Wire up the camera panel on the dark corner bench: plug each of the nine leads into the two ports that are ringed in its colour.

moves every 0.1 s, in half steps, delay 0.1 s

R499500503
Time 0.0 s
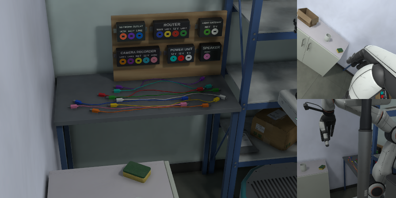C532 R653646599500600499402500482137t521485675i530648677m506649678r482650673l460647646e695631700

Ri499500500m500497500
Ri497500500m500473498r500485502l500497502
Ri494500500m501437479r501441491l502469509
Ri493500499m502423446r502416458l509424494
Rm503444439r503428424l511413455
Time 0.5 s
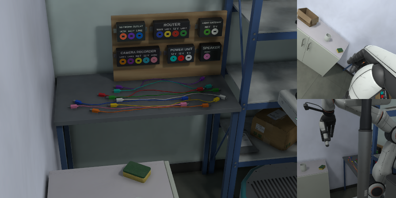C532 R653646599500600500402500482111t521484675i524647677m507586655r483590662l464610655e695631700

Rm502476456r501467433l506445432
Rm501495483r501494464l502484451
Rm500498491r501500491l501501481
Rm500500493r501500497l501502495
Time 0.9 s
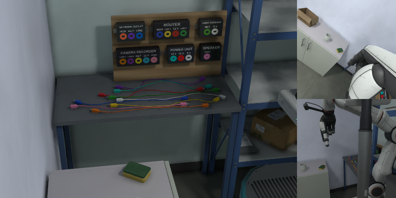C532 R653646599500600500402500482097t521484675i522643678m509562611r485557595l469555590e695631700

Rl500501495 B501503499
Rl500501496 B503511495
B506523490
Rl501500499 B510535486
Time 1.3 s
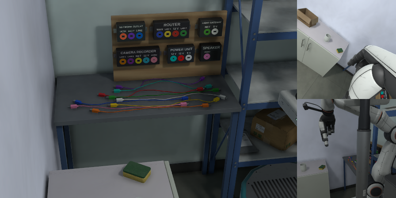C532 R652645597500600499402500483097t521484675i522643678m509562606r486557594l469556586e695631698

B512544483
B514551479
B516556476
B518561474
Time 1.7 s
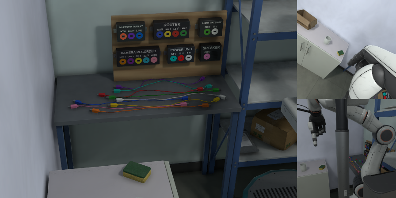C532 R645646579500600499401500488097t521484675i522643678m509562606r486557593l470556585e695631680

B518561475
R499498503 B518562474
B517559475
B516553477
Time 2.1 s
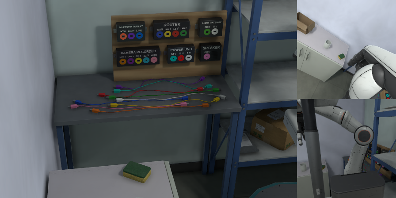C532 R633646553500600499400500497097t521484675i522643678m509562606r486557593l470556585e691631646

B513545481
B511538484
B508528489
B504516493
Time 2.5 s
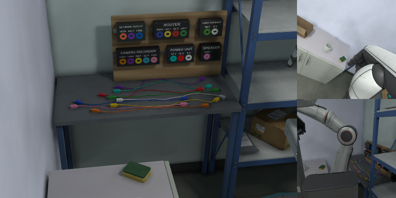C532 R626646540500600500400500502097t521484675i522643678m509562606r486557593l470556585e688631633

B502506497
B507502496
B516505491
B527510484
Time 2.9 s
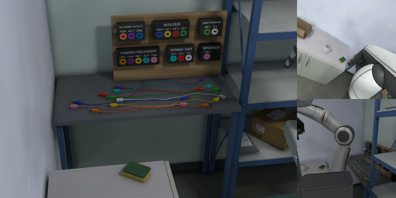C532 R623645539500600499400500503097t521484675i522643678m509562606r486557593l470556585e686631628

B537514478
B544516474
B551518469
B556519466
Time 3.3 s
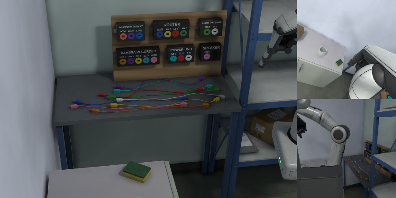C532 R600646538500600500401500510097t521484675i522643678m509562606r486557593l470556585e672631624

B561521463
B562522463
B563522462
B560520465
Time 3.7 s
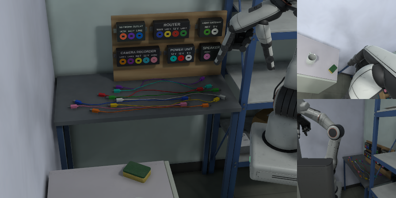C532 R566646541500600500402500521097t521484675i522643678m509562606r486557593l470556585e648631618

B557519466
B553518468
B544516473
B537514477
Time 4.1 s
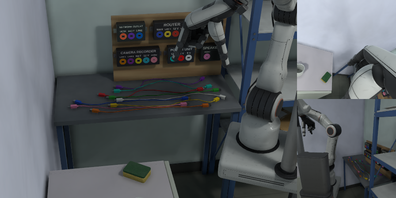C532 R536646547500600500405500531097t521484675i522643678m509562606r486557593l470556585e624631615

B528510483
B519507488
B509503495
hold
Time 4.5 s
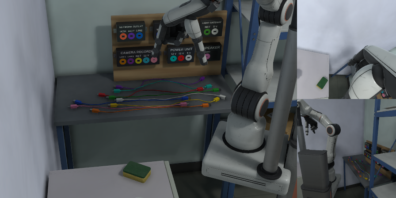C532 R522646551500600499406500535097t521484675i522643678m509562606r486557593l470556585e612631615

hold
hold
hold
R487512531506506498500t500502501i499500500
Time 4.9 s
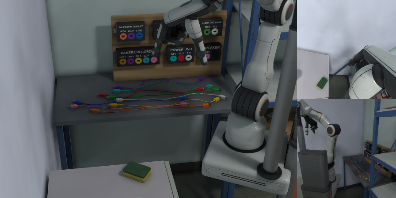C532 R523646551500600500406500535097t521484675i522643678m509562606r486557593l470556585e611631615

R474524561510514493500t500507501i499495500
R466530578512518493500t500511501i500490500
R462532585517520493500t500514501i500489500
R460534591518520492500i500490500
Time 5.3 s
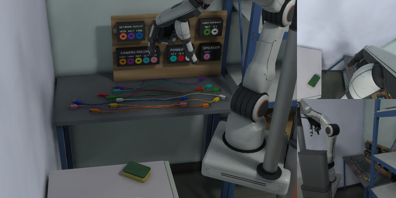C532 R516652566506600508411501546082t521495678i521633678m509562605r486557593l470556585e614631611

R458534591516520491500i500489500
R457538594515522489500t500503498i500489500
R457538594518522490500t500508500i500490500
R457538594518520490500t500511500i500489500
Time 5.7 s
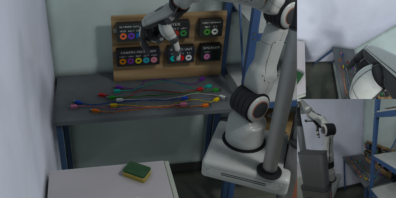C532 R509659583515598515419503558069t522502677i521621678m509562605r486557593l470556585e614630606

R458540596517522489500t500511500i500489500
R459538593515522489500t500510500i500489500
R457538594515522489500t500510500i500488500
R457540594515520489500t500510500i500487500
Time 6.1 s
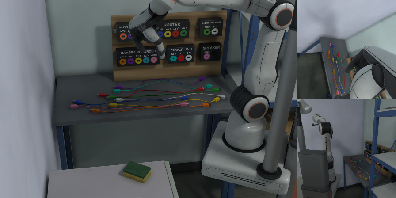C532 R500667604527594521430504571049t522515677i521608678m509562605r486557593l470556585e607628599

R457542594514520487500t500510500i500487500
R458540596512522488500t500510500i500486500
R457540594512522488500t500511500i500493500
R459540593511520489500t500511500i500493500
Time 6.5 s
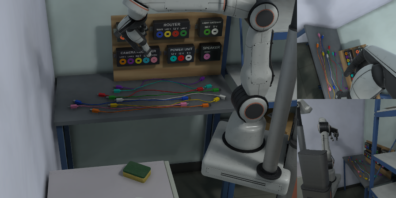C532 R491676624540589523443504582028t522528677i522592679m509562605r486557593l470556585e592627595

R458542596511520489500t500512500
R460542595511522489500t500512500
R460544595508522488500t500503499i501495498
R459544598508522488500t501509497i502488496m500500497r500501497l500500497
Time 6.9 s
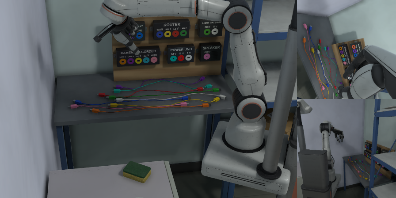C532 R483685644552583520458504591012t522542677i522587679m509562605r486557593l470556585e573630596

R461544597507522491500t500504500i500501500m500500501r500500501l500500499
R463546596505524491500t500506499i500498499m500500499r500501500
R465548593503524492500t500510498i501493498m500500497r500501497l501500498
R465552591503526497500t499499501i499504501m500500501r500500501l501500501
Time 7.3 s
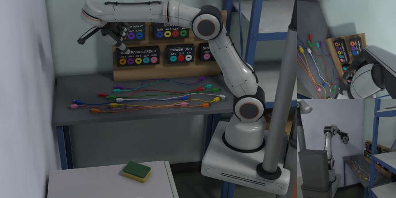C532 R473696666562577510478505597000t522549675i523580676m509562604r486558592l470556583e545644606

R470554584502526504500m500500502
R487546551500522515500t499494502
R504536516499516529500
R516528496500512537500
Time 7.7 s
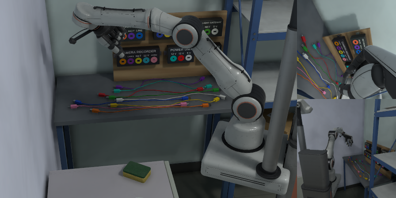C532 R469707678556583499494505600007t521546677i522586678m509562606r486557594l470556585e538651614

R517526495501510539500
R517532504501510539500
R517534515501508539500
R516538528501510539500
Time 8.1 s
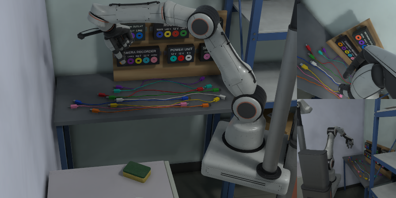C532 R471714678534594496500504600007t521546677i522586678m509562606r486557594l470556585e548643612

R515540541501510539500
R513546557503510538500
R514550568503510538500
R514554574503510538500
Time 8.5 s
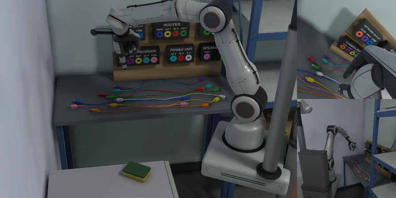C532 R472724689507600495506504600007t521546677i522586678m509562606r486557594l470556585e559637613

R514558574506510539500
R515562572507510538500
R518566568509510537500
R518564558508510534500
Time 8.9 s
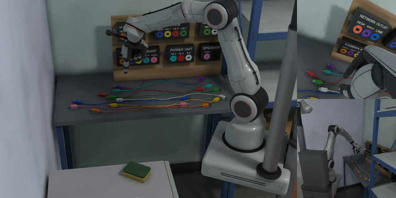C532 R472738705480598498512505599007t521546677i522586678m509562606r486557594l470556585e564636617

R518562547508510529500
R512552534508508525500
R509538522506506519500
R507522510
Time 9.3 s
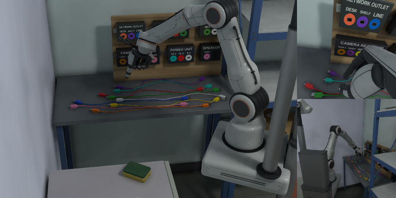C532 R474750715460592504517504598007t521546677i522586678m509562606r486557594l470556585e565637622

hold
hold
hold
hold
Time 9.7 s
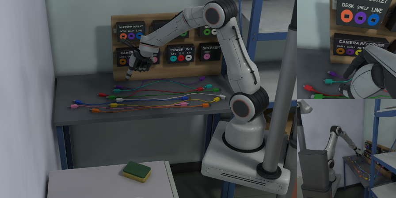C532 R474752716458591505518503598007t521546677i522586678m509562606r486557594l470556585e564638623

hold
R504496498
hold
hold
hold
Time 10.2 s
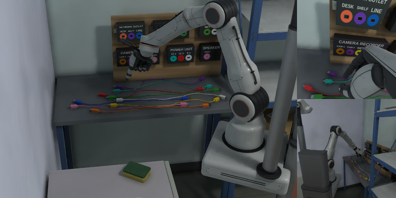C532 R474752716458591505518503598007t521546677i522586678m509562606r486557594l470556585e564638623

R500510511504504500500
R497526523508508499500
R492540534512512497500
R491546541514514496500
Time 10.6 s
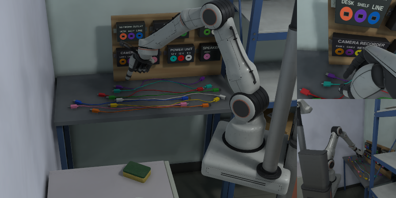C532 R474756720459591510522499597007t521546677i522586678m509562606r486557594l470556585e562639624

R491550541514514496500
R491544536514512496500
R493534529512510497500
R496526521510510498500
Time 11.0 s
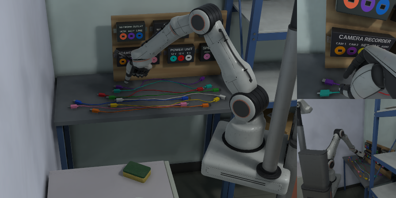C532 R472766729464591522531490595007t521546677i522586678m509562606r486557594l470556585e553647631

R498512512
R499502503504502500500
hold
hold
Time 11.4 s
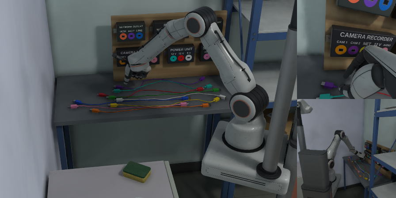C532 R471768732465590527534486593007t521546677i522586678m509562606r486557594l470556585e549651633

R478506505
R456514510500502500500
R450526510
R460530508500502500500
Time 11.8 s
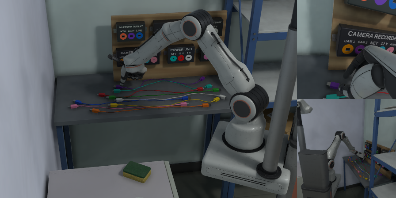C532 R465771733465590527535486593007t521546677i522586678m509562606r486557594l470556585e545654635

R478530505
R494524500
R503514497496496502500
R505504491491490504500
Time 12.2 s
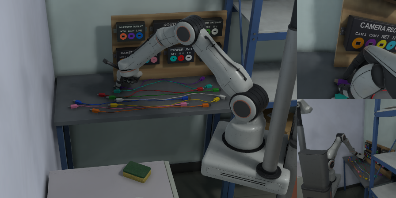C532 R461777734465590525534487593007t521547676i522586678m509562606r486557594l470556585e540661637

R507502491489488505500
R507502491489488505500
R505502491489488505500
R507502491488488503500
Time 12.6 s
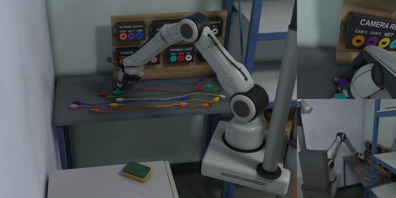C532 R461778732461591516527495596006t522548676i522586678m509562606r486557594l470556585e543659638

R508504492488488503500t499497501
R503504492491490504500t498497501
R504504494494494502500
R502506495
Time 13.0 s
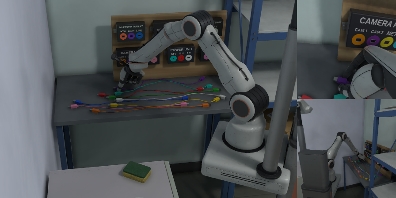C532 R462778730458590506520502598009t521545677i522588678m509562606r486557594l470556585e546657639

Rt500501500
Rt500505500i500496500
Rt500507500i500494500
Rt500507500
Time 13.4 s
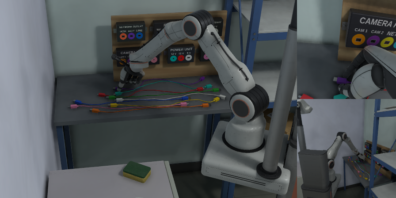C532 R462778730458590506519502598006t521548677i522587679m509562606r486557594l470556585e547656640

Rt500506499i501492499
Ri501494498m500500499r500500499
Rt501509497i502489497m500500496r500500497l500500497
Rt501514495i502485495m500499495r500500496l501500496
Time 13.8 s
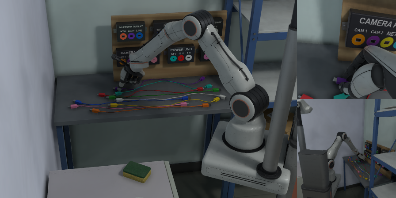C532 R462778730458590506519502598002t521551677i523585679m509562605r486557594l470556585e547656639

Rt501515495i502484495m500500495r500500496
Rm500500495r500500496l501501496
Rm500500496r500500496
Rm500500496r500500496l501501497
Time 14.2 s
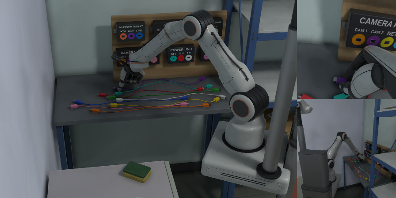C532 R462778730458590506519502598000t522552677i522584679m509562599r486557588l470556579e547656640

Rm500500496r500501496l500501497
hold
Rm500500496r500501496l500501497
Rm500500496r499501496l500501497
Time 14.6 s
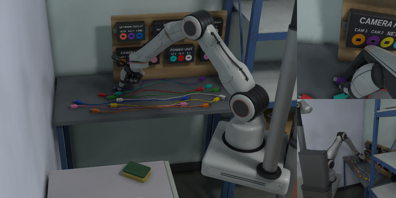C532 R462778730458590506519502598000t522552677i522584679m509563595r486558584l470558576e547656640

R502502495t501515495i503483494m500500496l500501497
R502488490497502499500i503482494m500501497r499502498
R502468488499506498500t501516495m500501498l500501499
R501452487502518499500r500502499
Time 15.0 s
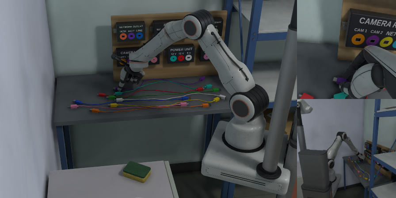C532 R462775729458591506521503598001t522552677i523584679m509564590r486559580l469559573e547655638

R505456485500528500500r500502499
R503470488500534500500
R503482492501538497500
R502488495501538497500
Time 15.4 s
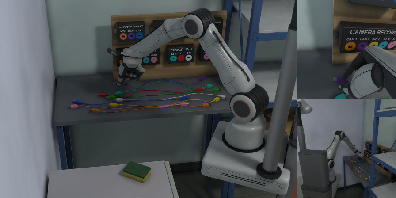C532 R463769727460591515540503591001t522552677i523584679m509564589r486561580l469560572e547653634

R507486495501538497500
R511480495502540499500
R514472496502540499500
R517468495501538497500
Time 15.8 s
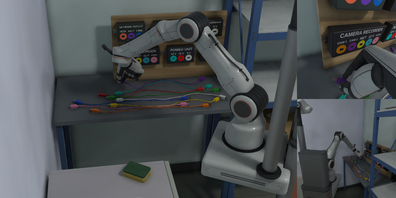C532 R465765727468591528568502574001t522552677i523584679m509564589r486561580l469560572e541656632

R522462495501538497500
R523458497501538497500
R523460497499538498500
R521462498499540498500
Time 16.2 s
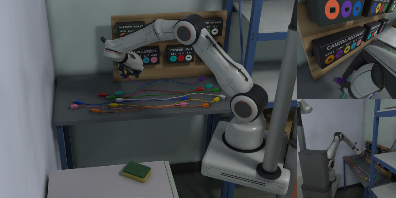C532 R470757726477591535584501555001t522552677i523584679m509564589r486561580l469560572e539658632

R519464499501540497500
R516470497501538497500
R514472498502538499500
R512476502501538497500
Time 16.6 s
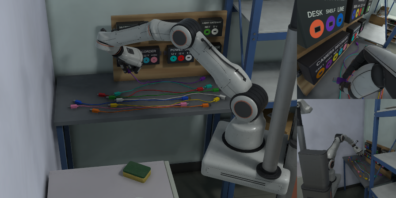C532 R474750726488591540596500529001t522552677i523584679m509564589r486561580l469560572e535663633

R509478507501538497500
R506484515501536497500
R505488522501530497500
R502494525502520499500
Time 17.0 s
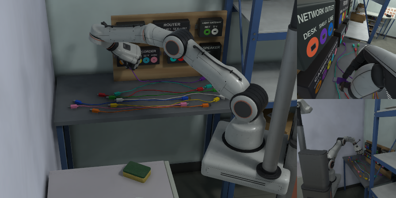C532 R476746728500591541600499502001t522552677i523584679m509564589r486561580l469560572e529676639

R499496529502510499500
R500496526502506499500
hold
R504500505
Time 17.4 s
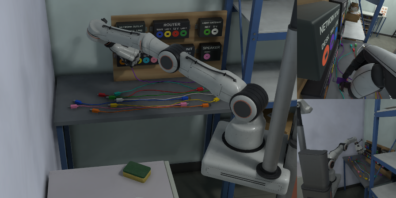C532 R475745733504591541600498494001t522552677i523584679m509564589r486561580l469560572e525695645

hold
hold
R499496503502502504500
R498494505502504506500
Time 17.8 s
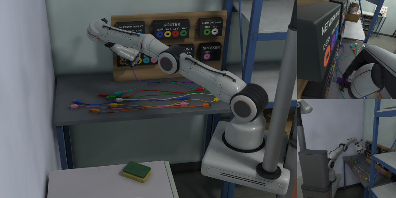C532 R476745734504591542600499494001t522552677i523584679m509564589r486561580l469560572e525697645

R500498506504502505500
R502500506
R503500503501500502500
R503498501
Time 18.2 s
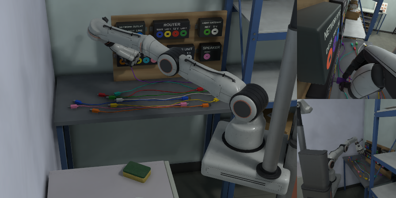C532 R475745735502590543600502492001t522552677i523584679m509564589r486561580l469560572e525699646

Rt502514496i502485495m500500499
Rt502509498i501489497
hold
Rt502514496i502485496m500500501
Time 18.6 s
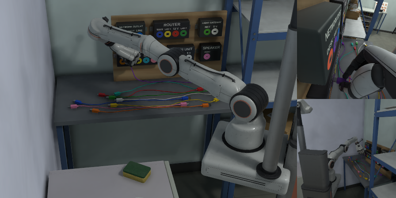C532 R475745735502590543600502492002t522551677i523584679m509564589r486561580l469560572e525700646

Rt501515495i502485495m500500501
hold
hold
hold
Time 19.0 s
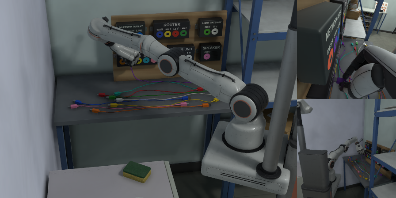C532 R475745735502590543600502493001t522551677i522583679m509564589r486561580l469560572e525700646

R502498490
R504498483
R505496485t501516495i503483495m500500499
hold
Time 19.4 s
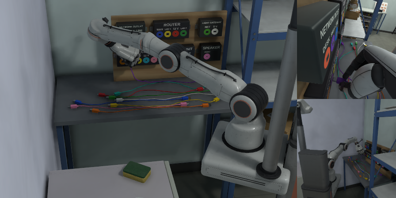C532 R475745734502590543600502492001t522551677i522583679m509564589r486561580l469560572e525695645

Rt501515495i502485495
hold
hold
R505498502501492502500
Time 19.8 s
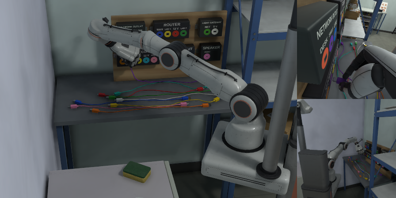C532 R475745733502590543600502492001t522551677i522583679m509564589r486561580l469560572e526692645

R509502505502488504500
R507500506500490504500t501516495i503484495
R501498508t501519494i503481493
R501496508t501518494i503482494
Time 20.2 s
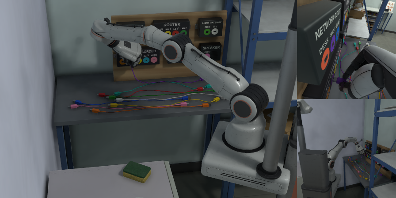C532 R476746735497590543600503499001t522551677i522583679m509564589r486561580l469560572e528683643

R503498503t500515495i502485495
hold
hold
R500498506501500502500
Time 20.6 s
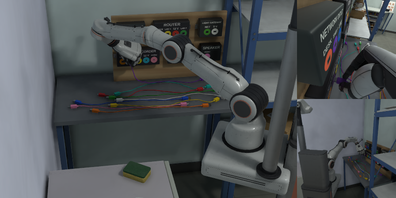C532 R476745736497590543600504499001t522551677i522583679m509564589r486561580l469560572e528684644

R500500511
R500500511501502502500t502516495i503484494
R499498509t502519494i503480493
Rt503522493i504477492
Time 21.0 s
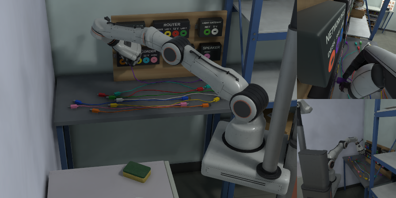C532 R475745737497590543600505498001t521552677i522583678m509564589r486561580l469560572e528686645

R500500506500500500500t503525491i505475490
Rt503527490i505471489
R501500508t504529489i506468487
R500500515502502499500
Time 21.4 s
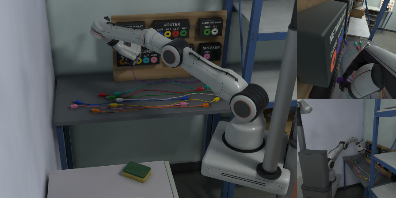C532 R475746738497590543600505497000t521553676i522584679m509564588r486561580l469560572e527689646

R498502516e484590518
R500504511501502502500e488568514
hold
hold
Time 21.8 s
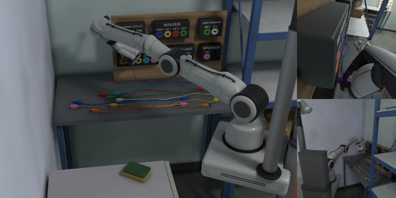C532 R475745739498590543600505495000t519554676i522584679m509564588r486561580l469560572e526701648

hold
Rt505524491i505472489
Rt504522492i504475490
Rt504519493i504477492
Rt504518494i504478492
Rt504516495i503479493
Rt504515495
Ri503480493
Ri503480494
Rt503511497i502485496
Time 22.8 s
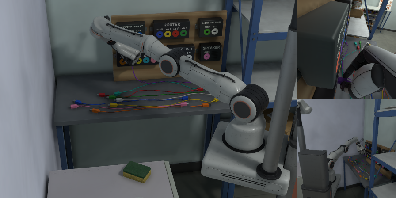C532 R475745739498590543600505495000t519554676i522586679m509564588r486561580l469560572e525701648

R503502503t501504499i501495499e502470499
R506502500t500499500i500500499e510440493
R507502497t500499500i500501500e508450494
R507500497t500499500i499502500
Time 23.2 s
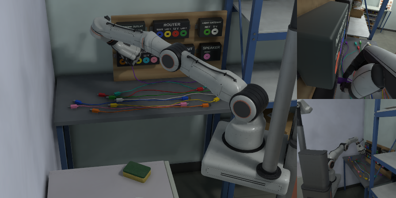C532 R475746739497590544600505496002t519552676i522586679m509564588r486561580l469560572e526695647

Rt500499499i499503500
R505496496t500498500
R511478489t501499499
R518458481500498500500
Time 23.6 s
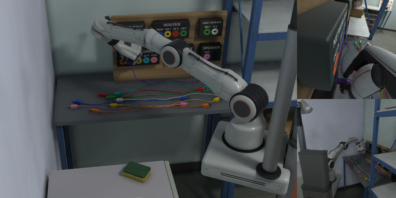C532 R476745739497590543600505496007t519548676i522589679m509564588r486561580l469560572e527690646

R534452483502496499500
R551462487504494498500t501498500i500499500m500499506r500497504l501497503
R560468494504494498500t502500501i501495500m499498517r500496514l501496512
R574474499501492497500t502502501i501493500
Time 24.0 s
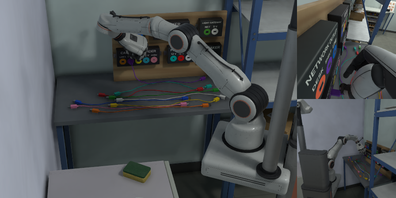C532 R484737736496589545600505500007t520548676i522589679m509563592r486559582l469558574e534671642

R591480505503490497500i501492500
R603482507504490498500t501504500i501493499
R605482508504492498500t500504500
R608482509503494497500t500501500i500496499
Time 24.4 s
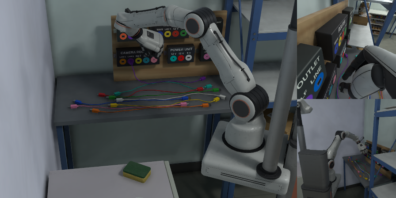C532 R507732738493587548600504509000t521552676i523579678m508562605r486557593l469556584e553649634

R606484509503494497500t501505498i501493498m500500498r500500498l501500498
R606482509503494497500t500499500i500501500m501500500r500500501l501500500
R604482510503496497500t500505499i500497499m500500499r500500499l501500499
R607482511504496498500t501508498i501494498m500500496r500501496l500501497
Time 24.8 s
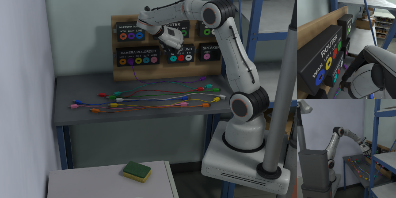C532 R526729741491586550599502514000t522554676i524576677m509562605r486557593l470556584e563641629

R607482511504496498500t501513496i502488496r500500496l501500496
R606480509501496497500t499497501i499504501m500500502r500500502l500500502
R603482508501496497500t500499501i500502501m500500503r500500503l500499503
R595482510504498498500i500501500m500501500r500501500l500500501
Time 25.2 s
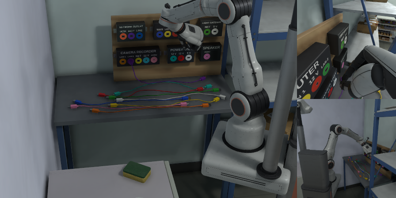C532 R552725744489585551598502519000t521556676i523577677m509562604r486557593l470555583e579633621

R588484508504498498500t500499501i500502501m500500502r500500501l500500501
R570486507501498497500m500500502
R555490507501500497500
R532494504
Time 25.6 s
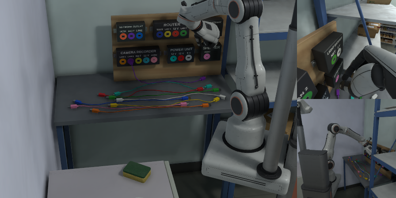C532 R567723746488585551598501521000t521555677i523578678m509562605r486557593l470555584e585631616

hold
hold
hold
hold
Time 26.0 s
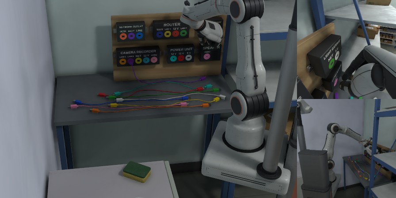C532 R570722746489585552598501520000t521555677i523579678m509562605r486557593l470555584e586630616

hold
hold
R500506500e500508500
R502518499e500518500
R501528497e501530497
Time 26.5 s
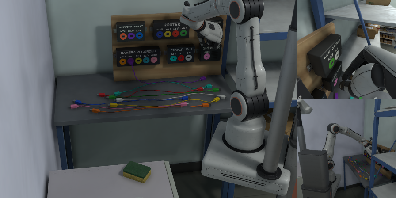C532 R570724746489585552598500520000t521555677i523579678m509562605r486557593l470555584e586631616

R499536498e501538497
R499546498e500542500
R500552500e499544503
R502548499e499542503
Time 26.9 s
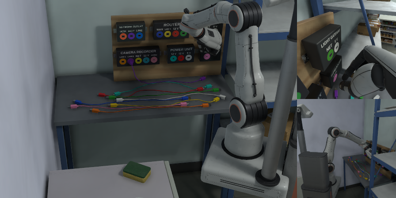C532 R570733746489585552598500520000t521555677i523579678m509562605r486557593l470555584e585639616

R501542497e500540500
R501540497e501540497
R499534498e501540497
R499538498e501540497
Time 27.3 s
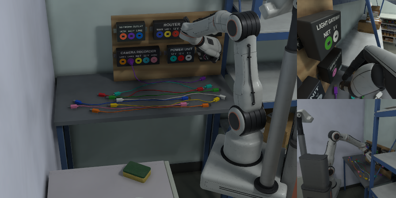C532 R570743746489585552598500520000t521554677i523579678m509562605r486557593l470555584e585648617

R499540498e500540500
R502538499e500540500
R502536499e502540499
R501540497e502542499
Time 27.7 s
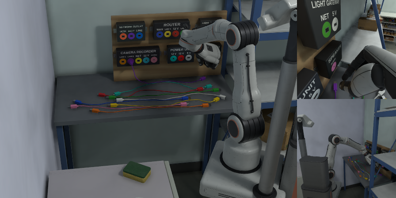C532 R570751746489585552598500520000t521554677i523579678m509562605r486557593l470555584e585657617

R499540498e500542500
R500538500e500542500
R500540500e500542500
R501542497e500540500
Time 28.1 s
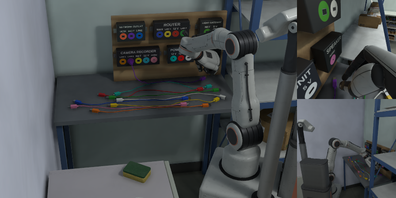C532 R570761746489585552598500520000t521554677i523579678m509562605r486557593l470555584e585666617

R501540497e500540500
R499538498e501540497
R500534500e501540497
R500526500e502540495
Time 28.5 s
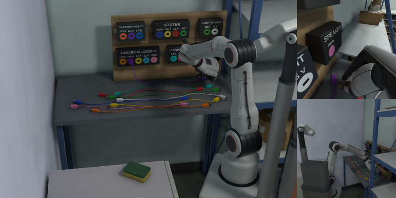C532 R570770746489585552598500520000t521554677i523579678m509562605r486557593l470555584e585675617

R502516499e502526495
hold
hold
R499500498
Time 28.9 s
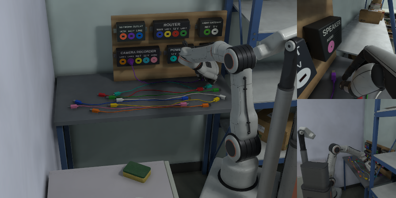C532 R570772746489585552598500520000t521554677i523579678m509562605r486557593l470555584e586681616

hold
hold
R487504516
R473510533
R471520538
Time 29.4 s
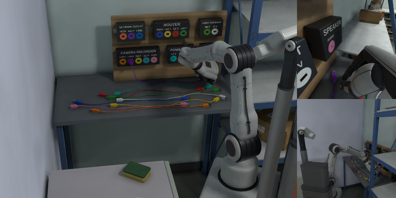C532 R569773747489585552598500520000t521555677i523579678m509562605r486557593l470555584e585681617

R476524532
R486524519
R495520504
R501512497
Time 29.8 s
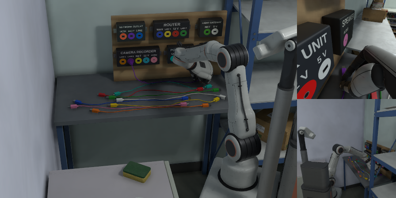C532 R564778754489585552598500520000t521555677i523578678m509562605r486557593l470555584e580684626

R500508496500498500500i499502500
R502508488
R504508479
R506506469
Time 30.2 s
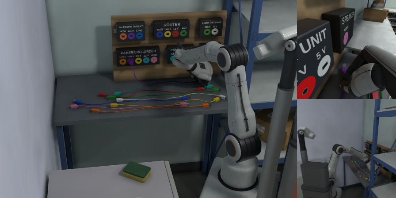C532 R564778754489584553598500521000t522555677i523578678m509562606r486557593l470555584e581684625

R506506467i499502501
R506506467t498499499i499503501
R506506469
R504506479
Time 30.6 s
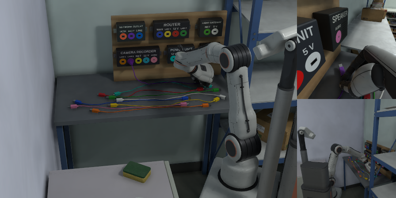C532 R564778748489584553598500521000t522555677i523578678m509562606r486557593l470555584e582682621

Ri499502501
hold
Rt500500501
R502504495t500497501i498506500
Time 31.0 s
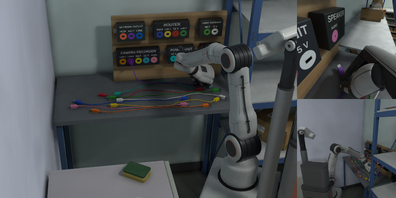C532 R565778746489584553598500521000t521554676i523579679m509562606r486557593l470555584e583682619

R503488492t500492500i497512499
R504470490t500490500i497513499
R503460488t500494500i498508500
R504462483i499500500
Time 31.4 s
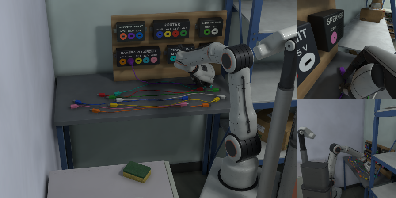C532 R565774745489585552598500521009t521546676i522589678m509562606r486557593l470555584e585681616

R503478486t500501500i500497500
hold
hold
Ri500499500
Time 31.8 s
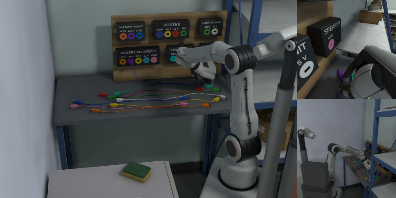C532 R566771742489585552598500521008t521546677i522588678m509562606r486557593l470555584e586680614

hold
hold
R502494499496492500500
R503488497490484498500
R507482495485476495500
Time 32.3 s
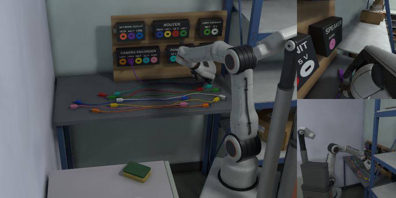C532 R566770742487586549597500525007t521546677i522587678m509562606r486557593l470555584e586680613

R507482495482472493500
R506484498482470493500
R506484498481468491500
R505484496483468490500
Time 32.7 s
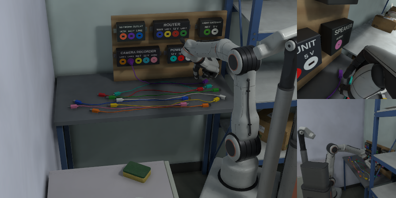C532 R567767741483593534589500545007t521546677i522587678m509562606r486557593l470555584e589679610

R505484496483470490500
R503486497484470487500
R503486497486470487500
R503488497486470487500
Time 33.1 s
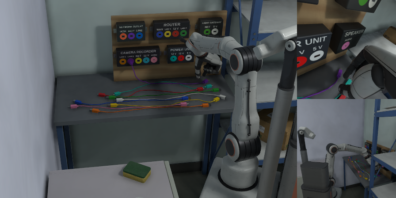C532 R568765739486598517576499564007t521546677i522587678m509562606r486557593l470555584e590679609

R503486497485470485500m499500500
R503490497487470484500
R501492497489470483500
R500494496489470483500i501500500
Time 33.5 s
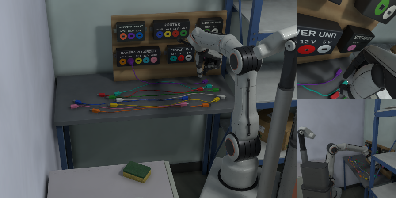C532 R569762738496600505560499580007t521546677i522587678m508562606r486557593l470555584e590679610

R500494496490470482500
R501494497492468482500
R498496496492470482500
R498498496492470482500
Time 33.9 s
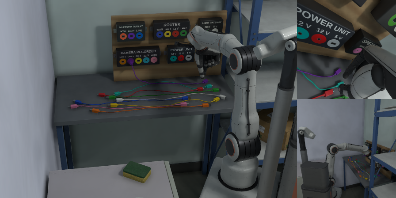C532 R569761737510599498539498592007t521546677i523586678m508562606r486557593l470555584e590679611

R500500496494470481500
R501502497496470480500
R501504497498470479500
R501508497499470481500
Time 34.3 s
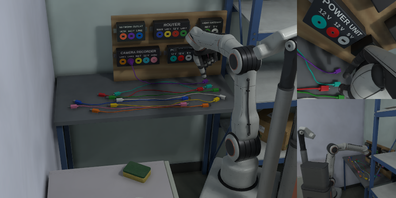C532 R570762737526597497516499599007t521546677i523586678m508562606r486557593l470555584e589679611

R499510498499470481500
R500514500500470480500
R501514502502470480500
R503514501502470480500
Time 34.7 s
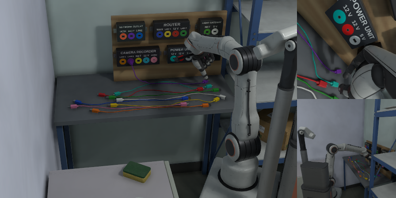C532 R571764738541591504493499600007t521546677i523586678m508562606r486557593l470555584e590679609

R501512502505468481500
R500512504505468481500
R500512504507470482500
R500512506507470482500
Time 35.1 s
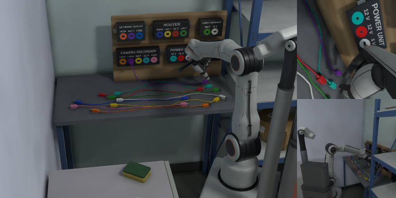C532 R572767739552583518469499595007t521546677i523586678m508562606r486557593l470555584e590679607

R501510508507470482500
R501510513510470483500
R500508515513470484500
R500506515511472485500
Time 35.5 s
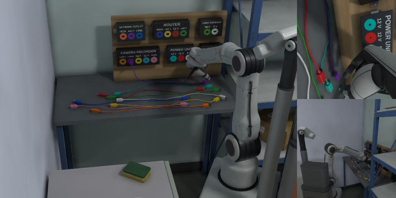C532 R572769743557574536448498586007t521546677i523586678m508562606r486557593l470555584e591678605

R500504515510476487500
R501502513509480490500
R499502509506484493500
R500500504503492497500
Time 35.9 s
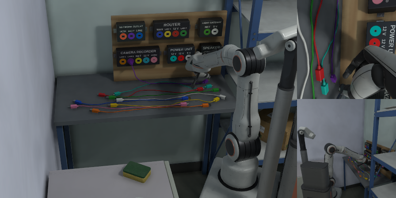C532 R572769747557565551434499575007t521546677i523586678m508562606r486557593l470555584e592678605

hold
R500498500
hold
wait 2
R504514509m499500500
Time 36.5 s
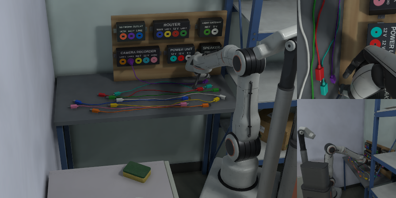C532 R572769748556564553433499574007t521546677i523586678m508562606r486557593l470555584e592678605

R506528519
R505536517
R504536509
R502530504m499500500
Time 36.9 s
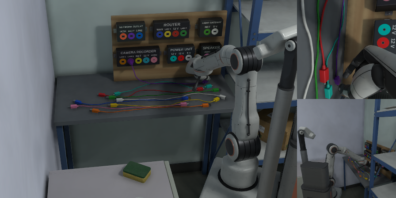C532 R573776751556564552433499574007t521546677i523586678m507562606r486557593l470555584e590679611

R500522500i500501500
R499510498i501501500
Rm499500500
hold
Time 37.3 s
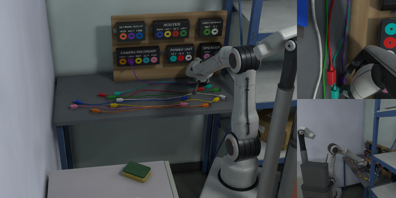C532 R573779752556564553433498574007t521546677i524586678m507562606r486557593l470555584e589680613

Rt501503500i501500500
Rt500505500i501497500
Rm499499499
Rt500505500i501497500
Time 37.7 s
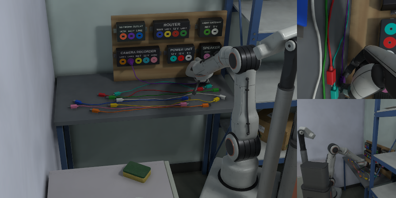C532 R573779752556564553433498574004t521549677i525586678m506562606r486557593l470555584e589680613

Rt501500500i500501500
Rt501505498i500496498m501500499r500500499l501500499
Rt501510497i500491497m501499495r500500496l501501496
Rt501513496i501487496m501499495
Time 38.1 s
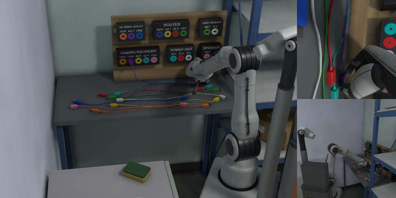C532 R573779752556564553433498574002t521551676i524585678m506562605r486557593l470555584e589680613

Rm501500495r500500496l501501496
Rm501500495r500500496l501501497
Ri501488496r500500496l501501497
Rm501500496r500501496l500501497
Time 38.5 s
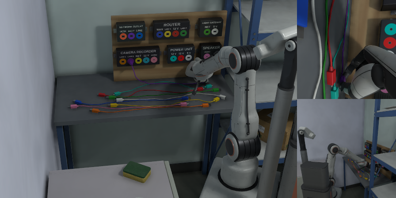C532 R573779752556564553433498574000t521552676i524585678m508562599r486557587l470557579e589680613

Rm501500496r500501496l500500497
Ri501488496m501500496r500501496l500500497
Rm501500496r499501496l500501497
R501500497t502513496i501485495m500500496
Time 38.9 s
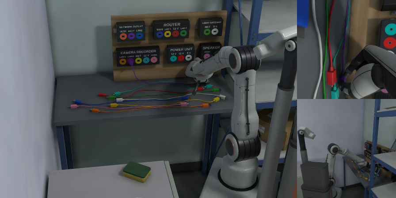C532 R573779752556564553432498574000t521552676i523584678m509562594r486558583l470557575e589680613

R501486491t502516495i502483495m500501497r499502498l500501498
R496466484499498498500t502513496i502486496m500501497l500501498
R483444475500496500500t502512496i502488496m500502498r500502499
R467434464500494500500t501506498i501493498r500502498
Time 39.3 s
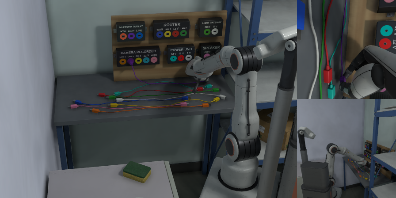C532 R572774749556564553432499573000t520552676i523584678m509563590r486560580l469559572e590679610

R449434456500492500500t501508497i501491497
R436440451500488500500t501510497i501490497r500501499
R426444453498486501500t502513496i502488496
R421446457498484501500t502515495i502486495
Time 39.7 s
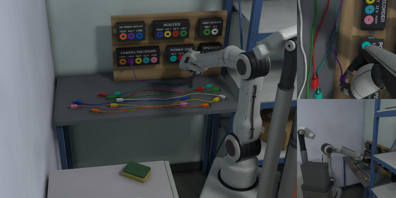C532 R558759739550563559425498566002t520551676i523584678m509564589r486561579l469559572e595678596

R419448467498484501500t502516495i502484495
R416446475498482501500t502517494i502484494
R414446482498480501500t502517495
R415448488498478501500
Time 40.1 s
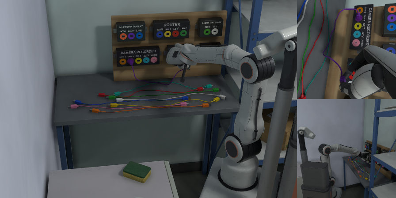C532 R542749733544564564418499557001t520552676i523583677m509564589r486561579l469559572e597678593

R414448493498478501500
R415448495499478503500
R416448496499476503500
R414446497499472503500
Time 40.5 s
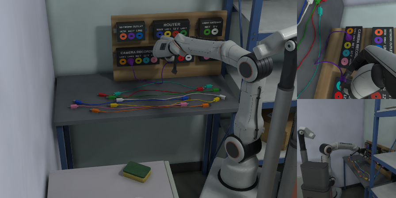C532 R523738732533564569410499543001t520552676i523584677m509564589r486561579l469559572e595678595

R415446495499472503500
R416444492499470503500
R420448490499466503500
R421448488499464503500
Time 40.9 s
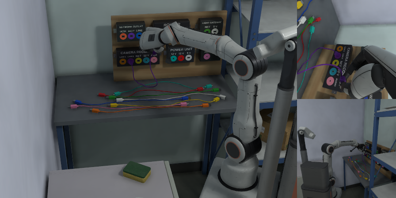C532 R503726730517565574403500523001t520552676i523584677m509564589r486561579l469559572e592678599

R425450488498464501500
R433454491498464501500
R440460502499468503500
R449466513500472504500
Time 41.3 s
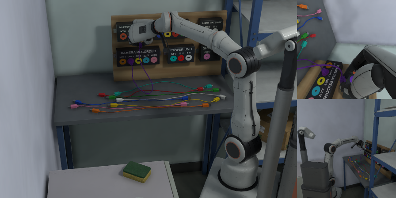C532 R487716728498566575400500497001t520552676i523584677m509564589r486561579l469559572e587679605

R464478524499480503500
R480488530499490503500
R492496521t501516494i503483494
R499498507501498502500
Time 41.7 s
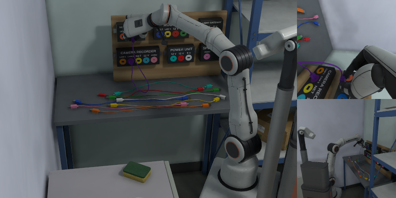C532 R479712733489566574401499485001t520552676i523584677m509564589r486561579l469559572e582681613

Rt501514496i502486496
Rt501508498i501492498
Rt501506499i501493498
hold
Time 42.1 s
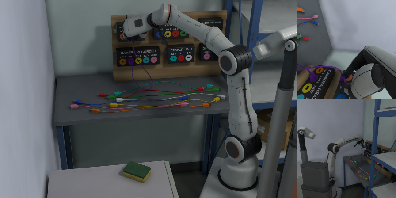C532 R479712733488566574401499485001t519552676i523584678m509564589r486561579l469559572e581681614

hold
hold
hold
hold
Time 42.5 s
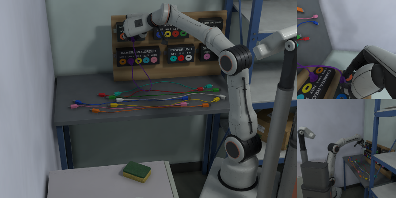C532 R479712733488566574401499485002t519551676i523584678m509564589r486561579l469559572e581681614

hold
hold
R501498502497504503500
R498496505497508508500
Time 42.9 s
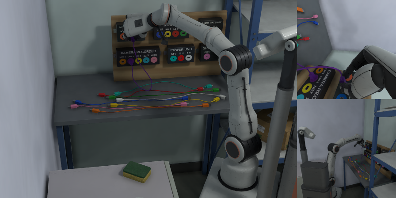C532 R479712733488566574401498485002t519551676i523584678m509564589r486561579l469559572e581681614

R498496510497508508500
R498496510498508505500
R499498513
R500500511
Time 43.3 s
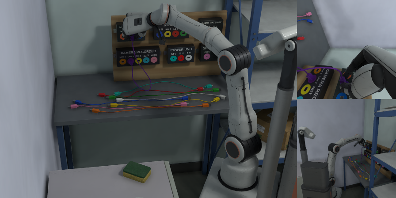C532 R478711736489567573401493491002t519551676i523584678m509564589r486561579l469559572e580681614

R502500506
hold
R500498500
hold
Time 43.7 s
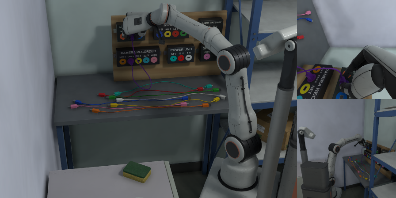C532 R478712737489567573401494491002t519551676i523584678m509564589r486561579l469559572e580682616

hold
Rt502509497
Rt502510497i501492497
Rt502511497i501490497
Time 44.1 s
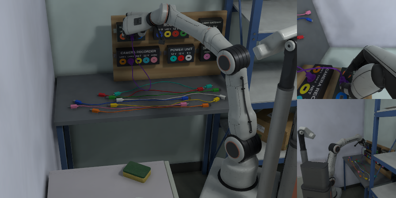C532 R478712737489567573401494491002t519551676i523584678m509564589r486561579l469559572e580682616

Rt501507498i500493498
R502498499501500502500
R503496501500504504500t501508498i501492498
R503494503500506504500t501507498i501493498
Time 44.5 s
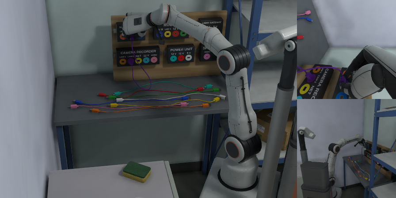C532 R478712737489567573401493492002t519551676i522584678m509564589r486561579l469559572e580681615

R501496502499504503500
R503498501500502500500t501508498i501492498
R503500501t502510497i502490497
Rt502512496i502488496
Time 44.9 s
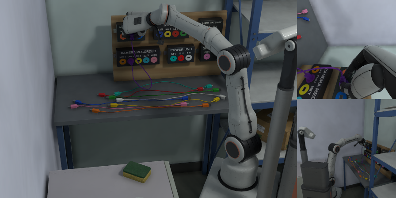C532 R478711737490567573401491494002t519551676i523584678m509564589r486561579l469559572e580681615

Rt502514495i502485495
Rt502515495
Rt503521493i503479492r499500500l500500501
R502500506503498501500t503527490i504474489
R504500509503496501500i504473489
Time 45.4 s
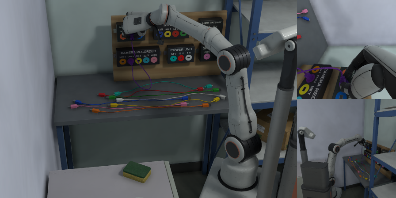C532 R478711738489567574401491494000t520552676i523583677m509564589r485561579l468559572e580681615

R504500509
R503500507500498500500l501500500
R503500507
R502500510
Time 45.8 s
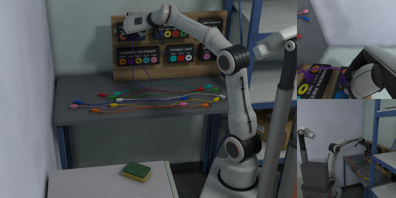C532 R478711738488567573401491492000t519552676i522583677m509564589r485561579l468560572e580682616

R502500510502498499500
R503502512
R504504520501498502500
R504504524501496502500
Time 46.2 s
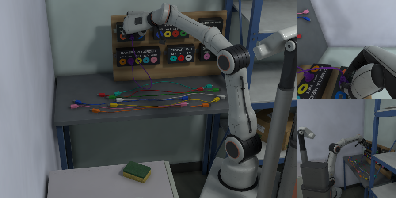C532 R478711739486567573401491490000t519552676i522583677m509564589r485561579l469560572e580682617

hold
R504502516t505528490
hold
hold
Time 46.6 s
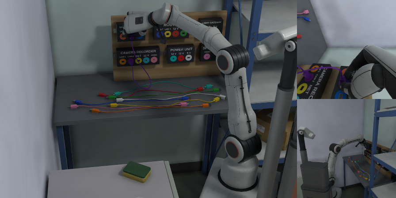C532 R478712740485567573401490488000t520553676i522583677m509564589r485561579l469560572e579682618

hold
Rt503523492i504477492
Rt503520493i504480493
Rt503518494i503482494
Rt502517494i502483494
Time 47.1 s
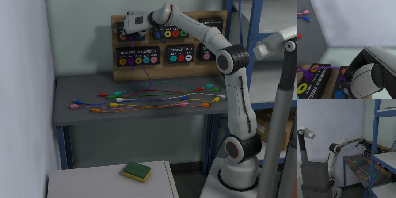C532 R478711740485567573401490488000t521553676i523584678m509564589r485561579l469560572e579682618

Rt501516495i501484495
Rt501515495i501485495
Ri502486495
R504504514t501511497i501489497
R502502510t501504499i501496499
R502502504t500499500i500501500l500500501
R501502502t500499500l500500501
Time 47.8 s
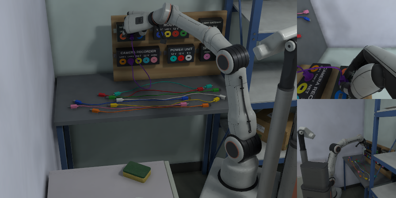C532 R478711740485566573401490488001t521552676i523584678m509564589r485561579l469560572e579682618

R500502500t500498500i499501500l501500500
Rt500499500l501500500
R503498497
R512486482
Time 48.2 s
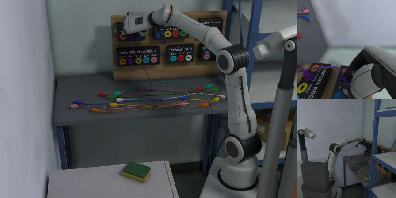C532 R478712740485566573401490489004t521550676i522586678m509564589r485561579l468560572e580682617

R525474468499502498500
R555472466499508498500
R586486472497514499500i501497499
R599508487497518499500t500498500m500498504r500498503l501498503
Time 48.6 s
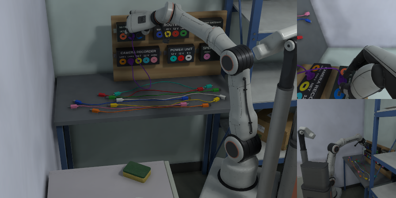C532 R484708735488566574401491491005t521550676i522588678m509564589r485561579l468560572e584680611

R600528499497522499500t500497500i500499500m500499506r501496505l500498504
R593544504497528497500i499500500m500499511r501497509l501497508
R589554506494532496500t500498500m500499509r501499506l500499505
R584560504495534498500m499500506r500500504l501500503
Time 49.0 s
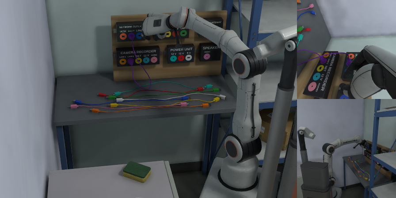C532 R506713734500568574401491508006t521548676i522586678m509563595r486557585l468557577e592678600

R585564505497538497500m499500503r500500503l501500502
R582564504497538497500t501499501m499500503l501500502
R578564506495538498500m500500503r500500503l500500502
R579568508495538498500m500500503r500500503l500500502
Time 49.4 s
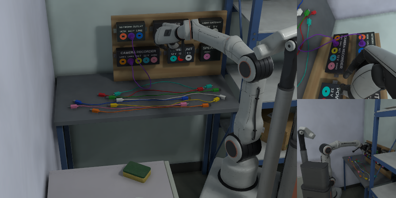C532 R527729735521570568407492537007t521546676i522586678m509562602r486557590l469556581e596678593

R579568508497538497500
R577568508497538497500m500500502r500500502l501499502
R579570508495540498500
R577570508495540498500
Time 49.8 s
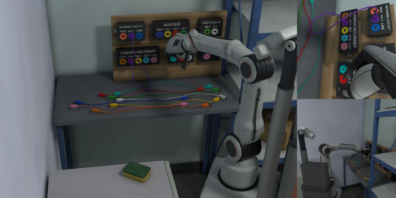C532 R543742737537572559419494558007t522546677i522586678m509562605r486557593l469556583e596678593

R576566509495540498500
R576564509496540500500m499500500r499500500
R576562509496538500500
R565554509497534499500
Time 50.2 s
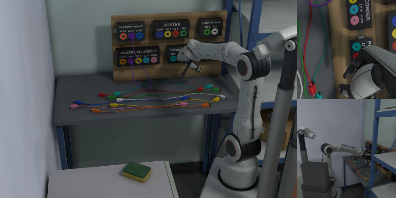C532 R562759738552575540443497582007t522546677i522586678m509562606r486557594l470556584e593678600

R556546509497532499500i501501501
R542534506497526499500
R528522504499518498500i501500500
R514508503499510498500
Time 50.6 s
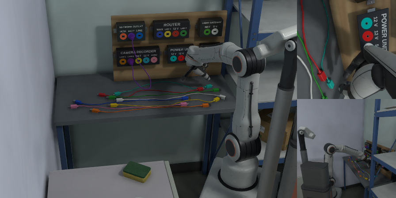C532 R573767739559576527460498592008t522546677i523587679m508562606r486557594l470556584e591678605

R506502500
hold
hold
hold
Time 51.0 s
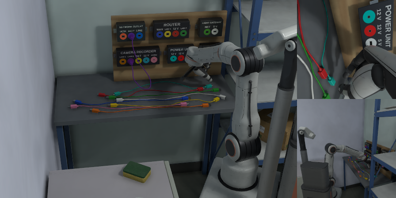C532 R575769739560576524464499593007t522546677i523586678m508562606r486557594l470556584e590679606

R500500500i499501500
R502508499
R504524498501500502500
R506536498
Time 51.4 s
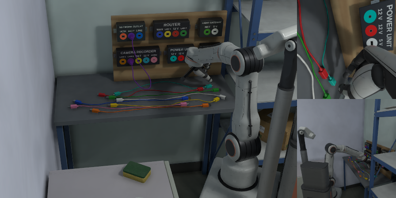C532 R575771739560576524464499593007t522546677i523586678m508562606r486557594l470556584e590679607

R504538500
R502534499
R500524500
R499512498
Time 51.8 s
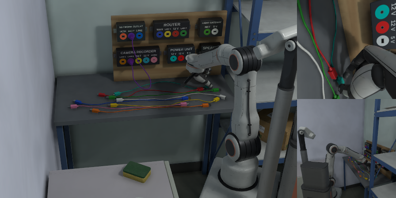C532 R576778739560576524464499593007t522546677i523586678m508562606r486557594l470556584e589679609

hold
R501502497m499500500
hold
Rt501506500i501496501
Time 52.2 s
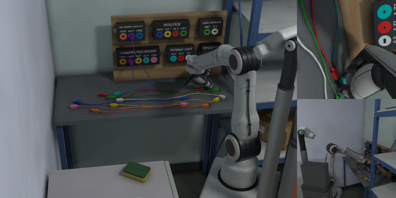C532 R576779739560576525464498593007t521546677i523587678m508562606r486557594l470556584e589679610

Rt500506500
Rt500506500i500495500m501500500
Rt500501499
Rt501506498i500492497m501500498r500500499l500500499
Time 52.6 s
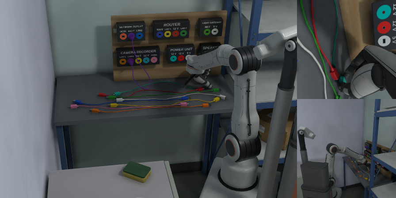C532 R576779739560576525464498593002t521550677i523585679m508562606r486557594l470556584e589679610

Rt502511496i502487496m501499495r500500496l501500496
Rt502515496i503485495l501501496
Rm500500495r500500496l501501496
Rm500500495r500500496l501501496
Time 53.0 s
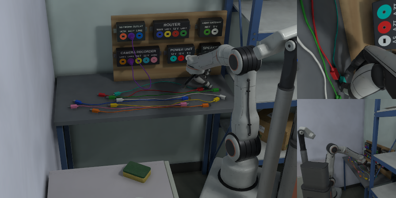C532 R576779739560576525464498593000t521551676i523583678m509561601r486557590l470556581e589679610

Rr500501496
Rm500500496r500501496l500501497
Rm500500496r500501496l500501497
hold
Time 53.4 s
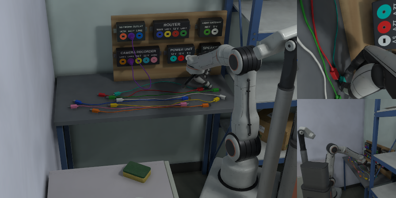C532 R576779739560576525464498593000t521551677i523583678m509562596r486557585l470558577e589679610

Rm500500496r500501496l500501497
Rm500500496l500501497
R499492498t502517494i502482494m500501496r500502497
R499474498t502518494i502481493
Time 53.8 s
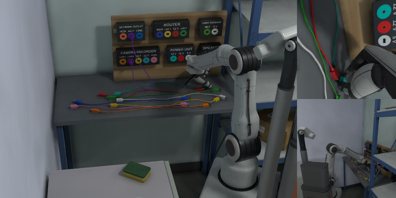C532 R576779739560576525464498593000t521551677i523583678m509562591r486558581l469559573e589679610

R497456499500492500500t502516495i502483494m500502498r499502499
R494448496500480500500t502514496i503485495r499502499
R486452493500472500500t501512496i502487496
R473464492500468500500t501514495i502485495
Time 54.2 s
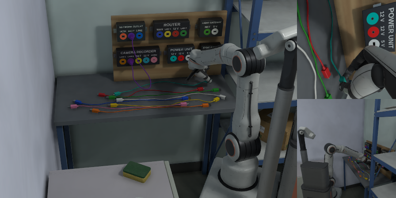C532 R575770739557576531455498589001t521551677i523583678m509564589r486560580l469559572e591678605

R460472493498464501500t502516495i502483495
R451472492499464503500t502518494i503481494
R447468492501464502500t502519494i503480493
R447468492501466502500
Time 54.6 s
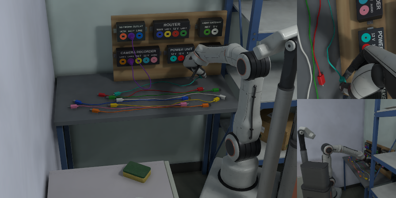C532 R565763738547576544433499574001t521551676i522583679m509564589r485561579l469559572e594678598

R449472493499470503500
R452474494499472503500
R456476495499472503500
R461478495499472503500
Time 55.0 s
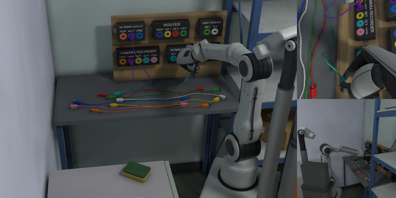C532 R554757737536576554417499556001t521551676i522582678m509564589r485561579l469559572e595678594

R465480495499472503500
R468482496498472501500
R471482497498470501500
R472482495499468503500
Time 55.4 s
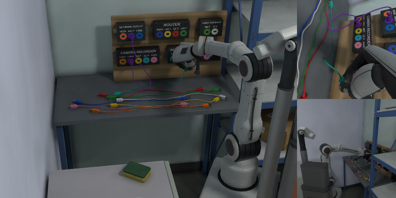C532 R545752737522576561406500535001t521551676i522582678m509564589r485561579l469559572e595678594

R472484495499466503500
R475484498498462501500
R478486499496462502500
R479486502497462503500
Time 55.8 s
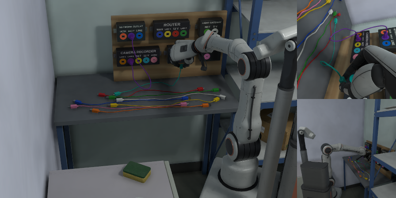C532 R538748736505576565400499509001t521551676i522582678m509564589r485561579l469559572e594678598

R480490509499464503500
R483492516499468503500
R484492524498476501500
R487496531498484501500
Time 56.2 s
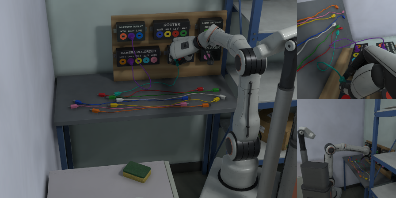C532 R534746739489576564401499485001t521551676i522582678m509564589r485561579l469559572e593679608

R491500525498492501500
R497500512
R501498502t503517495i503484494
Rt502515496i502486495
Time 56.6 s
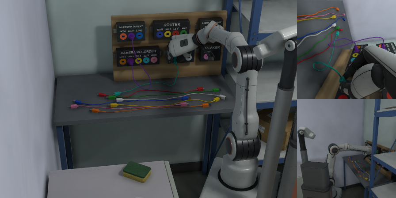C532 R532746743487577563402498481001t521551676i522582678m509564589r485561579l469559572e592680613

Rt502509497i502491497r500501499l500501500
R500498500
R498498505
R497498512500498500500i501491497
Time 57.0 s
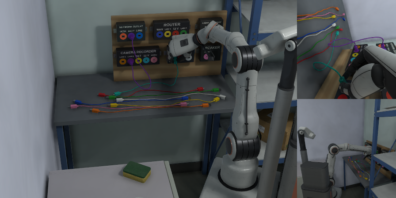C532 R532746743487577563402498482002t521550676i523583678m509564589r486561579l468560572e592680613

R497498514
R499498513t501511497i501490497
Rt501510498i501491498
hold
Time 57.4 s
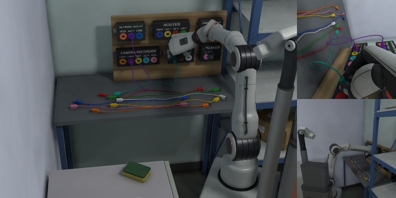C532 R532746746486577562402498481002t521550676i523583678m509564589r486562579l468560572e591680616

R500500500i501490497
Rt501512497i502487496
Rt502516495i503483494m500500501r500500501l501499501
R502500504501494502500t503524491i504476491
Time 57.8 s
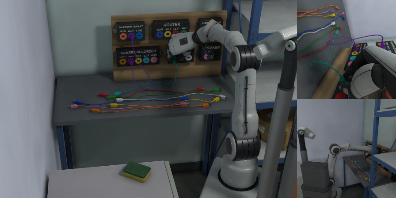C532 R532746746486577563402498481002t521551677i523583679m509564589r486562579l468560572e591680616

R503500507501488502500t503529489i505472488
R503500507500490500500t503530488i505470487r500500499
R500502506
R498502505500498500500l500500499
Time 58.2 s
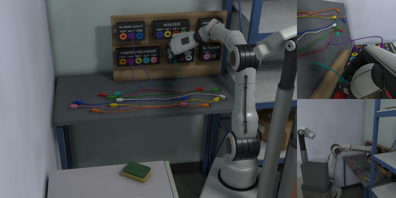C532 R532746747482576562403498475000t522552676i529582679m509564589r486561580l469559573e592681619

R496502506
R497506512500496500500
R497508519500494500500
Rt504529489m500500499
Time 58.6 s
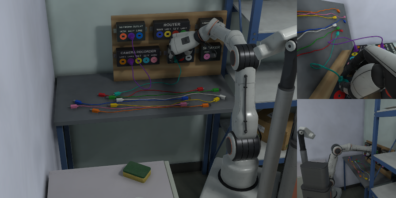C532 R532746748481577562404498473000t522552676i530582679m509564589r486561579l468559572e591682621

Rt502528489
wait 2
R497506508t501515496i498483494
R499506503t501500500i500499500
R498504501t500499500i500501500
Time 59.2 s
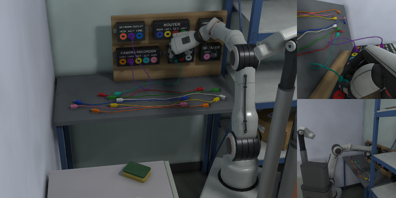C532 R533746748480577561404498472000t523552676i530582679m509564589r486561579l468559572e591682622

R500504500t500499500i501501500
R500502500t500498499i501501499
R498500496500502500500t500498500i500502500
R496504484501510497500t500497500
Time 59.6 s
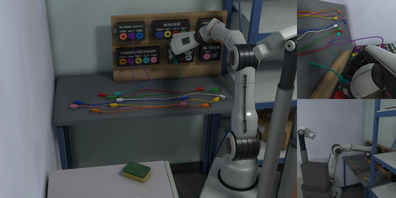C532 R533746748481576562404498472004t523550676i530585679m509564589r486561579l468559572e591682621

R493508473501518497500t500498500i500502500
R495506467501518497500i500501500
R498504470501512497500
R501500482
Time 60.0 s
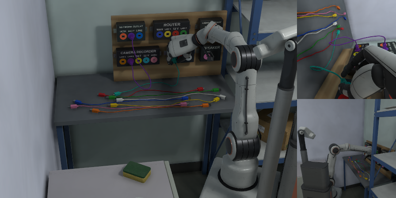C532 R532748744488576563402500482008t523547676i530587679m509564589r486561579l468559572e592680614

Ri498500499m500499504r500499502l500499502
R499500498500500500500t499499500i495500499m500499508r500495505l501497507
Rt499499501m500499508r500497509l501498505
Ri495500500m500500509r500499505l502497505
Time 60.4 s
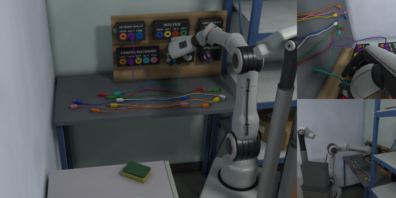C532 R532748742490576564401500484007t523547676i528587678m509563592r486559581l468558574e592679611

Ri496500500m499500508r500500503l501499506
Rt499500500i497499500m499499507r500500503
Rl500501504
R499498498r500500503l501500502
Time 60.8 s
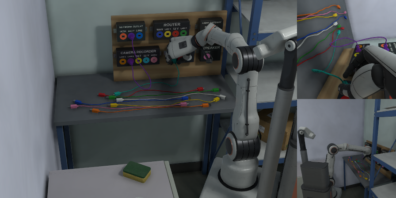C532 R532748742490576564401500484008t522546677i523587678m509562603r486557588l469555582e592679611

Rm500500501r500500503l501500502
Rr500500503
Rr500500503
hold
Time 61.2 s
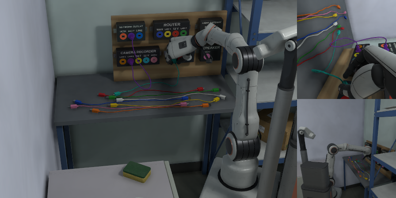C532 R532748742490576564401500484007t521546677i522587678m509562605r486557592l470555585e592679611

R499502498
R501506497
R503508497t500505500i500494500
hold
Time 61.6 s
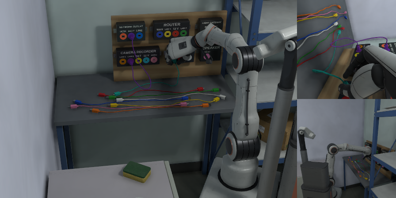C532 R532749742490576564401500484007t521546677i522587678m509562605r486557594l470555585e592679611

Rt500505500i501494500
R500498500t500505500i501494500
Rt500505500i501494500
Rt499500500i501494500
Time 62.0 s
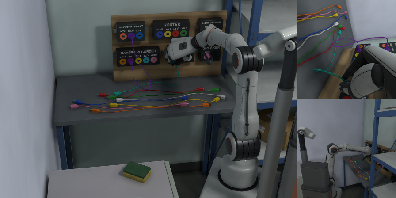C532 R532750742490576564401500484000t522552677i523579679m509562605r486557594l470555585e592679611

Rt500506498i501493498l500500499
Rt500509497i501491497m500500497r500500497l500500497
Rt500513496i501490496m500500496r500500496l500500496
Rt501513496i502489496m500500495r500500496
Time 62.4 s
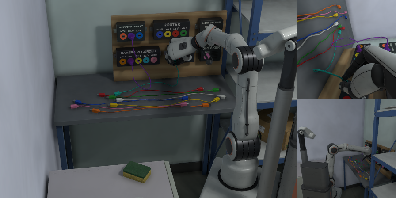C532 R532750742490576564401500484000t522553677i523576679m509562604r486557592l470556583e592679611

R499496498t501513496i502488496m500500495r500500496l501501496
R499492498t501514496i502487495m500500496r500500496
R500490500m500500496r500500496l501501497
R500488500m501500496r500501496l501501497
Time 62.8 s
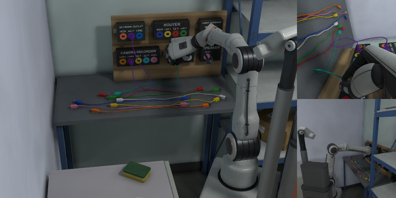C532 R532749742490576564401500484000t522554677i523575678m509562598r486557587l470556579e592679611

R500490504t501517495i503484495m501500496r499501496l500501497
R499494509t501518494i503483494m500500496r499501496l500501497
R500498515502496499500i503482493m500501496r499501497
R501500517t501520493i503482492r500502498l500501498
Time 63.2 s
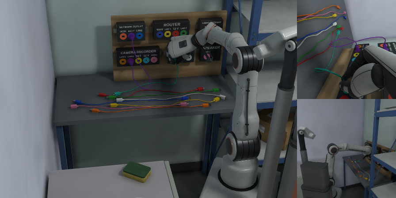C532 R532747742490577564401500484000t523554677i524575678m509562593r486558582l470558575e592679611

R501500517501496502500t500521493i503481493m500501499l500501499
R500498520503496501500t500522492i503480492m500500501
R500498522t500522492i503478491l501500501
Rt499523492
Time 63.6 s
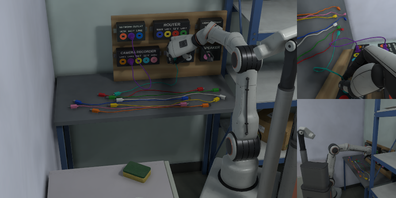C532 R532748743488577563402500481000t525555677i524575679m509563591r486560581l469559573e592680614

Rt499524491i504477490l501500500
Rt499525491i504476490m500500499
Rt499526490i504475489r499501499
R502498514t499523492i503478491m500500501r499500500l500500501
R504500505t496510496i498490495m500499506r500499505l501499502
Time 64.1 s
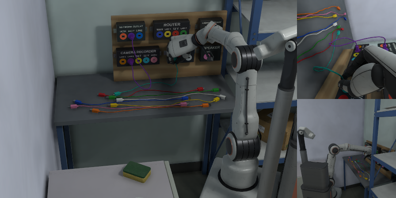C532 R532748744488577563402500481000t526555677i526575679m509563591r486560581l469559574e592680614

R507500501t496496499i497506499m500500509l501497508
R506500500t495490500i495511499m500500509r500498510l500498505
R504498500t496489501i497511500m500500504l500499503
R504496498t497489501i498510500m499500503r500499507l500500502
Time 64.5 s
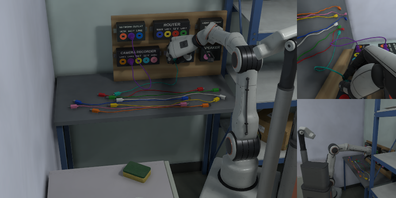C532 R533748744488576564402500481001t522550676i523582677m509563601r486558589l469556580e592680613

R502488490t499497500i498506500m499500503r500500503l501500502
R504472474498502501500i500501500l501500502
R498464464494508500500t500502500i500498500m500499502l501500503
R484470461487518499500m500499501
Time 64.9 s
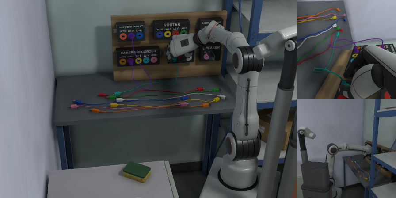C532 R533744740488576563402499482010t521545676i522589678m509563604r486557594l470556582e592679610

R467484462480524500500t501501500i501498500
R454498459477528501500m499500501l500499501
R452508457477528503500
R448510455479530507500
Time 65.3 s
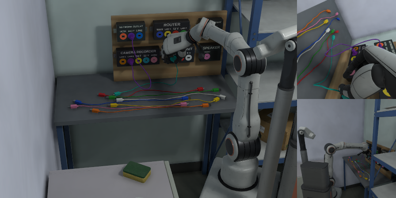C532 R526743731499585552400498501007t521546676i523587678m508562605r486557594l470556585e592678605

R447508453480530509500
R448508450480528509500
R448512450480528509500
R448512450479530511500
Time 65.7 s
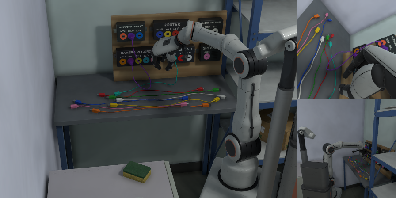C532 R515746720505593537403495524007t522546676i523587678m508562606r486557594l469555585e592678601

R451510451481530512500
R450510449482530514500
R451512451483530516500
R449512452483530516500
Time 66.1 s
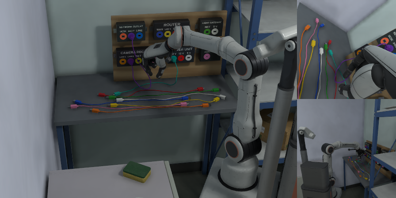C532 R504749708503597522412492547007t522546676i523587678m508562606r486557594l469555585e592678599

R452514457484528518500
R453516466485528517500m499500500
R453518470486530519500i501500500
R451520477486530519500
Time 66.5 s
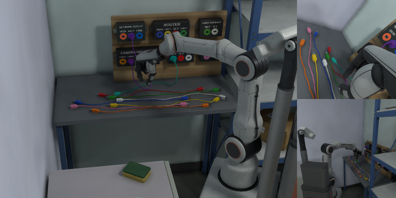C532 R493752699495599511426489566007t522546676i523587678m508562606r486557594l469555585e593678598

R452524490489530520500m499500500
R453528502489530520500m499500500
R453534518492530521500i501500500m499500500
R451538538492530521500
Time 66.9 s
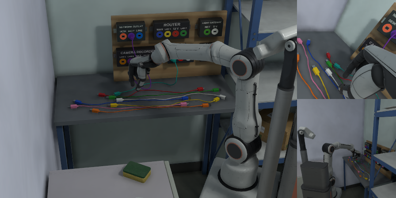C532 R481758698482598504445486583007t522546676i524587678m507562606r486557594l469555585e589678601

R456540555493526518500m499500500
R466536569495522515500
R476532567498516512500
R485522556501510508500
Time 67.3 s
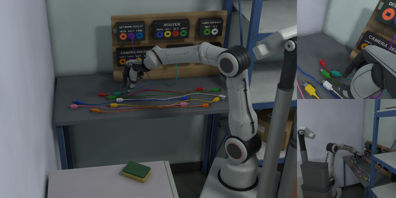C532 R472766710471596503463486592007t522546676i525586678m506562606r486557594l469555585e580680610

R493512540502506506500i499501500
hold
Ri498501500m501500500
hold
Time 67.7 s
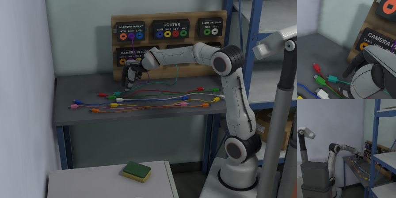C532 R469769716469595504466485593007t522546676i525586678m506562606r486557594l469555585e575683616

hold
hold
Rm501500500
R503496501
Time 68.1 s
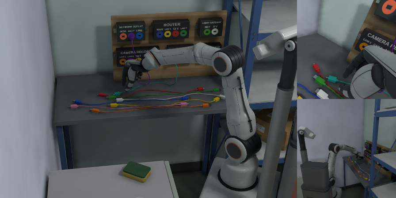C532 R470769717468595505466484593007t522546676i524587678m507562606r486557594l469555585e575683616

Ri499500500
Rm501500500
Ri499500500
Ri499500500
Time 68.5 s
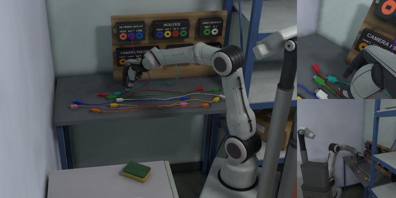C532 R470769717468595505466484593008t522546676i523587678m508562606r486557594l469555585e575683616

hold
hold
R479506502
R458514505498500501500
R455524506
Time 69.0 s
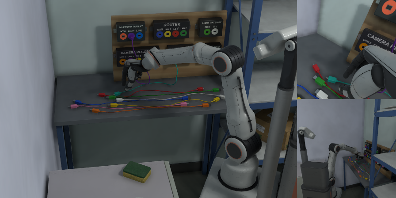C532 R468769717468595505466484593008t522546676i522587678m509562606r486557594l469555585e574683616

R464528507
R479530502501498502500
R495526498498498501500
R504516494495496498500
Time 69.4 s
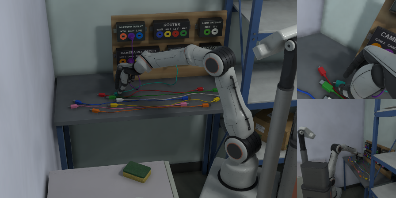C532 R460775718468595504466485593008t522546676i522587678m509562606r486557594l469555585e568686621

R505506487490490498500
R505502485488488497500
R506500482488486497500
R505502481488486497500
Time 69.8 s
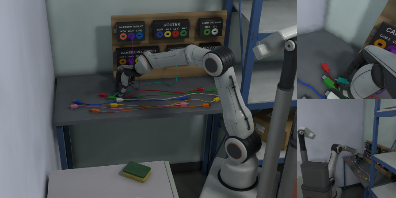C532 R461778716470595497461491592007t522546676i522587678m509562606r486557594l469555585e567687622

R504500483490488496500
R505502485489488494500
R505504485490490496500t499498501
R502502490493494499500
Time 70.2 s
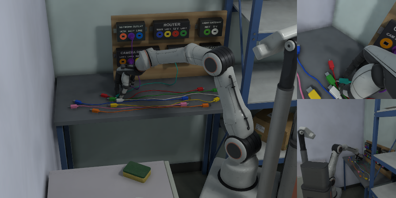C532 R462779712475596487452499588006t522547676i522587678m509562606r486557594l469555585e567687624

Rt500501500i500498500m500500499
Rt500506498i500494498m500500496r500500496l501501497
Rt501508498i501492498m500499495l501501496
Rt501511497i502489497m500500495r500500496
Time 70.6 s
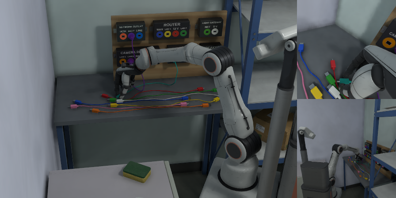C532 R462779711476596483450502587005t522548676i522586678m509562605r486557593l470555584e567688624

Rt501512497i502489497m500500495r500500496l501501496
Rm500500496r500500496
Ri501489497m500500496r500501496l501501497
Rm500500496r500501496l500501497
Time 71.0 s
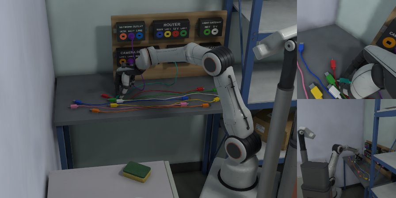C532 R462779711476596483450502587002t523550676i523584677m509562598r486557587l470557579e567688624

Rm500500496r500501496l500501497
Rt500512496i502488496m500500496r500501496l500501497
Rm500500496r499501496l500501497
hold
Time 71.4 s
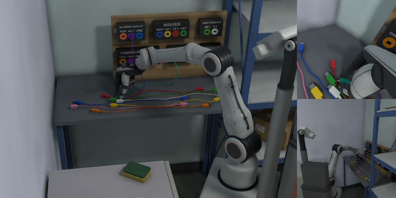C532 R462779711476596483450502586002t523550676i522584677m509562594r486558583l470558575e567688624

R504502498495500509500t500514496i502487496m500501497r499502498l500501498
R506502500490500517500
R510504502486500523500m500501498r500502499
R510504502483500527500
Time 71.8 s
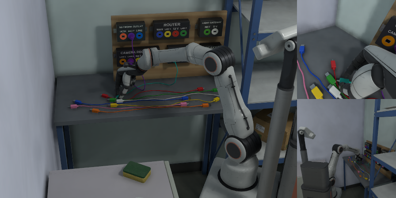C532 R462779710470593480450502586002t523550676i523584677m509563590r485560580l469559572e568687625

R510506502482500529500
R508506503483502527500
R505504502486502523500
R504502500490500517500
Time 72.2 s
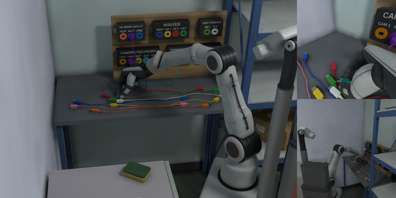C532 R462779711452582469449502586002t523551676i523584678m509564589r486561580l469560572e571688628

R505484491494500511500
R506466478
R506456458t500511497i502488497
R510460446t499509497i501490497
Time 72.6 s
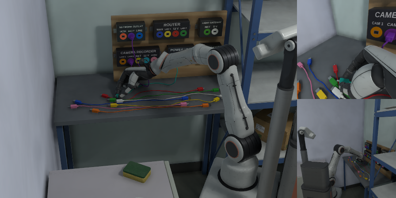C532 R463775709445576465449502586002t523551676i523584678m509564589r486561580l469560572e573687627

R510472446t500511497i502488496
R508488457t500513496i502486495
R504496474t500514496
hold
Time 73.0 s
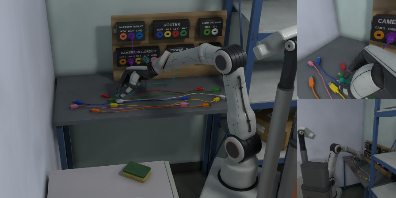C532 R465770697445576466449502586002t523550676i523583678m509564589r486561580l469560572e578682617

Rt500512496i502488496
Rt499507498i501493498
Rt499505499i500494499
R502496499
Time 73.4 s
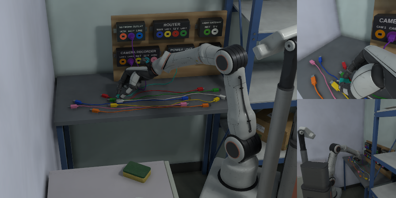C532 R465770697445576466449502586002t523550676i523584678m509564589r486561580l469560572e578682618

R501486497i501494498m500500501e500486500
R501470497t500508498i501492498e500470500
R502456499e500460500
R502446499e501456497
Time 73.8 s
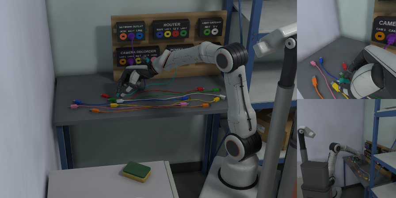C532 R464766697445576465449502586003t522550677i522584678m509564589r486561580l469560572e578679618

R502446499e503456497
R502452499e499458498
R502462499e498460501
R500458500e500460500
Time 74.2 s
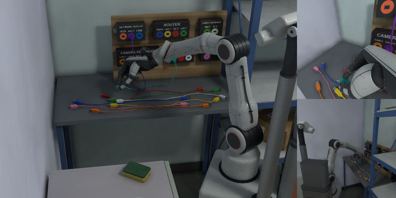C532 R465754697445576466449502586003t522550677i522584678m509564589r486561580l469560572e578668617

R500458500e500460500
R501460497e500460500
R501460497e500458500
R502458499e500458500
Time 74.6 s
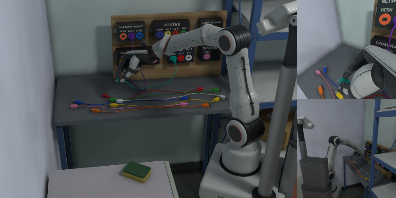C532 R464745697445576465449502586003t522550677i522584678m509564589r486561580l469560572e578659617

R502464499e499458503
R502478499e497470503
hold
hold
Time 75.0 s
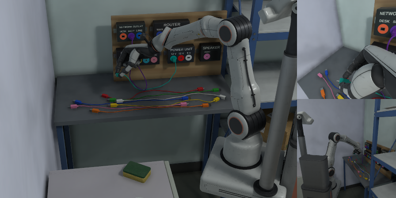C532 R465739697445576465449502586003t522550677i522584678m509564589r486561580l469560572e578653618

hold
hold
hold
R509488505502508499500
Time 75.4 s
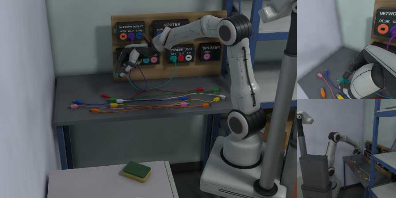C532 R465740697445576465449502586003t522550677i522584678m509564589r486561580l469560572e578653618

R518478512501516497500
R527470517501522497500i502491497
R531468522501528497500t500509497i502489496
R535470520502532495500t500511497i502488496
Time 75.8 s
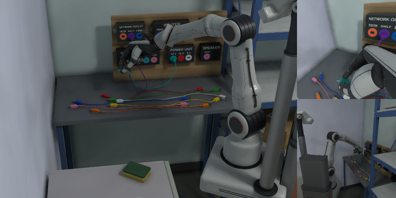C532 R468735701442577473461502592003t522550677i523584678m509564589r486561580l469560572e581651614

R533476516502530495500t500513496i502487496
R530480514503528497500t500515496i502486496m500500499
R526488511501526497500t500516495i502484495
R525490507500526496500
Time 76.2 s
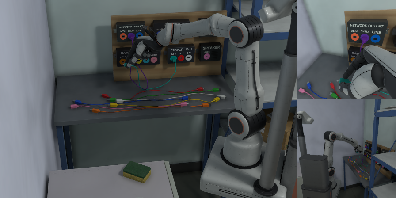C532 R475731705439579488482502598002t522551677i523584678m509564589r486561580l469560572e586649607

R526494506500524496500
R526496504500524496500
R526500504500524496500
R526502504500526496500
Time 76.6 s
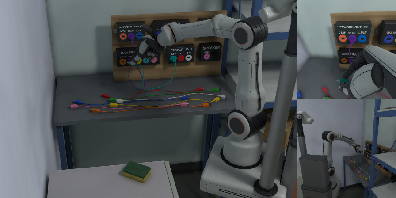C532 R481730707440580499501503600002t522551676i522583678m509564589r486561580l469560572e588648603

R529506503500530496500
R532508504500532494500
R534512503500536494500
R532512504500538494500
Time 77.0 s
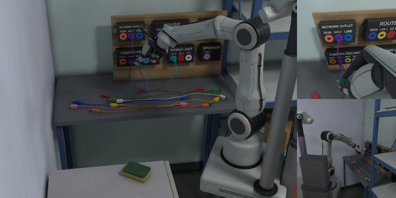C532 R488732709444582514527502596002t522551676i522583678m509564589r486561580l469560572e590648600

R529510507498538494500
R526510511498538494500
R522512510498538494500
R518510512498538494500
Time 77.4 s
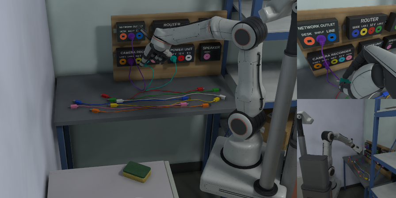C532 R494734712452583527553503585002t522551676i522583678m509564589r486561580l469560572e586649602

R515508515498538494500
R512506519496538495500
R509506520496538495500
R505504522496538495500
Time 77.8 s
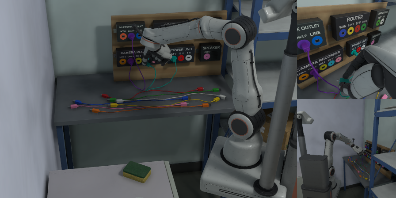C532 R498735716462585536573503569002t522551676i522583678m509564589r486561580l469560572e580650607

R501504523496538495500
R498502525497536497500
R495502528497536497500
R494502531497538497500
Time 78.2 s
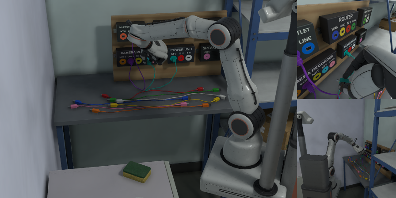C532 R498735722475587543589503546002t522551676i522583678m509564589r486561580l469560572e569654615

R494504533495538498500
R495506535495538498500
R494510537497536499500
R492516538497534499500
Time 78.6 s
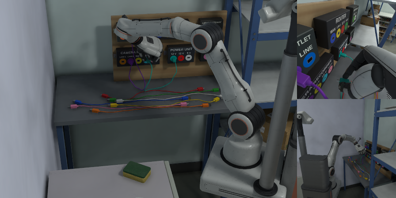C532 R497736729490589545598502518002t522551676i522583678m509564589r486561580l469560572e555664626

R495522539497532499500
R494532537498526501500
R495536530498516501500
R500530520500508500500
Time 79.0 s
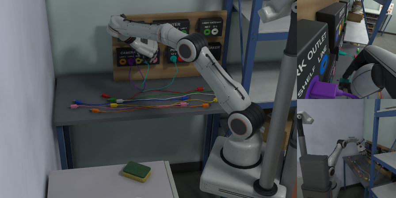C532 R496742737500590544600502496002t522551676i522583678m509564589r486561580l469560572e543680639

R501514508
R501502502t500514496
Rt500509497i502489496
Rt499506498i501493498
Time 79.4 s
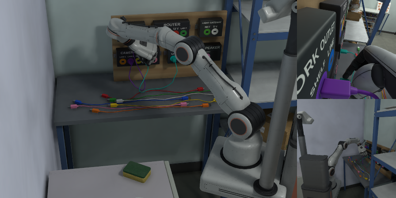C532 R496746740501590544600502494002t522551677i522583678m509564589r486561580l469560572e541685642

R502498499498498501500m500500501
R502498504492496501500t500508498
R502498510489494500500
R502498514492496501500
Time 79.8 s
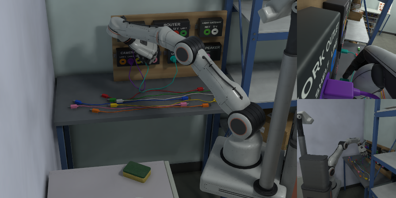C532 R496746740499592540600502496003t522550677i522584678m510564589r486561580l469560572e541685643

R501498513
hold
hold
hold
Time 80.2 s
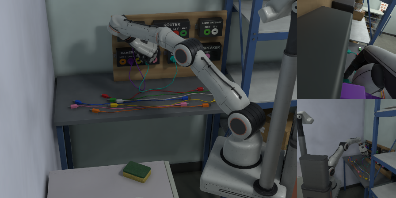C532 R496746742499593538600503497003t522550677i522584678m510564589r486561580l469560572e540688645

hold
R501496502502500499500
hold
R500496500502502499500t501508498i502490497
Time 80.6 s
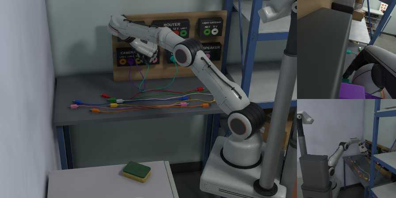C532 R496745742499592538600502497002t522550677i522584678m510564589r486561580l469560572e540688645

Rt501510497i502488496
Rt501511497i502487496
Rt501513496i502486495
Rt502516495i503484495
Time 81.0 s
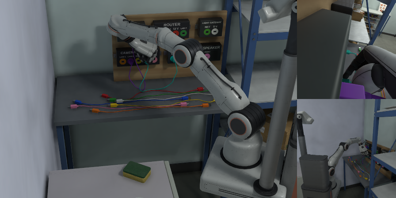C532 R496745742500592539600502496002t522550677i522583678m510564589r486561580l469560572e540689646

R502498490
R505498481
R504498483t501513496i502487496m500501499
Rt500508497i501491497
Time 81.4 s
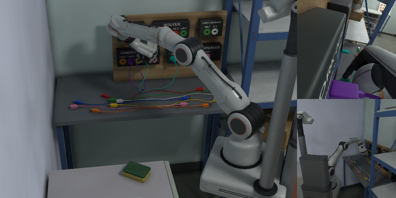C532 R496745740499592539600502496002t523551677i523583678m510564589r486561580l469560572e540687644

Rt499506498i500493498
hold
Rm500499501
hold
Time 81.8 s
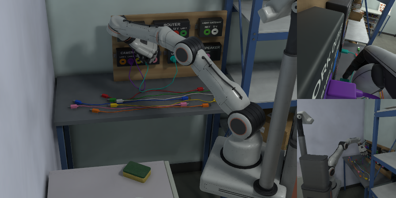C532 R496745740500592539600502496003t522550676i522583678m510564588r486561580l469560572e541686644

hold
R503498497
hold
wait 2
R502500504
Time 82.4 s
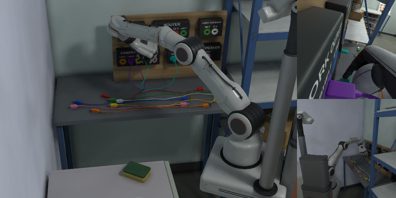C532 R496745740500592539600502496003t522550676i522583678m510563589r486561580l469560572e541686643

R502504510497502499500
R503504512
R501502513t500508498i501492497
Ri501493498
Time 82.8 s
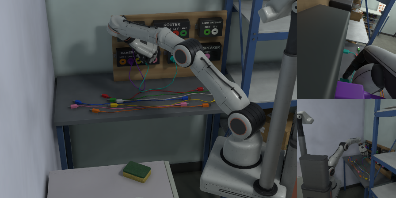C532 R496746742501593538600501495003t522550676i522583678m510563589r486561580l469560572e540689646

Rt501508498i501492497
Rt503510497i502491497
Rt503511497i502489497
Rt503513496i502487496
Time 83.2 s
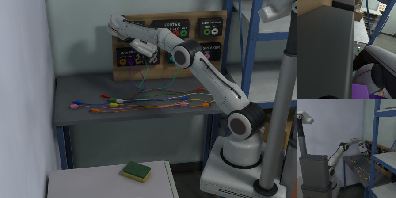C532 R496746742500593538600501495002t521550676i522583678m510564589r486561580l469560572e539690646

R501496502501500502500t503515496i502485495
R499494503503500501500i502484495
hold
hold
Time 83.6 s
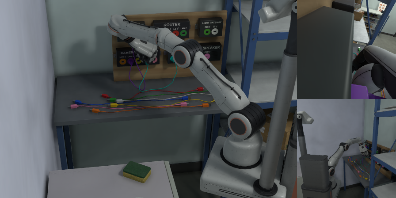C532 R496746742500593538600502495001t521551676i522583678m510564589r486561580l469560572e539690646

hold
R503498492
R505498481
R504496483t502513496i502487495m500501499
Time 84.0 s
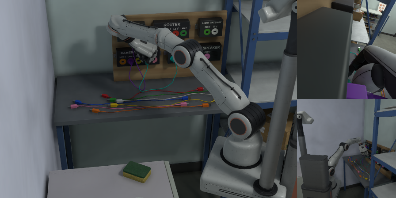C532 R496746742500592539600502495001t523551677i522583678m510563589r486561580l469560572e540688645

Rt500508498i501492498
Rt500506498i501493498
Rm499500501
R504498498499500503500
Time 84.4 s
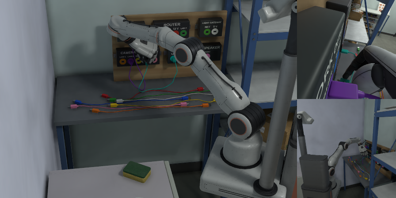C532 R496746740500592539600502495002t523550677i522583678m510564588r486561580l469560572e540687644

R506498498499498507500
R506498498498494512500
R507498497498492516500t500508498
R507498497497492519500t501510497i502491497
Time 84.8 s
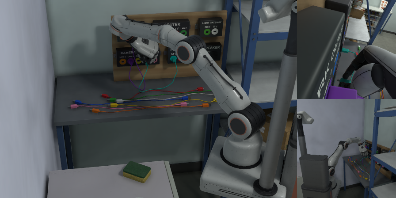C532 R496746740495592538600506497003t523550677i522583678m509564589r486561580l469560572e543683643

R507496497497492519500t501511497i502489497
R506496498497494514500t501513496i502488496
R504496498499496507500t501514496i502486495
R502498499499498503500t501512497i502488496
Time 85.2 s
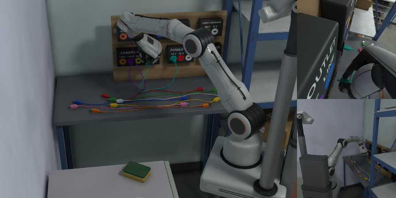C532 R497746740482592535598519502002t523551676i523583678m509564589r486561580l469560572e550675640

Rt500507498i501493498m500500499
hold
Rm501500500
R503496503502498499500i500493498m500500501
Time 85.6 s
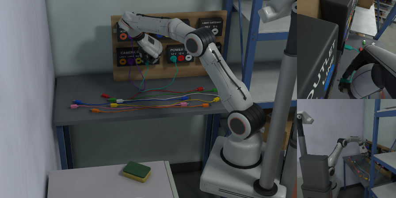C532 R497746740480592535598520503003t523550677i523583678m509564589r486561580l469560572e550675640

R503496507504496498500
R502498510
R499498509503500501500
R500498506
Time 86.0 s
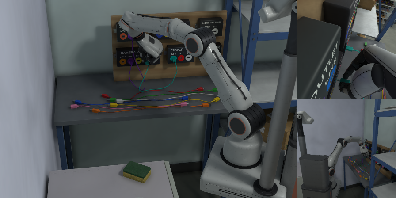C532 R497746742480591536598519505003t523550677i522583678m509564589r486561580l469560572e550675640

hold
hold
Rt501508498i501491497
Rt501511497i502489496
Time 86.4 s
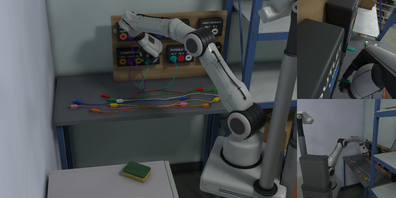C532 R497746743480591536598520505002t522550677i522583678m509564589r486561580l469560572e550675640

R499498498506502500500t501512497i502487496
R498496496511502500500t501511497i501489497
Rt501509497i501491497m500500499
R499496498503500501500t501507498i501492498
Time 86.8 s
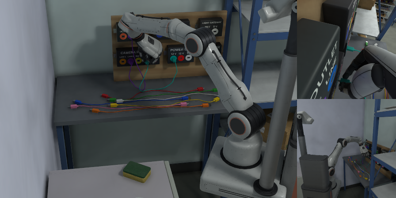C532 R496745742480589540598519505002t522551677i522583678m509564589r486561580l469560572e550674639

Rt501506498
Rt501507498
Rt502510497i502489496m500500501
R503498501506500500500t501512497i502488496
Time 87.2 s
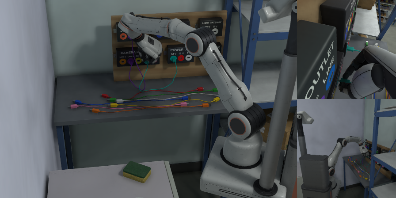C532 R496745742480589541598520505002t522550676i522583678m509564589r486561580l469560572e550674639

R503498501512502502500t501513496i502487495
Rt502515495i502485495
hold
R501498502m500500499
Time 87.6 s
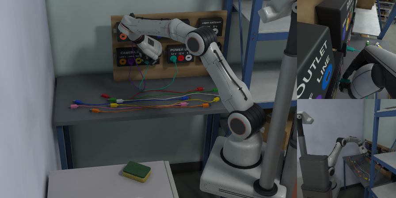C532 R496745743480587545598520505002t522551676i522583678m509564589r486561580l469560572e551672637

hold
R501498502503500501500t503517495i503481494
R500500504509502501500t503521493i504477492
R499502507516504502500t503522492i504477491
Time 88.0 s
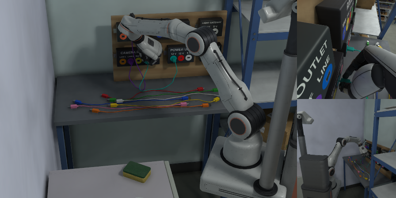C532 R496745743480587546598520505001t522551676i522583678m509564589r486561580l469560572e551672637

R499502507512504502500i504476491
Rt504521493
hold
hold
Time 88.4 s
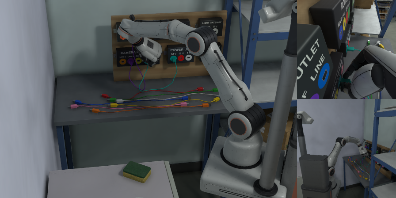C532 R496746743481583552598520504000t521552676i522583678m509564589r486561580l469560572e551672636

R503500503t502511497i502488496
R504500500t500501500i500500501
R504500498t500499500i500501500
R504498498t500499500i500502500
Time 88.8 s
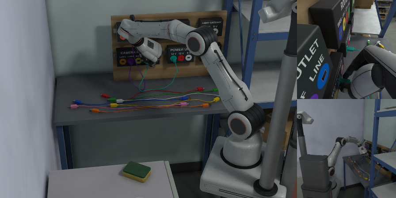C532 R496746743481583552598520504003t521551676i522585679m509564589r486561580l469560572e551671636

R504498498t501498499i500501499
R503498497502498499500i500502499
R505504485504492498500
R505508472505484496500t500499500i499501500
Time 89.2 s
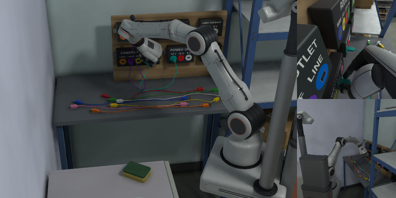C532 R497746743480583553598520506006t521549676i522586678m509564589r486561580l469560572e552669634

R507508465503484497500m500500503r500499502l500499502
R506504467502490499500r500498503
R505500481t500498501i500499500m500498510r500495505l501497507
Rm500499506r500498508l501499505
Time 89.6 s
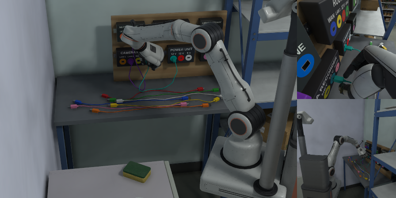C532 R497748737476582553597518516007t521548676i522588678m509564591r486559582l468558574e556664629

Rm499499510r500499506l502496505
Rm499500508r500500504l501498504
Rr500500503l501498504
R504500500499500498500r500500503
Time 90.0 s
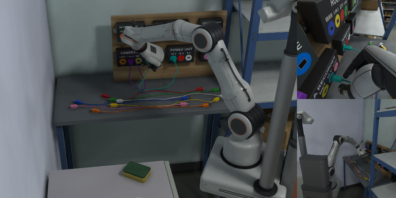C532 R497748736477582553597518515007t521546677i522587678m509562601r486557589l470555580e556664629

R504502500497500499500t500503500i500497500m500500502r500501504l500501503
Rt500505500i500495500
R504498498t500505500
Rt500505500i501495500
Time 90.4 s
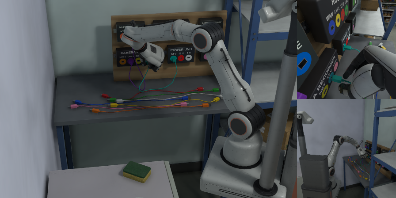C532 R498748737477583552597518515004t521548677i522585678m509562605r486557593l470555584e556665629

Rt500505500i501495500
Rt500505500i501495500
Rt500505500i500495500
Rt501507497i501493497m500500499r500500499l501500499
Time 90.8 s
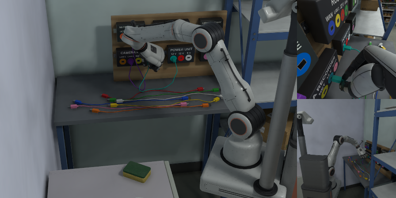C532 R498748736477583551597518515000t521553677i523580679m509562605r486557594l470556585e556665629

Rt502512495i502488495m500499495r500500496l501501496
Rt502515495i503485495
Rm500500495r500500496l501501496
R502498499m500500495r500500496l501501497
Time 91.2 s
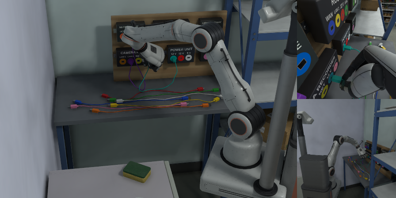C532 R498748736477583551597518515000t521555676i523578678m509561602r486557590l470556581e556665629

Rt501517495i502483494r500500496l501501497
R500498500t502520494i503480493m500500496r500501496l500501497
R498496501t502522492i503478491m500500496r500501496l500500497
R498494501t502519493i503480492m500500496r500501496l500500497
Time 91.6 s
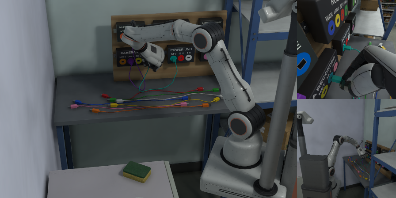C532 R498748736477583551597518515000t521556677i523578679m509561596r486558586l470558577e556665629

R498494501t502522492i504477491m500500496r499501496l500501497
R496496506500502500500t503525491i505475490m500501496r499501497l500501497
R497498512t503527489i505472488r499502498l500501498
R496496517502502499500t503528489i504470487m500502498r500502498l500501499
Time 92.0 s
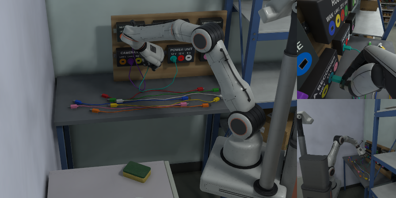C532 R497748736478583551597517514000t521556677i524578679m509562591r486559581l469558574e555665630

R494494518502502499500i501470487l500501499
R492496521m500501499
R493498525501500502500
hold
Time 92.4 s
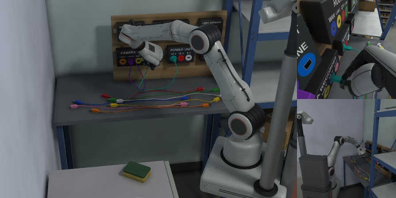C532 R497747738480583551598517511000t520557676i523578679m509564589r486561579l469560572e553668632

R498500520503500501500
hold
hold
R499502513
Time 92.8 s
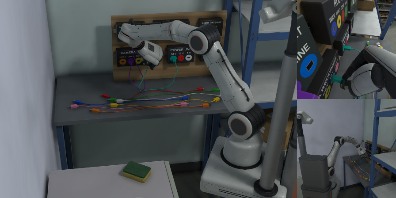C532 R497747738480584551598517510000t520557676i523578679m509564589r486561579l469560572e553668632

R500500506t504518493i504479491m500500503r500499502l501499502
R502500504t502502498i501497497m500499506r500498505l501497506
R503500501t502490500i499509500m500496512r500497511l502495509
Rt501489501i499509500m500498512r500498507l501497509
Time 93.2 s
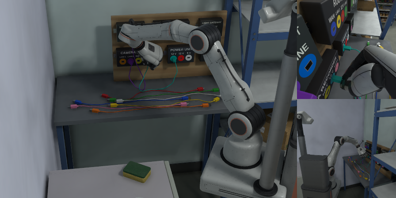C532 R497747738480583552598517510000t520556676i523579678m509563594r486559583l469557576e553667632

R504494498500498500500t501489501i499510501
R505478485500496500500t500494500i499504500m500500503r500500503l500501504
R504462468500492500500t500499500i500501500m500501502
R499456451498482496500t500501500i500499500r500500503
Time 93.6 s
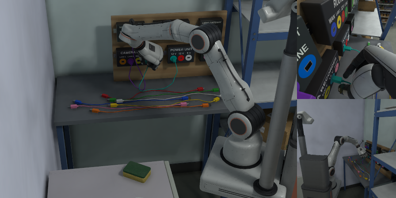C532 R497746737479583552598517512009t521545677i522588678m509561604r486557590l470555583e555666630

R488460442498472494500r500500503
R480472443498466494500t500501500
R474482450497464493500
R467488458497464493500
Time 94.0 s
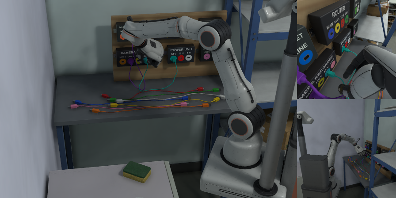C532 R494738725472584546594514530008t521546677i522587678m509562605r486557594l470556585e562658621

R457488460498464494500
R446486464498464494500
R434484467498464494500
R421480473500464494500
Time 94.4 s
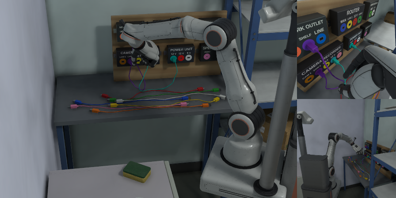C532 R485736716466587536583510555008t521546677i522587678m509562605r486557594l470556585e565656616

R416482475500464494500
R414482478500462494500
R422482481502464495500
R439484484503466497500
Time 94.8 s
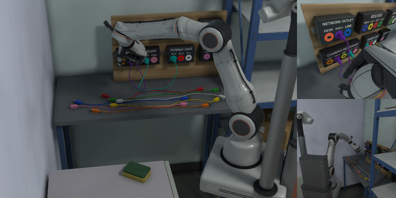C532 R466732710463589526566506575008t521546677i522587678m509562605r486557594l470556585e560658615

R458488487501470497500
R475490491502476499500
R485494495502482499500
hold
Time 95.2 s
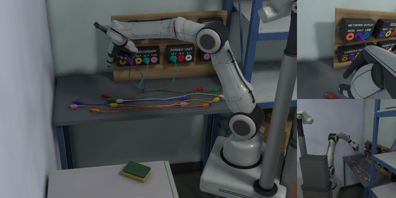C532 R455730706462591518546502589008t521546677i522587678m509562605r486557594l470556585e559658615

hold
R504498498
hold
hold
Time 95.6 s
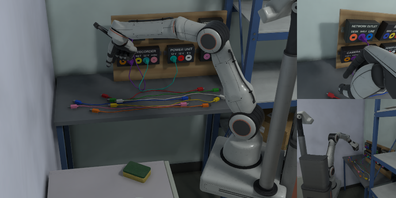C532 R455730706461590517544502590008t521546677i522587678m509562605r486557594l470556585e559658615

R502504499e500506500
R502516499e500518500
R502530499e500532500
R502540499e500540500
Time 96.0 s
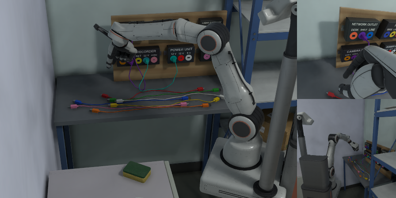C532 R455733706461590517544502590008t521546677i522587678m509562605r486557594l470556585e559660615

R502548499e500542500
R502548499e500542500
R502546499e500542500
R503538501e500540500
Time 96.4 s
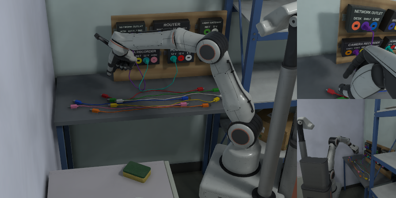C532 R455743706461590517544502590008t521546677i522587678m509562605r486557594l470556585e559669615

R502536499e500540500
R502536499e500540500
R502538499e500540500
R502536499e500540500
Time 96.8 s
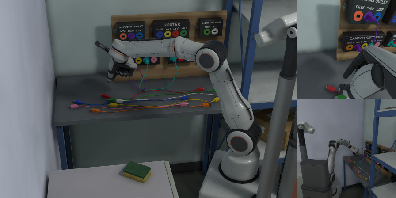C532 R455752706461590517544502590008t521546677i522587678m509562605r486557594l470556585e559677615

R502534499e500540500
R502536499e500540500
R500540500e500542500
R500540500e500542500
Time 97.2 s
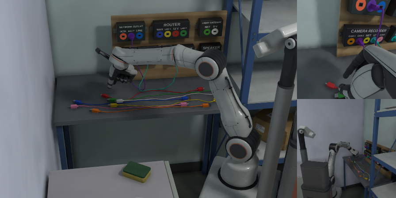C532 R455761706461590517544502590008t521546677i522587678m509562605r486557594l470556585e559686615

R502538499e500540500
R502532499e502538499
R502522499e502538499
R502510499e502524499
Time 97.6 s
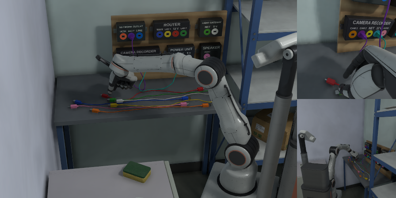C532 R454769706461590517544502590008t521546677i522587678m509562605r486557594l470556585e559695615

hold
hold
hold
hold
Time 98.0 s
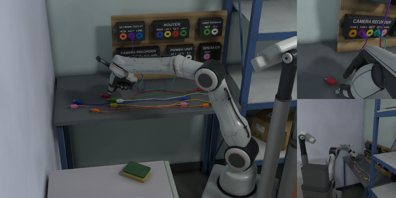C532 R455770706461590517544502590008t521546677i522587678m509562605r486557594l470556585e559698615

R481508512498500501500
R461518525
R456530529497502499500
R463532525
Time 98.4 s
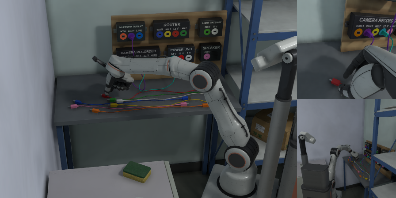C532 R449773709461591516544503590008t521546677i522587678m509562605r486557594l470556585e555701618

R479530513
R494526502
R502514499
hold
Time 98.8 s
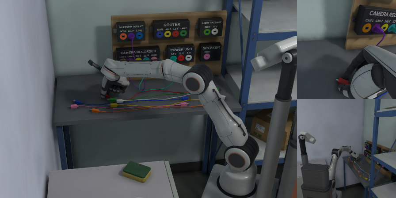C532 R445778712461591517545503589007t521546677i522586678m509562605r486557594l470556585e548706621

hold
Rt500503500i500498500
Rt500505500i500495500
R501506497498500501500t500505500
Rt500505500i501494500
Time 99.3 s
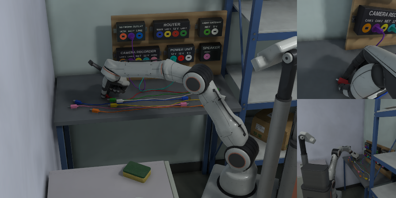C532 R445778712461591517545503589005t522548677i522585678m509562605r486557594l470556585e548706621

Rt500503499i501496499r500500499
R501508497t500508497i501491497m500500497r500500497l500500497
Rt501513495i502487495m500499495r500500496l501500496
Rt501514496i502486495r500500496l501501496
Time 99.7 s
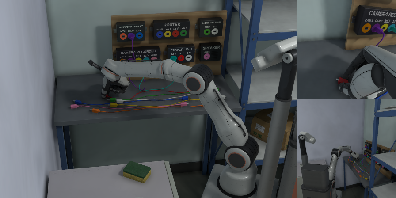C532 R445778712461591517545503589002t521550677i523583679m509562605r486557593l470556584e549706621

Ri502486495m500500495r500500496l501501496
Rm500500496r500500496l501501496
Rm500500496r499500496
Rm500500496r499501496l500501497
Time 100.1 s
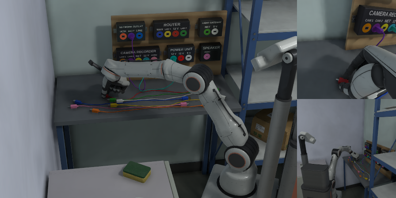C532 R445778712461591517545503589000t521551676i523583678m509562598r486557588l470557579e549706621

Rt502513496m500500496r500501496l500501497
Rm500500496r500501496l500501497
Rm500500496r500501497l500501497
R503504497t502514495i502485495m500501496r499501497
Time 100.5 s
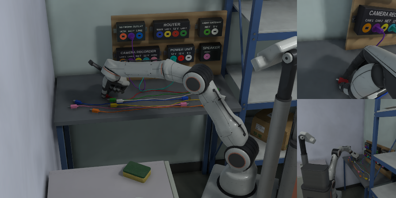C532 R445778712461591517545503589001t521551676i523583678m509562594r486558583l470558575e549706621

R505488496498502501500t502515495r499502498l500501498
R512466497498504501500i502484495m500501498
R527436497500510500500t502513497i502487496r500502499
R547418498500516500500t501508498i501491497m500501499r500502499
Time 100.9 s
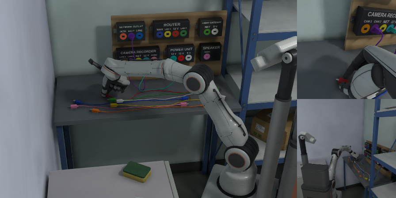C532 R446776712461591517546504589001t521551676i522583678m509563590r486559580l469559572e549705621

R565422494500520500500t501507498i501492497
R579426492499526498500t502509497i502490497
R587436496499528498500t502511497i502489497
R593442500499530498500t502513496i502487496
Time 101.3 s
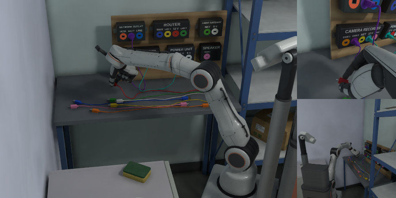C532 R459759711464590522559504581003t521550676i522583678m510564589r486561579l469560572e556700617

R600454505499530498500t502514496i502486495
R603466513499528498500t502516495i502484494
R604474521498528496500
R605480523498526496500
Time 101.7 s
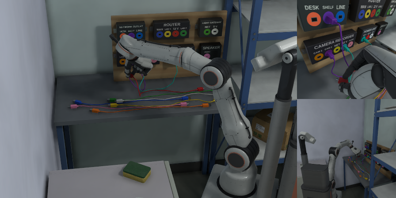C532 R480749713469590530575504566002t522550676i523582678m510564589r486561579l469560572e566695614

R607486526498526496500
R608490530499526498500
R604490534499526498500
R603486537501528497500
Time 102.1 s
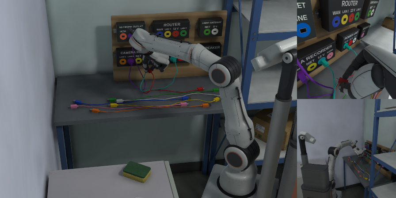C532 R503746719475591534586504551002t522550676i522582678m510564589r486561579l469560572e573692613

R601482544500530496500
R596478548499530498500
R592478554499532498500
R585482557501532497500
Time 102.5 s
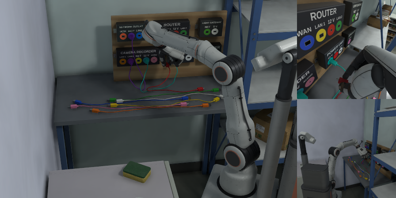C532 R525742729483591538595504532002t522550676i522582678m510564589r486561579l469560572e576692615

R571498561501530497500
R554518555499524498500
R531532541499514498500
R512532528501506497500
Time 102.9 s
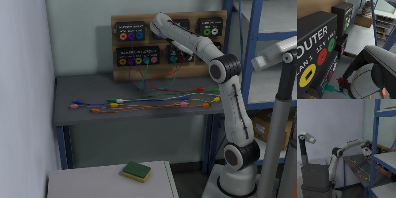C532 R540741742492591540599504511002t522550676i522582678m510564589r486561579l469560572e574696625

R503518512
Rt502513496i502487496
Rt502512497i502489497
Rt501507498i501493498
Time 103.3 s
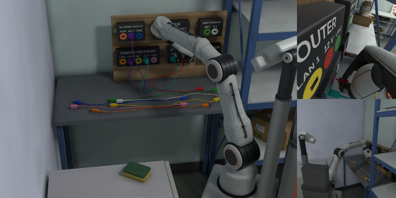C532 R542746746494591541600503509002t522550676i522582678m510564589r486561579l469560572e572698628

hold
hold
hold
R499498498
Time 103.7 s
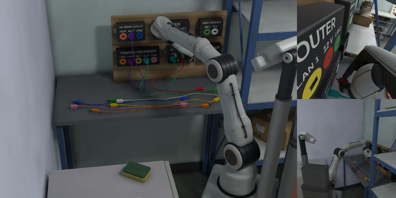C532 R542746746494591541600503509003t522550676i522583678m510564589r486561579l469560572e572697628

hold
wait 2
R502498504500498500500
R499498509503496501500
R500498511503496501500
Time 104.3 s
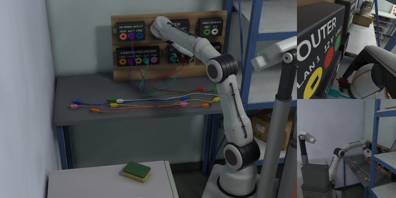C532 R542746747493591541599503510003t522550676i522583678m510564589r486561579l469560572e572698628

R499496509
hold
R501498502
Rt502509498i502491497
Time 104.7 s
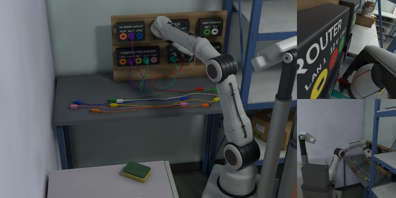C532 R541746748493591541599503511003t521550676i522583678m510564589r486561579l469560572e572698629

Rt502510498i502489497
Rt502513497i502487496
R503498501503500501500t502514496i502485496
R503496501504502500500t503515495i503484494
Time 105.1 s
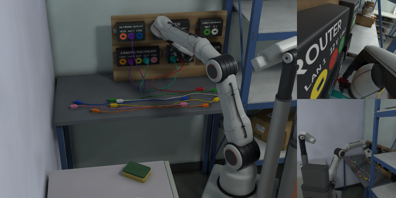C532 R541746748492591541599503511002t521551677i523583678m510564589r486561579l469560572e572698629

hold
R502498499502500499500
R502498499
hold
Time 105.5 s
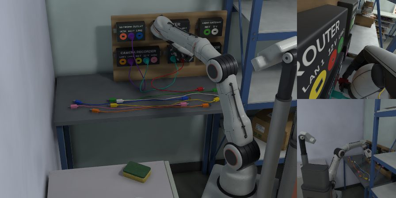C532 R542745748493590543599503510002t521551676i523583678m510564589r486561579l469560572e572698628

hold
R500498500504506500500
R498500501507510501500
R496500502504510500500
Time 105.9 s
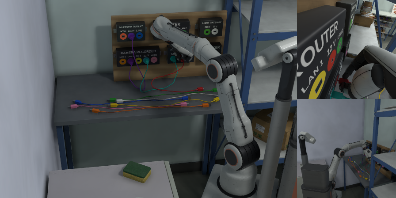C532 R542745749494589546600503507002t521551676i523583678m510564589r486561579l469560572e572698629

R496500502504510500500
R498500501
hold
hold
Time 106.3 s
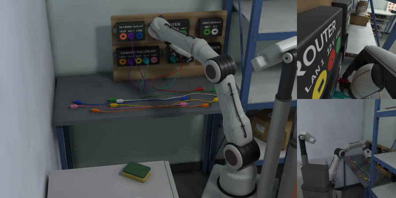C532 R541745749496588547600503502001t521551676i523583678m510564589r486561579l469560572e571699630

R501500502504500500500t506523492i503477491m500499501
R502502504507500501500t506528490i504472489
R500502504t507529489i505471488
Rm500501499
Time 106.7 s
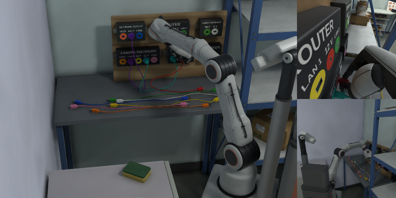C532 R541746749496587550600504502000t520552676i523583678m510563590r486561579l469560572e571698629

R500500506502500499500
R498500510502500499500t505526490i498469486
R494500516502502499500
R493502520t507526490
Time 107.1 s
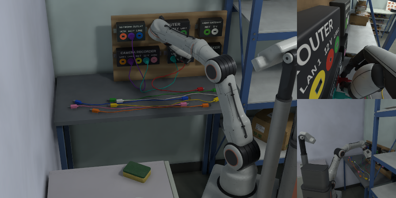C532 R541746749497586550600503501000t521553676i529583679m510564589r486561579l469560572e571698629

R494504518500500500500t504526489i499470487
R495504515
hold
hold
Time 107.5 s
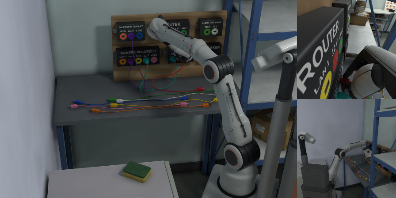C532 R541746751497587550600503500000t517553675i522584678m510564589r486561579l469560572e569700632

R500504504t506520493i504477491
R502504499t502507498i501492498
R504502498t499500500i500501500
R504502498t499499500i500502500
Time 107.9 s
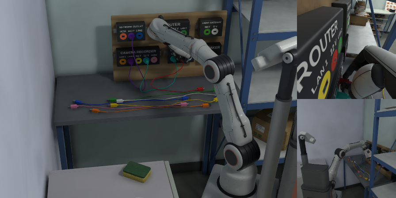C532 R541746751497586550600503500002t517551676i522584678m510564589r486561579l469560572e570699631

Rt500499500i500502500
R502500495i500502500
R505484485498496501500t500499499i499502500
R507468475494490500500i499501500
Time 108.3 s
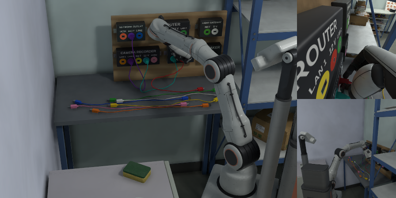C532 R541746750497587550600503501005t518550676i522586678m510564589r486561579l469560572e570699630

R512466471487482499500
R512478473481476497500t501498501m500498506r500498505l501498504
R512488477479472496500t503498501m499500506l500498504
R511496480479470496500m499498511r500497510l501497508
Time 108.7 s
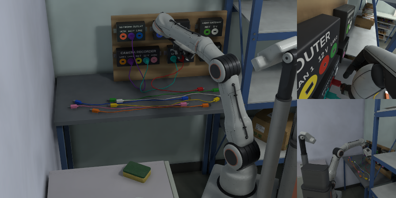C532 R543740743491592537598502518006t518548676i522587678m510563593r486559583l469558575e575695624

R512500482478470494500t503499501m499499506l500499505
R511502485479472492500m500500504r500500505l500500505
R510504487479472492500t501499501m500500503r500500503l500500502
R510508487479470492500m500500503r500500503l501500502
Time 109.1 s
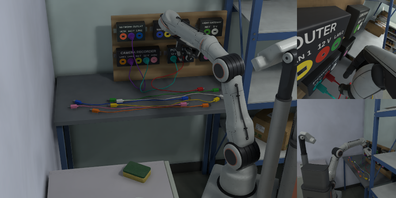C532 R545742739490598519592502540007t521547677i522587678m509562599r486558590l469557581e578694623

R510508487483472490500m500500503l501500502
R509506485482472488500i501500500m499500503r500499502l501500502
R508504488482470488500m499500503
R509504490484470487500m499500503r500500501l501499501
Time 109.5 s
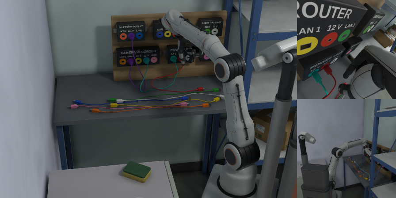C532 R547743736495600505583501556007t521546677i522587678m509562603r486557593l470556583e579694623

R510502487485470485500
R509500485485472485500l500499501
R511500485487472484500
R512500486489472483500
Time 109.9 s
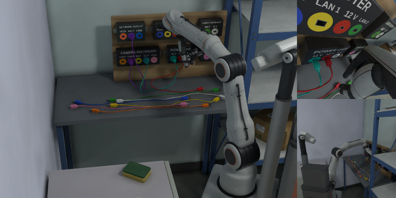C532 R550744733507599492568501574007t521546677i523587678m508562605r486557594l470555584e579694622

R511498485489472483500
R511498485488470481500
R511498485490470481500
R513496484491470480500
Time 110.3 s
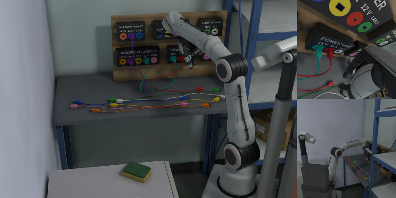C532 R553744730524596487549500587007t521546677i523587678m508562605r486557594l470555585e580693620

R513494484492472482500
R513496484493472479500
R513502486495470478500
R512508486496470480500
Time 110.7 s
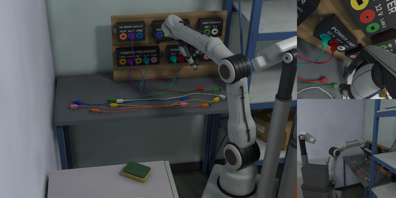C532 R557743727542590489528499596007t521546677i523587678m508562605r486557594l470555585e582691616

R511516489496472480500
R509524492498470479500
R507532497500470478500
R506540500500470478500
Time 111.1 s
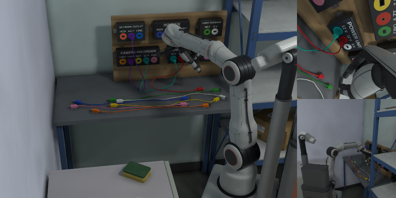C532 R560747725557582498505498600007t521546677i523587678m508562605r486557594l470555585e585690610

R505552502502472480500
R504560505502472480500
R501566508503472481500
R500564511505476485500
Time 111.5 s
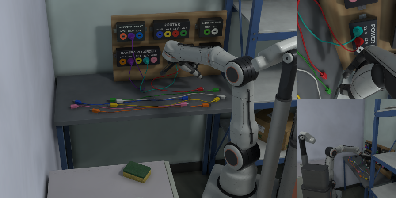C532 R562759727569571512484499599007t521546677i523587678m508562605r486557594l470555585e587689607

R500560511503480488500
R499546509503486492500
R500526504503492497500
hold
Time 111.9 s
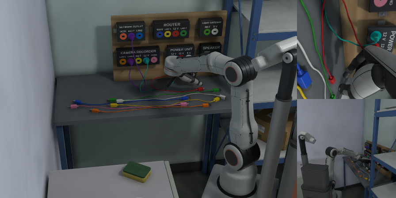C532 R562770730573564523471498596007t521546677i523587678m508562605r486557594l470555585e586689607

Ri499500500m501500500
hold
hold
R507512501500498500500
R514534503499494498500
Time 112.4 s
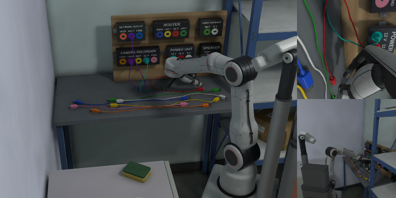C532 R562770730573564524470498595008t521546677i522587678m509562605r486557594l470555585e586689607

R514544503499494498500
R507536501500496500500
R502524499
hold
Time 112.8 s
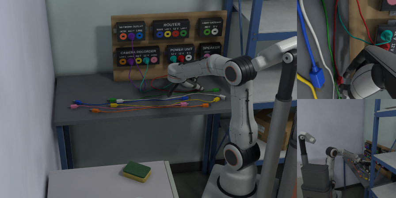C532 R564779731572564527466499594008t521546677i522587678m509562605r486557594l470555585e585689609

hold
Rt502502500i500499500
Rt501506500i500494500
hold
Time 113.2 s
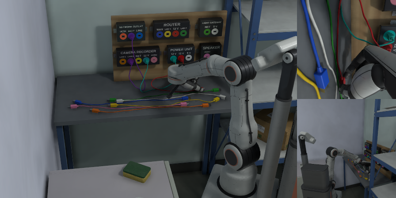C532 R564779731572564527466499594006t520547677i522586678m509562605r486557594l470555585e585689609

Rt501507500i500494500
Rt502504499i501497499
Rt502510497i501491497m500500498r500500498l501500498
Rt503516495i503485495m500499495r500500496l501501496
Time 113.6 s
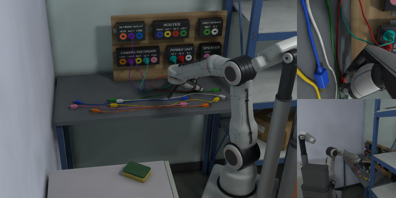C532 R564779731572564527466499594002t520549677i522583679m509562605r486557594l470555584e585689609

Rt503518495i503483495r500500496
Rm500500495r500500496l501501496
Rm500500495r500500496l501501496
Rr500500496
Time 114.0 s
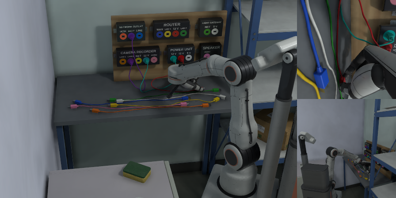C532 R564779731572564527466499594000t520550677i523582679m509562599r486557589l470556580e585689609

Rm500500496r500501496l500501497
Rm500500496r500501496l500501497
hold
Rm500500496r499501496l500501497
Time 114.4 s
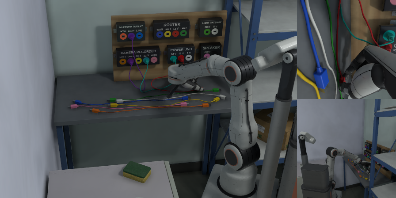C532 R564779731572564527466498594000t520550677i523582679m509562594r486558584l470558576e585689609

hold
R501490497t504521493i503480493m500501497r499501497l500501498
R500472496500498500500i503479492m500502498r500502498
R502456488500488500500t503522493m500502498
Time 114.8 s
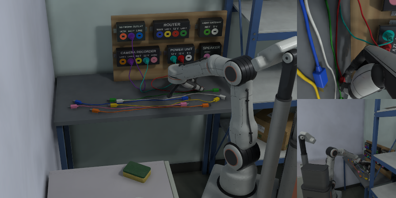C532 R564778731572564527466499594000t520550677i523582679m509563590r486559580l469559573e586689608

R501448478501476502500r500502499l500500499
R504454468501468502500
R503470466500466500500
R499478472498464501500
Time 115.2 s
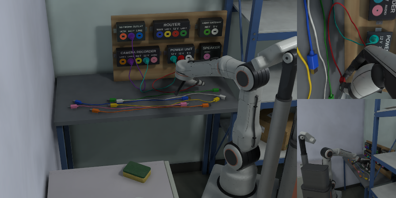C532 R564768727566563541449498586001t520550677i523582679m509564589r486561579l469559572e594688596

R493472479498464501500
R486458488499464503500
R478446499499464503500
R473436507499466503500
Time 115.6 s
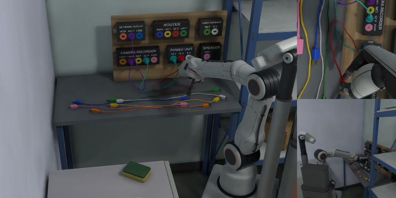C532 R561761724552564557427499569001t520550677i523582679m509564589r486561579l469559572e602689582

R471434514501472502500
R471434519500476500500
R469434520500476500500
R469436520499476503500
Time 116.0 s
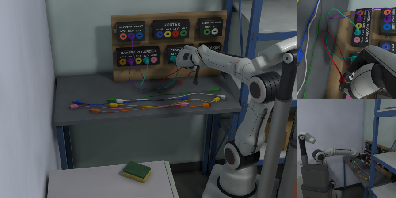C532 R554747727540563566414499552001t520550677i523582679m509564589r486561579l469559572e603690578

R471438519499478503500
R471438519501476502500
R470438517500472500500
R472438516500470500500
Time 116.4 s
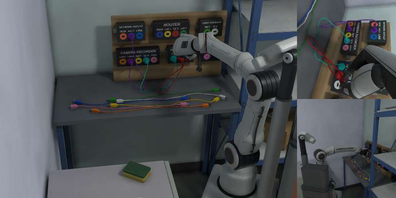C532 R546732731525563573406499533001t520550677i523582679m509564589r486561579l469559572e600689581

R474440515499468503500
R475442513499466503500
R479444511501462502500
R481452512500462500500
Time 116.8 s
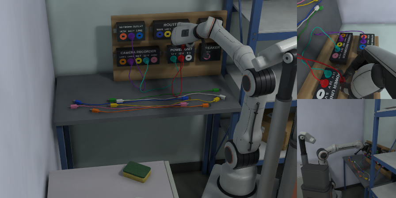C532 R540720734508564577401499511001t520551677i523582679m509564589r486561579l469559572e598688586

R484460518500466500500
R485468526498472501500
R488478533498480501500
R491490536498488501500
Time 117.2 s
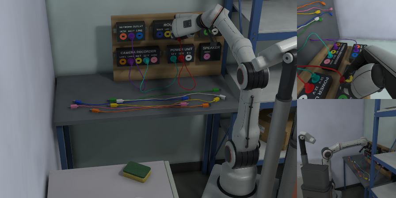C532 R535712738490563577401499487001t520550677i523582679m509564589r486561579l469559572e595688596

R496498521
R500500506
hold
hold
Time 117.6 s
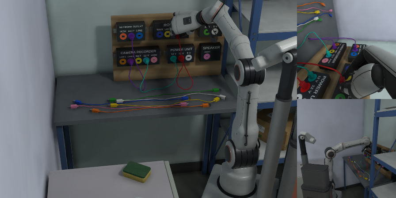C532 R534711742487564576401499484001t519550677i523582679m509564589r486561579l469559572e594688604

hold
hold
hold
hold
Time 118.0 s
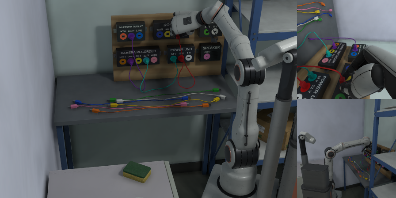C532 R534711742487564576401499484001t519550677i523582679m509564589r486561579l469559572e594688604

hold
hold
R496500506
R494500516502502499500
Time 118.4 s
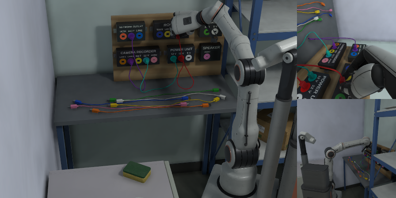C532 R534711742487564576401499484001t520550677i523582679m509564589r486561579l469559572e594688604

R495500519
R497498514
R499500509
hold
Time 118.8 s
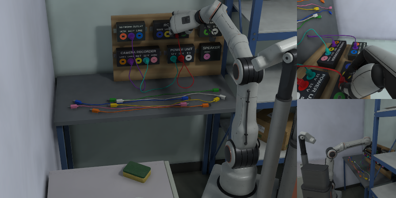C532 R533711746488564576401499485001t520550677i523582679m509564589r486561579l469559572e593689607

hold
R501498502501504502500
R501496502503508501500
hold
R503498501
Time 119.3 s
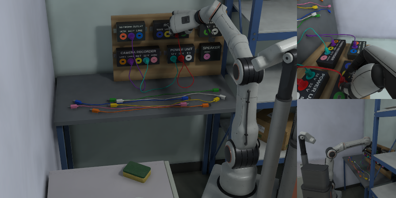C532 R533711746489563577401498488001t520550677i523582679m509564589r486561579l469559572e593689606

R503500501500502500500
hold
hold
R502500504502500499500t504525491i504476491
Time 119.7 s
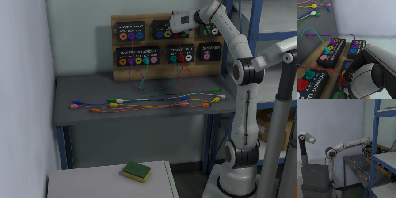C532 R533711746490563577401498489001t520550677i523582679m509564589r486561579l469559572e593688606

R501500508t505531488i505470487
R501502508502500499500t505532488i505469487
R500502506
R500502506
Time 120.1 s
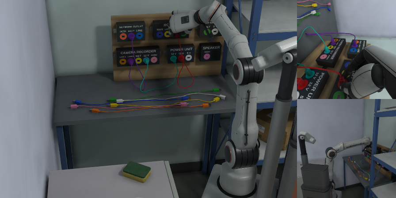C532 R533711747490563577401499489000t520552677i528581679m509564589r486561579l469559572e593689606

R500502511500498500500t507531488
R501504517500496500500
R500506522502496499500
R501506517
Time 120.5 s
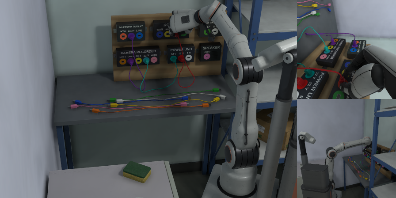C532 R533711748489563577401499487000t519552677i526581679m509564589r486561579l469559572e593689608

R502506514502498499500
Rt504531488i502468486
hold
hold
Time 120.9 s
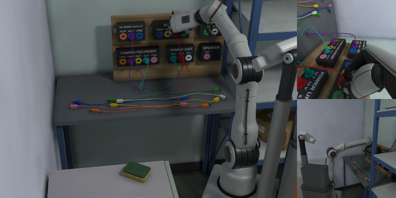C532 R533711748488562577401499485000t521552676i526582679m509564589r486561579l469559572e593689609

hold
R501504508t503525491i502473489
R502504504t501510497i500490497
R503504501t500499500i500501500
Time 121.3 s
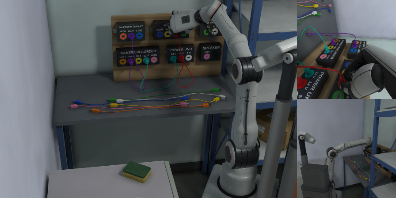C532 R533711748488562577401499485000t520552676i526582679m509564589r486561579l469559572e593689609

R503504501t500499500
Rt501498500i500501500
R501500497t501497500i500501499
R503488481500504500500t501495500i499504499m500499502r500499501l500499501
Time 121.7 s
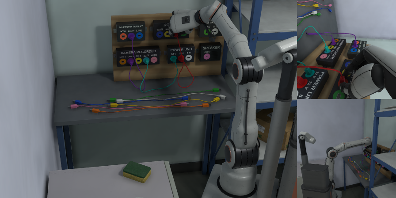C532 R533711748488562577401499485003t520550677i526585680m509564589r486561579l469559572e593689608

R505476461498510501500i499503499m500499507r500500505l501498505
R507472449497520499500i497502499m500497511r500498505l502496506
R507482449496528500500i497499499m500498511r500497510l501498507
R504490457496534500500t501500500i499499500m500500503r500499506
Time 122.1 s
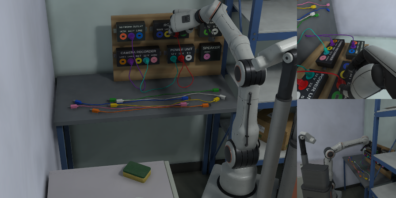C532 R535708740497563577400499496008t521546676i524589678m509562598r486559584l470556577e595688597

R504500468496536500500i499498500m499500503r500500505l500500503
R507510475496536500500m499500503r500500503l501500502
R516516480496534500500i499499500m499500503r500500503l501500502
R524526485496536502500m500500503r500500503l501500503
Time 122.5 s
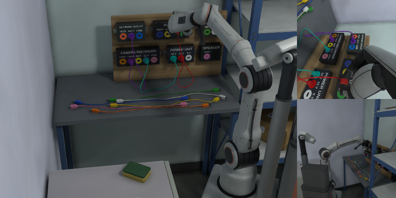C532 R538709734517566573403499523007t521546676i522587678m509561603r486558591l470556581e597688589

R532534489496536502500m500501502r500499502
R541544494496536502500l500500502
R549550497496536502500
R557562502496536502500m500500501
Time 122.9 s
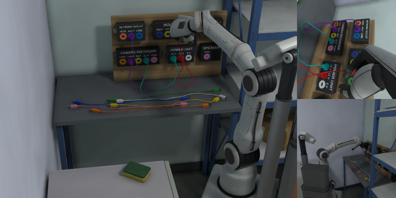C532 R545716732532568566411498546008t521546676i522587678m509562605r486557594l470556584e599688587

R562566504496536502500
R562570504496536502500
R560574503496538502500
R555576503496538502500
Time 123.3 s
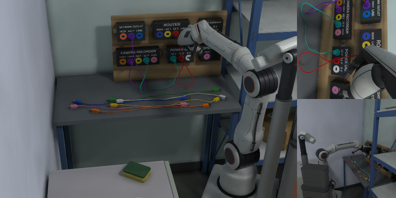C532 R559730732547571553426498568008t521546676i522587678m509562606r486557594l470556584e600688585

R551574502496538502500
R546572500496538502500
R543574499496536502500
R541574500499536503500
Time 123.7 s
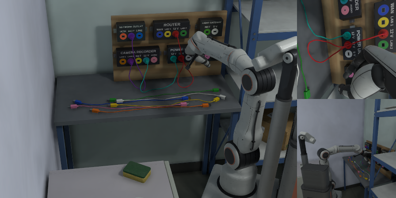C532 R570746732557573536448498585008t521546676i522587678m509562606r486557594l470556584e598688589

R539570499499536503500
R536568498496534502500
R532560498498530501500
R525548498498526501500
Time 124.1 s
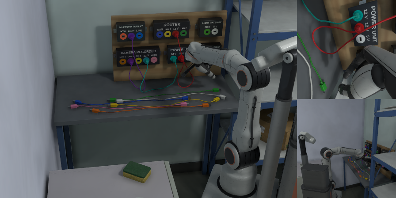C532 R579761731562576520472498596008t521546676i522587678m509562606r486557594l470556584e594688596

R518536497498520501500
R510520498
R504506498500502500500
hold
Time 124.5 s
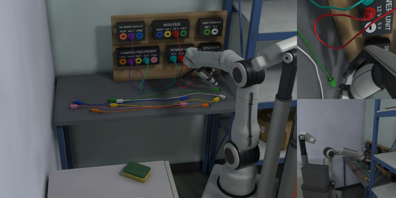C532 R583769730564576510486499599008t521546676i522587678m509562606r486557594l470556584e592688602

hold
R505514496500506500500
R508528492500512500500
R507536495
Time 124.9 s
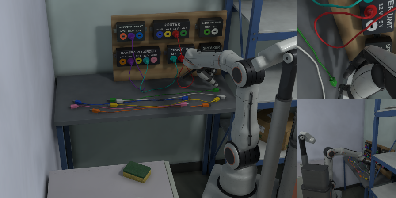C532 R583772729564577508490498600008t521546676i522587678m509562606r486557594l470556584e591688603

R503534497499504498500
R501530497
R501522497
R502510499
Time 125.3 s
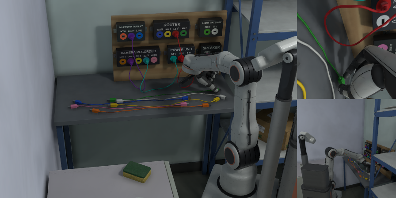C532 R584779729565576506492499600008t521546676i522587678m509562606r486557594l470556584e590689606

hold
Rt500502500i500497500
Rt500505500i500495500
Ri501494500
Rt500505500i501493500
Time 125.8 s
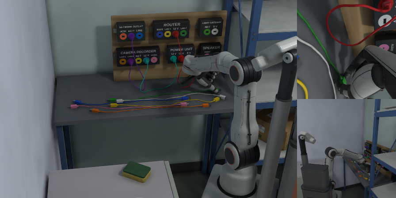C532 R584779729565576506492499600005t521547677i522585679m509562606r486557594l470556584e590689606

Rt500501500i500496499
R501502497t501506498i502492497m500500498r500501499l501500499
Rt501511496i502488495m500499495r500500496l501500496
Rt502514496i503485495
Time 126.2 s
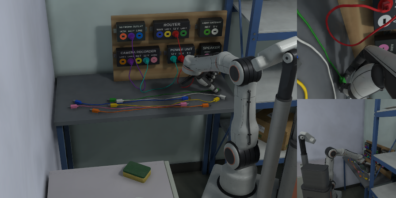C532 R584779729565576507492498600003t521549677i522583679m509562605r486557594l470556584e590689606

Rm500500495r500500496l501501496
Rm500500495r500500496l501501496
Rr499500496
Rm500500496r499501496l500501497
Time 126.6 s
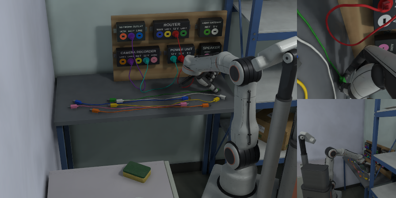C532 R584779729565576507492498600000t521550676i523583678m509562599r486557588l470557579e590689606

Rm500500496r500501496l500501497
hold
Rm500500496r500501496l500501497
R499500498t501515495i502483494m500501496l500501497
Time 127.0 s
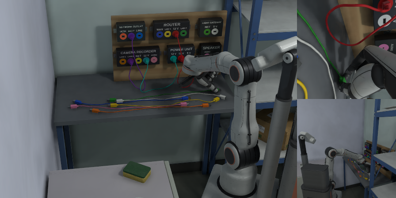C532 R584779729565576507492498600000t521550676i523583678m509562594r486557584l470558575e590689606

R499484498500498500500t502517494i503481493r499501498
R499464498500494500500t502518494i503480493m500501497r499502498l500501499
R498452496501484502500t501513496i502486495m500501498l500501499
R498454494499474503500t501511497i501488496r500502499
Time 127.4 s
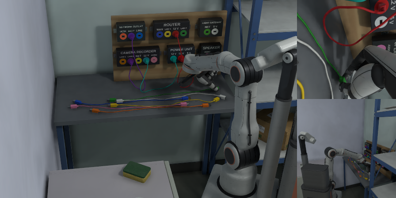C532 R584775729565576508490498599001t521551676i523582678m509563590r486559581l469559573e591688604

R498464494499468503500t501513496i502486495r500502499
R498476494500464500500t502515496i503484495
R495484493500464500500t502517495i503482494
R491482495501462502500t502519494i503481493
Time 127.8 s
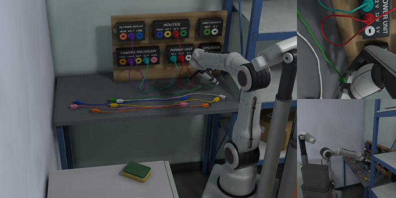C532 R583768729561576522467499595002t521550676i522582678m509564589r486561579l469560572e596688593

R486472497499462503500
R480462500499464503500
R473452503501466502500
R467446505501466502500
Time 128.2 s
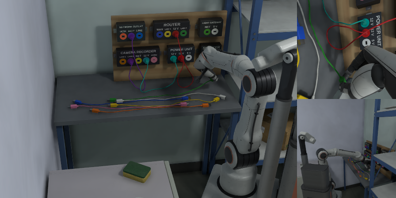C532 R579762729552576538442499581001t521550676i522582678m509564589r486561579l469560572e598688584

R461438506499466503500
R457428507499466503500
R452424509499466503500
R450422510499464503500
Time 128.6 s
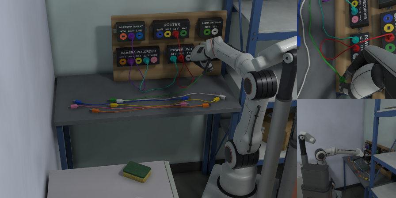C532 R571749731541576550423499564001t521550676i522582678m509564589r486561579l469560572e599689581

R452422509499464503500
R454426509499464503500
R457434507497462503500
R462438507499462503500
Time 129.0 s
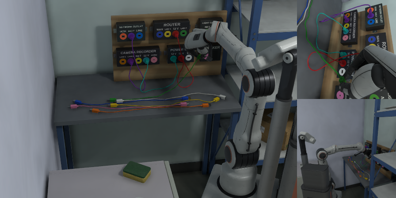C532 R560732733526576559409499542001t521550676i522582678m509564589r486561579l469560572e597688585

R468446507499462503500
R473454507499462503500
R475458508499462503500
R478462509498462501500
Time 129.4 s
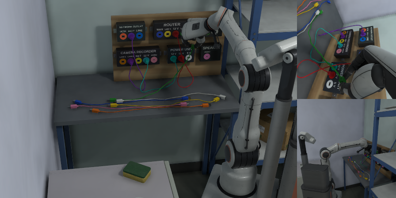C532 R551719735506576564401499510001t521550676i522582678m509564589r486561579l469560572e595688596

R480468515496466502500
R482472523496470502500
R483480531498476501500
R487490536498486501500
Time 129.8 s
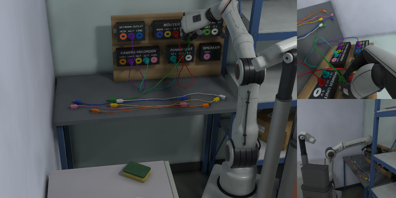C532 R546712738491577564401499488001t521550676i522582678m509564589r486561579l469560572e594689607

R492494527498494501500
R496498510
Rt503516495i503484495
Rt502510497i502490497
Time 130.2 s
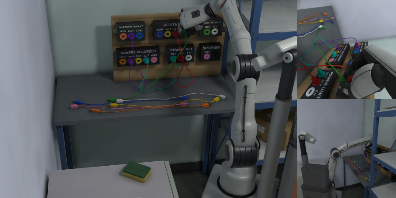C532 R544711744487577562402498481001t521550676i522582678m509564589r486561579l469560572e593691617

Rt501509498i501491498
hold
hold
hold
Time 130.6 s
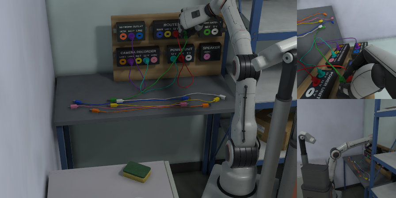C532 R544711744487577562402498482002t522550677i522583679m509564589r486561579l469560572e593690617

R500498506500496500500
R499500513499492498500
R497502519t501509497i502489496
R496498517i502490496
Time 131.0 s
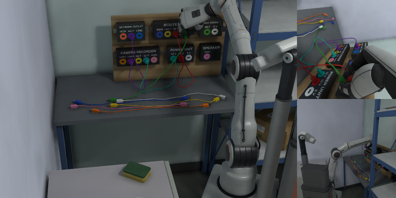C532 R544711745486577562402499479002t522550677i522583679m509564589r486561579l469560572e593691620

Ri502490497
R500498500502500499500i501491497
hold
hold
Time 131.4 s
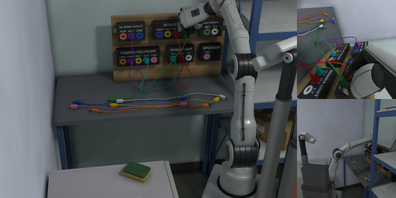C532 R544711747486578561402499478002t522550676i523583679m509564589r486561579l469560572e593692623

hold
hold
R500500504t501513496i502487496
R498500510499500503500i502486496
R498500510499498503500t501515495i503484495
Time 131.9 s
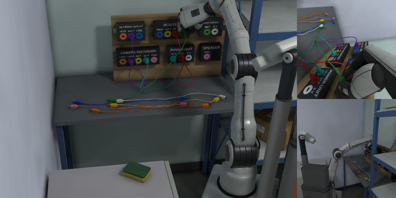C532 R543711748486577562402499478002t522550676i522583678m509564589r486561579l469560572e593692623

R499500507t501518494i503481493
R500502504t501521493i504478492
R500502504t501523492i504475491
R500502506t502526490i505473489
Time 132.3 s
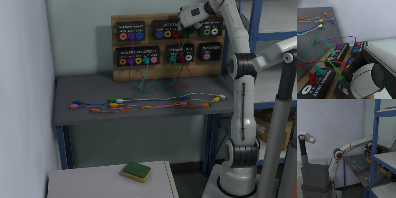C532 R543711749484578561403498477001t523551676i523582678m509564589r486561579l469560572e593693625

R499502509500498500500t502529489i505470488
R500504515500496500500
R500506520500496500500t500528489
R500510515i496470486
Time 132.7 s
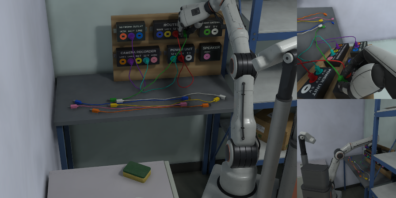C532 R543710750483577561403498476000t527551676i532582679m509564589r486561579l469560572e593694627

R501512513501498497500
hold
hold
R500510506t496521492i493473488
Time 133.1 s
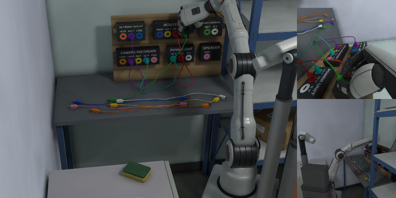C532 R543710751482577561403498475000t529551676i535581679m509564589r486561579l469560572e593694629

R502508504t498507498i496491497
R502508504t500499500i501500500
R502506504t502499500i505501500
Rt501498500i503501500
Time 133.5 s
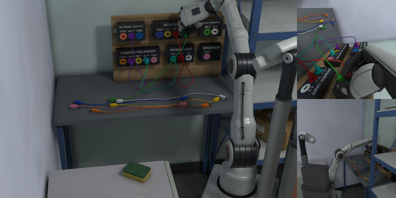C532 R543710750482577561403498474003t529550676i533583679m509564589r486561579l469560572e593694628

R502504499t500498500i501501500
R500508485501508497500t497497500i496503499m500499505r500498503l501498503
R498512470505516496500t497498500i496503499
R498508464506514498500t498500500i496502499r500498503
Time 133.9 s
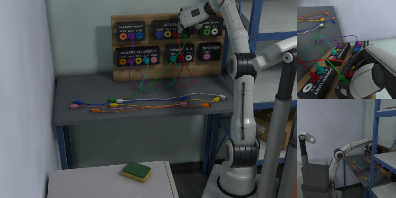C532 R544712749486577562402499478007t528547676i533586679m509563591r486560581l469559573e593693626

R500504465502508499500t497500500i495501500m500499506r500500505l500500504
R501502478t497500500i495501500m500499506r500500505l500500504
Rt496500500i492500500m500499508r500500505l500499504
R499500498499500498500t497499500m500500506r500501504l500500504
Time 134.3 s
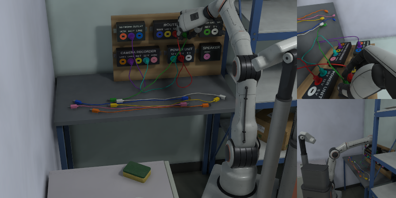C532 R544713744490576564401500484007t524547676i527587678m509562599r486559587l469558578e593690614

Rt497501500i496498500m500500506r500498507l501498506
Rt498504500i499495500
Ri500494500
Rt500504500i501494500
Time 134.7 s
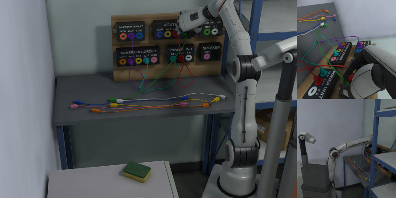C532 R544714744491577564401501484003t521549676i522584679m509561605r486557594l470556584e593690614

Rt500501500i501494500
Rt500499500i500498499
Rt500507498i501491497m500500498r500500498l501500499
Rt501514496i502487495m500499495r500500496l501501496
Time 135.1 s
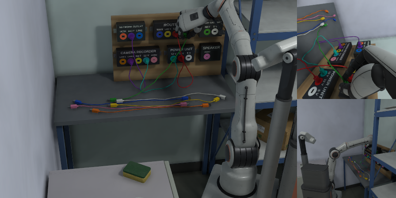C532 R544714744490577564401501484001t521549677i523580678m509561606r486557594l470555584e593690614

Rt501516495i502486495r500500496
Rt501514496i502489496m500500495r500500496l501501496
R501498502t501510497m500500495r500500496l501501497
R500498506t501511496i502489496r500500496l500501497
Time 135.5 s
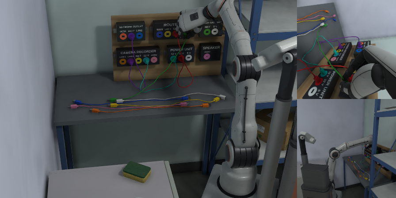C532 R544714744490577564401501484000t522553676i523576677m509561600r486557589l470557580e593690614

R500500511502498499500t501512496i502488496m500500496r500501496l500500497
R501500517502496499500t501513496i502487496m500501497l500501497
R500500520500496500500t500514495i502487495r499502498
R500502520500496500500t500516495i502486494m500501498r499502498
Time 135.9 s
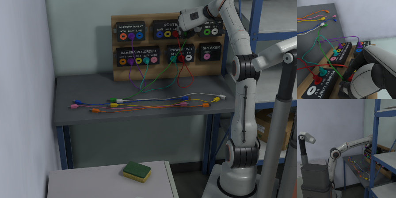C532 R544713745489577563402501482000t523553676i524576677m509562595r486558585l470558576e593690616

R502504521t500517495i502485494
R502504521t499517494i502483493
Rt499518494i502482493m500501499r500501499
hold
R502504521t499520493i503480492m500501498r500501498l500500499
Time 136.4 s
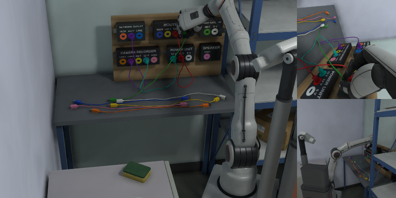C532 R543713745488577562402501480000t524554676i523576677m509563592r486560583l469558575e593691619

R504504520t500520493
R505504513t499513495i502487495m500499502r500500501l501499501
R507506506t498501499i500501499m500498506r500497505l500499502
R505504502t498493501i499509501m499498511r500498509l501498508
R504504500t498491502i499510501m499500507r500499505
R504504500t498490502i499510501m499502505r500500503
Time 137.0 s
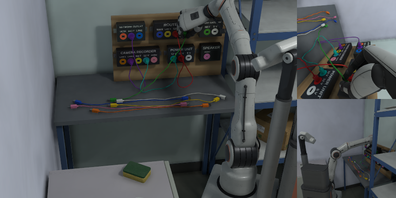C532 R544713745488576563402501480000t523554675i523579677m509562598r486557587l469557578e593691617

R503500497t499495501i498509501m500500503r500500503l500500503
R499486481498502501500t500499500i499506501m500500503
R493474462496508500500i499500500r500500503
R479480450488518498500t500501500i500498500m500499501r500500502l501499501
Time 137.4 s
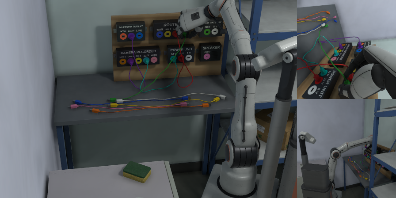C532 R544712743489577563402501482010t521545677i522590678m509562605r486557592l469556584e593690614

R467496449484524498500
R462512455481528497500
R459520459480530500500i500499500
R458528463479530502500
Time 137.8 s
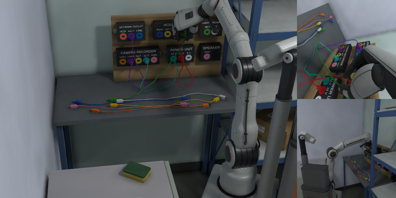C532 R539712733500583555400501498008t521546677i522587678m509561605r486557594l470555585e593689608

R460528467479528502500
R456532469480528504500
R450536469481530506500
R448538470481530506500
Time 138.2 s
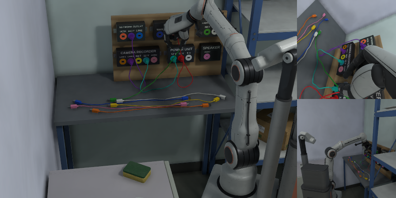C532 R530719725510591540402501520008t521546677i522587678m509561606r486557594l470555585e592688605

R449540472482528508500
R446544471482528508500
R445544473482530510500
R441548473483530511500
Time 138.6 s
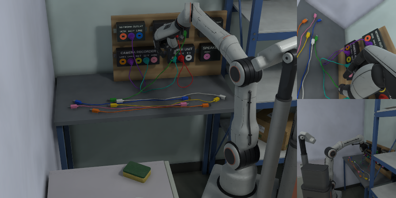C532 R519729718513596524409502542008t521546677i522587678m509561606r486557594l470555585e590689605

R439550474483528511500
R440550476484528513500
R441548479487530514500
R444546480487530514500
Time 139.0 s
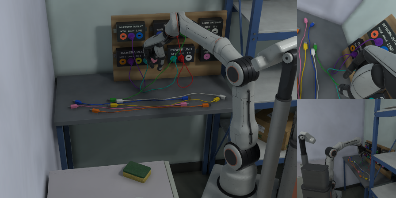C532 R505740712508599508421502561008t521546677i522587678m509561606r486557594l470555585e587689607

R445544484487528514500
R449542487485528517500
R452542490488530518500
R455542491488530518500
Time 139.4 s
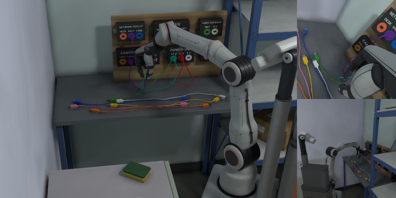C532 R493750708498600496436502577008t521546677i522587678m509561606r486557594l470555585e584690609

R457538492490530517500
R458538494491530519500
R458538494493530520500
R458536494493530520500
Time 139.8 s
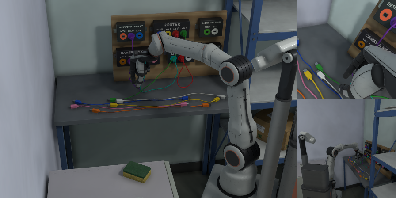C532 R482759706484598489455502589008t521546677i522587678m509561606r486557594l470555585e582690610

R463534494493528520500
R466532497495526519500
R471528497496524517500
R475522498499520513500
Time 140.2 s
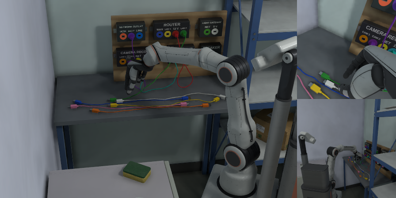C532 R472767705467594489475502597008t521546677i522587678m509561606r486557594l470555585e579691610

R481516497500516511500
R491506499
hold
R502498499
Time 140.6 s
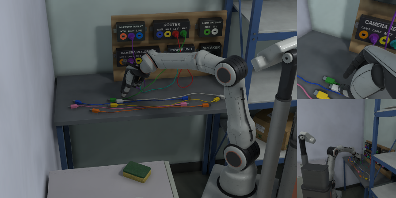C532 R467771705459591493486502599008t521546677i522587678m509561606r486557594l470555585e578691611

hold
R497498499
R477502497498502501500
R454508493
R447520492498502501500
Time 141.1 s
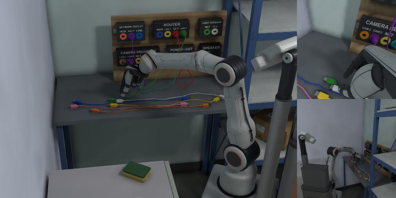C532 R464772705459591492487502599008t521546677i522587678m509561606r486557594l470555585e575692613

R451526492
R472530495
R493526499
R504514500
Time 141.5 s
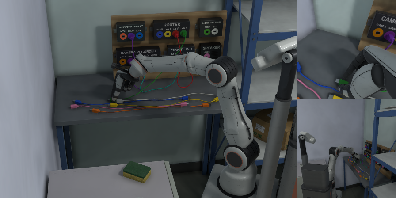C532 R455777703459591492487503599008t521546677i522587678m509561606r486557594l470555585e569694615

hold
hold
Rt499504499i500497500
Rt499506499i500495500
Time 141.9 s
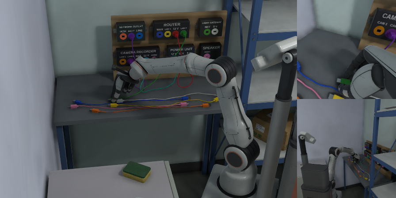C532 R455778704458590492487503599007t522546677i522586678m509561606r486557594l470555585e569694615

hold
Rt500501500
Rt501504499i501494498m500500499r500500499l500501499
Rt501509497i502489496m500500496r500500496l500500497
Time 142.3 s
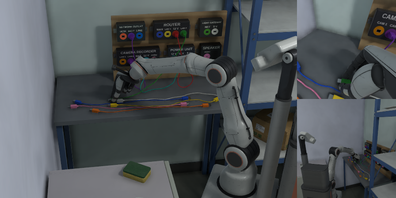C532 R455778704458590493487502599003t521549677i522584679m509561606r486557594l470555585e569694615

R501504497t501514496i502486495m500499495l501500496
Rm500500495r500500496l501501496
Rm500500495r500500496l501501496
Rm500500495r500500496l501501496
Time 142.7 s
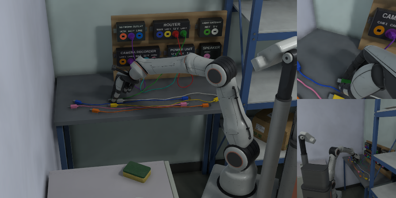C532 R455779704458591492487503599001t522550676i523582678m509561601r486557590l470556581e569694615

Rm500500496r500501496
Rm500500496r499501496l500501497
Rm500500496r499501496l500501497
Rt501510497i502491497l500500498
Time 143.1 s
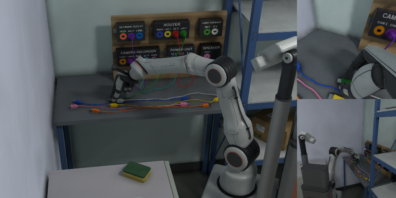C532 R455779704458591492487503599001t522550676i523582678m509562596r486558585l470557577e569694615

R504502498t500503499i500497499m500500501r500500501l501499501
R504500498t500499500i500501500m500500503r501500503
R502500499t500499500
Rt500498500i500502500r500500501
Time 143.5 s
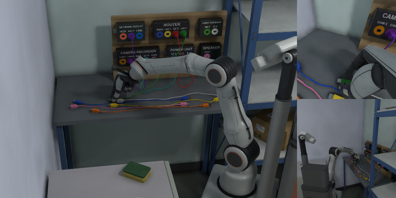C532 R455779703458591492487503599003t522549677i523583678m509562595r486558584l470557576e569694615

Rt500498500
Ri499502500
Ri499502500
hold
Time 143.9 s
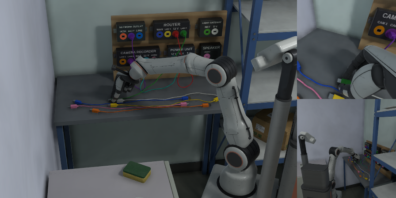C532 R455779703458591492487503599005t522547676i523584678m509562596r487558585l470556577e569694615

Rt500499500i499502500
R502498499i499503500
hold
R504498500
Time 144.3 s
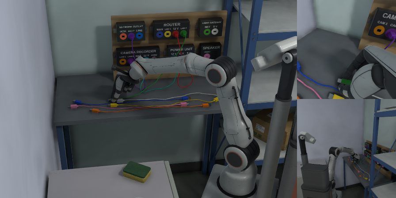C532 R455779703458591492487503599006t522546676i522585677m509562596r487558585l470556577e569694615

R509498501i499502501
R512498502t500502499i500501500m499500509r499500508l500499507
R509500501t500505499i500498499m500500505r499500505l500500505
R506502500t499500500i500501500m500500507r499500507l500499506
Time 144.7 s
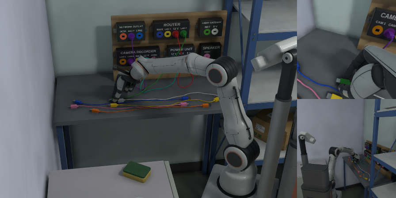C532 R457779704458591492487503599006t522547676i522586677m509561601r486557589l470556580e570694615

Ri499501501m500500503r500500503
R504500498t500501500i499500500
Rt500507498i500494498m500500497r500500497l500501498
Rt501513497i502489497m500499495r500500496l501501496
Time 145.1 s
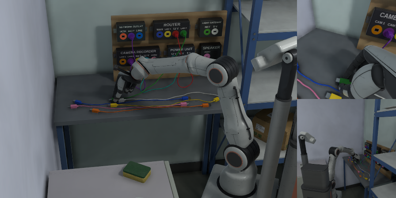C532 R457779704458591492487503599004t522548676i522585677m509561605r486557593l470555584e571694615

Rm500500495r500500496
R502500499m500500495r500500496l501501496
Rt500511497i501490497m500500495r500501496l501501497
Rr500501496l501501497
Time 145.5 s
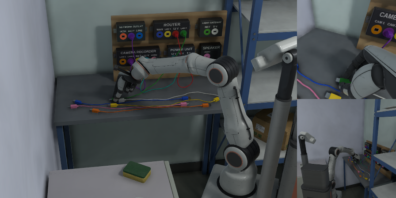C532 R457779704458591492488503599001t522550676i523583677m509562599r486557588l470556579e571694615

Rm500500496r500501496l500501497
Rm500500496r500501496l500501497
hold
Rm500501496r499501497l500501497
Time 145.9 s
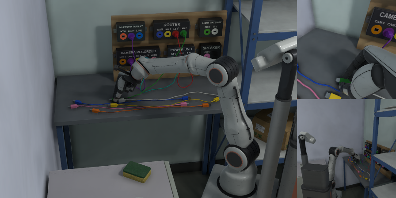C532 R457779704458591492487503599001t522551676i522583677m509562593r486558583l470558575e571694615

hold
Rm500501497r499502498l500501498
hold
hold
R504482500500502500500t501513496i502488496m500501499r500501499
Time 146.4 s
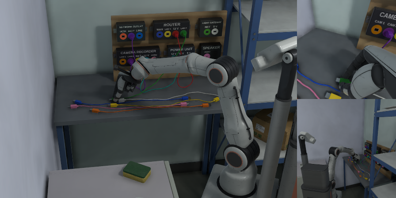C532 R457779704458591492487503599002t522551676i522583677m510563589r485560580l469559573e571694615

R513462499500506500500
R532440498500516500500t501512497i502489497
R551432498500526500500t500510497i501491497
R566436498500532500500t500508498i501492498
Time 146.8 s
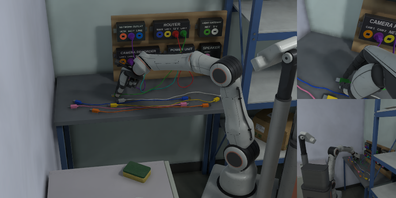C532 R462770704457590496496503600002t522551676i523584677m510564589r486561580l469559572e574692612

R575448499499536498500t500510497i501490497
R580456499499538498500t501511496i502489496
R583458502499538498500t501513496i502487496
R586458507499538498500
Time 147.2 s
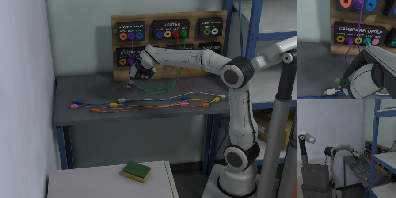C532 R478759704457590507523503597002t522551676i522584677m510564589r486561580l469559572e583689605

R592454511501538497500
R596452516500536496500i502487496
R595452520498536496500
R594454523499534498500
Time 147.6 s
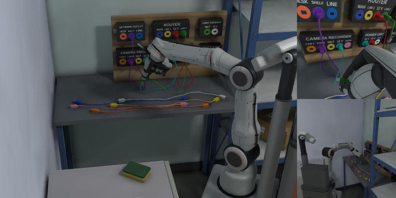C532 R501748709461590520551503586002t522551676i522584677m510564589r486561580l469559572e591688599

R593452526499532498500
R592452528498532496500
R591454531498532496500
R591454531501532497500
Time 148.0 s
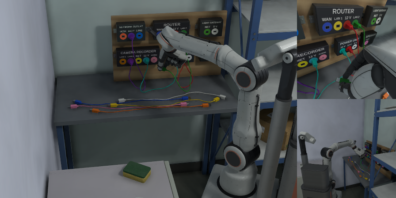C532 R521738715467590528570504571002t522551676i522584677m510564589r486561580l469559572e594688597

R590454534501532497500
R589454536499532498500
R588456539499534498500
R590454542500538496500
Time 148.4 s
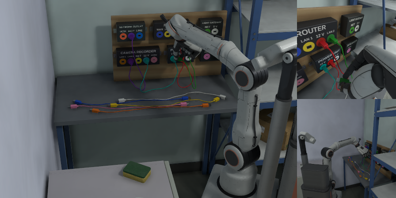C532 R539729722473590534584504555002t522551676i522584677m510564589r486561580l469559572e593688597

R583458543500538496500
R578460545499538498500
R572462548499538498500
R569462551501538497500
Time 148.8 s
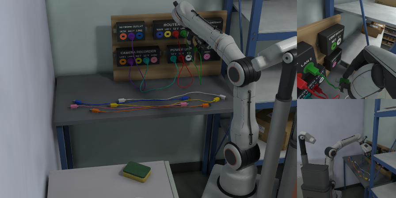C532 R557720732484591539595504530002t522551676i522584677m510564589r486561580l469559572e589689605

R566464554501538497500
R557468558501534497500
R544474562499528498500
R528484556499520498500
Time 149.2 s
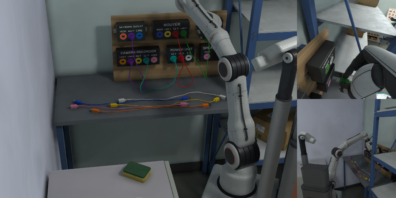C532 R570712744495591542600504504002t522551676i522584677m510564589r486561580l469559572e582693622

R514494544501512497500
R503498523
R501496508
hold
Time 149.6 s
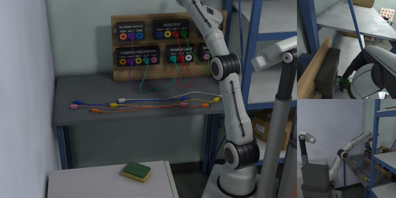C532 R573711752499591542600503496002t522551676i522584677m510564589r486561580l469559572e577700637

hold
hold
hold
hold
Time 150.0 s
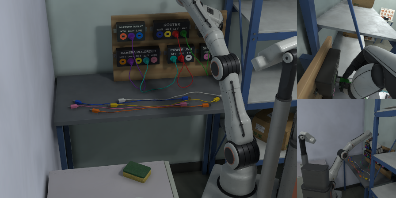C532 R573711752499591542600503496002t522551676i522584677m510564589r486561580l469559572e577701637

hold
R502500504501500502500
R501500508502500504500
R500500506
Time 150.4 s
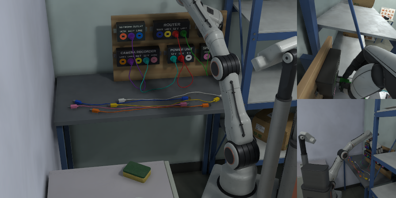C532 R573711753498590543600504496002t522551676i522584677m510564589r486561580l469559572e577701637

Rt500508498i501491497
Rt500506498i501493498
Rt500504499i501495499
hold
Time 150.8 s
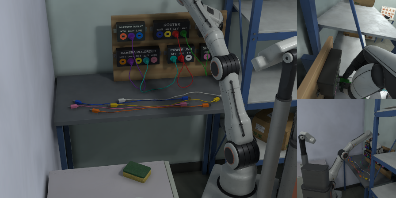C532 R573711753498590543600504496002t522551676i522584677m510564589r486561580l469559572e577701638

R501498502t500508498i501491498m500500501
R501498508498498501500t501511497i502488496
R501500513t501514496i502485495
R498502510t502517494i503482493
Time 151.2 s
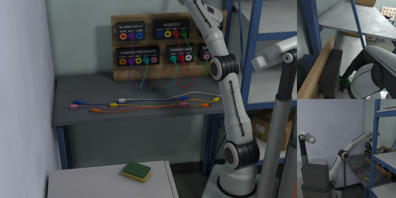C532 R573710754497591542600504497002t521551676i522584678m510564589r486561580l469559572e577702639

R498500505t503520493i503480492
Rt504522492i504477491
R500502504t504524491i504474490
R499502507500502500500t505526490i505473489
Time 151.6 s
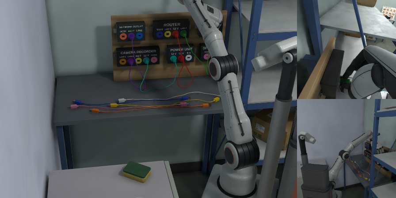C532 R573710755497591542600505497000t520552675i522583677m510564589r486561580l469559572e576704642

R496502510m499500500
R494506516500504500500
R494508518
R495508515500502500500
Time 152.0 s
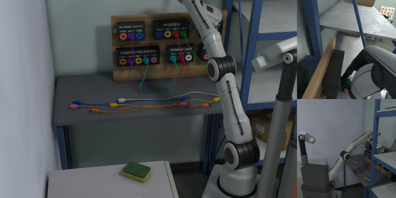C532 R573710756498591542600505495000t518553675i522584677m509564589r486561580l469559572e575706645

hold
hold
hold
hold
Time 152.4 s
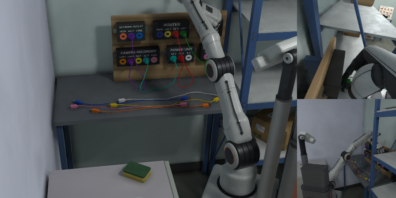C532 R573711757498591542600505494000t518553675i523584677m509564589r486561580l469559572e574708647

hold
hold
hold
hold
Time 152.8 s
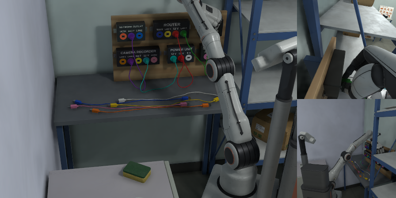C532 R573711757498591542600505494000t518553675i522584677m509564589r486561580l469559572e574708647

hold
hold
hold
hold
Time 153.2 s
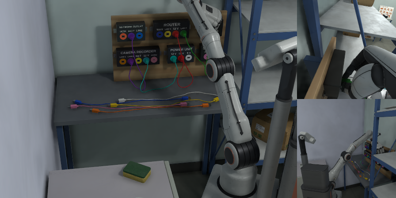C532 R573711757498591542600505494000t518553675i522584677m509564589r486561580l469559572e574708647

hold
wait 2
R500504504t504516495i503482494
R502504499t501504499i501496499
R503504497t500499500i500501500
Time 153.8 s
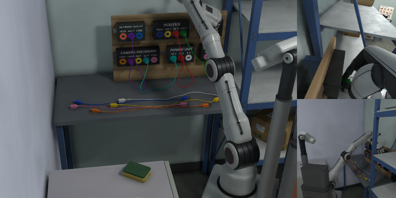C532 R573711756498591542600505494000t519553675i523584677m509564589r486561580l469559572e574707646

R503504497i499502500
hold
R502498495t499501499
R504480483498498501500
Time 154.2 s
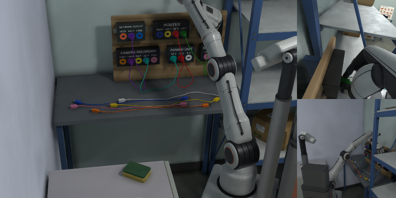C532 R573711756498591542600505494004t519550676i522586678m509564589r486561580l469559572e575706645

R506464469
R514464442494494500500t500502500
R520480420487490499500t501497501m500501504r500498506l500499502
R525502416482484499500t502496501m500500507r500498505l501497508
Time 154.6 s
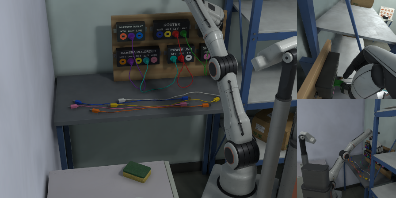C532 R574706750497592539600505497003t518551675i522586678m509564589r486561580l469559572e577702640

R525526424476480499500t502496501m500496509r501496506l500498505
R523538436473478498500t502497501m500498509r501499507l501497505
R519538448472478496500i500500501m500501505r500499506l501498504
R516540456471476493500m500502505r499500506
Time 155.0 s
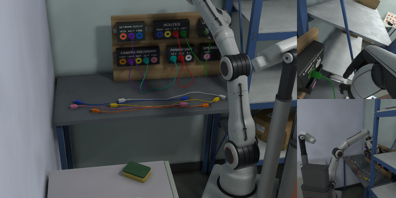C532 R579710733493597524599504510005t520547676i522587678m509561599r487557587l469556578e585693622

R513542460471476493500m499500503
R510538463473478492500m499499504r500500503l500500502
R511538465475478491500i500500499m500500502
R510540467474476489500m500500502l500501502
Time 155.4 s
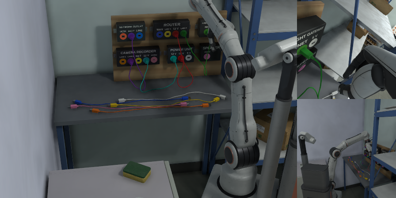C532 R583720722496600502596503527007t521546677i522587679m508562604r486557593l470555583e588691616

R508540468474476489500
R508540468476478489500
R508540468477478486500
R505542472479476485500
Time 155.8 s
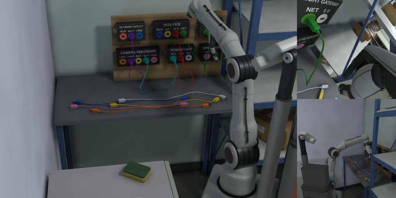C532 R585729714506598483590502544007t521546677i522586678m509562606r486557594l469555584e589690613

R504544472478476483500
R504544474478476483500
R503546477480476483500
R502548480480476483500
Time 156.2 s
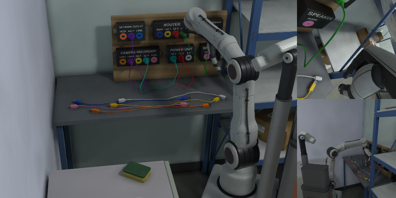C532 R588738708522593469580501560007t521546677i522586678m509562606r486557594l469555584e589689610

R502550484481476482500
R500552489483476481500
R498556494483476481500
R497562503485476480500
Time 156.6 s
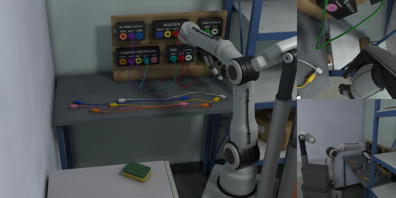C532 R589751704544581462566500575007t521546677i522586678m509562606r486557594l469555584e588689609

R497564514485478480500
R494566526487478479500i500501500
R491562536490480482500m499500500
R493546535493486490500
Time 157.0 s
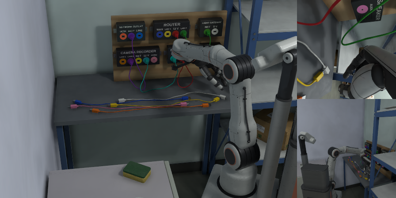C532 R589763707561570462554499584007t521546677i522586678m509562606r486557594l469555584e584691615

R494534531497490493500
R497516519
hold
Ri500501500
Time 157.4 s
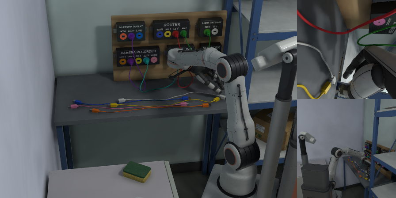C532 R588770714568564464547499588007t521546677i523586678m508562606r486557594l469555584e580693621

hold
R501498497500500500500
R501500497i500501501m499500499
R514506492500502500500
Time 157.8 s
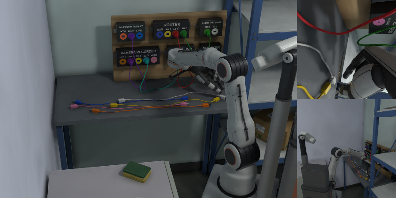C532 R588770714568564464547499588007t521546677i523586677m508562606r486557594l469555584e581693621

R532514484500506500500i501501500
R536522483500508500500i501500500m499499500
R529530486500506500500
R517532489i501501500m499499500
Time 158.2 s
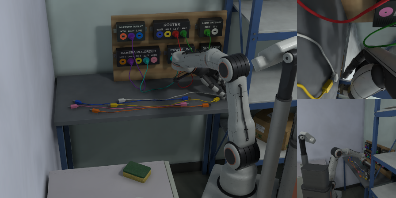C532 R594774711566564461551499586007t521546677i524586678m507562606r486557594l469555584e582693620

R507526495i501501500m499500500
R494514502
R488506507
R482502510
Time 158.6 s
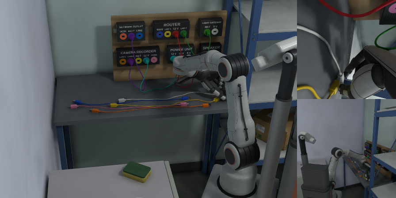C532 R595779711566564461551499586007t521546677i525586678m506562606r486557594l469555584e582693622

R482502510m499500499
R482502508
R483504507i499502501
R489504505m499499500
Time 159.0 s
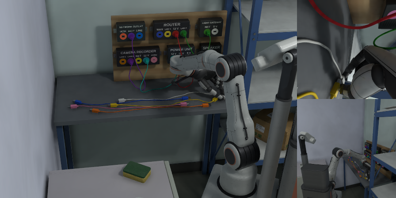C532 R591779713566564461551499586007t521546677i525586678m505562606r486557594l469555584e580694624

Rt500502500i499501500
Rt500505500i502496500
Ri503496500m498500500
Rt501505500
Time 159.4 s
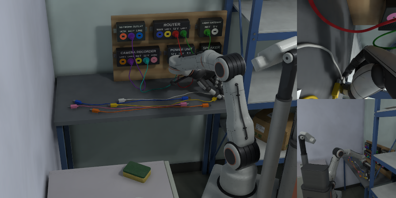C532 R590779714567564461551498586004t521549677i525585678m505561606r486557594l469555584e579695625

R497506499t500501499i501498499m500501500
Rt501506498i500494498m501500498r500500498l501500499
Rt501511496i500489496m502499495r500500496l501501496
Rt502513496i501486495m502499495r500500496
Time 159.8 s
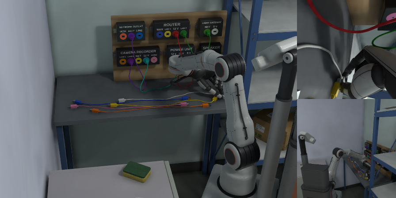C532 R590779714567564462551498586000t521551676i526585678m505562604r486557592l470556583e579695625

Ri501486496m502500495r500500496l501501496
Rt502510497i500487496m501500495r500500496l501501497
Rm501500496r500500496l501501497
Rt503511497m501500496r500501496l500501497
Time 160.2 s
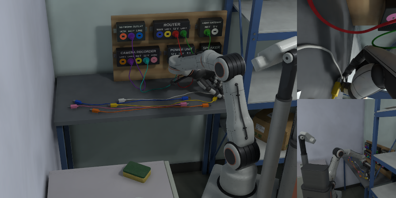C532 R590779714567564462551498586000t520552676i525584678m507562598r486557588l470557579e579695625

Rm501500496r500501496l500500497
Rm501500496r499501496l500501497
Ri500487496m501500496r499501496l500501497
Rt503509497i501489496
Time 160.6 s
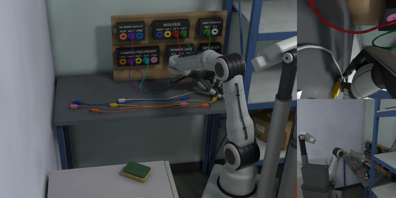C532 R590779714566564462551499586000t520552676i524584678m509562593r486558583l470558574e579695625

R501502497500502500500t501504499i500495499m499500500r501500500l500499500
R501500497t501500500i501501500m499500502r501499502l500499502
R501498497t500499500i501502500
Rt500498500
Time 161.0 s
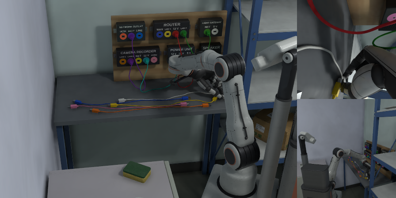C532 R590779714566564461552499586002t519551676i524586678m508562593r487557583l469558575e579695625

R501498497i500501500
R503498497
R508500492
R511500491
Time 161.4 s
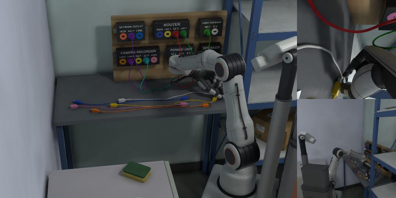C532 R591779714566564461552499585004t519549676i524586678m508562594r487557584l469558576e579695625

R514500492t501499500m500500501r500500501
R510502493
R505502496
hold
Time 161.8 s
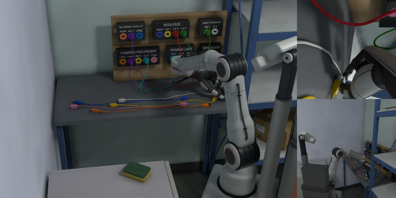C532 R593779712566564461552498585005t520548676i524586678m508562594r487557584l469558576e580694624

R501502497t501500501i498499500m500500511r499500509l501498509
Rt501503501i499496500
hold
Rt501505500i501495500
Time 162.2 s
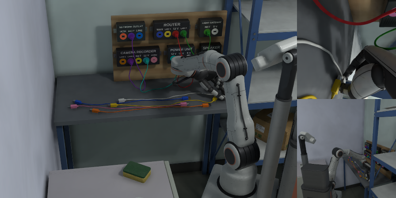C532 R593780712566564461552498586003t521549677i522585678m509561604r486557593l470556584e580694624

Rt501503499i500497499
Rt501508497i501492497m500500498r500500498l500500498
Rt502512495i502487495m500500495r500500496l501500496
Rt501510497i502490497r500500496
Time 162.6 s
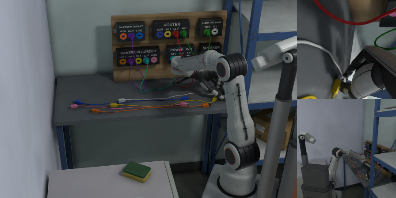C532 R593780712566564461552498585001t521551676i522584678m509562604r486557592l470556584e580694624

Rt501506499i501495499m500500495r500500496l501501496
Rt501507498i501493498m500500496r500500496l501501496
Rt501509498i501492498m500500496r500501496
Rt501510497i501490497m500500496r500501496l500501497
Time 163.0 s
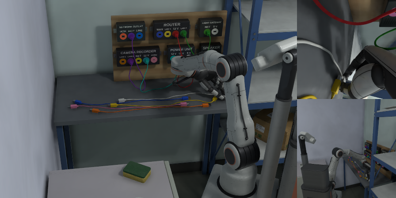C532 R593780712566564461552498585001t521551676i523584678m509562598r486557587l470557578e580694624

Rt501511497i502489497m500500496r500501496l500501497
Ri502490497m500500496r500501496l500501497
Rt501509497i501492497m500500496r499501496l500501497
Rt501510497i501491497m500500496r499501497
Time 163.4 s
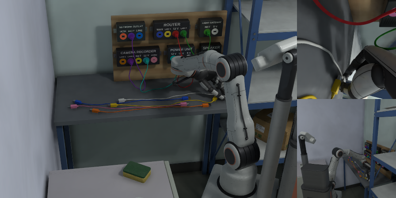C532 R593780712566564461552498585001t521551676i523583678m509563594r486558582l470558575e580694624

Rt501511496i501489496m500501496r499502498l500501498
Rt501507498i501493498l500501499
Rt501506498i501494498m500501498r500502499
Rm501500500r500501500
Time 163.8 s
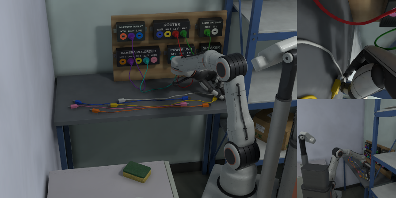C532 R593780712566564461552498585002t521551676i522583678m509564589r486560580l469559572e580694624

R501484497501498502500t501508498i501493498r500501500
R500464496501496502500i501492498
R498450486500486500500m499500500
R495450474500474500500
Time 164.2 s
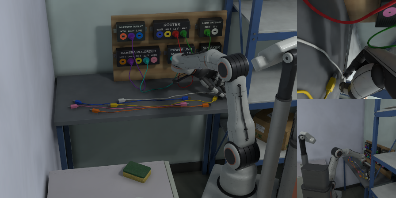C532 R593775712567564463549499587002t521551676i522584678m510564589r486561580l469559572e582693621

R492462466500468500500t501509498i502490497
R489476468500464500500t501511497i502488496
R480484478500462500500t501513496i502486495r500501499
R472482486500462500500t501515495i502485495
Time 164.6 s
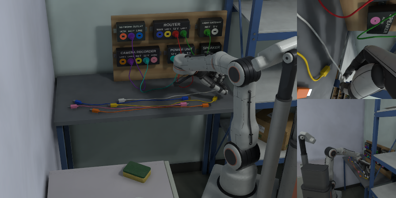C532 R591768706575564481526499597002t521551676i523583678m509564589r486561580l469559572e589689605

R466478492500462500500t502517494i503483494
R462476499501464502500t502518494
R458474505501464502500
R457472507501462502500i502482494
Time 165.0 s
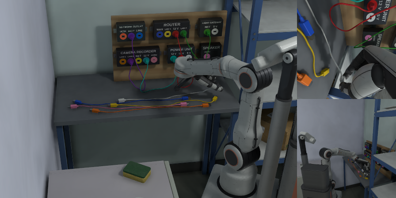C532 R583763706577563504497498600000t521552676i523583678m509564589r486561579l469559572e596688593

R456472510501462502500
R456472510501462502500
R457472512501462502500
R461472515501462502500
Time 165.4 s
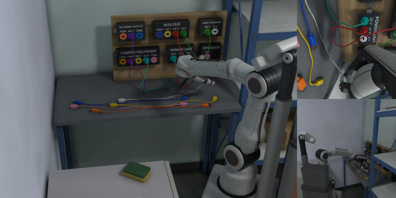C532 R573757710573563526468498595001t521552676i522583678m509564589r486561579l469559572e602689586

R463474516501462502500
R468478516501462502500
R473480518501460502500
R477482518499460503500
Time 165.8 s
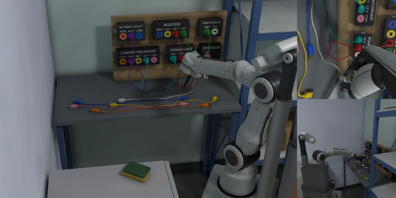C532 R565752714563562546443498582000t521552676i522583678m509564589r486561579l469559572e607690579

R478484520499460503500
R483486520501462502500
R489488520501468502500
R493490518502474504500
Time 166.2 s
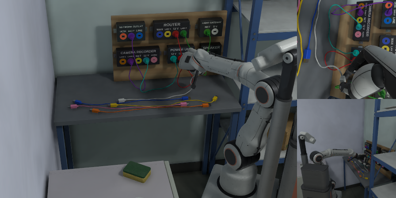C532 R559749719548563562422499562000t521552676i522583678m509564589r486561579l469559572e608691573

R495494515502476504500
R497494514501478502500
R499496513500482500500
R499498513500484500500
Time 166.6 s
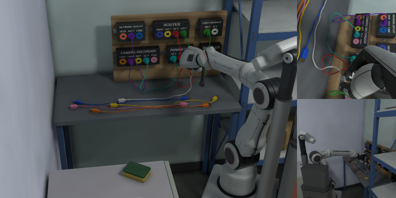C532 R557748722536562569412498548000t521552676i522583678m509564589r486561579l469559572e606692571

R498498512501484502500
R498496512501484502500
R499498513500482500500
R499500513500480500500
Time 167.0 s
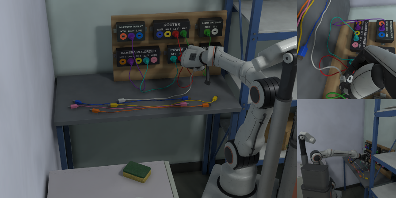C532 R557747725527562573407498536000t521552676i522583678m509564589r486561579l469559572e603691571

R499498513500480500500
R499498513500480500500
R500498520500476500500
R500498526500470500500
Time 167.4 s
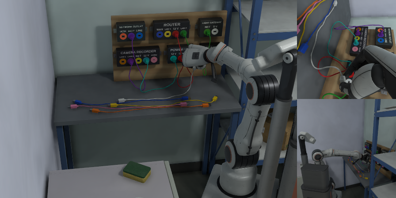C532 R556747729513562577402498519000t521552676i522583678m509564589r486561579l469559572e598690576

R500498530501466502500
R500498537501462502500
R500498541500464500500
R499500544500468500500
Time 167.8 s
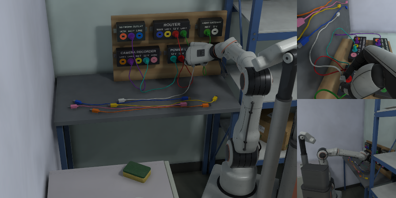C532 R555746736494562578400497495000t521552676i522583678m509564589r486561579l469559572e596688586

R498502542500474500500
R496500541500484500500
R496500532500492500500
R497500514500496500500
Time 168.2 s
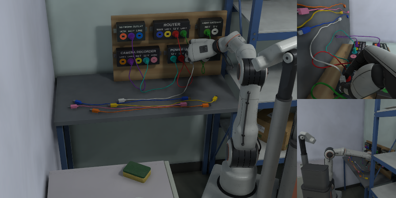C532 R553746745482562576402498478000t521552676i522583678m509564589r486561579l469559572e595688603

hold
Rt502512497i502487496m500501499
Rt501508498i501492498
hold
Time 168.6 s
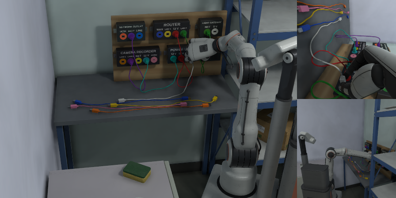C532 R553746746481562576403498477001t521551676i522583678m509564589r486561579l469559572e596688606

R498498505497504499500
R494500511496506500500
R493500514496504500500
R497500514497502499500
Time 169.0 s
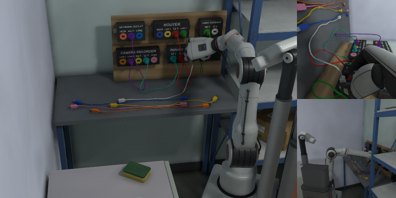C532 R552747747483564575402497480002t520551676i522584678m509564588r486561579l469559572e595689607

R497498514
R498498512
R498498505
hold
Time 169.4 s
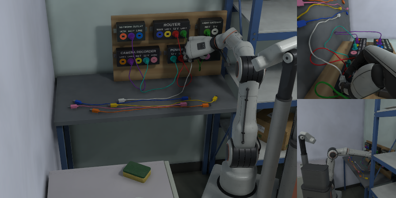C532 R552747750483565574402497480002t521551676i522584678m509564588r486561579l469559572e595689610

Rt502511497i502489496m500500501
Rt502513497i502487496
R501500502t502516496i503484495
R500498504500502500500t502517494i503483494
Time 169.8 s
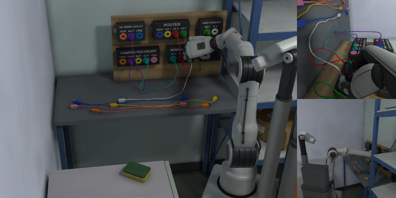C532 R552747750483565575402497480001t521552677i523584678m509564589r486561579l469559572e595689610

R499498509t502519493i503480493
R499500507503502501500
hold
hold
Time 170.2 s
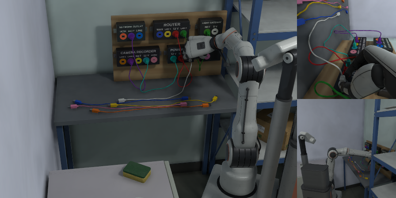C532 R552746751484564575402497482001t522552676i523583678m509564589r486561579l469559572e595689610

hold
R500500504501498497500t503527490i505473489
R500502506503498497500t503529489i505471488
R499502507504498498500i505470488
R499502507t503529489
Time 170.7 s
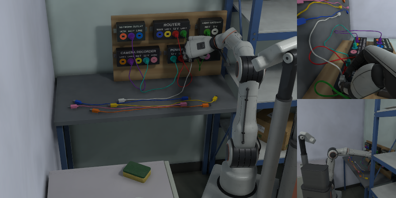C532 R552746751484564576402498481000t522552676i523583678m509564589r486561579l469559572e595689610

R499502509
R499506509499498498500
R500506511
R500508515502496499500
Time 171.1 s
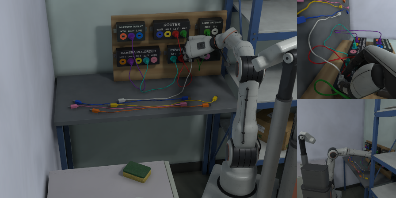C532 R552746752483563576402498480000t525552676i529582678m509565589r486561579l469559572e595689611

R500510520502496499500
R500510522
hold
hold
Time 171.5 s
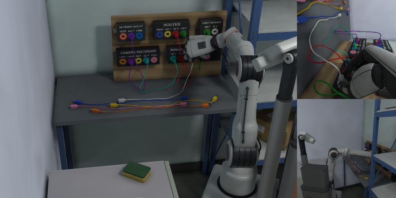C532 R552746752481563576403498477000t526552676i529582678m509565589r486561579l469559572e595690613

R497510514t499527490i498473489
R497510512501504497500t498523492i497477491
R497508508501506497500t498520493i498480492
R496506506502506499500t499518494i502481493
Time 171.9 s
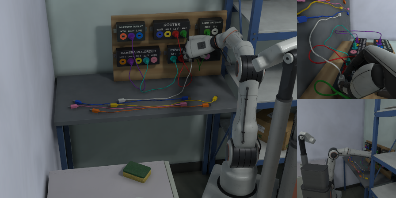C532 R552746752483563576402499479000t525552676i524583678m509564589r486561579l469559572e595690612

Rt499517495i502483494
R499504507t499516495i502484495
Rt499515495
Ri502485495
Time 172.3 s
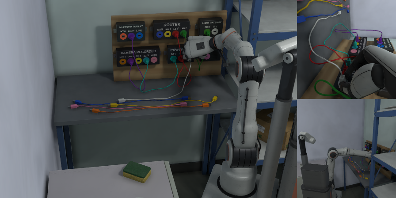C532 R551746752485563576402499481001t523552676i523583678m509564589r486561579l469559572e595689611

Rt499514496
Ri502485495
R499502507500500500500t499513496i502486495
R500502504t499509497i502490497m500500503r500499502l501499502
R500502500t498501499i500498499m500498509r500498506l501498505
R499502498t498495500i499502500m500499510r500495510l502496509
R499502498t498494500i499503500m500499506r500497511l501497509
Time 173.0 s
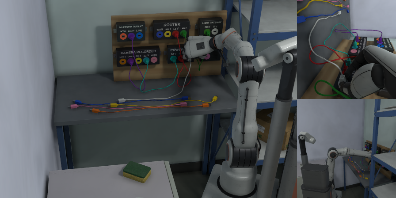C532 R551746752485563576402499481002t523551676i523584678m509564593r486560582l469558574e595689611

R499500498t499495500m500500503
R500498494t499496501i500503500m500500503r500500503
R499488477499500498500t499497501r500500502l500500502
R497478456497502499500t500499500i500503500m499500503
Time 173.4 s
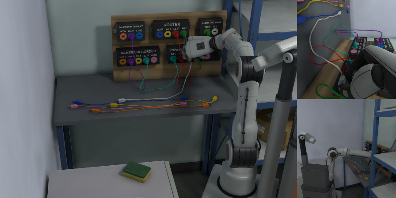C532 R551747751485563576402498481008t521546676i522586678m509563600r486557592l470555583e595689610

R485474433495508498500t500501500i499501500m499500503
R472480414490512498500i499500500
R459490404486514497500t500501500i500499500m500499502
R451500404484516498500m500499502
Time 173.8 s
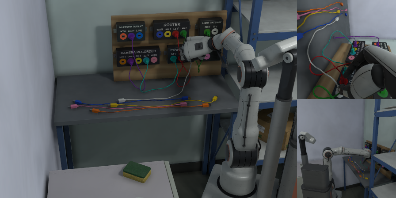C532 R549743738489566574401499486009t521545677i522588678m509563604r486557594l470555585e595688596

R443506411482520499500
R440508421478522500500
R439510432477524501500
R439510443475524502500
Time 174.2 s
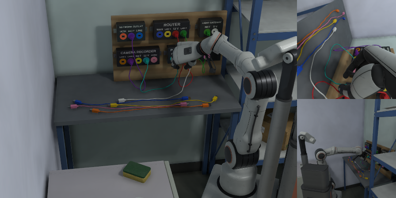C532 R538744718501575566400499502008t521546677i522587678m509562606r486557594l470555585e599689581

R439510452476526504500
R437510459476526506500
R439508465474526506500
R439510469475528508500
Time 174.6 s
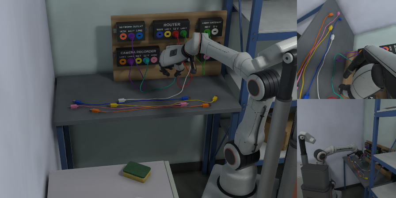C532 R525747706511586551402500521008t521546677i522587678m509562606r486557594l470555585e602689582

R442510475475528508500
R446510480476526510500
R448510485479526511500
R449510487479528511500
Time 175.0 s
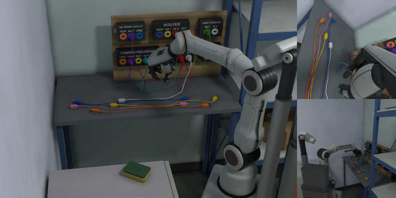C532 R513750700515594531409501541008t521546677i522587678m509562606r486557594l470555585e599688590

R453508492479528513500
R455508495480526515500
R461508499480526515500
R462508503481528517500
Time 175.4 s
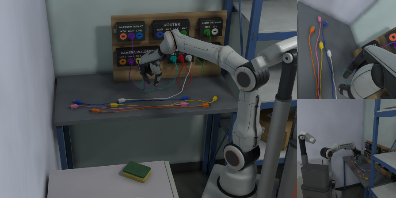C532 R502752697511599512420501560008t521546677i522587678m509562606r486557594l470555585e593688597

R464508507484526518500
R465506510484526518500
R468506511482528519500
R469506515484528520500
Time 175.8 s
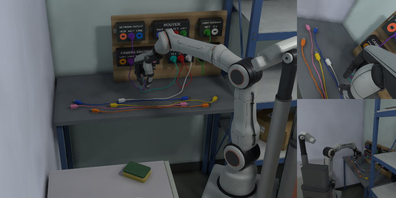C532 R493754697500600497433502575008t521546677i522587678m509562606r486557594l470555585e589688602

R472510516487526521500
R475510517488526523500
R475516517488528523500
R475522517490528522500
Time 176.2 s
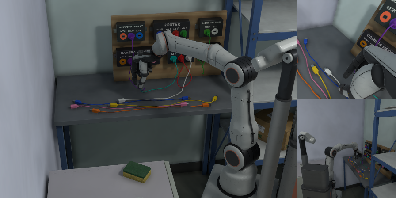C532 R485756700482598486450503587008t521546677i522587678m509562606r486557594l470555585e586689606

R476534515492526521500
R479544511493522520500
R486548508497516514500
R493546505499510509500
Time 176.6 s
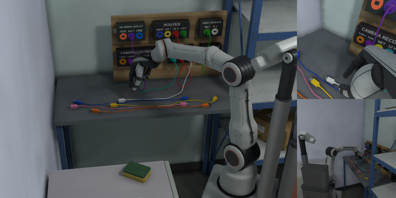C532 R478763703465592484467504594008t521546677i522587678m509562606r486557594l470555585e584689608

R498530501
R502512499
hold
hold
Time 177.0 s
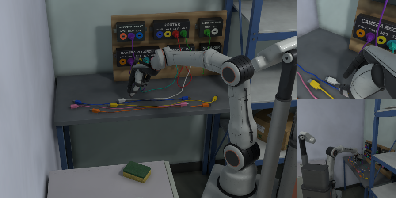C532 R477770704461591485471503596008t521546677i522587678m509562606r486557594l470555585e583690609

R478506494
R457514490500502500500
R450526489
R459530491
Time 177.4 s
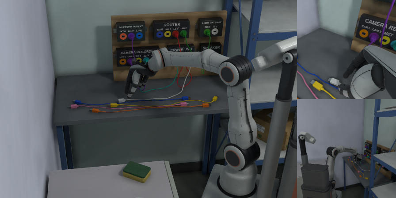C532 R472772703461591485471504596008t521546677i522587678m509562606r486557594l470555585e581690610

R475532493
R495526498
R502516499
hold
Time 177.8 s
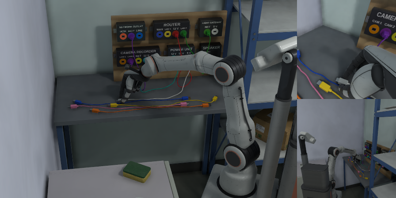C532 R466779702461591485472503596008t521546677i522587678m509562606r486557594l470555585e577692613

hold
Rt500503500i500498500
Rt500505500i500496500
Rt500506500
Rt500506500i500495500
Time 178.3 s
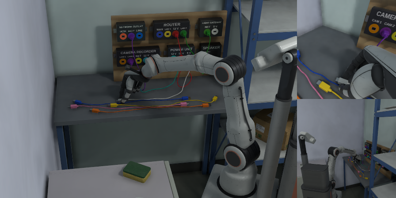C532 R466779702460591486472503596005t522547677i523586678m509562606r486557594l470555585e577692613

Rt500503499i500498499
Rt500509497i501492497m500500497r500500498l501501498
Rt501515496i502486496m500499495r500500496l501501496
Rt501517495i502485496m500499495r500500496
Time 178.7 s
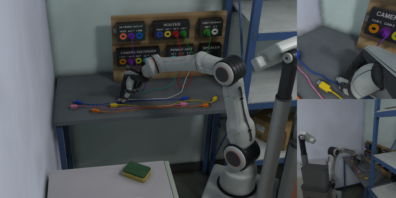C532 R466779702460591485472503596002t522550677i523583678m509562604r486557593l470556584e577692613

Rm500500495r500500496l501501496
Rm500500495r500500496l501501496
Rt501516495r500500496
Rm500500496r500501496l500501497
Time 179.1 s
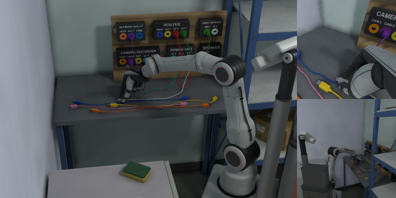C532 R466779702460591485472503596000t522551677i523582678m509562598r486557587l470557578e577692613

Rm500500496r500501496l500501497
hold
Rm500500496r499501496l500501497
R502502499t501517495i502485495m500501496
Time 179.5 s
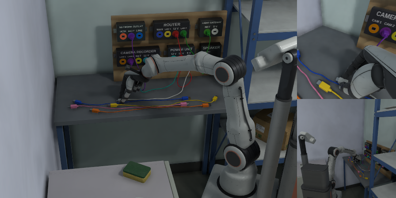C532 R466779702460591486472503596000t522551677i523582678m509562594r487558583l470558575e577692613

R504486500499502498500i503484495r499502498l500501498
R510466502499504498500m500501497r500502499l500501499
R522440506502512499500m500501498r500502499
R537424510502518499500t502516495i502485495r500502499
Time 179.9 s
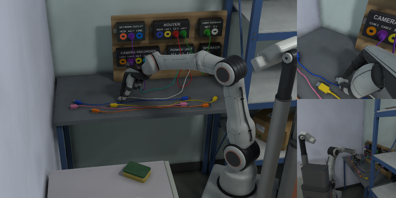C532 R468774703461591486475503597001t521551677i523583679m509563590r486560580l469560573e578691612

R552418515500524500500t501514496i501486496
R562422519500530500500t502516495i502485495
R570424522500534500500t502517494i503483494
R572428522499536498500i503483494
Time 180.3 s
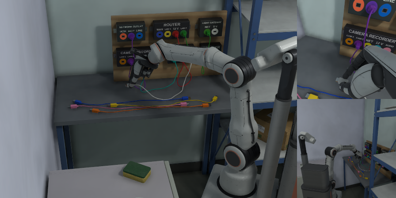C532 R479757707458590495495503600001t521551677i523583679m509564589r486561580l469560572e585689606

R578432519501536497500
R583436517501536497500t502517495
R586440514499536498500
R589446510499534498500
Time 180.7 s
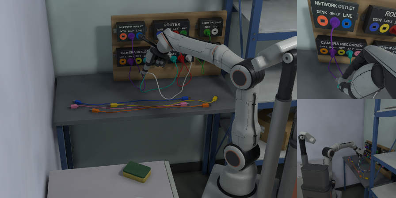C532 R496743712458590507522503598001t521551677i523583679m509564589r486561580l469560572e591688600

R592450507500532496500
R595454503500532496500
R598456500499532498500
R599460497499532498500
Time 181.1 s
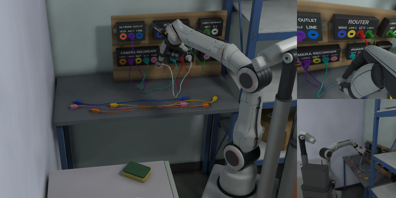C532 R516732714461590517545502589001t521551677i523583679m509564589r486561580l469560572e596688594

R598462500499530498500
R597466503499530498500
R596464507498532496500
R594462512498534496500
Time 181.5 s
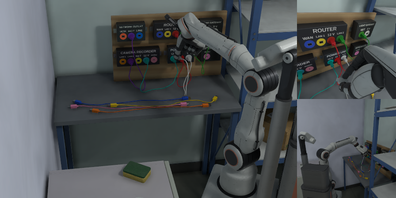C532 R538724715465590526564503577001t521551677i523583679m509564589r486561580l469560572e600688588

R592460522498534496500
R589462532499534498500
R583462543499536498500
R578460552500538496500
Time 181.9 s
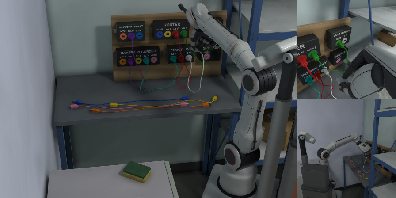C532 R558716721472590533581504558001t521551677i523583679m509564589r486561580l469560572e599688589

R570460562498536496500
R566460570499538498500
R561468576501536497500
R554476577501534497500
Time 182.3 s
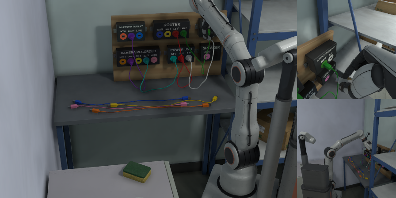C532 R573707735483591539594503534001t521551677i523583679m509564589r486561580l469560572e592688604

R547492576501530497500
R536510565502524499500
R522522547502516499500
R510526528
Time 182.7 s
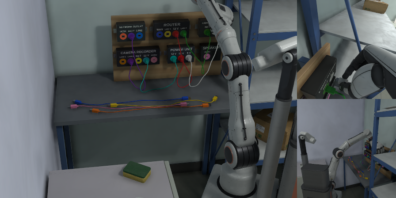C532 R583706750491591541599503514001t521551677i523583679m509564589r486561580l469560572e586693625

R503516512502502499500t502515495i502486495
Rt501513496i501487496
Rt501512497i501489497
Rt501508498i500492498
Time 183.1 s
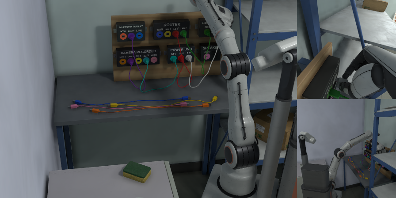C532 R583709753492590542599503512001t521551677i522583679m509564589r486561580l469560572e585695628

Ri501491497
Rm500500501
hold
hold
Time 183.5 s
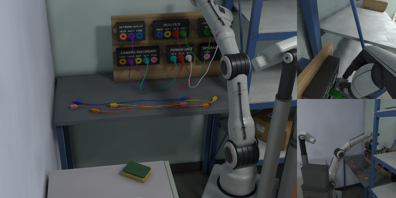C532 R583709753492590542599503512002t521551677i522583679m509564589r486561580l469560572e585695628

R501502497506504500500
R500504496513506501500
R500504494518506501500
R500504494518504501500t501509497
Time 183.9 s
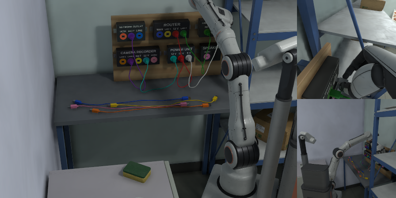C532 R583710753493587548600502509002t521551677i522583679m509564590r486561580l469560572e586694625

R500506494518504501500
R498504496517506499500t501508498
R498502501511504500500
R499500507506502500500
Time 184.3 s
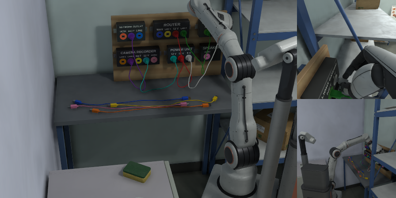C532 R583711753495580559600502506002t521551677i522583679m509564590r486561580l469560572e588691616

R500500506
Rt502509497
Rt503511497i502489497
Rt503512497i502487496
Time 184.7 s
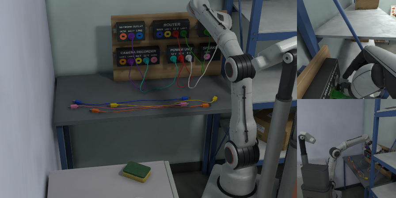C532 R583711754496579561600501505002t519551677i522583679m509564590r486561580l469560572e588691616

Rt503514496i502486495
R500500496t504516495i503483494m500500499
R502500488t504517495
R501498487t503514496i502485496
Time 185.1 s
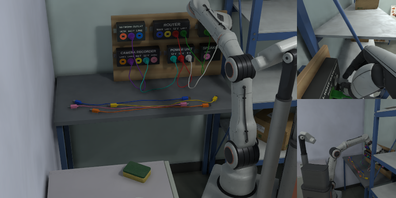C532 R583711753496579561600501505001t520551677i523583678m509564589r486561580l469560572e588691616

R501498491t502510497i501490497
Rt502508498i501492498
Rm500500501
hold
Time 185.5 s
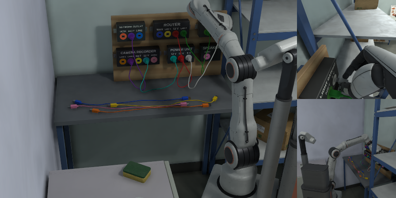C532 R584711752496579561600501505002t521551677i522583679m509564589r486561580l469560572e588690614

R500496500496500500500i501491497
R501494502488498498500
R500494504484498498500
R500494506483498496500
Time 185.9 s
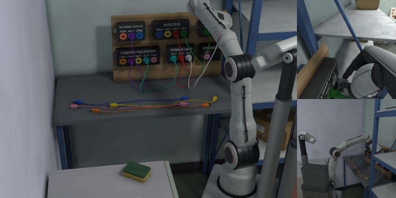C532 R584711752496583556600501506002t521551677i522583679m509564589r486561580l469560572e587691617

R499496509486498497500
R498498512490500498500t501509498
R498498512
hold
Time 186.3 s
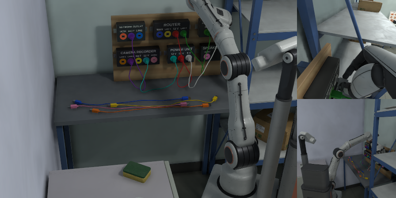C532 R583711754497588548600500507002t521551677i522583678m509564589r486561580l469560572e585694626

hold
Rt502510497i502489497
Rt502508497i502491497
R500498500503500501500t502511497i502489497
R498498501503500503500t502512497i502487496
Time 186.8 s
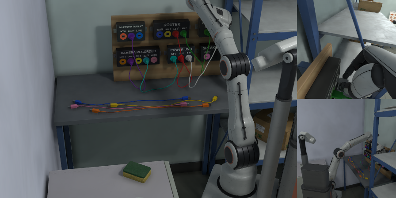C532 R583710755497588548600500507002t520551677i523583679m509564589r486561580l469560572e584694627

R498498501503500503500t502514496i502486495
Rt502515495i502483494
R498500501501500502500t503516495i503482494
Rm500500499
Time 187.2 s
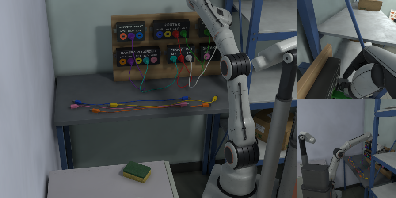C532 R583710755496587549600501506001t520552677i522583678m509564589r486561580l469560572e585694626

hold
hold
R497502503506504504500t503519494i503479493
R497504503511506506500t504528489i504470488m500500501
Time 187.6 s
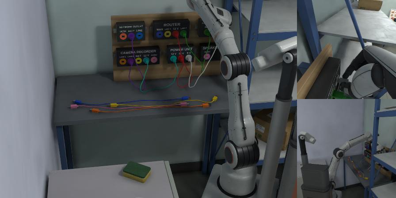C532 R583710755496587549600501506001t520552677i523583678m509564589r486561580l469560572e585694626

R497504503509504505500t505529489i505469487
R496502506503502501500t506529489
Ri506468487
R495502509500500500500
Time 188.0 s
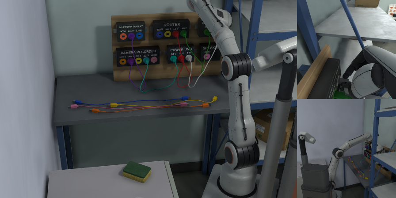C532 R583710755495584554600504503000t519553676i522583679m509564589r486561580l469560572e585694625

R493504514500502500500
R493506518500504500500
R492508517
Rt507529489i506469487m500500499
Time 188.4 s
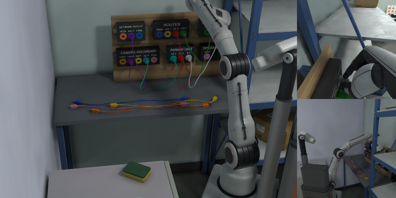C532 R583711757497584554600504501000t518553676i522584679m509564589r486561580l469560572e584695628

hold
hold
hold
R499502509t504521492i497474489
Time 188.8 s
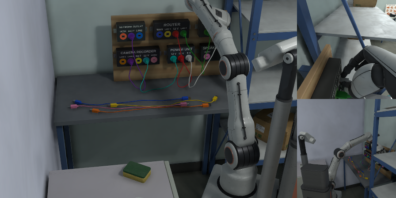C532 R583711756497584553600504499000t520555676i531584679m509564589r486561580l469560572e584695628

R502502504t501507498i498491497
R503502501t499500500i500501500
R503504497t501499500i503502500
Rt501499500i502502500
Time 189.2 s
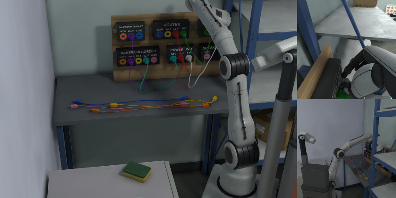C532 R583711757496584554600504500000t519553676i529585679m509564589r486561580l469560572e584694627

R503500497t500499500i501502500
R500482485497496499500t500497499i500504500
R499466472493490499500i500502500
R495464467487482499500t500497500i499501500m500500502r500499501l500499501
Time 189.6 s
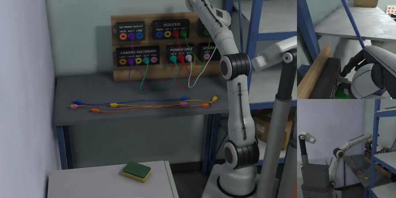C532 R583709754496585552600503503005t520550676i531588679m509564589r486561580l469560572e585694625

R491472469480476498500t501498501i496499500m500499508r500499502l501497504
R488480472477472497500t501498501i494499499r500497509l501496506
R486488478474472496500i495499499m499500508r500497507l500499506
R485494480475472493500t501499500i496499499m499500508r500499504l500499504
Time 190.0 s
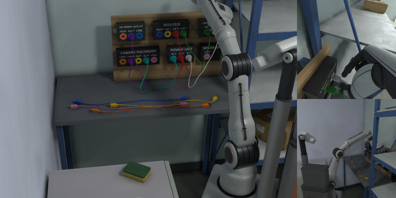C532 R581704748490591540598503518007t520547676i527588679m509563595r486559583l469557576e585694625

R485500485477470492500i497499500m499499508r500498504l501500502
R484502483477470492500i499499500m500500503r500499504l501500502
R483504481478470490500i499499500m500500503l501500502
R481508480480472489500m500500502r500500503l500500502
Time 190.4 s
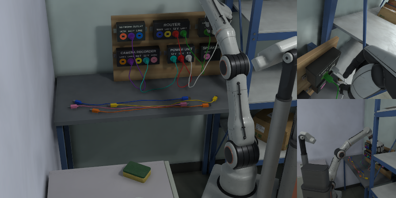C532 R578704743489597520592503539007t521546676i523587678m509562604r486556590l469556580e584695629

R477512477479472487500r500501502l500500502
R474518474479470487500r500501502l500500502
R473524472481472486500
R472528469482472484500l501499501
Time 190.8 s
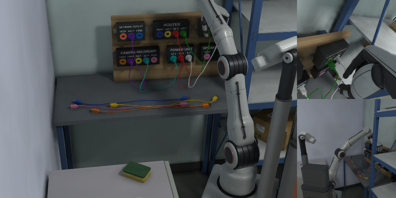C532 R573708738496600502581502558007t521546676i522587678m509562605r486557593l469556583e583696629

R465534465482470484500l501499501
R465540463484472483500
R463546459486472482500
R459552454486470482500
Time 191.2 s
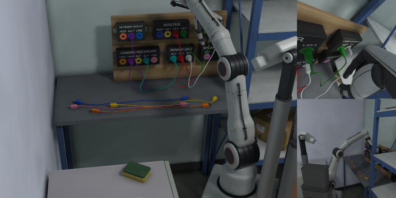C532 R567715730510599490567501574007t521546676i522587678m509562605r486557594l470555584e582694623

R457556451488472481500
R454564448489472479500
R452570444489472479500
R452570444490472481500
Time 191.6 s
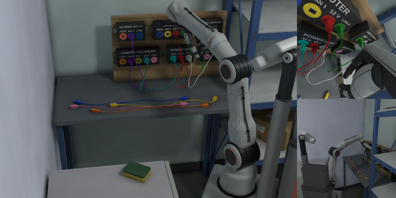C532 R557730718531594485546499589007t521546676i522587678m509562605r486557594l470555584e583690612

R453568446491472480500
R456564447493472479500
R458562448493470479500
R463556453493470479500
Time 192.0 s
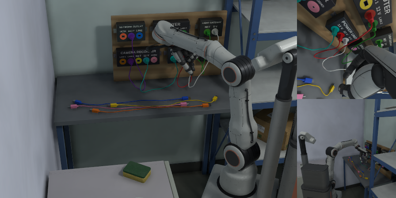C532 R549743708548587488528498596007t521546676i522587678m509562605r486557594l470555584e584689607

R464554457495472478500
R468548459497472477500
R474542463497472477500
R479532470500474478500
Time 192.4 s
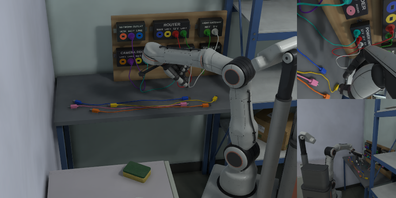C532 R542755699565576498506498600007t521546676i522587678m509562605r486557594l470555584e583689604

R484524477501478482500
R489516483501482487500
R495510487501486491500
R500504494500492496500
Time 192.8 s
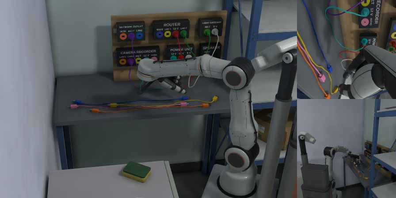C532 R539760694575565511488497599007t521546676i522587678m509562605r486557594l470555584e583689602

hold
hold
hold
hold
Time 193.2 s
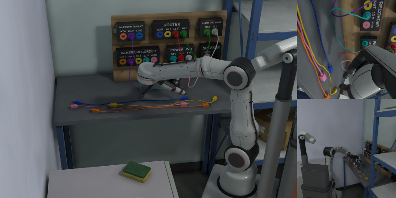C532 R538760693576564514484497599007t521546676i522587678m509562605r486557594l470555584e584689602

hold
R501500502
hold
hold
hold
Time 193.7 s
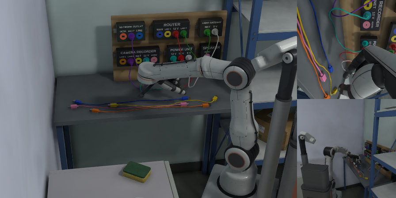C532 R538761694576564514484497599007t521546676i522587678m509562605r486557594l470555584e584689602

R502504499
R502518499e500518500
R502534499e500536500
R502540499e500544500
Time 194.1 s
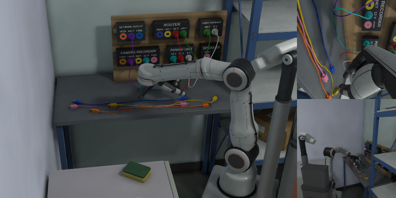C532 R538764694576564514484498599007t521546676i522587678m509562605r486557594l470555584e584690602

R500536500e502542499
R500524500e500530500
hold
R502500499
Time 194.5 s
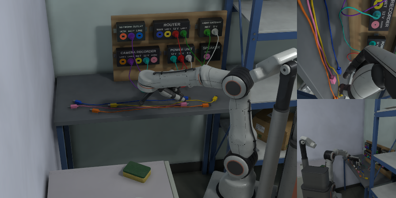C532 R538771694576564514484497599007t521546676i522587678m509562605r486557594l470555584e584699602

hold
hold
hold
R503522503498502501500
R505542507496504502500
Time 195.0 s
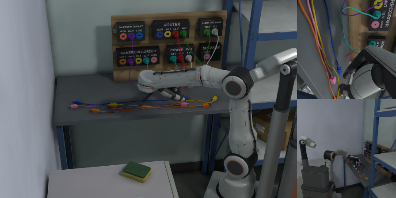C532 R538771694576564514484497599007t521546676i522587678m509562605r486557594l470555584e584699602

R505546507
R501532502500500500500
R502516499
hold
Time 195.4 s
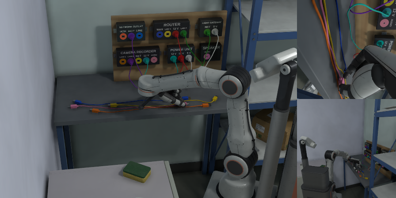C532 R539779695576564511486499599007t521546676i522587678m509562605r486557594l470555584e581699604

hold
Rt501502500i500497500
R502502499t501504500i500495500
Ri500494500
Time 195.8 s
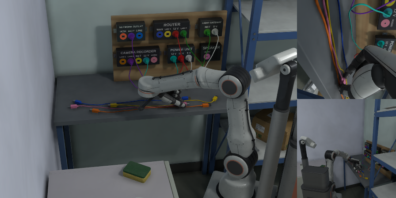C532 R539780695576564512486499599007t520547676i522586678m509562605r486557594l470555584e581699604

Rt501505500i501494500
Rt501501500i500497499
Rt502507498i502491497m500500499r500500499l500500499
Rt502513496i502486495m500499495r500500496l500500496
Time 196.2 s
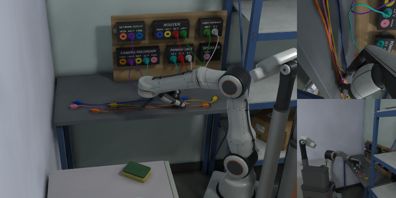C532 R539779695576564512486499599003t520548677i522583679m509562605r486557594l470555584e581699604

Rt503517496i503483495l501501496
Rt503516496m500500495r500500496l501501496
Rm500500495r499500496l501501496
R502502499r499500496
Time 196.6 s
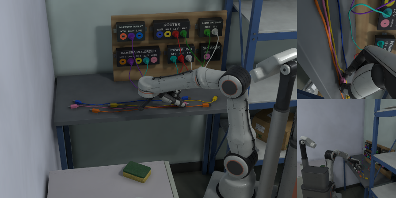C532 R539779695576564512486499599001t520549677i523581679m509561601r486557590l470556580e581699604

Rm500500496r500501496l500501497
Rm500500496r500501496l500501497
hold
Rm500500496r500501496l500501497
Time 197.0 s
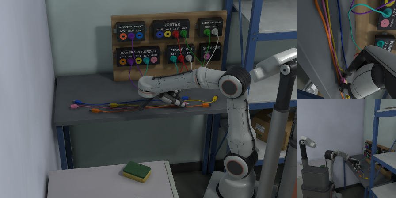C532 R539779695576564512486499599001t520549677i523581679m509562596r486558585l470557576e581699604

R502498499t503518494i503481493m500500496
R500482500500498500500t503520494i503479493m500501496r500501497l500501498
R499462503500494500500t503518495i503482494r499502498l500501499
R492446506500482500500t502512497i502487496m500502498l500501499
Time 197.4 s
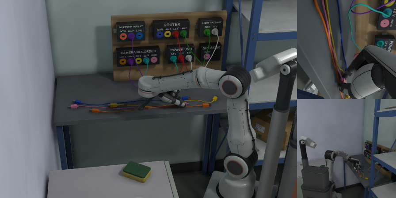C532 R539777695576564513485499599001t520550677i522581679m509563590r486559581l469559573e582699603

R485444511500472500500t502510497i502489496r499502499
R482456514501466502500t502512497
R481470517499462503500t502514496i502486495
R481478521498462501500t502516495i502485495
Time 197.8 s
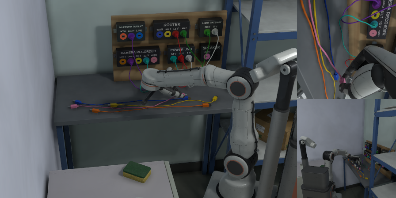C532 R536767698572564526467499594003t520549677i523581679m509564589r486560580l469560572e589698599

R478478525501460502500t503518495i503483494
R475478528501460502500t503519494i503481493
R472474531501462502500t503521493i504479492
R466470538502462504500
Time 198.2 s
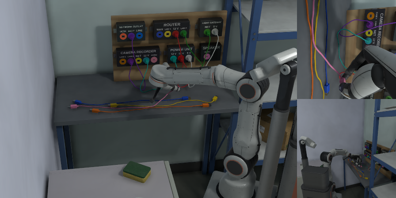C532 R530763704562564545441500581002t520549677i523581679m509564589r485560579l469560572e596698594

R463468546500460504500
R460466549499460503500
R460464549499460503500
R462464549501460502500
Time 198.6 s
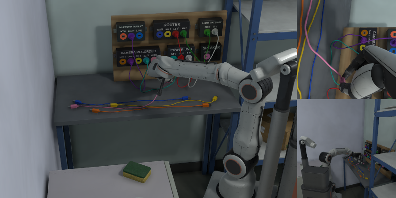C532 R519755715545565562419500558002t520550677i524581679m509564589r485560579l469560572e597698593

R467468546502460504500
R476476536502464504500
R485480526502470504500
R489484520499472503500
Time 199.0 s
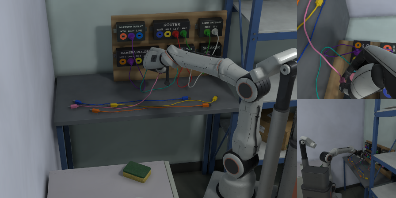C532 R512749724526565572406500534002t520550677i524581679m509564589r485560579l469560572e596698594

R494488516499472503500
R497492512501474502500
R499494509501474502500
R501496508499474503500
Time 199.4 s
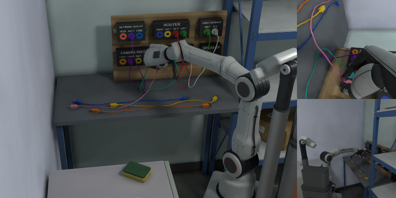C532 R509747728511565576401500514002t520550677i524581679m509564589r485560579l469560572e596698594

R503496507499474503500
R502498510498472501500
R501498519498472501500
R499498529500474500500
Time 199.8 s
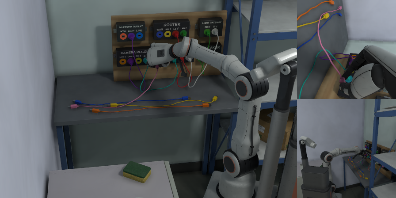C532 R508746729496565576400499496002t520550677i524581679m509564589r485560579l469560572e595698596

R496498536500482500500
R496500532500490500500
R501500517t504520494
hold
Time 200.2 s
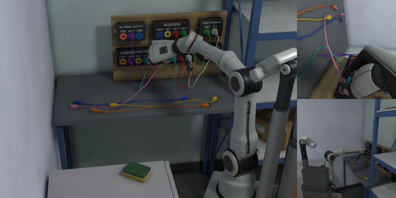C532 R507746736486565575402499482002t520550677i524581679m509564589r485560579l469560572e591698604

R501498497t504515496i501484495r500501499
Rt503510498i500489497
Rt503510497
Rt502510497
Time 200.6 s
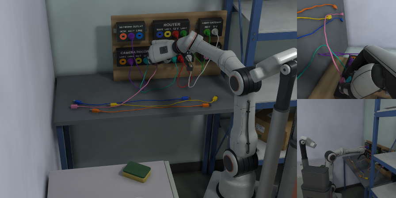C532 R507746736486565575402499482002t521549677i523581679m509564589r486561579l469560572e591698604

hold
R499498503
R497500508501502502500
R497502512
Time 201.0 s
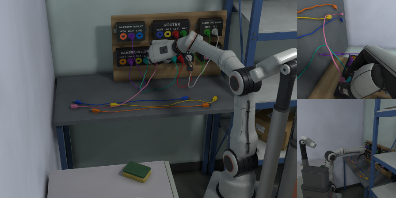C532 R507746737486565575402499482003t522549677i522582679m509564589r486561579l469560572e591698605

R498502512
R498500512
R498498510t500510497
R499498507
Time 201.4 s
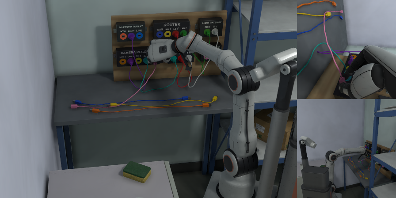C532 R506747739486565575402499482003t522549677i522582679m509564589r486561579l469560572e590699607

R502498504
hold
Rt500512497i502486496
Rt501515496i503484494
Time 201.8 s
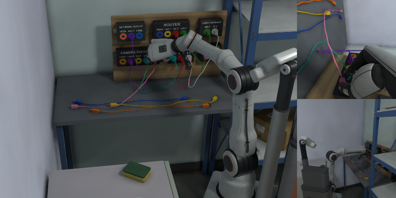C532 R506746740486565575402499482003t521549677i522581679m509564589r486561579l469560572e590699608

R502500504502498499500t501522493i504477491m500499501r500500501l501500501
R502498510500494500500t502529490i505471488
R503498512500492500500t503532488i506469487
R503500512r500500499
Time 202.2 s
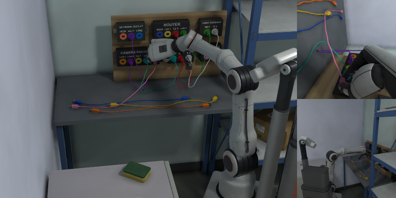C532 R506746741484565575402499480002t521549677i523580679m509563590r486561580l469560573e589699610

R501500508500498500500i506469486m500501499l500500499
Rt502531488
R501502508
R500502511500498500500
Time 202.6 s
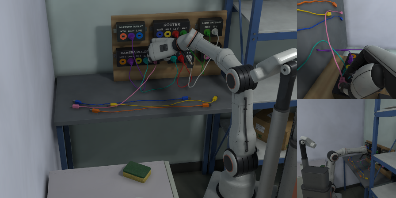C532 R506746742482565574402499478002t521550677i523580679m509564589r486561579l469560572e589699610

R500504515
R500504522502496499500
R501504523502496499500
R503504516
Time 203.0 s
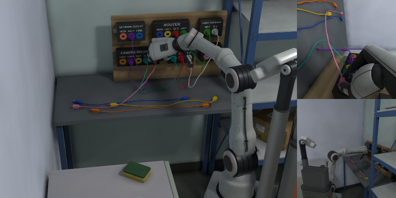C532 R506746743481565573403499475001t522550676i523581679m509564589r486561579l469560572e588700613

Rt502530489
hold
Rt502529489i506470487
R502504510t501514496i503485495
R502504506t499500500i501500500
R503504503t500499500i500501500
R503502501t500498500i500501500
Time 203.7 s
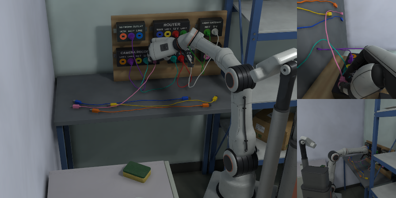C532 R506746743480565574403499475002t522550676i523583679m509564589r486561579l469560572e588700613

R503502501t500497500i499501499
Rt500496500i499502499
R503492486497502499500t500496500i499504499m500501504r500497504l500499502
R501480467495506498500t499499500m500498509r500497509l501497508
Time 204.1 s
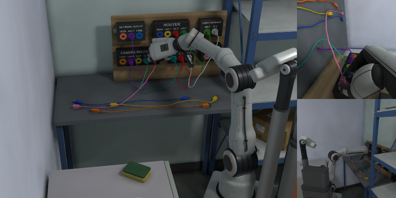C532 R506747744480565574403499475007t522547677i522586679m509564589r486561579l469560572e588700613

R493474448488514498500m500495509r500498507l501498505
R484480442481522497500i500499500m500498509r500499504l501498508
R478486442479528496500m499502505r500500503l501499506
R474492448477530497500m499502505
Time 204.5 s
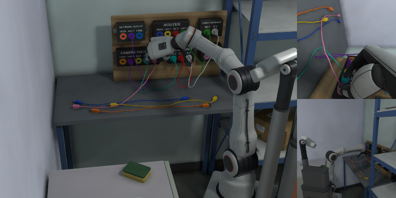C532 R505743734489571569401499485008t521546677i522589678m509560599r486558587l469557579e590699606

R473498453476530499500r500500503
R472500455477530501500i500499500r500500503l501500501
R474502459477530501500m500500502r500500503
R473504462476528504500r500500503
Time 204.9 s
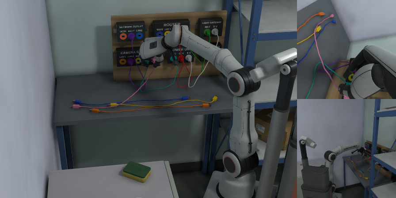C532 R501743723504582557400499508008t521546677i522587678m509562603r486557591l470556584e589698604

R471508462476528506500
R469508463476528506500
R465510465477530508500
R465512469478530509500
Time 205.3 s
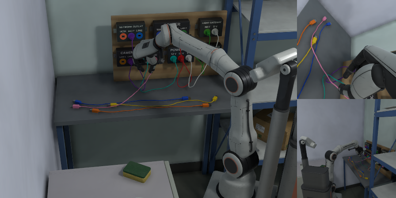C532 R495745714512591539405500530008t521546677i522587678m509562605r486557593l470556584e586699606

R462512471478528509500
R457512470479528511500
R454516474481528510500
R450518474479530513500
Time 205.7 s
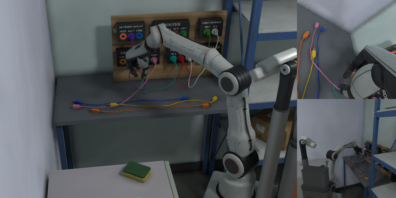C532 R486749706512597520414500551008t521546677i522587678m509562605r486557594l470556584e582700609

R447518477480530515500m500499501
R445520478483528516500
R439520478484528518500
R436524482484528518500
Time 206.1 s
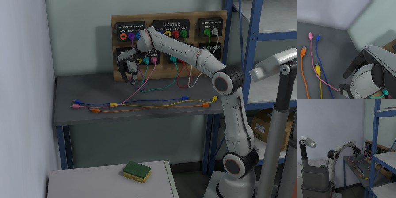C532 R474753700504600503428501569007t521546677i522587678m509562606r486557594l470556584e576702612

R429526482484528520500
R428526485486528519500
R428526483487528521500
R430526484488530523500
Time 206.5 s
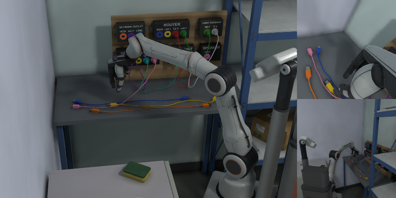C532 R457759695491599491444502583007t521546677i522587678m509562606r486557594l470556584e569704615

R433524485490530524500
R439522484492528523500
R445520484492528523500
R447522483493530525500
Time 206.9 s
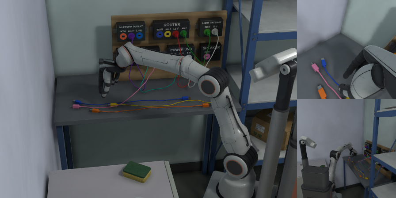C532 R441765692472595487463502593007t521546677i522587678m509562606r486557594l470556584e563707616

R456520484493530525500
R461518484496528526500
R468514485498528525500
R477512486499526522500
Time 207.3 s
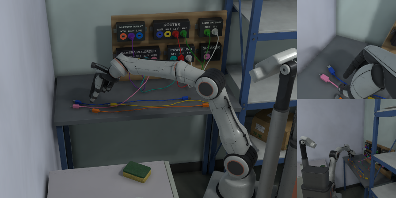C532 R430769689453588490484503599007t521546677i522587678m509562606r486557594l470556584e560707614

R486508488499522518500
R492504491499516513500
R495500493499510509500
hold
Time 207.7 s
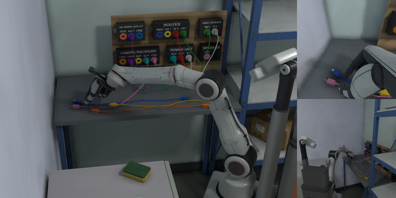C532 R425771686441580498500503600007t521546677i522587678m509562606r486557594l470556584e560707612

hold
R498500501
R477504503
R456510503
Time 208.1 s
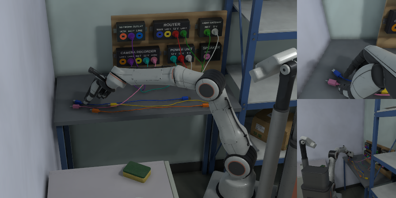C532 R424771687439579499502503600007t521546677i522587678m509562606r486557594l470556584e560707612

R448522505499500503500
R454528504
R475528502
R494526500
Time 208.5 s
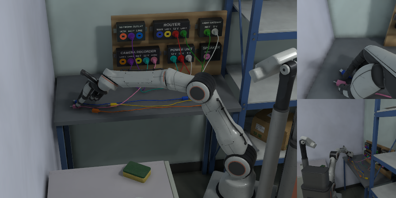C532 R414776687439579498501504600007t521546677i522587678m509562606r486557594l470556584e551712615

R503514501
R503504501
Ri499502500
Rt500503500i500498500
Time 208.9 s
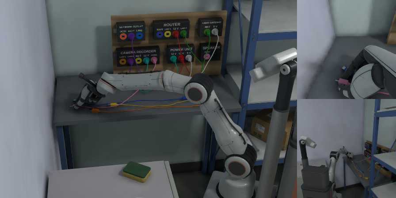C532 R413779688438579498501503600006t521546677i522585678m509561606r486557594l470556584e549713615

Rt500505500i500496500
hold
Rt500505500i501495500
Rt500503499i500496499m500500499
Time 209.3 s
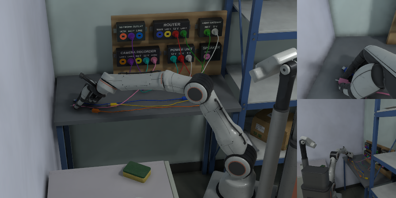C532 R413778688438578499501503600003t522549677i522584679m509561606r486557594l470556584e549713615

Rt500508497i501492497m500500496r500500497l500500498
Rt501513495i502487495m500499495r500500496l500500496
Rt501514495m500500495r500500496l501500496
Rt501514496i502487496m500500495r500500496l501501496
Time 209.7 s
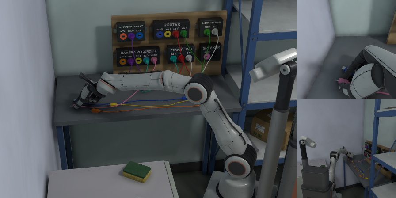C532 R413779688438579499501503600001t522550676i523582678m509561602r486557590l470556581e549713615

Rm500500495r500500496l501501496
Rm500500496r499500496
Rm500500496r499501496l500501497
Rm500500496r500501496l500501497
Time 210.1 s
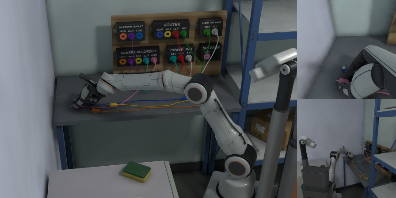C532 R413779688438579499501503600001t522550676i523582678m509562596r486557585l470557577e549713615

hold
Rm500500496r500501497l500501497
R504500498
R509486501500504500500t501515495i502486495m500501497r499502498l500501498
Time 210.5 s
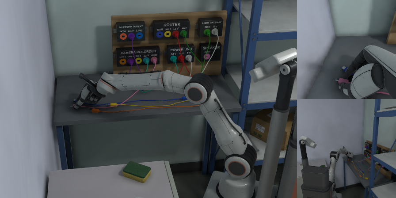C532 R413779687438579498501503600001t522550676i523582678m509562591r486558581l469559573e549713615

R517468504500508500500m500502498l500501499
R537452510500516500500t501514496i502487495m500502498r499502499
R562450517499524498500t501508498i501492497r500502499
R578460519499532498500t501507498i501493498
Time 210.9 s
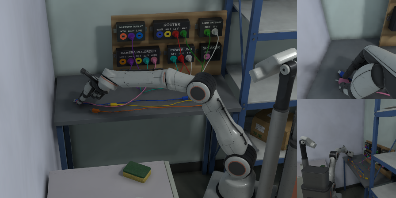C532 R418772689438579504511503599002t521550676i522582678m509564589r486560580l469560572e552711614

R583472521502536499500t501509498i501491498r500501499
R587480522502536499500t501511497i502490497
R593482524499536498500t501512497i502488496
R596484522499536498500t501513496i502486495
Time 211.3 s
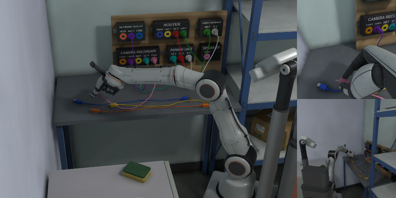C532 R437766695441578520535503593002t521550676i523583678m509564589r486561579l469560572e560707610

R600484521501534497500t502515496i502485495
R602484520501530497500t502515495
R599486519499528498500
R601486518499526498500
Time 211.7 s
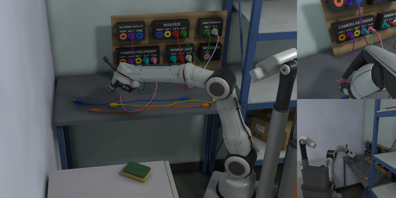C532 R461762701448578534558503581002t522551676i522582678m509564589r486561579l469560572e571702606

R603484517499524498500
R604484515499522498500
R606484514498522496500
R603484513498520496500
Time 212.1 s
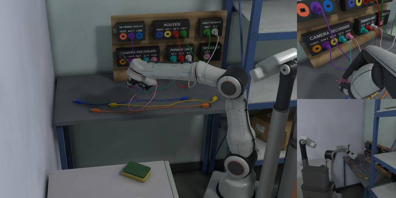C532 R481760705453578541569503572002t522551676i522582678m509564589r486561579l469560572e579700603

R604484515499520498500
R604484515501520497500
R603484513501518497500
R603484513499518498500
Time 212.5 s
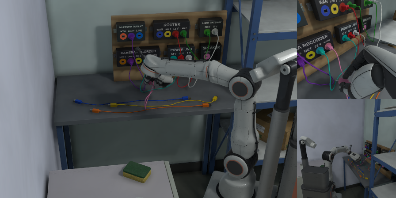C532 R503756708460579547579503562002t522551676i522582678m509564589r486561579l469560572e590698599

R605484512499518498500
R603486513499516498500
R604484515499516498500
R602484515499518498500
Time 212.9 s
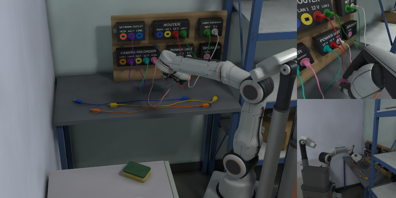C532 R526753711465579551585503552002t522551676i522582678m509564589r486561579l469560572e599698592

R603486517501518497500
R604486519501520497500
R601484523499520498500
R598486526499520498500
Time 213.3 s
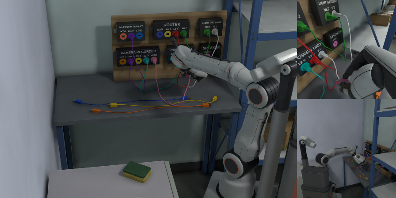C532 R551749716473579556592504539002t522551676i522582678m509564589r486561579l469560572e604699584

R598486532501520497500
R593486541501522497500
R585486551499524498500
R561490572499526498500
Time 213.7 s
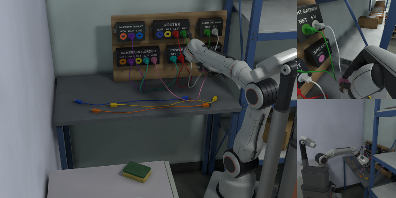C532 R569747724481579558596503527002t522551676i522582678m509564589r486561579l469560572e602699583

R537494588501526497500
R516498589501522497500
R506498580502516499500
R501498565502510499500
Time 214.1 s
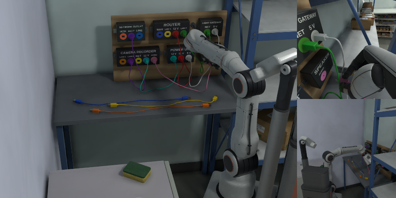C532 R577745742491579560599503511002t522551676i522582678m509564589r486561579l469560572e593698599

R497498545
R499498522
Rt501513497i502487496
Rt501511497i502489496
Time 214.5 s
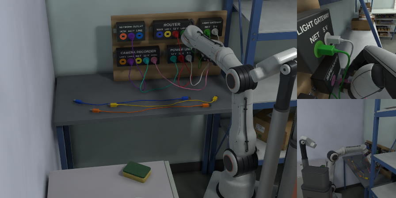C532 R577745750493579560600503508002t522551676i522582678m509564589r486561579l469560572e589699610

R499498498502500499500t500506498i501493498
Rt500507498
hold
Rm500500501
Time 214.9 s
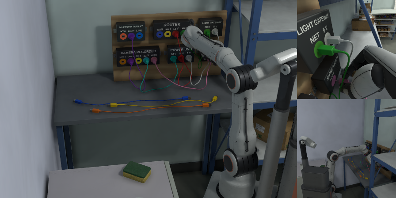C532 R577745750493579561600502508003t521550676i522583678m509564589r486561579l469560572e589699610

hold
hold
hold
hold
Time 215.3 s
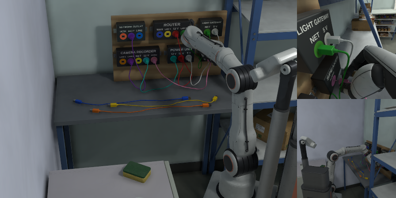C532 R577745750493579561600502508003t521550676i522583678m509564590r486561579l469560572e589699610

hold
R498500501501502502500
R495500504501504502500
R497500508
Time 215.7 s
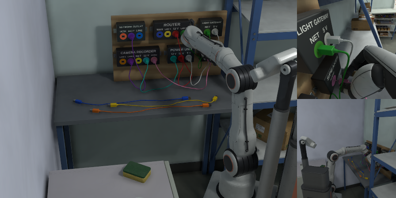C532 R576745751493579561600503507003t521550676i522583678m509564590r486561579l469560572e589699610

R497500508
R500498504
hold
hold
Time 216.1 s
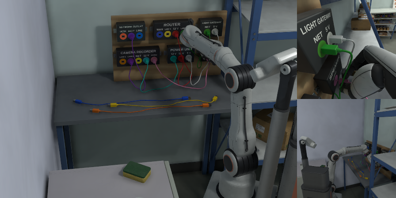C532 R576745752494579561600503506003t521550676i522583678m509564590r486561579l469560572e588700612

hold
R499500507504500500500t502511497i502488497r500500501l501499501
R497502512506500500500t501513496i502486495
R498504510t502515496i503484495
R499502507503502501500t502518494i503481493r499500499
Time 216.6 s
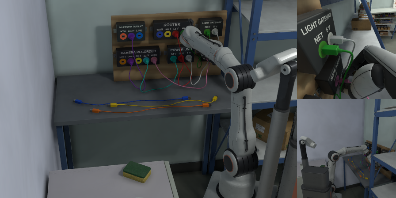C532 R576745753494577563600503506002t521551676i522583678m509564590r486561580l469559573e588700612

R498500505t503521493i504479492m500500499l500501499
R496502506500500500500t504523492i504476491
R497502508t504526490i505473489r500501499
R497502508500500500500t505529489i505470488
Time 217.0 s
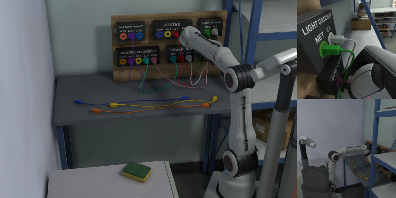C532 R576746754494577564600503505001t520552676i523583678m509564589r485561580l469560572e587700613

R495504513500502500500
R493506518500504500500
R493506518
hold
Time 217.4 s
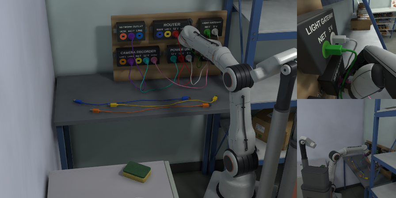C532 R575746756496577564600503503000t519553676i522583678m509564589r486561579l469560572e586701616

hold
hold
hold
R498504505t506525490i506471488m500500501l501499501
R500504500t504515495i503481493m500497504r500499502l502497503
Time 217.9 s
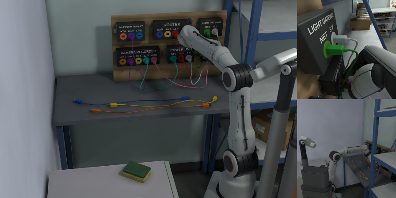C532 R575746756496577564600503502000t518553675i522584679m509564589r486561579l469560572e586701616

R500502500t502501500i499496498m499498511r500497509l501497508
R501498502t500494501i495503499m499498515
Rt501493501i498503500l500499505
R500500496t502493501i499503500r500500503l500500502
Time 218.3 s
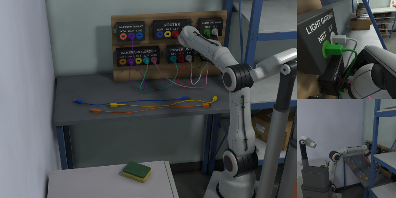C532 R576746755496577564600503503001t520551676i523585678m509561599r486558587l469556579e587701615

R498488479t501497500i499502500r500500503l501500502
R493474457500498500500r500500503l501500502
R483472429500494500500t500501500i499500500r500500503l501500502
R474482409500490500500i500499500l500500502
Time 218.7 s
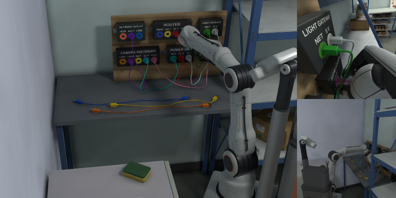C532 R575744751495577564600503504009t522545677i522588678m509562605r486558591l469556582e588700611

R467492401500490500500r500499502l500500502
R462502401498488501500
R461510402497486499500r500499501l501499501
R456512401497486499500
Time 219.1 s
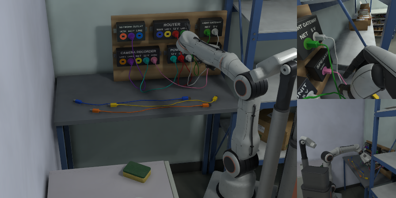C532 R567742728489576564599503513008t522546677i522587678m509562605r486557593l469556584e598698590

R450514408498484501500
R441516416498480501500
R428516428496474502500
R417514442496470500500
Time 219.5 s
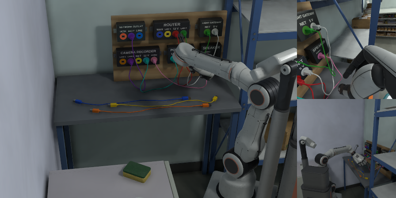C532 R557745710483576563597502524008t522546677i522587678m509562605r486557594l470555585e606699583

R407512461496466500500
R399512477496464502500
R399508497496462502500
R395506510498460501500
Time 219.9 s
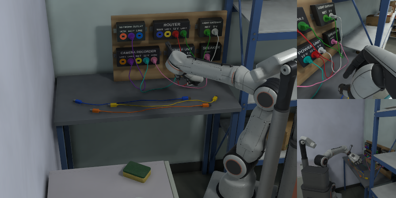C532 R537748700470577556589502546008t522546677i522587678m509561605r486557594l470555585e610700583

R401508513498460501500
R411512511499460503500
R416514507499460503500
R423516502499460503500i501500500
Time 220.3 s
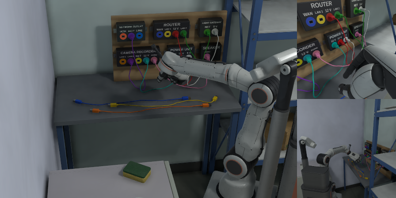C532 R515750702456578544572502569008t522546677i522587678m509561605r486557594l470555585e605699588

R428520498501460502500
R430524495501460502500
R434526493499460503500
R440526491499462503500i499500500
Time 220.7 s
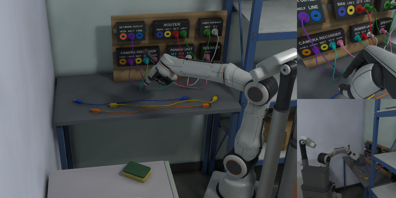C532 R498755700446579529549502587007t522546677i523587678m509562605r486557594l470555585e602698590

R443528487501462502500
R443528487501462502500
R444530487500462500500
R446532486500462500500
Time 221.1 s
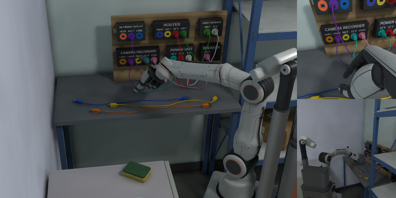C532 R484761697440579512523503597007t522546677i522587678m509561605r486557594l470555585e599698592

R450530484501464502500
R458526487499468503500
R466522491499474503500
R473516492501480502500
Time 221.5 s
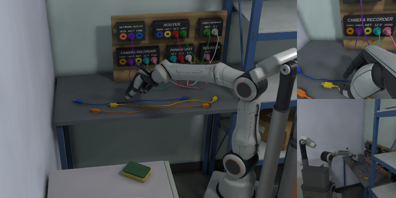C532 R472769692440579493494503600007t522546677i522587678m509561605r486557594l470555585e592698597

R487508495
hold
hold
hold
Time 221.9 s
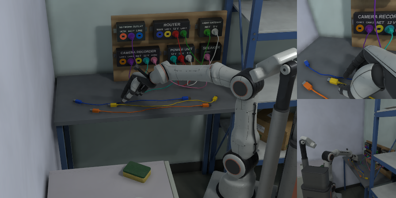C532 R469770691440579490487503599007t522546677i522587678m509561605r486557594l470555585e591698598

R477506503
R452514505498498501500
R448526505
R456530503
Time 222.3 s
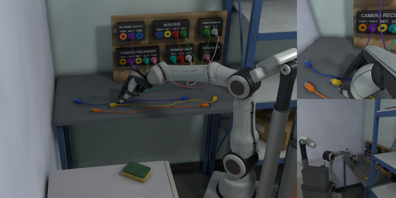C532 R464772691440579489487504599007t522546677i522587678m509561605r486557594l470555585e588698601

R475530502
R494528500
R502516499
hold
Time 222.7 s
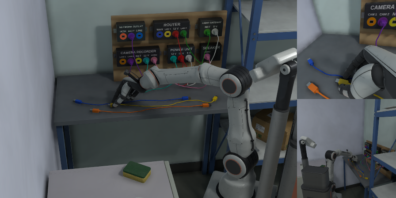C532 R458779692440579489486504599007t522546677i523587678m509561605r486557594l470555585e582699605

hold
Rt499503500i499498500
Rt500506500i500496500
Ri500495500
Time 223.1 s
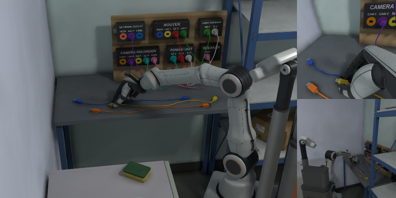C532 R458779692439579489486503599006t521547677i523586678m509561605r486557594l470555585e582699605

Rt500505500i500494500
R501506497t500504499i500495499
Rt501510497i501489497m500500497r500500497l500501498
Rt501516495i502484495m500500495r500500496l501501496
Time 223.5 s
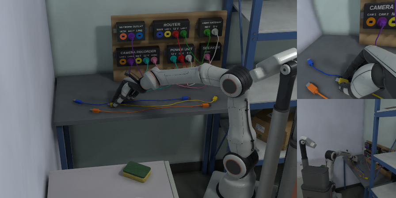C532 R458778692439578490487503599002t521550677i523584679m508562605r486557594l470555584e582699605

Rt501516495i502483494r500500496
Rm500500495r500500496l501501496
Rm500500496r500500496l501501496
Rm500500496r500501496
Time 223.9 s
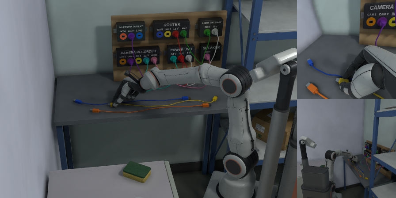C532 R458778692439578490487503599000t521552677i522583679m509562598r486557588l470557579e582699605

Rm500500496r500501496l500501497
Rm500500496r500501496l500501497
Rm500500496r500501496l500501497
Rm500500496r499501496l500501497
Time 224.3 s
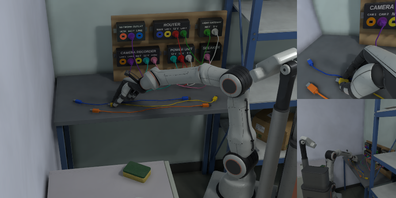C532 R458778692439579490487503599000t521552677i522583679m509562595r486558583l470558575e582699605

Rm500500496r499501497
R503500497
R503490497m500501497r500502499l500501499e498484501
R501478497e498470501
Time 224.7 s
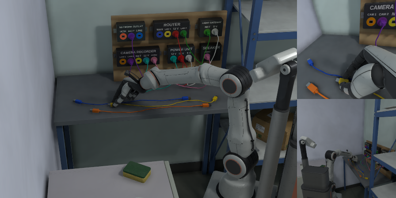C532 R458778692439579489487503599000t521552677i522583679m509563590r486559580l469559573e582699605

R500462500e498460501
R502454499e500458500
R502444499e503456497
R502446499e504458498
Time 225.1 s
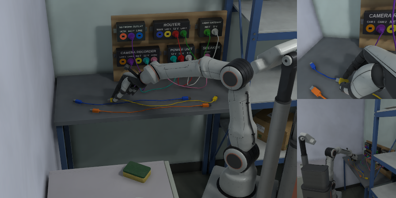C532 R458770692439579489487504599001t520551677i522583679m509564589r486560580l469560572e582692605

R502454499e502460499
R502464499e500460500
R500462500e500460500
R502458499e500460500
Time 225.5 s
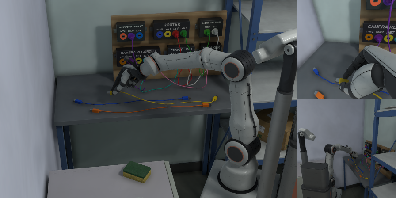C532 R458760692440579489487504599001t520551677i522583679m509564589r486560580l469560572e583682605

R502454499e502458499
R502458499e500458500
R500460500e500460500
R502462499e500460500
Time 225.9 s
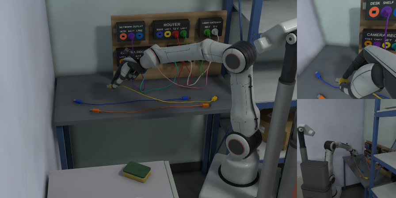C532 R458750692440579489487504599001t520551677i522583679m509564589r486560580l469560572e583671605

R502456499e502458499
R502456499e500458500
R502456499e500458500
R502460499e500460500
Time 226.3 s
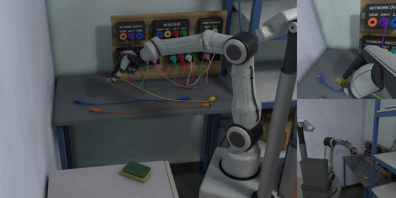C532 R458742692439579489487504599001t520551677i522583679m509564589r486560580l469560572e583664605

R500460500e500460500
R500458500e500460500
R502460499e500460500
R502468499e498460501
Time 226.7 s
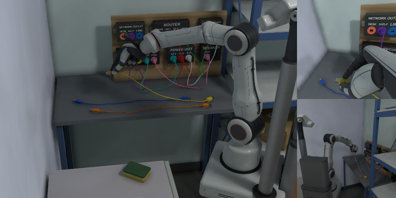C532 R458732692440579489487504599001t520551677i522583679m509564589r486560580l469560572e583653605

R502480499e496468502
hold
hold
hold
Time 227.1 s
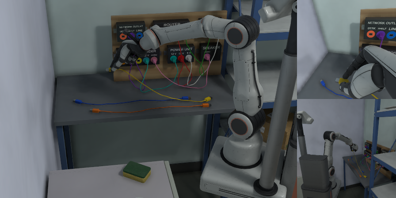C532 R458730692440579489487504599001t520551677i522583679m509564589r486560580l469560572e582649606

R502494499
hold
Rt503517495i503483495r499501499
R502498499500506500500i503482494
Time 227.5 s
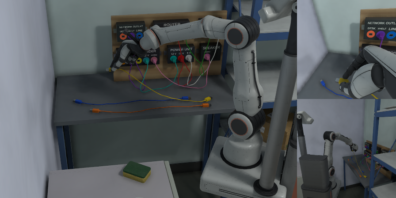C532 R458730692440579489487504599001t520551677i522583679m509564589r486560580l469560572e582649605

R503500497500516500500
R505500496500522500500
R507500497500526500500
R509502496500532500500
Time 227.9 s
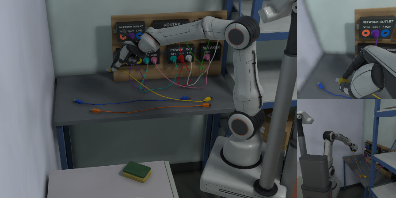C532 R459730692439579496499504600001t521551677i522583679m509564589r485561579l469560572e582649604

R514504496502536499500
R517506495502538499500
R524510494500540500500
R528512495500540500500
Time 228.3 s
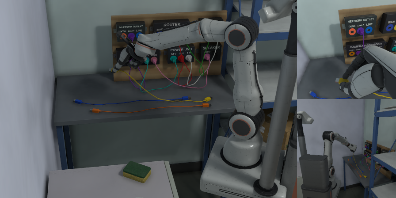C532 R462731692439578514526503597001t521551677i522583679m509564589r485561579l469560572e581649603

R533514495499538498500
R542518491499538498500
R552522489499538498500
R561526491499540498500
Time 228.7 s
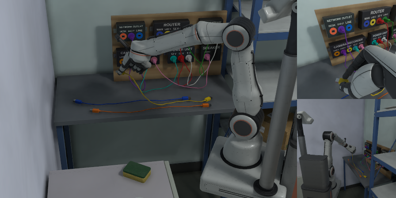C532 R470734692446578530552503585001t521551677i522583679m509564589r485561579l469560572e579650603

R565528494499538498500
R562530504499538498500
R556528515499540498500
R541524530499540498500
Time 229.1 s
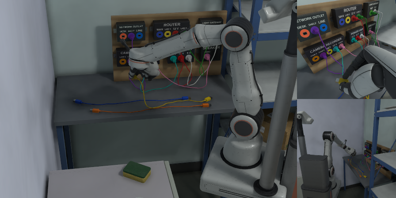C532 R484740693456578545575503567001t521551677i522583679m509564589r485561579l469560572e577650602

R529518542499540498500
R516514558498540496500
R505510574499540498500
R494508587499538498500
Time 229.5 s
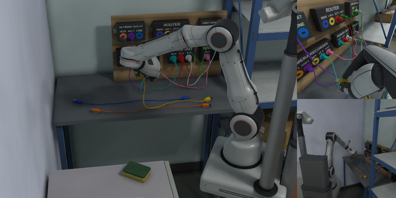C532 R489743704472578555591503542001t521551677i522583679m509564589r485561579l469560572e566654609

R489504596500538500500
R486502599500534500500
R485500589500526500500
R490498574503520501500
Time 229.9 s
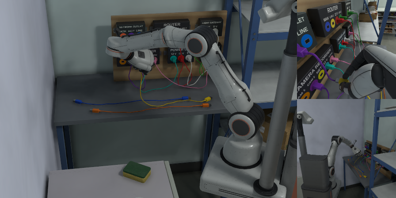C532 R487745727490580560599503513001t521551677i522583679m509564589r485561579l469560572e545670627

R493498555503510501500
R495498535503504501500
R499496513
R501496502
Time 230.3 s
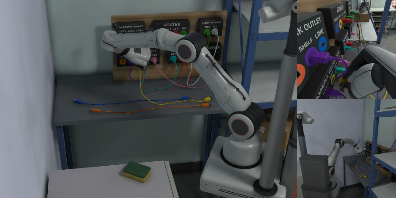C532 R486745735493579560600503507001t521551677i522583679m509564589r485561579l469560572e541677633

R502496499503498501500
hold
R501498497
R499498498
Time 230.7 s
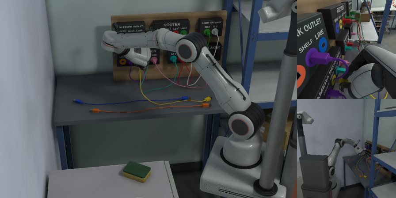C532 R486745736493579561600503508001t521551677i522583679m509564589r485561579l469560572e541677633

R495500498502498506500
R490504498505498511500
R494502500
R500500504
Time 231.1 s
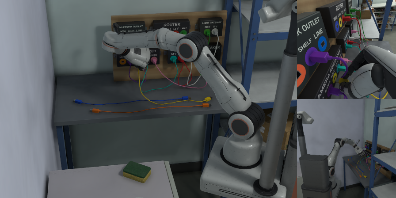C532 R484745736489577563599507509000t521552677i522583679m509564589r485561579l469560572e542676632

R507500506
R515500505
R514498503
hold
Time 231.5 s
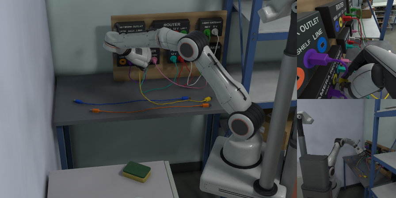C532 R486745737488577563599508509000t520552677i522583679m509564589r485561579l469560572e543675632

hold
hold
hold
hold
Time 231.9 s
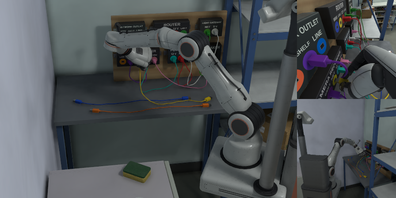C532 R486745737488577563599508509000t520552677i522583679m509564589r485561579l469560572e543675632

hold
R503500501500502504500
R503500503500502506500
R503498507
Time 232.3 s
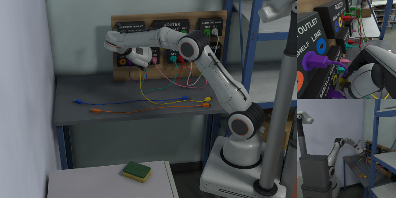C532 R486745737487577563599510508000t520552677i522583679m509564589r485561579l469560572e544675632

R501498508
hold
hold
hold
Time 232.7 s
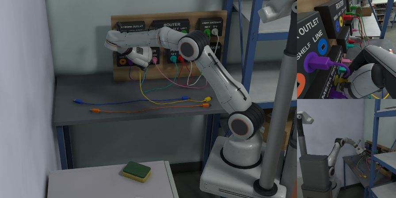C532 R486745738487577563599510508000t520552677i522583679m509564589r485561579l469560572e544675633

hold
hold
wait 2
R500498506t503520493i504479492m500500501
R499498513t504530489i505470488r500500501
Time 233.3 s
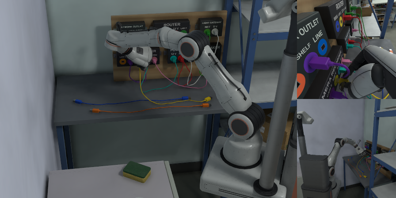C532 R486745738487577563599510508000t520552677i522583679m509564589r485561579l469560572e544675633

R499498513500502500500t504531488i505469487
R499500509i506469487r500501500
R499500507
hold
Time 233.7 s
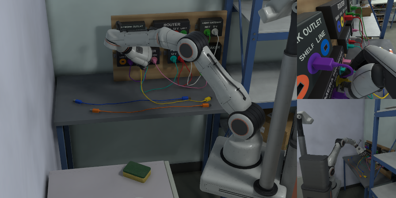C532 R486745740488577563599510507000t520553676i526583679m509564590r485561580l469560572e543677634

R499502507500500500500
R498502510
R495504515500502500500
R495504519501504502500
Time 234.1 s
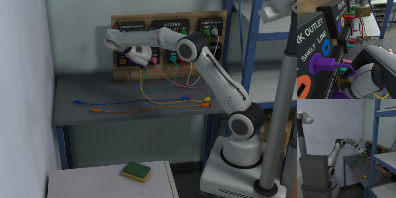C532 R486745740488577563599510506000t518553676i522584679m509564590r485561580l469560572e542677635

R495506519
hold
hold
hold
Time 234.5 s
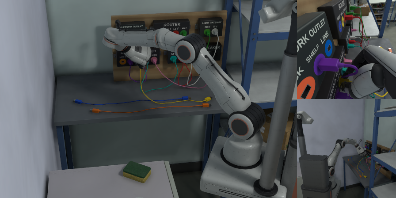C532 R485745742489577563599511504000t517554676i522584679m509564590r485561580l469560572e541680636

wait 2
R500504506t507527490i506469488
R503504503t505516494i503480493m500498504r500499502l502497503
R504500505502498499500t503500499i498495498m500499508r500498506l502497508
R503498507t499493500i490504499m500497512r500497508l501497507
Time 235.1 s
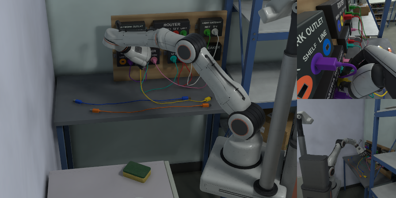C532 R485746740489577563599511504000t522553677i533582679m509563590r486561580l469559573e541679635

Rt503493500i496505499m500499511l500499505
R505498496t503494501m500500507r500500503l500499502
R509480481t501498500i497504500r500500503l500500502
R518464466500502500500i498502500m500501502r500500503l501500502
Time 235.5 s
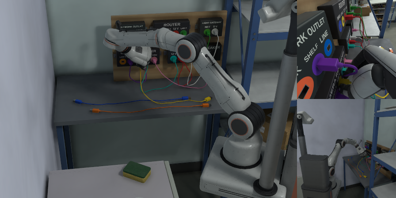C532 R486746742489577563599510505007t521546676i522586678m509561604r486558588l469556580e542678635

R541456454497508499500t500501500i499500500r500500503l501500502
R564458447496514500500t500501500i500499500r500500503l501500503
R582470448496518500500r500499502
R595488451493522499500i500499500r500499502
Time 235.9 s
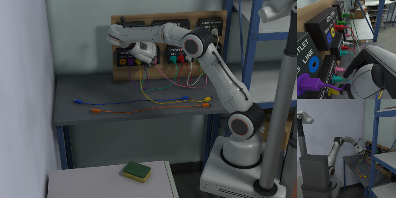C532 R494737732492577563599511500008t521545677i522588678m509562605r486559592l470556583e549669629

R599508456492526497500
R597518457492528497500r500499501
R596528455490530498500
R597534457491532499500
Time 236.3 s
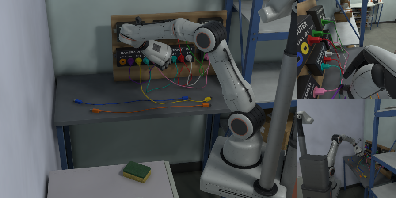C532 R515738722503580560598510483008t522545677i522587678m509562605r486557593l470556584e558661624

R589540460491532499500t500502500
R589548460489534500500
R588554461487536501500t499505499
R590560462487540501500t499512498
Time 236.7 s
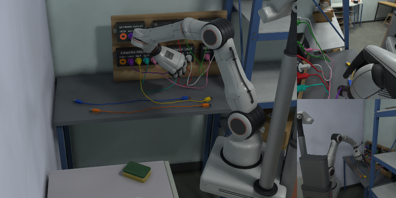C532 R534746714515583553592509461016t522537678i522587678m509562606r486557594l470556584e564658623

R594570460485542500500t498527496
R597578461485542500500t499543495
R574562475491534504500t501516497
R555550477491532504500t501498500
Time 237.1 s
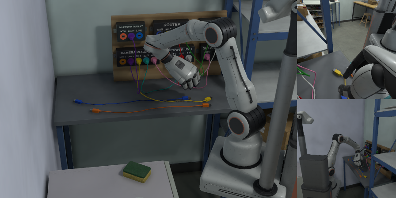C532 R555762705528588538574505433001t520552675i522587678m509562606r486557594l470556584e568659629

R541540483493526503500t501493502
R532530489494518502500
R518516492496510502500
Rt500499500
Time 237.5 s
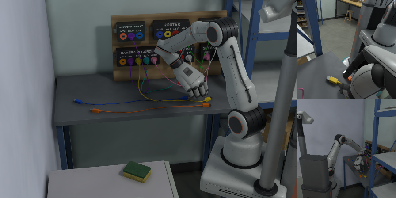C532 R563770701532590530562504422006t521547676i522587678m509562606r486557594l470556584e569661633

hold
hold
hold
R520506511
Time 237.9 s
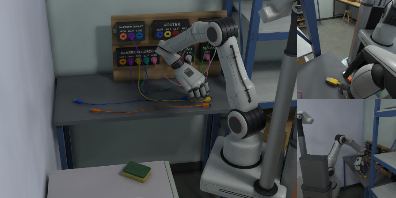C532 R564770701532590529561503421007t521546676i522587678m509562606r486557594l470556584e569661633

R537514521499500503500
R539526520
R530532514
R517532508
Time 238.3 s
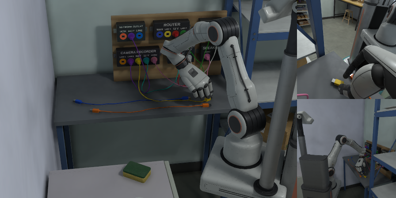C532 R570774704531591528561504421007t521546676i522587678m509562606r486557594l470556584e571662636

R505524502
R499510498
R499504498
Rt500505500i500497500
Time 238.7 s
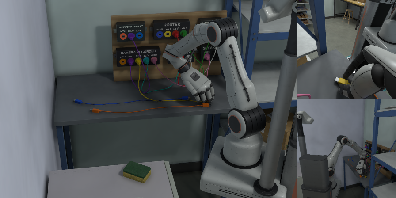C532 R572779706531591528561503421007t521546676i522586678m509562606r486557594l470556584e570663638

hold
Ri500497500
Rt500499500i500496500
R500504500t500504499i500496499m500500499r500500499
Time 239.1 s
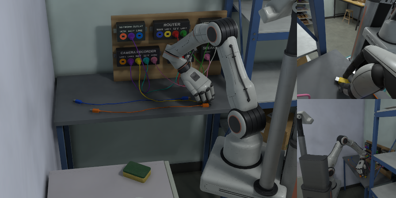C532 R572779705532591528561503421003t522550677i522585678m509562606r486557594l470556584e570663638

Rt500509497i501491497m500500496r500500496l500500497
Rt501514496i502488496m500499495l501500496
Ri502488496m500500495r500500496l501501496
Rm500500495r500500496l501501496
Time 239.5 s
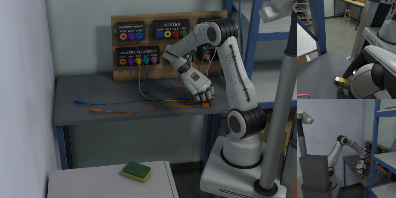C532 R572779705531591528561503421000t521551676i523584678m509561602r486557590l470556581e570663638

Rm500500495r500500496
Rm500500496r500501496l500501497
Rm500500496r500501496l500501497
Rm500500496r500501496l500501497
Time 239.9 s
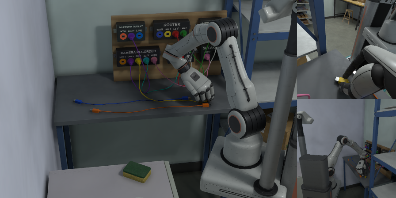C532 R572779705531591528561503421000t522551676i523584678m509562596r486557586l470557578e570663638

hold
Rm500500496r499501497l500501497
R500492500500498500500t501514496i502487496m500501497
R498474501i502486496m500501497r499502498l500501498
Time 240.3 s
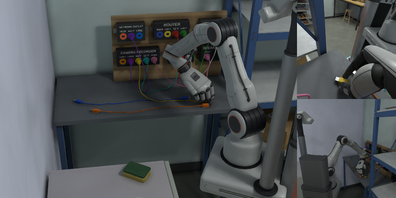C532 R572779705531591528561503421000t521551676i523583678m510562591r486558582l469559574e570663638

R491448504500492500500t501512496i501488496m500502498
R480426509500484500500t501507498i501492498r500502499
R466418517500476500500t501506498i501493498r500502499
R456422523500468500500t501508498i501492498
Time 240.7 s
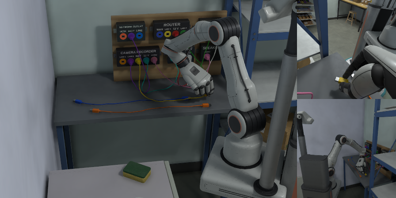C532 R568766707528591530568503427002t521551676i522584678m510564589r486560580l469559573e572659632

R447422524502464499500t501510497i502490496
R441420520501464497500t501511497i502488496
R438416518501466497500t501513496i502487496
R436416514502468499500t502515496i502486496
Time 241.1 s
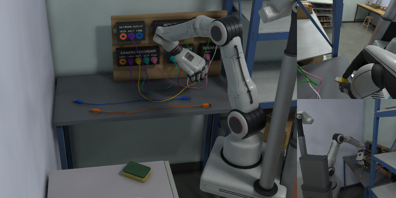C532 R558751712521591536583503445002t521551676i523583678m510564589r486561580l469559572e572657627

R438416513500468500500
R438414518500468500500i502486495
R439416526502466499500
R439420536502466499500
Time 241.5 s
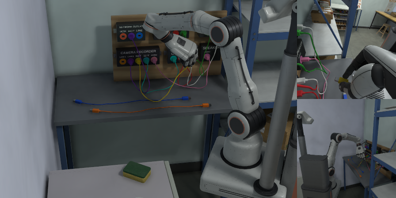C532 R544733716512591539594503466001t522552676i522584678m510564589r486561580l469559572e571656622

R443428546502466499500
R447434559503466501500
R452446566503468501500
R461456567503474501500
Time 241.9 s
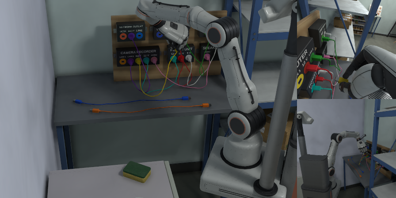C532 R529715728500591541600502494001t522552676i522584678m510564589r486561580l469559572e566658625

R473470559503482501500
R482482551503490501500
R492492532503496501500
R497498514
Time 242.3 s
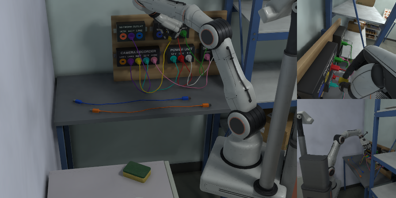C532 R523710738496591541600502504001t522552676i522584678m510564589r486561580l469559572e563662631

hold
R501498497t501509497i502490497
Rt501505498i501494498
hold
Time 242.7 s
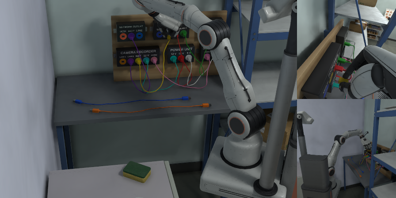C532 R523710740496591541600502505001t522552676i522584678m510564589r486561580l469559572e562663632

R502498499
R503500507501498502500m499500501
R504502516502498504500
R503502518
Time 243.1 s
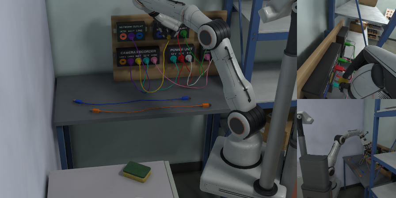C532 R523710741495591542600503506003t522550676i523584678m510564589r486561580l469559572e562663632

R500498515
R501498508
hold
R502498499
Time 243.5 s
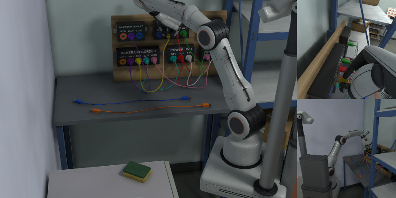C532 R523711745494591542600504506002t522551676i523584678m509564590r486561580l469559572e561664634

hold
hold
R500498504t501510497i501491497m500499501r500500501l501500501
R498498510502502499500t502512496i502488496m500499500l501500500
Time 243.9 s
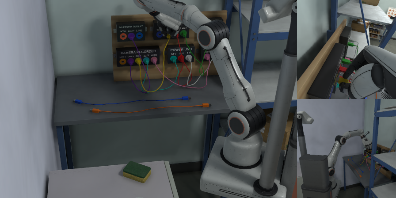C532 R523711745494591542600504506002t522551676i523584678m509564590r486561580l469559572e562664634

R498500510t502515495i502485495r500501500
R499500507t503518494i503482494m500500499
R500498504500500500500t503520493i504479492
R500500504t504523492i504476491
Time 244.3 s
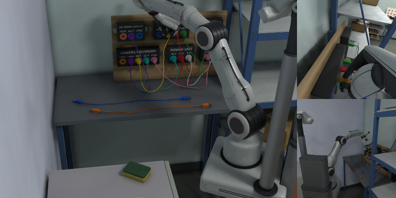C532 R522710746495590543600504505000t521552676i522584678m509563590r486561580l469559573e560666636

R500500506t504525491i505473490r499500499
R499500509500502500500t505527490i505472489
R497502514
R495504519503504501500t505526490
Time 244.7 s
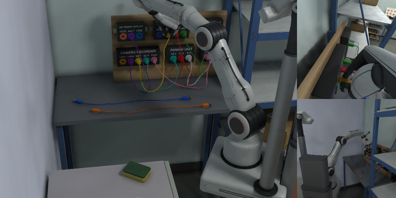C532 R522710747495591542600503503000t520553675i523584678m509563589r485561580l469559572e559668638

R496504517
hold
R498502510500498500500
hold
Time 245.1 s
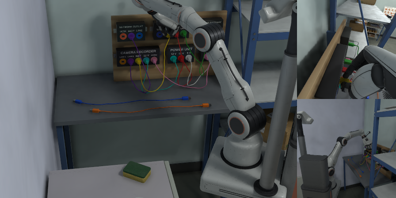C532 R522711748496590543600504501000t519554675i523584678m509563589r485561580l469559572e558669639

hold
R500502504t504519493i503478492
R502502499t501507498i501492498l500501500
R503502497t500499500i500501500l500500501
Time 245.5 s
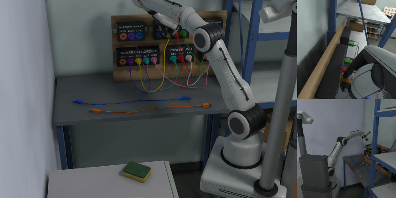C532 R522711748496590543600504502000t519553675i522584678m509563589r485561580l469559572e558668638

R503502497i500502500l500499500
R503502497t500499500i500502500l501499500
R502496495l501500500
R498478486i500501500
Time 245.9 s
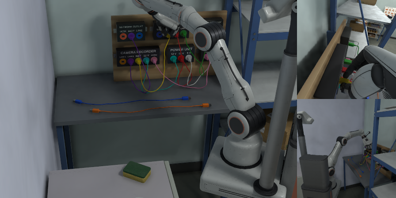C532 R522711748496590543600504502003t519551676i522586678m509563589r485561580l468559572e559668638

R491458473500498500500t500501499
R470444460502496499500
R447444451502494499500t501498500i500499500m500500503r500499502l500499502
R426458449502490499500t501496501m500498510r501500505l501497507
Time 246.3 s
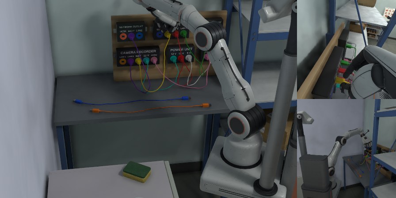C532 R519703742495590543600504504003t519552675i522587678m509563589r485561580l469559572e558666635

R415472447502486499500t502496501m500500508r501498506l500498505
R412498450503482501500t502497501m500500505r501495507l501498507
R413520452504478500500t501498501m500498505r500496506l501499506
R415536453505476502500i499500500m500498506r500498505
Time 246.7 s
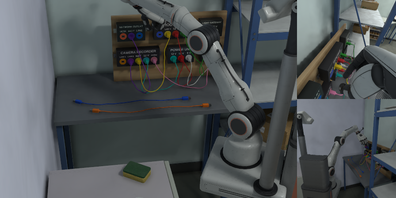C532 R501698731491589544599503514006t521548676i522587678m509563598r486558586l469557579e552668631

R417544453505474502500m500500507
R421550453505472502500m500501503r500500503l501500502
R425554456504472505500m499501502
R425560456504470505500r500501502
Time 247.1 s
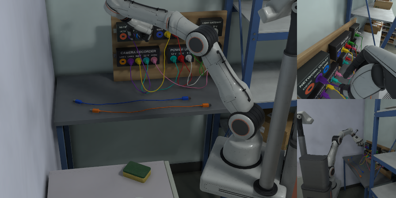C532 R483707722483588545595502532007t521546677i522587678m509561605r486556591l470556584e550666624

R430560458504470505500
R430566458504470505500
R432564462504472505500
R431568460504470505500
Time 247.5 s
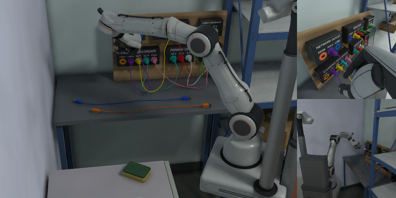C532 R466720713472586543586502551007t521546677i522587678m509562605r486557593l470556585e550664618

R431570460504470505500
R435568465502470506500i501500500
R435570465502470506500
R435574465503470507500
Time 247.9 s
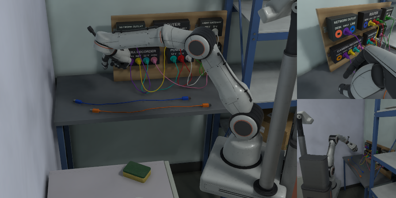C532 R450735704461584539573502569007t521546677i522587678m509562605r486557593l470556585e547665615

R437576464503472507500
R441576468502472506500
R444578470502472506500
R452576475502474506500
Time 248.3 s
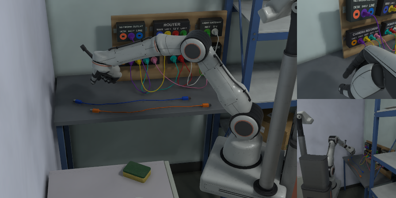C532 R435752697451581532557502582007t521546677i523587678m508562605r486557593l470556585e543668614

R463570479500478504500
R472558486500484504500
R483546490502488504500
R493522494i499500500
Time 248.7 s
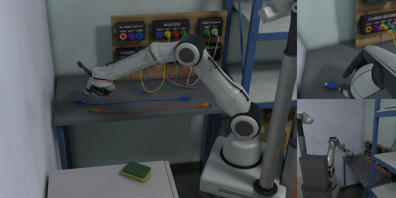C532 R425767692444579524543503590007t521546677i523587678m508562605r486557593l470556585e538672615

R501506497498498501500
hold
hold
hold
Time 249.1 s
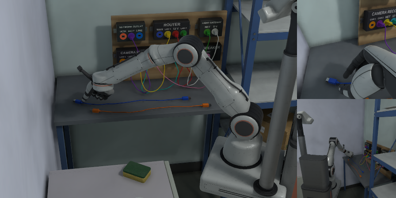C532 R424770691443579523540503591007t521546677i522587678m508562605r486557593l470556585e537673615

hold
R503498501
R503496501
hold
R503498501
Ri501500500
hold
R490502507m499500500
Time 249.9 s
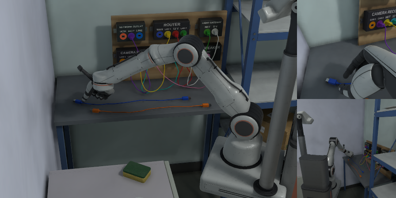C532 R424770691443579523540503591007t521546677i523587678m508562605r486557593l470556585e537673615

R470508521
R456520529501498502500i499500500
R455528532
R467532525
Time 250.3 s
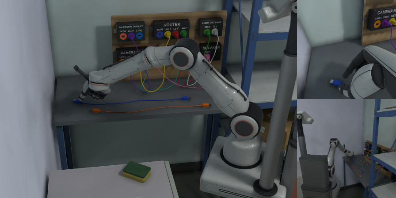C532 R418772695443579522540503592007t521546677i523587678m508562605r486557593l470556585e533678618

R486530513
R500522500i501500500
hold
R502504499m499500500
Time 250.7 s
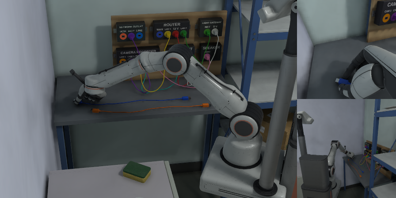C532 R413778698442579522540503592007t522547677i523587678m508562605r486557593l470556585e528684620

Rt499499500
Rt499505500i500496500
hold
Ri500495500
Rt499502499i500499499
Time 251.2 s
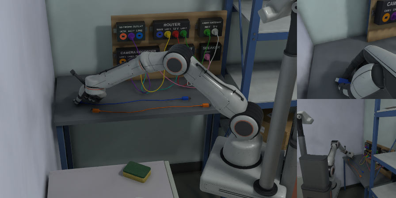C532 R413778698442578522539503592003t522549677i524584678m507562605r486557593l470556585e528684620

Rt499506498i500494498m501500498r499500499l500500498
Rt500512496i501489496m501500495r499500496l500500496
Rt500515496i501487496l501500496
Rm501500495r500500496l501501496
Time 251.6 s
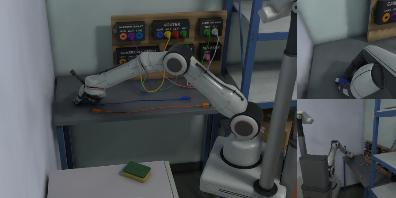C532 R413779698442578522539503592002t522549677i524582678m508562603r486557592l470556583e528684620

Rt500514496m501500496r500501496l501501496
Ri501488496m501500496r500501496
Rm501500496r500501496l500501497
Rm500500496r500501496l500501497
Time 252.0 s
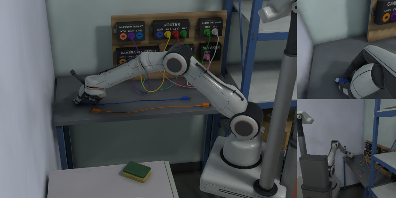C532 R413779698442578522539503592001t523550677i523582678m509562598r486557587l470557578e528684620

Rm500500496r500501496l500501497
Rm500500496r500501496l500501497
Rm500500496l500501497
R504492500t500515495i502487495m500501497r499502498
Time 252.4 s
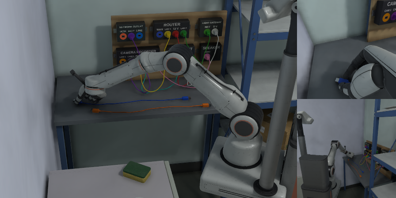C532 R413779698442578522539503592001t522550677i523582678m509562593r486558582l469558574e528684620

R504474500t500516495i502486495m500501497
R510448504502506499500t500513496i501488496m500501498r499502499
R523428508502516499500t501508498i501493498r500502499
R538422512500524500500t501507498
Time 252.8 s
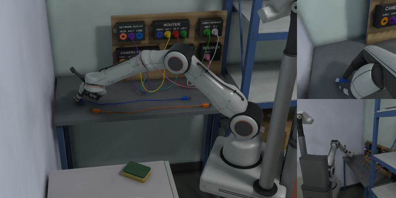C532 R414773698443578524541503591002t521550676i523582678m509564589r485560580l469559573e530682619

R554420520500532500500t501509497i502491497
R566422527499534498500t501511497i501490497
R569418529499536498500t501512496i501488496
R568418528500536500500t501514496i501487496
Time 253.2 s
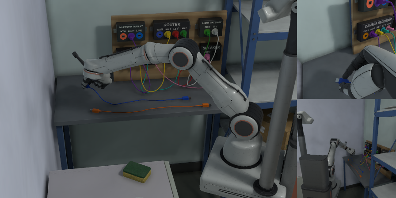C532 R426756703449578535560503580002t521550676i523583678m509564589r486561579l469559572e534676618

R568418528500534500500t501515495i502485495
R566420527501534497500
R566420528501534497500
R566422528499534498500
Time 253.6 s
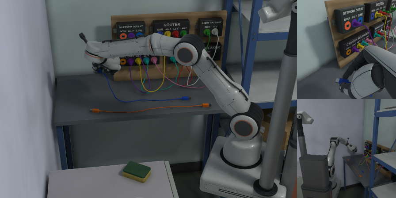C532 R441739709459578547578503562001t521551676i522583678m509564589r486561579l469559572e538673618

R569420529500534500500
R570422531502532499500
R573422534501532497500
R573426534499532498500
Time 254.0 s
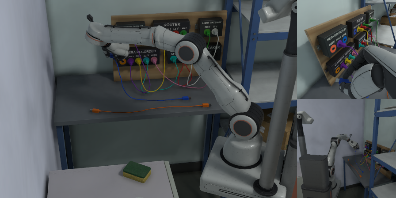C532 R456722716471578555591503542001t521551676i522583678m509564589r486561579l469559572e540672621

R573432534500532500500
R578440536502528499500
R587450541501524497500
R584474545501520497500
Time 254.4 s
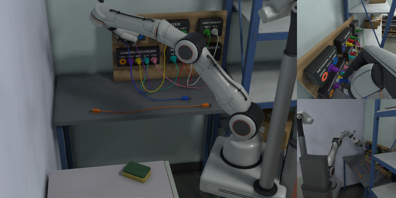C532 R474705725485579560598503520001t521551676i522583678m509564589r486561579l469559572e542673627

R570506547502514499500
R548528541502508499500
R525534528500506500500
R509528516
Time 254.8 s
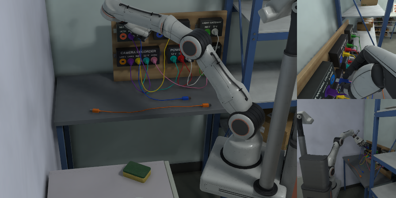C532 R487706734490579561599503512001t521551676i522583678m509564589r486561579l469559572e545672629

Rt502512497i502487496
Rt502510497i502489496
Rt501505499i501493498
hold
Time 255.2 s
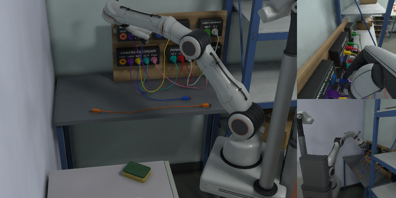C532 R488710736491579561599503510002t521550676i522583678m509564589r486561579l469559572e545673631

Rt501506498i501494498m500500501
Rt501507498
R501498497
hold
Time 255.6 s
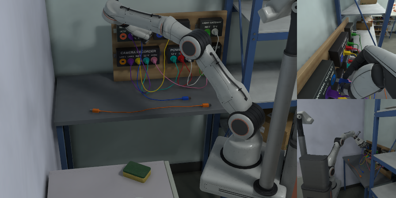C532 R488710736491579561599503510002t521550676i523583678m509564589r486561579l469559572e545673631

hold
hold
R503500503501504502500
R504502509500506504500
R502502514500504504500
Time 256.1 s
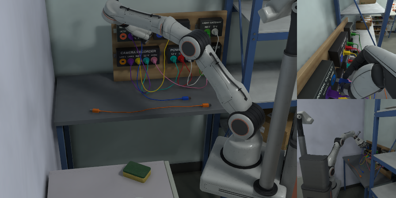C532 R488710736492579561600504508002t521550676i523583678m509564589r486561579l469559572e544673631

R502500514
hold
R503498501
hold
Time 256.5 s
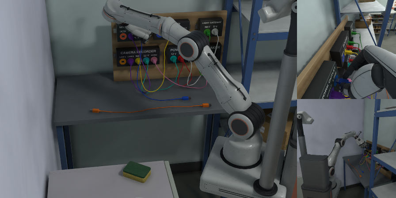C532 R488711739491579561600505507002t521550676i523583678m509564589r486561579l469559572e543675633

hold
hold
hold
R500498506498502501500t501510497i501490497m500500501r500500501l501500501
R499496513496504502500t502513496i502487496
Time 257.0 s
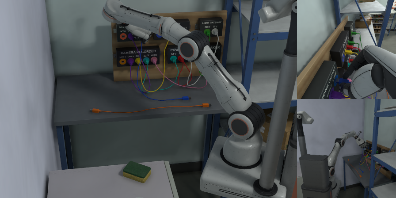C532 R488711739491579561600506507002t521550676i523583678m509564589r486561579l469559572e543675633

R499500513496504502500t502514496i502486495m499500500
R500500511t503517495i503482494m500500499r500500499
R501502508t504519494i504479493l500500499
R500502506t504522492i504477491
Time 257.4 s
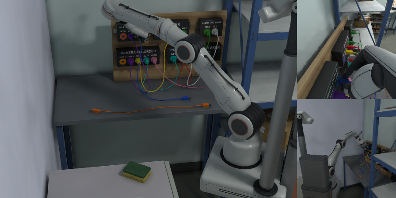C532 R487710740492580560600507505001t519551676i522583678m509564589r486561580l469559573e541680636

Rt505525491i504474489
R499502509500502500500t506527490i505471488
R498504516500504500500t506527490
R496506521502504499500
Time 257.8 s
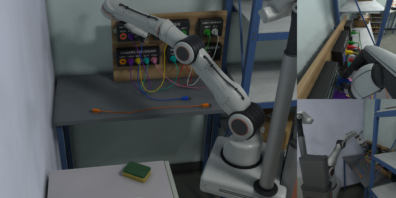C532 R487711741493580559600507503000t520553675i525583678m510564589r486561580l469559572e540681637

Rt504526490i500471488
R498504520
R499506518500498500500
hold
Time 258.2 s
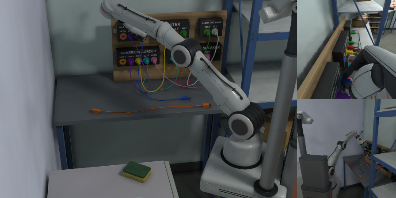C532 R487710742494580560600507501000t515555674i522584678m510563589r486561580l469559572e537686639

hold
R503506507t507519494i504477492
R505506502t502506498i501492498
R504506500t500499500i500501500
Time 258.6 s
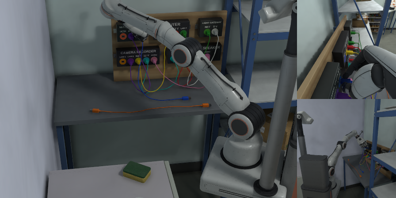C532 R487710742494580560600507502000t514554675i522584678m510563589r486561580l469559572e538684639

R504504500t500499500i500502500
Rt501499500i500502500
R506500498500498500500t501499500i500502500
R505504487500490496500
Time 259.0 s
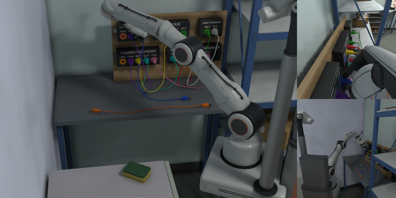C532 R487711742493580560600507502003t514551675i522586678m510564589r486561580l469559572e539683638

R507508475503482492500
R508510466503480492500
R509506464502486495500t500501499
R507502475498492496500
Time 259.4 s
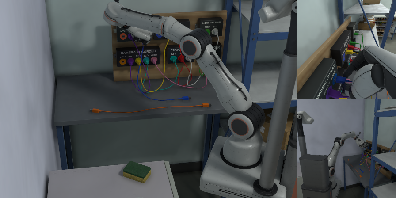C532 R488713737490579561599501514004t515551675i522588678m510564589r486561580l469559572e545673631

R502500490t503498501m500500503r500498506l500499502
Rt504496502m499498510r500498505l501497508
Rt506495502i500498499m499498516r500497512l502497512
Rt504502501i500494499r500498510
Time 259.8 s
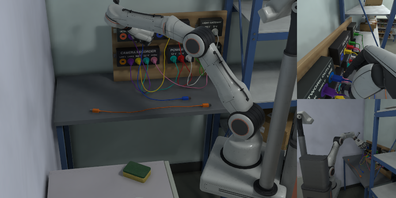C532 R489713735490580560599500516005t518548676i522588679m509562595r486559585l469557577e548669628

Ri500494500
Rm500501502
Rt500504500i500496500
Ri500494500
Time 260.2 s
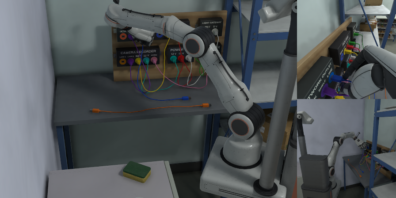C532 R489713735490580560599500516000t521551676i522582678m509562605r486557594l470556585e548669629

Rt500504500i500499500
Rt500504500
Rt501501500i501496499
Rt501509497i502485496m500500497r500500498l500500498
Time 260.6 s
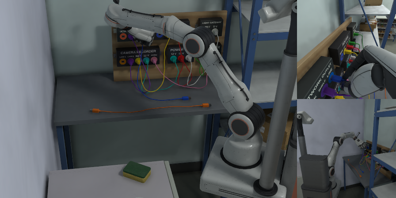C532 R489713735490580560599500516000t521555677i522581679m509562606r486557594l470556585e548669629

Rt502519493i504475491m500499495r500500496l500500496
Rt503526490i505470488r500500496l501500496
Rt503526490i505472488m500500495r500500496l501501496
Rm500500495r500500496l501501496
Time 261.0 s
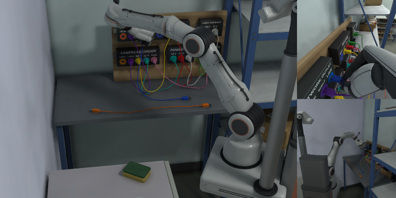C532 R489714734490580559599500516000t522556676i525577679m509561601r486557590l470556581e548669629

Ri503472488r500500496
R499498507503500501500m500500496r499501496l500501497
R498498510503502501500m500500496r499501496l500501497
R497498514500502500500
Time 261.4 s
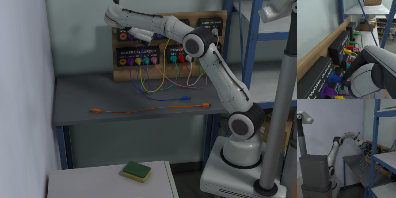C532 R489713735490579560599501515000t521556676i523577678m509562595r486557585l470557577e548670629

R495500519500502500500t503526490m500500496r500501497l500501497
R495500524502502499500
R496498526502502499500m500501497r500502498l500501498
R496500528
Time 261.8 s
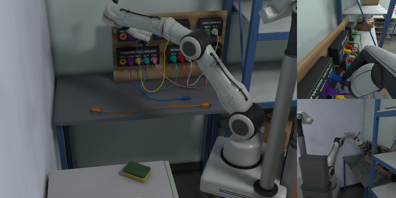C532 R488713736493580560599500512000t521557676i523577679m509562591r486558581l469559573e545673631

R498502520i506470487m500502498r499502498
hold
hold
R501502513t503524491i505472488r500501500
R504502505t502513495i503482493m500498504r500499502l501499502
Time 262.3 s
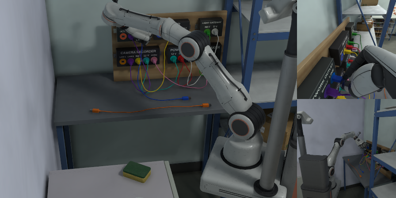C532 R488713736493580560599500511000t520557676i523578679m509564589r485560580l469559573e544674632

R505502502t501498499i500500498m500496508r500499505l501497508
R505500502t500490501i498511500m500498513r500499509l501497510
R504500500t500490501i498511500m500500511r500498507l501498508
R505496496t500490501i498511501r500499503l501499505
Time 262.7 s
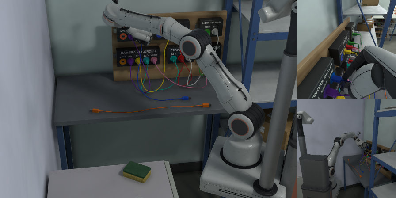C532 R488713736493580560599500512000t521551676i523582678m509561600r486559587l469556581e545673631

R506482484496496500500t500496500i499503500m500500503r500500503
R511468474493492499500m500500502r500500503
R520466474486484497500t500501500i500499500
R524476479479478496500t500501500r500500502
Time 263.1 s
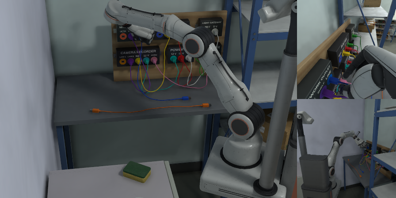C532 R490709732491582557599500517009t521545676i522588678m509562605r486558591l470555584e548670629

R524484485476474495500r500499502
R522492491475474493500
R522496495476474490500
R522498495476474489500
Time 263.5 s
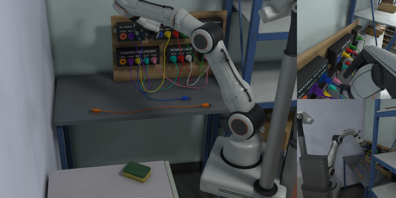C532 R494707729486591539594500535008t521546677i522587678m509562606r486557593l470555584e555664626

R522500495477474488500
R520504496477474488500
R520508496479474487500
R522512495479474487500
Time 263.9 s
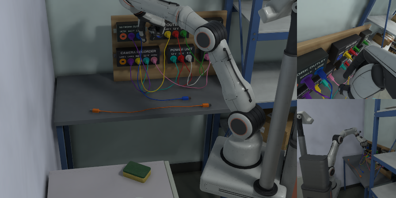C532 R498709727489598519584499554008t521546677i522587678m509562606r486557594l470555584e558662627

R523514492480474484500
R524518490481474482500
R523526488481474482500
R524530485483474481500
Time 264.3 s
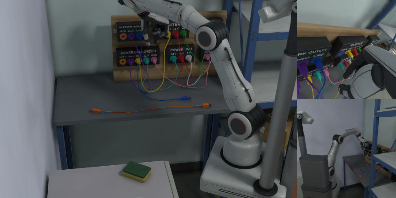C532 R504714724501600501570499572008t521546677i522587678m509562606r486557594l470555584e560662627

R525532483486474482500
R526538480485474480500
R528542479487474479500
R527548478487474479500
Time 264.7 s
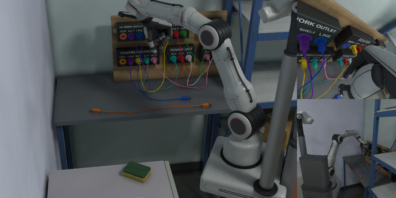C532 R510721721515598492555498583008t521546677i522587678m509562606r486557594l470555584e562660626

R528552473489474479500
R531556472490474476500
R532558473490476476500
R532562473492476477500
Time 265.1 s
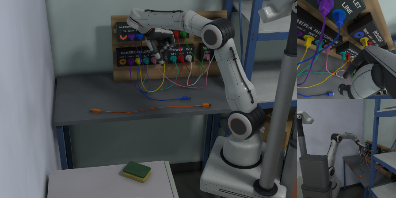C532 R517733715534593489537498593008t521546677i522587678m509562606r486557594l470555584e564658623

R535564474494474476500
R537564475494472474500
R537564480494474474500
R537564484497476477500
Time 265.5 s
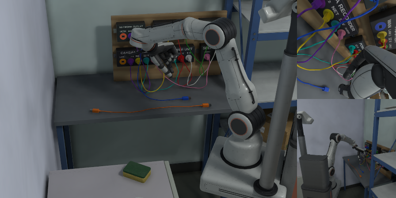C532 R526747710554584493517498598008t521546677i522587678m509562606r486557594l470555584e565657620

R538568488499474477500
R539568490500474474500
R538560493501476478500
R535554496500478480500
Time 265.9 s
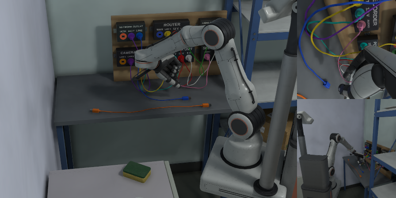C532 R535762709569572504498497600008t521546677i522587678m509562606r486557594l470555584e564657620

R530546500500482485500
R522534501502488488500
R513516501
hold
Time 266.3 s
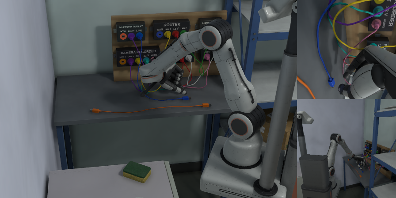C532 R541770710576564513485498599008t521546677i522587678m509562606r486557594l470555584e562659621

hold
R507518497498502501500
R513540495498504501500
R511544495498504501500
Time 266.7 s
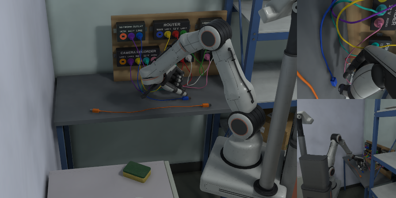C532 R542773709576564512486498599008t521546677i522587678m509562606r486557594l470555584e561659622

R505532496
R501516497
hold
hold
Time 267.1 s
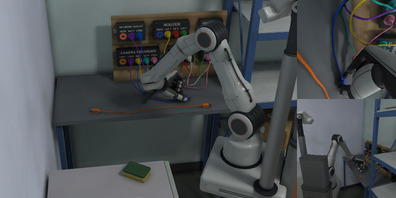C532 R542779709576564510488499599008t521546677i522587678m509562606r486557594l470555584e558662625

Rt500502500i500497500
R502500499t500505500i500495500
Ri501494500
Rt500505500i501494500
Rt501503499i501496499
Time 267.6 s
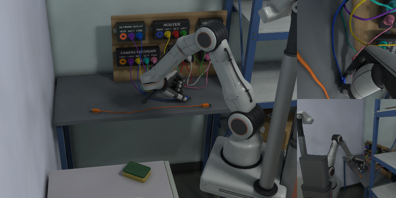C532 R542779709576564510488498599003t521549677i522584679m509562606r486557594l470555584e558661625

Rt501509498i502490497m500500497r500501498l500501498
Rt501515496i502484495m500499495r500500496l501500496
Rt501516496i502483495r500500496l501501496
Rm500500495r500500496l501501496
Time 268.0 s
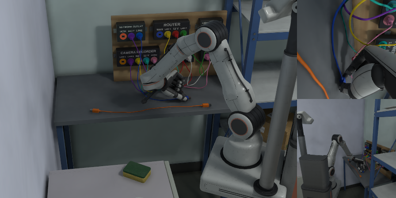C532 R542779709576564511488498599001t521550677i522582679m509562603r486557592l470556582e558661625

Rt502514496i503485495m500500495r500500496l501501496
Rt502516495i503483494r500501496
Rm500500496r500501496l500501497
Rm500500496r500501496l500501497
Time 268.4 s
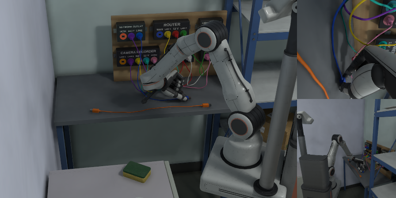C532 R542779709576564511488498599000t521550677i523582679m509562597r486557586l470557578e558661625

Rm500500496r500501496l500501497
Rm500500496r499501496l500501497
R502496499t502518494i503481493m500501496r499501497
R501482497500498500500t502520493i503479492r499502498l500501498
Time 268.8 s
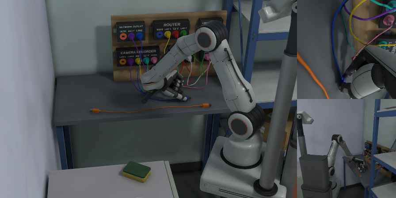C532 R542779709576564511488498599000t521550677i522582679m509562593r486558582l470558574e558661625

R498462496500496500500t502518495i503481494m500502498
R495440493500486500500t501512497i502487496m500501498r500502499
R492426491500476500500t501511497i502489497r500502499
R490430487500470500500i502488496
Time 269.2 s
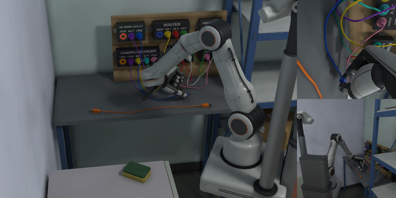C532 R542772708575564515482498598002t521550677i522582679m510564589r486560580l469559572e563658620

R488438488500466500500t501514496i502486495
R488448488498464501500t502516495i503484494
R487448490498464501500t502518495i503482494
R487442495501464502500t502520493i503480493
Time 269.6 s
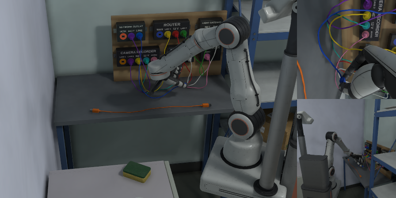C532 R539758707569564533458499591002t521550677i523582679m510564589r486561579l469559572e577651609

R485436500501464502500t502521493i503479492
R483428505498464501500
R480420509498464501500
R478412514499464503500
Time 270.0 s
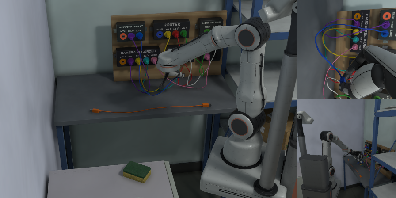C532 R534745708558564551435499576001t521550677i522582679m510564589r486561579l469559572e592648598

R477406518499464503500
R477408523499464503500
R479410526499464503500
R482430525499470503500
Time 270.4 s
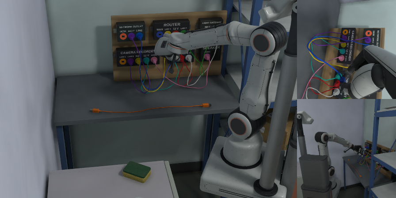C532 R528725712541565564416499554001t521550677i522582679m510564589r486561579l469559572e602648588

R484444524501474502500
R487458521500478500500
R491464519500478500500
R493472518499480503500
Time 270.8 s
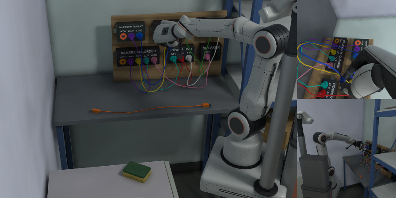C532 R523711717526565572406500534001t521550677i522582679m510564589r486561579l469559572e603649585

R491476519499482503500
R491478519500482500500
R493482520500480500500
R493486520500480500500
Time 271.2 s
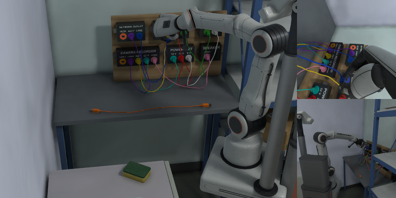C532 R521707721516565574402500522001t521550677i522582679m510564589r486561579l469559572e601648586

R492488521500480500500
R490490524498478501500
R489496531498474501500
R487498536501470502500
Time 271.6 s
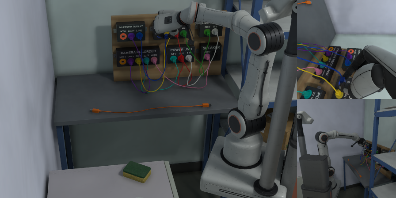C532 R518704727503566575400500504001t521550677i522582679m510564589r486561579l469559572e597648592

R487512542501472502500
R488524544501474502500
R490534537500482500500
R494532522
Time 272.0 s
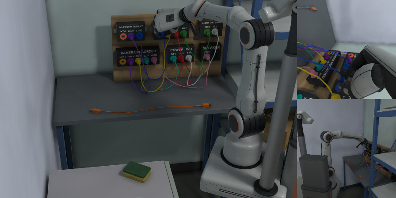C532 R515707735489566575401499486001t521550677i522582679m510564589r486561579l469559572e593648601

R499520509
hold
R501498497t503515496i503484495
Rt502510497i502489497
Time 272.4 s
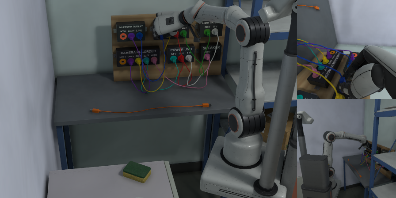C532 R514711738486566574402499483001t521550677i522582679m510564589r486561579l469559572e591648605

hold
hold
R500502506501500502500
R498502516500500504500
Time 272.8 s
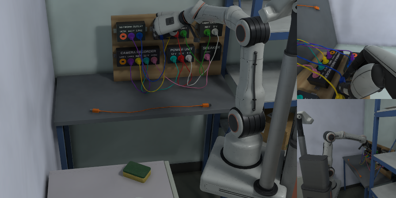C532 R514711738487565574402499483002t521550677i523582679m510564589r486561579l469559572e591648605

R498502520
R498498516
R499498509
hold
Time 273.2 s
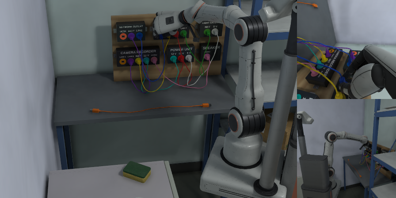C532 R513711742485566574402497483002t521550677i523582679m510564589r486561579l469559572e590649609

hold
R499498507498502501500t502513497i502487496m500500501
R497498514t502516496i502484495
R497498512499500503500t502517495i502482494
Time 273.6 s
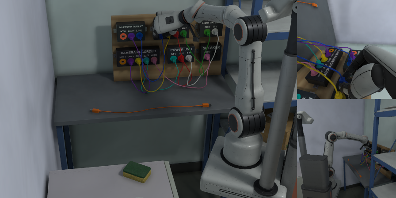C532 R513711743485566574401497483002t521550677i523582679m510564589r486561579l469559572e590649609

R499500507
R501502508t501521493i503479492
Rt502524492i504477491
R499502509t502526491i505474490
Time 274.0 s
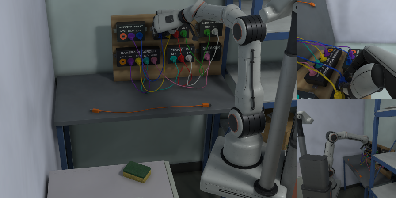C532 R513711744485566573402496483002t522550677i522581679m510564589r486561579l469559572e590649611

R499502509500498500500t502529489i505471488
R502502514500496500500t503532487i506468486
R501504519502496499500t503532488
R501504519502498499500
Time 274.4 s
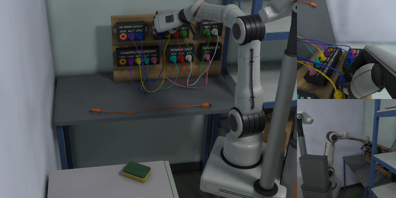C532 R512711745484567573402496482001t522551677i522581679m510564589r486561579l469559572e589650613

hold
hold
R500504511t501516495i503484494
R502504504t500499500i500499500
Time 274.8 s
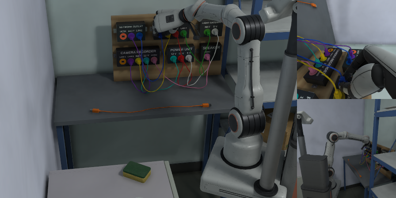C532 R513711745483566573402496481001t522551677i522581679m510564589r486561579l469559572e589650613

R501504502i500501500
R503502501t500498500i500501500
Rt501498500i500501499
R504500498t500497500i499502499
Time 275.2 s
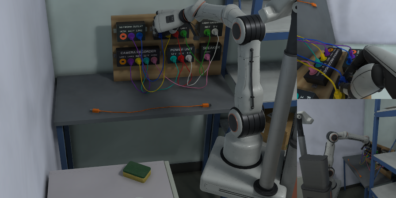C532 R513711745483566573402496481003t522550677i522584679m510564590r486561579l469559572e589650612

R506488482500502500500t500494500i499504499m500498504r500498505l501498505
R509476464500508500500t499493500i499504499m500497506l500498504
R510472448500520500500t500494500m499499511r500497510l501497508
R510480446499530498500t500498500i500500501m499500508r500499506l500499504
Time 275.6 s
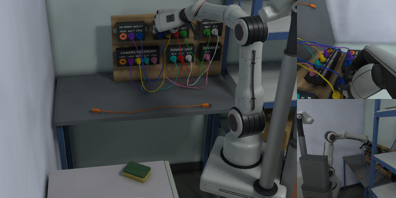C532 R515708739489566574401496489010t521543676i522588678m510561596r486559585l469557577e592648604

R506492458501530497500t500502500i500499500m499499506r500500505
R503498471502528499500t500503500i500498500m500500503r500500503l501500502
R503502477500524500500m500500503r500500503l501500502
R505504481500520500500m500501503r500500503l501500502
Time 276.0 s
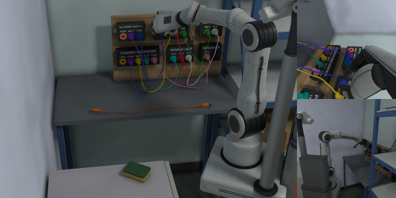C532 R517707732504566575400497508008t522545676i522587678m509561602r486558591l469556580e595648595

R507510482500518500500m500501503r500499502l500500503
R508510483500518500500r500499502
R508510483500518500500i501499500m499500501
R510510483500516500500i500499500l501499501
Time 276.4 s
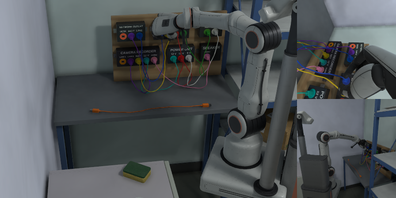C532 R519709729514566574402497522008t522546676i522587678m509562605r486557593l469556584e597648592

R514516481500518500500
R517518480502518499500
R518520481501518497500
R524522479499520498500
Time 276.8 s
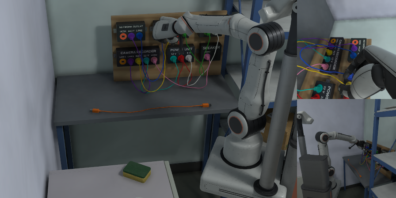C532 R522713724524565572406497534007t522546676i522587678m508562605r486557594l470555584e599648589

R531530476499524498500i501500500
R538538471500526500500
R546550465500530500500
R557558461501534497500
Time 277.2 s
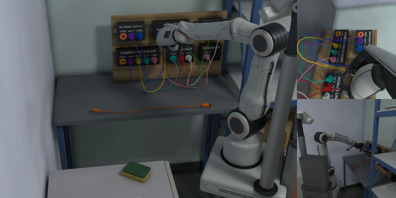C532 R532722717538566565416496553007t522546676i523586678m508562605r486557594l470555584e602648587

R563568458501536497500
R560570462501536497500
R556572463498538496500
R551574466498540496500
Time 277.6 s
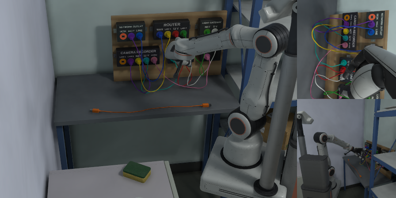C532 R546737708555565553433496574007t522546676i523586678m508562605r486557594l470555584e603648588

R547574467498538496500
R545576468498540496500
R542576471498540496500
R540576472498538496500
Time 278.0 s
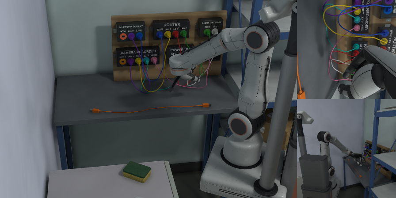C532 R555751702567565537454497589007t522546676i523586678m508562605r486557594l470555584e597648594

R536570476499536498500i499500500
R532562478497534499500
R525552483497528499500
R521542487499522498500
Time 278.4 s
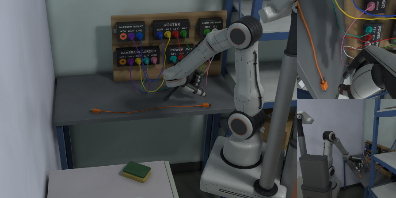C532 R563766696574564518478497598007t522546676i523586678m508562605r486557594l470555584e584649604

R512524493499512498500
R505508496
hold
hold
hold
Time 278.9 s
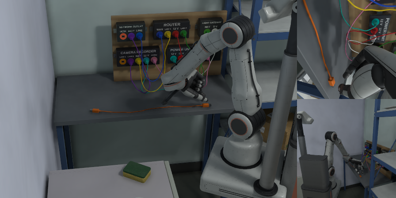C532 R565770694576564512485498599007t522546676i523586678m508562605r486557594l470555584e579650609

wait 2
R500500500i501500500
Rm499500500
R500500500
hold
Ri500501500
R502506499500502500500
R507526497500508500500
R511542495500510500500m499500500
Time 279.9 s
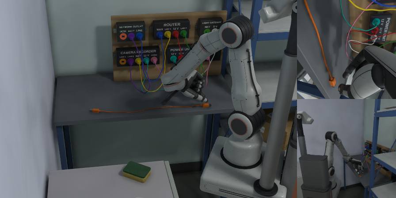C532 R565772694576564511487498599007t522546676i524586678m507562606r486557594l470555584e578651610

R507542497
R504530498
R500514500
Ri501501500
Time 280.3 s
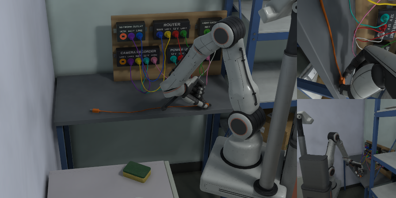C532 R566779694577564509491498600007t522546676i524586678m507562606r486557594l470555584e572653615

Ri501501500
Rt500503500i501498500
R499502498t500504500i501497500m499500500
Rt499504500
Rt500504500i502496500
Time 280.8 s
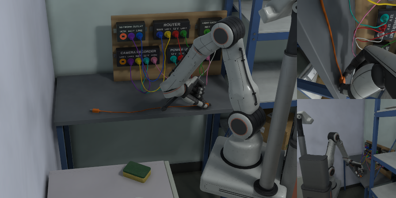C532 R566779694577563509491497600004t522548676i524586678m506562606r486557594l470555584e572653615

Rt500504500i501495500
Rt500501500i500499500m501500500
Rt500505498i500494497m501500498r500500498l500501499
Rt501510497i501489496m501499495r500500496l501500496
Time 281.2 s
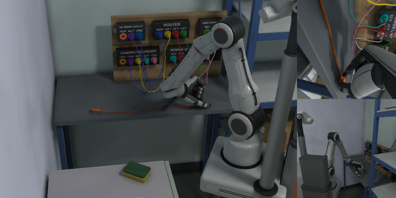C532 R566779694577563509490497600003t521550677i524585679m507562606r486557594l470555584e572653615

Rt502513496i502486495m501500495r500500496l501501496
Ri501487496m501500495r500500496l501501496
Ri501487496m501500496r500500496l501501496
Rm501500496r500500496
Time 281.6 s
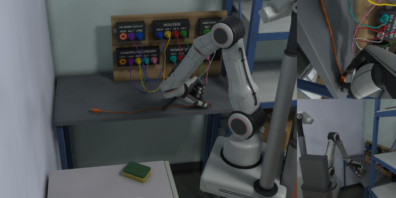C532 R566779694577564509490497599000t521552676i524584678m508562600r486557589l470556580e571653615

Ri501487496m501500496r500501496l500501497
Rt501511496m501500496r500501496l500501497
Rm500500496r499501496l500501497
R502494499t502515495i503484495m500500496r499501496l500501497
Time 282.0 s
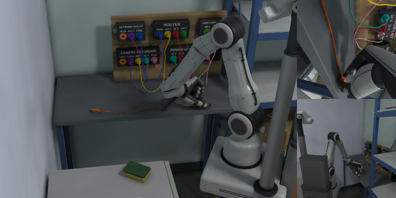C532 R566780693577564509490498600000t521552676i522584678m509562595r486558583l470558575e572653615

R497478499498498501500t502516495i503483494m500500496
R488456503498494501500t502513496i502486495m500501496r500502498l500501498
R473436507501484502500t501508498i500492498r500502498
R457428512501474502500t501507498i500493498m500502498l500501499
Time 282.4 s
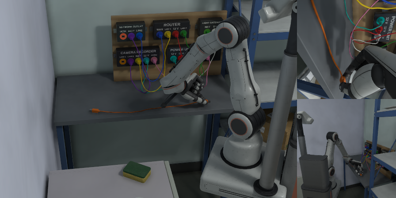C532 R563771694575564513484498599001t521551676i523583678m509563590r486559580l469559572e578651609

R446434512500466500500t501508498i501492498m500501499r499502499
R441444514500464500500t501511497i502489496
R437448516500462500500t501513497i502487496
R435450517500462500500t501515495i502486495
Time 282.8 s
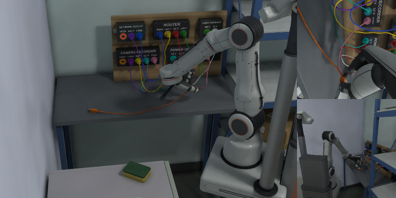C532 R552759698571564530462498592002t520551676i523583678m509564589r485561579l469560572e585649603

R432448514501462502500t502517495i502485495
R427446513499462503500t503518494i503483494
R423442513499462503500t503517494
R420438512499462503500
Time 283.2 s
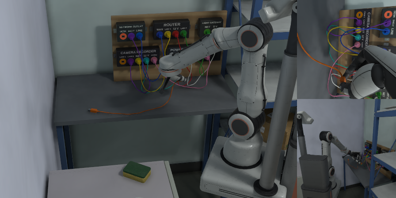C532 R535748702559564549437499578001t520552676i523583678m509564589r485561579l469560572e592648597

R416436512501462502500
R419436513501466502500
R417436514499466503500
R417436515499464503500
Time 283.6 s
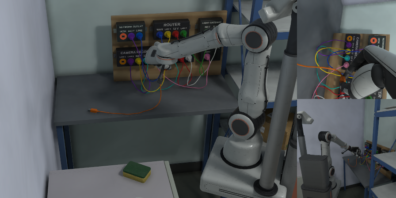C532 R516734705544564563419499558001t520552676i523583678m509564589r485561579l469560572e595648595

R420438521499462503500
R423440524499462503500
R429446528500464504500
R436450529500466504500
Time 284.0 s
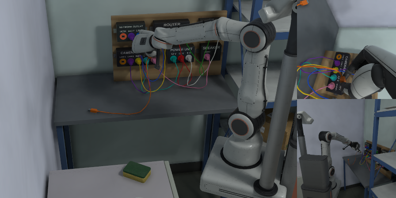C532 R498720710526564572406500534001t520552676i523583678m509564589r485561579l469560572e594648596

R449460528499472503500
R462468527501476502500
R469474524502478504500
R470476526500480504500
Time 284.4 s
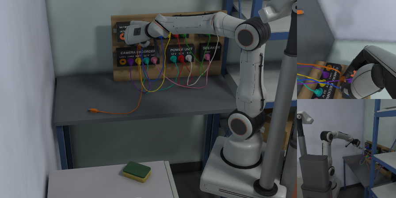C532 R486712715510564576401499514001t520552676i523583678m509564589r485561579l469560572e590648599

R472480525499480503500
R472484525498480501500
R472482527501482502500
R470486528501482502500
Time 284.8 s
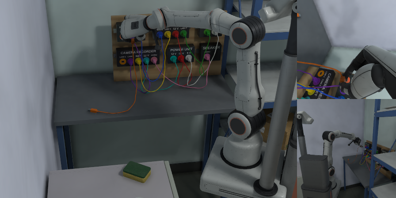C532 R479708721498565576400499499001t520552676i523583678m509564589r485561579l469560572e586649604

R469496535501480502500
R465504541501476502500
R472516536500482500500
R483524527501490502500
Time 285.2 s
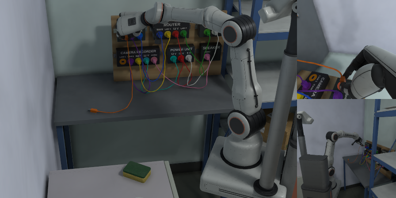C532 R471707729487564575401498484001t520552676i523583678m509564589r485561580l469560572e581651612

R494522516501494502500
Rt502516495
Rt501510497i501489496
Rt501506499i501493498
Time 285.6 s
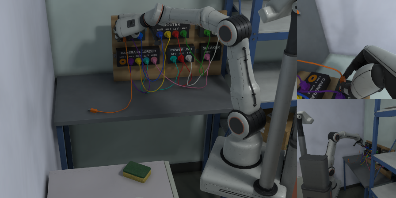C532 R469711732484564575402498480001t520552676i523583678m509564589r485561580l469560572e578652616

Rt501506498
Rt501507498
hold
R503498497
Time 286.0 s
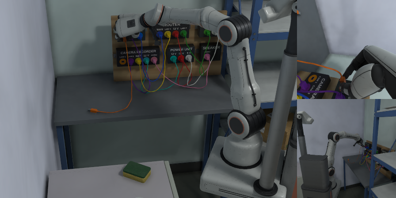C532 R469711732484564575402498480002t520551676i523583678m509564589r485561580l469560572e578652616

hold
hold
hold
R500500504497502503500
R498502510495504504500
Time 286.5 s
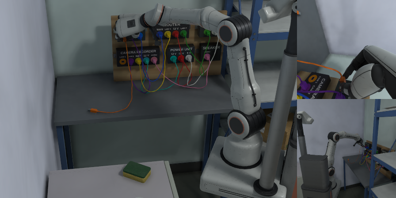C532 R469711731484564575402498480002t520551676i523583678m509564589r485561579l469560572e578652616

R497502512
R497498512499502503500
R499496513
R500498511
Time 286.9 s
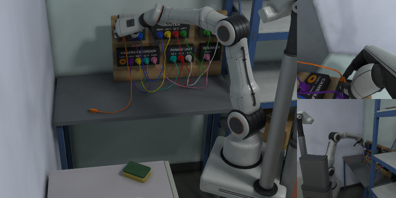C532 R468712734484566573402495483002t520551676i523583678m509564589r485561580l469560572e576653618

R500498506
hold
Rt501510497i501491497
Rt500511497i501489497
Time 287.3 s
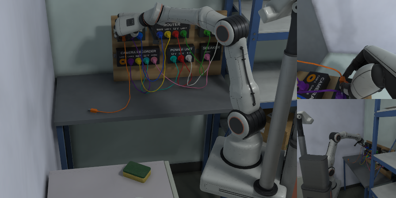C532 R468712735484566573402495483002t520551676i523583678m509564589r485561580l469560572e576653619

Rt501513496i502487496
Rt501515495i502486495
Rt501517495i502484495
Rt501518494i502483494
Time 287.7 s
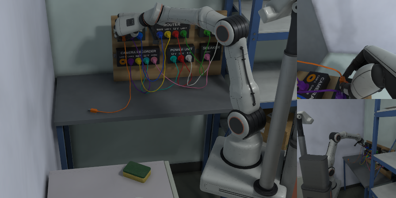C532 R468712735484566573402495483002t520551676i523583678m509564589r485561580l469560572e576653619

R502498499
hold
R502496504497500499500
R500496506496502500500t502515495i503485494
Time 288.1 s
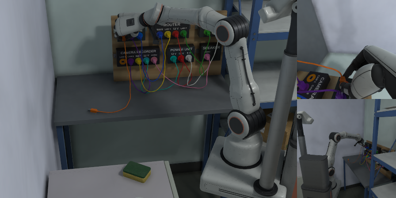C532 R468712735484566573402495483001t520551676i523583678m509564589r485561580l469560572e576653619

R502496506t502517495i503483494
Rt501514495i502486495
Rt501509498i501492498r500501499
Rt501511497i501490497
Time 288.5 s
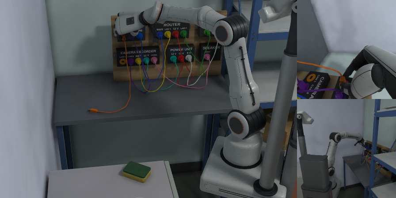C532 R468711736485567572401495484001t520551676i523583678m509564589r485561579l469560572e575654620

R501498502
R498500505501502502500t502518494i503482494m500500501r500500501l501499501
R497500508502506504500t502522492i503478492
R499500507t502525491i504475490
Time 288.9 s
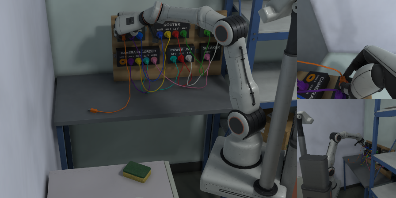C532 R467711737485567572401494484001t520551676i523583678m509564589r486561579l469560572e575654620

R499500507t502528489i504473488r500500499
R501502508i505473489l500501499
R501502508m500500499
R501500508500498500500
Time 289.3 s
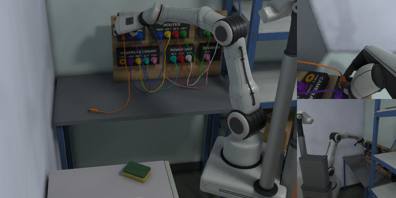C532 R467711737485567573401493486000t520552676i523582677m509564590r486561580l469559573e575654620

R501500508500496500500
R500502515501496502500
R500502520501496502500
Rt504528489
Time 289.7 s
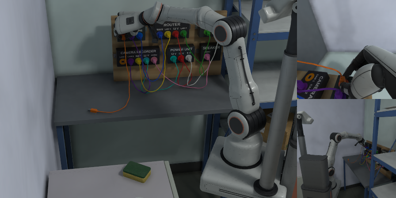C532 R467711738484567572402493484000t520552676i524582678m509564589r486561579l469560572e574654621

R501504517
hold
R500504515502500499500
hold
hold
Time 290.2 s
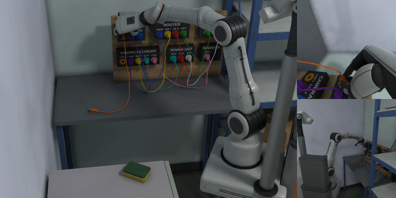C532 R467711738483567572402493483000t521552676i524582678m509564589r486561579l469560572e574655622

R500504511t502520493i502481493
R500504506t500506498i500494498
R502502504t500499500i500501500
R502502504500500500500t500499500
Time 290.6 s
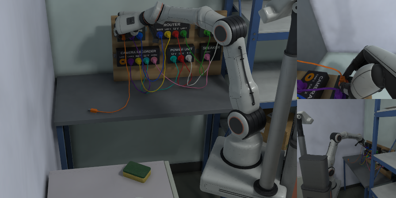C532 R467711738483567573402493483002t521551676i523584678m510564589r486561579l469560572e575654621

R501502502t500498500i500501500
R502500499
R504490483497504499500
R505482465493510499500
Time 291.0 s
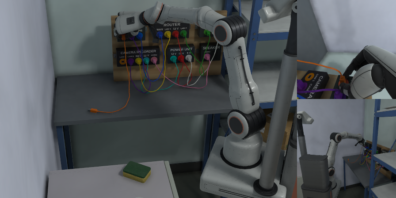C532 R468711738484567572401493484004t521549676i523586678m509564589r486561579l469560572e575654621

R500482454487516499500t501499500
R497490458485522500500t501500500
R494498461482526499500t500498501i499501500m500498507r500498506l501498505
R493502464478528500500t500498501m500499506r500498505l500498504
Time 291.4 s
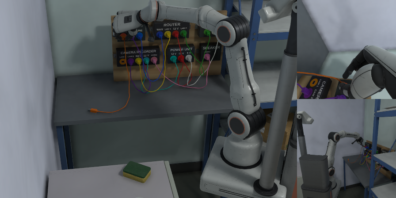C532 R468710728495575566400493500005t521548676i523585678m510563590r486560580l469559573e576653616

R493506468477530503500m499498511r500497510l501497508
R495510472477530503500t500499500i499501500m499500506r500499506l500499503
R494512474479530502500r500500505l502497505
R494514474480530504500m500500503r500500503l501498504
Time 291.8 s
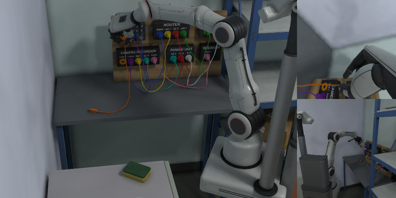C532 R467712722505584554403493521007t521547676i522587678m509562599r486558589l469557579e573653616

R493518473479530507500m500500503r500500503
R494516474479530507500m500500503
R494520474479530507500m500500503r500499502l500501502
R492522475480528509500m500500503
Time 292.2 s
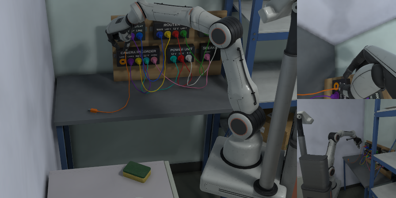C532 R465717716512592537410494544007t521546676i522587678m509562602r486558592l470554583e570654616

R494524474482528510500m500500503
R493528473483528511500
R492532471481528512500
R493534473481530512500
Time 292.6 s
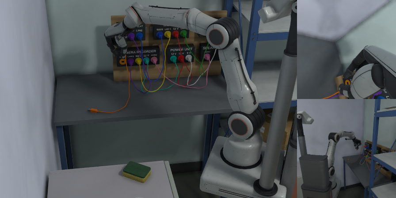C532 R463723709510597521423495563007t521546676i522587678m509562605r486557594l469555585e568655617

R490536472482530514500
R489538470485528515500
R489540468485528517500
R489542468485528517500
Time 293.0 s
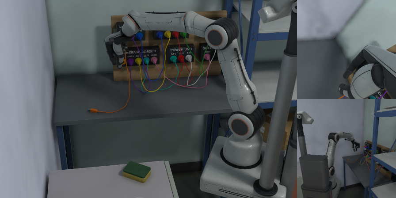C532 R460732702502600506439496579007t521546676i522587678m509562606r486557594l469555585e566655616

R489546468488528518500
R485552465488528518500
R485552465489528520500
R485554465489530520500
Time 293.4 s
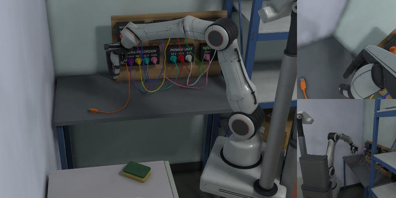C532 R456743695489599497458498591007t521546676i522587678m509562606r486557594l469555585e566655614

R486554462490530522500
R487552464492528521500
R488550466494528522500
R489546468494530522500
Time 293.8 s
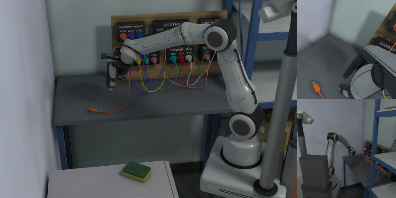C532 R452755687472596495479500598007t521546676i522587678m509562606r486557594l469555585e565655613

R490542467494528522500
R493542468497530523500
R495536472499530522500
R495534474499530522500
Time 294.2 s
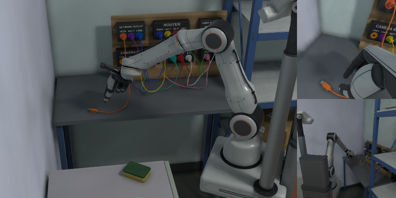C532 R449764680456590500501501600007t521546676i522587678m509562606r486557594l469555585e562656611

R497528477500528522500
R497522482502524521500
R499514487503520516500
R501510491501516513500
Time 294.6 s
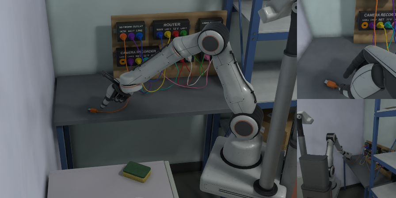C532 R447770677443582510520502598007t521546676i522587678m509562606r486557594l469555585e558657609

R502504495501510508500
hold
hold
hold
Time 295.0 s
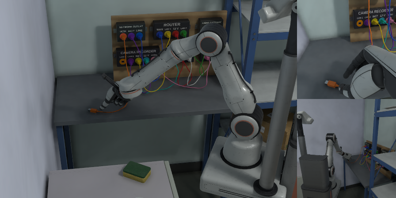C532 R447771676440579514526502597007t521546676i522587678m509562606r486557594l469555585e556658608

hold
hold
R501496502
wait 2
R478504505
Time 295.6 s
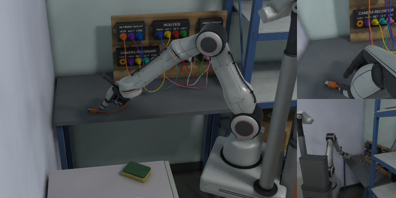C532 R446770676440579514526502597007t521546676i522587678m509562606r486557594l469555585e556658608

R456512510498500501500
R448524511
R456530510
R476530504
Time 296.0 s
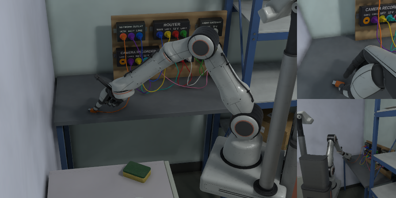C532 R437774678440579513526503597007t521546676i522587678m509562606r486557594l469555585e550662610

R494526500
R503514501
R504504500
Rt500504500i500496500
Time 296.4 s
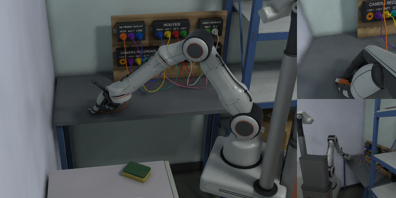C532 R435778678440579514526503597007t521546676i522586678m509562606r486557594l469555585e545665612

hold
Rt500504500
Rt500499500i500499500
Rt500504499i501495499m500500499r500500499l501500499
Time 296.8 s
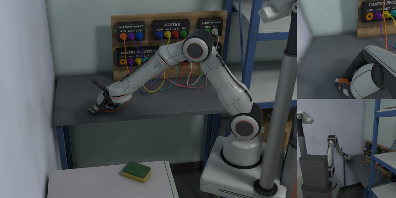C532 R435778678440579514526503597004t522549677i522584678m509562606r486557594l469555585e545665612

Rt501510497i502490497m500500495r500500496l501501496
Rt501514496i502487496
Rm500500495r500500496l501501496
Ri501488496m500500495r500500496l501501496
Rr500500496
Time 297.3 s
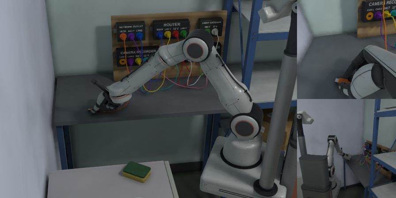C532 R435779678440579514526503597001t522550676i523583678m509562600r486557589l470556580e545665612

Rm500500496r500501496l500501497
Rt501513496i502488496m500500496r500501496l500501497
hold
Rm500500496r499501496l500501497
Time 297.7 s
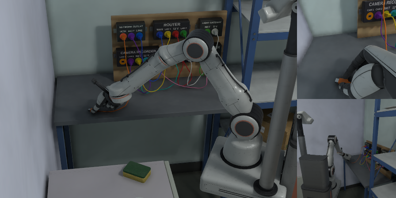C532 R435779678440579514526503597001t522550676i523582678m509562595r486558584l470558576e545665612

Rm500500496l500501497
R504494500t501514496i502487496m500501496r499501497
R504480500500502500500i502486495r500502498
R510462502500508500500t501512496i502488496m500501498
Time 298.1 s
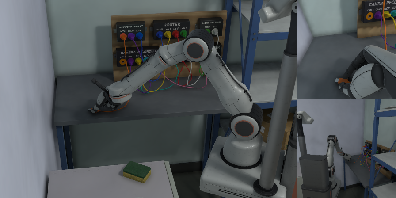C532 R435778678440579514526503597001t522550676i523583678m509563590r486558580l469559573e545665612

R519446505498514501500t500507498i501493498r500502499l500501499
R527438508500522500500i501494498r499502499
R533442510500528500500t500509498i501492498
R532452508500528500500t501510497i502490497
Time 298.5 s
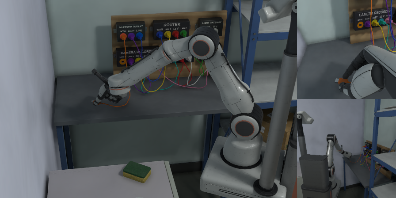C532 R440767680442579521538503592002t521550676i523583678m509564589r486561579l469560572e550662609

R529460507500526500500t501512496i502488496
R525470507499522498500t501513496i502487495
R520478507499516498500t502514496i502485495
R513484505500512500500i502486495
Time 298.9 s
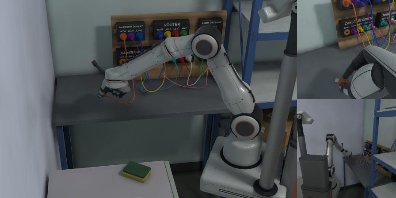C532 R446759682447579531554504584002t521550676i523583678m509564589r485561579l469560572e552660608

Rt501512496i501488496
Rt501507498i501493498
Rt501506499i501494499
Rl501499501
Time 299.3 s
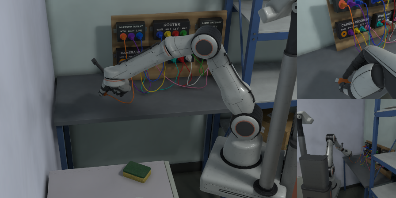C532 R447758683448579533557504582002t522550676i523583678m510564589r485561579l469560572e552660608

Ri501494498m500500501r500500501 B501499500
B506491500
B514480500
B519473500
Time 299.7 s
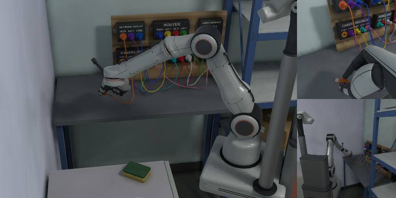C532 R446757685448579533557503582002t522550677i523583678m510564590r486561580l469559573e552660609

B517476500
B509487501
Rt501507498i501493498
Rt501508497i501491497
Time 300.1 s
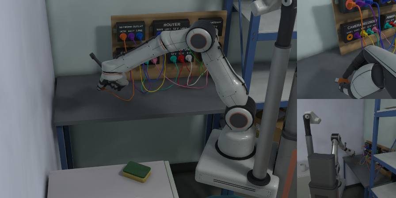C532 R444758696448579532557504582002t522550677i523583678m510564590r486561580l469559573e549660620

Rt501506498i501493498r500500499
hold
R503500501
Ri500494498
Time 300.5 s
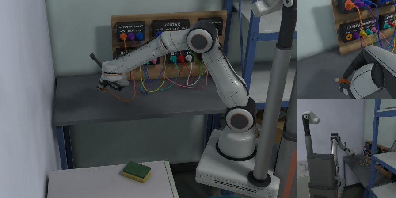C532 R444758695448579533557504582002t522550676i523583678m510564590r486561580l469559573e549660620

hold
hold
hold
hold
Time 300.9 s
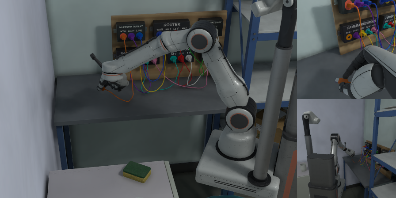C532 R444758695448579533557504582002t522550676i522583678m510564590r486561580l469559573e549660620

hold
hold
R511494511500506500500
R521488524500512500500
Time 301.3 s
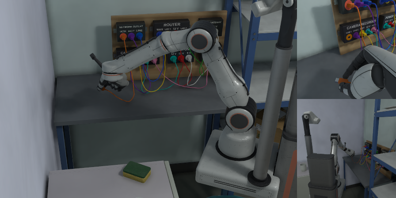C532 R444758695448579533557504582002t522550676i522583678m510564590r486561580l469559573e549660620

R534482540500520500500
R543478549500526500500
R548474558500532500500t500507498i501493498
R552474561500534500500t500509498i501491498
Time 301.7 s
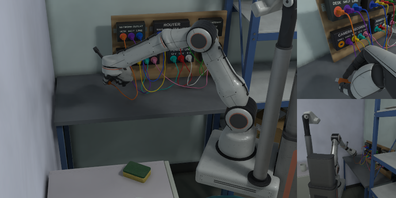C532 R452754705454579541570504571002t522550676i522583678m510564590r486561580l469559572e549660622

R549474560502536499500t501510497i502490497
R546474559502536499500t501511496i502488496m500500499
R537478547501536497500t501513496i502486496
R529482538501534497500t501514495i502486495
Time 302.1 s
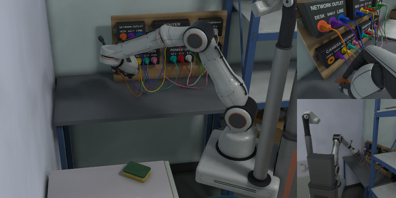C532 R463748718466579551586504550002t522550676i523583678m510564589r486561580l469559572e547663627

R520488526502536499500
R512492519502534499500
R504494514502534499500
R500498511500534500500
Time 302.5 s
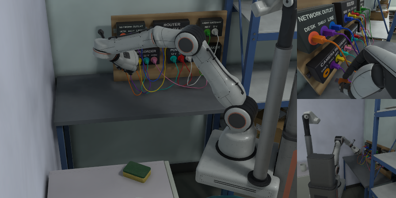C532 R467746724482579558596503526001t522551676i523582678m510564589r486561580l469559572e540669632

R496498517500530500500
R496498526502524499500
R496500532502516499500
R494500533500510500500
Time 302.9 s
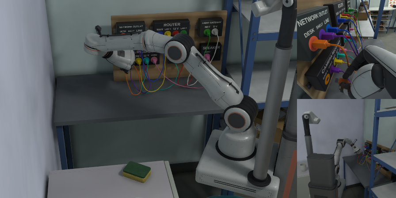C532 R467746728494579561600503505001t522551676i523582678m510564589r486561580l469559572e530680638

R498498520
hold
R502498499t501512497i502488496r500501499
R502498499503498501500t500507498i501493498l500500499
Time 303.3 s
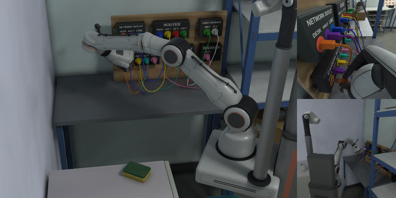C532 R467746732496580560600503502001t522551676i523582678m510564589r486561580l469559572e527687642

Rt500506499i501494499
Rl501500500
Rm500500501r500500501l501500501
Rt501507498i501492498
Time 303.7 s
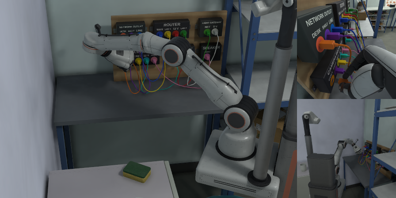C532 R467746732496579561600503503002t521550676i523583678m510564589r486561579l469559572e528686641

R499498498
hold
hold
hold
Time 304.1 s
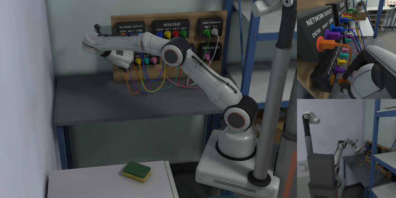C532 R466746732496579561600503503002t522550676i523583679m510564589r486561580l469559573e527686641

R502496506500502500500
R500496511
R501498513500502500500
R500498511
R500498506
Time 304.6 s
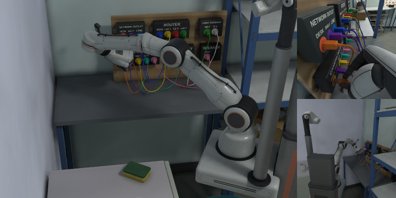C532 R466745734496579561600503502002t522550676i523583679m510564590r486561580l469559573e526688643

hold
hold
hold
hold
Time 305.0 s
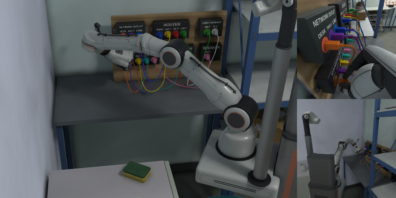C532 R466745735496579561600503502002t521550676i522583679m510564590r486561580l469559573e526689643

R500500506504500498500t500509498i501491497
R501500513t501513496i502487495
R500502511504500500500t502515496i503485495
R500498511t502518494i503482493
Rt503521493i504479492r499500499
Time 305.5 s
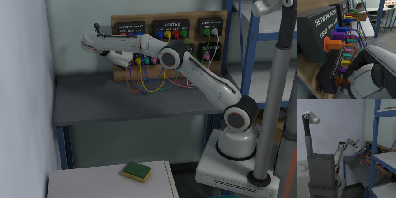C532 R466746736497578563600503501001t520551676i523583678m510564590r486561580l469559573e525690644

R500498506500500500500t503523492i504476491m499500499
R501500508500502500500t504526491i505473490
R500500511t504529489i505470488
R498502516500502500500t504528489
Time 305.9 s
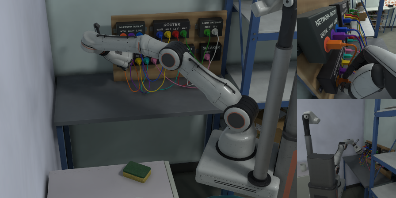C532 R465746737498578563600503501000t520552676i523583678m509564589r485561580l469559573e525692644

R496502521500504500500
hold
R500504515
hold
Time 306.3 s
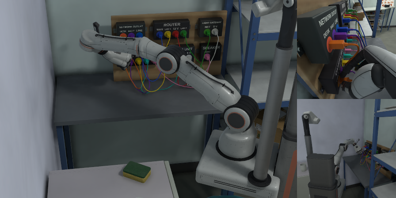C532 R465746738500578563600503497000t518557674i533583679m509564589r485561580l469559573e523697646

R500504515
Rt506521492i495473488l500500499
R499504513502498499500t506517494i494477490
R498504510500502500500t506514496i495479492
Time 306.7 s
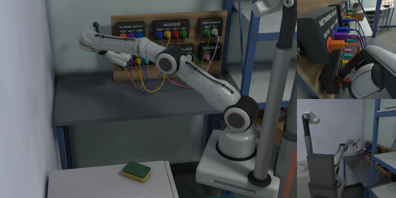C532 R465745738500578563600503497000t516557674i529583679m509564589r485561579l468559572e522697646

R497506503500504500500t508513497i499480493l501500500
R498508501500504500500t509512497i501482494
hold
Rt508512497i501483495
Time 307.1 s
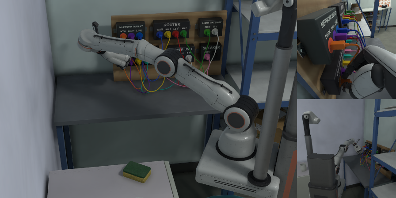C532 R465745739502577564600502494000t514554675i524584679m509564589r485561579l468559572e521701647

Rt508511497i501484495
hold
hold
R499508507498502501500t509519494i503477491m500500501r500500501l501500501
R497508512498504501500t510526490i504469487
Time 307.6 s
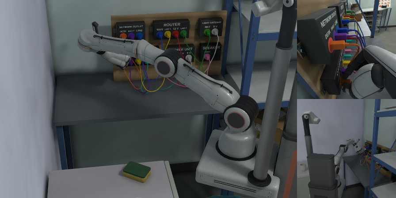C532 R464745739502577564600502494000t514554675i524584679m509564589r485561579l468559572e521702647

R495510515t510527490i504468487
R496512517498502501500r500500499
Re485570515
R500508520503500501500l500500499
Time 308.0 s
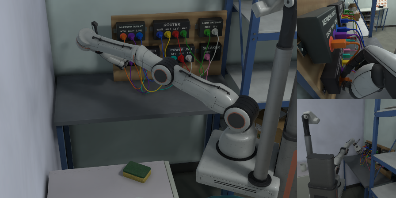C532 R464746738504578562600502490000t518558675i531585680m509564590r486561580l469559573e518712649

hold
R499506522
hold
hold
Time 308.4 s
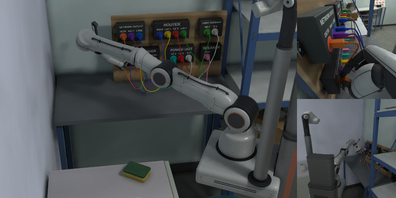C532 R464746738505578563599503489000t519558675i532584680m509564590r486561579l468559572e517716650

R501502517t505521492i495469487m500500501r500500501l501500501e508472499
R506502508t504508497i493483493m500499506r500497504l501500504
R508506499t506495501i495498498m500499508r500497508l502497509
R505510491t509492502i499505500m500499513r500497512l501498507
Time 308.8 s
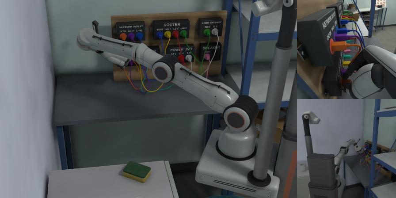C532 R465745739504577564599503490000t513552675i523582678m509562595r486558584l469558576e519706648

R503508492t510493501i499506500
R504500494t506494501i498505500m500500507r500500506l500500502
R504482483t504495501i499502500l500500502
R504466464t503496501i499500500l500500502
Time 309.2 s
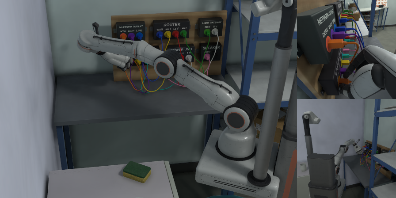C532 R465746738504577564600503491008t522546676i522587678m509562605r486557593l469557581e520703647

R507460434t499500500i500499500l501500502
R514464414t498499500i500502500
R519472401t498494500i500508500l501499501
R521482396t499488500i500513500l500499501
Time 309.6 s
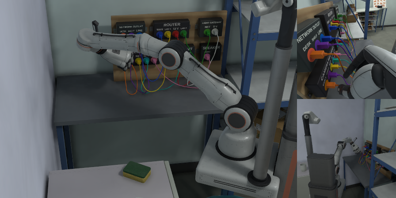C532 R467738722503577564600503492011t522544677i522588678m509562605r486557594l470557583e525689640

R519486401t499488500i499513500
R517484412l500499501
R514476442l501500501
R510470467
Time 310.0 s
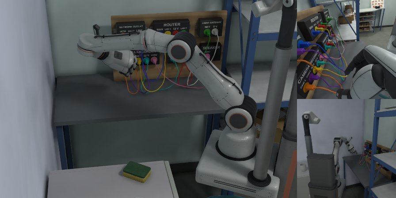C532 R471734702503577564600503492030t521531677i521602678m509562605r486557594l469555584e532675629

R505478487
hold
hold
R503498501
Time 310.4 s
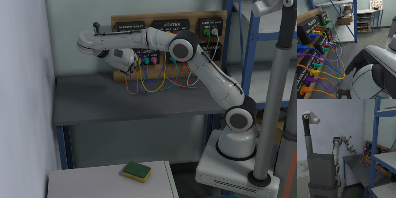C532 R471731700503577563600503491031t521531677i521602678m509562605r486557594l470556585e533673627

hold
hold
hold
hold
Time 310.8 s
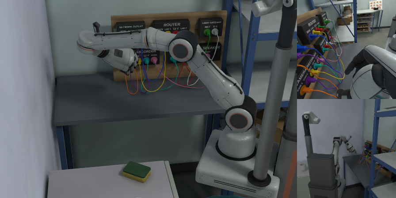C532 R471731700504577563600503491031t521531677i521602678m509562605r486557594l470556585e533673627

hold
hold
hold
hold
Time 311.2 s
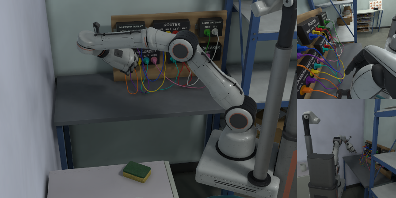C532 R471731700504577563600503491031t521531677i521602678m509562605r486557594l470556585e533673627

hold
hold
hold
hold
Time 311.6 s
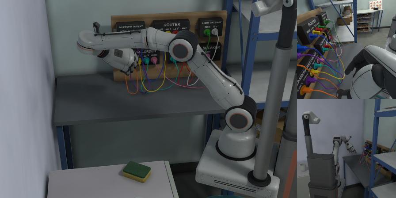C532 R471731700504577563600503491031t521531677i521602678m509562605r486557594l470556585e533673627

done
